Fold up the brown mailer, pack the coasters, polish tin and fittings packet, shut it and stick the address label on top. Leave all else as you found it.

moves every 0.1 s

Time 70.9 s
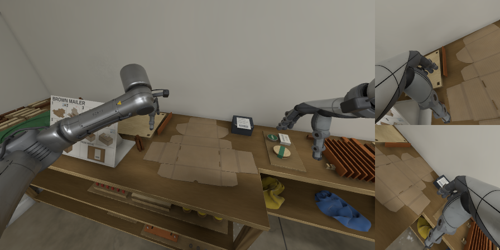C535 R577564321500600500492500600103t509490633i525612635m507613635r489613631e651551264 L463583377500600500508500400104t509510633i525388635m507387635r489387631e393569313

R499499498 L499499499
R499497498 L499497499
R499490499e500491501 L499490499e501492500
R499482499e500482501 L499482498e501483500
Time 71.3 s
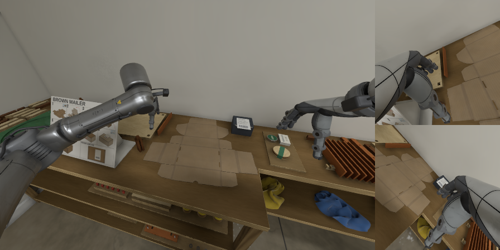C536 R577564321500600500492500600103t509490633i525612635m507613635r489613631e650552264 L463583377500600500508500400104t509510633i525388635m507387635r489387631e393570313

R499475498e500475500 L499475498e501476500
R499471497e500473500 L499472498e501474501
R499471498e499473501 L499471499e501475501
R500475499e500476501 L499474499e501477501
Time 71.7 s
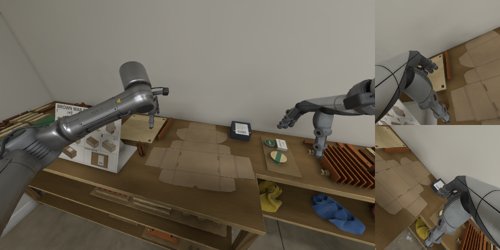C535 R577562321500600500492500600103t509490633i525612635m507613635r489613631e650551264 L463582377500600500508500400104t509510633i525388635m507387635r489387631e393569313

R500477500e500477501 L499477499e501478501
R499479499e500480501 L499480499e500480500
R499486498e500485501 L499486498e500485499
R499494498
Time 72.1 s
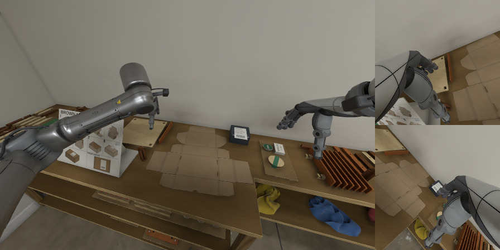C535 R577564321500600500492500600103t509490633i525612635m507613635r489613631e651552264 L463583377500600500508500400104t509510633i525388635m507387635r489387631e393569313

hold
hold
hold
hold
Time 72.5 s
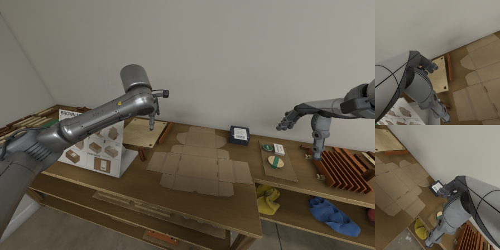C536 R577564321500600500492500600103t509490633i525612635m507613635r489613631e651551263 L463584377500600500508500400104t509510633i525388635m507387635r489387631e393569313

B498501497
B491504487
B481509470
B470514453
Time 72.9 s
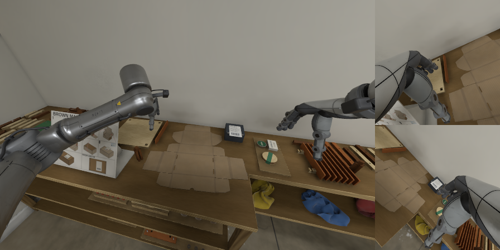C536 R577565320500600499492501600103t509490633i525612635m507613635r489613631e651551261 L463584376500600499508499400104t509510633i525388635m507387635r489387631e393569311

B462519441
B457522434
B456522431
B458521434
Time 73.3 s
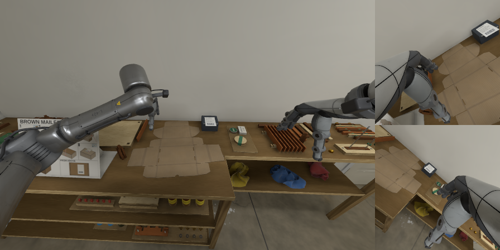C535 R577564321500600500492500600103t509490633i525612635m507613635r489613631e650551270 L463583377500600500508500400104t509510633i525388635m507387635r489387631e391569313

B464518444
B472513457
B483507473
hold
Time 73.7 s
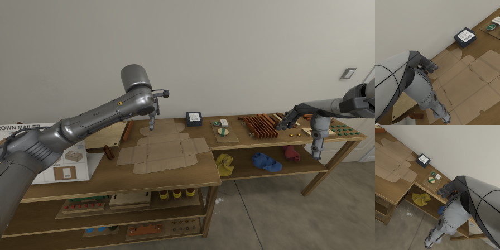C535 R577564322500600500492500600103t509490633i525612635m507613635r489613631e651551266 L463583378500600500508500400104t509510633i525388635m507387635r489387631e393569315

hold
hold
hold
hold
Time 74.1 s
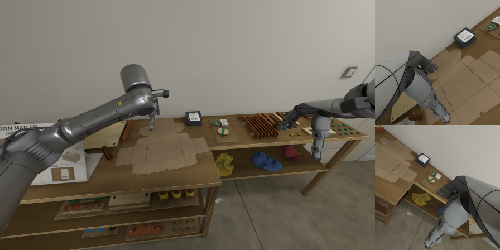C536 R577564321500600500492500600103t509490633i525612635m507613635r489613631e651551263 L463584377500600499508500400104t509510633i525388635m507387635r489387631e393569312

hold
hold
hold
hold
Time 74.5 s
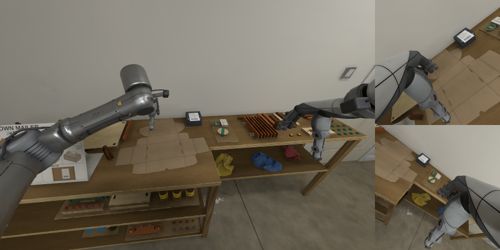C535 R577564321500600500492500600103t509490633i525612635m507613635r489613631e651551264 L463584377500600500508500400104t509510633i525388635m507387635r489387631e393569313

hold
hold
R498499498
R496500499500501502500
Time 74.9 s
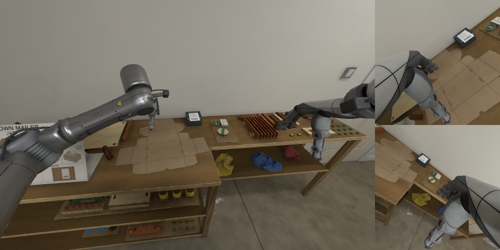C535 R577564321500600500492500600103t509490633i525612635m507613635r489613631e651551264 L463584377500600500508500400104t509510633i525388635m507387635r489387631e393569313

R493501502500502506500e499502501
R490501504500504509500e499502501
R486502505499505512500e501502499
R482502506499506516500e499503500
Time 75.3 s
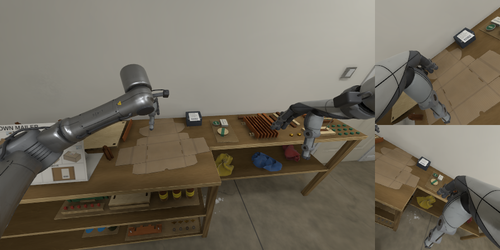C535 R572565323485599499498500600103t509490633i525612635m507613635r489613631e651551263 L463583377500600500508500400104t509510633i525388635m507387635r489387631e393569313

R478501508498508519500e500505502
R476501509497510523500e499505501
R474500511495512526500e500505500
R472499512494513529500e500506500
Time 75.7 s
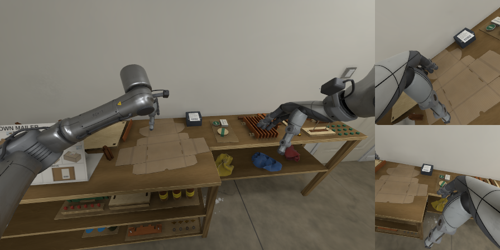C535 R560565328453588498512508599103t509490633i525612635m507613635r489613631e651553263 L463583377500600500508500400104t509510633i525388635m507387635r489387631e393568313

R472497513492515532500e499507501
R472494515489517536500e501510500
R474493517487518539500e500512501
R477491519485520541500e500511500
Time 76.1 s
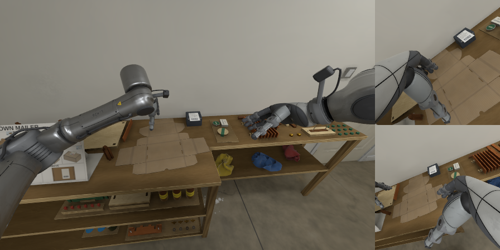C535 R548562335415553502524534591103t509490633i525612635m507613635r489613631e651556263 L463584377500600500508500400104t509510633i525388635m507387635r489387631e393569313

R482489521482521543500e500509499
R488488523479521546500e500510498
R495489526476522548500e500510498
R503491529474523551500e499511499
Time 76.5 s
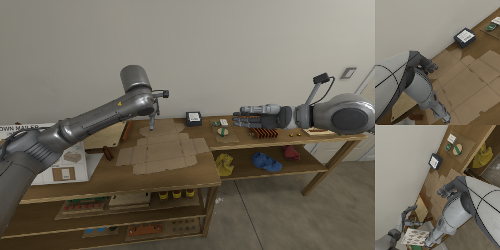C535 R543556347403494524512574566103t509490633i525612635m507613635r489613631e651560262 L463584377500600500508500400104t509510633i525388635m507387635r489387631e393569313

R510495531472522553500e501512497
R519500532472522554500e499513499
R528505532471521555500e499512498
R535512529471520556500e500512496
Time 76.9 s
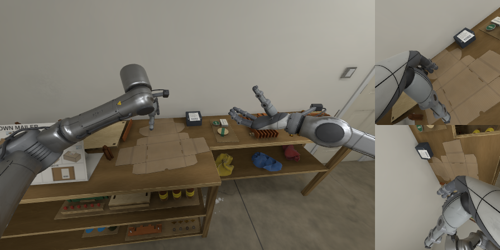C536 R554554362441448562461585535103t509490633i525612635m507613635r489613631e651564261 L463583377500600500508500400104t509510633i525388635m507387635r489387631e393569313

R542519527472520558500e500510496
R546526523475519558500e500510496
R550533518478518559500e499511497
R553533519481519562500e497518501
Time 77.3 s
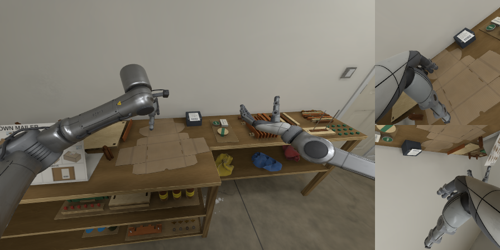C535 R577566373508453588413539528103t509490633i525612635m507613635r489613631e651568258 L463583377500600500508500400104t509510633i525388635m507387635r489387631e393569313

R541518531487518555500e489540516
R516498544493513539500e477556536
R491488550495507527500e466559550
R474488549493502522500e459552554
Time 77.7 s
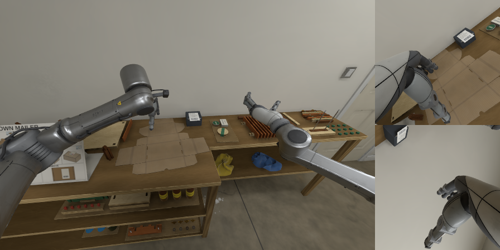C536 R584567392542479588409493541103t509490633i525612635m507613635r489613631e643587270 L463584377500600500508500400104t509510633i525388635m507387635r489387631e393569313

R464490547491498521500e452544556
R459495547488496524500e447535557
R456504547484497529500e446523556
R449511544480496531500e444513555
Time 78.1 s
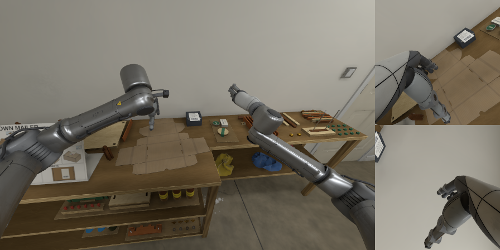C536 R568570412541513590416468543103t509490633i525612635m507613635r489613631e624602292 L464584377500600500508500400104t509510633i525388635m507387635r489387631e393569313

R440514537477495529500e443506551
R434517529475494527500e445499546
R437522521471497527500e451491540
R445527513467502528500e457486535
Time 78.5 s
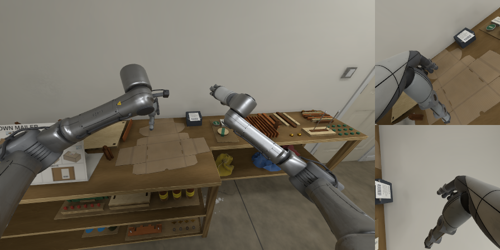C536 R543582424523560577430455556103t509490633i525612635m507613635r489613631e603602310 L464584377500600500508500400104t509510633i525388635m507387635r489387631e393569312

R453529504466507527500e462483530
R458527497467509523500e466482526
R460522492469509519500e469481522
R464517488473508515500e473482519
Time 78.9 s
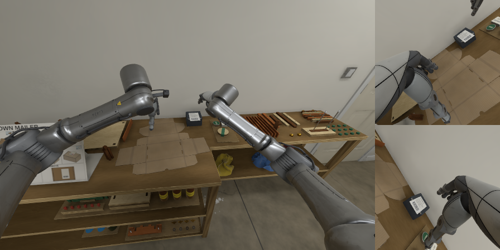C536 R525595421506592539452469582103t509490633i525612635m507613635r489613631e589595321 L464584377500600500508500400104t509510633i525388635m507387635r489387631e393569312

R469511486477507511500e476484515
R474508486480506508500e477487513
R480505488484505506500e482489510
R485504489488504504500e487491507
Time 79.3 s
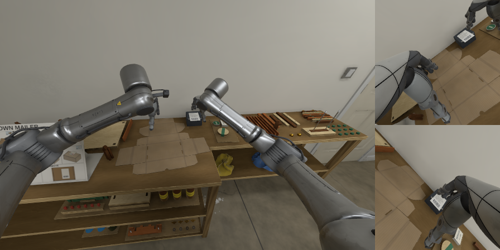C536 R515599415498599513462488592103t509490633i525612635m507613635r489613631e581590326 L464583377500600500508500400104t509510633i525388635m507387635r489387631e393569312

R491501492493503502500
hold
R499499498499500500500
R500499499
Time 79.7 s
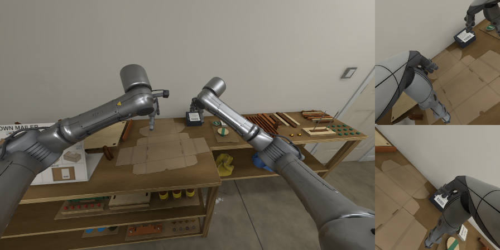C536 R513600414497600508464492593103t509490633i525612635m507613635r489613631e579589327 L464584377500600500508500400104t509510633i525388635m507387635r489387631e393569312

hold
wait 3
R501498498
R501498497
hold
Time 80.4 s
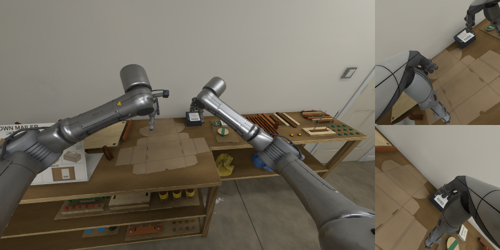C536 R513600413497600508463492593103t509490633i525612635m507613635r489613631e579589327 L464584377500600500508500400104t509510633i525388635m507387635r489387631e393569312

hold
hold
R497509505502498502500t500503501i500497501m500497500r500497500 L487513511503500500500
R494519511505495503500t500506501m500498500r500494500 L474527524506499501500
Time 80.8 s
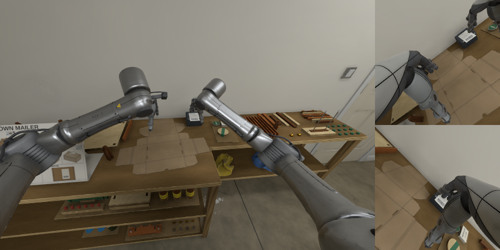C536 R512602415495599510462489592103t509491633i525611635m506611635r489612631e579589327 L460587380500600502508502400104t509510633i525388635m507387635r489387631e392570312

R493526515506494503500t500520504i499489503m500494501 L466535530508499501500
R493526515506494503500t500501500i500499500m500498500r500499500 L466535531509499500500
R494525514506495503500t500499499i500498499m500495500r500498500 L467535530509500500500
R494525513506495504500t500496497i501498498m500495499r500495500 L467534529509500501500
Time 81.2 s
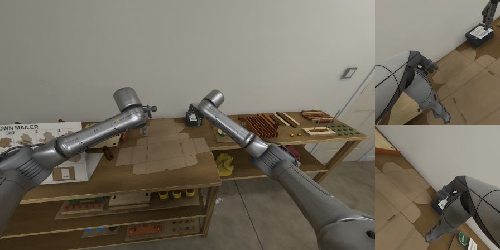C536 R510612421491598516455482588091t510498635i524604637m506608636r489608631e578595324 L449600392499599512509512401104t509510633i525388635m507387635r489387631e386579305

R495525513506494504500t501504499i500497498r500495500 L467534529509499501500
R495525514506494504500t501503500i500497498m500495500r500495500 L468535530509499501500e495519489
R494525514506495503500t501505500i500496499m500494500r500495500 L468535530509499501500
R494525514506495503500t501504500m500493500r500494500 L467535530509499501500
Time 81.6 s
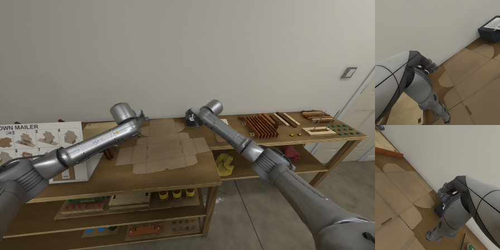C536 R506624428484596523449472581080t511502634i525599635m506599635r489600631e575599323 L433616407497597524510525404104t509510633i525388635m507387635r489387631e383586300

R494524514506495504500i500495500m500495500r500495500 L467535530509499501500
R494525514506494504500t501505500i500495500m500495500r500495500 L467535530509499501500
R495525514506494503500i500495500m500495500r500495500 L467535530509499501500
R495524514506495503500t501506500i500495500m500495500r500495500 L468534529509500501500
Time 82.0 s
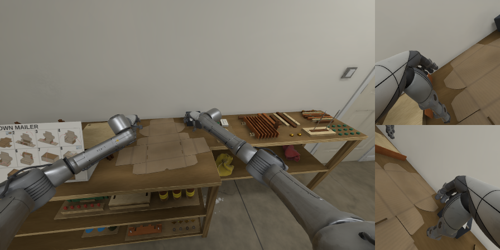C536 R503635435477593529444463574069t512508634i525593635m506593635r489594631e570600323 L420630421496594535510535407104t509510633i525388635m507387635r489387631e386594298

R496521512505496503500i500495500m500495500r500495500 L473530524508500501500
R496515508504497503500t501504500i500495500m500495500r500495500 L479522518507499500500
R498507503t501504500i500496500m500496500r500496500 L488512510
R501502499501499500500t500505500m500499500
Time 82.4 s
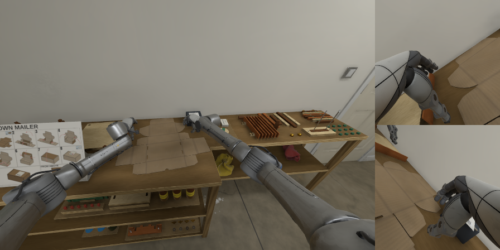C536 R502641439473591532442458570058t512513634i525587635m506588635r489588631e565599324 L412638428495591541511541410104t509510633i525388635m507387635r489387631e391600298

Rt501517498i500491499m500496499
Rt500501500i500499500m500499500
Ri500501500
Rt499493501
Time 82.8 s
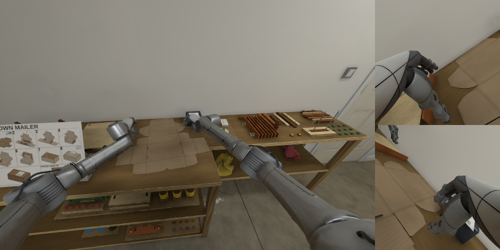C536 R502641439473591532442458570053t513516634i525585635m506586635r489588631e564598325 L412638428495591542511542410104t509510633i525388635m507387635r489387631e391600299

R500498497i500502500 L501498499
hold
L501497498
R501498497 L501498498
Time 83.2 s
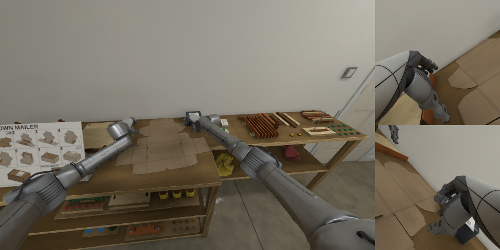C536 R502640439473591532442458570055t513515634i525586635m506586635r489588631e564598325 L412638428495591542511542410104t509510633i525388635m507387635r489387631e391600299

hold
hold
R500508497 L501508499
R500517497 L502517499e510506503
R500523496 L502523498
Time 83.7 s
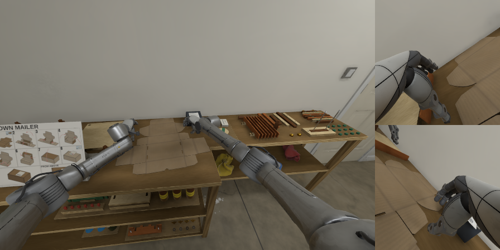C536 R502643439473591532442458570055t513515634i525586635m506586635r489588631e563599324 L413640428495591542511542410104t509510633i525388635m507387635r489387631e393602299

R501521497 L501521498
R501517496 L501517498
R500511494 L502511496
R500507481500501500500t500499500 L505505486501501501500
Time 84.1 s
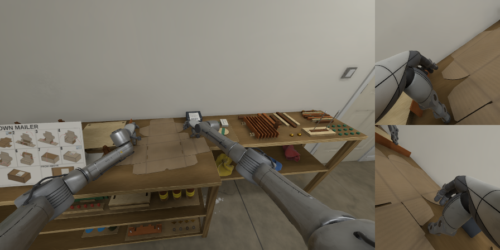C536 R502651439473591533442458569052t513518634i525586635m506586635r489588631e560600324 L413649428495591542511542410104t509509633i525388635m507387635r489387631e395605298

R499507468 L509504476500502500500
R501505460500502501500t499493500 L510504470t499504499
R503504459500502501500t498489501 L511504468500501500500t499508498
R506503460499502501500t498488501 L511504467501502500500t499510497e485509479
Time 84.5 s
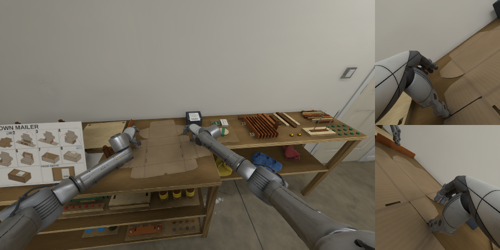C535 R502651425474591534443458571047t514523633i525586635m506586635r489588631e571615314 L417649417496591542509542410100t510503635i525388635m507387635r489387631e389609291

R509503462499502500500t498486501 L511504468501502500500t499511497e486508480
R512504464500502500500t498486501 L512504469500502500500t499511496
R515504465500502500500t498485500 L515504470500502500500t498512496
R517504465499502501500t497484500e522517473 L517504471500502500500
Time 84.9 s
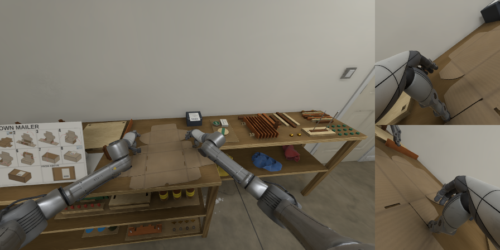C535 R507651411475591534445458572049t514520634i525586635m506586635r489588631e580626302 L422649405497591542506542409104t509509633i525388635m507387635r489387631e383611283

R519505466499502501500t497483500 L519504472500502499500t499509497
R521505467500502500500 L521504473501502499500t499509497
R523505468t497483500 L522504474
R525505469499502500500 L523504475501501500500
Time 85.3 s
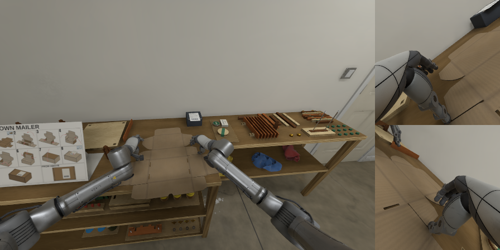C535 R514651398476590535447457573051t513518633i525586635m506586635r489588631e589631291 L429649395498591542503542409104t509511633i525388635m507387635r489387631e381615278

R526505470t497482500 L525505476501502500500
R526506470499502500500t497482500 L525505476e504511492
R526506472t497482500 L525505477501501499500
R522506477t497482500 L521505481501501499500t499505498
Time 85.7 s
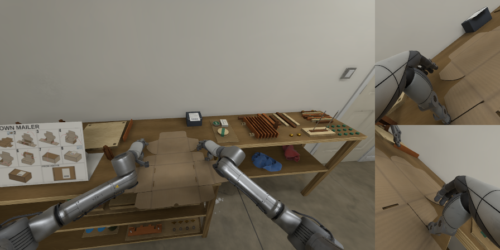C535 R523651388476591535449458575052t513518634i525586635m506586635r489588631e598634280 L437649387499591542501542409104t509512632i525388635m507387635r489387631e381617275

R517506483500501500500t497481500 L516505486
R510506490t497481500 L510505492
Rt497480499 Lt499505498
hold
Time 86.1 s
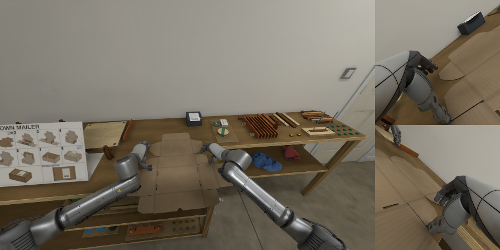C535 R528651383477590536450457575052t513518634i525586635m506586635r489588631e601635276 L442649382500591542500542409104t509511632i525388635m507387635r489387631e382619274

Rt497478499 Lt500504498
Lt500502499
R502503498 L502500498t501494502i500502501m500502500r500502500
R502494498t497478498 L505481493502501499500t502489503i500505501m500506500r500506500
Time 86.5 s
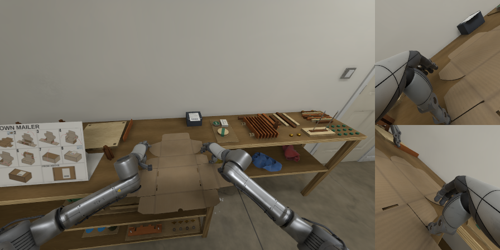C535 R528651383477591535450458575053t513517634i525586635m506586635r489588631e602635276 L443649382500591541500541409104t508513631i525388635m507387635r489387631e382619274

R501484499t497477498i500502500m500502500r500501500 L509464484504504499500t502486502i500509500m500509500r500509500e487489497
R498480499499496499500 L516468467506510499500t502486501i500508500m500510500r500510500
R493480499498491498500t499496499i500503500m500504500r500504500 L522485451507515498500t502490500i500505499m500511500r500510500
R490487500496487496500t501519502i500496500m500500499 L525495444508518497500t502491500i500505499m500511500r500511500
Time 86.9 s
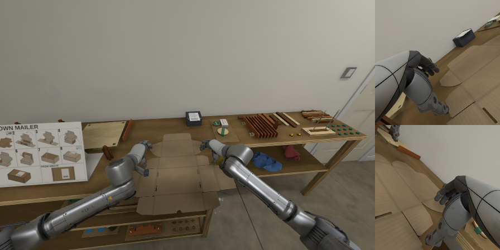C535 R526644382476592532445460573078t509494632i525588635m506588635r489589631e605629280 L449638369507588547489547412080t511495634i525399636m506399635r489399631e375617267

R489494501495484495500t501507501i500506500m500506500r500506500 L526498445508518497500t502490500i500508499m500511500r500511500e486506460
R489499502494482494500t501506501 L527500445507519497500t502489500i500510500m500511500r500511500e487504462
R488500502494481494500t500499500i500509500m500507501r500505500 L527500445507519497500t502490500i500511500m500511500r500511500e490505462
R487500502493481494500t500500499i500506500m500505500r500504500 L527499445507519497500t501491500i500511500m500511500r500511500e493506461
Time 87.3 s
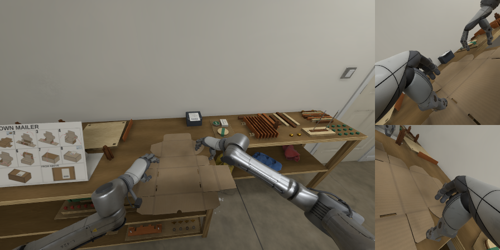C535 R522644383478596519425471560074t511504634i525594635m506594635r489595631e610615294 L460637347523582552470557424056t513483634i525410636m506413635r489413631e370620250

R486499501493482495500t500500499i500504500m500504500r500504500 L527499445507518497500t501491500i500511500m500511500r500511500e496506462
R486499501494482495500t499497500i500505500m500505500r500505500 L528503446507518497500t500497500i500511500m500505500r500505500e500508462
R487500501494482495500t500499500i500502500m500502500r500502500 L529507449508517495500t500498500i500505500m500504500r500504500e509516458
R488500502495484495500t499496500i500504500m500504500r500504500 L529511456512511492500t500501500i500501500m500501500e534537436
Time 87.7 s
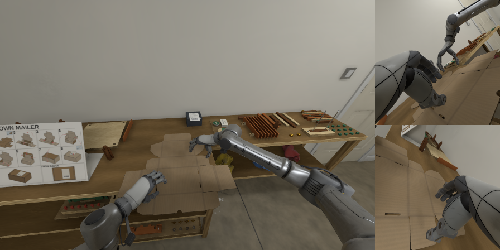C535 R516644383482598505410482540081t511502634i525600635m506600635r489600631e607603307 L473638326539575554456567440038t514477634i525423636m506423635r489422631e371624233

R489500501495486495500t499496500i500505500m500505500r500504500 L528515462514504489500t501490498i500504499m500504499e573555408
R489500500496487496500t500498500i500502500m500502500r500502500 L527519464515500488500t500499500i500502500m500501500e613555389
R490499500496487496500t499496500i500504500m500504500r500504500 L526522466515499489500t500496500i500503500m500502500e634536395
R491500500496487496500t499496500i500504500m500504500r500505500 L525523469515498488500t499503501i500500501m500499501e626513420
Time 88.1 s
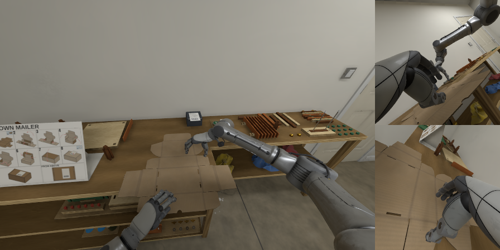C535 R512645383488599496403490522088t510499634i525603636m506603635r489604631e599598316 L484643312551555566466584457032t515473634i525425635m506425635r489424631e411643193

R489501502495486495500t499497500i500503500m500503500r500503500 L530527476516497488500m500499500e611500454
R486502503494484495500t499496500i500504500m500505500r500504500 L537528487518496486500e598498484
R485501502495484495500t500498500i500502500m500503500r500502500 L539525500516496487500e571502510
R487500500496487495500t499495499i500505499m500505500r500505500 L533518513511497491500e537508526
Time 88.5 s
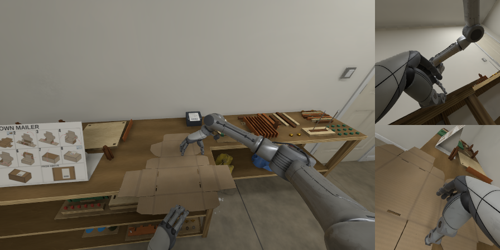C535 R507646384497599487400497501099t509493634i525609635m506609635r489609632e585593324 L498653306555527579484596478034t514474634i525425636m506424635r489424631e451643182

R491499499497491496500m500504500r500504500 L522510516506499496500e511510526
Rm500503500 L510503509502500499500e501506515
R499499499i500501500
hold
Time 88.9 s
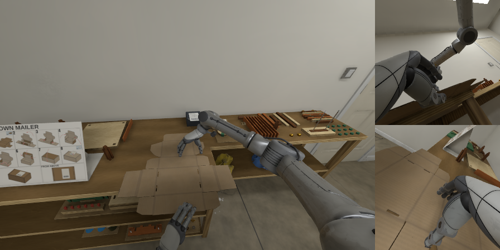C535 R505646384501599484400500493103t509490633i525612635m507613635r489613632e580591326 L504655311554520581488598483034t514474634i525425636m506424635r489424631e454645188

hold
L499500500
hold
R499500500 L498501500
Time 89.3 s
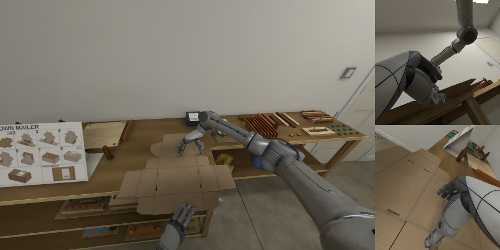C535 R505646384501599484400500493103t509490633i525613635m507613635r489613632e580591326 L504656311555521581488598483034t514474634i525425636m506424635r489424631e454645188

R499500501
L498500499
hold
hold
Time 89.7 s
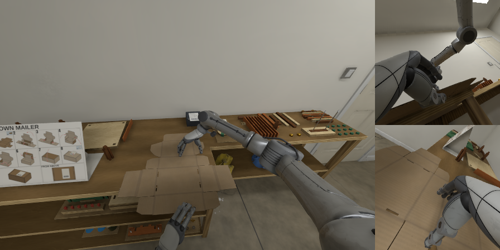C535 R505646384501599484400500493103t509490633i525613635m507613635r489613632e579591327 L503656311555521581488598483034t514474634i525425636m506424635r489424631e454645188

R500507496 L505501503500501500500t500499500m500501500r500501500e494504508
R502514494500501500500 L510504507500503500500i500501499r500502500e489507515
R502518494500502500500 L511505511e493508518
R502517494 L509504512t500499500i500501500m500501500e497506517
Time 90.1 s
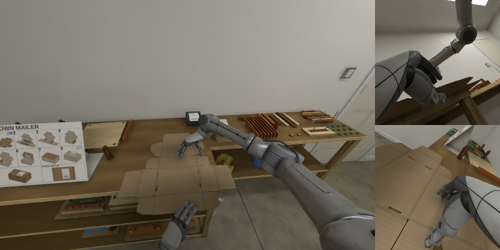C535 R506651383501599484400500494103t509490633i525613635m507613635r489613632e580593325 L506657314557521580488598483032t515474634i525426635m506425635r489425631e451647193

R502514494 L507502510t500497499i500502500e498505514
R502510495501501500500 L505501507t501491498i500505499m500502499r500505500e497504511
R501508496 L503500503t500498500i500502500m500503500r500503500e498502506
Lt500498501i500504500m500504500r500505500
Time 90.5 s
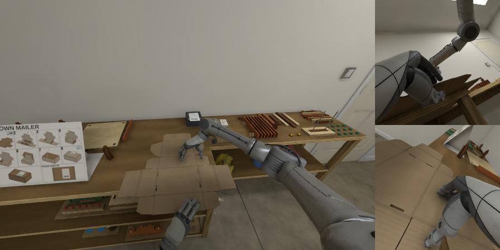C535 R506654382499599485400498496103t509490633i525613635m506614634r489613632e582596324 L509658317557521580488598483023t516468633i525429635m506427635r489429631e450649198

Rm501498502 Lt500500501m500504501r500505500
Lt500497500i500504500m500504500r500505500
Lt501496500i500504500m500505500r500505500
Lt501496500i500504500m500505500r500505500
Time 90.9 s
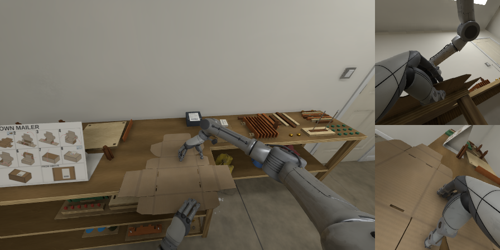C535 R506654382498599486400497496103t509490633i525613635m506614634r489613632e582596324 L509658318557521580487598483020t516468634i525432635m506431635r489434631e450649198

Rm500498502 Lt501497500i500504500m500505500r500505500
Lt501496500i500504500m500505500r500505500
Rm501497502 Li500504500m500505500r500505500
Lt501496500i500505500m500505500r500505500
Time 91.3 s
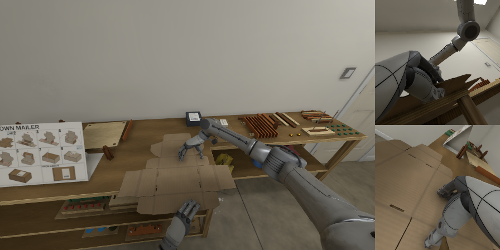C535 R506654382498599486400497496103t509490633i525613635m506613635r489613632e582596324 L509658318557521580487598483008t516462634i525438635m506438635r489440632e450649198

Rt500501500m501497502 Lt501496500i500505500m500505500r500501500
Rt500502500 Li500505500m500505500
Lt501496501i500505500m500501500
Rt501504500 Lt500495499i500503499m500502499r500502499
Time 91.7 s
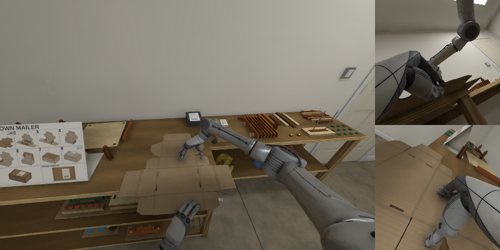C535 R506654383498599486400497496103t509491632i525613635m507613635r489613632e582596324 L509658318557521580487598483002t517460635i525442636m506442636r489441632e450649198

Rt500503501 Lt501485494i498507496m500505497
Lt503477489i497512494m500508496r500504499
Rm500497502 Lt502476489i497513494m499508496r500503499
Rt500502500 Lt502477490i498514494m499509496
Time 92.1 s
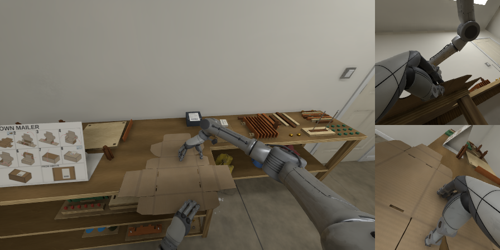C535 R506654383498599486400497496103t509493633i525613635m507613635r489613632e582596324 L509658318557521580487598483000t517457634i524443635m507442635r489443631e450649198

Lt502477490r500504499
Rt500501500 Lt502477490r500503499
Lt502477490
Lt502477490i496513495r500503499
Lt502477490
Rm501497502 Lt502477490
Lt502477490i497513494r500504498
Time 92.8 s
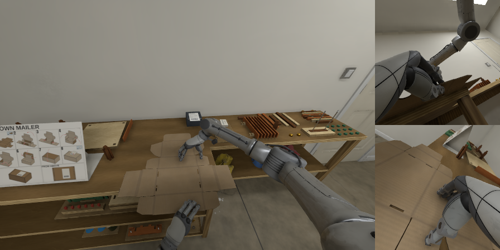C535 R506654383498599486400497496103t509494633i525613635m506613635r489613632e582596324 L509658318557521580488598483000t517458634i525444635m506443635r489443631e450649198

L499494500496500499500t502477490
L499474503486500499500t502476490
L499454507477500498500t502476489r500503499
L498444513472500497500t502476490m500507497r500501500
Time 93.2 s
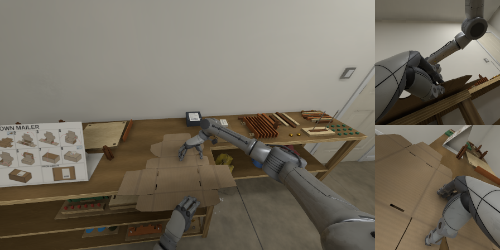C535 R506654383498599486400497496103t509494633i525613635m506613636r489613632e582596324 L509649319557534575489593466000t517458634i525444635m506444635r489445631e447648195

Rm501496502 L497445519472500497500t502476490
L496449524472499498500t502476490r500502499
Rm501496501 L496452529472499498500t502476490m499506497
L496456533471500498500t502476490e476506599
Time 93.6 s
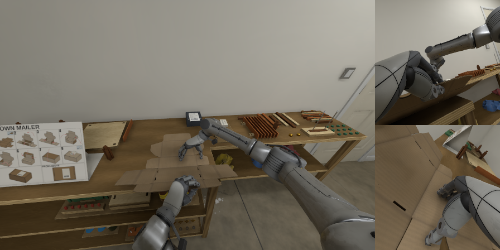C535 R506654383498599486400497496103t509494633i525613635m506613636r489613632e582596324 L508628328559559555492572431000t517458634i525444635m507444635r489445631e434653216

L496460537471500498500t502476489e474493616
L495464542472500499500t502476490r500501500e470477624
Rm502496502 L494467547472499499500t502476490e480465616
L494472550471499499500t502476490e495460597
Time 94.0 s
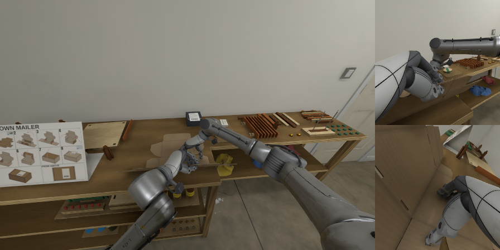C535 R506654383498599486400497496103t509493633i525613635m506613635r489613632e582596324 L507613342562574528494540408000t517458634i525444635m506444635r489445631e424646262

L494478553471500499500t502476490r500502499e498455584
L494483555471500499500t502476490e501453572
L494488550474499499500t502476490e505459556
L496495530485499499500t502476490
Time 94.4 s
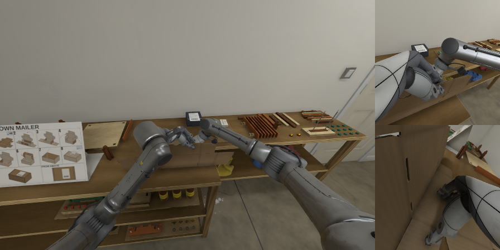C535 R506654382498599486400497496103t509494633i525613635m507613635r489613632e582596323 L506606361563577497494500400000t517458634i525444635m506444635r489445631e425628292

L498500505498500500500t502476490
Rm500496501 L500505477513500501500t502476489
L502511458522500502500t502476489
Rm500495501 L502517451526500502500t502476489
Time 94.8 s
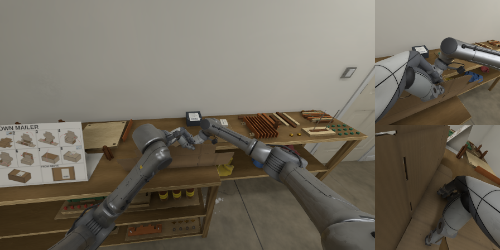C535 R506654382498599486400497496103t509494633i525613635m507613635r489613632e582596323 L506607355562578506494512401000t517458634i525444635m506444635r488445631e424633285

R500507497 L502521452527500502500t502476490
L502526455527500502500t502476490
R503501498 L503528458525500502500t502476490
R510481499 L502527466521501502500t502476490
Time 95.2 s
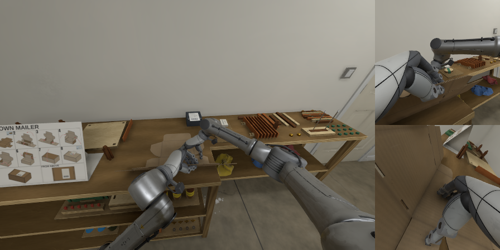C535 R506654382498599486400497496103t509494633i525613635m506613635r489613632e582596323 L507614340560573532494544410000t517458634i525444635m506444635r488444631e421647256

R517462501498501498500i500499500m500493502r500499500 L502525474518501501500t502476490
R525453506495506500500t500497500m499500500 L502524477517501501500t502476489e499508441
R531460509490514502500t500498500i500498500r500498500 L503525477516500501500t501476489e504506440
R537472514484525504500 L503526479516500501500t501476490e513504440
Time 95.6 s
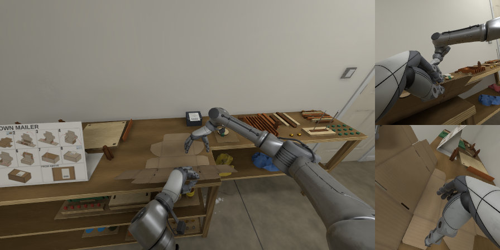C535 R516638384496598479400498506102t509492633i525611635m506609636r489612632e591589323 L508625329559562552493568427000t517458634i525444635m506444635r488444631e421652230

R541482518479533505500t500502500i500498500m500500499r500498500 L503528481516501501500t501476490e525502437
R544488521476536506500 L502529483516501502500t501476490e538498436
R544490520476536506500t500502500i500498500 L502530485516500502500t501476490
R543492519477537506500m500499500r500498500 L502532486516500502500t501476490
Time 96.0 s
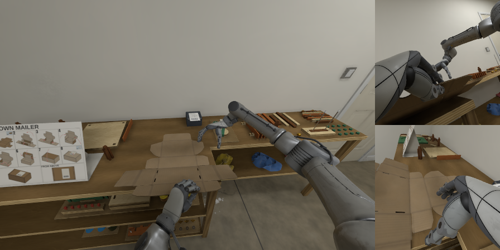C535 R530632390476587458412499548099t509494633i525609635m506609635r489610632e600586320 L508633323558552563492581442000t517458634i525444635m506444635r488444631e436651203

R537495516480532505500 L502530487514501501500t501476490
R521498509489519503500 L500518492t501476490e522494485
R505499503m500499500 L498507497502500500500t501476490e494501501
L497501500t501476489e482503506
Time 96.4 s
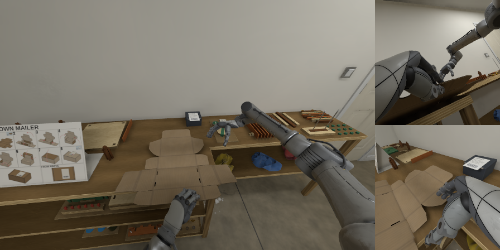C535 R541630396453574452435508576097t509494633i525608635m506608635r489608631e604586318 L508642320557542570490589455000t517458634i525444635m506444635r488444631e447648194

Lt501476489e485503506
R499498498500500500500 Lt501476490e489502504
Lt501476490
Lt501476490e493501502
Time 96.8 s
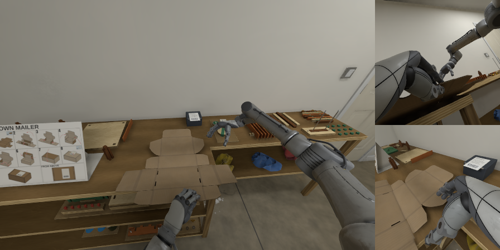C535 R542630396453574452435508576097t509494633i525608635m506608635r489608631e605586317 L508642320558542570490589455000t517458634i525444635m506444635r488444631e443649195

Lt501476490
Lt501476490
Lt501476490
L499500499t501476490
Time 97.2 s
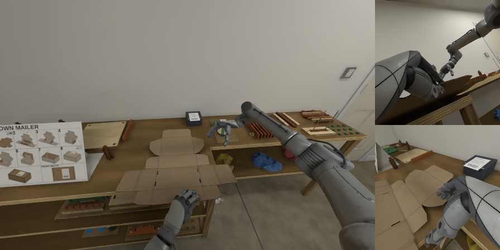C535 R541630396454574452435508576097t509494633i525608635m506608635r489608631e605586317 L508642320557542570490589455000t517458634i525444635m506444635r488444631e441649195

R500500499500501500500t500502500i500498500m500499500 L499501499500500500500t501476490
R504504504493512502500m500498500r500498500 L500509496505500500500t501476490e478501506
R510510510483526504500t500502500i500498500m500499500r500499500 L501520493511500501500t501476490e456503518
R511517512478534506500t500502500i500499500m500498500r500497500 L503530490516500502500t501476489e443504531
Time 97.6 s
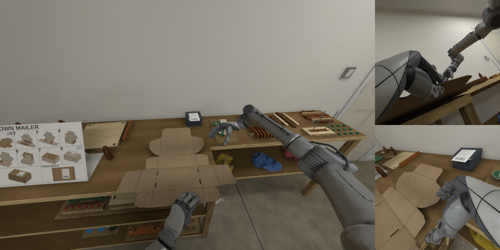C535 R544632399440565454454519587093t510496633i525605635m506606635r489607631e606588316 L509648318557535574490593465000t517458634i525444635m506444635r488444631e433649198

R506522512478536506500t500502500i500498500m500499500r500499500 L499534493516500502500t501476490e453503537
R503522510480532505500m500498500r500498500 L499527496513501501500t501476490e471502534
R502518507484526504500m500498500r500498500 L500521497510501501500t501476490
R500510503491516503500 L500513498506500501500t501476490
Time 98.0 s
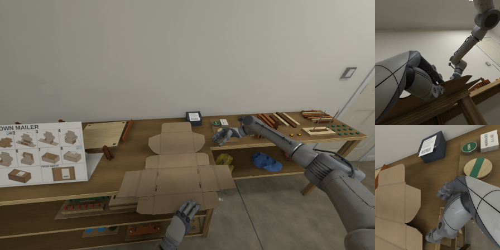C535 R544640404419549469490541591089t510498633i525604635m506604635r489605631e611591311 L509658317557521580488598482000t517458634i525444635m506443636r488444631e419650211

R500503500497507501500r500499500 Lt501476490
Lt501476490m500507496
R499499499500500500500 Lt501476490
R499499499 Lt500476490
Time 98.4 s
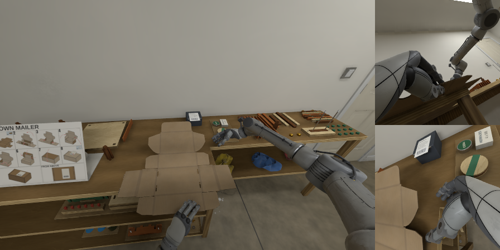C535 R545641404418548471493542590089t510498633i525604635m506604635r489604631e611592310 L509658317556521580488598483000t517458634i525444635m507443635r488444631e419650212

R498499499 L499500499500500500500t500476489
R486498500e494497506 L500500500t500476489
R471499502 L500500501t500476489
R462498502 L500499502t500476490
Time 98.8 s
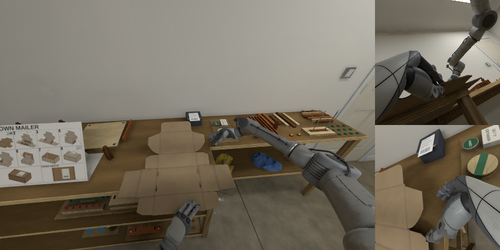C535 R537641405418548470492542590089t510498633i525604635m506604635r489604631e609592312 L509658318556521580488598483000t517458634i525444635m507443635r488444631e419651213

R460499500 L499500503t500476490
R461499498 L500500503t500476490
R462499496 L501500502t500476490
R470486487500499499500 L501499501t500476490
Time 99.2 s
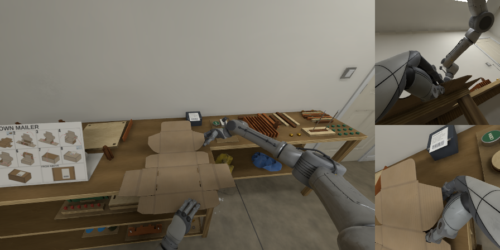C535 R521640404418548470492543590089t510498633i525604635m506604635r489604631e603593315 L509658319556521580488598483000t517458634i525444635m507443635r488444631e420651214

R480470475500499498500 Lt500476490
R492461466502497497500e528478492 Lt500476490
R498461461504493496500 Lt500476490
R502467458506486495500 Lt500476490
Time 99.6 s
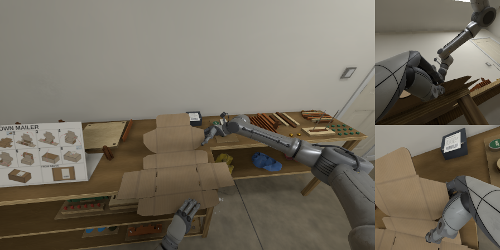C535 R519626390423554467489539591089t510498633i525604635m506604635r489604631e613585312 L509658319556521580488598483000t517458634i525444635m507444635r488444631e420651214

R504474457509480495500i500500501 Lt500476490
R505482458513474496500t500498500i500502501m500502500r500502500 Lt500475489
R507489459517469496500t500500501i500500501m501500500r500501500 Lt500475489
R508498467517465498500t499497500i500503500m500503500r500503500 Lt500475489
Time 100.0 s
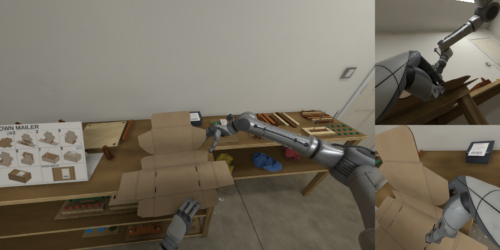C535 R522620373442567454457522587092t510497634i525606636m507605635r489605631e621581307 L509658319556521580488598483000t517458634i525444635m507444635r488444631e420651214

R508505476514463500500t500499500i500501500m500501500r500501500 Lt500475489
R505510482512462502500t499496500i501503500m500505500r500504500 Lt500475489
R503513485512462502500t500498500i501500500m500502500r500502500 Lt500475489
R500516487515464501500t499496500i501502500m500505500r500505500 Lt500475489
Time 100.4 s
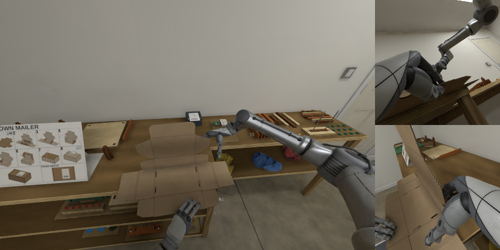C535 R526625366468576444418507556100t509494634i525611635m507608635r489609632e616585310 L509658319556521580488598483000t517458634i525444635m507444635r488445631e420651213

R497519489517465500500t500498500i501499500m500502500r500502500 Lt500475489
R495522492521467497500t499496499i500502500m500504500r500504500 Lt500475489
R495524495524470495500e483503511 Lt500475489
R495525492527474495500t500499500e495504502 Lt500475489
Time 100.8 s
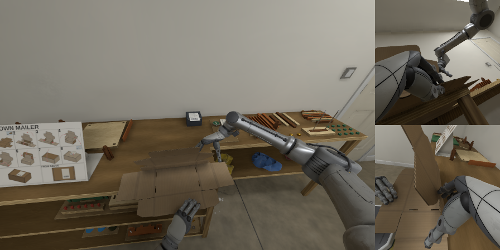C535 R525635364494592462401499515103t509490633i525615634m507612635r489613632e609588314 L509658319556521580488598483000t517458634i525444635m507444635r488444631e420651214

R496526486529478497500i500498501e507508492 Lt500475489m499506497
R498523483525484498500 Lt500475489
R499517485518491499500i501497501 Lt500475489
R500515487512497500500i502496501 Lt500476489
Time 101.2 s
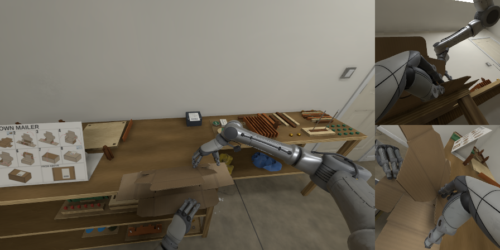C535 R525643361499600493400499496103t509490633i521616633m507612635r489613632e613591310 L509658319556521580488598483000t517458634i525444635m507443635r488444631e420651214

R500517486509499500500 Lt500476489r501503499
R500516488506499498500i504493503 Lt500476489i497513494
Ri506490504 Lt500476490
Ri508486505 Lt500476490r500502499
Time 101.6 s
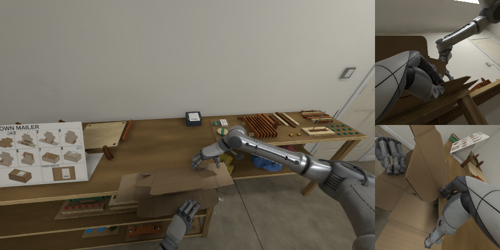C535 R525645359495600501400495497103t509490633i518619632m505613635r489613632e617594305 L509658319556521580488598483000t517458634i526444635m507443635r489444631e419651214

Ri509485505 Lt500476490m499506498
Ri509484505 Lt500476490
Ri510482506 Lt500476490
Ri510481506 Lt500476489
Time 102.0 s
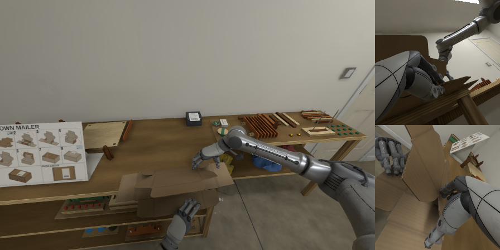C535 R524645359495600501400495497103t509490633i519618632m506613635r489613632e617594305 L509658319556521580488598483000t517458634i526444635m506443635r489444631e420651214

R500509495498498494500i510480506 Lt500475489
R500501503492499494500i510480506 Lt500476490
R500491512483500494500i510480505 Lt500476490
R500483517477504495500i510482504 Lt500476490
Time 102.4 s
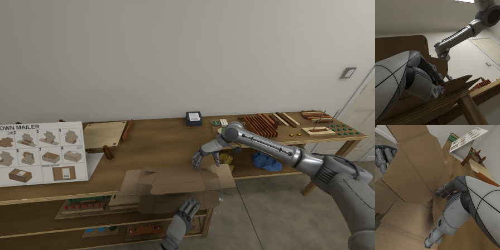C535 R525642362497599486400497499101t509490633i528603637m506613635r489613632e614592309 L509658319556521580488598483000t517458634i526444635m506443635r489443631e420651214

R501480518476508497500 Lt500475490
R501488523477508498500i505497500 Lt500475490
R499500530479504499500i502499501 Lt500475489
R497509533484502500500i499502500 Lt500476489
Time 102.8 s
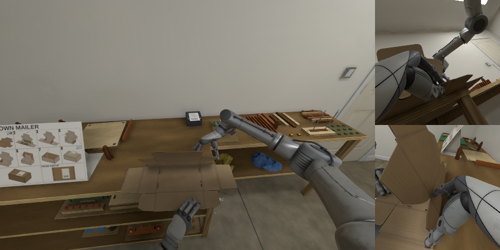C535 R525639371496589455400500508099t509490633i534599638m507613635r489613632e600588320 L509658319557521580488598483000t517458634i526444635m506443636r489443631e419651214

R496512532492501500500i496507499 Lt500476489
R493517523503498499500i495510498 Lt500476489
R490522513515495499500i494513497 Lt500476489m500507496
R490523504519494499500i496512497 Lt500476489
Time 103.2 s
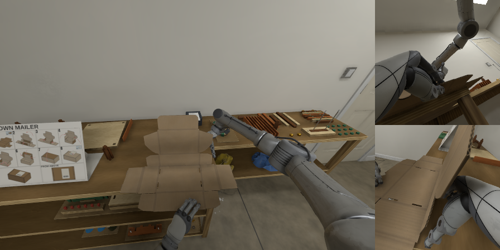C535 R522647380498592461400499504103t509490633i527608636m507613635r489613632e587589325 L510658319557521580488598483000t517458634i526444635m506443635r489443631e420651213

R491520500518495499500i497506498 Lt500476489
R494512499512497499500 Lt500476490
R497505499 Lt500476490m499507497
Lt500476490
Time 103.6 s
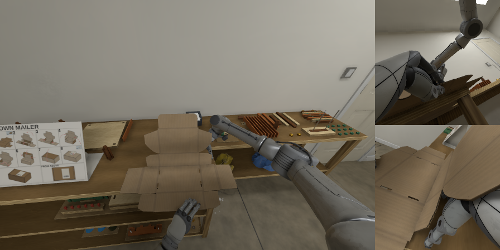C535 R520652381500596474400500500103t509490633i525610636m507613635r489613632e589592323 L509658319557521580488598483000t517458634i526444635m506443635r489443631e420651214

Lt500475490
Lt500475489
Lt500475489
Lt500475489
R500499498 Lt500476489
Lt500476489
Lt500476489
R500499499 Lt500476489
Lt500476489
Lt500476490e504500499
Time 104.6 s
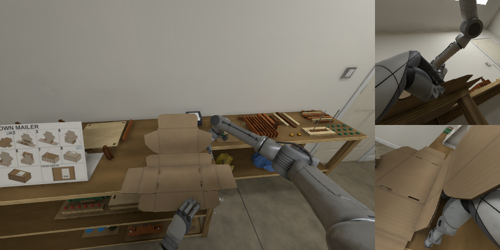C535 R520652380500596474400500500103t509490633i525610636m507613635r489613632e589592323 L509658319557521580488598483000t517458633i526444635m506443636r489443631e420651214

Lt500476490e515501490
Lt500475490i496513494e526501482
Lt500475489e531501481
Lt500475489e532500482
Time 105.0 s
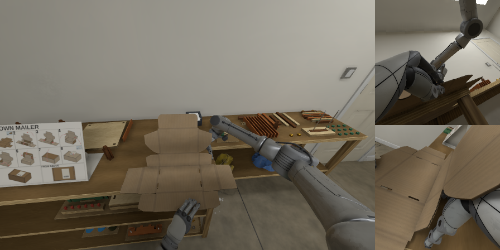C535 R520652380500596474400500501103t509490633i525610636m507613635r489613632e589593322 L509658319557521580488598483000t517458634i524444635m506443636r489443631e428651208

Lt500476489e533500484
Lt500476489i498513494e534499486
Lt500476489e534498488
Lt500476490e535496490
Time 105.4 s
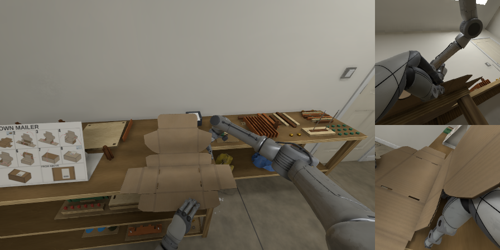C535 R520652380500596474400500501103t509490633i525610636m507613635r489613632e589593323 L509658319557521580488598483000t517458634i523444635m506443636r489443631e441651201

R501500495 Lt500476490i499512495m500507496e529496493
R502503489500499500500 L501500500500499500500t500476490
R503504488 L502493502491499499500t500476490
L501483503477499497500t500476490
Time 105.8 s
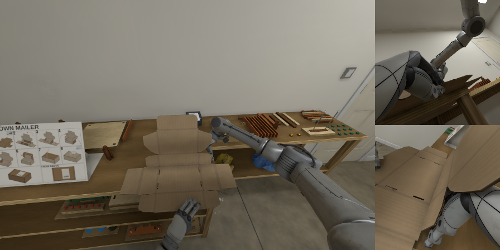C535 R521654378500596474400500500103t509490633i525610636m506613635r489613632e592594321 L510658319556524579488597479000t517458634i525444635m507443635r489443631e449649198

R500499497 L499476505468499497500t500475490
Ri501504499 L498475508465499497500t500475490
Ri502504499 L497477512464499496500t500475489
Ri503504499 L496479515464500496500t500475489
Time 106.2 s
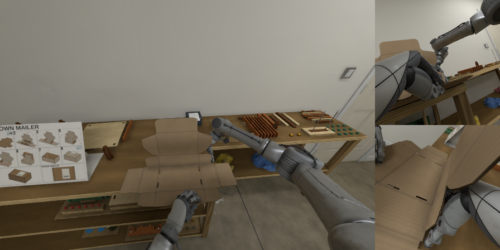C535 R521654378500596474400500500103t509490633i522611635m507613635r489613632e592594321 L510650322557552564492581441000t517459634i525445635m507443635r489443631e444650198

Ri504503499 L497482518463500497500t500475489
L498484521463500497500t500475489e474510578
Ri505501500 L498486526464501497500t500474489e467504597
Re499497502 L496489532464501498500t500476490i497510496m499506498e461492609
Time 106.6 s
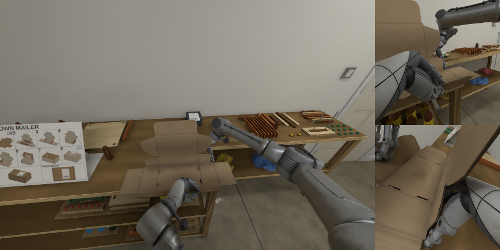C535 R521654378500597474400500501103t509490633i522614634m507613635r489613632e592594321 L509643329562574526496536407000t517459634i525446634m507444635r489444630e433653227

Ri506499501 L495492533469500499500t500488496i498505498m500502499r500501500e466483599
Rm499499500 L496495530478500499500t500499500i500501500m500499500r500499500e473479576
Ri506499501 L497499526488500500500t500501500i501500500r500498501e483483549
Ri505499500 L497502524497500501500t500499500i500501500e492488529
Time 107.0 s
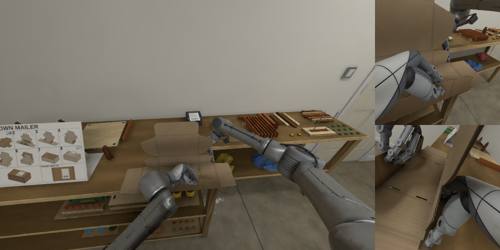C536 R521654377500597474400500501103t509490633i525613634m507613635r489613632e593593320 L508642340564577500496503400002t516462635i525444635m506444634r489444630e422647257

L498504523503500501500i500501499r500499500
L498506523507500501500t501496499m500499500
L498508521511500501500t501497498i500497499m500496500r500496500
Ri504505498 L498512518516500501500t500499497i501491499m500491500r500491500
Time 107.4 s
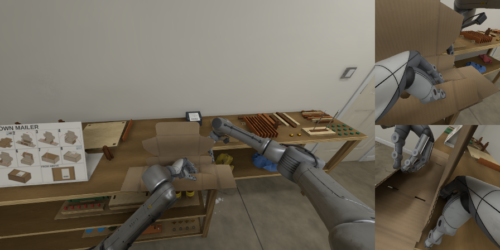C536 R521654377500597474400500501103t509490633i525608636m506613635r489613632e593593320 L508644349562578505496510401012t515470636i526441635m506442635r489442631e421645261

Ri504506498 L498516515521500502500t500500497i500486499m500488501r500490500
Ri504507498 L497522511524499503500t501496497m500492501r500492501
Ri506506498 L497526509519499503500t502491498i499497501m500497501r500496501
Ri507504499 L498525510t501495499i499499501m500497500r500495501
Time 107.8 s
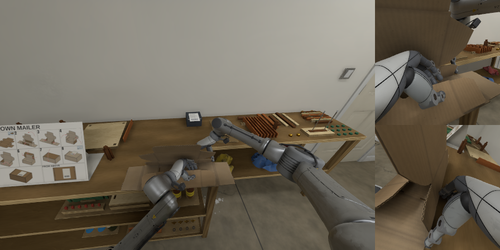C535 R521653379500597475400500502103t509490633i519616633m506612635r489613632e593593323 L508646354562574526495536407021t516467631i526428635m506432636r489432631e423649255

Rm501500500 L499520512505500502500t499505502i499497501m500493500r500493500
Ri510499501 L499518512t498508503i499497500m500493499
Ri511497501 L499509510493499501500t498511504i500494500m500491500r500494500
Ri512496502 L500498507478499499500t498512504i500497500m500492500
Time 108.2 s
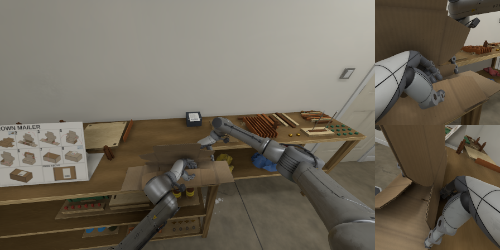C535 R521653380499597475400499503103t509490633i519617633m506612635r489613632e593593323 L508646355562574527495538407025t516468631i525426636m506426635r489425631e423648256

Ri512495502 L502490497473500498500t497517504i500496500m500490500r500495500
R498502494500496499500i512493503 L504486480478501499500t497514502r500497500e498491523
Ri507493502 L505485468493500500500t498510500i500497500r500497500e499500498
Rm500501500 L504488463510500502500t499510499i500494500m500498500r500495500e500509473
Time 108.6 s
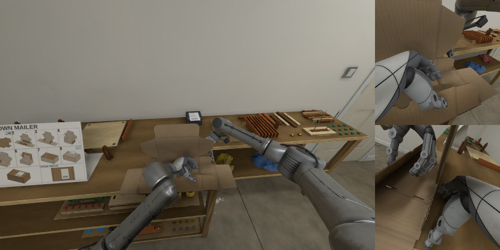C536 R521653377499597474400499501103t509490633i531613635m507612635r489613632e593593319 L509642348563577502496505400050t513485635i525421636m506416635r489420632e422645262

Ri502497501 L502495469511503511500t499510498i500492500m500496500r500492500
L500504482499506525500t499509498i500491500m500495500r500491500
Ri499500500 L497511493489507535500
Ri497501500 L496513496484507538500t500500501e510466571
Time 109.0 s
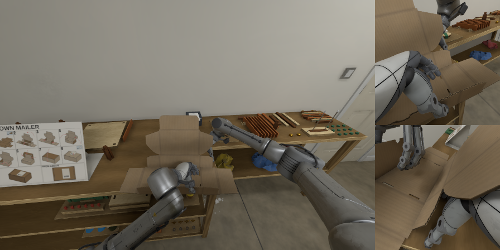C535 R521654377500597474400500500103t509490633i533609636m507613635r489613632e593593321 L508643339538592501488506401070t511498633i525411636m506411635r489411632e424643268

Ri493503499 L497515497484507535500t501495501e509462567
Ri493505499 L497519499485506529500t501493501e507462557
L497520502489504519500t501492500e504473536
L497517504494502509500t501494500e501487516
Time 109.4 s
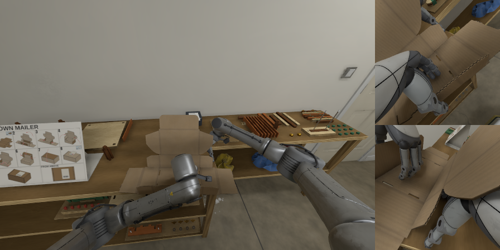C536 R521654377500597474400500499103t509490633i526611635m507613635r489613632e593593320 L505651337498598480484480403066t512493634i525411636m506410635r489410632e426629290

R509496508 L498512503t501495500e499497504
R526491522 L498507500499500500500
R541486528
R548485523 L499507500i500497500
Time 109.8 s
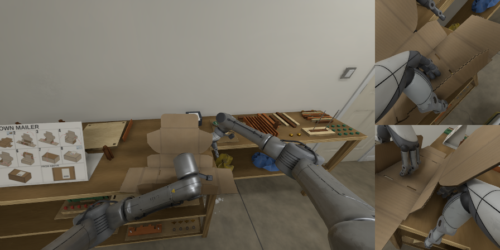C535 R528651383500597474400500499103t509490633i525612635m507613635r489613632e592590323 L505652339497598479484479404061t512489634i525412635m506411635r489410632e426628292

R547485512503504500500 Lt500498501
R540486502509510501500 Li500495501m500498501
R529489494516519501500e562501463 Lt500499501i500493501
R517492488523526502500 Lm500497501
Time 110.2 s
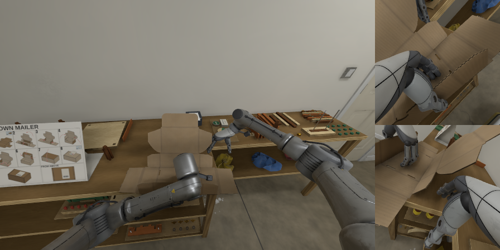C535 R547645387496599486401498514103t509490633i525612635m507613635r489613632e609588314 L505652339497598480484479404059t512488634i525414635m506412635r489410632e426628291

R508495484525529503500 Li500492500m500497501
R502495484524527504500 Lt500501500i500492500
R499496484523524505500e527530450 Li500491500m501497501
R496497484523523505500e504563444 Lt500501499
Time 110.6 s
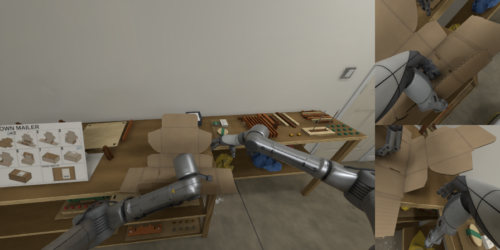C535 R550643383494597523414484548103t509490633i525613635m507613635r489613632e629593292 L505652339497598480484480403060t512489635i525413635m506411635r489410632e426628292

R496498483523525504500e476594436 Li500491500m501497501
R500499481519529505500e456598436 Li500490500
R504499475506534509500e449579446 Li500489501
R505498470494536513500e449557461 Lt500501500m501496502
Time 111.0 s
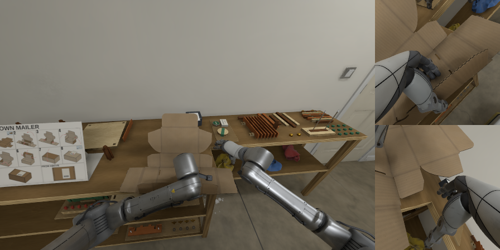C535 R550642376500590545441464572103t509490633i525613635m507613635r489613632e616628268 L505652339497598480484480403061t512489634i525413635m506411635r489410632e426628292

R504499467486537516500 Li500489501
R502502466483536519500 Li500488500
R499503470482532521500
R495505476484524526500 Li500487499
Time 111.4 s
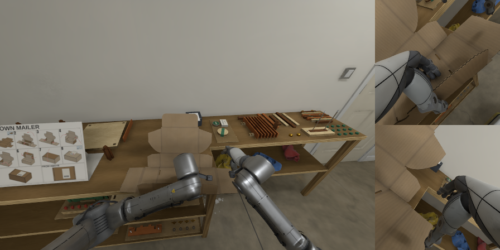C535 R552642362492596526492473596103t509490633i525613635m507613635r489613632e597643259 L505652339497598480484480403062t512490634i525413636m507411636r489410632e426628292

R493507483487511534500e485511480
R491509489490501540500e501505474 Li500486499
R490510493492497543500 Lm500496501
R488511495493497542500 Lt500499501
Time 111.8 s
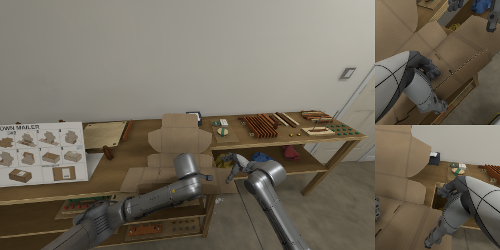C535 R547644357451586514508489599103t509490633i525613635m507613635r489613632e593646249 L505652339497598480484480403063t512490634i525410635m507411636r489410632e426628292

R489510496495498537500 Lm500495501
R491508497496499529500
R495505498498500516500 Li500491500m500497500
R497502499499500505500 Lt500494500i500501501m500501500r500503500
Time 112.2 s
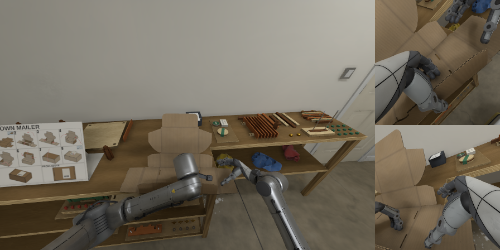C535 R542647355416553507508500600103t509490633i525613635m507613635r489613632e592648242 L505652339497598480483480403063t512490634i524410635m506411635r489410632e426628292

R499500500 Lt501486499i500507500m500504500r500506500
Lt501479497i500512499m500507499
Lt500487498i500508499m500504499
Lt501485498i500512499m500507499r500503500
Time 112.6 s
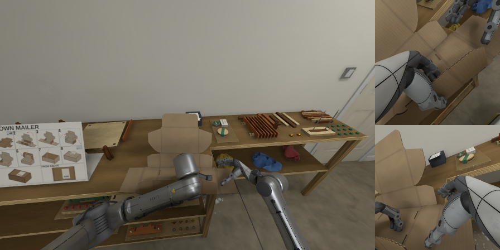C535 R542647355415553507508500600103t509490633i525613635m507613635r489613632e592648241 L505653339497598480484480403047t514480634i525418634m506416634r489416632e426628292

Lt500491499i500506500r500505500
R500498498502500499500 Lt500496500i500502501m500503501r500506500
R505493492509503493500 L499502499t499499500i500498501m500500501
R510487485517506486500 L499501499t499501500i500497501m500498501
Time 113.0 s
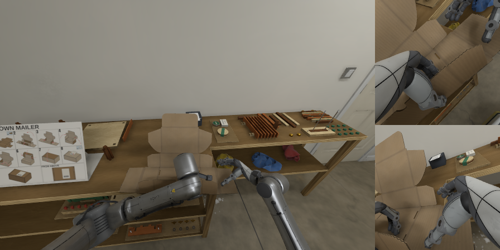C535 R543646353418556511510495599103t509490633i525613635m507613635r489613632e591648239 L505653339496598479484478404041t514479634i524423634m506421635r489422632e426628292

R512484481521507482500 L499500499i500496501
R511484481521506483500 Lt500501500i500496501
R509493481513504489500 L499500502
R508502482505502496500 L500500504i500497500m500499500
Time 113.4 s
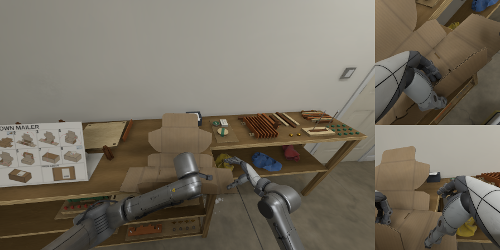C535 R549641347434567534514467593103t509490633i525613635m507613635r489613632e587649225 L505652339496598478484478404046t513482634i524421635m506419635r489422632e426628292

R508507483 L500500506
R508509483 L500501505t500501500
R506513487 L500500504
R503516492e501498488 L500500504
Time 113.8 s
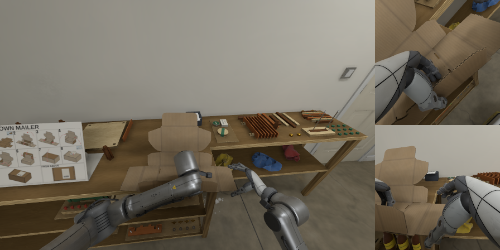C535 R552645341434567535514466593103t509490633i525613635m507613635r489613632e589647216 L505652341496598478484478404047t513483634i524420635m506419635r489422632e427627293

R501517497e498499494 L499500504
R500514500e498500498 L499501503t500498500i501499500m500501500r500502500
R499508500 L499503502
L499504500
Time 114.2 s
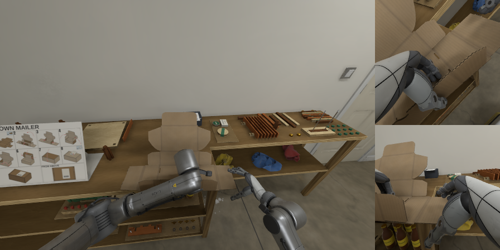C535 R552651340434566534514466593103t509490633i525613635m507613635r489613632e588647214 L505653343496598478484478404046t513483634i525421634m506420635r489424632e427627294

L499504499i500498501
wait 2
Lt500498500
hold
R499499500
hold
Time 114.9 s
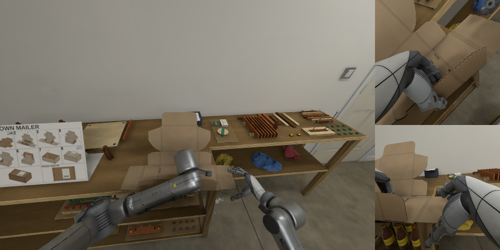C535 R552651340434567534514466593103t509490633i525613635m507613635r489613632e588647214 L505653343497598479484479404046t513484634i524422635m506420635r489424632e427627294

hold
hold
R500500514500499500500
R500500527500498500500
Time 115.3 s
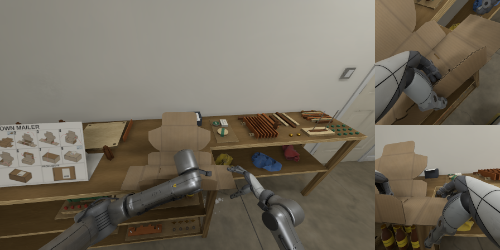C535 R552651343434567534514466593103t509490633i525613635m507613635r489613632e589647217 L505653343497598479484479404046t513483634i524422635m506420635r489424632e427627294

R500500527500497500500
R500500517
R499499510500497500500 L499504498
R499499509501495500500
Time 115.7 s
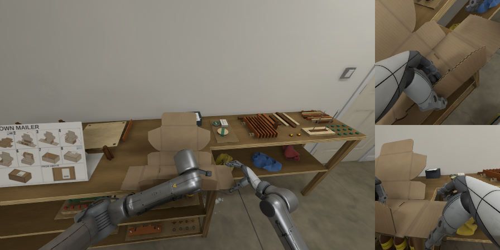C535 R552651351432566530509466594103t508487632i525613635m507613635r489613632e593647226 L505653343497598479484479404046t513484634i524422635m506420635r489424632e427627294

R499499509501495500500
R499496507500496500500t500504501
R498483498
R495472491499499501500t501505502
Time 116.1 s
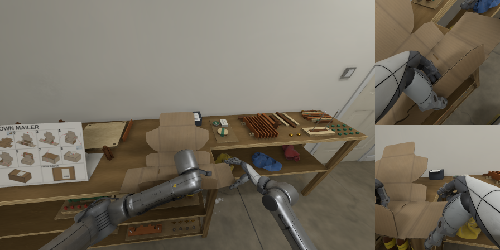C535 R552647352430566527504466594103t509489633i525613635m507613635r489613632e599645231 L505653343497598479484479404046t513484634i524422635m506420635r489424632e426627293

R487478496491500507500
R480492507482500513500t500501500
R477507514478499516500t500499500
R479514513479499515500
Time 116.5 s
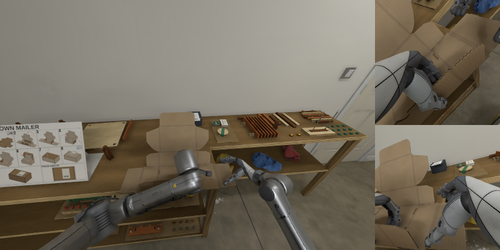C535 R544645355419557511507491599103t509491633i525613635m507613635r489613632e597646239 L505653343497598479484479404047t513483634i524421635m506420635r489424632e427627293

R487510507486500510500
hold
R499499499
hold
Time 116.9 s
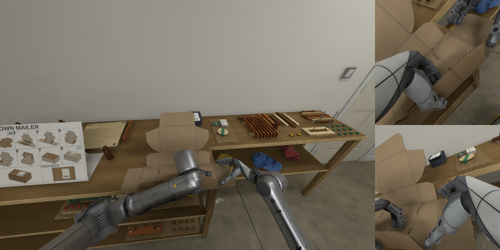C535 R541647355415553507508500600103t509490633i525613635m507613635r489613632e595646243 L505653343497598479484479404047t513483634i524421635m506420635r489424632e427627293

hold
Rt499496499i500505498m500502499
Rt498487494i500516491m500510494r500506497
Rt498478488i500524485m500518488r500517490
Rt498476484i500524480m500524482r500526482
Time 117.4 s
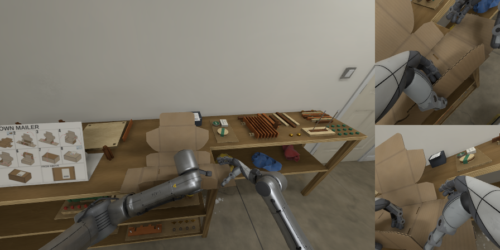C535 R541647355415553507508500600103t508482630i525622630m507619632r489616630e595646243 L505653343497598479484479404047t513483634i524421635m506420635r489424632e427627293

Rt498483487i500516485m500517486r500524480
Rm500511490r500514487
Rm500506494r500506493
hold
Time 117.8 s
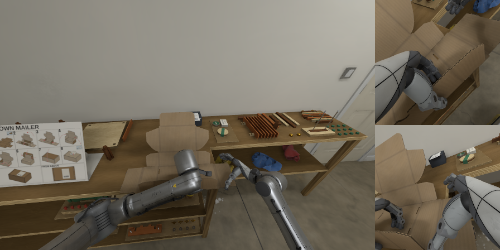C535 R541647355415553507508500600103t506461615i525642612m507641614r489643609e595646243 L505653343497598479484479404047t513483634i524421635m506420635r489424632e427627293

R497500499500501501500
R484502498501506506500e472511490 L499506498
R472503498502511511500e449518482 L499507498
R471503508502511512500e454514492
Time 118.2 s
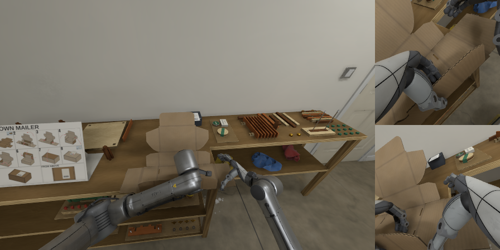C535 R537647355413548512513500599103t506461615i525643612m507643612r489644608e584650238 L505653343497598479484479403047t513484634i524422634m506420635r489424632e426627293

R478502521502508509500e478505509
R486501532501505507500e491500524
R490500533501502505500e494499529
R486500524501493504500e511494533 Lt499504500i501491501m500491501r499486500
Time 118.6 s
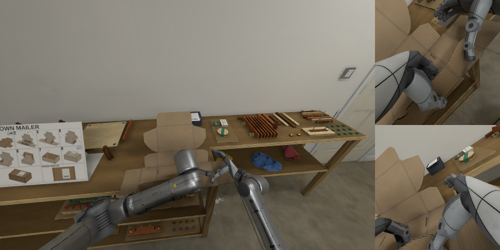C535 R530648365409536521523500597103t506461615i525643612m507643612r489644608e579651246 L505653344497598480484480403046t513482634i524420635m506420635r489424632e427627294

R481500513501483503500e530487537 Lt500502500i501495501m500495500r500491500
R481500503500478503500 Lt499505500i502490501m500493500r500490500
R489499499500485502500 Li502489501m500491501r500495500
Li502487501m500491501
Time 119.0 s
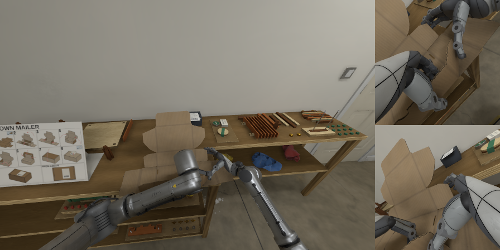C535 R523648369405531499499500600103t506461615i525643612m507643612r489644608e591645258 L505653344497598480484480403053t513486634i524418635m506415634r489412632e426627293

R499499498500499500500 Lt500502500i502485501m500490501
Li502485501m500490501
Li502484501
Rt500500499 L500500500500500500500i502484501m500492502
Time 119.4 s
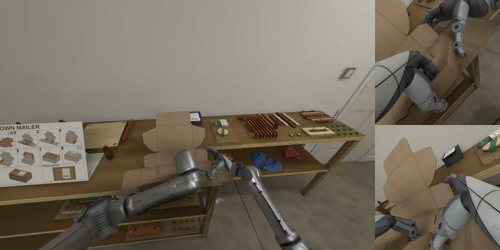C535 R523647369405531498498500600103t506461615i525643612m507643612r489644608e591645259 L505652344497598480484480403058t512488634i524416635m506412634r489410632e427627294

Li503482500
Li502486499
Li501492499m501499500
Rt500499499 Li500496499m501500500
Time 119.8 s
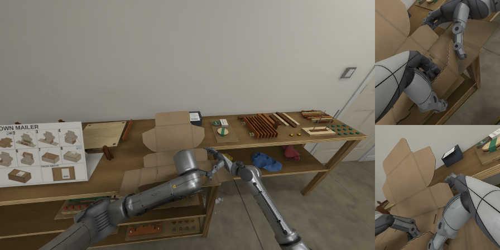C535 R523647368405531498498500600103t506461615i525643612m507643612r489644608e591645258 L505652343497598481484481403068t512488634i526402635m506405636r489410632e426627293

Ri500499500 Li500499500m501501500
L499503499i500501500m500503500
Rt500499499 Li499503500
Ri499500500 Li499504500m500504500
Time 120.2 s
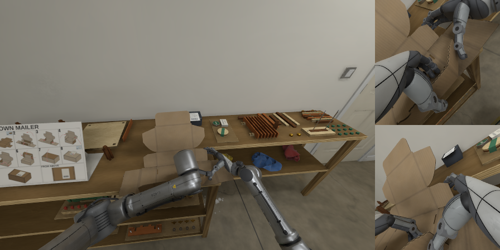C535 R523647368405531498498500600103t506461614i525642612m507643612r489644608e591645258 L505652343497598481484481403067t512488634i526403635m507407636r489410632e426627293

R498499499500499500500 L499503498i499505500
R495499499500495500500 L499506497497500501500i499507501
R492500498500489501500 L499509496496500501500i499508501
R490501497500481501500 L498510495i499509501
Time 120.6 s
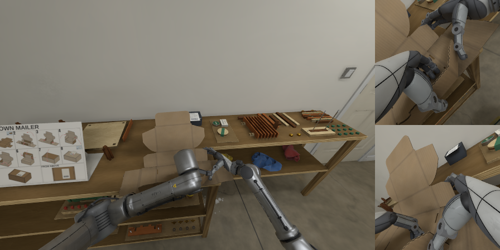C535 R521648368405531491490500600103t506461614i524643611m507643612r489644608e593643262 L506652344498598481484480403066t512488634i525403635m507410635r489410632e427627293

R490500494500478502500 Li499510501
R493498488500486502500i500498501 Li499509501
R497498480500496502500 L498509497496501502500
R498498475i501498501 Lt500499500
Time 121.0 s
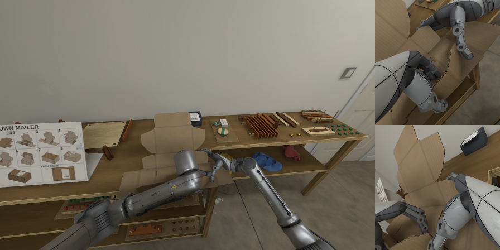C535 R519647362408528472471499596103t506461614i525643611m507643612r489644608e597640267 L505652343498598481484481403059t512489634i524415635m507413635r489410632e426627293

R497500475499502502500 Li500499500m500497500
R494501480498505503500i499498502 Li501498500m500497500
R492502484498509504500 Lt500499500i501498500
R489502490498513505500i497498502 Li501497501m500496501
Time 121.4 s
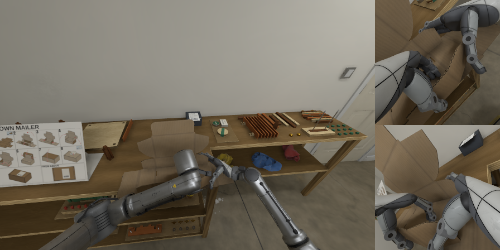C535 R517647355405525480479499598103t506461614i527643611m507643612r489644608e596644256 L505652344497598480484480403059t512488634i524414635m507412634r489410632e426627293

R489503494498514507500 Li501496501
R492506498497509508500t500500501i497498502 Li501496501
R496510499497503508500t500500501 Li501495501
R498515499497500508500t500500499i495497503 Li502495501m499496501
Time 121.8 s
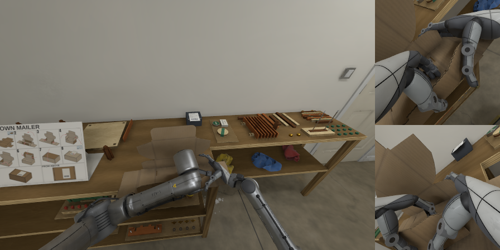C535 R515647355402516493492498600103t506462616i530644610m507643612r489644608e590648249 L505652344497598480484480403059t512488634i524413635m507411635r489410632e427627294

R498517499497499507500t500500499i493496504m500498502r500497502 Lm499496502
R498515498495499505500t500503502i491493508m500494506r500494506 Li502494501
Rt501507505i489489511m500491509r500491509 Li502494501
R496511498493499504500t501508508i488486513m500489509r500489510
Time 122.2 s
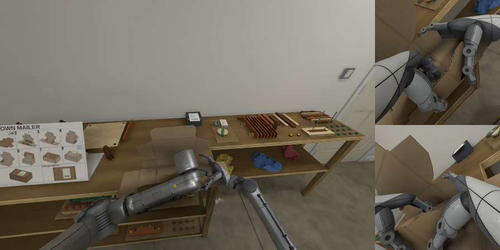C535 R516649356401513494493494600103t506463616i537644610m507639616r489640612e589648249 L505652344497598480484480403060t512488634i524413636m506410635r489410632e427627295

Rt500507507i487485513m500495504r500494505 Li502493500
Rt500497498i487489509m500495504r500501499 Lt500501500i503492500
Rt500494494i487492507 Li503491500
Ri487492507 Li503491500
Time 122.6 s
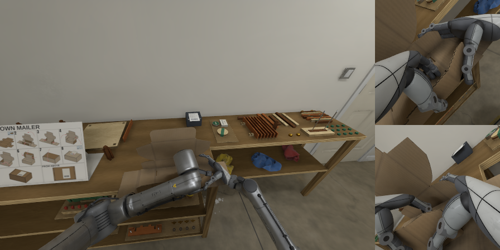C535 R516649356401513494493493600103t506465619i537638617m507631624r489635616e589648249 L505652344497598481484480403060t512488634i525412635m506411635r489410632e426627295

Rt500498497m499500500 Li502491500
Ri487491507m500500499 Lm500495501
R493512496i487490508 Lt500499500
Lm501495501
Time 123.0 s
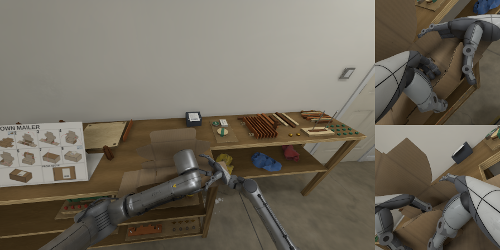C535 R516649356401513494494493600103t506463616i538639617m507631623r489636616e589648249 L505652344497598481484481403062t512488634i526410635m506411635r489410632e426627295

Li500493501
Rt500501501i487493504r500499501
Rt499505503i487492505m500498501r500498501
Rt499507505i488490506m500497501 Lm501496501
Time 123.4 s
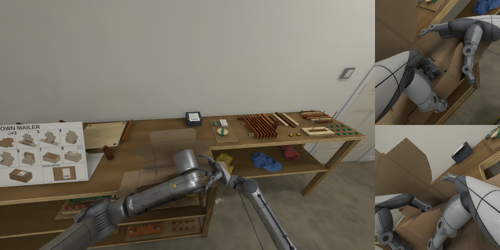C535 R516649356401513494494493600103t506465617i537637617m507631623r489635616e589648249 L505652344497598481484481403062t512488634i526410636m506410636r489410632e426627295

Rt499507504r500498501 Li500493500
Rt499505503
Rt499504502i488491507m500496502 Li499493500
Rt499503502
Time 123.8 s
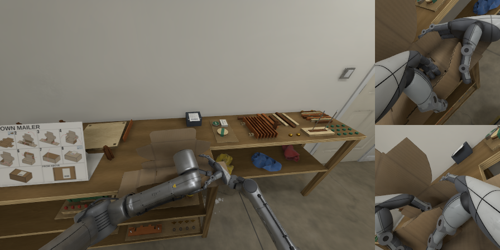C535 R516649356401513495494493600103t507471622i537636618m507630623r489634617e589648249 L505652344497598481483481403062t512488634i526410635m506410636r489410632e426627295

Rt499502501
Rt499502501i488491507
R494509496t499501500i494495504m500498501
R495503497t500499500i499500500m500499500
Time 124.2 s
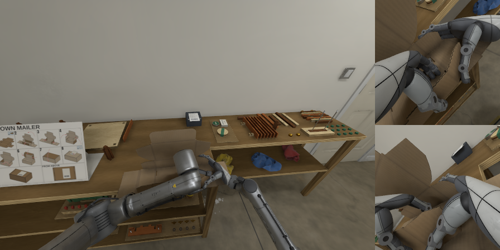C535 R516648356401513495494493600103t507473623i538636618m507630624r489633617e589648249 L505652344497598481483481403062t512488634i525410635m506410635r489410632e426627295

R497497498492497504500t500499499i500501499m500500499 Lm501497500
R499491499t500498498m500500499r500501499
R501490502496495502500t500498498i498500500m501500499r500502499
R502493507498490501500i499501499r500502498 Lm501496501
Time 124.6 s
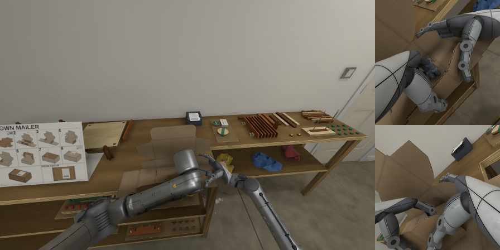C535 R517646355401510491491499600103t507471621i538637617m506633622r488634616e591647250 L506652344497598480483480403061t512488634i525411635m507410635r489410632e426627293

R503498512498487500500t499494496i500504495m501503496r500505495 Li499492500
R502501514499485499500t499490494i494505495m500508492r501505494
R499503512500486499500t499489493i491504497m499510490r500507493 Lm501498501
R495506507500488498500t499491494i492502499m499511490
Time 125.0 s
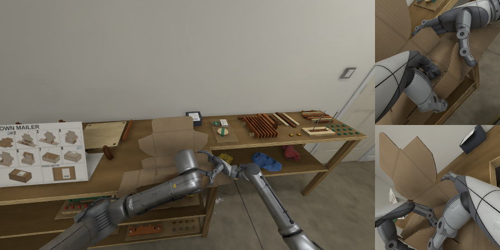C535 R518645360405510471471500596103t506462616i534643611m507640614r489641610e594642265 L505652344497598480483480403062t512488634i525411635m507410635r489410632e426627294

R493507502500492498500t499494495i493500500m500505496r500503498 Li498492500
Ri491498502m500500501
R494505497i490496503 Li499492501m500498501
Rt500495495i489495504
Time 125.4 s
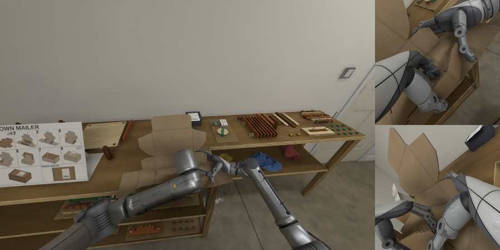C535 R517646361407513466465498594103t506461615i530646608m507644612r489644608e594641269 L505652344497598480483480403061t512488634i524411635m507410635r489410632e426627294

R495505497497498500500i488494505
Ri488494505 Lm500498501
Ri489494505
R497505498i490493506
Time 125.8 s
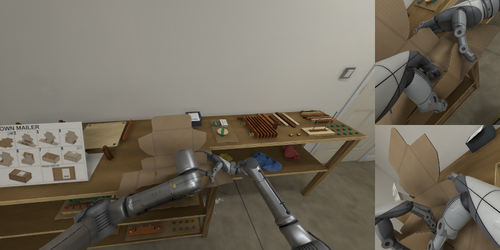C535 R518646361407514466465497594103t506460614i525644610m507643612r489644608e594641270 L505652344497598480483480403061t512488634i524411636m507410636r489410632e426627294

R503501502496499500500
R507499507495500501500i492493505 Li500491500
R509498511496502501500
R509499514497503501500t500495496i499499501
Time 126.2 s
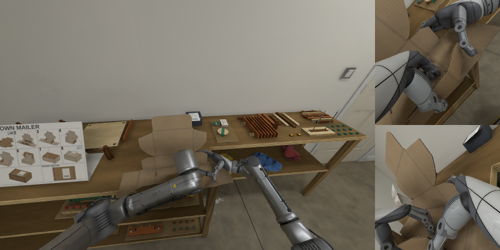C535 R520645363407513466466499594103t506460614i518638615m506643612r489644608e595640271 L506652344497598480483480403061t512488634i524411636m507410636r489410632e426627294

R508501516498504502500t500498498i504503498 Li500491499
R505505514499503502500t500499500i506505497
R502508509499502502500t500499500i506504496
R499508505t500501500
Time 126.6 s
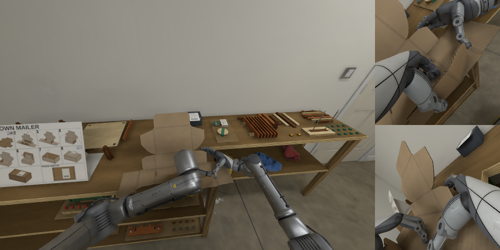C535 R523647369405509470470500595103t506461615i523641613m506643612r489644608e593639274 L506652343497598480483480404061t512488634i524411635m507410635r489410632e426627294

Rt500499499i502501499 Li501491500
R499501500
Li501490500
Lm499498501
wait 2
R500501500
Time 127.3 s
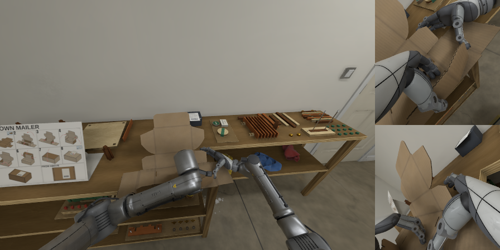C535 R523648370405509470470500595103t506461615i525642612m506643612r489644608e593639274 L506652343497598480483480404061t512488634i525411635m507410635r489410632e427627294

hold
Lm498498501
Li501490501
hold
hold
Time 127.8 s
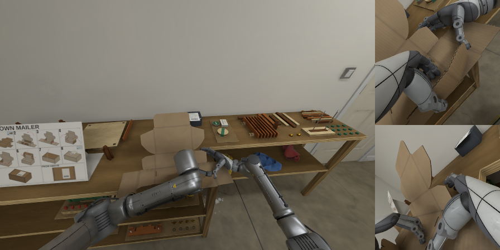C535 R523648370405509470470500595103t506461615i525642612m506643612r489644608e593639274 L506652343497598480483480403061t512488634i525411635m506410635r489410632e427627294

R500500492500501500500 Lm500498501
R501500484500502500500
R498500481
R493500485
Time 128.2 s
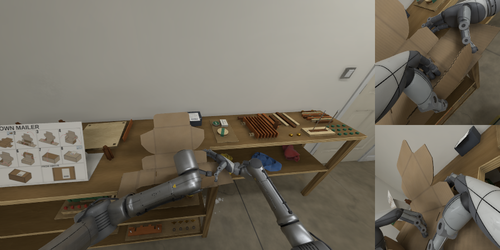C535 R524648365405509472472500596103t506460614i525642612m506643612r489644608e594641269 L505652344497598481483480403061t512488634i525411636m505410636r489410632e426627294

R483500492500496500500 Lm501498501
R476500497500493500500 Li501489500
R477500494500495501500 Li502489499
R483500487500499501500
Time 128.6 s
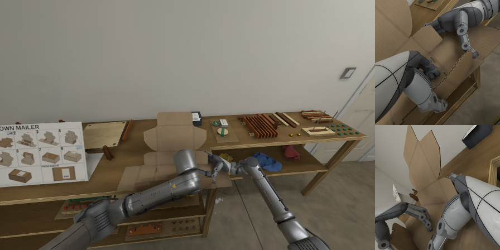C535 R519648362407509463463500593103t506460614i525643611m506643612r489644608e593640271 L505652344497598481484480403062t512488634i523411636m506410636r489410632e426627293

R487500482 Lm501498500
R490500483500503500500 Li503491500
R492500489 Li503494500m502498500
R495500495
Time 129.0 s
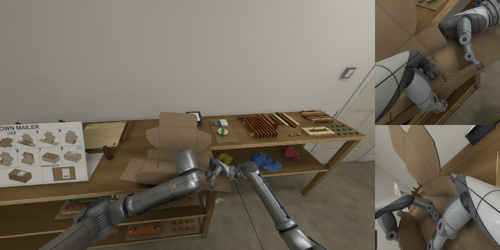C535 R516648357407509464464501593103t506460614i525643611m506643612r489644608e593642266 L505652344497598481484481403064t512488634i524406635m507410635r489410632e426627294

Ri500499501 Lt500500501i503496501
hold
Rt500501501 Li503497501m500499501
hold
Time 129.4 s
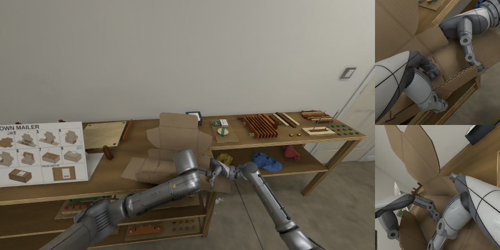C535 R516648356407509464464501593103t506460614i525642612m506643612r489644608e593642265 L505652344497598481484481403065t512489635i525407635m508409636r489410632e426627293

Lt500498499i503498500m499500500
R500500499500502501500
R511499499500503501500
R521499499500504500500 Lt500499500i503499501m499499500
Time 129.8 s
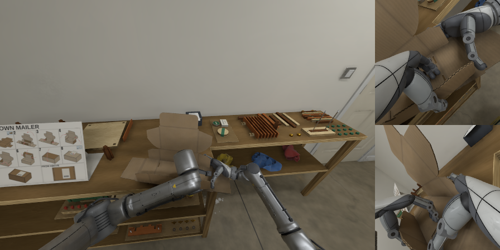C535 R519648356406509466466501594103t506461615i525642612m506643612r489644608e594643264 L505652344497598481484481403062t512487634i525408635m507410635r489410632e427627293

R525499497501507500500
R521500494500510501500t500500499 Li502500501
R512500488500515501500 Li502500501
R503500485500519500500 Lm500501500
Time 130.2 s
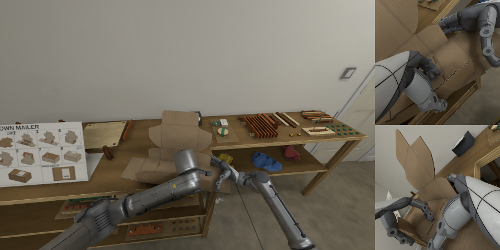C535 R526648354403509479479500598103t506462615i525642612m506643612r489644608e597644253 L505652344497598481484481403062t512487634i525408635m506410635r489410632e426627293

R492500483500521500500t500499499 Li502501501
R484500483500521500500
R481499485500519501500 Li502502501
R483499489501515501500i500499500 Lt500501500
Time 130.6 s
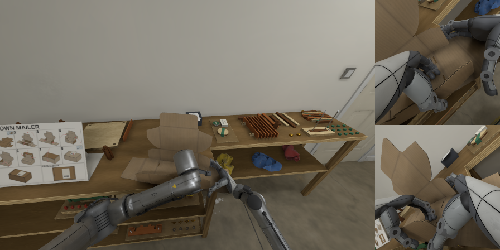C535 R522648349401509508508500600103t506462615i525643611m506643612r489644608e589649234 L505652344497598481484481403062t512487634i525408636m506410635r489410632e427627294

R489499494 Li502502501
Li502503501
R499500500500500500500
Ri501498502 Li502503500
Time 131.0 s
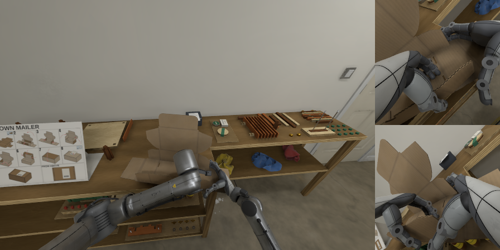C535 R519648348402509515515500599103t506462615i524643611m506643612r489644608e582651229 L505652344497598481484481403062t512488634i525409636m506410635r489410632e427627293

Li502503500
hold
Li501504500
R496499502500500500500i501498502
R491500505500501500500
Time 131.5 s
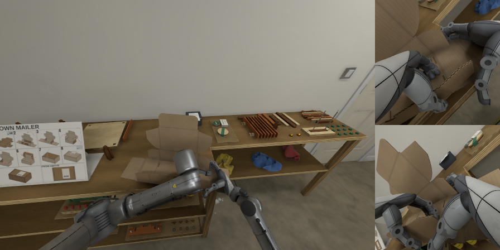C535 R519648349402509515515500599103t506462615i525643611m506643612r489644608e582651229 L505652344497598481484481403063t512488634i525409635m506411635r489410632e427627293

R487500507i501498502 Lt500499500i501505501
R486500507500501500500i500498502e491502509
R487500508500500500500e499501512
R488500509500499500500i500498501e505499516 Li501506501
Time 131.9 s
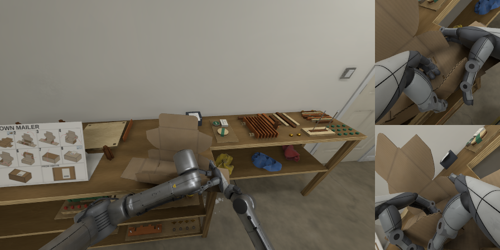C535 R514648352402509516517500599103t506462615i525642613m506643612r489644608e578652233 L505652344497598481484481403062t512488634i525409635m506411635r489410632e427627293

R489500509501498500500e506499517
R491500508501497500500i500498501m500499501r500499501e503499516
R493500506i499500500m500495504r500495504e501500511 Li502506500
R496500502500499501500i500501500m500492508r500492508 Li502507500
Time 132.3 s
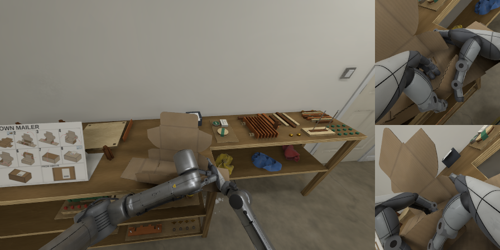C535 R511648355401510514514500599103t506461615i525641612m506640615r489641610e579651238 L505652344498598481484481403062t512488634i525409635m506411635r489410632e427627293

Rm500490509r500490510
Rt500501500m500492507r500492507
Rt500503503i500497502m500501498r500499501
Rt499505504i500496503m500503496 Li501506501
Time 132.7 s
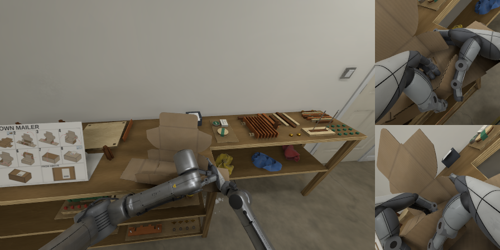C535 R511648355401509514514500599103t506462616i525642613m506637620r489633618e579652238 L505652344497598481485481403061t512488634i525410635m506411635r489410632e427627293

Rt499505503 Lm500499500
Rt499505503i500497502m500498501r500499500 Lt500499501
Rt499504502
Rt499503502i500497502
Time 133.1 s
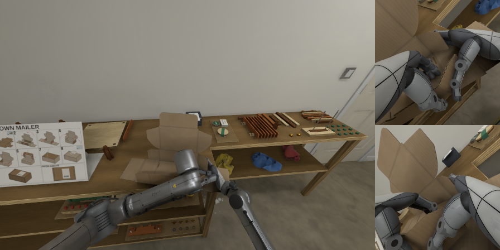C535 R511648355401509514514500599103t506465618i525639614m506637618r489634617e579651238 L505652344497598481484481403061t512488635i525411636m506410635r489410632e427627293

Rt499503502m500498501r500499501
Rt499503502m500498501 Lt500501499i501504500m500499500r500498500
Rt499503502 L500499494t499506499i502499500m500495500r500494500
Rt499503501 L500484493t498510499i502494500m500492500r500491500
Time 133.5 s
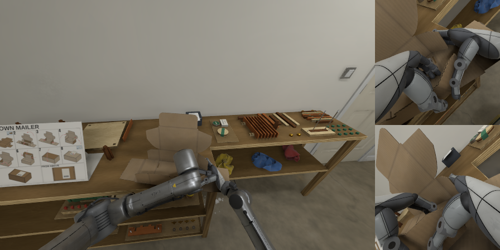C535 R510648355401509514514500599103t506465618i525638615m507636618r489633618e579651238 L505651343497598479484479404065t512490634i526410636m506407635r489406632e427627293

Rt499503502 L501469493t498512499i501489500m500489500r500490500e505489513
Rt499503501m500498501 L501462492t498511500i499486500m500489500r500489499e499479520
R500500499500498501500t499503502 L500470490t498510500i498487500m500489500r500489499e495478520
R502500499500496501500t499503502 L499481491t498510499i499488499m500489500r500490500e494483514
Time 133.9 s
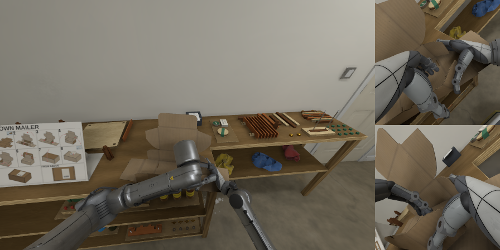C535 R510648355401509512512501599103t506466618i525638615m507636618r489633618e580651238 L505638340496598478484478404095t510505634i525393636m506393635r489392631e427621300

R504500500501494501500t498503502i499498502m500497502r500499501 L499488492t499507499i499492499r500492500e495489509
R505500500501493500500t498502501 L500489492r500496500e495490508
R506500500500493500500t498502501 L499491492e495491507
R505500500500493501500t498504501i500497502m500497502r500498502 L499491492e495491507
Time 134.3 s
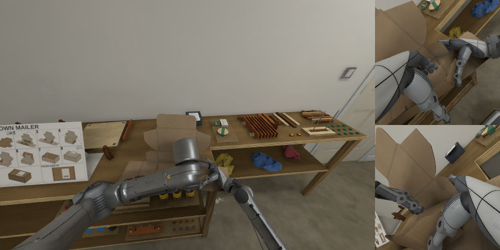C535 R512648355401510503504501600103t506467619i524637617m507634620r489632619e588649243 L505634337496597478484477404104t509510633i525387635m506388635r489387631e425616303

R505499499501493501500t498504502m500497502 L499490492500499500500e496490507
R505499499501494501500t498503501i501498502m500497502 L499490492e496490507
R505499500501494501500t498502501m500497502r500499501 L499490492e496489507
R505499501500493501500t498502500i501499501 L499490492e496489507
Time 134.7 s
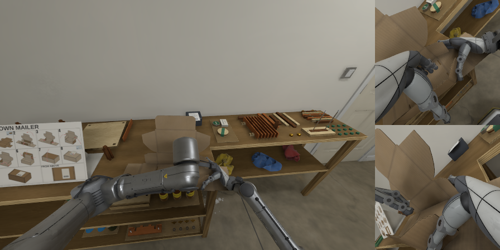C535 R514648355401510495495501600103t507470621i525635619m507632622r489630621e595646248 L505630333496597478484478404104t509510633i525387635m506388635r489387631e423612306

R504499501501494501500t498502501r500499501 L499492493e496490507
R503499500501495501500t497502500i500498501m500498501e507495511 L499493494e496490506
Rt497501500 L499495495e497493504
R500499499500498501500t497501500 Le498496502
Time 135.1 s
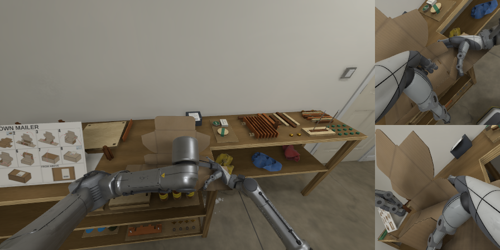C535 R516648355401509490490500600103t507471621i525634619m507631622r489629621e598644251 L505628331496597478484478404104t509510633i525387635m506388635r489387631e422608308

Rt497501500i500498501
Rt497501500
Rt497501500
Rt497501500i500498501
Rt497501500i500498502
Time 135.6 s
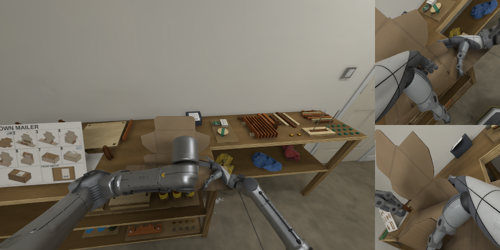C535 R516648355401509490490501599103t507471621i525633620m507631623r489629621e598644252 L505628332496597478484477404104t509510633i525387635m506388635r489387631e421608308

Rt497501500 L500499498
Rt497501500
Rt497501501i500497501r500499500
Rt497501501
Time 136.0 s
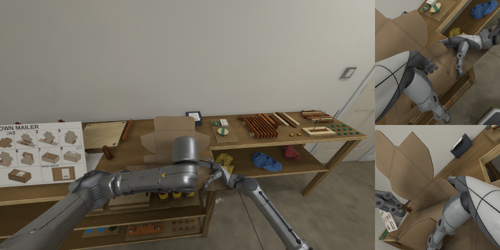C535 R516648355401509490490501599103t507471622i525631621m507630623r489629621e598644252 L505628331496597478484477404104t509510633i525387635m506388635r489387631e422608308

Rt497501501
Rt497501501
Rt497501500i500499501 L497499499t500498501i500502501m500502500r500502500
Rt498501500 L480498503501502499500e472485502
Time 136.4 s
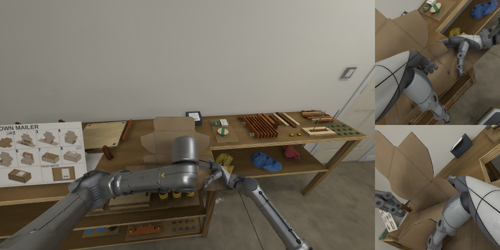C535 R516648355401509490490501599103t507471623i525631621m507630623r489628621e598644252 L505628331496597478484477404104t509510633i525388635m506388635r489387631e421608308

Rt498501500 L458497508503505499500t501496501i500501500m500501500r500501500e441467501
Rt498502501 L443495512504506498500t500498500i500502500r500502500e429466491
Rt498502501i500498501 L440495512503506498500t500496501i500502501m500502500r500504500e433477479
Rt498501501 L441496512503506498500t500502500i500501500m500501500r500501500
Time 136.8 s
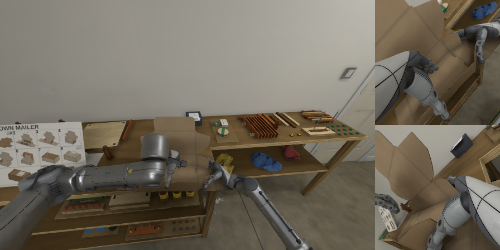C535 R516648355401509489489500599103t507471623i525631621m507630623r489628621e599644251 L482627337497598483475483405100t509506634i525391636m506390635r489391631e396597305

Rt498501500 L442496512503506499500t500499500i500504500m500504500r500503500
Rt498501500r500500501 L442496512504506499500m500505500r500503500
Rt498501500 L442496513504507499500t501496500i500504500m500505500r500505500
Rt498501500 L442497514503507499500t501496500i500503500m500505500r500504500
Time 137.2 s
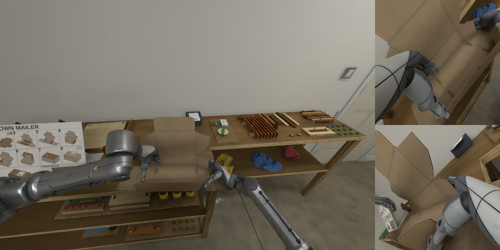C535 R516648355401509489489501599103t507473625i525631621m507630623r489628622e599644252 L461625342497599488467488406094t509505634i525395636m506395635r489394631e374591290

Rt498500499r500499500 L443499515503506498500t501496500i500503500m500504500r500504500
R500499499t497497498i500496503m500498502r500498501 L446505519504507498500t501496500i500504500m500504500r500504500
Rt497498499i500495504m500497503r500497502 L450511524505508498500t501496500i500504500m500504500r500504500
Rt498500500m500496503 L454517530506508498500t501496500i500504500m500505500r500504500
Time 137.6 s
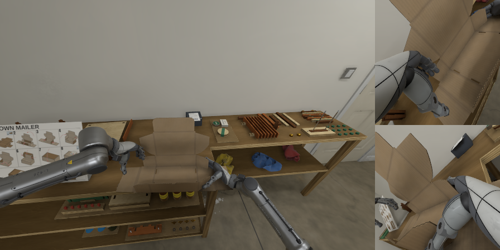C535 R516648355401509489489500599103t507475626i525629624m507628625r489626624e599644252 L436628352499600494455494411082t510499634i524400636m506400635r489400631e360584275

Rt498502501r499498502 L458522532506508498500t501496500i500504500r500504500
Rt498503501i500496502m500498501r499498501 L459525533505509499500t501496500i500504500m500505500r500505500
Rt498503501i500498501m500498501 L461526532505509499500t501496500i500504500r500504500
Rt498502500i500499500 L471535524505506499500t500499500i501500500m500501500
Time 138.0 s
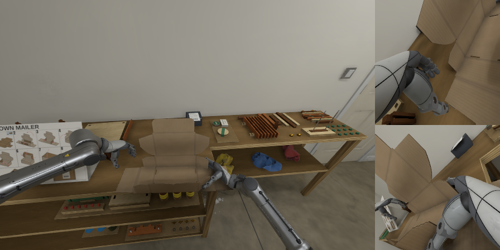C535 R516648355401509489489500599103t507475626i525627625m507626626r488624625e599644252 L419639366501600501444502417073t511494634i524405636m506405635r489405631e358583271

Rt499501500i500501500 L483546514503503499500t500495500i500502500m500501500e507518502
Rt499501500m500500501 L495542505t500498500i500501500
Rt499501500 L500526500t500497500
Rt499500500 L503514498t500501500
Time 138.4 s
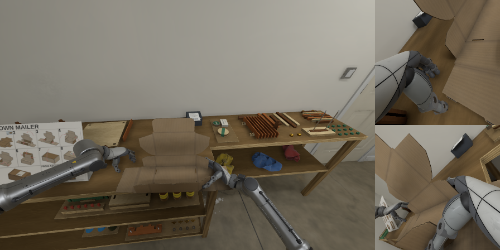C535 R516648355401509489489500599103t507475626i525629624m507627627r488624625e599644251 L417654369502600502443503418070t512492634i525406636m506406635r489405631e360589271

L503509497t500501500
L504505495t500501500
R499500500500499500500m500500499 L506505491500499500500t500499500
Rt500499500i500501499m500501499r500501499 L508505488
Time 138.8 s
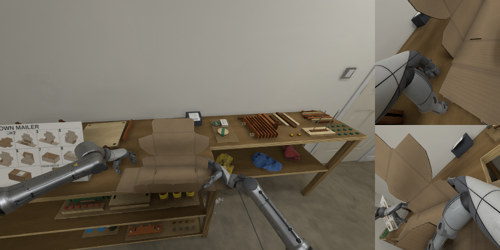C535 R516648355401509489489500599103t507475626i525629624m507627627r488624625e599643252 L417654368501600503443503418070t512492634i525406636m506406635r489405631e360590270

Rt500500499m500500499 L509504487500498499500
R499500499t500499500m500501500 L509504487
Rt500498499i500502499m500501499r500502499 L508504487501497499500
R498499500501499501500t499493495i500505495m500505496r500505497 L507505486501496499500
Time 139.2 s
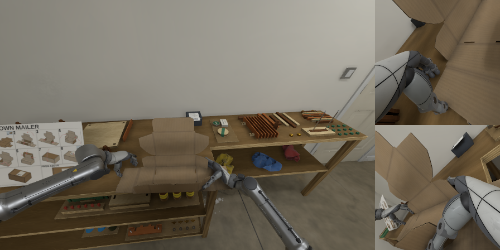C535 R516648355401509488488500599103t507473625i525631623m507628625r488625624e599643253 L420654363501600503446503416069t512491634i525406636m506406635r489405631e359592268

Rt500493493i500503497m500502498r500504497 L506505486500496499500
R498499500500499501500t500497495i500505495m500505496r500506495 L505505485500495499500
R498500499t501502497i499504497r500506495 L506505485500495499500t500501501
R498500499500499500500t500500497i499507493m500506495r500508493 L506505486500496499500
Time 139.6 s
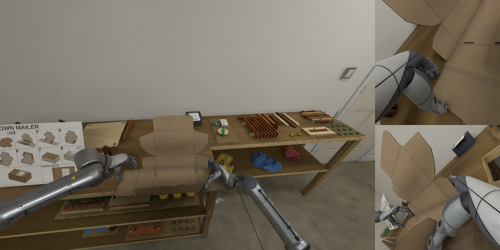C535 R515648355401509487487500599103t506467619i525636618m507633622r488632619e599643253 L422654359500600503450502414070t512492634i525406636m506406635r489405631e359595264

Rt500496495i499508492m500506495r500507493 L506504489501496498500
R499502499t499493493i500507493 L504505492
R499505499t499492492
R499507499t499492492i500501499 L503505496500499499500
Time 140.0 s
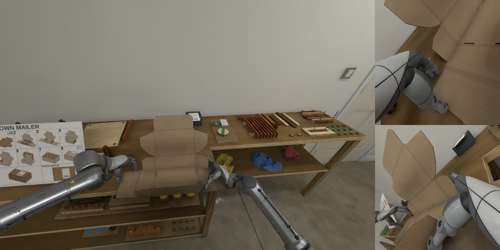C535 R515649356402511486486500599103t506466618i525644609m507639617r488639612e599643254 L422654357501600503452503412070t512492634i525406636m506406635r489405631e359596262

R499509499500500502500i500499501r500501500 L503505497t500499500
R499509499t500493492i500498502r500501500
Rt500494493i500497503
Ri500497503
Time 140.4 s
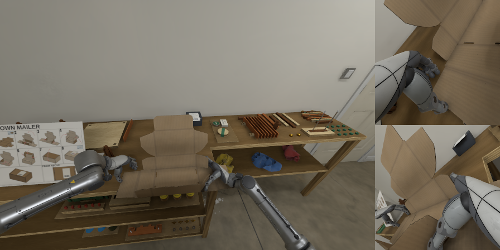C535 R515650356402514487486500599103t506463616i525643611m507639617r489639612e600643256 L423654357500600503452503412070t512492634i525406636m506406635r489405631e359596263

Ri500498503 Lt500499500
Rt500495494i500498503r499500501
hold
Lt500499500
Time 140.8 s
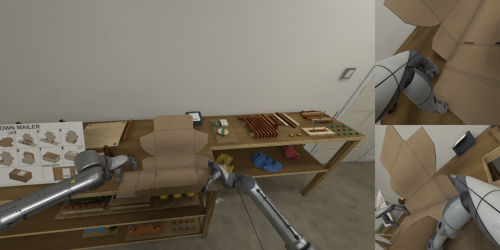C535 R515650356402515487487500599103t506462615i525640615m507639617r490640613e600643256 L423654357500600503452503412070t512492634i525406636m506406635r489405631e359596263

Ri500499501r498500500
R500506499
R500508499t500497496i500498502m500498501r498498502
R499508498t500502501i500497502r499495504
R498508496499500507500t499505504i500496503m500498501r499493505
R497508495498501508500t499505504
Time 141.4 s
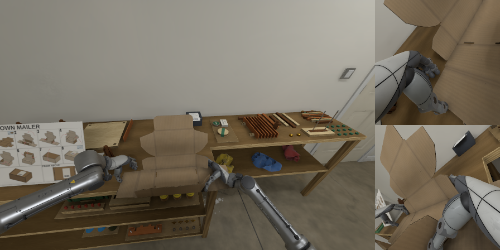C535 R515651356402516487487499599103t506463616i525637617m507637617r489636615e600643255 L423655357500600503452503412070t512492634i525406636m506406635r489405631e359596263

R496507493t499505504i500497502m500498501r499496504 Lt500498500
R495507492498502509500t499504503
R494507491t499504502i500498501
R493507490498503509500t499503502m500499501r499498502 Lt501496501
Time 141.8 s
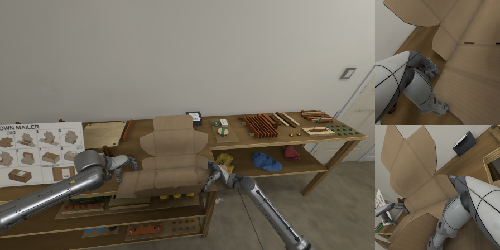C535 R514651355402517487486499599103t506466619i525635619m507635618r490634618e600643254 L422655357500600502452502412071t511494633i525406636m506406635r489405631e359596262

R492507490498504509500t500506503i500496503m500497503r499495503 Lt500497501i500499500m500499500r500499500
R492507491t499505503 L502495499501501499500t500500501i500496500m500496500r500496500
Rt499505502m500497502r498496503 L500483502501504499500t499505501i500492500m500492500r500492500
R493506494497503510500t499504502i500497502m500498501r498497502 L498479507502512500500t499509500i500490500m500490500r500490500
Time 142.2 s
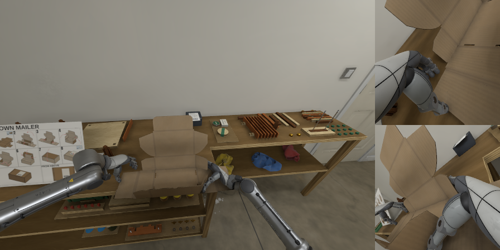C535 R514651353402518488488499599103t507469621i525633620m507633621r491630620e600643253 L422652357501600503450503414077t511496634i525402636m506402635r489402631e358593263

Rt499504502r498497502 L495484511502521502500t498512499i500489500m500489500r500489500
Rt499504502m500499501 L494493513503526503500t498511498m500489500r500491500
Rt499503502 L496497515503527503500i500494499r500492500
Rt499503502 L502500516502528502500i500496499
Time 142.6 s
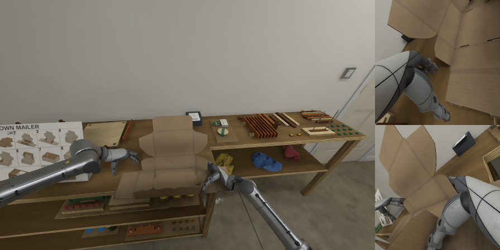C535 R513651353402517489488499599103t507471622i525632621m507631622r491629621e600643252 L420648362499600506427503432101t509508633i525391636m506390635r489390631e357582270

Rt499503501r498498502 L509502517502528501500
Rt499502501i500497502 L513504516501526500500
Rt499502501 L513504514501523500500
Rt499502501 L509503508501515500500
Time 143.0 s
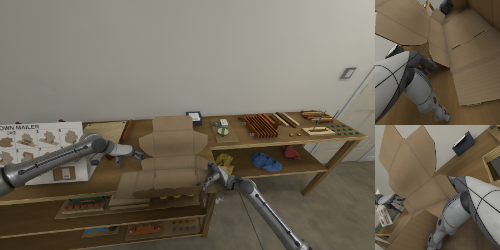C535 R513651353402517489489499599103t507472623i525631622m507631622r491629621e600643252 L424650369501600509405504468104t509510633i525387635m506388635r489387631e364582282

Rt499502501m500499501 L504501503
Rt499503501 L501500500500501500500
Rt499503501
Rt499502501r498498501
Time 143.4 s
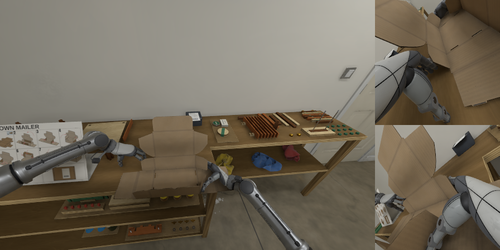C535 R514651353402517489489499599103t507472622i525631622m507630623r491629622e600643252 L426650370502600509404504474104t509510633i525387635m506388635r489387631e365582284

R496506495498501510500t499502502 L500500499
R497506494498499510500t499502502
R498506494498498510500t499502501
R500507494498497509500t499502500
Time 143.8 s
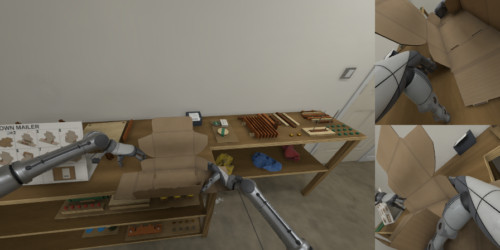C535 R514651353402516487486499599103t507475626i525631622m507630623r491629622e601643253 L426650370502600509404504474104t509510633i525387635m506388635r489387631e365582284

R501507495498497509500t499500499
R502507496498496509500t499500500i500494504m500497502r498497502
Rt499503502m500496503r498495504
Rt499503502i500494504r498495504
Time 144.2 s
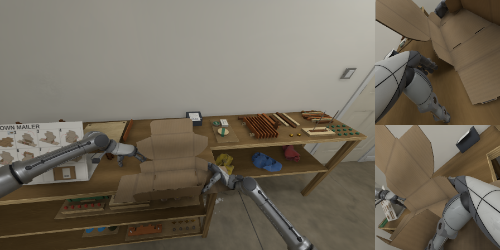C535 R514650352403516483482499598103t507474626i524630623m507628625r491627623e602642254 L426650370502600509404504474104t509510633i525387635m506388635r489387631e365582284

Rt499505502i500495503
Rt499505503
Rt499505502
hold
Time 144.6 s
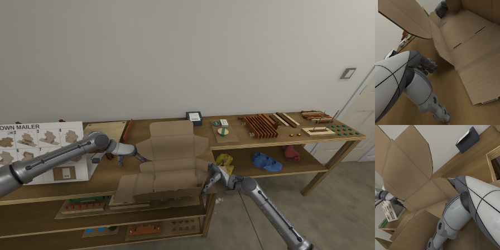C535 R514650352403516483483500598103t507475627i524628625m507626626r491625625e602642254 L426650370502600509404504474104t509510633i525387635m506388635r489387631e365582284

Rt499505502
hold
L497497494500495501500
Rt499505502 L484490477499480501500
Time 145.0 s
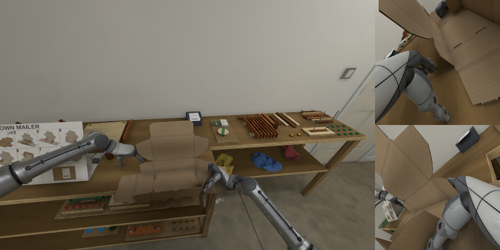C535 R514650352403516483483500598103t507474626i524628625m507626626r491625625e602642254 L425650369501600509404504471104t509510633i525387635m506388635r489387631e364582283

Rt499505502 L477480459498469500500t500498501i500503501m500502500r500503500
Rt499505502 L488470448499470499500
Rt499505502 L506466448500477499500t500496501i500504501r500502500
Rt499505502 L524467453499481499500t500496501i500501500r500502500
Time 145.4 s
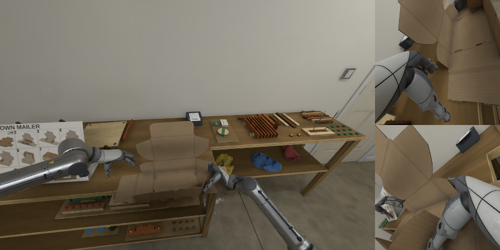C535 R515650352403516483482499598103t507475626i524627625m507626626r491624625e602642254 L420639351498600508423503436102t509508634i525391636m506389635r489389631e352573262

Rt499505502 L536470459498482499500t500493501i500503501m500501500r500502500
Rt499505502 L547473466498484499500t500499500i500501500m500502500
Rt499505502 L549478474498486500500i500501500m500501500r500502500
Rt499505502 L539487485498490500500t500497500i500502500m500501500
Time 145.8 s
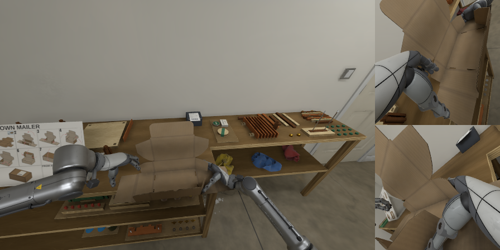C535 R514650352403516483482499598103t507475626i524627625m507626626r491624625e602642255 L437628336497600505440502420096t510504634i525393636m506391635r489391631e352578261

Rt499505502 L528493493498493500500t500501500i500500499m500502500
Rt499505502 L522497496498495499500t500499500i501500500m500501500
Rt499505502 L522498496499496499500t500503499i500499499m500501500
Rt499505502 L524497497500497500500m500501500e522537515
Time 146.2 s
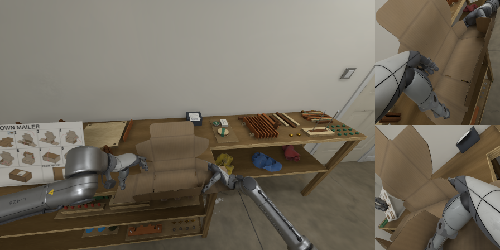C535 R514650352403516483482499598103t507475626i524627625m507626626r491624625e602642254 L447626333498600503448501415095t510503634i525393636m506392635r489392631e357585268

Rt499505502 L527497498499495501500t500501500m501500500e543576512
Rt499505502 L540502499498491500500m500501500e560579523
Rt499505502 L555505501497488500500t500499500i500501500m500502500r500501500e567555539
Rt499505502 L565505504498487501500
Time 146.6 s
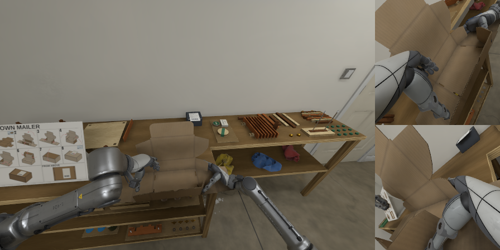C535 R514651352403516483482499598103t507475626i524627625m507626626r491624625e602642255 L463627333498600500458499409095t510504634i525393635m506393635r489393631e379612278

L566505504498487500500t500499500i500502500r500502500
Rt499505502 L566506503498487500500t500497501i500503501m500501500r500501500
Rt499505502 L564508503498488500500t500498500i500502500m500502500r500502500
Rt499505502 L560516504498489500500t500496500i500503500m500501500
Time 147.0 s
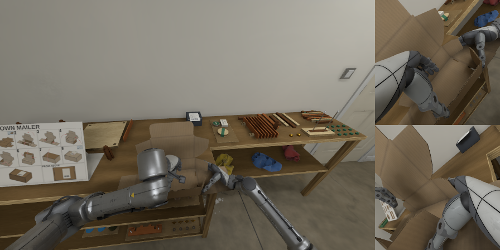C535 R514651352403516483482499598103t507475626i524627625m507626626r491624625e601642254 L489630334498600496476496403090t510502634i525396636m506395635r489394631e408620294

Rt499505502 L550527505499490499500t500493500i500504500m500502500r500504500e548512508
Rt499505502 L529544505499494499500t500500499i500502500m500503500e520514494
Rt499505502 L511553505t500499500i500503500m500505500r500504500e499515484
L500541505t500499500m500501500
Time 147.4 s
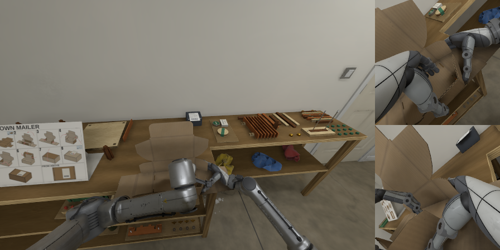C535 R514650352403516483482499598103t507475626i524627625m507626626r491624625e601642254 L503645336499600494485494401084t510499634i525400635m506398635r489398631e420626293

Rt499505502 L497523505t500492501i500505501m500502500r500502500
Rt499505502 L498515505t500501500i500501500m500501500r500502500
Rt499505502 L499512505501500500500t500497500i500502500m500502500r500505500
Rt499504502r498498501 L499510504t500495500i500503500m500502500r500505500
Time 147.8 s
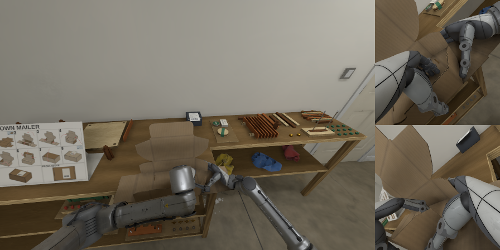C535 R514651352403516483482499598103t507476627i524627625m507626626r491624625e601642254 L503653338499600495485495401079t511497634i525403636m506400635r489401631e419628291

Rt499503501r498499501 L499508502t500492500i500504500m500502500r500504500
R501507498t500501500i500499500r499500500 L499508502t500493500
Rt500499499i500501499m500501499r500501499 Lt499497500i500501500
R501506498t500498499i500501499r500501499 L499507501t499500500m500499500
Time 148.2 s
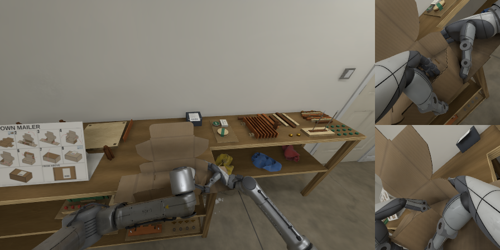C535 R514651352403516482482500598103t507476627i524628625m506626626r491625625e601642255 L503654339499600497485497401073t511493634i524405636m506402635r489405631e418628291

Rt500499500i500500501m500499500r500499500 Lt499501500i500499500
Ri500500501m500501500r499500500 Lt499502500i500498500
R501504498t500497499i500502498m500502498r499502498
R501501498t500494494i500506494m500507494r499506496 Lt499501501i500497500m500498501
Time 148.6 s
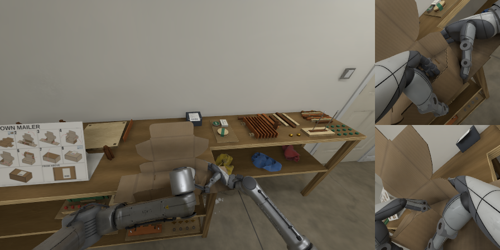C535 R514650352403515482482500598103t507474626i524629624m507628625r492626624e601642255 L503654339500600497485497401077t511497634i524405635m506402635r489405631e418628291

R500498498t499490491i501511489m500510491r498515487
R498497497499502506500t499488490i501515485m500512490r497519482
R497497495499503505500t498482488i501513486m500509492r498512488 Lt500499500
R494498493500505504500t498479485i501509490r499505495 Lt500494500i500499500m500500501
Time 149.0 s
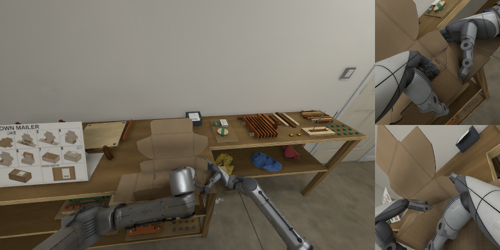C535 R513649351402512483483501598103t508480626i525644609m507640614r489644607e600643253 L503654339500600497485497401079t510499634i524405636m506402635r489405631e418628290

R492499492500506504500r500500501 Lt500490500i500502500m500501500
R491500491500506503500t499484487i500501500m500501500 Lt500493500i501500500m501500500
R492502492500505502500t500497495i500498502 Lt500493500i501503500m501502500r500503500
R495504495t500499499i500497504 Lt500498500i501502500
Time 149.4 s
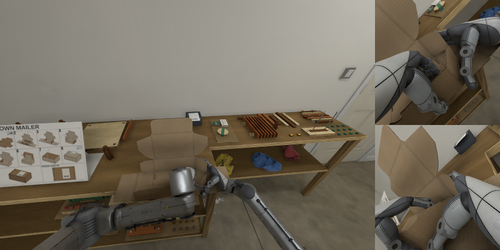C535 R511649348401511489489500599103t506462615i525648605m507643612r489644608e598645247 L503654339500600498485498401073t512493634i524405635m506402635r489406631e418628290

R497506497i500496505 Lt499500500i500501500
R498509498t500499499i499496505 Lm500501501
R498510498t500503502i499494506m500498502r500497503 Lt499501500i500500501
Rt501507504i500492508m500494505r500493506
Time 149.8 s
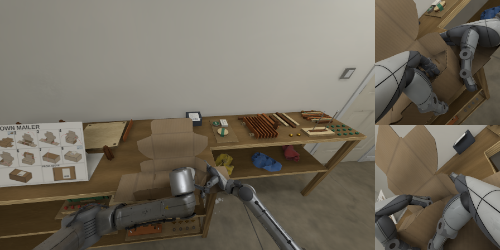C535 R511650349402514490490501600103t506462615i525643611m507642613r490643609e598645248 L503654339500600498485498401074t511494634i525405635m506402635r489408631e418628290

Rt501508508i500490510m500491508r499490509 Lt500501500
Ri500499500m500489510r499489510
Rt500503505i500499500m500499501r498495505 Lt500501500i500499499
Rt500502500i500497502m500499499r498497502
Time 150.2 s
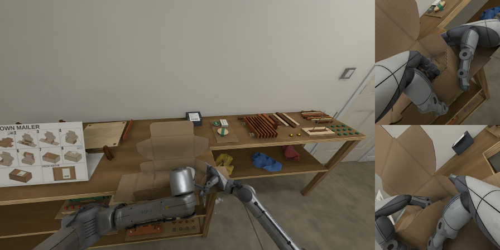C535 R511650349401515492491501600103t506469623i525640614m506637620r491635617e598645247 L503654339500600498485498401075t511495634i524406636m506402635r489408631e418628290

Rt500504500i500495504m500498499r498497501
Rt499504499r498497501
Rt499505501i500495503r498498501 Lm500500501
Rt499505502r498499501
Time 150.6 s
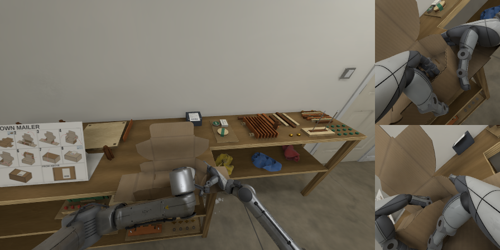C535 R511650349402515491491500600103t507469621i525638616m506637618r491634617e599645248 L503654339500600498485497401076t511496634i524405635m506402634r489408631e418628290

Rt499505503
Rt499505503
Rt499505503m500498501
hold
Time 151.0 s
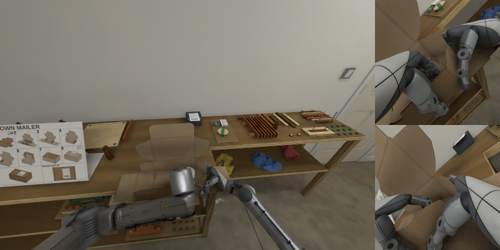C535 R511650349402515491491500600103t507469621i525637616m506637618r491635616e599645248 L503654339499600497485497401076t511496634i524405635m506402634r489408631e418628291

R498504497 L499505499
R498504498 L499504501
R498504501 L498504504
R497504505 L498504506
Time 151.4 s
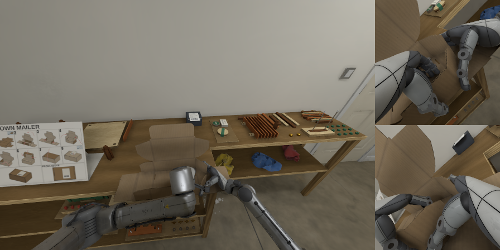C535 R511650349402515491491500600103t507469621i525637617m506636618r491635617e598645248 L503654340499600497485497401077t511497634i524405635m506403635r489408631e418628291

R497504507 L498504509
R497504508 L498504510
R497505509 L498504510
R497505508 L498504509
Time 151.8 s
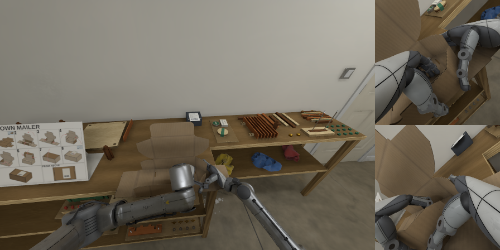C535 R510650353401514492493501600103t507470621i524636617m506636618r491635617e597645251 L503654343500600497485497401077t511497633i524405635m506403635r489408631e418627292

R497505506 L498504507
R497506504 L498505505
R498507503t499504503r498498501 L499505503
R498508502
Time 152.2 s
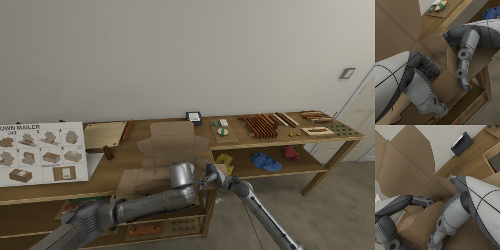C535 R510650354401513493493501600103t507470621i524636617m506636618r490635617e597644252 L502654345500600497485497401077t511497633i524405635m506403635r489408631e418626293

hold
hold
L499505501
L498492497497501501500t500499501i500498501m500498501r500499500e499494506
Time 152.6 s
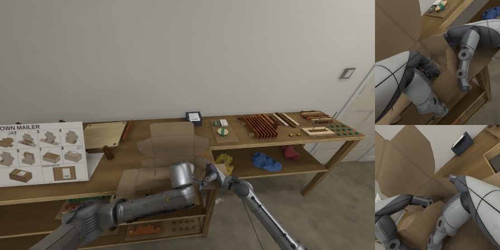C535 R510650354401513492492501600103t507471622i524636617m506636618r490635617e597644253 L502654345500600497485497401077t511498633i524405635m506403635r489408631e418626293

L497470490497503501500t499503501i500494501m500495501r500493501e498488512
L494449487498504500500t500501500i500497500m500499500r500493500e498484516
R499509501 L489441488t499504500i500495500m500496500r500490500e497482517
L475451492499507501500t499505500i500493500m500494500r500490499
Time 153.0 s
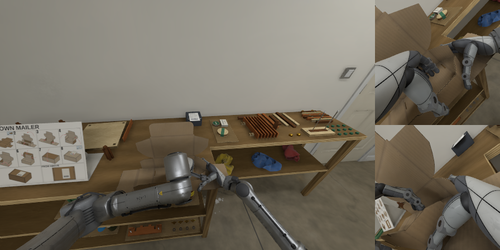C535 R510650354401513492492501600103t507470622i524636617m506636618r490634617e597644252 L500640341500600496481496402082t511499634i525400636m506400635r489402632e416621297

L457469497499515503500t499509500m500490500r500489500
L443485500499521503500t499509499i500494500m500490500r500491500
L437493502499522503500i500494499r500494500
L436496502499522502500
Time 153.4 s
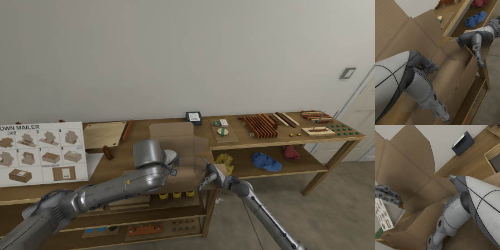C535 R510650354401514492492501600103t507470622i524636617m506636618r490634617e598644252 L479628340495600496457494410104t509509633i525390635m506388636r489388631e395613293

L437497502499522502500
L438497502499521502500r500499500
L438497503500521503500
L438497504500521503500
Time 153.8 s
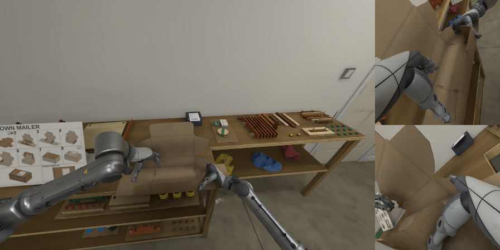C535 R510650354401514492492501600103t507470622i525636617m506636618r490634617e598644252 L453627341490599498431492428104t509510633i525388635m506388636r489387631e370600279

L438498505499521502500
L441502511499521502500
L446508521500522503500
L454515532500523503500
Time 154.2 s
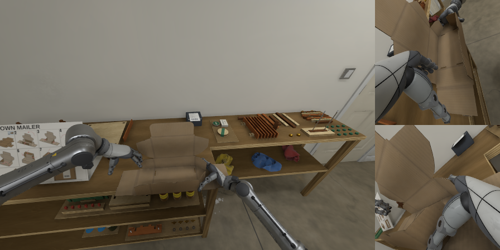C535 R510650354401514492492501600103t507470622i525636617m506636618r491634617e598644253 L429628346487599502413489453104t509510633i525388635m506388636r489387631e358586270

L462520541500523503500
Rt499504502 L475526546500518502500
Rt499504502 L487532548501509500500
Rt499504502 L503536542502502495500
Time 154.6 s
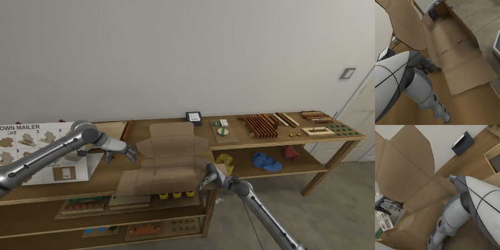C535 R510650354401514492492501600103t507470622i525636617m506636618r491634617e598644252 L417639364487599504404488475104t509510633i525388635m506388636r489387631e364587280

Rt499504502 L521537531504500488500
Rt499504502 L525530518505500487500
Rt499504502 L515515507
L505504500
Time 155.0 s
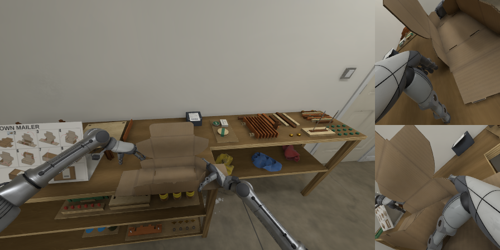C535 R510650354401514492492501600103t507470622i525636617m506636618r490634617e598644252 L424650373501600509403503475104t509510633i525388635m506388636r489387631e371597284

hold
hold
hold
L501500501
L502500501
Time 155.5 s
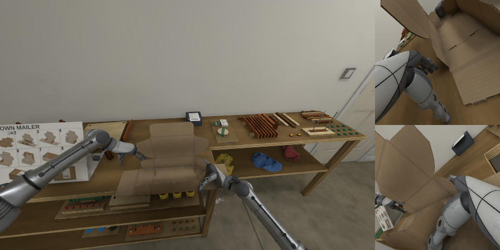C535 R510650354401514492492501600103t507470622i525636617m506636618r490634617e598644252 L424650373501600509403503475104t509510633i525388635m506388636r489387631e371597284

L502500501
hold
hold
L504500486
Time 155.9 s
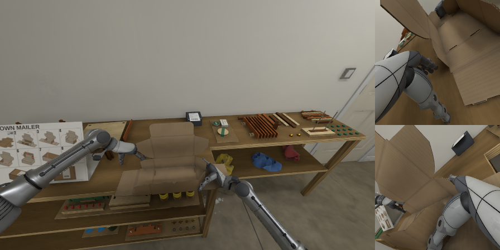C535 R510650354401514492492501600103t507470622i525636617m506636618r490634617e598644252 L425650374501600509403503475104t509510633i525388635m506388636r489387631e372597284

L507500472500499499500
L508500465
L509500465500499500500
Rt499504502 L511501466503500501500
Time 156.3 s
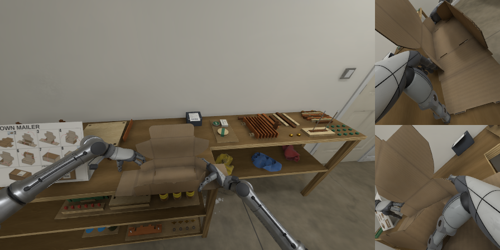C535 R510650354401514492492501600103t507470621i525635618m506635619r491634617e598644252 L428650361501600510404503474104t509510633i524388635m506388636r489387631e366598274

Rt499504502i500499501 L514501467507500502500i501500500
Rt499505503 L519502468509500502500
Rt499505503 L524502471509500502500
Rt499505502 L530501478508501502500i502498500
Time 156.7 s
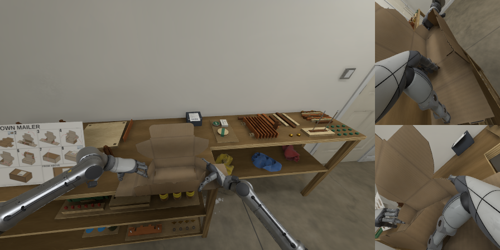C535 R510650354401514491492501600103t507470621i525635618m506635619r491633617e598644253 L433651350498598520404503473104t509510633i524389635m506388636r489387631e362602262

Rt499505502 L534501487507501502500
Rt499505502 L534501500506500502500
Rt499505503 L532501511505500502500m501498499
Rt499505503 L526500521505500501500i500499500
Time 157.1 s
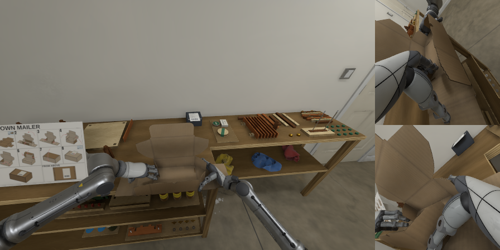C535 R510650354401514492492501600103t507470621i525635618m506635619r491633617e598644253 L448651348495595530404503474104t509510633i525389635m506388636r489387632e368610264

Rt499505503 L519500526504500501500
Rt499504502 L510500519
Rt499504502 L503500504500500500500m500501500
Rt499504502 L497498477491501497500r499498499
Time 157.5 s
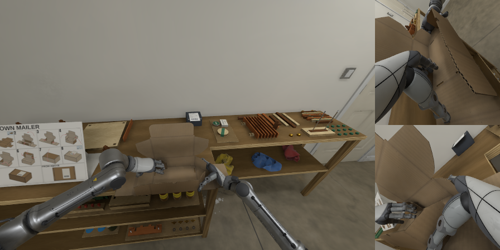C535 R510650354401514492492501600103t507470622i524635618m506636618r490634617e598644252 L453651354494594533404503474104t509510633i525388635m507387635r489388632e372612269

Rt499504502 L490497457481501495500e480485486
L472497457481501495500
L454498468486500496500
L441499483r500501500
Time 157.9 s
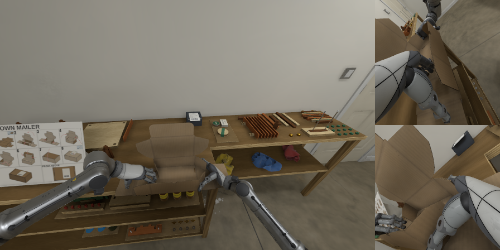C535 R510650354401514492492501600103t507470621i525635618m506636618r491634617e598644252 L442650338501599512403504474104t509510633i525388635m507388635r488386631e362603261

Rt499504502 L438500491
Rt499504502 L443500482
Rt499504502 L455500465
Rt499504502 L478500450
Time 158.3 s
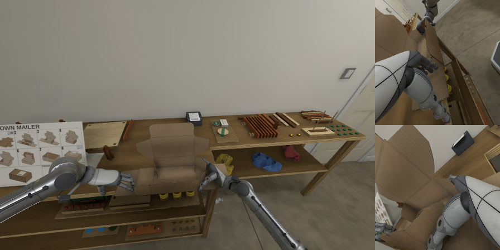C535 R510650354401514492492501600103t507470621i525635618m506636618r491634617e598644252 L419650329502600510404504474104t509510633i525388635m507388635r488387631e351590246

Rt499504502 L503500446
Rt499504502 L529500459
Rt499504502 L544500480
Rt499504502 L534500506497501500500
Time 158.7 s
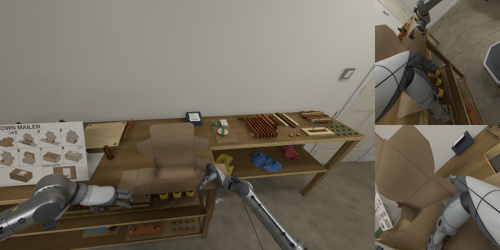C535 R510650355401514492492501600103t507470621i525635618m506636618r491634617e598644254 L425650314501600510404504474104t509510633i525388635m507388635r488387631e350589237

Rt499504502 L515499526495501499500
Rt499504502 L503499536495500498500
Rt499504502 L501499536495500498500e511511533
Rt499504502 L503499535496500499500r500500501
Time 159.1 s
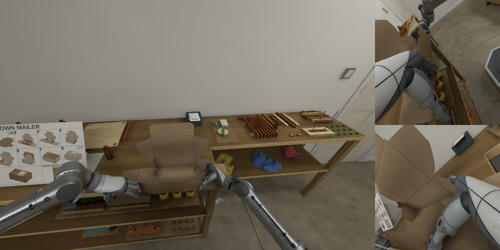C535 R510650354401514492492501600103t507470622i525635618m506636618r491634617e598644253 L431650324503600503403504474104t509510633i525388635m507388635r489387631e354594249

Rt499504502 L507499535
Rt499504502 L512499533
Rt499504502 L517499530r499499500
L523499524
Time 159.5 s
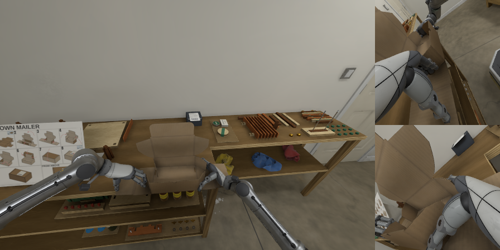C535 R510650354401514492492501600103t507470622i524636618m506636618r491634617e598644252 L435650338503600501403503474104t509510633i525388635m507390635r489387632e360598262

L529499517m499497500
L532499507
L532500496m499497500
L529500484
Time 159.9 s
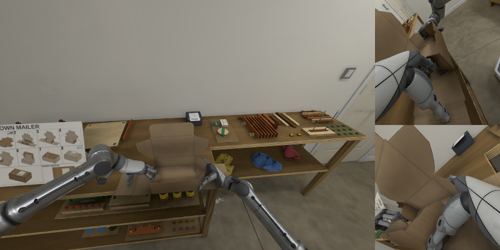C535 R510650354401514492492501600103t507470622i525636618m506636618r491634617e598644252 L447650341503600501403503474104t509510633i525390635m506387635r488387632e366603270

L523500478i500497499m500501500
L513500483i500497499m500501500
Rt499504502 L504496495
Rt499504502 L497477509502500500500
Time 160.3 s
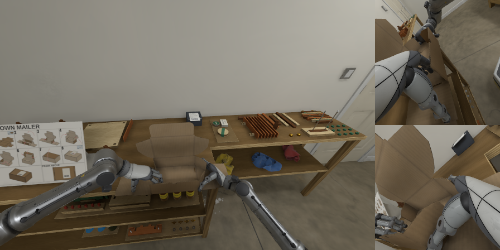C535 R510650354401514491491501600103t507470621i525635618m506636618r491634617e598644253 L454649336503600501404503474104t509510633i524387635m506387635r488387632e367606269

Rt499505503 L491457516505500500500
Rt499505503 L479451508508499497500
Rt499505503 L467458493510497492500
Rt499504502 L452475480509495485500
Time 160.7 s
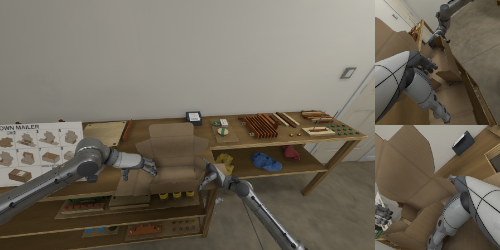C535 R510650354401514491491501600103t507470621i525635618m506636618r491634617e598644252 L445632338508599512404511473104t509510633i525387634m506387635r488387632e359596263

Rt499504502 L443493473508494479500i500501500e469482416
Rt499504502 L441508469507494475500e481494411
Rt499504502 L446519467507494475500e497513415
Rt499504503 L460533466507493476500
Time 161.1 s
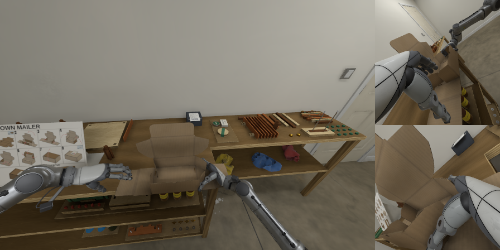C535 R510650355401514492492501600103t507470621i525635618m506636619r491634617e598644253 L427631329534591523414540469104t509510633i525388635m506387635r488387632e351593230

Rt499504503 L474547466506494478500
Rt499504502 L484555465506494480500
Rt499504502 L488557466505495481500
Rt499504502 L491552469504496483500e542542470
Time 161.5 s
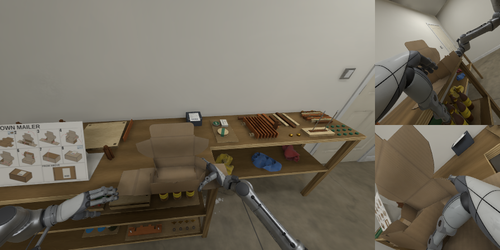C535 R510650355401514492492501600103t507470622i525635618m506635619r491633617e598644253 L416652314560571536436570468104t509510633i525388635m506388635r488387632e367616206

Rt499504502 L494543475503497486500e534531481
Rt499504502 L497526485502498492500e520517490
Rt499504502
Rt499504502 L501502499
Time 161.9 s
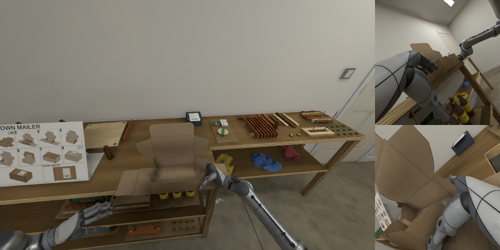C535 R510650355401514492492501600103t507470622i525635618m506635619r491633617e598644253 L414663307568561541448579469104t509510633i525388635m506388635r488387632e376625201

Rt499504502
Rt499504502 L502497502499500502500
Rt499504502 L505479513498502508500
Rt499504502 L509460524497504514500
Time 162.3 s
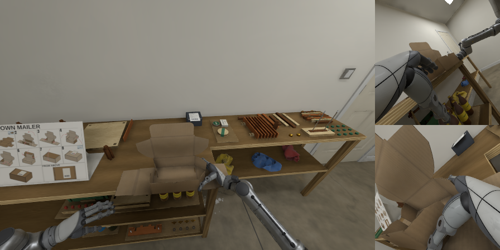C535 R510650355401514492492501600103t507470622i525635618m506635619r491633617e598644253 L415660309565565539444576468104t509510633i525388635m506388635r488387632e373622202

Rt499504502 L512449530497506518500e456456528
Rt499504502 L513447531497506519500
Rt499504502 L515448532497506520500
Rt499504502 L519452533497506520500
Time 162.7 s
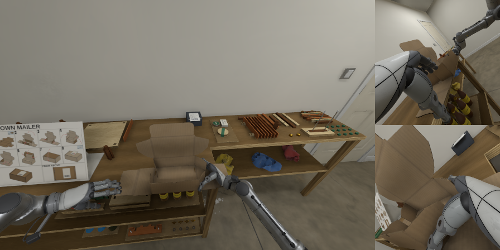C535 R510650355401514492492501600103t507470621i525635618m506635619r491633617e598644253 L419640321548582530423556471104t509510633i525388635m506388635r488387632e356603217

Rt499504502 L528465537497506520500
Rt499504502 L537478540497507520500
Rt499504502 L543490542497506520500
Rt499504502 L545497542497506520500
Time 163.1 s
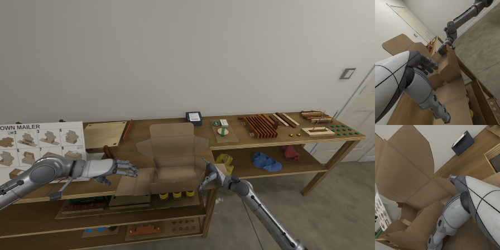C535 R510650355401514492492501600103t507470621i525635618m506635619r491633617e598644253 L432630336525594522408530477104t509510633i525388634m506388635r488387632e352591247

Rt499504502 L547502541498506520500
Rt499504502 L545507539498506519500
Rt499504502 L534524529499504513500
Rt499504502 L520539518500501507500
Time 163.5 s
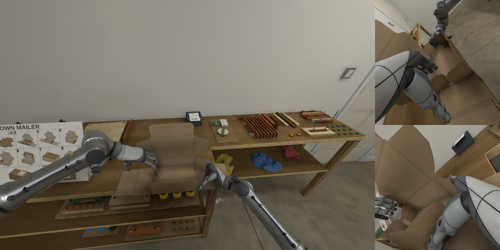C535 R510650354401514491491501600103t507470622i525635618m506636619r491634617e598644252 L447635350503598517401505484104t509510633i525388634m506388635r488387632e364595275

Rt499504502 L505534507
Rt499504502 L495518501
Rt499504502 L491506498
Rt499504502 L490502499
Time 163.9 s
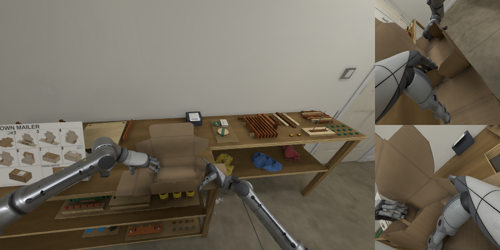C535 R510650354401514491491501600103t507470622i525635618m506636619r491634617e598644253 L447644352501598518401504484104t509510633i525388634m506388635r488387632e367600275

Rt499504502 L491500500
Rt499504502 L493497499
Rt499504502 L500478492
Rt499504502 L504460484500500499500
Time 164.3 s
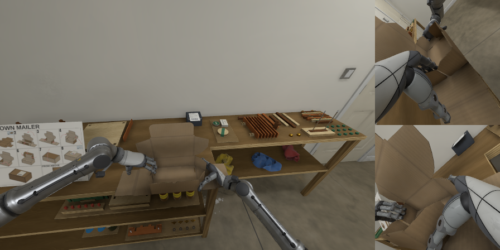C535 R510650354401514491491501600103t507470622i525635618m506636619r491634617e598644252 L445641351501598518401504484104t509510633i525388634m506388635r488387632e365597273

Rt499504502 L489463474501498492500
Rt499504502 L468478466502495483500
Rt499504502 L453491462503494478500e467487420
Rt499504502 L450498461503493477500e475489417
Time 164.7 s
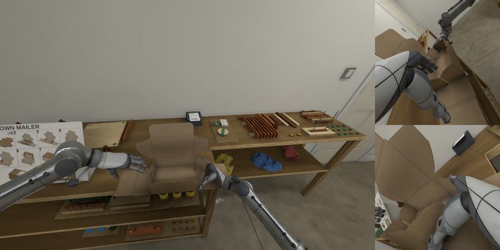C535 R510650354401514491491501600103t507471622i525635618m506636618r491634617e598644252 L437630340515597521404519480104t509510633i525388634m506388635r488387632e353590252

Rt499504502 L454510461503493477500e488501419
R500507500t499504502 L460521461503492476500
Rt499504502 L471535463503492477500
Rt499504502 L481547465503493479500
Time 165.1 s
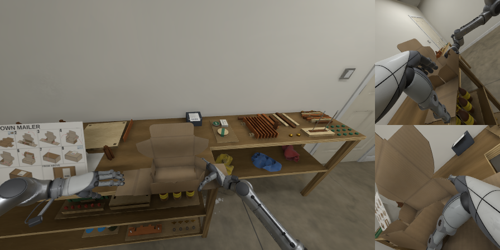C535 R510650355401515492492501600103t507470622i525635618m506636619r491633617e598644253 L419637323546583530421554472104t509510633i525388634m506388635r488387632e353597221

Rt499504502 L488554467503494481500
Rt499504502 L491554469503494482500
Rt499504502 L493549471502494483500e539541471
Rt499504502 L494541476502495486500e531530481
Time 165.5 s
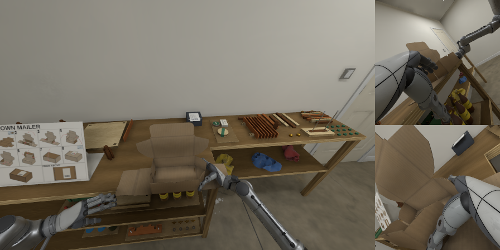C535 R510650355401515492492501600103t507470622i525635618m506636619r491633617e598644253 L415657310564567539441575469104t509510633i525388634m506388635r488387632e369618204

Rt499504502 L497524486501497492500
Rt499504502 L500510495
Rt499504502
Rt499504502
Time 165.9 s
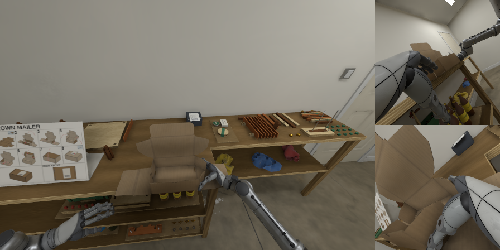C535 R510650355401515492492501600103t507470622i525635618m506636619r491633617e598644253 L414663306567561541448579468104t509510633i525388634m506388635r488387632e374623201

Rt499504502 L501503501
Rt499504502 L501517505500498499500
Rt499504502 L501533509502496497500
Rt499504502 L503537517503497498500
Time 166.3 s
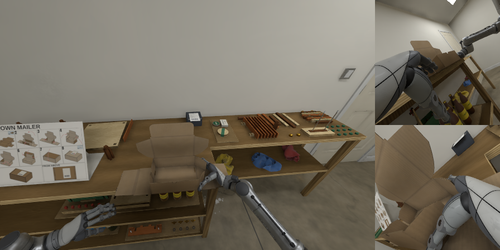C535 R510650355401515492492501600103t507470622i525635618m506636619r491633617e598644253 L414668308567560543449580468104t509510633i525388634m506388635r488387632e378627204

Rt499504502 L506531526505499500500
Rt499504502 L507520535506502503500e509515540
Rt499504502 L507507538506504505500e501507542
Rt499504502 L501485527504506508500e488494526
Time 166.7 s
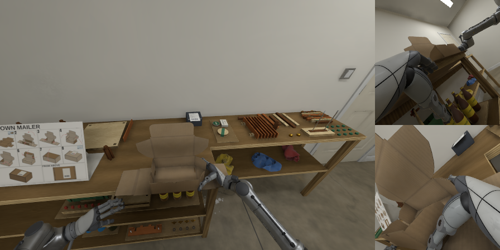C535 R510650355401514491492501600103t507470622i525635618m506636619r491633617e598644253 L416679319567557547449582474104t509510633i525388634m506388635r488387632e383634219

Rt499504502 L495466513503507509500t500498501i500502501m500502500r500502500e477483508
Rt499504502 L495455506501508510500r500501500e470475503
Rt499504502 L499455508499509510500t501497501i500504501r500501500e471473509
Rt499504502 L504455513497510508500t499500500i500502501r500503500e473473520
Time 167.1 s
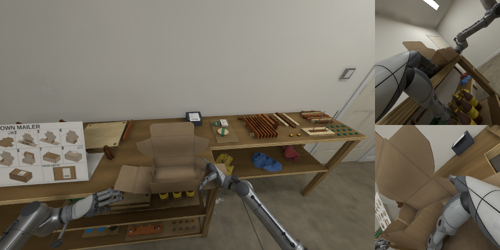C535 R510650355401515492492501600103t507470622i525636618m506636618r491634617e598644253 L415664326564565541435574484102t509508634i525390635m506389635r489388632e372625223

Rt499504502 L508456517494511507500t500495501i500504501m500502500r500505499
L514459519491509505500t500490502i500506501m500503500
L519461519490507503500t500493502i500505501r500504500
L523464520489505503500t499492501i500505500m500503500
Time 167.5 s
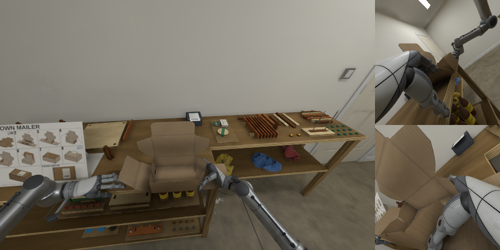C535 R510650354401514492492501600103t507470621i525636617m506636618r491634617e598644253 L420647332563574524427567485089t510501635i525396637m507394636r489394631e364615235

L526468522490505504500t499498500i500501500m500501500r500503500
L527472526494508505500t499496500i500502500
L529476529497512506500t499496500i500502500m500501500e504486554
L533481527498510507500t499496500i500503500e508487551
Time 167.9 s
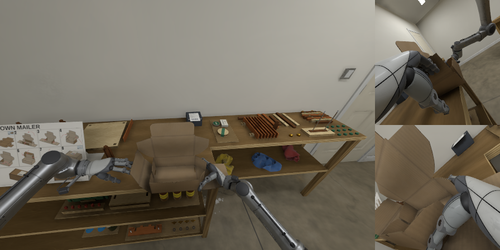C535 R510650355401514492492501600103t507470621i525636618m506636618r491634617e598644253 L431635342559580509421560488083t511496636i525399637m507396636r489397631e363609254

L536484522499507507500t499501500i500500499r500501500e509490541
L535485513500503505500t499498500i500501500m499501500
L531485506t499501499i500500499m499500500r500503500
L532491503502499502500t499497499i500502500m499500500
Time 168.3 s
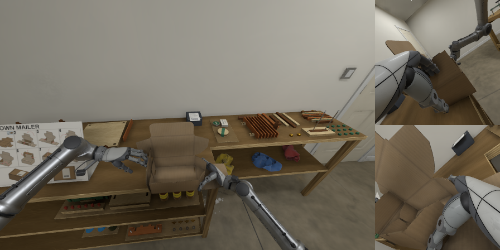C535 R510650354401514492492501600103t507470621i525636618m506636618r491634617e598644252 L444629348554584504416554492078t511494636i524401636m506399636r489398631e366605266

Rt499503502i500499501r498499500 L533500502504498502500t499501499i500500499m500499500r500503500
Rt500501500m500499500r499500500 L529506501507496502500t499496499i500503500m500501499r500503500
Rt500500499i500500499m500501500r500501500 L523509499509494502500t499498500i500501500m500501500r500504500
Rt500499499i500501499m500501499r500501499 L519512499512492503500t499494500i500503500m500503500r500504500
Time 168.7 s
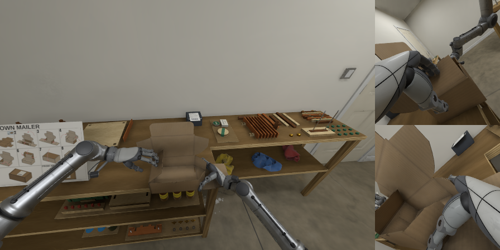C535 R510650354401514491492501600103t507469621i525636617m506636618r491634617e598644253 L455631349550585514415552493073t512492635i524405636m506400635r489402631e368608267

Rm500502498r499501499 L516514498513492503500t499498499m500504500r500504500
Rt500499499i500502499r499502498 L514516498513492503500t499495499i500502500
Ri500501499 L512518499513492503500t499498499m500503500r500504500
Rm500499501 L509518500514492505500t500493499i500506500m500506500r500504500
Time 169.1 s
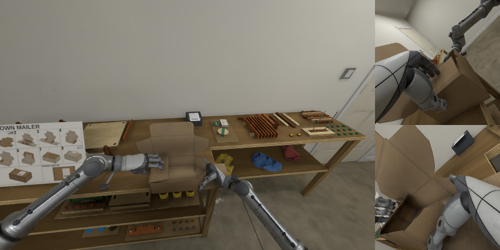C535 R510650354401514491491501600103t506468619i525638616m506638616r492636615e598644253 L461637349544583535414550492066t512488634i524407636m506404635r489406631e370615260

Ri500500499r499502499 L506517499513493508500t500496500i500505500r500506500
L505513499511495511500t500496500i500506500m500505500r500505500
Rr498501499 L504509500508496513500t499500500i500503500m500502500
Ri499500500 L502506500505497510500t500496499i500505499m500505499r500504500
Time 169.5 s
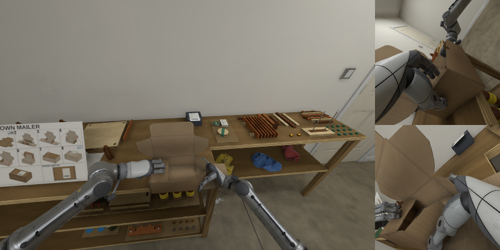C535 R510650355401514491491501600103t506468619i525638615m506637617r491637614e598644253 L462642350530581551408539492057t513484634i524412636m506410635r489412631e373620255

Rt500499500 Lt500496499i500505499r500505500
Lt500495499i500505499m500504500r500505500
L500501501t500495500i500506500m500503501r500504500
Lt500495500r500503500
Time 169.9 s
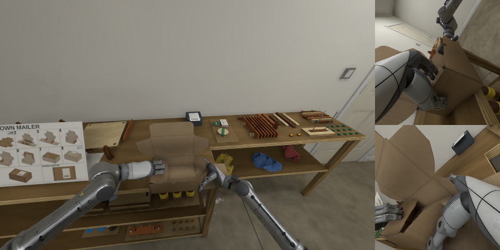C535 R510650354401514491491501600103t506466619i524638615m506637617r491637614e598644253 L462643350526581553407535492052t513483634i524414635m506414635r489418631e374622254

Rt500502501 Lt500496500r500503500
Rr498501500 Lt500498500i500503500
Rt500503501 L501501501500500501500t500496500i500504500m500501500
Ri501500500 L501504506504499507500t500494500
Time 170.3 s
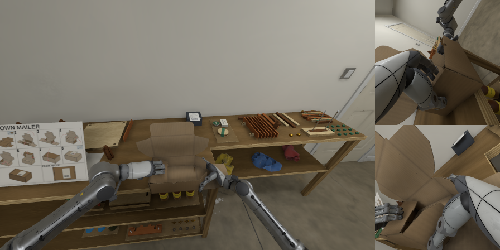C535 R510650355401514491491501600103t506466618i524638615m506637617r491637614e598644253 L462643350526581553407535492051t513482634i524415635m506416635r489420631e374622255

L500507510507498514500t500493499i500506499m500503499r500501500
Rt500503501 L500509511509498517500t500493499i500506499r500502500
Ri500500501r499499501 L499509511510498518500t500494499i500506499m500503499r500503500
Rt500502501 L497510511508498518500t499494499i500506500m500503500
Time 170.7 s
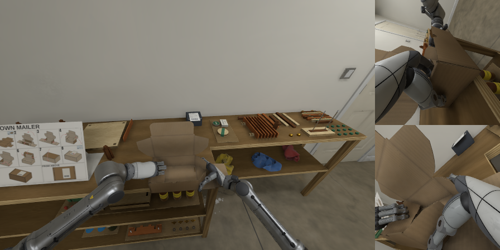C535 R510650355401514491491501600103t506468619i525639615m506637617r491638614e598644253 L461645354510578561402518492042t514477633i525419635m506418634r489422631e379625257

L496509510505499516500t499494499i500505500m500503500r500502500
L496506507503500511500t500494499i500506500m500503500r500502500
L496504503501500505500t500493499i500507499m500504500r500503500
Rr499499501 L496503501500500502500t500493499i499507499m500504500r500503500
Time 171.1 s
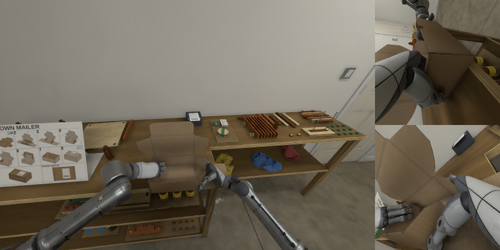C535 R510650354401514491491501600103t507469620i525639616m506638617r491637614e598644253 L458648357494574567400499492030t515470632i525424635m506423634r489425631e381626260

Rm500499501 L496503500t500493499i499508499m500504500r500503500
Rr499498501 L497501501500500500500t500493499i499508499m500504500r500503500
Rm500498501 L496500501500499498500t500492498i499510498m500504499r500503500
L496500502501499496500t500492498i499512497m500504499r500503500
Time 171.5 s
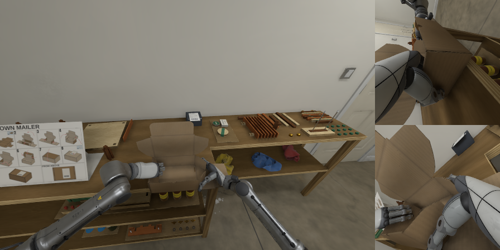C535 R510650354401514491491501600103t507469620i525639616m506638617r491637615e598644253 L457649358494574567400499492022t516464632i525425635m506427634r489429631e380626260

Rt500501500 L497499502502500495500t500491498i499514497m500505499r500503500
Rt500501500i499499500 L497499502503500494500t500491498i499515497
Rt500500499 L497499501503499494500t500490497i498516496m500506499r500502500
Rt500499500 L497499501502499494500t500488496i498518495m500507498r500503499
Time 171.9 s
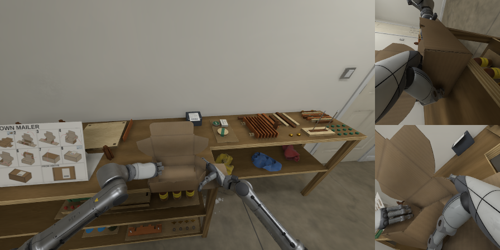C535 R510650354401514491491501600103t507469620i524638615m506638617r491637615e598644253 L457649358500573569401508492019t517462632i525426636m506428635r489430632e379626256

Ri500499500 L497498501502500494500t500487496i498518495m500508498r500504499
Lt500485495i498518495m500508498
Rt500501500m501497501 Lt500484494i498518495m500508497r500505499
Lt500483494m500508497
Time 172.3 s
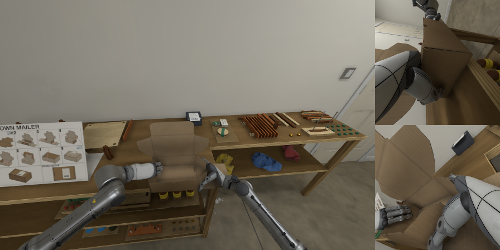C535 R510650354401514492492501600103t506467619i524638615m506638617r491636615e598644253 L456649358504572570401513492013t517460632i525431635m506431635r489432631e378626254

Lt500482493i498515495r500505498
Rt500502501 Lt500482493i498514495m500507498r500505498
Lt501480492i497515495m500507498
Lt501480492m500507498
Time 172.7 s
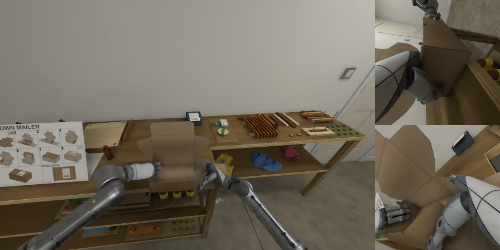C535 R510650354401514492492501600103t506467619i524638615m506637617r491636615e598644253 L456649358504571570401513492005t518457631i525438634m507435634r489433631e378626254

Ri501500500 Lt500480491m500506498r500505499
Rt500502501r498500501 L501499500500500498500t501478491i499513496m499507498
L501498501501500496500t501477489i499513495m499508497
L501499500501499495500t501475489i499514495r500506498
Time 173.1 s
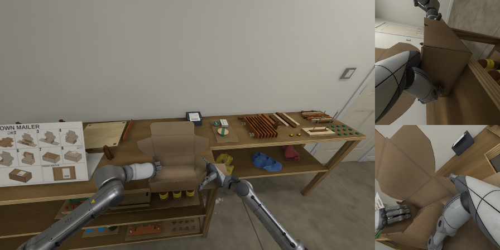C535 R510650354401514492492501600103t506468619i525638615m506638617r491637615e598644253 L456648358506571570402516492004t517458632i525439634m506436634r489433631e378626254

Ri500500501m500497502 L500499500500499496500t501473488i498515494m500509497r500507498
Rt500502501 L500499500500500496500t501472487
Rr498498500 L500498501501500496500t501471486i497515494m500510496r500508497
Lt502470485i497516493r500509497
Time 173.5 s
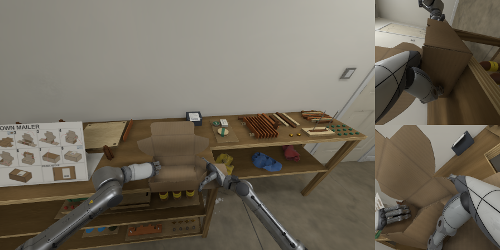C535 R510650354401514492492501600103t506468619i525639615m506638617r491637615e598644253 L456648358510570570403521492004t517457632i525439634m507436635r489432632e377626252

Rm500496502 Lt502470484m499511495
L501499500t502469484i497517493
Lt502468483i496517492r500510496
Lt502468483m499512495
Ri499499500 Lt502468483
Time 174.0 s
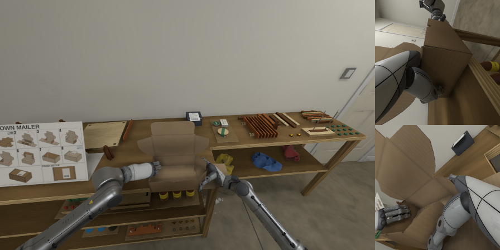C535 R510650354401514492492501600103t506468619i525639615m506638617r491636614e598644253 L456648358510570571403522492004t517458632i523439634m506436635r489433631e377626252

Rr499500501 Lt502467483i499518492
L501500501501499501500t501472486i500515493m500510495r500507497
L501501501503499505500t499480491i500510496m500507496r500506498
L502503502505499510500t498485494i499506497m500506497
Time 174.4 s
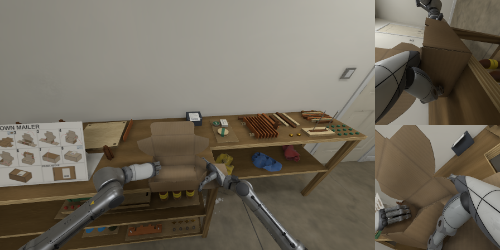C535 R510650354401514492492501600103t506468619i524639615m506638617r491637614e598644253 L456648359506569572402517492004t517458632i525439635m507436635r489433631e378627252

Ri500499501m500495502 L502504502506499512500t497489496i499504498m499504498
Rt500500499i500500499m500497500r498501500 L502505502506498511500t497492497i499504499
Rt499494496i501502497m500501496r498506494 L502507501504499507500t496493498i499503500m500503499r500504499
Rt499492495i501503497m501502496r497507493 L501509502503499504500t496494498r500503499
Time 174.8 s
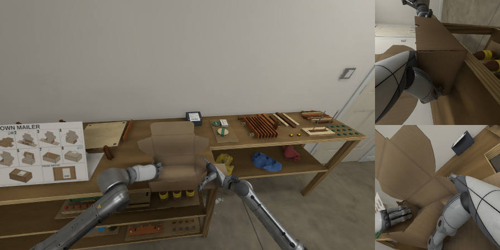C535 R510650355401514492492501600103t506468619i524639614m506638615r491639613e598644253 L456649359497565576400505492005t517459632i525438635m506436635r489435631e382630253

Rt499491494i501504497m501502496r496505494 L500511502503500503500t496495498i499503499m500502499
Rm501503498r496504495 L500514501503500503500t500494498i499505498r499501500
Rt500498499 L500516502503500504500t500494498m500503499
Rt500499499m500502500 L500516502504499504500t500494499
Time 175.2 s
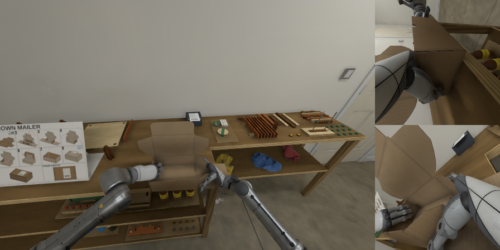C535 R510650355402515491491501600103t506461615i525643611m507642612r488644606e597644254 L456650360495565576400501492006t517460633i524438635m507437634r488436631e382630255

L500516502t500494499m500502500
Rt500499499r498501500 Lt500494499
Lt500493498
Rr498500501 Lt500493498
Ri500500501 L498514502t500492498
Rr498499501 Lt500492498
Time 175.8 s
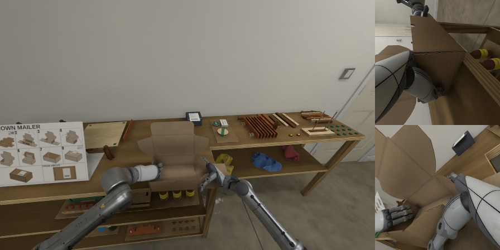C535 R510650355401515491491501600103t506461615i525644611m507643612r488645607e597644254 L457650360493565575400500491006t517461634i524439634m506438635r488436631e383630255

Ri500499501r498499501 L498511503505501501500t500496499i500502500
Rr498499502 L499504505504502500500t500499500i500501500m500501500
Rr498499502 L499497505500502500500t500501500i500500499m500499500e497496504
Rr498498502 L499494503493502499500i500499500r500499500
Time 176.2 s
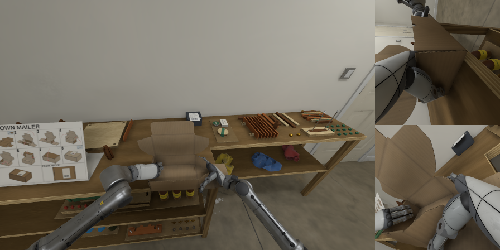C535 R510650355401514491492501600103t506461615i525643612m507643612r488645607e598644253 L457649360494568573400500493008t517462634i525438634m506437635r488436631e382629256

L500493500488502499500t500499500i500501500m500501500r500501500
Ri500499500 L501496497491503501500t500499500i500501500m500501500r500499500
L501498497495504502500t500502500i500498500m500498500r500497500
Rr498499501 L501499499496505502500t499506500i500493500m500493500r500493500
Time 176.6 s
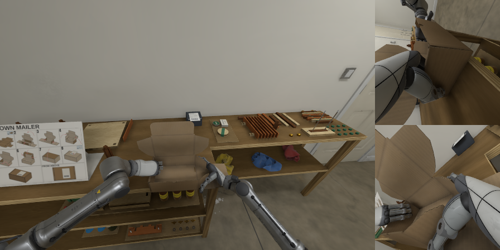C535 R510650354401514491491501600103t506461615i525642612m507643612r489643608e598644253 L457648359497576565400498497010t516463634i525437635m506437635r488434631e378623263

L501499500495505502500t500502499i500498500m500497500r500499500
Rr498499501 L502498500495505502500t499504500i500496500m500496500r500497500
Ri500501500 L502499500495505503500
Rt500499499 L501499500496505503500t499506500i500494500m500494500r500494500
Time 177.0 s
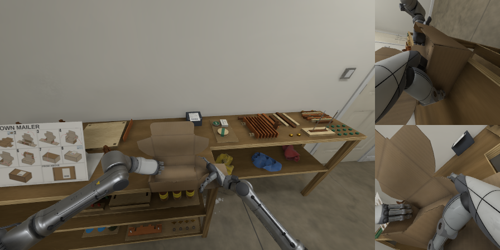C535 R510650354401514491492501600103t506461615i525642612m507643612r489643609e598644253 L457648359498580560400494505020t516468634i525432635m506432635r488431631e376617268

L501498499496505503500t499503500i500497500m500497500r500497500
L502499498495505503500t499505500i500494500m500495500r500495500
Ri499500501 L503498499495505503500i500497500r500498500
L503498500495505503500t499505500i500494500m500494500r500495500
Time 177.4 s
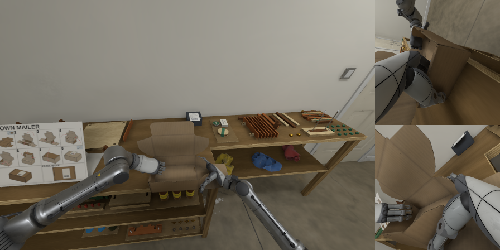C535 R510650354401514491492501600103t506461615i525643612m507643612r489643609e598644253 L458648358499583555401491511029t515472634i525427635m507427635r488426631e375612274

L503499499496505503500t500503500i500498500m500497500r500498500
L503499499496504503500t499505500i500495500m500495500r500495500
Rr498500500 L503499498495504503500t500503500i500497500m500498500r500497500
Ri501499500 L503499499496505503500t499505500i500494500m500495500r500494500
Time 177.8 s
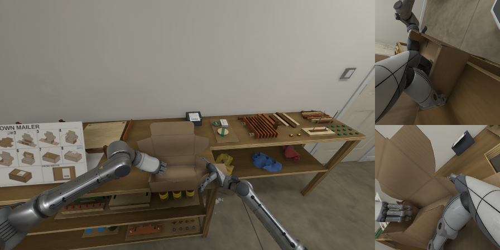C535 R510650354401514491492501600103t506461615i524643612m507643612r489643608e598644253 L459647357499587549403487520040t514477634i525421635m507421635r488421631e375608278

L503500498496505504500t500503500i500498500m500498500r500498500
Ri501499499 L503499498496504504500t499505500i500495500m500495500r500495500
L503499498496504504500t500503500i500498500m500498500r500498500
L503499499496505504500t499505500i500495500m500495500r500495500
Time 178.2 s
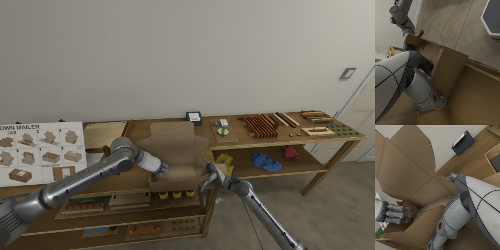C535 R510650354401514491491501600103t506461615i525642612m507643612r489643608e598644253 L460647357497589545405483527049t513482634i525417635m507417635r488416631e377605283

L503499498496505504500t500502500i500498500m500498500r500498500
Ri500501500 L503499498496505504500t499505500i500495500m500495500r500495500
L503500497496504504500t500502500i500498500m500498500r500498500
L503500498496504504500t499505500i500495500m500495500r500495500
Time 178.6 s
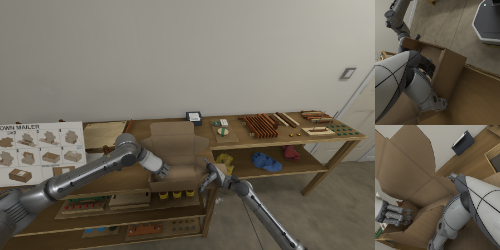C535 R510650354401514491491501600103t506461615i525643611m507643612r489643608e598644253 L461647355494591540408479534057t513486634i525413635m507413635r488412631e378602288

L504500498496504504500t500502500i500498500m500498500r500498500
L504500497496505505500t499505500i500495500m500495500r500495500
L503502497497504504500t499507500i500494501m500493501r500493500
L503507499t498509500i500491501m500491501r500491500
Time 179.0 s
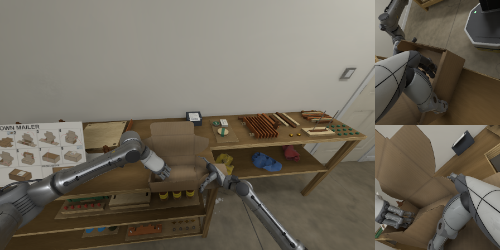C535 R510650354401514491491501600103t506461615i525643611m507643612r489643608e598644252 L461648354492593537412476540070t512492634i525406636m507406635r488405631e381600292

L502513499t498510500i500490500m500490500r500490500
Ri500499501 L501513499t498511500i500489500m500489500r501489500
R508503500501500503500 L500509500t498511500m500489500r501490500
R525491501501502496500 L500509501500500501500i501490500r500493500
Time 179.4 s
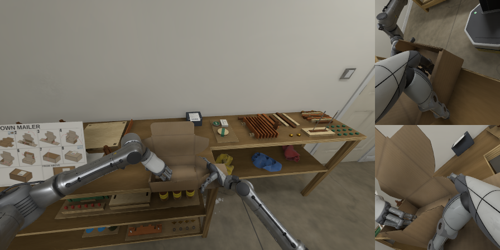C535 R512650355402517492492501600103t506461615i525642612m507643612r489643609e598644253 L462651354493593536412478541093t509506634i523402637m507392636r489392631e382601292

R540481502500506487500e521492489 Li502485498r500496500
R546481501501509475500e515494487 Li502481497
R544488499501510465500r501500500 Li502479495
R534494497502506459500r502500500 Li503483495
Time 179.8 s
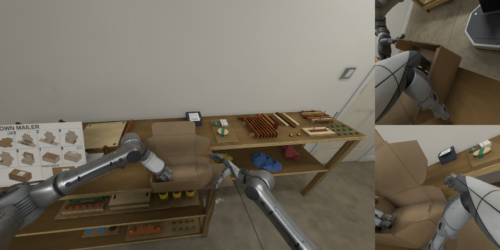C535 R531646355416555503504501600103t506461615i525642612m507643612r487643609e604641248 L462651354494593535411479541102t509507634i523388635m507391636r489390631e381601291

R522499495502500456500 Li504489496
R513502493501495454500
R509504494501491455500t500501500i500498502m500498502r500498502 Li505499500
R508504499503484461500t500501501i500499501m500500501r500497503 Li505501501
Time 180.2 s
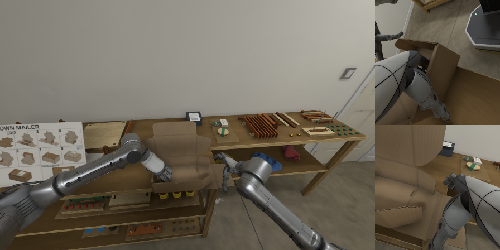C535 R538649352465594500495498600103t506461615i525641613m507642613r489642610e610636260 L462651354494593535411479541104t509508634i523382633m507391636r489390631e381601291

R508503508505476469500t499504503i500498501m500499501r500494506 Li505502501
R508502520507466481500t500501501i500498503m500498503r500498502 Li505504502
R507501529508458490500t500505503i500494506m500494506r500496504 Li506505502
R508500533507454494500t500506506i500491508m500491508r500494505 Li506506502
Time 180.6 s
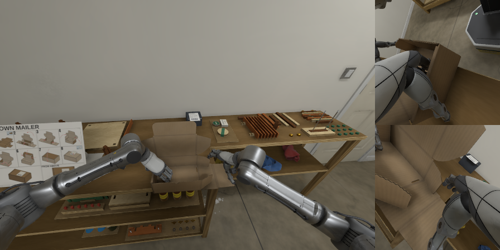C535 R542651361491600500446495584103t506465617i525637618m507638617r489637614e620621276 L462651354494593535411479541104t509508634i524384634m507391636r489390631e381602291

R508499535507454495500t501510509i500489509m500489509r500490508 Li506507502
R507498536508454496500t501511508i500489509m500489509r500489509e506453544 Li505507502
R507497535508456496500t501512505i500489508m500489508r500489509e493463543 Li505508502
R505497532507461496500t501509504i500489508m500489508r500489508 Li505509502
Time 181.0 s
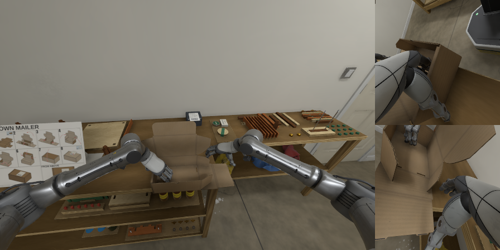C535 R546651375497600506406495533103t507478627i525623628m507624628r489624625e623601293 L462651354495594535411480541103t509508634i525385634m507391636r489390631e381602290

R503497525505469497500t501506502i500489507m500489507r500488507 Li505510503
R501498514503482499500i500494503m500490506r500494503 Li505511503
Rt500503501i500494503m500495503r500494503 Li504512503
Rt501506503m500497501 Li504513503
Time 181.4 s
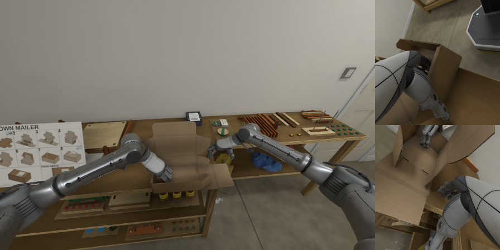C535 R546651381497600509401496512103t508483629i525615634m507614635r489615631e618597302 L463651354495594535411480541103t509508634i525386634m507391636r489390631e381602290

R499499499500500499500t500504502r500498501 Li504514504
Rt501505503
Rt500502500i500498500m500499500 Li504514504
Rt500506501i500495501m500497501 Li504515503
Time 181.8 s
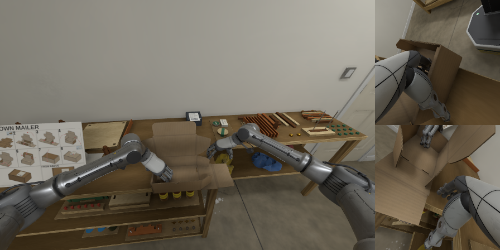C535 R546651381498600509401497511103t509489632i525611635m507613635r489613631e618596302 L463651354495594535411480541103t509508634i525387635m507391636r489390631e381602290

Rt500501501i500501500m500501500 Li504516503
R499499499t500504502i500499501m500499501
Rt500500501i500502500m500501500 Li504517504
Rt500499500 L495508500
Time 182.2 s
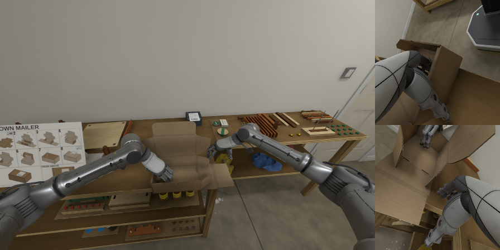C535 R546650381498600509401497512103t509491633i525611635m507612635r489613631e618596302 L463651354495594535411480541102t509508634i525388635m507391636r489390631e381602290

Li504517504
Li504518504
hold
Li504519503
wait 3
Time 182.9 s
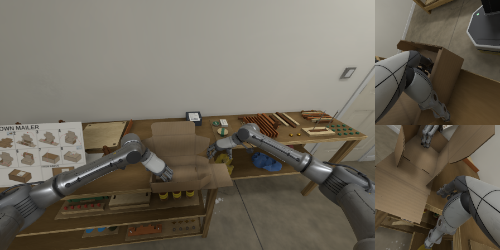C535 R546650381498600509401497512103t509490633i525611635m507613635r489613631e618597302 L463651354495594535411480541099t509508634i526395636m507391636r489390631e381602291

hold
Li503509502
Li503508502
Li502507502
Li503505501
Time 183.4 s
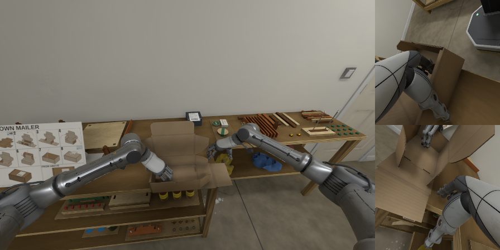C535 R546650381498600509401497512103t509490633i525611635m507613635r489613631e618597302 L463651354495594535411480541098t509508634i526397637m507391636r489390631e381602291

R495499492 Li503504501
R488499480500499500500 Li503503501
R484500472 Li503502500
R484500469500498500500 Li502501500
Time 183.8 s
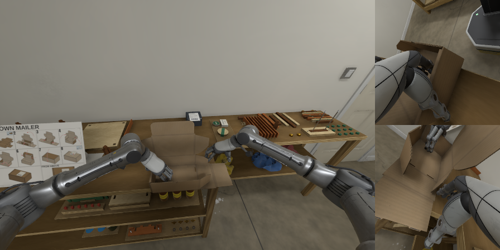C535 R542650374498600509401497511103t509490633i525611635m507613635r489613631e620598299 L462651354495594535411480541098t509508634i525396637m507391636r489390631e381601291

R486500468503499500500 Li503500500
R487501467507500500500i500502499 Li503498499
R485501467510500499500i501503499 Li503497498
R482501469510500499500 Li503496498
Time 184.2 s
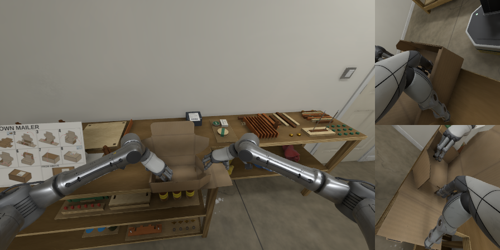C535 R538651363498599516401497510103t509490633i524609636m507613635r489613631e625601291 L462651354495594535411480541098t509508634i525396637m507391636r489390631e381602291

R476501474509499500500 Li503493497
R472501481507499500500i500502499 Li504490496
R469501492506500499500 Li504487495
R468501502505500499500i500501500m500501500 Li504485494
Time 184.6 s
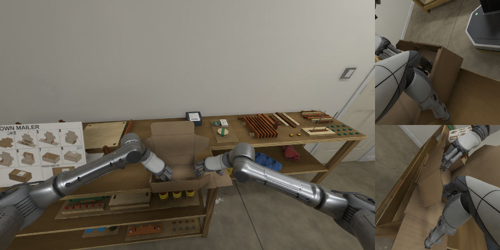C535 R526651354500596529401497510103t509489633i525610636m507612635r489613631e622609288 L462651354494593535411479541099t509508634i525394637m507391636r489390631e381601291

R471500513504500500500 Li505484493
R477500521504500500500 Li505484493
R485500519 Li505485493
R494500509502500500500 Li505490494
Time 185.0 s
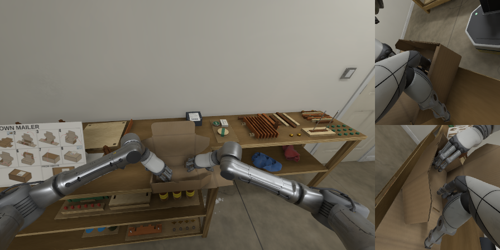C535 R517651361500594533401497510103t509489633i525612635m506613635r489612631e613613294 L462651354494594535411479541103t509508634i525386634m507391636r489390631e381601290

R504498487494500501500
R512497463484499502500r499502500
R528497459480499502500 Li504494497
R546498470483499502500 Li504496500
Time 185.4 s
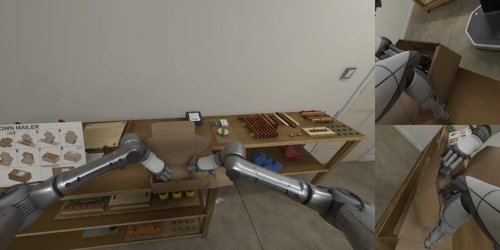C535 R521651350498598518401496509103t509489633i525612635m506613635r488614631e619609292 L462651354494594535411479541104t509508634i525384631m507391636r489390631e381601290

R559498487489500501500r500499500e539471478 Li504497501
R563499500496500500500 Li504499501
R561500497 Li503499501
R557500481 Li503500501
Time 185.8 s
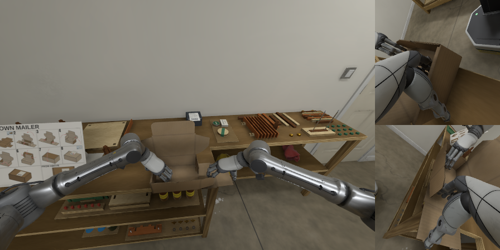C535 R545650346497600509401496509103t509489633i525613635m506613635r488613631e635597281 L462651354495594535411480541103t509508634i525386633m507391636r489390631e381601290

R540500461 Li503500501
R518499447 Li503501501
R490500449
R465500463 Li503501500
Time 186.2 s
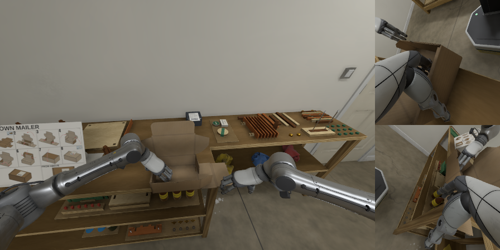C535 R556650330497599510401496509103t509489633i525613635m506613635r488613631e645589266 L462651354495594535411479541102t509508634i525388635m507391636r489390631e381601291

R461500489498500500500 Li503501500
R475499515496500500500
R489499531495500501500 Li503502501
R493499535494500501500 Li503503501
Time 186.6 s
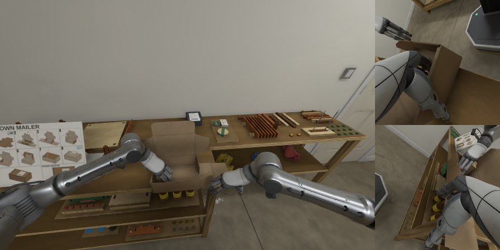C535 R543650330497600505401497510103t509489633i525613635m506613635r488613631e639597274 L462651354495594535411480541103t509508634i525387634m507391636r489390631e381601291

R492499534495500501500 Li503504501
R489499533 Li503504501
R485499530 Li503505501
R480499528500500500500
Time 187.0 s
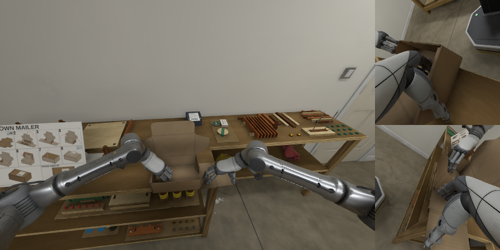C535 R540650342496600500401496510103t509489633i525613635m506613635r489613631e631598286 L462651354495594535411480541102t509508634i525388635m507391636r489390631e381601291

R475499522r500501500
R470499516 Li502506502
R468499506
R468499496
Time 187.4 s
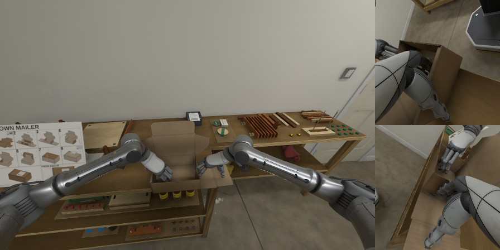C535 R529650351496600500400496509103t509489633i525612635m507612636r489613632e621602295 L462651354495594535411480541102t509508634i525388635m507391636r489390631e381601291

R472500483 Li502507502
R479500474
R487500477i500502499
Li502508502
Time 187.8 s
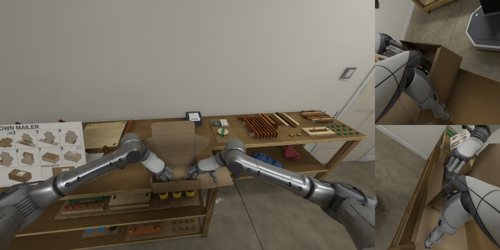C535 R519650343497600500401497510103t509489633i525611635m506613635r489613632e618607295 L462651354495594535411480541102t509508634i525389635m507391636r489390631e381601291

R500486504501500500500i500502499
R504463516503500500500i500499501 Li502508502
R514451514506501502500
R528453503509502507500e531480481 Li502509502
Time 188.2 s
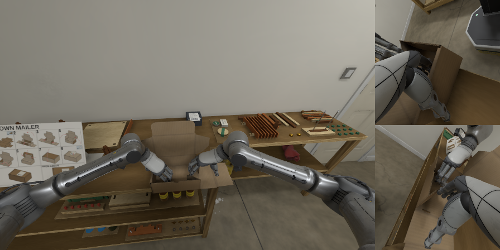C535 R521638347496600505401495510103t509489633i524612635m506613635r489613632e621600297 L463651354495594534411480542102t509508634i525389635m507391636r489390631e381601291

R544469492508504514500i501501500
R558486485505505520500
R563502481503506524500 Li503510502
R562513478503506526500e536494414
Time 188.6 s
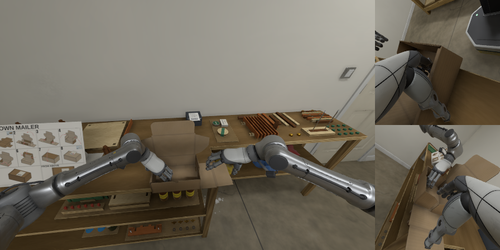C535 R538629343475596514405473514103t509489633i525612635m506613635r489613631e641593272 L462650354495594534411480542101t509508634i525390635m507391636r489390631e381601291

R551527475503507525500
R537542471503507523500 Li502509502
R525553469502506522500
R519557468502505521500
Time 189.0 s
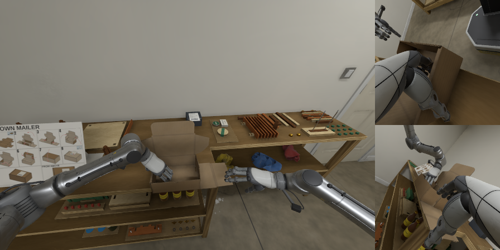C535 R556644331442578523424438520103t509489633i525612635m506613635r489613631e641607240 L462651354495594535411480541101t509508634i525390635m507391636r489390631e381602291

R516555469502505519500
R513548473501504516500 Li502510503
R508533481500503511500
R503516491
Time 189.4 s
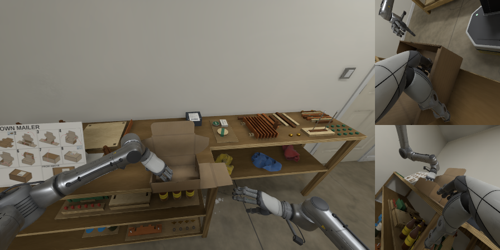C535 R561662321427562529442421522103t509489633i525612635m506613635r489613631e625626223 L462651354495594535411480541101t509508634i525390636m507391636r489390631e381602291

hold
hold
R499503500e502499502 Li502510502
R499518503501502501500e492509504
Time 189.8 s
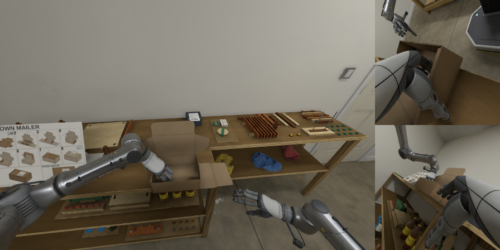C535 R562663321427562529443421523103t509489633i525612635m506613635r489613631e625626223 L462651354495594534411480541101t509508634i525390636m507391636r489390631e381602291

R500533507502503503500e481519508
R497537515503502503500e476523517
R493531523504500501500e478520528 Li502510502
R488520532506498498500e483515538
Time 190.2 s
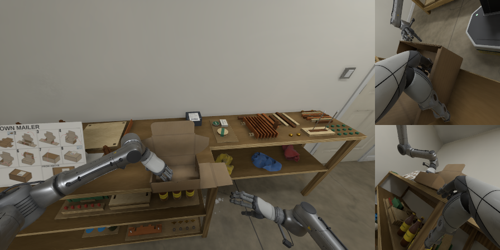C535 R560677327425557533447418520103t509489633i525612635m506613635r489613631e616634230 L462651354495594534411480541101t509508634i525390635m507391636r489390631e381602291

R487507535507495496500e490508541
R494485526506493493500e506495529
R502465513505493491500t500502501i500498501m500498500r500498500e522483514
R504455507503493490500e529476510
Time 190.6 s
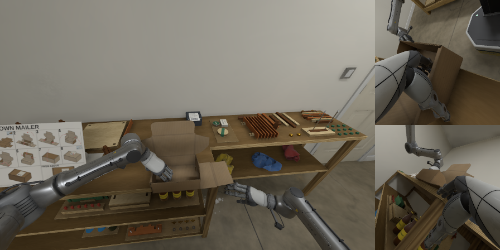C535 R558675337426559532440420510103t509489633i525612635m506613635r489613632e618633241 L463651354495594534411480542101t509508634i525390635m507391636r489390631e381601291

R499453508501491491500t501504501e528474517
R494455513498490491500t500501500r500497500
R488457515495489492500t500509502i499496501m500497500r500496500
R482459516492491494500t500522504i499488503m500494501
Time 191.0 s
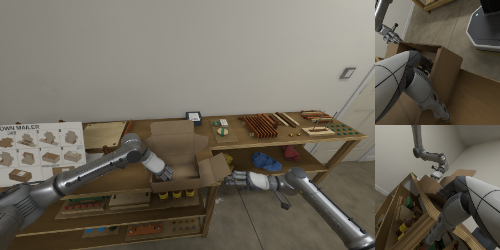C535 R557654342432570521428430501100t509493634i525610636m507609636r489609632e628622252 L462651354495594535411480541100t509508634i524391636m507391636r489390631e381602291

R478461516491493495500t500528503i499484503m499493500r500497500
R474464517490495495500t500535500i499480502m499491500r500497500
R471468519491495495500t499527497i499484500m499493499r500497500e499480543
R468472522495492494500t499520495i500488498m499493499r500497500 Li505506502
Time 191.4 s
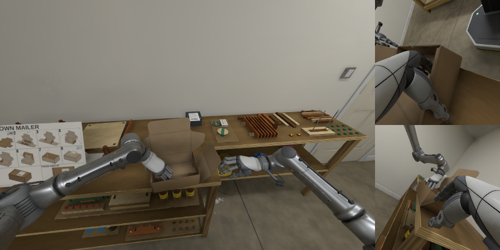C535 R547640348436577504423436503046t515530637i524587639m507597636r489605632e630614268 L462651354495593535411480541100t509508634i522394636m507391636r489390631e381602291

R466476524498489493500t498486497i501499497m500487499r500481500 Lt500499500i506505501
R463482521500490493500t497478499i501505497m500490500r500485500 Li506504501
R461485516501493493500t498489500i501495499m500482500r500478500 Li506503501
R467485508t500498500i501496500m500489500r500491500 Li507502501
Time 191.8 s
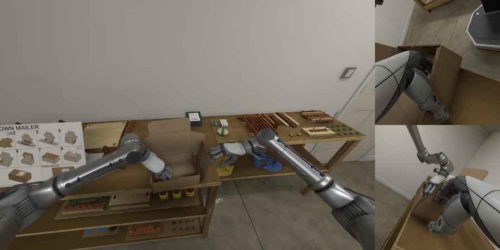C535 R533633356445583495417444492050t513518634i525586636m507582635r489587632e622609288 L462651354495593535411480541099t509507634i523394636m507391636r489390631e381602290

R474485501500500498500t499497500i500502500m500498500r500501500
R477490497t498490500i500510500m500509501r500510499 Li508501500
R475496497501501499500t500500499i500500499m500504501r500499499
R474502496504502499500t500501500i500500499m500505500r500498500 Li508500499
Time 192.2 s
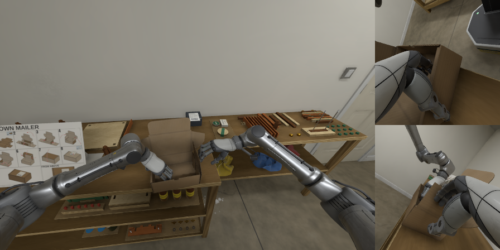C535 R524629356446584495416446492054t513514634i525587636m507582635r489589631e618608293 L462651354495593535411480540099t509507634i523394637m507391636r489390631e381602290

R475506496507504499500t500501500i500500499m500504500r500499500 Li508499499
R477511494511507499500t499494500i500508500m500509499r500506500e499509492 Li509499499
R478515494514509499500t500499500i500505501m500502500r500501500 Li509499500
R480518496516509499500t500498500i500508501m500503500r500502500
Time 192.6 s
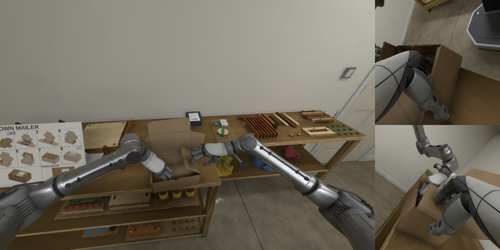C535 R513633355449585511414449492057t512513634i525586635m507588635r489589631e618612290 L462651354495593536411480540099t509507634i524393635m507391636r489390631e381602290

R484519498516509500500t499496500i500510501m500504500r500504500 Li509498500
R490513500511506500500t499495500i500511500m500506500r500506500
Ri500508500 Li509498500
Li510497499
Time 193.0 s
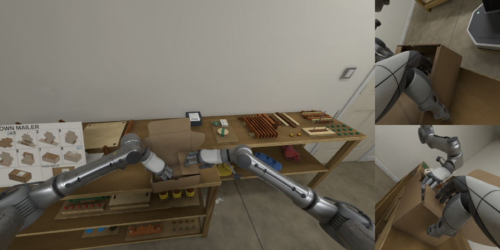C535 R509637356450582528414450492069t512510634i525598635m507593635r489593631e617618285 L462651354495593536411480540100t509507634i524392636m507391636r489390631e381602290

Ri501500500 Li510497499
R499500501501499500500i501500500
R496502510501495499500i500495500 Li510496499
R492504518503492499500t500502500m500498500r500498500
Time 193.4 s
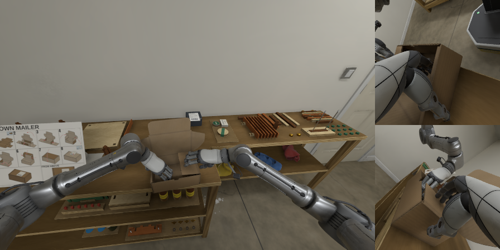C535 R509638356450582528414450490070t512509634i525599635m507593635r489594631e616617287 L462651354494593536411480540100t509507634i524392636m507391636r489390631e381602290

R491508517508496497500t501503500i500494500m500496500r500496500
R492513510513502493500t501504500i500493500m500495500r500495500
R494512505516505489500t501504500i500499500m500495500r500495500 Li510496498
R496510503517505485500t501505500m500495500r500495500 Li510496498
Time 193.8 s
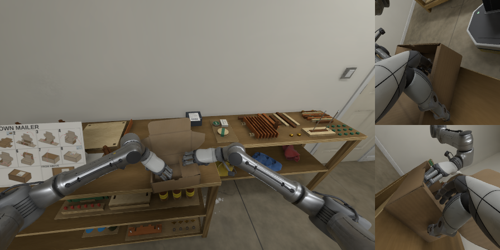C535 R506642363457581539410461481061t512513634i525593635m507588635r489589631e612618289 L462651354495593536411480540100t509507634i525392636m507391636r489390631e381602290

R498509504517505483500m500495500r500495500 Li510495498
R499510505517504483500t501505500m500498500r500494500
R501512506516503482500t501507500m500501500r500495500
R503512506513502483500t501509500m500501500r500494500 Li510495499
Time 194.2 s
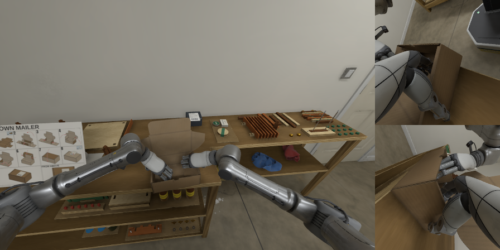C535 R506647366479577560403489480055t513519634i525595635m507586635r489582631e608622289 L462651355494593536410480540100t509507634i525391635m507391636r489390631e381602290

R504508505508501488500t502510500r500492500
R504505503504500494500t502510500r500490500
R504503502t501509500r500489500 Li510495498
R504502501500500499500t500502500r499500500
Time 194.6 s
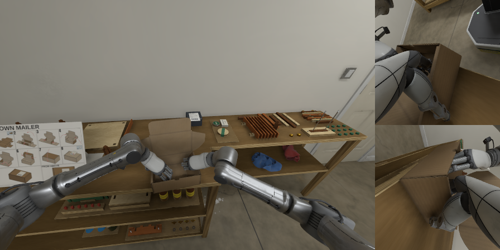C535 R508649368487574566402501480046t515529634i525595635m507587635r489575632e606623289 L462651354495593535411480540101t509507634i526389635m507391636r489390631e381602290

R504501502t500498500i500499500r500509499
R504500503500500502500t501513496i499490500m500495499r500512499 Li506500500
R503500503500500504500t503529489i499479499m500489498r500508500 Li505500500
R502499502500501506500t505539482i498473497m500485497r500503500 Li504501500
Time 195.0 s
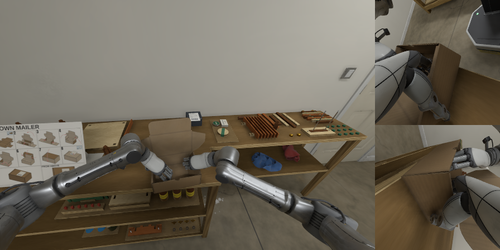C535 R510649369486574566402499480031t517538632i524588635m507583635r489584631e608622289 L462651354495594535411480541103t509507634i528386634m507391636r489390631e381602290

R501498500500501507500t503532484r500494499 Li503503500
R498497499500500507500t503532484i499484496m499490498
R497497499500500507500t503531484i499484496r500494499 Li502504501
R497497499500500507500t503531484i499484496m499489497r500495500 Li501504501
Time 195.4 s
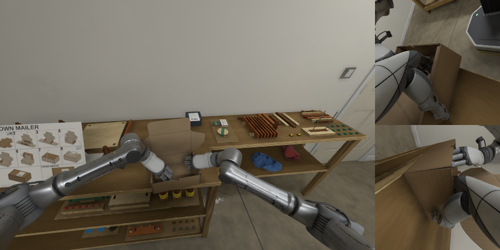C535 R510649370480572566402490481016t518544631i524578634m506576634r489578630e609623286 L462651354495594534411480541102t509507634i528387634m507391636r489390631e381601291

Rt503532483i499485496m500489497r500496500 Li500504502
Rt503532483m500489497r500496500 Li500505502
Rt502531483m500490497r500496500 Li499505501
Rt502532483i500490498m500490497r500496500 Li499505501
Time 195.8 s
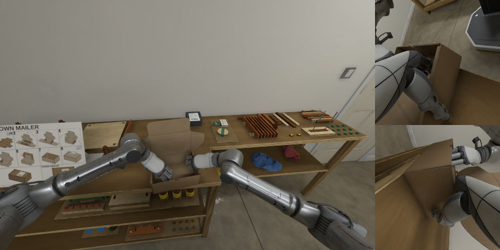C535 R510649370478572566403487481007t518548631i524570633m506572634r489574630e609623286 L462651354495594534411480542102t509507634i527388635m507391636r489390631e381601291

Rt502530483r500496499
Rt501530483m500491497r500495499 Li500506502
Rt501531483i499492498m499490497
Rt501531483 Li501507502
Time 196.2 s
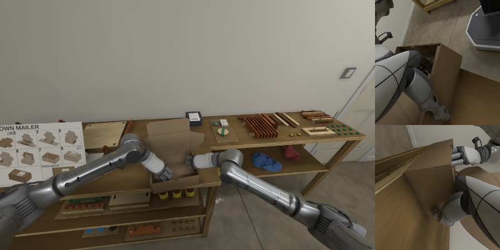C535 R510649370478572566403487481004t519549631i524568633m507570634r489573631e610623286 L462651354495594535411480541102t509508633i524388635m507391636r489390631e381601290

R497497497500500503500t501531482m499490496r500495499
R497497498500500505500t501532482m500489496 Li502507502
R497497498500500505500t501532482r500494498 Li502507502
R497496498500500505500t500531482 Lt500498501i503508502
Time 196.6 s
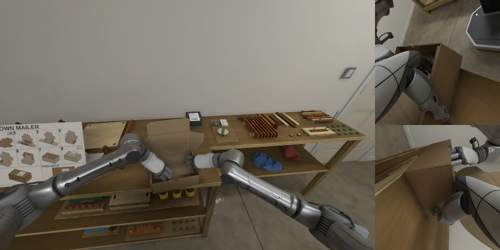C535 R510649370476571566403484481004t519549632i524568633m507570634r489573631e610623285 L462651354495594535411480541102t509508633i524389635m507391636r489390631e381602290

R496496498500500506500t500531481m499489495r500493498
R497496498499500506500t500531481
Rt500532482i499493498 Li503508502
Rt500532482 Lt501494502
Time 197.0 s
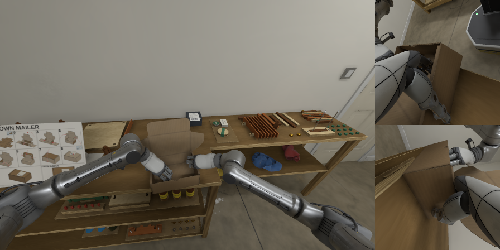C535 R510649370472571565404479481004t518549632i524568633m507571635r489574631e611623284 L462651354495593535411480541104t509511633i524389635m507391636r489390631e381602290

Rt499531482 Li502506502r500502500
Rt499532482 Lt500490503i501506502m500501500r500506500
Rt499532482 Lt500491503
Rt499531482 Lt500491502
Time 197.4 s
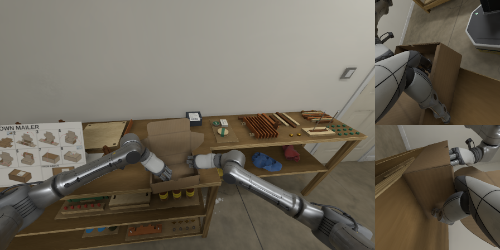C535 R510649370472571564404479481004t518549632i524568634m507570635r489574631e612622284 L462651354494593535411479541104t509511633i524387635m507391636r489395631e381601290

R496496499501500502500t498528484i500495498 Lt500491502
R495497499504500498500t496521489i500500499m499492496r500493498
R494499500508500494500t494514494i501504501m499494497r500495498
R494500500510501492500t493510496i501506502m499495498
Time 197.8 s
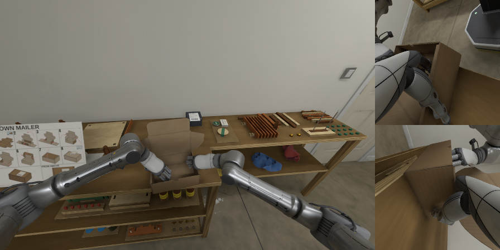C535 R510649370475569568403485480005t518548632i524569633m507570634r489573631e611623284 L461651354494593536411478541104t508513632i524388635m507391636r489396631e381601290

R494502501510501492500t494508497i500501500m500497498r500497499
R495506501508501494500t494506498m500498499r500499500
R496509501506501496500t495506498i499499500
R497511501505501498500t500508497i500502501m500500501
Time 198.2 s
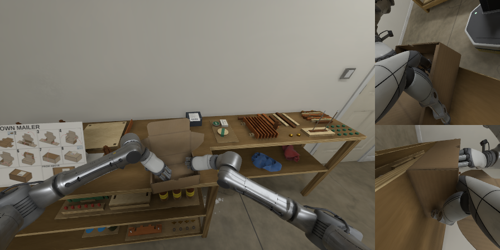C535 R510649371482565574402496480008t518545633i524571634m507569633r489571631e608626284 L461651355494593536411478541104t508512632i524388635m507391636r489396631e381601291

R498513501505500498500t500508497
R498515501505500498500t500508497m500501501
R498518501505500498500t500508497
Rt500508498i500501500
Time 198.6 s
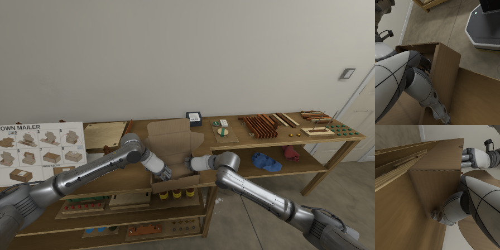C535 R509650371485565574402499480011t517543634i525573635m507569634r489571631e606627285 L461651355494593536411478541104t509512632i524388635m507391636r489396631e381602292

Rt501508497e493514486
Rt501509497
Rt501509497
R501501501500500500500t501509497 L501500501500500500500
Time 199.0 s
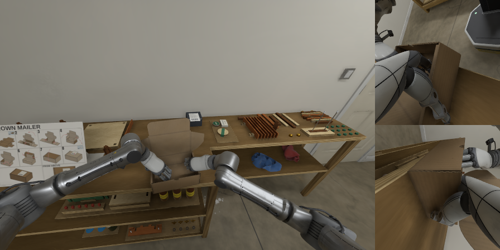C535 R509650371486566573402500481013t517542634i525574635m507569634r489571631e605628285 L462651355494593536411478541104t509511632i524388635m507391636r489396631e382601292

Rt501509497
Rt501510497m500499500 Lt500493502
Rt501508498 Lt499497501
Rt500508498 Lt499497501i500502500m500502500r500501500
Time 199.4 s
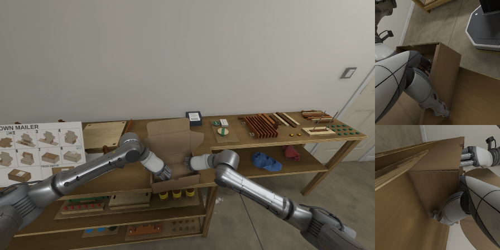C535 R509650370487568572402500481011t518544634i525574635m506569634r489571631e605627285 L461650354495594535411479541093t510503635i525395637m507391636r489396631e381601290

Rt501509498i500499500 Lt499496501
Rt501509497 Lt499494501i500503500
Rt501509497 Lt499495501
Rt501509497 Lt499498500i500501500
R499502498t501508497 L502502499t499498500
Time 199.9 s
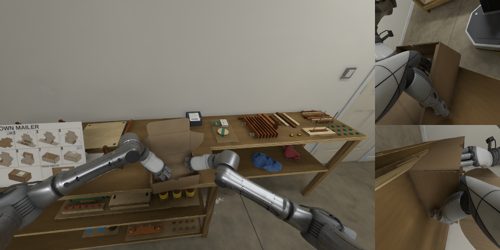C535 R509650370487568572402500481010t518545634i524573635m507569635r489571631e605627284 L461650354494593535411479541091t510502635i525395636m507393636r489396631e381601290

R499508498505499502500t501508497 L502506499501500502500t499499500m500499500
R499513498508499502500t501508497 L502509498501500504500t499502500i500498500
R500515498507499501500t501509497 Lt499503499
R501515499506498501500t501510497 L502510500t499502500i502496499m500499500
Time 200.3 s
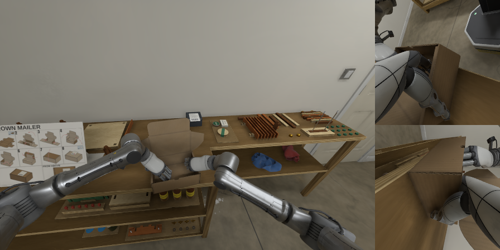C535 R509651371487566574402500482011t517543634i524573635m506569634r489571631e605629284 L462651355494593535411478541095t509506634i522397637m507392636r489396631e381601292

R501514500t501510497 Lt500499500i503496499
Rt501510497
Rt501511497 L501509501t500495502i502497500
Rt501511497 Lt500493502i502498500m500501500
Rt501511496 Lt500496501
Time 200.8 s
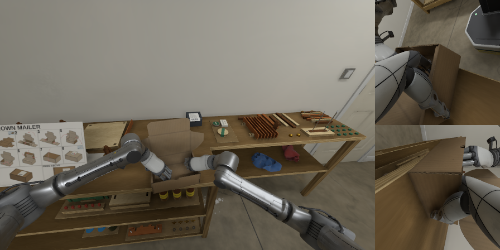C535 R509650372487566574402501482011t517543635i524573635m506569634r489571631e605628285 L462651355494593535411479541093t510504635i522398637m507392636r489396631e381601292

Rt501510496 Lt499498501
Rt501510496 Lt499499500i503496499
Rt501510497
Rt501510497 Lt500494501i502499499
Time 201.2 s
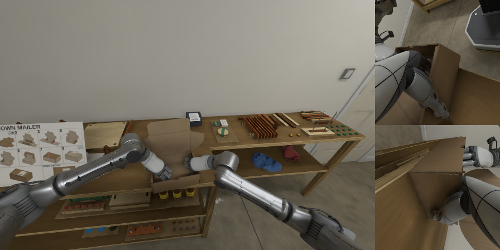C535 R509650371487566574402501482012t517543634i524573635m506569634r489571631e605628285 L462651355494593535411479541093t509505635i522398637m507393636r489396631e381601292

Rt501510497 Lt500495501m500501500
Rt501510497 Lt499497501
Rt501510497 Lt499501500i502497500m499500500
Rt501510497 Lt499502500i502496500m500499500
Rt501510497
Rt501510497 Lt499500500
Rt501510497 Lt500501500i503495499
Rt501510497 Lm500499500
Rt501510497
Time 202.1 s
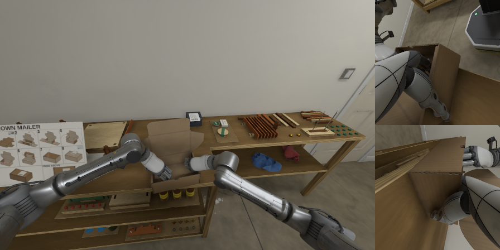C535 R509650371487566574402501482012t517543635i524573635m506569634r489571631e605628285 L462651355494593535411479541096t509507634i522397636m507392636r489396631e381601292

Rt501510496 Lt500497501i502496500
Rt501510496 Lt500497501i502497500m500501500
Rt501510497 Lt500498500i502496499
Rt501510497 Lt500497501i502497499
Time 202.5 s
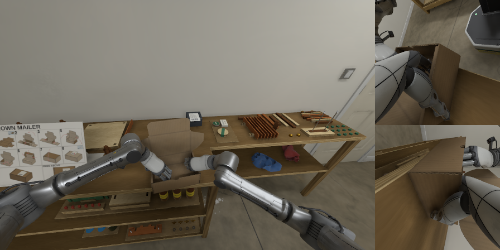C535 R509650371487566574402501482012t517543634i524573635m506569634r489571631e605628285 L462651355494593535411479541094t509505634i522398637m507393636r489396631e381601292

Rt501510497 Lt500494501i502499500m500501500
Rt501510497 Lt500495501
Rt501510497 Lt500496501i502498500
Rt501510497 Lt500493502i502500500
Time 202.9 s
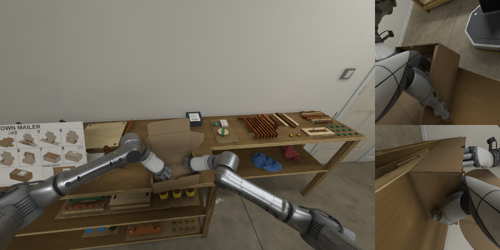C535 R509650371487566574402501482012t517542635i524573635m506569634r489571631e605628285 L462651355494593535411479541095t509506634i522396637m507393636r489396631e382601292

Rt501511497 Lt500494502
Rt501511497 Lt500495501
Rt501513495i500498499m500499499 L502508500501498503500t499496501
R501512500506499502500t503523490i499493498m500496499r500498500 L501497499501491504500t499499500i502497500m500499500r500499500
R500510500505499502500t504534482i499486495m500493497r500497499 L501482497501483504500t499503499i502494499m500497500r500495500
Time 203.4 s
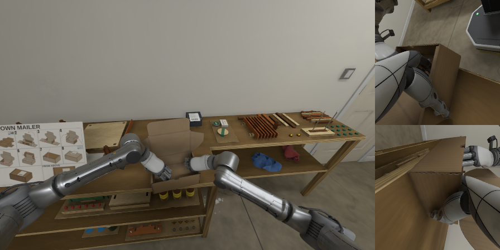C535 R509650371487567573402501482008t518545634i524570634m507568634r489571631e605628285 L462650354492594534410479537092t510503635i524396637m507393636r489396631e381602291

R499508499504498502500t504532483i499488496 L502466497502486503500t499505499i501493499m500496500r500492500
R499506499504499501500t504532483m499492497r500497499 L501457498t499507498
R498504499503499501500t504531484 L500456499501499501500t499504499
R498502498502499501500t504531484 L498457499500498500500t500501500i500501500m500500499r500502500
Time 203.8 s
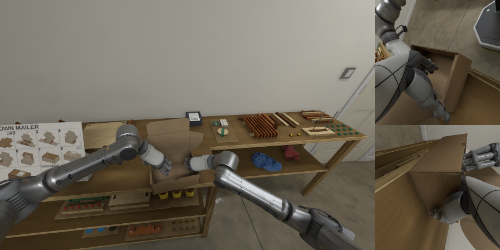C535 R509650370487567573402501482004t518547633i524567633m506568634r489569630e604628284 L461634353486593535406476525103t509509634i525389635m507389636r489389631e379595292

R499496499502500501500t504530484 L489464494496487496500t501496500i500504500m500504499r500505500
R499488499t503530484 L478472488493474492500t501493500i500505500m500505500r500506500
R499482501t503530484i499490497 L471478484491466489500t501491500i500507500m500506500r500505500
R500481504t503529484 L469479483491464488500t501496500m500507500r500506500
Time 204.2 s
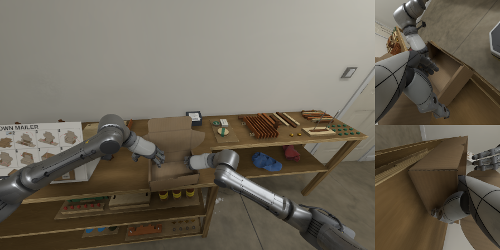C536 R508647370487567573402501482004t518548633i524568633m506568634r489568630e605627284 L455623349485596525401484503093t510503634i525394636m507393635r489394631e370591285

R502486510501502500500t503529484 L471480488491464488500t501495500i500506500m500508500r500508500e478501468
R504493515500504500500t503529484 L473481495491465489500t501494500i500508500m500510500r500510500e483501473
R504497517500504501500t503529484 L476483511492467490500t502491500i500510500m500511500r500510500
R504498517500504501500t503529484 L480485526492469490500t502489500i500511500m500511500r500505500
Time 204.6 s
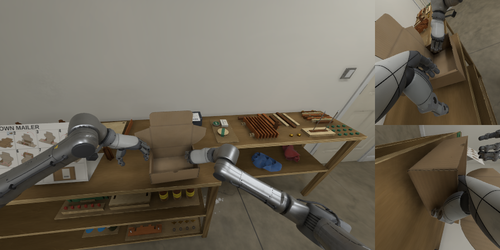C535 R510643376490566574401501486004t518548633i524568633m506568634r489568630e604625289 L443614346496600505414499449073t511495634i524405636m507406635r489406631e363591275

R504498517500504501500t503529484 L484486535493471490500t502489500i500511500m500510500r500505500
R505499517500504500500t503529484 L485487537494472491500t502490500i500509500m500505500r500506500
R505498517501504500500t503529484e490501507 L486487538494473492500t502490500i500505500m500505500r500509500
R504497516501504500500t503529484i499488496 L486487537494473492500t501497500i500505500m500505500r500510500
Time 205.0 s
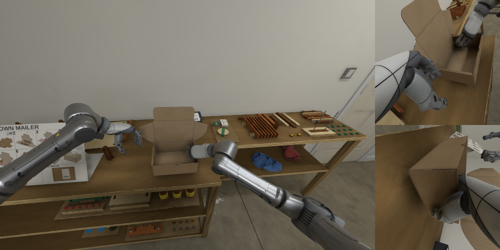C536 R512642384494566575400501491004t518548633i524568633m506568634r489568630e601625291 L437608361510599495441502419050t513482634i524417636m507415635r489413631e366590279

R503497514500504501500t503529484 L488489532495477493500t500498500i500506500r500506500
R503498511500503501500t503529485 L491492525496482495500t500498500m500505500r500505500
R502499506t503529484 L495495514498489497500i500504499m500505500r500504500
Rt503529484 Lt501497500
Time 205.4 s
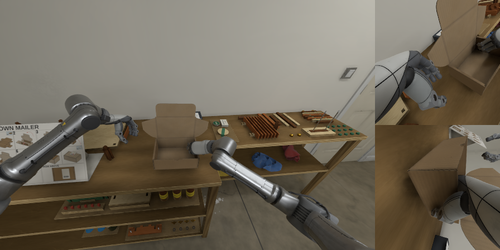C536 R513642389497566575400500496004t518548633i524568633m506568634r489568630e599624293 L433605372520598492465499406041t514479634i524422635m507421635r489421631e369590284

Rt503529484 Lt501497500i500501500m500502500
Rt503529484 L501499498t500494500i500504500
Rt503529484 Lt500501500i500499500
Rt502529485 Lt500499500i500501500
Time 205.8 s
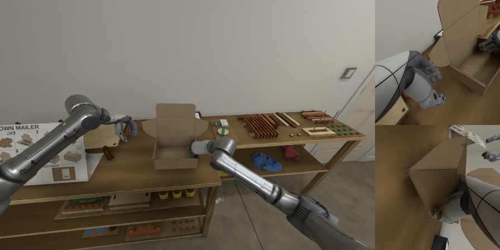C536 R513642389497566575400500496004t518548633i524568633m506568634r489568630e599624293 L433605372520598493465500406035t514476634i524425635m506423635r489423631e369590284

R501499499t502529485 Li500498500
R502499499t502529485
Rt502529485
Rt502529484
Rt502529484
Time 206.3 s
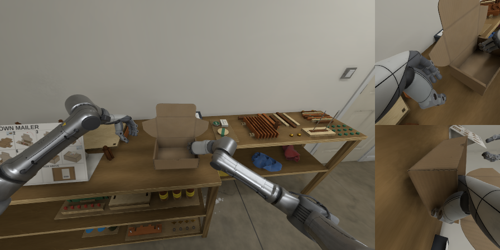C536 R513642389497566575400500496004t518548633i524568633m506568634r489568630e599624293 L433605372520598493465500406035t514475634i524424635m506423635r489423631e369590284

Rt502529485
Rt502529485r499499500 B500498501
Rt502529485 B501492506
Rt502529485 B503481513
Rt502529485r500498500 L503498499 B505470521
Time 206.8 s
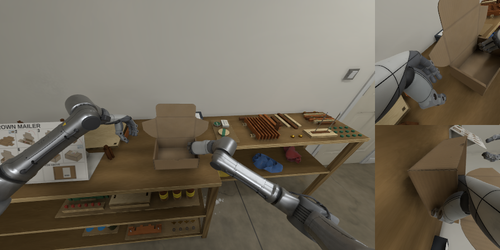C535 R514642389497566575400501496004t518548633i524568633m506568634r488569630e601624293 L433605372520598493465500406035t514475634i524424635m506423635r489423631e370590284

Rt502529485 B506460528
R504500499t502529485 B507451534
Rt502529485r500497500 B509444538
Rt502529485m500492497 B511439543
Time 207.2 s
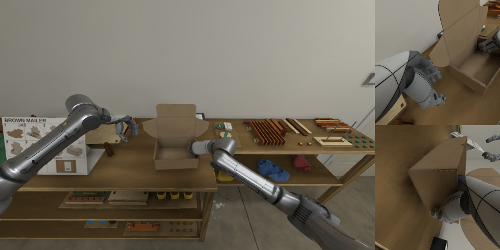C535 R514642389497566575400500496004t518548633i524568633m506568634r488568631e600624293 L433605372520598493465500406035t514475634i524424635m507423635r489423631e369590284

Rt502529485 B512434546
Rt502529485r500496499 B512431548
Rt502529485i498488496 B512431548
Rt502529485 B512432548
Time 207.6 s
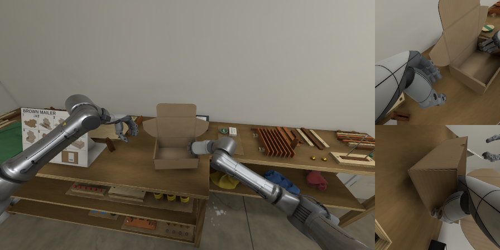C536 R513642389497566575400500496004t518548633i524568633m506568634r488568631e599624293 L433605372520598493465500406035t514475634i524424635m507423635r489423631e368590284

Rt502529485 B511434546
Rt501529485 B510439543
Rt501528485 B509445538
Rt501528485 B508453533
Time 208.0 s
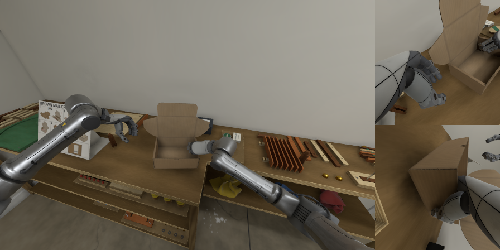C536 R513642389497566575400500496004t518548633i523568633m506568634r488567631e598624293 L433605372520598493465500406035t514475634i524424635m506423635r489423631e368590284

Rt501528485 B506462527
Rt501528485 B504471521
Rt501528485 B502481513
Rt501528485
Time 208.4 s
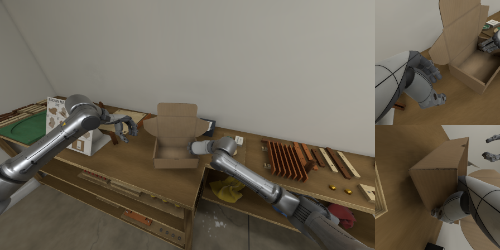C536 R513642389497566575400500495004t518548633i523568633m506568634r488567631e598624292 L433605372519598493465500406035t514475634i524424635m507423635r489423631e368590283

Rt501528485
Rt501528485m500492498
Rt501528485
Rt501528485
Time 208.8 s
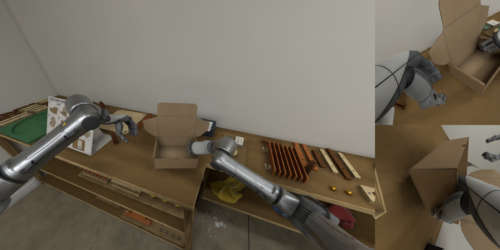C536 R514642389497566575400500496004t518548633i523568633m506568634r488567631e600624293 L433605372520598493465500406035t514475634i524424635m507423635r489423631e369590284

Rt500528485
Rt500528485
Rt500528485
Rt500528485
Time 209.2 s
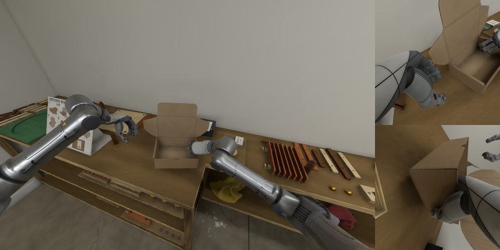C536 R513642389497566575400500496004t518548633i523568633m506568634r488567631e599624293 L433605372520598493465500406035t514475634i524424635m506423635r489423631e369590284

Rt500528485
Rt500528485
R501502499t500528485
R501509499t500528485
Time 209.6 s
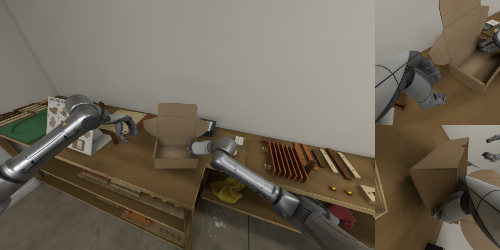C536 R513642389497566575400500496004t518548633i523568633m506568634r488567631e599624293 L433605372520598493465500406035t514475634i524424635m506423635r489423631e369590284

R500515498t500528485
R500516498t500528485
R501514498t500528485
R501510499t500528485
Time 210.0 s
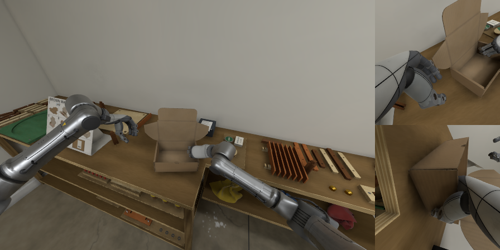C536 R513649388497566575400500496004t518548633i523568633m506568634r488567631e598627291 L433605372520598493465500406035t514475634i524424635m507423635r489423631e369590284

R501505499500500500500t499515494i500494498m500496499r500498499
Rt500499500i500499500m500499500r500499500
R501503499i500501500m500501500r500501500
hold
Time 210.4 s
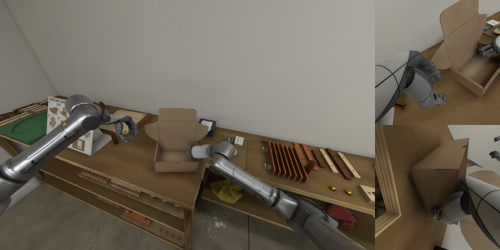C535 R513650389497567574400500496007t518545634i524569634m507568634r488568631e598626291 L433605372520598493465500406035t514475634i524424635m506423635r489423631e369590284

Rt500501499i500502500m500502500r500502500
Rt500500499r500502500
Rt499496500i500505501m500505500r500505500
Rt498485500i500511501m500509500r500508500
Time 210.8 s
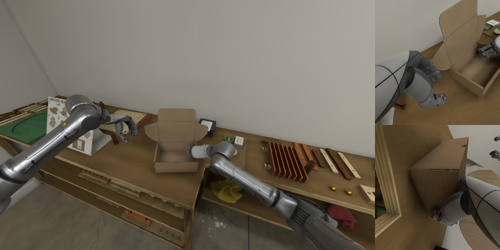C535 R513650389497567574400500496013t517543633i524573634m507572634r488572631e598626291 L433605372520598493465500406035t514475634i524424635m506423635r489423631e369590284

R501502498502500500500t497481500i501511501
Rt498486501i501507501m500504501r500503500
Ri501502501m500500501
Ri500499501m500498501r500499500
Ri500498500m500497500
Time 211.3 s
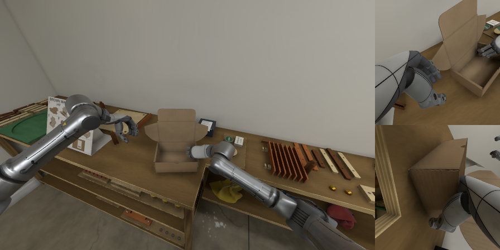C535 R513650389497568574400501496036t515527634i525582636m507577636r488576631e598627291 L433605372520598493465500406035t514475634i524424635m506423635r489423631e369590284

Ri500498500m500497500
R502490493494499500500t500497500i500501500m500501500r500503500
R503470484480496499500i500501500
R503453475472495499500t499496500i500502500m500504500r500504500
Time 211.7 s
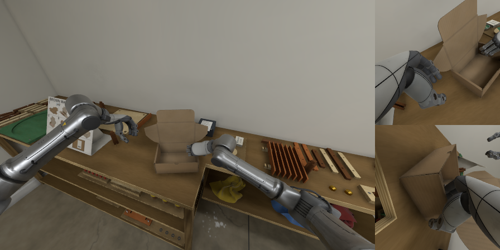C536 R514643384496580561400500493038t514524634i525581636m507577636r488578631e601621296 L433605372520598493465500406035t514475634i524424635m507423635r489423631e369590284

R503448470470497498500t499494500i500505500m500506500r500505500e510454536
R513456479474504499500t500497500i500502500m500503500r500502500
R530466499480512502500t499495500i500505500m500505500r500504500
R546480513485518503500t500498500i500501500m500501500r500501500
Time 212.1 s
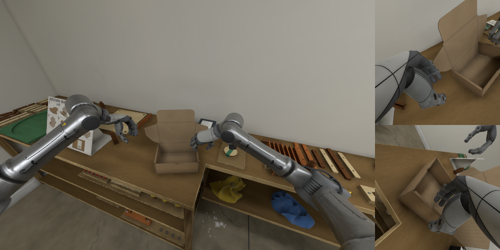C536 R522628378499595532400498503048t513519635i525585636m507582636r488583631e607606306 L433605372520598493465500406035t514475634i524424635m506423635r489423631e369590284

R555490515487521503500t499495500i500505500m500505500r500505500
R557497515488521503500t500498500i500502500m500502500r500502500
R556498517489521503500t499495500i500505500m500505500r500505500 L500499498
R556498521489521503500t500498500i500502500m500502500r501502500
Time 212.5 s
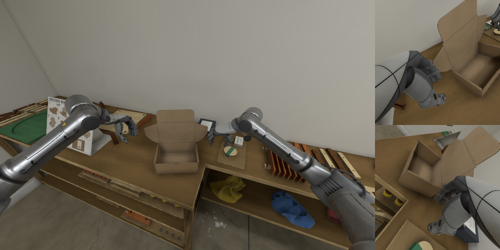C536 R545627385501599515406496533056t513515635i525590636m507587636r488587631e615601302 L433605372520598493465500406035t514475634i524424635m506423635r489423631e368590283

R554499522489520502500t499495500i500505500m500505500r501505500
R549499521490518502500t500498500i500502500m500502500r500502500
R541499517492516502500t499495500i500505500m500505500r500505500
R528499511495511501500t499493500i500507500m500507500r500507500 L500499498
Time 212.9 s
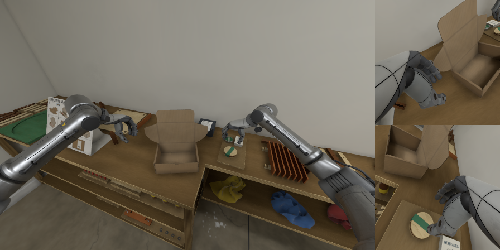C536 R564627392499600501417499556065t512511635i525594636m507591636r489591631e619597301 L433605372520598493465500406035t514475634i524424635m506423635r489423631e368590283

R513499504t498490500i500510500m500510500r500510500
R503498500500501499500t498489499i500511500m500511500r500511500 L500499498
Rt498489499i500511500m500511500r500511500
Rt499491499m500508499r500509500
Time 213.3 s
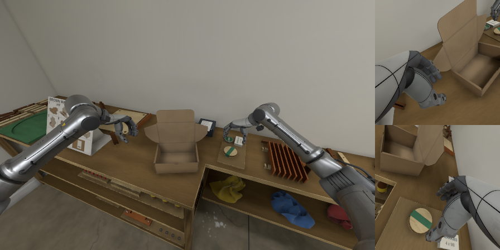C536 R566627393500600500418500557092t510498634i525609636m507604636r489605631e619596301 L433605371520598493465500406035t514475634i524424635m506423635r489423631e368590283

Ri500502500
R499499498m500502500
Ri500498500
hold
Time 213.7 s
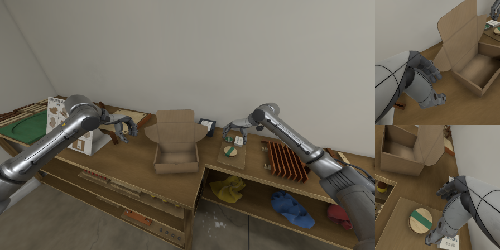C536 R566627393500600500418500557097t509494633i525608636m507608635r489608631e619596301 L433605371520598493465500406035t514475634i524424635m506423635r489423631e368590283

hold
R499513498500501500500
R498527498500503500500
R497535498500504500500
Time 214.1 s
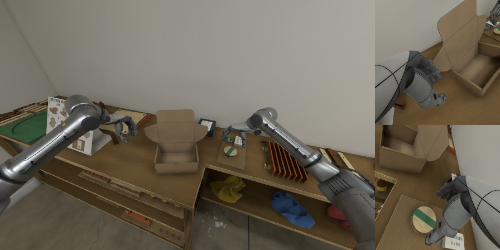C536 R565634393500600500420500560097t509494633i525608636m507608636r489608631e619599300 L433605372520598493465500406035t514475634i524424635m507423635r489423631e368590283

R497534498501503500500
R499535498
R500533498500501500500
R499526498
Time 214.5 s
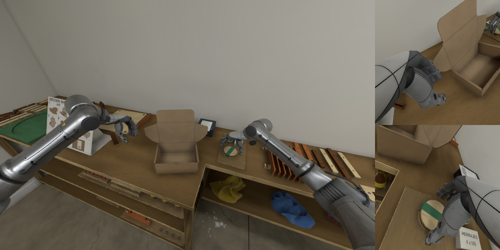C536 R565647393500600500421500561097t509494633i525608636m507608636r489608631e616605297 L433605372520598493465500406035t514475634i524424635m507423635r489423631e368590283

R500516499t500503501i500499500m500499500r500498500
R500508499t501506501i500496500m500495500r500494500
Rt501509500i500493500m500492500r500491500
Rt502510500i500491500m500490500r500490500
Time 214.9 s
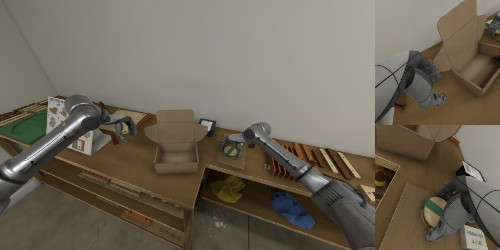C536 R565652393500600500421500562084t511502634i525602636m507602636r489601631e615607297 L433605372520598493465500406035t514475634i524424635m506423635r489423631e368590283

Rt501509500i500490500m500489500r500489500
Rt501509500i500490500m500490500r500495500
Rt500499500i500502500m499500500r500497500
Rt500507500i500501500m500499499
Rt501516500i500496500m500497499
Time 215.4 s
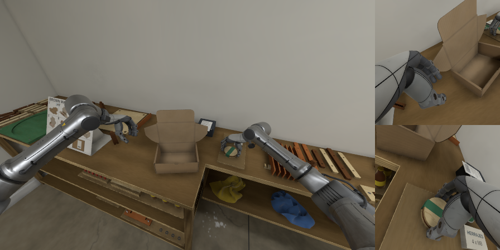C536 R565652393500600500421500562075t511505634i525597636m506597636r489594631e615607297 L433605372520598493465500406035t514475634i524424635m506423635r489423631e368590283

Rt501521499i499491500m500494499
R499496499t500518499m500492500
R499482499t500519498i499490499m500489499r500496500
R500467499t500519498
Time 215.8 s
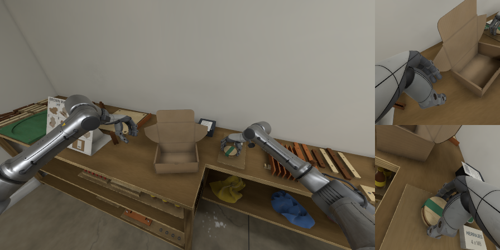C536 R565650393500600500421500562071t512509634i525595636m507598635r489594631e616606297 L433605371520598493465500406035t514475634i524424635m506423635r489423631e368590283

R500459499t500519498i500490500
R500458499t500520498
R500458499t500521498r500497500
R500461499t500521498i499491500
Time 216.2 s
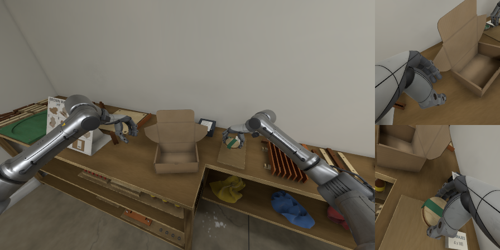C536 R565633393500600500421500562071t512508634i525594636m507597635r489592631e619600299 L433605372520598493465500406035t514475634i524424635m506423635r489423631e368590283

R500475499t500520499
Rt500520499
Rt500520499
Rt500521498
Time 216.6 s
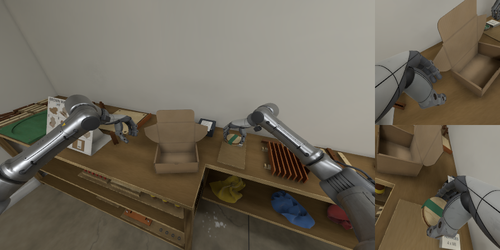C536 R565627393500600500421500562071t512508634i525594636m507597635r489592631e619597301 L433605372520598493465500406035t514475634i524424635m506423635r489423631e368590283

R497498497t500521498
R482497486500499500500t500521498
R466496474500498500500t500521498
R455496469t500521498
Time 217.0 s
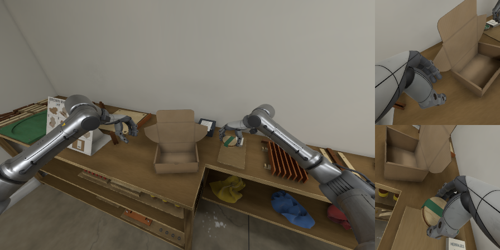C536 R555626386500600500420500560071t512508634i525594636m507597635r489592631e619599299 L433605371520598493465500406035t514475634i524424635m507423635r489423631e368590283

R452496472500498500500t499521498
R448498479500498500500t499521498
R447498487500498500500t499521498e472512516
R446499493500498501500t499521498e466511520
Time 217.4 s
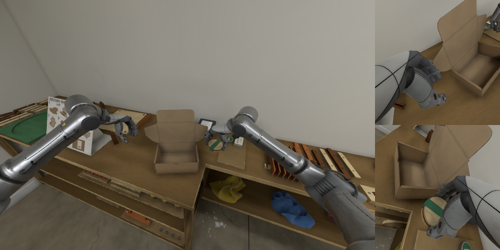C536 R534625379500600500419500558071t512508634i525594636m507597635r489592631e612603303 L433605372520598493465500406035t514475634i524424635m506423635r489423631e368590283

R446498497500498501500t499521498e463508521
R446498498500498500500t499521498
R445499498500498500500t499521498
R446501498500498501500t499521498
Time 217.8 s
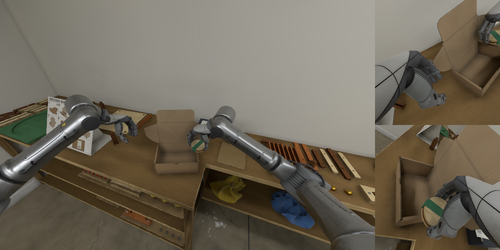C536 R511626378500600499417501556071t512508634i525594636m507597635r489592631e597606311 L433605371520598493465500406035t514475634i524424635m507423635r489423631e369590283

R448505498501498501500t499521498
R458520498t499521498
R471536498501499500500t499521498r501497500
R487548498500499500500t499521498
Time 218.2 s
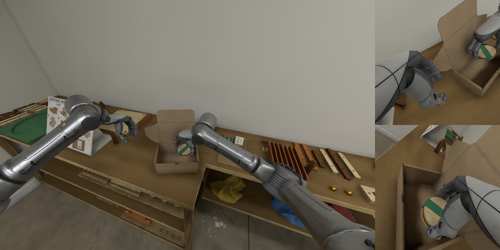C536 R495636378501600500416501554071t512508634i525594636m507597635r489592631e584610314 L433605371520598493465500406035t514475634i524424635m506423635r489423631e369590283

R497550499t498521498
R502540499t498521498m500491500
R503527499t498521498
R503517499t498521498
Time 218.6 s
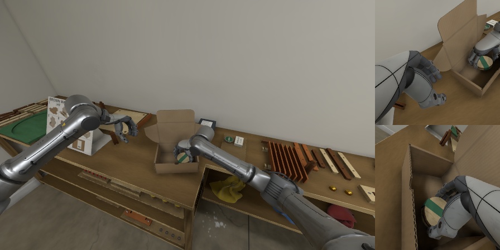C536 R495651378500600499416501554071t512508634i525594636m507597636r489592631e582616310 L433605371520598493465500406035t514475634i524424635m506423635r489423631e369590283

R502511499t499515499i499493500m500493499r500498500
R501505499t499505500i500498500m500498500r500499500
Rt500499500i500501500m500501500r500501500
hold
Ri500501500m500501500r500501500
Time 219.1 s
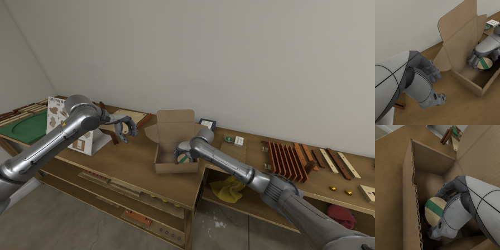C536 R495654378500600500416500554075t511506634i525595636m507599636r489593631e582618309 L433605372520598493465500406035t514475634i524424635m506423635r489423631e369590283

Rt500499500i500501500m500501500r500502500
Rt500498500i500503500m500503500r500503500
Rt499493500i500506500m500506500r500508500
Rt499495500m500504500r500508500
hold
Rm500499500
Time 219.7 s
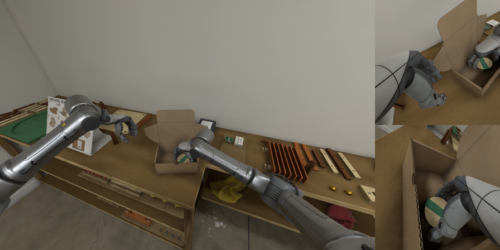C536 R495654378500600500416500554086t510500634i525601636m507603636r489601631e582618309 L433605372520598493465500406035t514475634i524424635m506423635r489423631e369590283

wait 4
R502499499
hold
hold
hold
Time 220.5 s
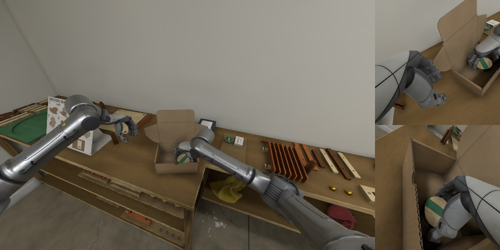C536 R495654378500600500416500554086t510500634i525601636m507602636r489602631e582618308 L433605371520598493465500406035t514475634i524424635m506423635r489423631e369590283

R501474499
R502449499
R507436499
R515440499500501500500t500501500m500499500r500499500
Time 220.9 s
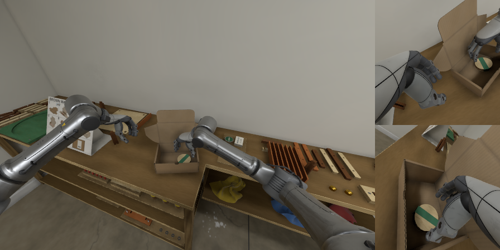C536 R497634378500600500416500554085t510500634i525601636m507602636r489602631e584612313 L433605371520598493465500406035t514475634i524424635m506423635r489423631e369590283

R531449500500508500500t500504500i500498500
R546460500500514500500t500501500i500499500
R556471499499517500500t500503500i500498500m500499500
R560478499499517500500t500508501i499495501m500497500r500499500
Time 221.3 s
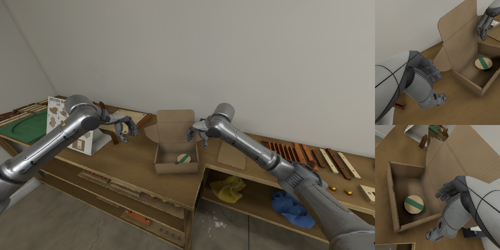C536 R516619378500600500428500570081t511503634i525600636m507601636r489602631e595606312 L433605371520598493465500406035t514475634i524424635m506423635r489423631e369590283

R561481500499517500500t500501500i499500500m499500500
R561483503500517500500i500500499m500499500r500498500
R561488510500518500500i500502499
R558494519500519499500t500499500m500498500
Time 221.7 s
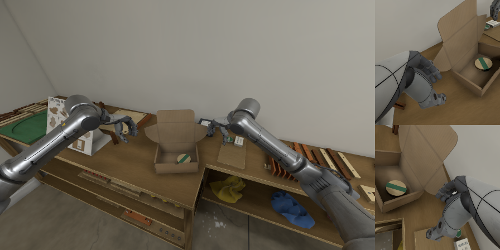C535 R540614382499600500448499585080t511503634i525599635m507600636r489600631e609603305 L433605372520598493465500406035t514475634i524424635m507423635r489423631e368590283

R550503532499519499500i500499500r500499500
R542510542500518500500t500501500r500499500
R536515548500518500500t500502500i500497501
R531518550501517499500t500508500i500495500m500498499r500499500
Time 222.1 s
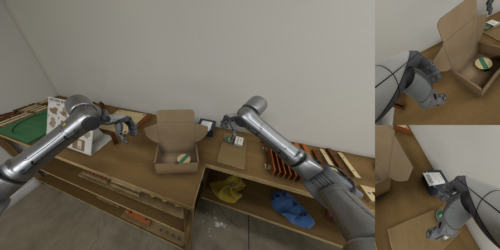C536 R556617396499600499469501595077t511504634i525598635m506599636r489599631e611601305 L433605372520598493465500406035t514475634i524424635m506423635r489423631e368590283

R529519551501517499500t500499500i500499500m500500499r500499500
R528518550501516499500t500504500i500497500m500498500r500499500
R524516542501514499500t500497500i500502500r500499500
R518512533502511499500
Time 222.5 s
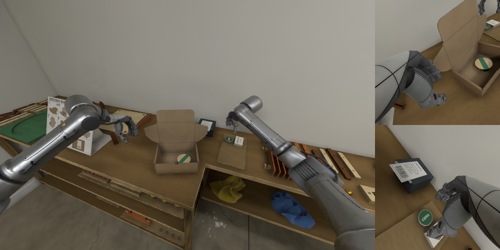C536 R568626418499600498492502600072t511507634i525595636m506596635r489598631e602598313 L433605371520598493465500406035t514475634i524424635m507423635r489423631e368590283

R510507518502506499500
hold
hold
Rm500501500
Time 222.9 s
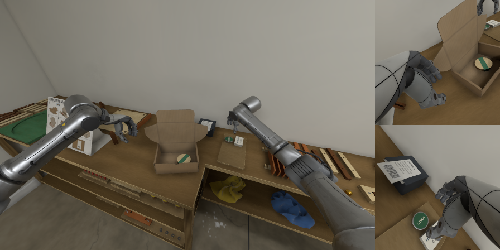C536 R570627421500600500496500600074t511505634i525596635m506596635r489598631e600598315 L433605371520598493465500406035t514475634i524424635m506423635r489423631e368590283

hold
hold
R499499500
hold
R499499499
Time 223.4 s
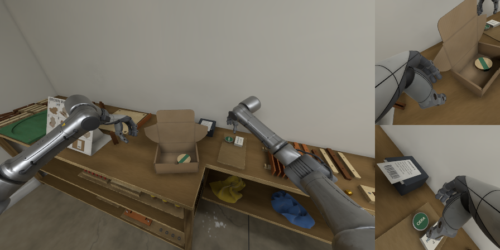C536 R570627422500600500496500600075t511505634i525596635m506597635r489598631e599598315 L433605371520598493465500406035t514475634i524424635m506423635r489423631e368590283

hold
hold
hold
R500513498500496500500
R499527498500491500500
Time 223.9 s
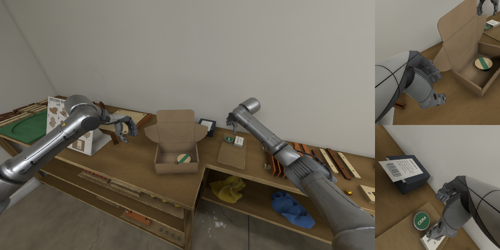C536 R570629422500600500494500600075t511505634i525596635m506597635r489598631e599598314 L433605371520598493465500406035t514475634i524424635m507423635r489423631e368590283

R498535498500489500500
R499534499501489500500
R500534498500493500500
R500533498500497500500
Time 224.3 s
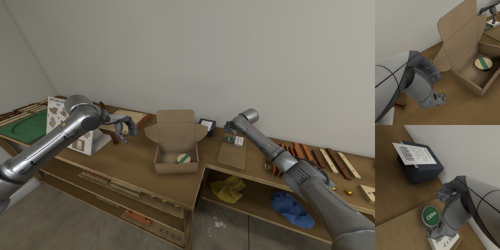C536 R569646421500600499479501598075t511505634i525596635m506597635r489598631e598603312 L433605371520598493465500406035t514475634i524424635m507423635r489423631e368590283

R499525498
R500517498i500498500m500498500r500498500
R500507498t501504500i500495500m500495500r500495500
Rt501507500i500491500m500491500r500492500
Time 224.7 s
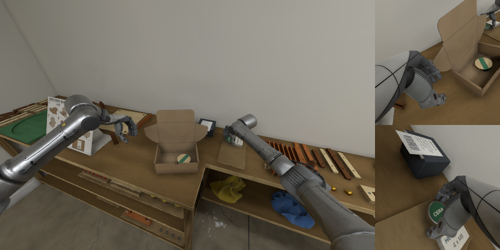C536 R569652421500600499479501598072t511506634i524594635m506595635r489596631e597606311 L433605371520598493465500406035t514475634i524424635m506423635r489423631e368590283

R500498499t502510500i500490500m500490500r500490500
Rt502510500i500489500m500489500r500489500
Rt502510500i500495500m500493500r500490500
Rt501508500i500495500m500495500r500495500
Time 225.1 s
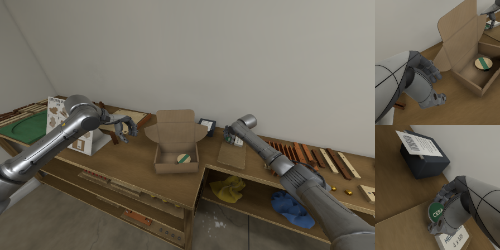C536 R569652421500600500479500598050t513517634i525583635m506584636r489582631e597606311 L433605371520598493465500406035t514475634i524424635m507423635r489423631e368590283

Rt500502500i500499500m500499500r500495500
R500499499t500509499i500494499m500496499
Rt501517497i499490498m500494498
R500496499t501519496i499490498m500493498
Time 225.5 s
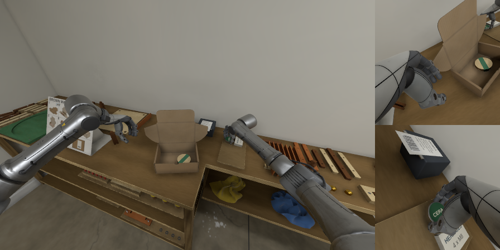C536 R569652421500600500479500598049t513518634i525581635m506584636r489578631e597606311 L433605371520598493465500406035t514475634i524424635m507423635r489423631e368590283

R500483499t501520496i499488498m500490498r500499500
R500467499t501520496r500497500
R500459498t501520496
R500458498t501520496
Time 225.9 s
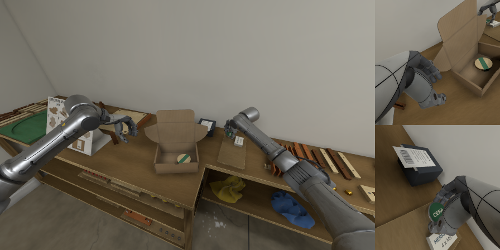C536 R569639421500600500479500598047t513518634i525580635m506583636r489577632e599602312 L433605371520598493465500406035t514475634i524424635m506423635r489423631e368590283

R500459499t501520496r500497499
R501462499t501521496
R500476499t501521496
R500489499t501521496
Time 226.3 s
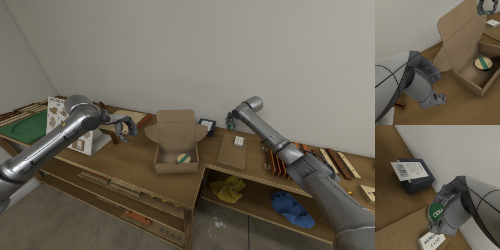C536 R569627421500600500479500598047t513518634i525580635m506583636r489576631e601597315 L433605371520598493465500406035t514475634i524424635m506423635r489423631e368590283

Rt501521496r500499500
Rt501521496
Rt501521496
Rt501521496r500498500
R500499498t501521496
Rt501521496
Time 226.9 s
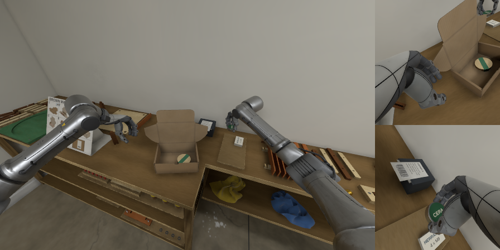C536 R569627421500600500479500598047t513518634i525580635m506583636r489576632e601597315 L433605371520598493465500406035t514475634i524424635m507423635r489423631e368590283

Rt501521496r500497499
Rt501521496
Rt501521496
Rt501521496r500498500
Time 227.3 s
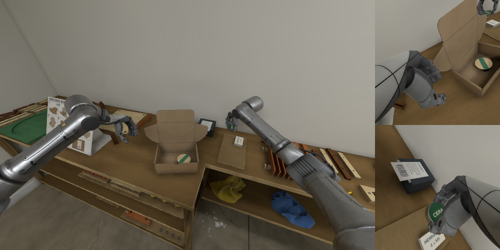C536 R569627421500600500479500598047t513518634i525580635m506583636r489576631e601597315 L433605371520598493465500406035t514475634i524424635m506423635r489423631e368590283

R494498487500497500500t501521496
R483497467500492500500t501521496
R475497452500488500500t501521496e521514478
R472497446500486501500t501521496
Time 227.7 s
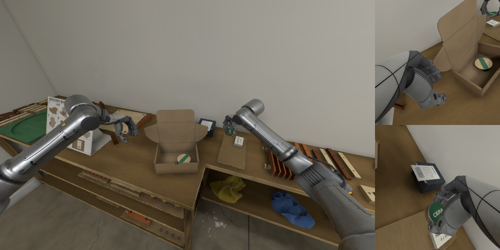C536 R562626408501600501468500595047t513518634i525580635m506583636r489576632e606600309 L433605371520598493465500406035t514475634i524424635m506423635r489423631e368590283

R472497446499486501500t501521496
R471498447499486501500t500521496
R467498450499486500500t500521496
R462498454499485500500t500521496
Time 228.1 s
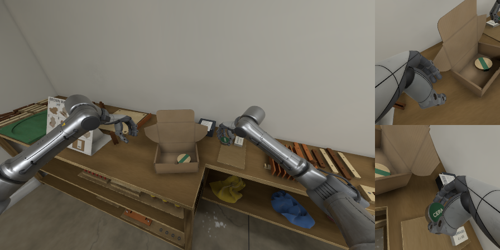C536 R549625387501600501450499586047t513518634i525580635m506583636r489576632e613606300 L433605372520598493465500406035t514475634i524424635m506423635r489423631e368590283

R455498463499485500500t500521496
R447499476499485501500t500521496
R442499487499485501500t500521496
R440498494499486500500t500521496
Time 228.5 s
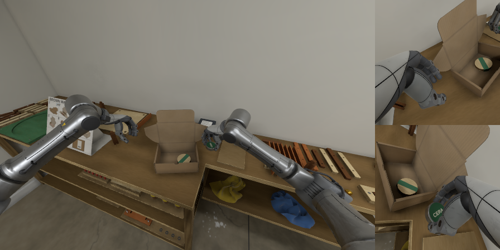C536 R527625379500600500433500574047t513518634i525580635m506583636r489576632e607608304 L433605372520598493465500406035t514475634i524424635m506423635r489423631e368590283

R440499497499486500500t500521496
R441499498500486500500t500521496
R444503498500487501500t500521496
R448512498500488501500t500521496
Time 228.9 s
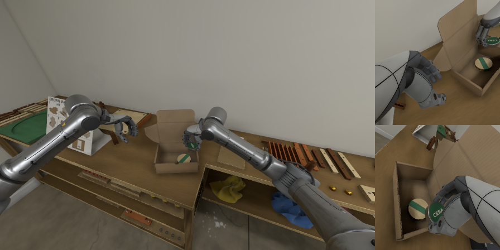C536 R506626378501600500421501561047t513518634i525580635m506583636r489576632e591607313 L433605371520598493465500406035t514475634i524424635m506423635r489423631e369590283

R460527498500491501500t500521496
R480543499501495501500t500521496
R495546499t500521496
R502536498t500521496
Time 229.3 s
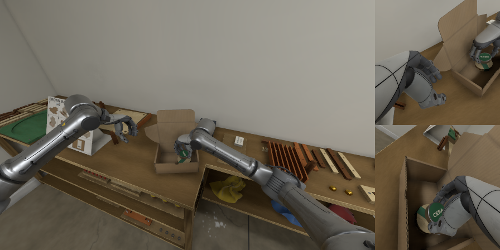C536 R494643378500600500416500554047t513518634i525580635m506583636r489576632e583612313 L433605371520598493465500406035t514475634i524424635m506423635r489423631e369590283

R503522499t500521496
R502514499t500521496
R501508499t500511499i499495499m500495499r500499500
Rt500501500i500499500m500499500r500499500
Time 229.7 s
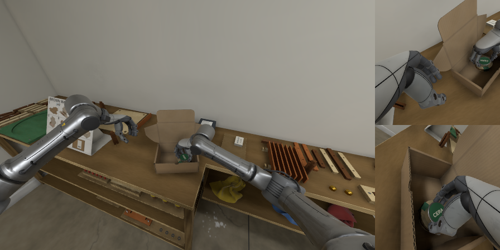C536 R495649378500600500416500554048t513517634i525580635m506583636r489576632e583615310 L433605371520598493465500406035t514475634i524424635m507423635r489423631e369590283

Rt500499500i500501500m500501500r500501500
hold
Rt500500499i500501500m500501500r500502500
Ri500501500m500501500r500502500
Rt499496500i500506500m500505500r500505500
Rt499493500i500509500m500507500r500510500
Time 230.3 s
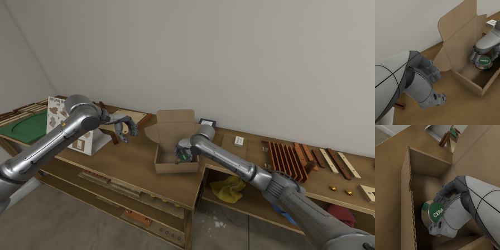C536 R495649378500600500416500554053t513515633i525583635m506586636r489579632e583616310 L433605371520598493465500406035t514475634i524424635m506423635r489423631e369590283

Rt499495500m500505499r500512500
Rt500499500
hold
hold
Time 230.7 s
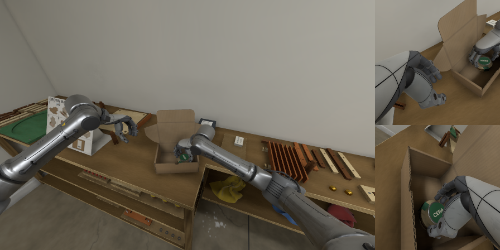C536 R495649378500600500416500554063t512511634i525590635m506591635r489591632e583616310 L433605371520598493465500406035t514475634i524424635m506423635r489423631e369590283

hold
hold
R501474499
R503450499
R515441499
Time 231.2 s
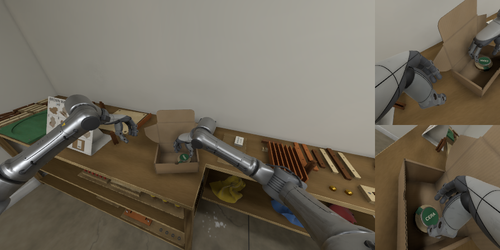C536 R496636378500600500416500554063t512511634i525591635m506591635r489591632e584612313 L433605371520598493465500406035t514475634i524424635m506423635r489423631e369590283

R529451499501499499500r500501500
R545469499502498499500
R557487499502498498500t500499500i500501500m500501500
R564497499502498498500
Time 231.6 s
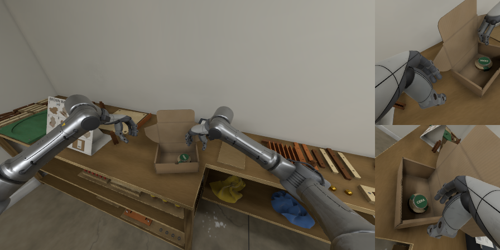C536 R515625378502600504415500552064t512511634i525591635m506591635r489592632e597605312 L433605371520598493465500406035t514475634i524424635m506423635r489423631e369590283

R564499500503498498500r500501500
R563500503503498498500
R562500507503498498500t500499500i500501500
R560499514503498498500
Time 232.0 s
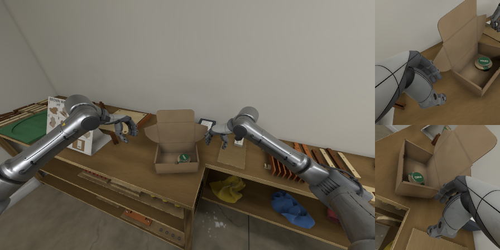C536 R541625381504600509413499549065t512510634i525592635m506592635r488592632e614601303 L433605372520598493465500406035t514475634i524424635m506423635r489423631e368590283

R557500522503498498500m500501500r500501500
R552500530503498498500
R548501536503498498500t500499500i500501500
R545500539503498498500
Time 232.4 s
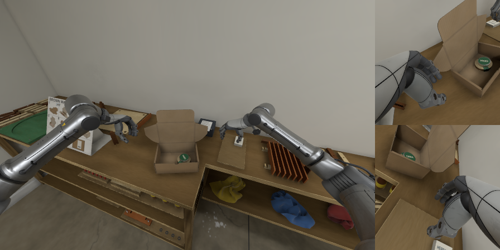C536 R562626394506599513411499547067t512509634i525592635m506592635r488593632e620595301 L433605372520598493465500406035t514475634i524424635m506423635r489423631e368590283

R545500540503498497500m500501500r500501500
R545499540503498497500
R543500539504498498500
R537500534504499498500
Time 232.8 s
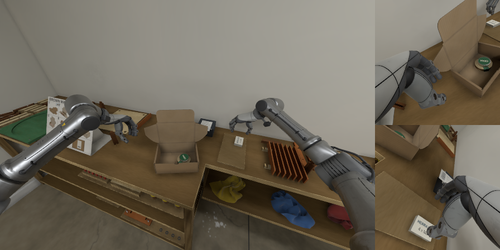C536 R581626411507598517410499544068t512509634i525593635m506593635r488594632e616588308 L433605371520598493465500406035t514475634i524424635m506423635r489423631e368590283

R528500526503499498500
R516499513
hold
R499499499
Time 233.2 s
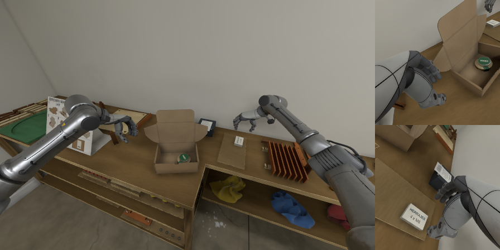C536 R587627417508598519410500543068t512509634i525593635m506593635r488594632e613585312 L433605371520598493465500406035t514475634i524424635m506423635r489423631e368590283

hold
R499499499
hold
hold
R499513498
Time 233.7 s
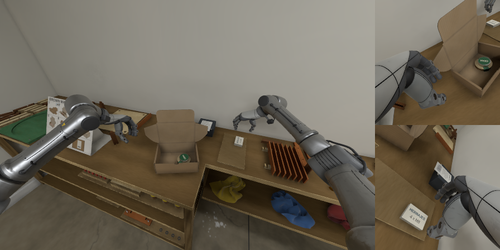C536 R587627417509598519410500543068t512509634i525593635m506593635r488594632e613585312 L433605371520598493465500406035t514475634i524424635m506423635r489423631e368590283

R498527498
R497535497500499500500
R498534498
R498534498
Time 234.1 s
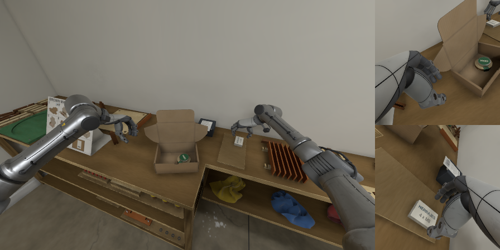C536 R586640417509598519409500542068t512509634i525593635m506593635r488594632e610590312 L433605371520598493465500406035t514475634i524424635m506423635r489423631e368590283

R499532498
R499525497
R500516498t500503500i500498500m500498500r500499500
R500507498t501506500i500494500m500495500r500495500
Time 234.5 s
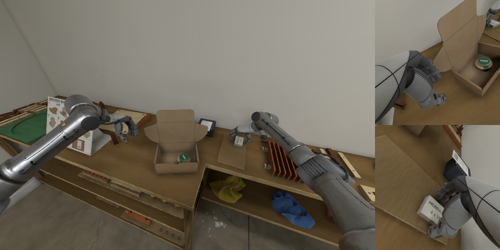C536 R586651416508598519409500542067t512509634i525593635m506593635r488594632e607595312 L433605371520598493465500406035t514475634i524424635m506423635r489423631e368590283

Rt501509500i500491500m500492500r500492500
R500499499t502511500i500489500m500490500r500490500
Rt502511500i500489500m500489500r500489500
Rt500499500i499500500m500501500r500495500
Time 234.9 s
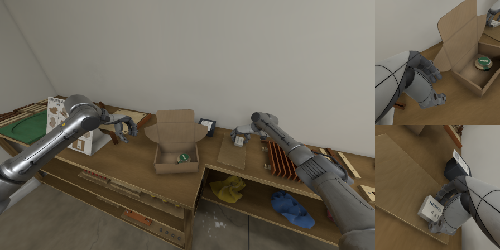C536 R586652416509598519409500542046t513519634i525581636m506582635r489582632e607595312 L433605371520598493465500406035t514475634i524424635m506423635r489423631e368590283

Rt500504499i499499499m500502500
Rt501513498i499495499m500501500r500499499
R500496498t501518497i499491499m500497499r500497499
R500482498t500516497r500496499
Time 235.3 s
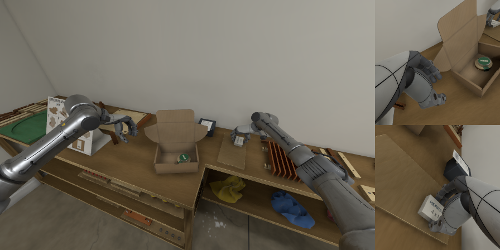C536 R586651416509598519409500542045t514522633i524583635m506584635r488581631e607595312 L433605371520598493465500406035t514475634i524424635m506423635r489423631e368590283

R500467499t501518497i499486498m500493499
R499458499t501517497
R499457498t501517497i499485498m500493499r500498500
R499459498t501518497
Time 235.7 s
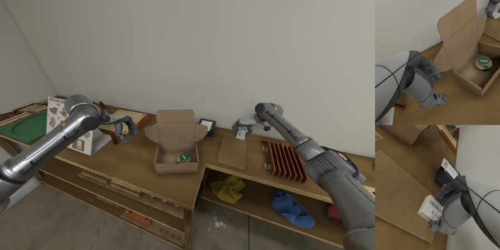C536 R586635416509598519409500542044t514521634i525581636m507582635r488578631e611590312 L433605371520598493465500406035t514475634i524424635m506423635r489423631e368590283

R500462499t501519496i499487498
R500475499t501519496r500498500
Rt501519496
Rt501519496
Rt501519496
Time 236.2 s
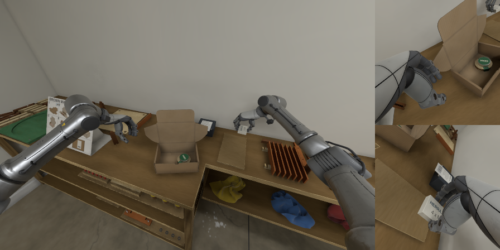C536 R586627416509598519409500542044t514521634i525581636m507582635r488577631e612586312 L433605371520598493465500406035t514475634i524424635m506423635r489423631e368590283

R497498496t501519496
R482498483500505500500t501519496
R467498468500511500500t501519496
R457498459500514500500t501519496
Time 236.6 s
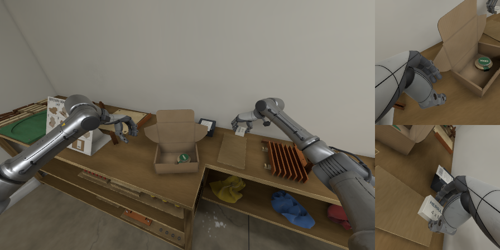C536 R579626410510598518413500549044t514521634i525581636m507582635r488577631e617590306 L433605371520598492465500406035t514475634i524424635m506423635r489423631e368590283

R456497458500514500500t500519496
R456498459500514501500t500519496
R456498460500514501500t500519496
R456498461499514501500t500519496
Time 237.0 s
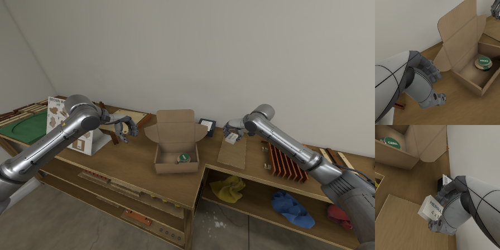C536 R561626394514598516425500566044t514521634i525581636m507582635r488577631e620599299 L433605372520598493465500406035t514475634i524424635m507423635r489423631e368590283

R455498463499514500500t500519496
R451498469499514500500t500519496
R447499476500515500500t500519496m500495499
R444499485500515500500t500519496
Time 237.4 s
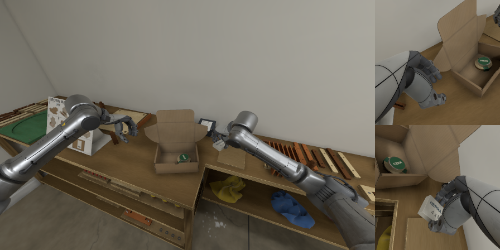C535 R541625381517598513440500580044t514521634i525581636m507582635r488577631e610608301 L433605372520598493465500406035t514475634i524424635m507423635r489423631e368590284

R442499493500514500500t500519496
R442499497499514500500t500519496
R442499498500514500500t500519496
R442499498500513500500t500519496
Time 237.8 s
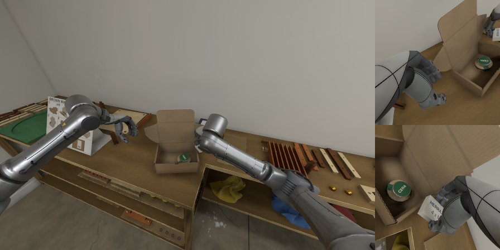C536 R518625379519598508459500591044t514521634i525581636m507582635r488577631e588612311 L433605372520598493465500406035t514475634i524424635m507423635r489423631e369590283

R442499499500513500500t500519496
R442499499500514500500t500519496
R442499499501514500500t500519496
R443499499501514500500t500519496i499487497e443484513
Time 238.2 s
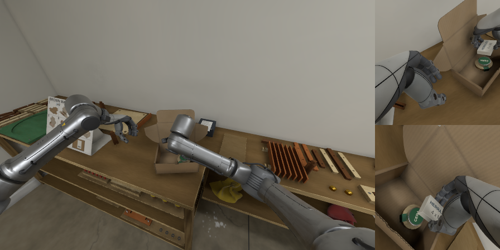C536 R496625379520598504476501597044t514521634i525581636m507582635r488577631e562612317 L433605371520598493465500406035t514475634i524424635m506423635r489423631e369590283

R445503499501513500500t500519496e452472517
R455517499500511500500t500519496e467472515
R467534499500508501500t500519496e476485506
R483548499500505501500t500519496e487504495
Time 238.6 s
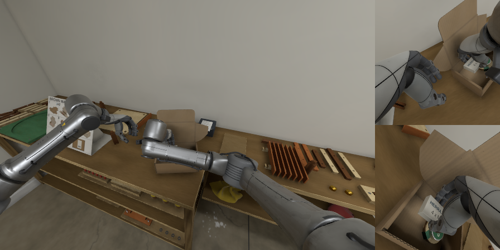C536 R474633379522598501494501600044t514521634i525581635m507582635r488577631e546602322 L433605371520598493465500406035t514475634i524424635m506423635r489423631e369590283

R496552499t500519496e496516489
R502543499t500519496e501516490
R503528499t500519496
R502517499t500519496
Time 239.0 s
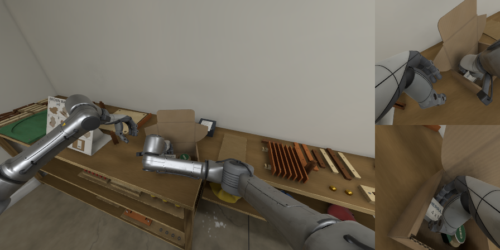C536 R472650379521598500496500600044t514521634i525581635m507582635r488577631e545608318 L433605371520598493465500406035t514475634i524424635m507423635r489423631e369590283

R502511499t500515497i499491498m500497499
R501505499t500505500i500497500m500499500r500499500
Rt500499500i500501500m500501500r500501500
hold
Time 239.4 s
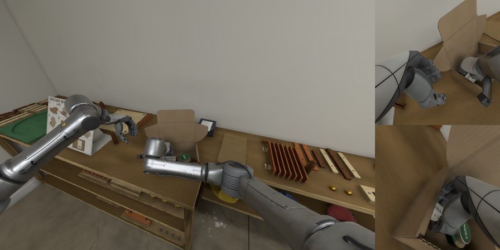C535 R472653379521598501496500600047t513519634i525582636m507582635r488577630e544609318 L433605372520598493465500406035t514475634i524424635m506423635r489423631e369590284

Ri500501500m500501500r500502501
Rt500500499i500501500m500501500
Rt500498500i500503500m500503500r500505501
Rt499495500i500505500m500505500r500511501
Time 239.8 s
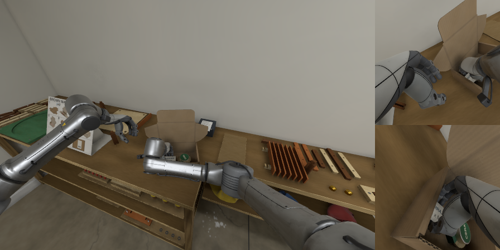C535 R471653379521598501496500600050t513518634i525584636m507584635r488578630e544609318 L433605372520598493465500406035t514475634i524424635m506423635r489423631e369590284

Rr500513501
R502500499m500502500
Rt500499500r500502500
hold
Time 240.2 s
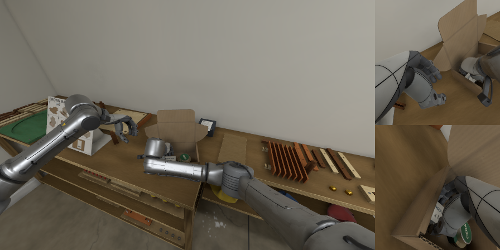C536 R472653379521598501496500600058t513513634i525588636m507588635r488590631e545609318 L433605372520598493465500406035t514475634i524424635m506423635r489423631e369590283

hold
Rr500499500
hold
hold
Rt500501500
R502499499
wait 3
R501497499 L501496499
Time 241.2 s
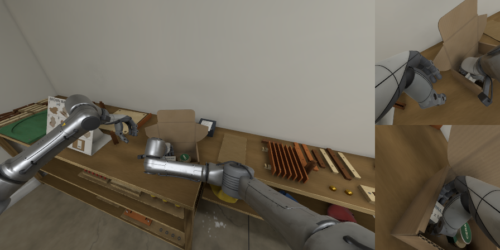C536 R472653379521598500496500600057t513514634i525588636m507588635r488589631e545609318 L433605371520598493465500406035t514475634i524424635m506423635r489423631e369590283

R501490499e499490501 L501490499e501491502
R501482499e499482501 L501482499e501484501
R501478499e499478500 L502478498e502480501
R502481499e499480499 L502481498e502482501
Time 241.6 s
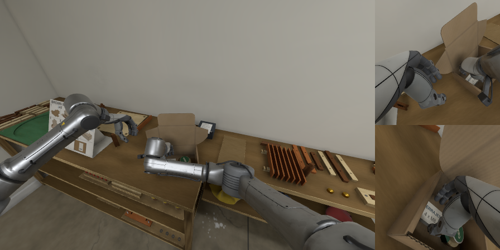C536 R472653379521598501496500600057t513514634i525588636m507588635r488589631e545610318 L433604371520598493465500406035t514475634i524424635m506423635r489423631e369590283

R501488499e499487499 L501488499e502488501
hold
hold
hold
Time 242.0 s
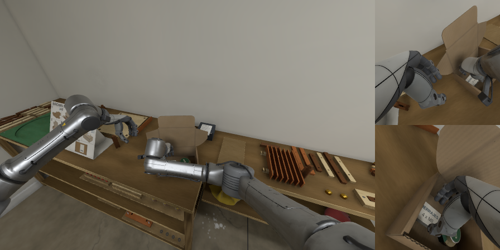C536 R472653379521598500496500600057t513514634i525588636m507588635r488589631e545609318 L433605372520598493465500406035t514475634i524424635m506423635r489423631e369590283

hold
R502494499 L503496499500499500500
R502474499 L512486504500494498500
R504454499501498501500t500501500i500499500m500498500r500498500 L521476510500489497500
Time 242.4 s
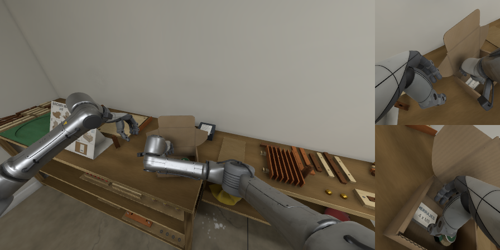C536 R472647379521598501496500600057t513514634i525588636m507588635r488589631e546608319 L436601373522597494471500404035t514475634i524424635m506423635r489423631e370589285

R514452497501489503500t500504500i500498500m500499500 L526470513499487496500
R526464494502479505500t500501500i500499500e551492509 L528471513499487496500
R538480493503468506500t500501500i500499500r500498500 L531474513499487496500
R544492491503462508500t500506500i500496500m500497500r500496500 L533477514500488496500
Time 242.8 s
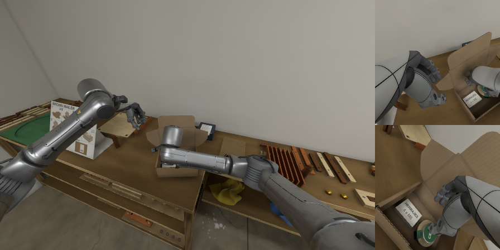C536 R483634377512599510462495592054t513516634i525586636m507587635r488586632e565605321 L448590379529596497489500401035t514475634i524424635m506423635r489423631e378586295

R548498490503459509500t500501500i500498500m500499500r500499500 L535482515500491497500
R548500490503458509500t501503500i500496500m500496500r500496500 L536488516500494498500
R548500491503458509500t500499500i500499500m500499500r500496500 L536492516500496498500
R547500492503459510500t500505500i500497500r500495500 L536495515500496499500
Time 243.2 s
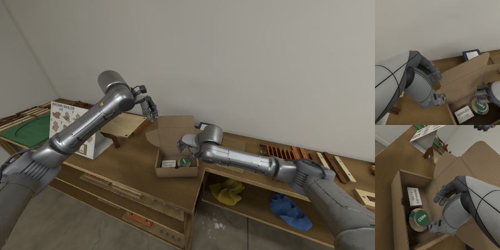C536 R501634374492598517418484555048t513519634i525583636m507584635r488581632e600600313 L462586386532595498498499400035t514475634i524424635m506423635r489423631e389584306

R543499493502463509500t500501500m500499500r500499500 L533496514500496499500
R539499495502467508500t501503500i500495500m500495500r500498500e539451494 L530497512501497499500
R535499496502471508500t501504500i500495500r500497500e523469495 L526497511501497499500
R531499496502473507500m500495500e511489495 L523497510500497499500
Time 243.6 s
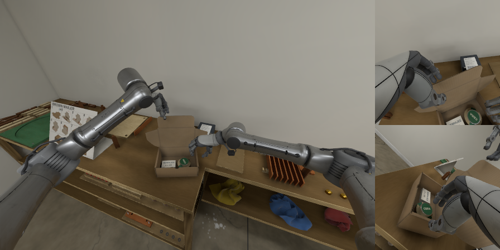C536 R516635371474596513404473511039t514523634i525577636m507579635r488578632e619583308 L474585392533594500503499400035t514475634i524424635m506423635r489423631e400582313

R524498496501478506500m500499500e502501498 L519497507500497499500
R513498497500487503500t500508499i500494499m500497500 L510498503
Rt500499500i500499500m499500500 L502499500501500499500
Rt500499500i500501500m500499500
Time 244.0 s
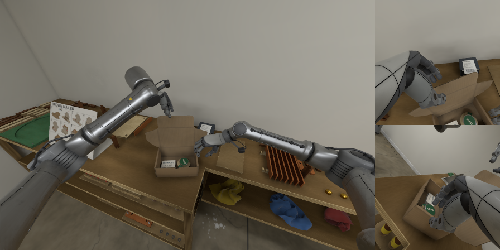C536 R520634370469595509405469495032t515527634i525574635m506577635r488577632e620583307 L478585394534594501504499400035t514475634i524424635m506423635r489423631e404581315

hold
hold
hold
R499499499 L499499498
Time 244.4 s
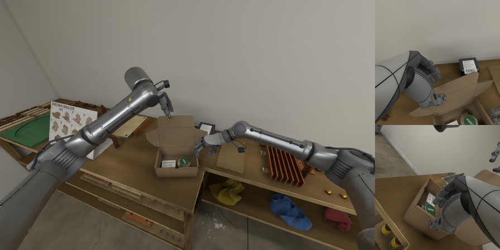C536 R520634370469595509405469496035t514525634i525576635m507577635r488577632e620583307 L478584394534594501504499400035t514475634i524424635m507423635r489423631e404582315

R498499499
L498498498
hold
hold
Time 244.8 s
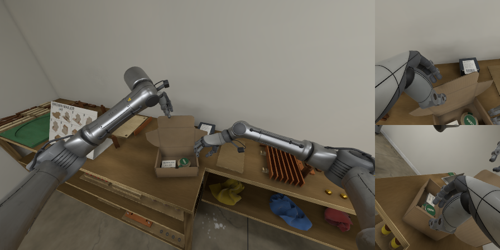C536 R520634370469595509405470496035t514525634i525576635m507577635r488577632e620583307 L478584394534594501504499400035t514475634i524424635m506423635r489423631e404582315

R500509498 L503507506m500501500r500501500
R501518497500501501500 L507515512500501500500t500497500i500503500m500503500r500503500
R501523497 L509521511t500495500i500502500m500501500
R500522497 L509522505t500500501i501500500r500501500
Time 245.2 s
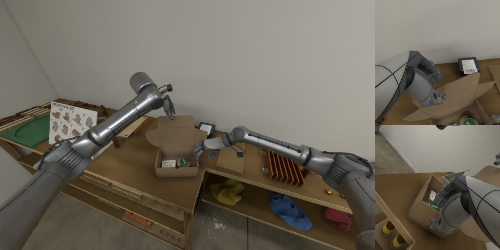C536 R520640370468594509405469497035t514525634i525576635m507577635r488577632e619587306 L480590397534594500503499400031t515473634i524425635m506425635r489425631e407583315

R499518497 L506519500500500500500t499500500i501500500m500501500r500501500
R499512498 L504513498t500493498i500504499m500503499r500505500
R500507498 Lt500498500i500501500m500501500r500501500
L500503499t501497500i500503500m500503500r500503500
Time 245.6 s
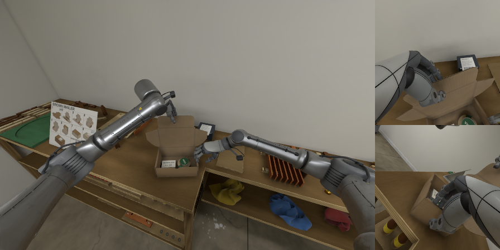C535 R520645370467594509406467497036t514525634i524578635m507577635r488577632e618590306 L483596398534594500503499400026t515469634i525427635m506427635r489428631e409587315

R499506499500500498500 Lt500499501i500502501m500504501r500505500
L499500500t500497500i500503500r500505500
Ri500497500 Lt501497500i500504500m500505500r500505500
Lt501496500i500505500m500505500r500505500
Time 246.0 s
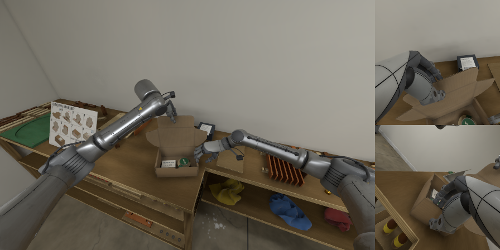C535 R520645370467594509405468497036t514525634i525578635m507577635r488577632e618590306 L483596398534594500503499400020t516467634i525430635m506431636r489433631e409587315

Lm500505500r500505500
Ri500497500 Lt500497500i500504500m500505500r500505500
Ri500496500 Lt501497500i500505500m500505500r500505500
Lt501497500i500505500m500505500r500505500
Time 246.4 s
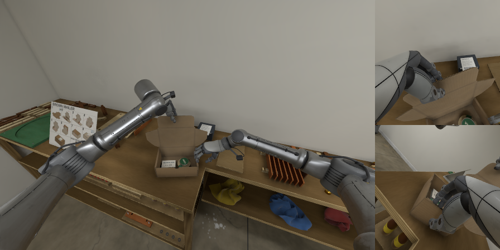C535 R520645370467594509405467497036t514525634i525578635m507577635r488577632e618590306 L483596398534594500503499400009t516463634i525436635m506438636r489440631e409587315

Lt501496500i500505500m500505500r500505500
Li500505500m500506500r500504500
Ri500495500 Lt501497501i500505500
Lt500501500i500505500r500501500
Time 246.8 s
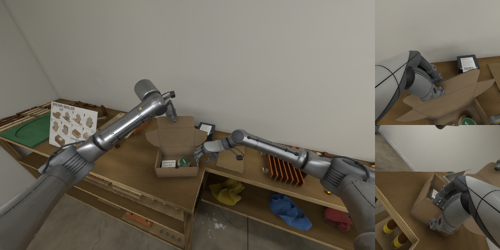C535 R520645370467594509406467497036t514525634i525578635m507577635r488577632e618590306 L483596398534594500503499400002t517461635i525442636m507443636r489443632e409587315

Lt501492497i499503498m500502498r500502499
Ri500495500 Lt502483493i498507496m500504497r500503499
Lt502477490i498509495m500505496r500504498
L499499498502500500500t502479492i498509496m499506497
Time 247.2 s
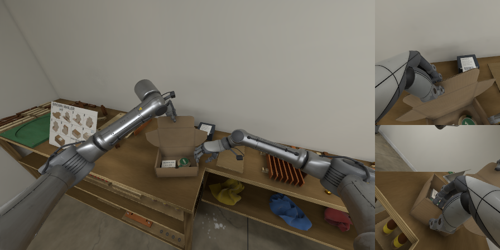C535 R520645370467594509406467497036t514525634i525577636m507577635r488577632e618590306 L483596398534594500503499400000t517458633i525444634m507444635r489444632e409587315

Ri500495500 L499500491511500500500t502480492m499507497
L500500484521500501500t502480492
L500502478527500501500t501480492
L500505476529500501500t501481492
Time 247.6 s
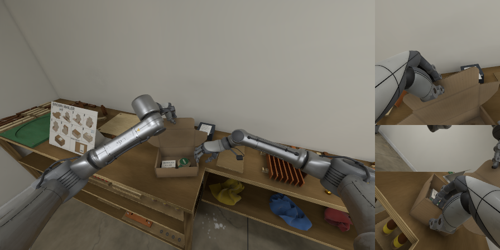C535 R520645370467594509406467497035t514525634i525577636m507577635r488577632e618590306 L483596393533590529503529404000t517457633i524443635m506444635r489444631e403597309

L500508477530500500500t501481493i498510496
Ri500495499 L500511480530500500500t501481493e493547462
L500516481530500500500t501482493i498512495e499549458
Ri500494499 L500521481529500501500t500483493e506553451
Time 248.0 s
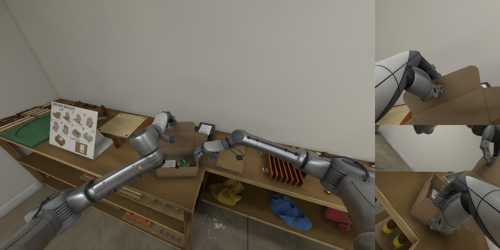C535 R520645371467594509406467497036t514525634i525577636m507577635r488577632e618590306 L483598387533573560503563423000t518456633i524441635m506443636r489444631e400616294

L500528482529500501500t501482493i498512495r500503499e516557444
L500534486527500501500t501487495i498510496m500506497r500503499e525556441
L501536491516500501500t500497500i499505499m500503499r500502499e522540455
L501532497t499504501i500502499m500502499r500502499e514521474
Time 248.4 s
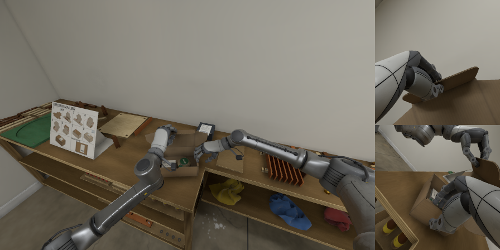C535 R520645371467594510405468497035t514525634i524576635m507577635r488577632e618591307 L483606381531548582501586449000t518455633i525440636m507439637r489439633e406636274

L500524500t500502500i500499500e508510486
L500520499t500498499i500500499m499504499r500505498
L500520498i500499500m499505498r500506498
L500521498499500499500t501496498i500498500m499505497r500506497
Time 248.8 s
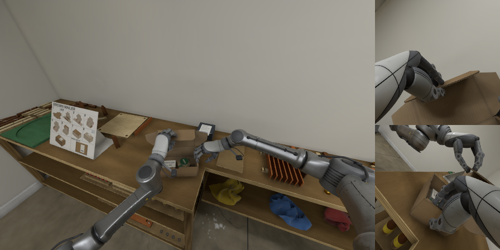C535 R520645371467594510405468497035t514525634i525576635m507577635r488577632e618591307 L483613379531546583501588452011t516463635i525440635m507433639r489433635e409639268

L500522497501500499500t500499498i500493500m499502496r500502498
L500523496503500499500t501496498i500497500m499507495r500508495e511512482
R500507499 L500523495503500499500t501498498i500496500m499506494r500506495
L500523496503501499500t500498498i500497500r500508495
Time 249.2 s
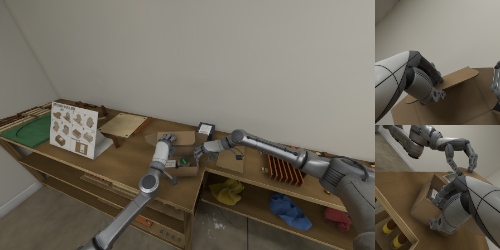C535 R520645371467594509405467497035t514525634i525576635m507577635r488577632e618591307 L483619377530539587501591459022t515469634i525435635m507427637r489426633e413644261

Ri500495499 L500523501500501499500t500501498i500494500m499505495r500505496
L499522506496501499500t500503498i500492500m499503495r500504496
L499515510494500499500t499506500m500496499r499501497
L499510511493500499500t499504501m501494502r499500499
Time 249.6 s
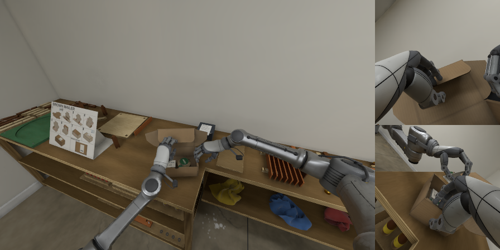C535 R520645371467594509406467497035t514525634i525577635m507577635r488577632e618590306 L483626378531542585501590456028t515472633i525427635m506430632r489428628e413644259

Ri500495500 L499505507m501496503r499502499
L499502503r500500501
Lt500499501m500499501
L499500498499500500500t500502501i500498500m500497501r500497502
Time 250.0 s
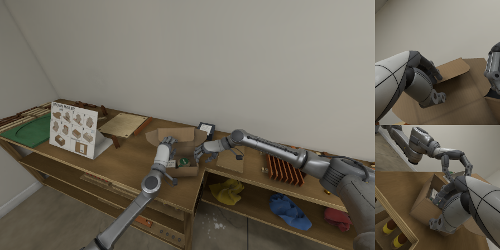C535 R520645371467594509406467497035t514525634i525577635m507577635r488577632e618590306 L483627380531544584502588453030t515473634i525426635m507426635r489427629e415644260

L500499487496500500500
L500497476493500499500i500498500r500497501
Ri499495500 L501497469492500499500r500498501
L501498469491500500500i500499500e482497491
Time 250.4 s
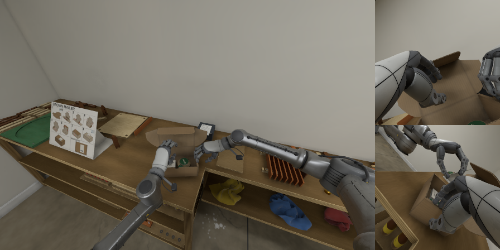C535 R520645371467594509406467497036t514525634i525577636m507577635r488577632e618590306 L483626371532550580502584446034t514475634i525424635m507424635r488424631e413646254

L501499469491500500500e480495494
L500500471492500500500e484496494
Ri500495499 L500500481495500500500
hold
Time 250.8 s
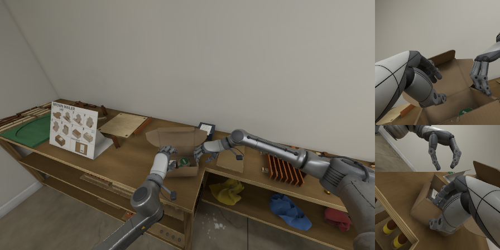C535 R520645371467594509406467497035t514525634i525577636m507577635r488577632e618591306 L484627360532559574502578437035t514475634i525424635m507424635r488423631e407645251

L500500499499500500500
hold
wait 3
L499499501
hold
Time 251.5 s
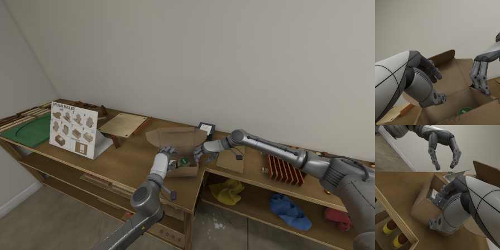C535 R520645371467594509406467497035t514525634i525577635m507577635r488577632e618591306 L484627360532559574502578437035t514475634i525424635m507424635r488423631e407644251

hold
L500500500
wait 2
R505484502495508500500e507486500 L476491507492501497500
R510463505490517502500e516473498 L454483515484503494500
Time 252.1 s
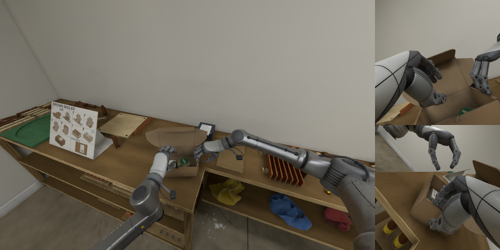C535 R520645371467594509406467498035t514525634i525576635m507577635r488577632e619589306 L484627360532560573502577436035t514475634i525424635m507424635r488423631e403643253

R514448510485526505500i500501500e522464494 L443477518480504492500
R517450509480532507500i500504500 L443478517479503492500
R520452511478535508500 L443477517479503493500
R520457514478536508500 L445479518478503493500
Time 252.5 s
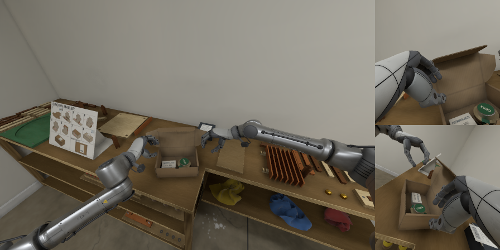C535 R528623375461592498420466549035t514525634i525576635m507577635r488577632e629573302 L458618368544575549506552415035t514475635i525423635m507424635r488423631e376619263

R515465521478536509500 L448480524477504493500e450419521
R509475528478536509500 L453483532477503492500e463415527
R502485537478537509500 L468488546476503492500e485424540
R497494543478536509500 L483493555477503492500e508440552
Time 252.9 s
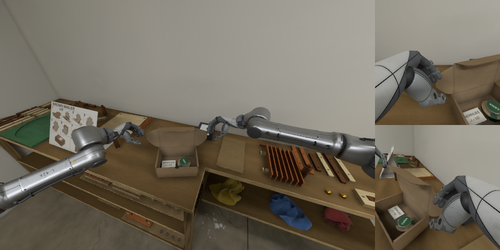C535 R532611386448585494460482590035t514525634i525576635m507577635r488577632e630568302 L440612381555581520505521402035t514475635i525423635m507424635r488423631e361586275

R496499541481531508500 L497496551481503493500
R496501533486525506500 L502498540486501495500
R497500517492515503500 L504499520492500498500
L502498505
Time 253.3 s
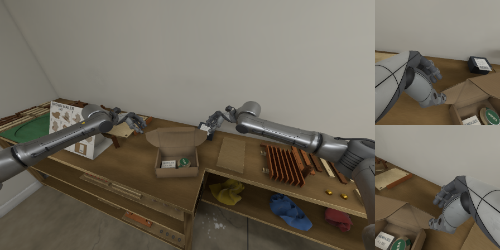C536 R530611399438579496494501600035t514525634i525576635m507577635r488577632e622574307 L440611396562578501503499400035t514475635i525423635m507424635r488423631e368574289

hold
hold
hold
hold
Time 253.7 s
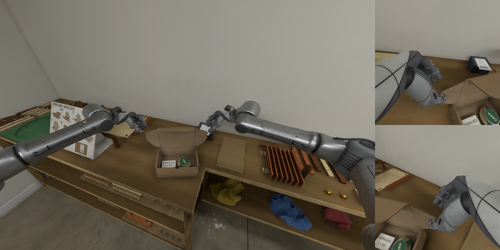C535 R530611400438579497495501600035t514525634i525576635m507577635r488577632e622575308 L440610397562579501503499400035t514475635i525423635m507424635r488423631e369575291

R500501500 L502501500
R500500499 L502501499
R500500499
L501500498
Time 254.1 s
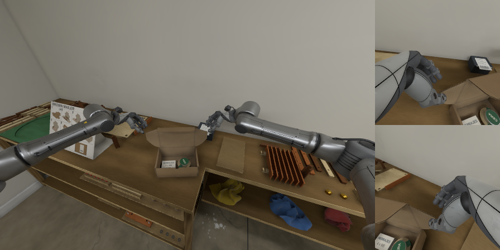C536 R530611400438579497495501600035t514525634i525576635m507577635r488577632e622575308 L440611397561579501503499400035t514475635i525423635m507424635r488423631e369575291

hold
hold
R494506497500502500500t500501500i500499500m500498500r500499500 L506507498t500499500i500501500m500501500r500501500
R488514495499505500500t500504500m500499500r500498500 L512514498t500498500m500502500r500502500
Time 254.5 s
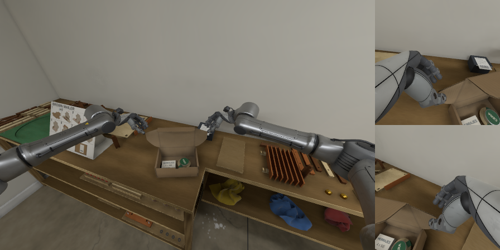C536 R529612400438579497496501600035t514525634i525576635m507577635r488577632e621576308 L441612397561579501503499400035t514475635i525424635m507424635r488423631e369576291

R485519495t500501500i500500501 L515519498t500496499m500501500
R486518498r500498500 L514517499500499500500t501492498i500503499m500502499r500502500
R488514498t500503500i500498500m500498500 L512514499t500499500i500502500m500501500
R491510498t500501500m500499500r500498500 L508510499t500497500m500501500r500505500
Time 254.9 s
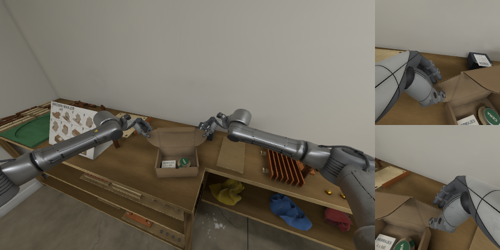C536 R523620399438579498500502600031t515528634i525575635m507575635r488574631e617583309 L447620397561579501504499400028t515470634i525426635m507426635r489425631e372581292

R495505498t501504500i500495500m500496500r500495500 L505505499t499503501i500499501r500501500
Rt501504500i500495500m500495500r500495500 Lt500498500i500502500m500504500r500504500
Ri500495500r500495500 Lt500497500i500505500m500505500r500505500
Rt500503500i500494500m500495500r500495500 Lt501496500m500505500
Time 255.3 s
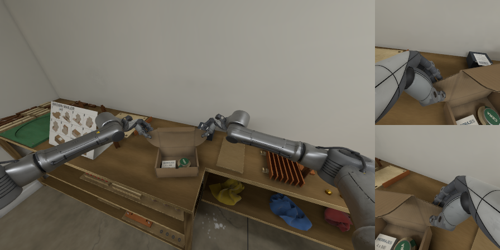C536 R522621399438579498500502600021t516532634i525569635m507570635r488569632e616585310 L448621397561579501504499400022t515468634i525429635m507430635r489431631e373583292

Rt500503500i500495500m500495500r500495500 Lt501496500i500505500m500505500r500505500
Ri500495500m500495500r500494500 Lt500497500i500505500m500505500r500505500
Rt500503500i500494500m500495500r500494500 Lt500497500i500505500m500505500r500505500
Rt501503500i500495500m500495500r500494500 Lt501497500i500505500m500505500r500505500
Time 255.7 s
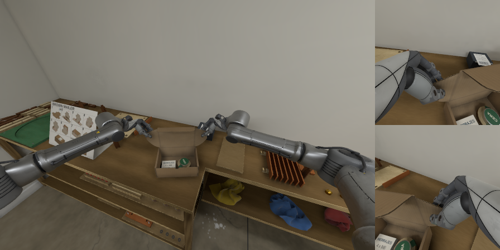C536 R522621399438579498500502600012t516535634i525562636m507564635r488562632e616584310 L448621397561579501504499400013t516464634i525435635m507436635r489437631e373583292

Rt501504500i500494500m500495500r500494500 Lt501496500i500505500m500505500r500505500
Rt501504500i500494500m500495500r500495500 L500499498i500505500m500505500r500505500
Ri500494500m500495500 Lt501497500i500505500m500505500r500505500
Rt501504501m500495500 Lt501497500i500505500m500505500r500504500
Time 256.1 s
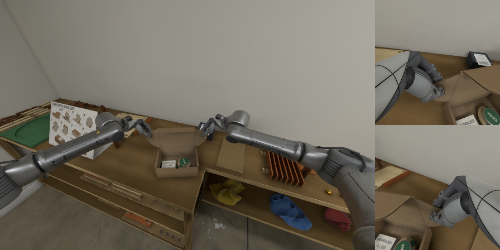C536 R522621399438579498500502600002t517539634i525556636m507558635r488557632e616584310 L448621397561579501504499400003t517461634i525441636m507442636r489443632e373583292

Rt500502500 Lt501496501i500505500m500504500
Rt500505498i499496498m500500499r500498499 Lt500498499i500502499m500501499
Rt501510496i498493497m499499498r500497499 Lt501492497i499503498m500501498r500502499
Rt501514495i498491496m499498498 Lt501487495i499505497m500503498r500503499
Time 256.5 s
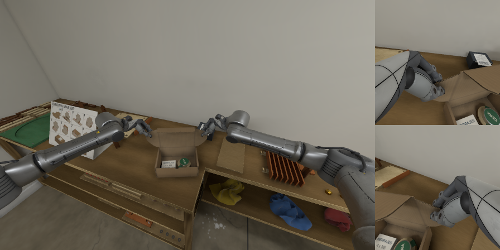C536 R522621399438579498500502600000t517540634i525555636m506556634r488556632e616584310 L448621397561579501504499400000t517460634i524444635m507443635r489444632e373583292

Rt501513496 Lt501486495
R500499497499502500500t501513496m500497499 L500499497500498500500t501487496i499506498m499504499r500503499
R500500489497511500500t501513496r500497499 L501499489498489499500t501487495m499504498
R499500480495521501500t501513495 L503500480495478499500t501487496
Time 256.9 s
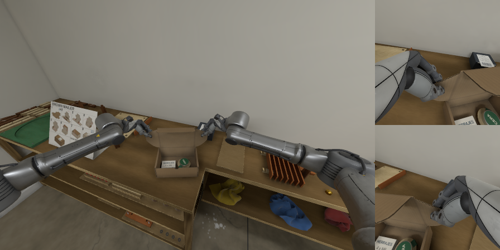C536 R522621397438579502510505599000t517540634i525554635m506556634r488556632e616586308 L448621394561579506514497401000t517459634i525444635m506444635r488444632e372584290

R497501474494527502500t501513495i498492497 L505501474494472497500t501487496
R495503475495528504500t501513495 L507502475495471495500t501487495r500504498
R493504478497527508500t501514495 L509504478496472492500t501486495i499504498e510531491
R492506481499525512500t501514495 L510505481498474489500t501486495
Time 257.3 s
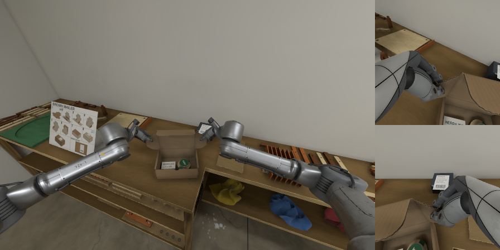C535 R521622389437574523546512588000t517540634i525554635m506556634r488555632e613599305 L450622386561575526551488415000t517459634i524445635m506444635r488445631e374596286

R491506483502524515500t501514495e481540486 L510505484502475486500t501486495m500503499r501502499
R490506485505523516500t501514495e478542484 L511505486506476484500t501486495
R489506487508523516500t500514495e472544482 L512505488509477484500t501486495
R487505489510523515500t500514496m500499500 L514505489511477485500t501486495r500501500
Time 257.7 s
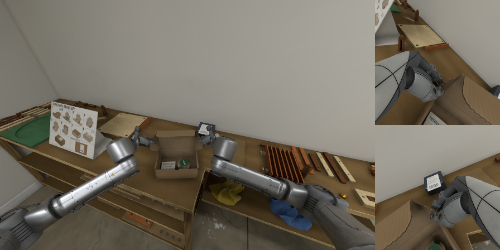C535 R518623385435557550569518570000t517539634i525555636m506555634r488555631e606615299 L453623382561558554574482435000t517460634i524444635m506444635r489444631e381614279

R484505490512523514500t500514495 L516505491514477486500t501486495
R483504491513522513500t500514495e443550474 L518505492515477488500t500486495e550546486
R481503493513523511500t500515495m500498499r501498499e429550470 L521503494514476490500t500486495m500505498r500502499e560542490
R480503492512523509500t500515495m500497499e425542470 L523503494513477492500t500486495e570540489
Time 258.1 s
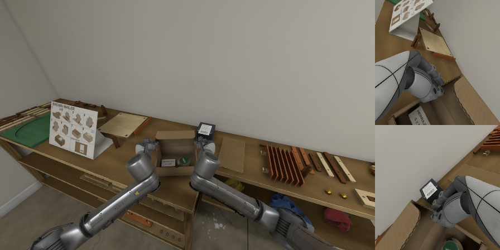C535 R513623383449537578586520547002t517539634i525556636m506558635r489556632e584635288 L458623381544537582590481460002t517460634i525442635m507441636r489443632e401632273

R485508487511515506500t500515496e448530468 L517508489511485494500t500486496e556534478
R492515482510505503500t500515495m500495498e475523463 L511515483510495497500t500487496i499508498e533527467
R496519481509499502500t500514496e494518462 L507519481509501499500t500487496i499509497m499510496e517521461
R498521481509497501500t500513496i498489496e504513467 L505521482509503500500t500488496e511518461
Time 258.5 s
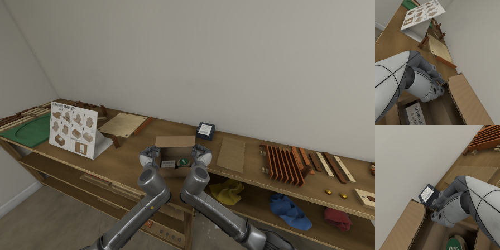C535 R511629377457525587590517540002t517540634i525557636m507559635r489558632e570645274 L460629375536525590593483467003t517459634i526441636m507439637r489442632e417644261

R500522484509493499500t500513496e514510470 L502523485508507501500t500488496e502513462
R502523488507490498500t500510497i498492497m499495498r500496498e519507471 L499523488507510502500t500488496e495509465
R502516493504492499500t500503499i499497499m500498499r500499499e514504481 L500516493504508502500t500487496e494504478
R499508497t500499500i499500500m500501500r500501500e506501492 L502508498t500487496
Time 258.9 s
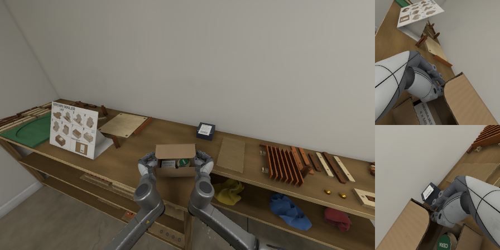C535 R512635373450518585587511548004t517539634i526558637m507559636r489558632e576648264 L460635371543518589590489459003t517460634i526442636m507440637r489443631e416648248

Ri499501500e502500499 Lt500487496
Rm500501500r500501500 Lt501486496r500502499
Rt500500499i500500499m500501500r500501500 Lt501486495
Rt500498499i500502499m500503499r500504500 Lt501486495
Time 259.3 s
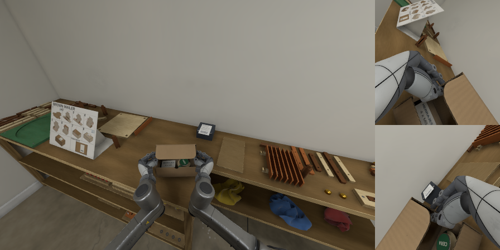C535 R512636373450518585586512549007t516537634i525561637m507561636r489560632e576648263 L460635371543518588590489458002t517460634i526442636m507440637r489443631e416648247

Rt499493500i500509500m500508500r500509500 Lt501486495
Rt498489500i499516498m499513499r500512499 Lt501487496
Rt498488500i499518497m499516499r500512499 L503501499t501487496
Rt498490500i499512498m499512499r500510499 Lt501487495
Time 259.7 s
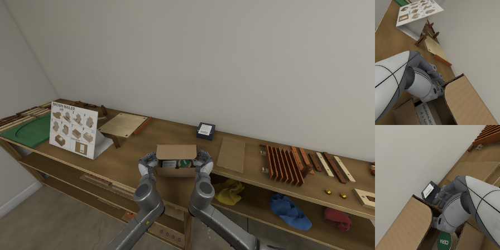C535 R512636373449518584586512549030t515528634i525574635m507573635r489571631e576648263 L460635371543518588590489458001t517460634i526443635m507441636r489443631e416648247

Rt499495500i500503500m500504500 Lt501487496
Rt500499500m500499501 Lt501487496
Rt500502500i500497501 Lt501487496
Ri500498501 Lt501486496i498506498
Lt501486496
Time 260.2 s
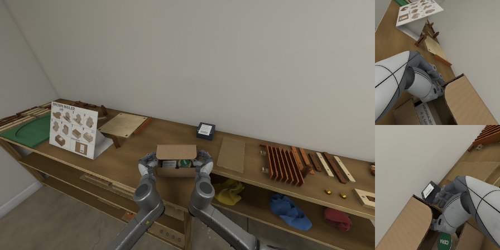C535 R512636373449518584586512549036t514525634i525577636m506577635r489577631e576648263 L460635371544518588590489458002t517460634i525443635m507441636r489442631e416648247

Lt501486495
Lt501486495i498507497m499509495
Lt501487495
R501498499 Lt501487495
R501498498 Lt501486496i499506498
Lt501486496
Lt501486496
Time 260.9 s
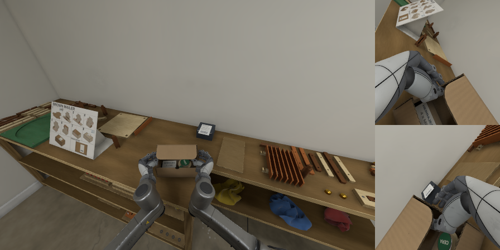C535 R512636373449518584586512549036t514525634i525576636m506577635r489577631e576648263 L460635371544518588590489458001t517460634i525443635m506442636r489443631e416648247

R500499499 Lt501486496
Lt501486496
R504499489500499499500e499504487 Lt501486496
R511500468499498498500e498510457 Lt501486495
R526498462497495494500t500498500i500502500m500502500r500502500e511508450 Lt501486495
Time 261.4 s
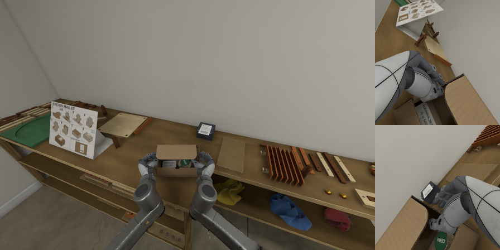C535 R514636367448520583586511551036t514525634i525576636m506577635r489577631e576650255 L460635371544518588590489458001t517460634i525443635m506442636r489443631e416648247

R542491479493490486500e542494479 Lt501486495r500502499
R544482505489483478500t499497500i500504500m500503500r500504500e567476524 Lt501486495
R530473524485477472500t499496500i500504500m500504500r500504500e572457564 Lt501486495
R513467532482475468500t500497500m500503500e560442588 Lt501487495
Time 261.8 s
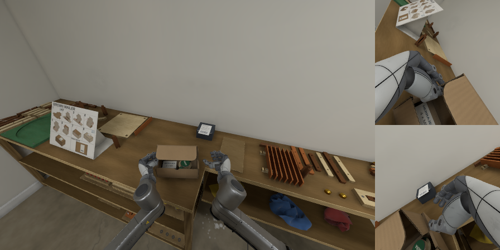C535 R528631366441546566573497568042t514522634i525580636m506580635r489581631e598642261 L460635371544518588590489458001t517459634i525443635m506442635r489443631e416648248

R502463534481474465500t499495500i500504500m500505500r500504500e544429597 Lt501487495
R492462530481473465500t500498500i500502500m500502500r500502500e525422595 Lt501487495
R480463523481473465500t499495500i500505500m500504500r500505500e503421589 Lt501486496
R466466513481474466500t500498500i500502500m500501500r500502500 Lt501486496
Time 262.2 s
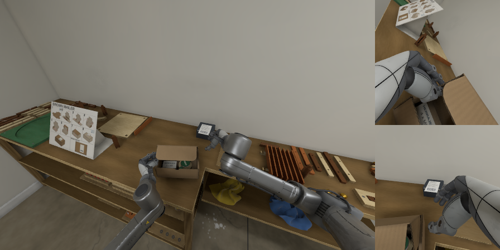C535 R526618377456586527539491592050t513518634i525584636m506584635r489585631e609612298 L460635371544518588590489458000t517460634i525444635m506442635r489443631e416648247

R452469504481474466500t499495500i500505500m500504500r500505500 Lt501486496
R442476496483476470500t500498500i500501500m500502500r500501500 Lt501486496
R438488491488483479500t499496500i500504500m500505500r500504500 Lt501486495
R438499489493490487500t500499500i500501500m500502500r500501500e440481529 Lt501486495
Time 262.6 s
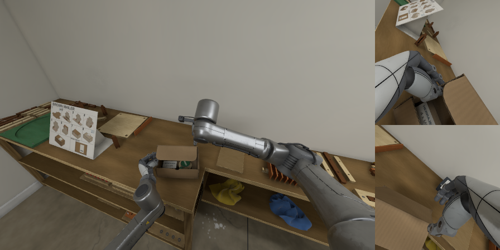C535 R509610376489599498508503600057t513514634i525587636m506587635r489588631e588590324 L460636371544518588590489458001t517460634i525444635m506442635r489443631e416648247

R439507488496494492500t499496500i500504500m500504500r500504500e442490519 Lt501486495
R450508489498496496500 Lt501486496
R474505493 Lt501486496
R494501497 Lt501486496
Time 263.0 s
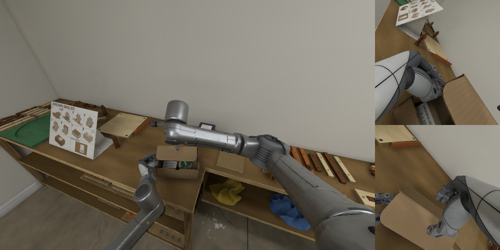C535 R487612371500600492500508600064t512511634i525591636m506591635r489592631e570587329 L461636371544518588590489457001t517460634i525444635m506443635r489443631e417648247

Lt501486495
R502500499500500500500 Lt501486495
R501499500 Lt501486495
Lt501486495
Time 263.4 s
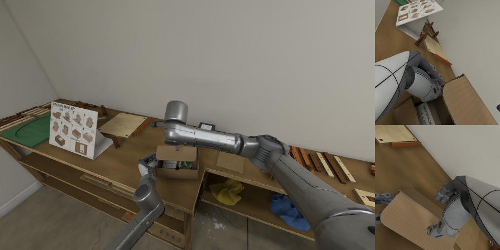C535 R487613371500600492500508600065t512510634i525591636m506592635r489592631e569587329 L460636371544518588590489458000t517460634i525444635m506442635r489443631e416648247

R500502498 Lt502479491i498509496m500510495r500503499
R501508496499501501500 Lt503468484i496515492m500513493r500504498
R501513495498502500500 Lt503467484i496516492
R501515495498502500500 Lt503467484
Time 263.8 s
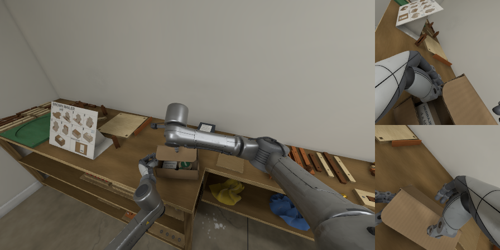C535 R487616370500600491501509600065t512510634i525591636m506592635r489592631e570590329 L460636371544518588590489458000t517459634i521445634m509443635r489443631e416648247

R501514495498502500500 Lt503467484i501514494m497512494
R501511495 Lt503466483m497510495
R501507497499501500500 Lt501481493i500508497m498506498r500502499
R500503498 Lt500499499i495501499m500501499r500501500
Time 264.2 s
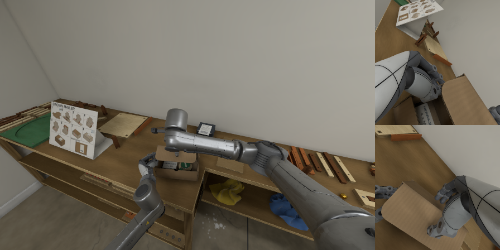C535 R487621369500599488503512599065t512510634i525591636m506592635r489592631e570593327 L460636371544518588590489458000t517459634i526445635m508443635r489443631e416648247

Lt500501500i495500499m501500499r500500499
Lt500501500i498500499m501500499r500499500
Li499499500m501499500
Lt500501500m501499500r500498500
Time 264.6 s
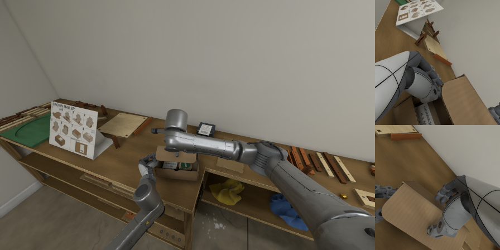C535 R487621369500599488504512599065t512510634i525591636m506592635r489592631e570593327 L460636371544518588590488457003t517462634i521444634m509442635r489442631e416648247

Lt499504500i499496501m501496500r500495500
Lt499508500i500490501m501490500r500490500
Lt498510500i501486501m499490500r500489500
Lt498510500i501484501m499488500r500489500
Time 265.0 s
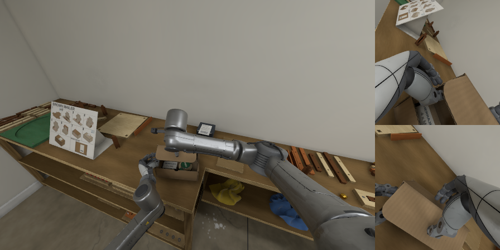C535 R487621369500599488504512599065t512510634i525591636m506592635r489592631e570593327 L460636371544519588590488457021t515470634i521434635m509431635r489431631e416648247

Lt499506500i501488501m500491500r500491501
Li502492500m499495500
Rt500501500
Lr500499500
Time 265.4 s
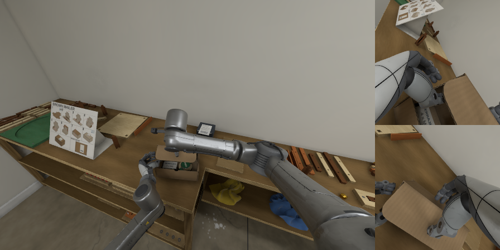C535 R487621369500599488504512599065t512510634i525591636m506592635r489592631e570593327 L460636371544519588590488457034t514475634i523425635m508424635r489424632e416648247

R501500499t500502500i500498500m500498500r500498500 L498499490i502500500m499500500e505504489
R501500500502500500500t500506500 L494500472e515510464
R501500500503500500500t501515499i500493499m500496499r500496500 L484498464e513510453
R501500499503500500500t501519498i500491499m500495499r500495500 L468492474e492502466
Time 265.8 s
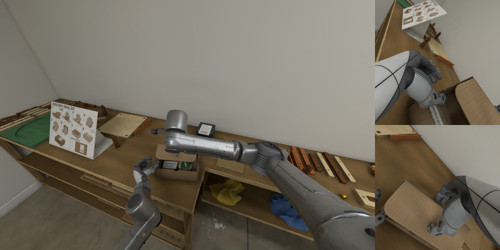C536 R487621369500599490504510599058t513515634i525589636m506590635r489590631e570593327 L457636362544519588590488457034t514475634i525425635m507424635r489424632e420651234

R500501500503500500500t500509499i500496500m500498500 L456488489e472494485
R499502502503500500500t499502500i500494500m500496500r500495500 L450487499e463490495
R499503501505500500500t499500500m500496500r500493500 L459490502e470490498
R500505497510500500500t499502500 L479493501e484495500
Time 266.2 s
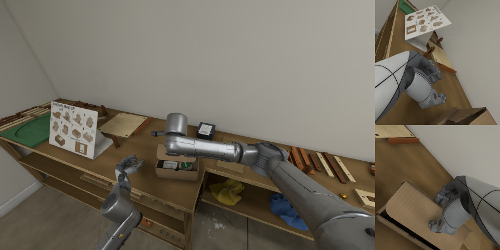C535 R487622370500600497504503600046t514521633i525583635m506584635r489582631e571594327 L438631360545519587589488457034t514475634i525425635m507424635r489424632e408648230

R501507494514500500500t499504500i500497500m500497500r500495500
R502508493516500499500t499505500
R501508494516500499500t499505500i500497500m500498501r500498500e505507496
R500509494515500499500t499504499m500498500r500498500e505507496
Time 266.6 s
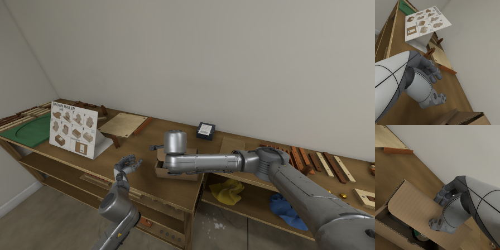C535 R487624369501599516504484599040t514525634i525581635m506582635r489578631e573597325 L438631360544518588590488457034t514475634i525425635m507424635r489424632e406647230

R501509495515500500500t498503500i500496500m500497500r500498500e504508495
R501509495516500500500t498501500i500498500m500498500r500498500
R501509496516500499500t498502500i500497500
R500509496516500499500t498501500i500499500
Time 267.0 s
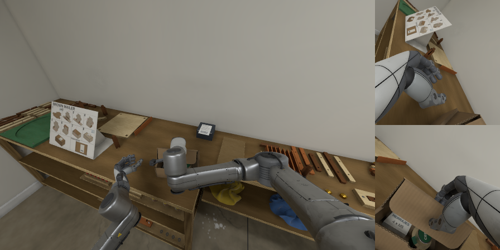C535 R487627368502592540503460591037t515526634i525579635m506579635r489576631e574600323 L438631360544518588590488457034t514475634i525425635m507424635r489424632e406647230

R500511495516500500500t498500500
R501515493516500500500t498499500i500501500m500501500
R501518491516500499500t498499500e498511494
R501519490516500499500t498499500
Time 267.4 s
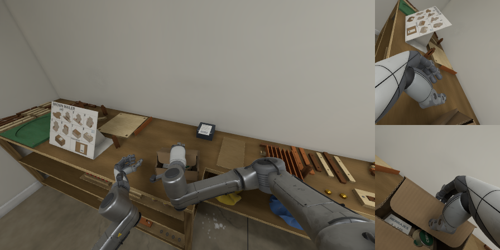C535 R487633366502580560503440580040t514524634i525580635m506580635r489577631e573605321 L438631360544518588590488457034t514475634i525425635m507424635r489424632e406647230

R501519491516500499500t499499500r500501500
R501521491516500500500t499499500
R501517492508500500500
R501510493490500500500t500501500r500499500e502502498
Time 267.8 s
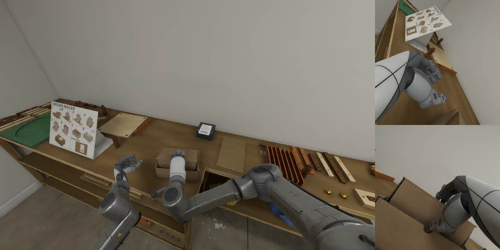C535 R487639363503569572503428569042t514522634i525581635m506581635r489578631e572611317 L438631360544519588590488457034t514475634i525425635m507424635r489424632e406647230

R501503495476500501500t500501500i500501500m500501500r500499500e506495502
R501500495470500502500t500501500r500501500e507494503
R501500495469500501500t500499500r500501500e505494503
R501500497469500501500t500498500m500499500e503494504
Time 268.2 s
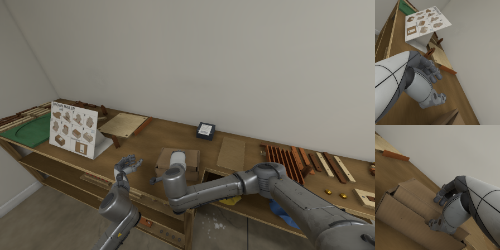C535 R487641360502593536503464593044t514523634i525583636m506584636r489579631e574609318 L438631360544518588590488457034t514475634i525425635m507424635r489424632e406648230

R501500499470500501500t499496500i500502500m500501500r500503500
R501501500470500501500t499496500i500503500m500501499
R501501501469500501500e495491506
R501501502469500501500t499496500i500503500m500501499r500506500
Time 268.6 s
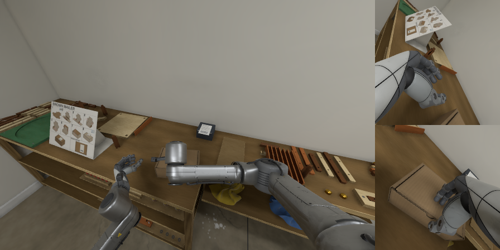C535 R487642359500600492504508600051t513519634i525586636m506586635r489582631e573606320 L438631360544518588590488457034t514475634i525425635m507424635r489424632e406647230

R500501502475500501500m500501500
R500501500487500501500
Rt500498500
hold
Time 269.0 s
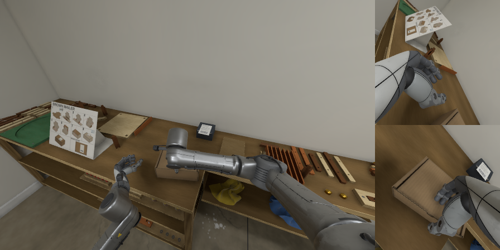C535 R487641359499597476504524597055t513516634i525588635m507587635r489587631e571604322 L438631360544518588590488457034t514475634i525425635m507424635r489424632e406647230

Ri500499500
hold
Ri500498500
L500498498
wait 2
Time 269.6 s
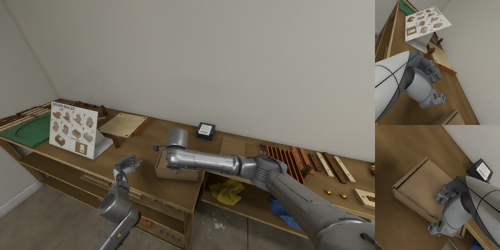C535 R487641359499597476504524597056t513515634i524588635m507587635r489587631e571604321 L437631360544519588590488457034t514475634i525425635m507424635r489424632e406647230

hold
R501487498i501497500 L501476501501502501500e489495514
R502472499t500501500m500499500 L502456503501505504500i500499500e476489525
R506464506503499500500t500504500i500499500 L504463506501514512500e456477524
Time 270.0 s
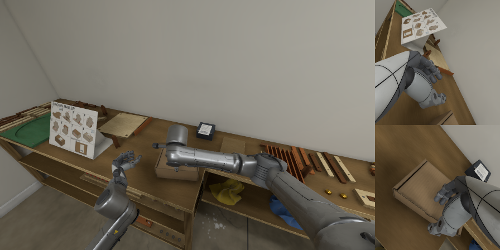C535 R487636359499597476503524597054t513515634i525585635m507587635r489587631e571602323 L438622361547519586588491454034t514475634i525425635m507424635r489424632e401645234

R511468513507498501500t500502500i500499500r500499500 L506484508502524519500r500499500e440465517
R516475520511497501500t500502500i499498500 L506495511503529523500e434454516
R519482524513496501500t500506499i500495500m500498500r500498500 L506498512503530524500m500499500e438447522
R521486526514496502500t500501500i500499500r500498500 L508499513503530524500e443441529
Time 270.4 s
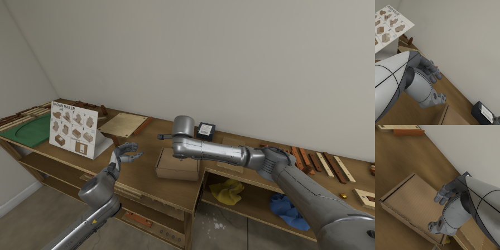C535 R493625367498599490499510599049t513519634i525583635m507586635r489586631e578596325 L442618365567533566565516426035t514475634i525424635m507424635r489423632e378628242

R522488527515496503500t500505500i500498500r500497500 L509499513503530524500t500501500e450436535
R523489527515496503500t500498500i500501500r500499500 L509498513503530524500e459431540
R523489527515495502500t500499500r500498500 L509498512503530524500i500499500
R523490527515495502500t500504499i500497500m500498500 L509498512503530524500
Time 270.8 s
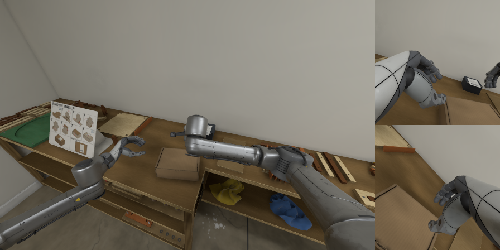C535 R501621380495599510493490599047t514520634i525582635m506584635r489583631e589594322 L446619369574555537520535409036t514475634i525424635m507423635r489423632e361602257

R523492527516496503500t500500501i500499500m500499500e525499490 L509498513502530524500m500499500r500499500
R523494527516496503500t500501500i500498500m500496500r500498500 L510497513502530524500
R523496528516496503500t500507499i500496500m500498500r500497500 L510497513503530525500t500501500
R523498528516496503500t500501500i500499500m500500501r500499500 L511497513503530525500
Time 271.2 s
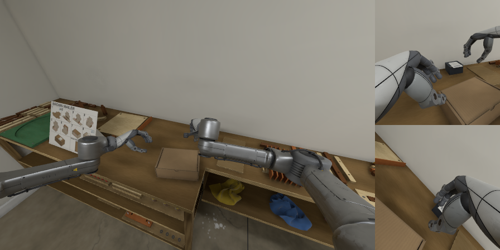C536 R510618392491594532487467594041t514523634i525580635m506581635r489581631e599594317 L450620373562578511468537413037t514476634i525423635m507422635r489422632e359571279

R523499528516496503500t500501500i500498500m500498500r500497500 L511497512502530525500i500499500e531443553
R524500529516496503500t500501500i500498500m500499500 L512498512502530525500e537452551
R523502529516495503500t500510498i499494499m500496499r500497500 L513500511502530525500r500499500
R523504529516495503500t500501500i500499500m500498500 L514498511503530525500
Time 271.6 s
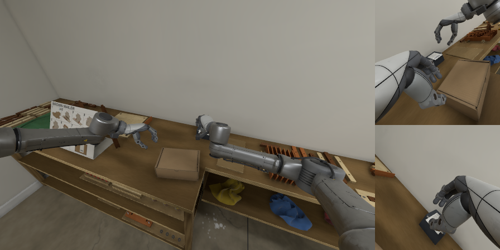C536 R519617406485585551483447583035t515527633i525576635m506580635r489578631e606598311 L453620378533594494425522438038t514476634i525422635m507422635r489422632e373550298

R523506528516496503500t500501500i500499500m500499500r500498500 L514499510503529525500t500501500m500499500
R522507528516496503500t500508498i500495499m500497499e495525486 L514499510503529524500
R521507528515496503500t500499501i500499501m500498501r500498500e488529486 L514500509503528524500
R518507524513496503500t499499500i500501500m500500501 L513500507503525521500
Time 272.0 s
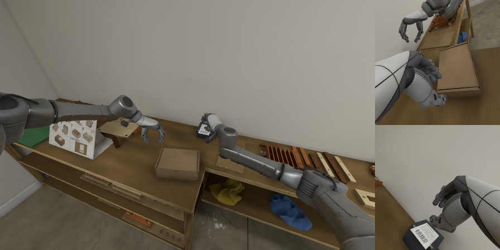C536 R527619417480573565480432570027t516532632i524573634m506577634r489576631e605607305 L456621382500600492404498470039t514477634i525422635m507421635r489421632e393540313

R515507518510497502500t500505500i500497500m500498500 L510500504502519516500
R508504509506499501500t499497501i500501500m500498500 L505499501501511509500
hold
L499499498
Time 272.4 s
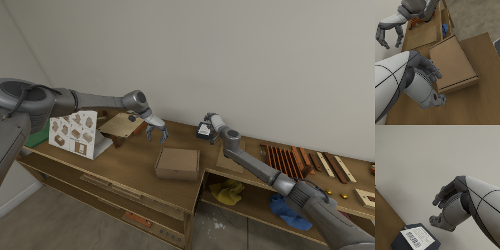C536 R531621424476565572479424561026t515531634i525573635m506575635r489575631e599616301 L459621384479598497403479493039t514477634i525422635m507421635r489421632e403537317

hold
R500499499
hold
hold
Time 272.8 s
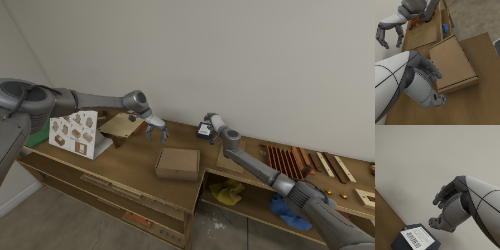C536 R532621424476564573480423561032t515527634i525575635m506575635r489575631e599616301 L459621384479598497402479493039t514477634i525422635m507421635r489421632e403537317

L501500498
hold
hold
hold
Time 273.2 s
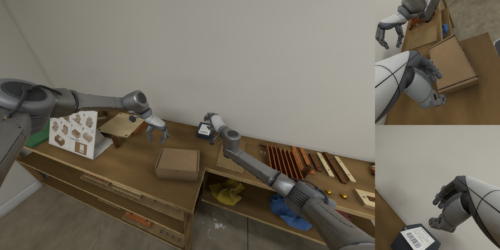C536 R532621424476564573480423561032t515527634i525575635m506575635r489575631e599616301 L459621384479598497402479493039t514477634i525422635m507421635r489421632e403537318

R496513498
R492528498499500500500i500499500m500499500
R490537498
R490535498499500499500t500501500r500499500
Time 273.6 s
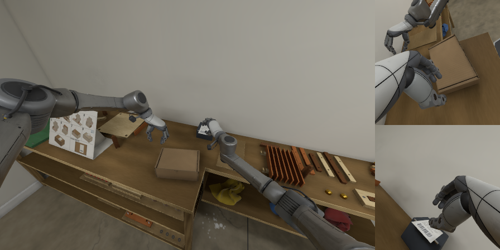C536 R529633424476565572480424562031t515527634i525574635m506574635r489575631e591624298 L459621384479598497402479493039t514477634i525422635m507421635r489421632e403537317

R491536498499500499500
R493533500499500499500
R499526511
R505517521499500500500
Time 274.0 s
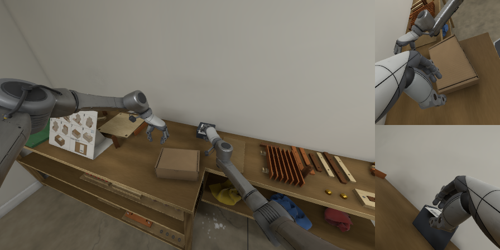C536 R527646427476566571479425563030t515528634i525574635m506574635r489574631e573634293 L459621384479598497402479493039t514477634i525422635m507421635r489421632e403538318

R505510521
R505502515t500502500i500499500m500498500r500499500
R503497507t501505500i500496500m500495500r500495500
Rt501505500m500495500
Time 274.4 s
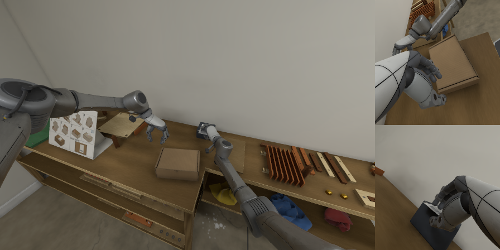C536 R529648433476567570479426563024t515531634i525572635m506571636r489572631e562632297 L459621384479598497402479493039t514477634i525422635m507421635r489421632e404537317

Rt501505500i500495500m500495500r500495500 L500498498
Rt501505500i500495500m500495500r500495500
Rt501504500i500495500m500495500r500495500
Rt501504500i500495500m500494500r500495500
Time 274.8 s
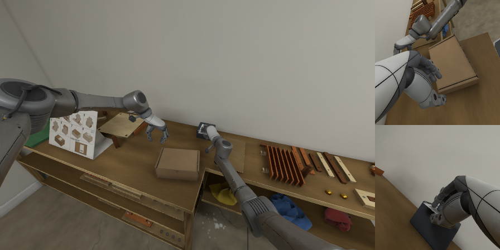C536 R529648433476567570479426563013t516536634i525566635m506565636r489565631e562632297 L459621384479598497402479493039t514477634i525422635m507421635r489421632e403537317

Rt501504500i500495500m500494500r500495500
R501498498t501504500i500495500m500499500r499495500
Rt500499500i500495500r499495500
Rt500502499i500499499m500497498r500494500
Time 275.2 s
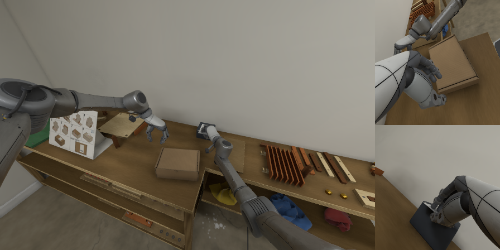C536 R529648433476567571479426563009t516537635i525562636m506564636r488559631e562632298 L459621384479598497402479493039t514477634i525422635m507421635r489421632e403537318

Rt501508497i499496498m500495498
Rt502516495i499494497m500494498r500498499
Rt502518494i499491497m500493498r500497498
Rt501515495m500492497r500497499
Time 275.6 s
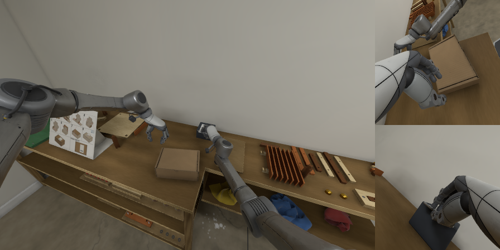C536 R529647433476566571479425563001t518545632i525562635m507563636r489556630e562632298 L459621384479598497402479493039t514477634i525422635m507421635r489421632e403538318

Rt500511496i498489496r500499500
R499501498t499507498i498488496m499492497
R499500497t499508497m499492496r500499499
Rt499508497
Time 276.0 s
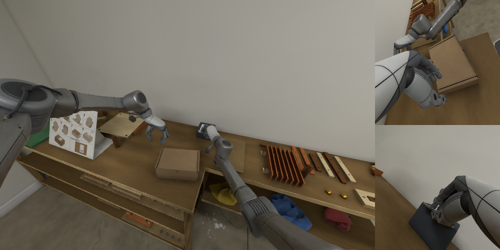C536 R529647433476566571479425563000t518544633i525561635m506561636r489555630e562632297 L459621384479598497402479493039t514477634i525422635m507421635r489421632e403538318

Rt499509497i498490496m500493497r500499500
Rt499509497
Rt499509497
R499501497t499509496r500499500
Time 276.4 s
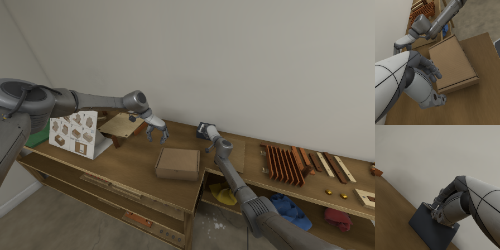C536 R529647433476566571479425563000t518544633i524561635m507561636r489555631e562632297 L459621384479598497402479493039t514477634i525422635m507421635r489421632e403537317

Rt499509497
Rt499509497
R499500496t499509497
R499497496t499509497
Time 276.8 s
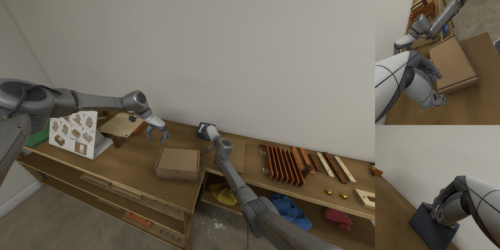C536 R529646433476566571479425563001t518544633i524561635m507561636r489554631e563632297 L459621384479598497402479493039t514477634i525422635m507421635r489421632e403537317

R499494494t498509497
R498491493t498509497m499494498
R498488492t498509496m499496498
R499484494t498509497i499494498m500498499
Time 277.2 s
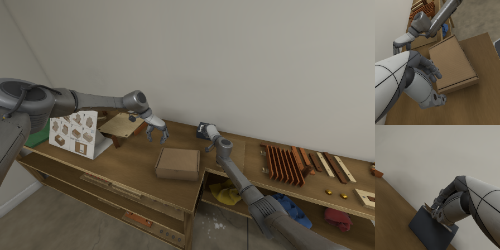C536 R528643431477567571479425563000t518545633i524557634m506558635r489554631e570631297 L459621384479598497402479493039t514477634i525422635m507421635r489421632e403537318

R499480495t498510497i499493498m500497499r500499500e536483512
R499478495t498510497
R499476494t498510496m500496498
R499468495t498511496i499492497m500495498
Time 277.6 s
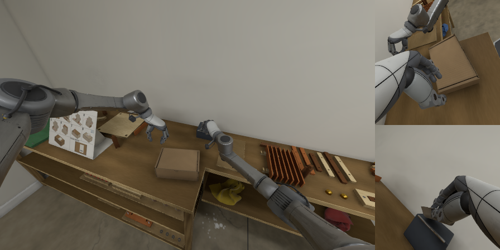C536 R527634429477567571479426563000t518545633i524557635m506558635r489553631e586623301 L459621384479598497402479493039t514477634i525422635m507421635r489421632e403537317

R499459497t497511496r500499500
R500455498t497511496
R498458495t497511496e521465516
R487469478502498503500t497512495r500499500e514486502
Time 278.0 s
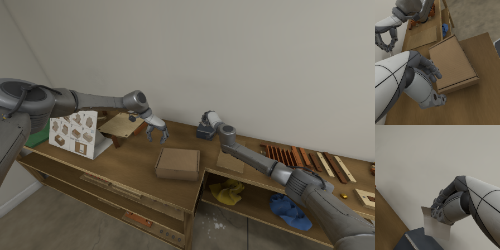C536 R527618427476566571479425563000t518545633i524557634m507558635r489553631e599608308 L459621384479598497402479493039t514477634i525422635m507421635r489421632e403537317

R474482458504497507500t497512495e506512487
R467491447505496508500t497512496e499529478 L500499498
R466493446506496508500t497511496r500499499e493533476
R466496446506496509500t497511496e488536473
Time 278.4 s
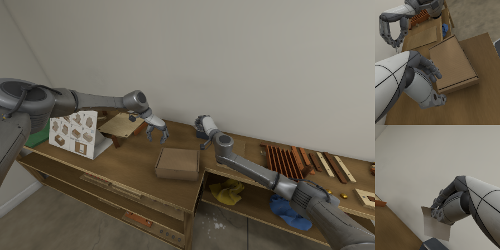C536 R513613407465558574485419557000t518545633i524557635m507557635r489552630e601615301 L459621384479598497402479493039t514477634i525422635m507421635r489421632e403537318

R466500447506496509500t497512495e483538470
R466504447506496509500t496512496e479540467
R466507447506496509500t496512496e476540464
R466511446506495509500t496512496e474538461
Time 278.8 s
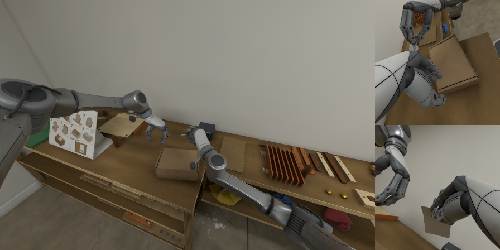C536 R501615388456549575491414550000t518545634i524557635m507558635r489552630e595630287 L459621384479598497402479493039t514477634i525422635m507421635r489421632e403538318

R468513448506496509500t496512495e475533462
R472512456505496507500t496512495i499492497
R478511466504497506500t496512495
R487507481t495512496
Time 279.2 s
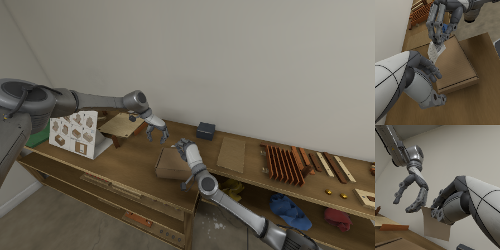C536 R488619369447537576499410544000t518545633i525557635m507558635r489552630e587641274 L459621384479598497402479493039t514477634i525422635m507421635r489421632e404538318

Rt495512496m500496499
R500500498t495512495
R501499499500499500500t495512495
Rt495512495m499495498
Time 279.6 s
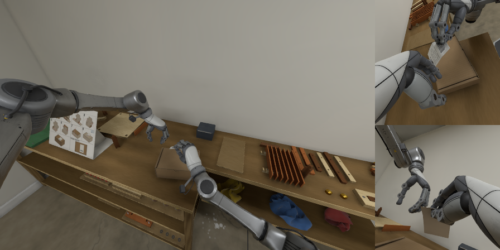C536 R488620368447537576499410543000t518545633i525556635m507558636r489551630e586642273 L459621384479598497402479493039t514477634i525422635m507421635r489421632e404538318

Rt495512495
R500501499t495513495 L501500499
R500508499501503503500t495513495 L505506499
R500517498501505506500t495513495 L510512498
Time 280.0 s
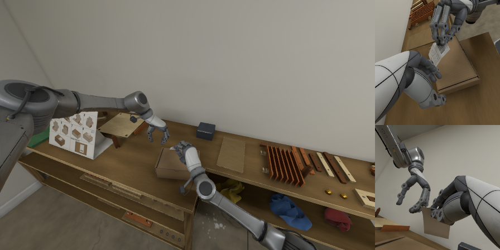C536 R488622369447535577503410543000t518545633i525556635m506557636r489551630e586642273 L461623384479598497402479493039t514477634i525422635m507421635r489421632e404538318

R500521497501506506500t495513495 L512515498
R500520497500505505500t495513495 L512515498
R500516498500503503500t494513495 L510513498
R500513499t494513495 L509509498
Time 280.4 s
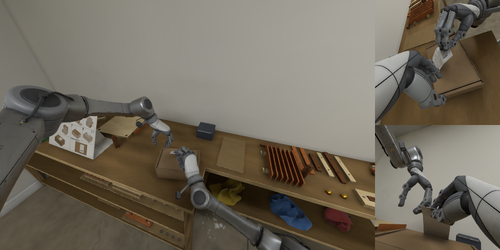C536 R488630368450532581511410542000t518545633i525556635m506557636r489551630e583644270 L465629384479598496402479493039t514477634i525422635m507421635r489421632e407542320

R500511498t494513495 L511506498
R500510496t494513495 L516504497
R501509495499500500500t494513495 L519504497
R500509496497500500500t494513495 L519503497
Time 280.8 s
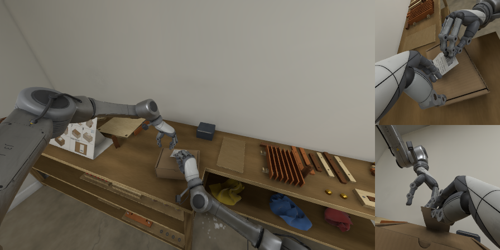C536 R488634367450532581511410542000t518545633i525556635m506557636r489551630e584644270 L470631383479598497402479493039t514477634i525422635m507421635r489421632e411544321

R500509496492500501500t494513495 L519503496
R500509497486500502500t494513495 L518503496
R500508496483500502500t494513495 L518503497
R499506496485500501500t494513495 L517504497
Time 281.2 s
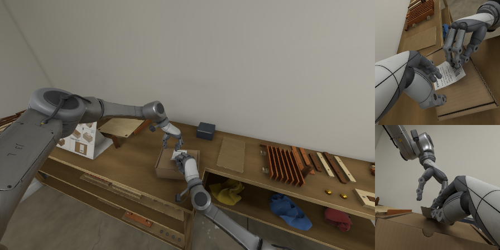C536 R488639366449546572513421560000t518545633i525556635m506557636r489552630e579647263 L479633383479598497402479493039t514477634i525422635m507421635r489421632e416545323

R499503497490500501500t494513495 L512509498
R500502498t494513495 L507515498
Rt494512495 L504518499
Rt494513495 L504517498
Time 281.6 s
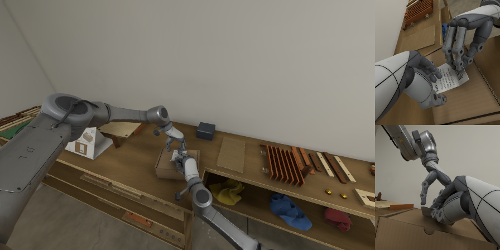C536 R488640365449550569513424564000t518544633i525556635m506557636r488553631e577649260 L482639382479598496402479493039t514477634i525422635m507421635r489421632e419549324

Rt494513495 L503513498
Rt496510496i499495498m500497498 L502509498
Rt498503499i500498499m500499499r500499500 L501505498
Rt500499500i500501500m500501500r500501500
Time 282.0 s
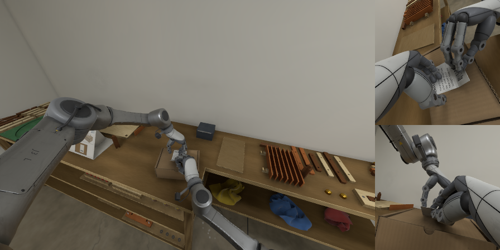C535 R488640366449550570513424564000t518544634i525557635m506557636r488553631e577649260 L483642382480598497402480492037t514477634i525424634m507423634r489421632e420552325

Li500497501
Rt500499500i500501500m500501500r500501500 Lm500497501
Rt500499500i500501500m500501500r500501500 Li500496502m500496502
Rt500497500i500503500m500503500r500503500
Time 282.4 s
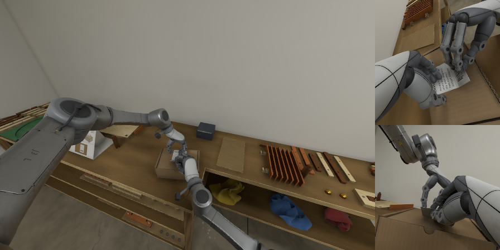C535 R488640366449550570513424564000t517542634i525558635m506559636r488555631e577649260 L483642383480598497402480492037t514477634i525424635m507424635r489421632e420552325

Rt499492500i500507500m500508500r500509500 Li499495502m500495502
Rt498489500i500508501m500509500r500512500 L499504499500501501500i499494501
Rt498490500i500507501
Rt499493500r500506500 Li500493501m500495502
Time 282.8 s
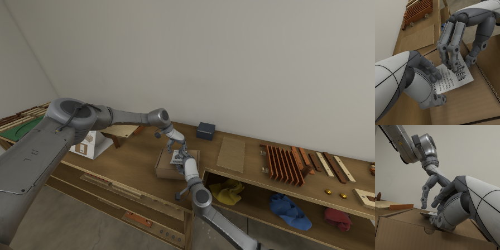C535 R488640366449550570513424564020t515531634i525566635m506568636r488567631e577649261 L483642383480598497402480493038t514477634i524423635m507423635r489421632e420552325

Rt499496500
Lm500494502
R501499502t500499500 Li501493501
R501499505
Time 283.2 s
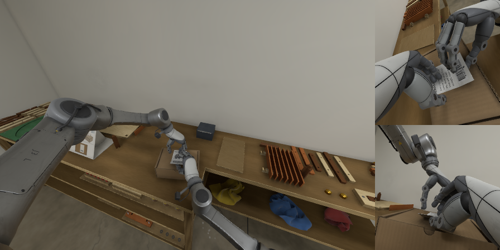C535 R488640366449550570513424564022t515529634i525567636m506568636r488568631e577649261 L483642383480598497402480493038t514477634i524423636m507423635r489421632e420552325

R501500505t500501500 Li501492501
hold
Rt500502501
R501500500 Lm500494501
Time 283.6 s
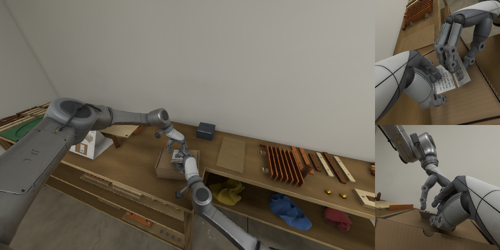C535 R488640368449550570513424564019t516532634i525567636m506568636r488568631e577649262 L483642383480598497402480493039t514477634i524423636m507422635r489421632e420552325

R500500496t500501501
R499500492 Li501492500
R499499490 Lm500494502
R499498488
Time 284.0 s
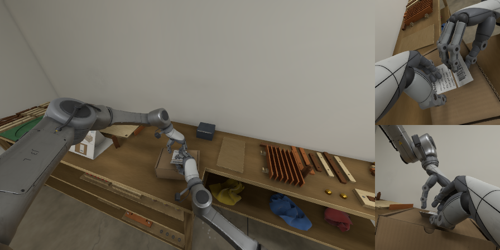C536 R488640365449550570513424564019t515532635i525567636m506568636r488568631e576649260 L483642382480598497402480493039t514477634i525422635m507422634r489421632e420552324

Li501491501m499494503
Rt500501499 L499504498
R499498496
Li501494501
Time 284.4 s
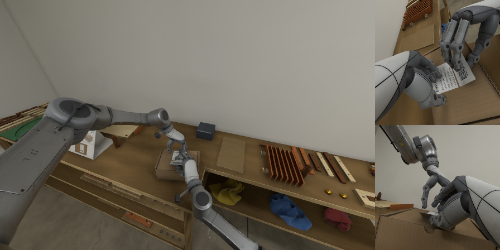C535 R488640364449550570513424564020t515531635i525567636m506568636r488568631e577649258 L483642382480598497402480493040t514477634i525420635m506421635r489421632e420552325

R499498497500500500500
R499498497t500502499
Li500495501
R499498495
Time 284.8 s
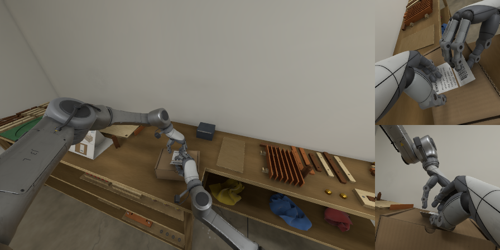C535 R487640363449550570513424564018t516533634i525567636m506568636r488568631e576649258 L483641383480598497402480493041t514477634i525420635m506421635r489421632e420552325

R499498494 Li500496501
R500499495 Li500496501
R500500496t500500501 Li500497501
R500500495
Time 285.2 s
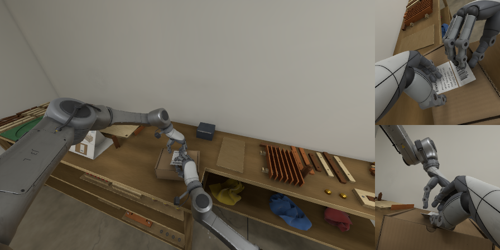C535 R487640361449550570513424564018t516533634i525567636m506568636r488568631e576650257 L483641383481598497402480493040t514477634i525420636m506421635r489421632e420552325

R500499495 Lm500495502
Li501497501
Li501498501
hold
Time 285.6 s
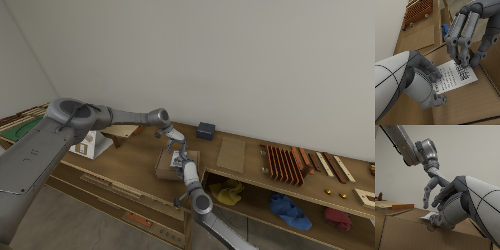C535 R487640360449550570513424564018t516533635i525567636m506568636r488568631e577650256 L483641383481598497402480493040t514477634i525420636m506421636r489421632e420552325

Lm500496502
Li500498500
hold
R501499497t500499500i500501500 Lm501495501
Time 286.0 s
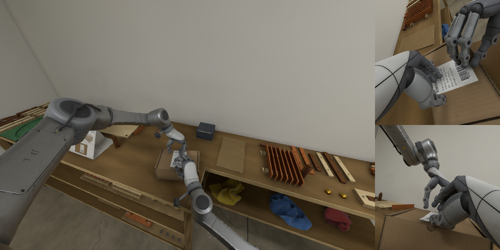C535 R487640360449550570513424564018t516533635i525567636m506568636r488568631e576650256 L483641383481598497402481493040t514477634i525421636m506422636r489421632e420552325

R508496487t500497500i500503500m500502500r500503500e511499493
R517492477t500499500i500501500m500501500r500501500 Li499498500
R526487477t500497500i500504500m500504500r500504500
R532485483t500500499i500501500m500501500r500500501 Li499499500
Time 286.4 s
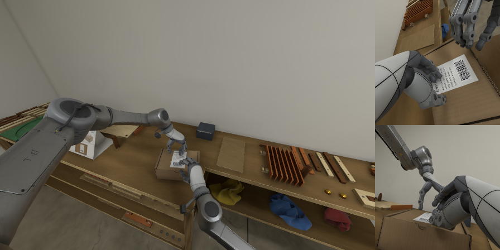C535 R495636353449550570513424564023t515531635i525570636m506571636r488571631e583649250 L483642383481598497402480493040t514477634i525421635m507421635r489421632e420552325

R535484488t499496500i500504500m500504500r500504500e532492488
R535484489t500499500i499500500m500500499r501500500e534489490
R535484488t499496500i500503500m500503500r500504500e533488489 Li499500501m500496502
R532485489t499494500i500506500m500506500r500506500 L498505497
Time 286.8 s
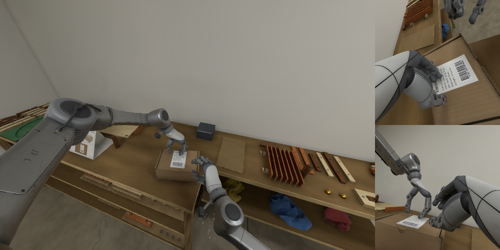C535 R510629347449550570513424564028t515528634i525573636m506573635r489574631e597645245 L483642383481598497402480493040t514477634i525421636m506422635r489421632e420552325

R520490493t499491500i500509500m500510500r500509500 L498505491501500501500
R507496498t498490500i500511500m500511500r500511500 L497506485i500499500
Rt498489500i500511500m500511500r500511500 L495506481502500502500
Rt498489500i500511500m500511500r500511500 L495506479502500502500
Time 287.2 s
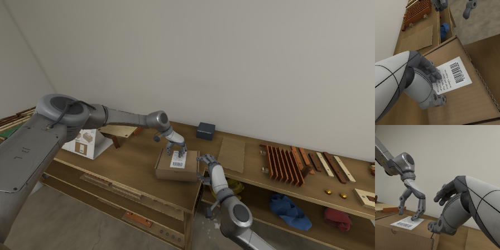C535 R514628346449550570513424564054t513516634i525586636m506586635r489587631e602643242 L483642378480598501402480492039t514477634i524423635m506421635r489421632e416549324

Rt498490500i500509500m500509500r500509500 L496505479502500502500i502497501m501495502
L497505479502501501500i502497501
L497506479502501501500
L497506479502501502500m501496501
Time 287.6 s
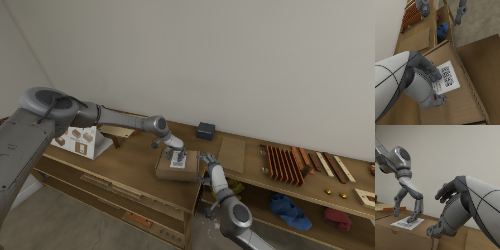C535 R514628346449550570513424564069t512508634i525593636m506593635r489594631e601643242 L482642371480598505402481491039t514477634i524424635m506420636r489421632e412544322

L496506479502502502500i501496501
L496506479i502495501m501498501
L497506482501501501500m501498500
L497506486501501502500i502494500m501499500
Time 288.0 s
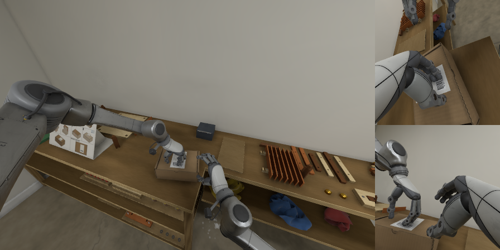C535 R514628346449550570513424564069t512508634i525593636m506593635r489594631e601643242 L482642365480598508402481491039t514477634i525424635m507419636r489421632e409540321

L497506490501501502500i501493501m500499500
hold
L498505496i502492501m500500501
hold
Li502492501m500501500
Lm499501500
R500499499t500498500i500503500m500503500r500503500 L498502497i501492502
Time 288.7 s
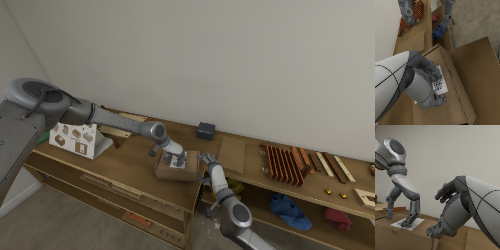C535 R514628346449550570513424564069t512508634i525593636m506593635r489594631e601643242 L481642364479597509402480492039t514477634i525423635m507420636r489421632e409538321

R504495498t499497500i500504500m500504500r500504500 L497485498m499501500
R509491498i500503500m500503500r500503500 L494466498t500502500i501490502m500499500r500498500
R512488498t499495500i500505500m500505500r500504500 L483458497t499506500i500494500m500495500r500494500
R512488497t500497499i500503500m500503500 L470463495t500502500i499503499m500499500r500498500
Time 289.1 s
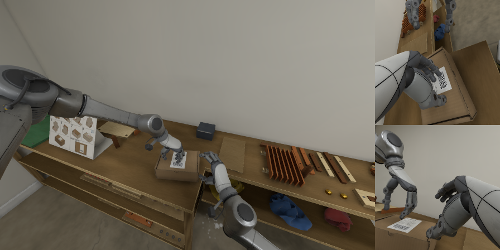C536 R517625346449550570513424564077t511504635i525597636m507597635r489598631e604642241 L478632363479597509403479492047t514479634i526413637m506419636r489419632e406530317

R511489497t499494499i500506500m500506500r500506500 L458472495t499504500i499503499m500497500r500496500
R510489498t500497500i500503500m500503500r500504500e514491504 L453479495m500498499
R511489499t499494500i500506500m500506500r500506500e514491505 L452482495t499506500i500496500m500494500r500494500
R511488499t500499500i500501500m500502500r500501500 L453481494t500501500i499500500m500499500r500499500
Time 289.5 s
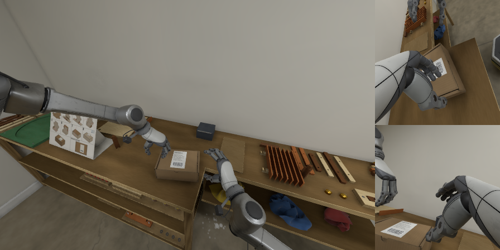C535 R522621345449550570513424564088t510499634i525603636m507603636r488604631e611638243 L460622361479597509402479492052t513483634i525415636m506415635r489414632e391525308

R512489498t499496500i500504500m500504500r500504500 L453481494t500503500i500497500m500497500r500497500
R511489497t499494500i500506500m500506500r500506500 L456482494t499505500i500495500m500495500r500495500
R507493498t499492499m500508500r500508500 L472489496t499508500i500491500m500491500r500491500
Ri500505499 L490495498t498510500i500489500m500489500r500490500
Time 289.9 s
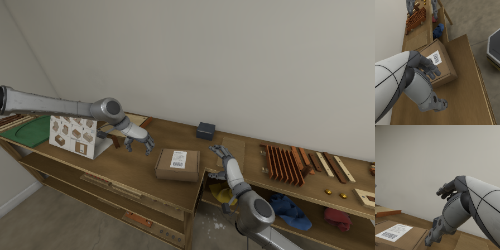C535 R526617345449550570513424564102t509492634i525610635m507610636r488611632e615636243 L443615360479597509402480492063t512489634i525409636m506409636r489408632e379523299

R501500500 Lt498511500i500489500m500489500r500489500
Lt498511500i500489500m500489500r500489500
Lt498511500i500489500m500489500r500489499
Lt498511499i500490500m500489500r500489499
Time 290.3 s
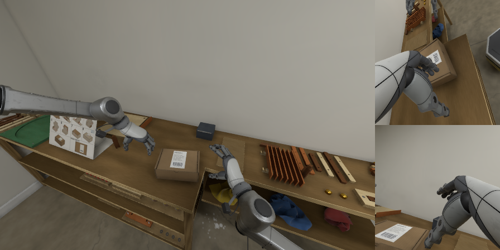C535 R526617345449550570513424564103t509490633i525612635m507613636r488613632e614636242 L443615360478597509403479492092t510503634i525394636m506395636r488394632e379522298

L499499498i500493499m500492500
R500499498
hold
hold
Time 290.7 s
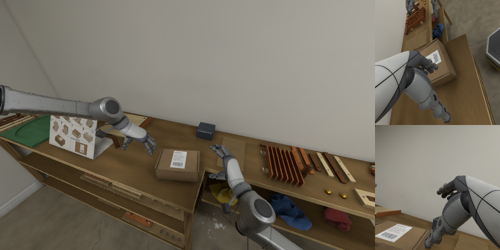C535 R526617345449550570513424564103t509490633i525613635m507613636r488613632e615636242 L443615360478597509403479492104t509510633i525388635m506388636r488387631e379522298

hold
hold
hold
hold
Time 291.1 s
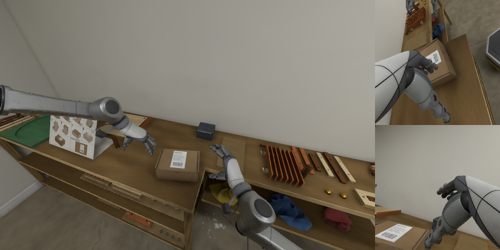C535 R526617345449550570513424564103t509490633i525613635m507613636r488613632e615636242 L443615360478597509403479492104t509510633i525388635m506388636r488387631e379522298

hold
hold
hold
hold
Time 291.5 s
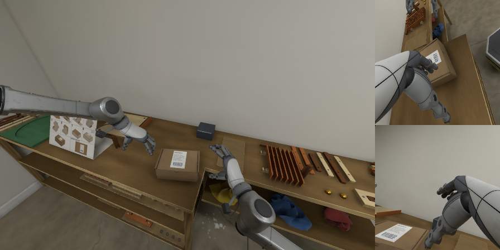C535 R526617345449550570513424564103t509490633i525613635m507613636r488613632e615636242 L443615360478597509403479492104t509510633i525388635m506388636r488387631e379522298

done
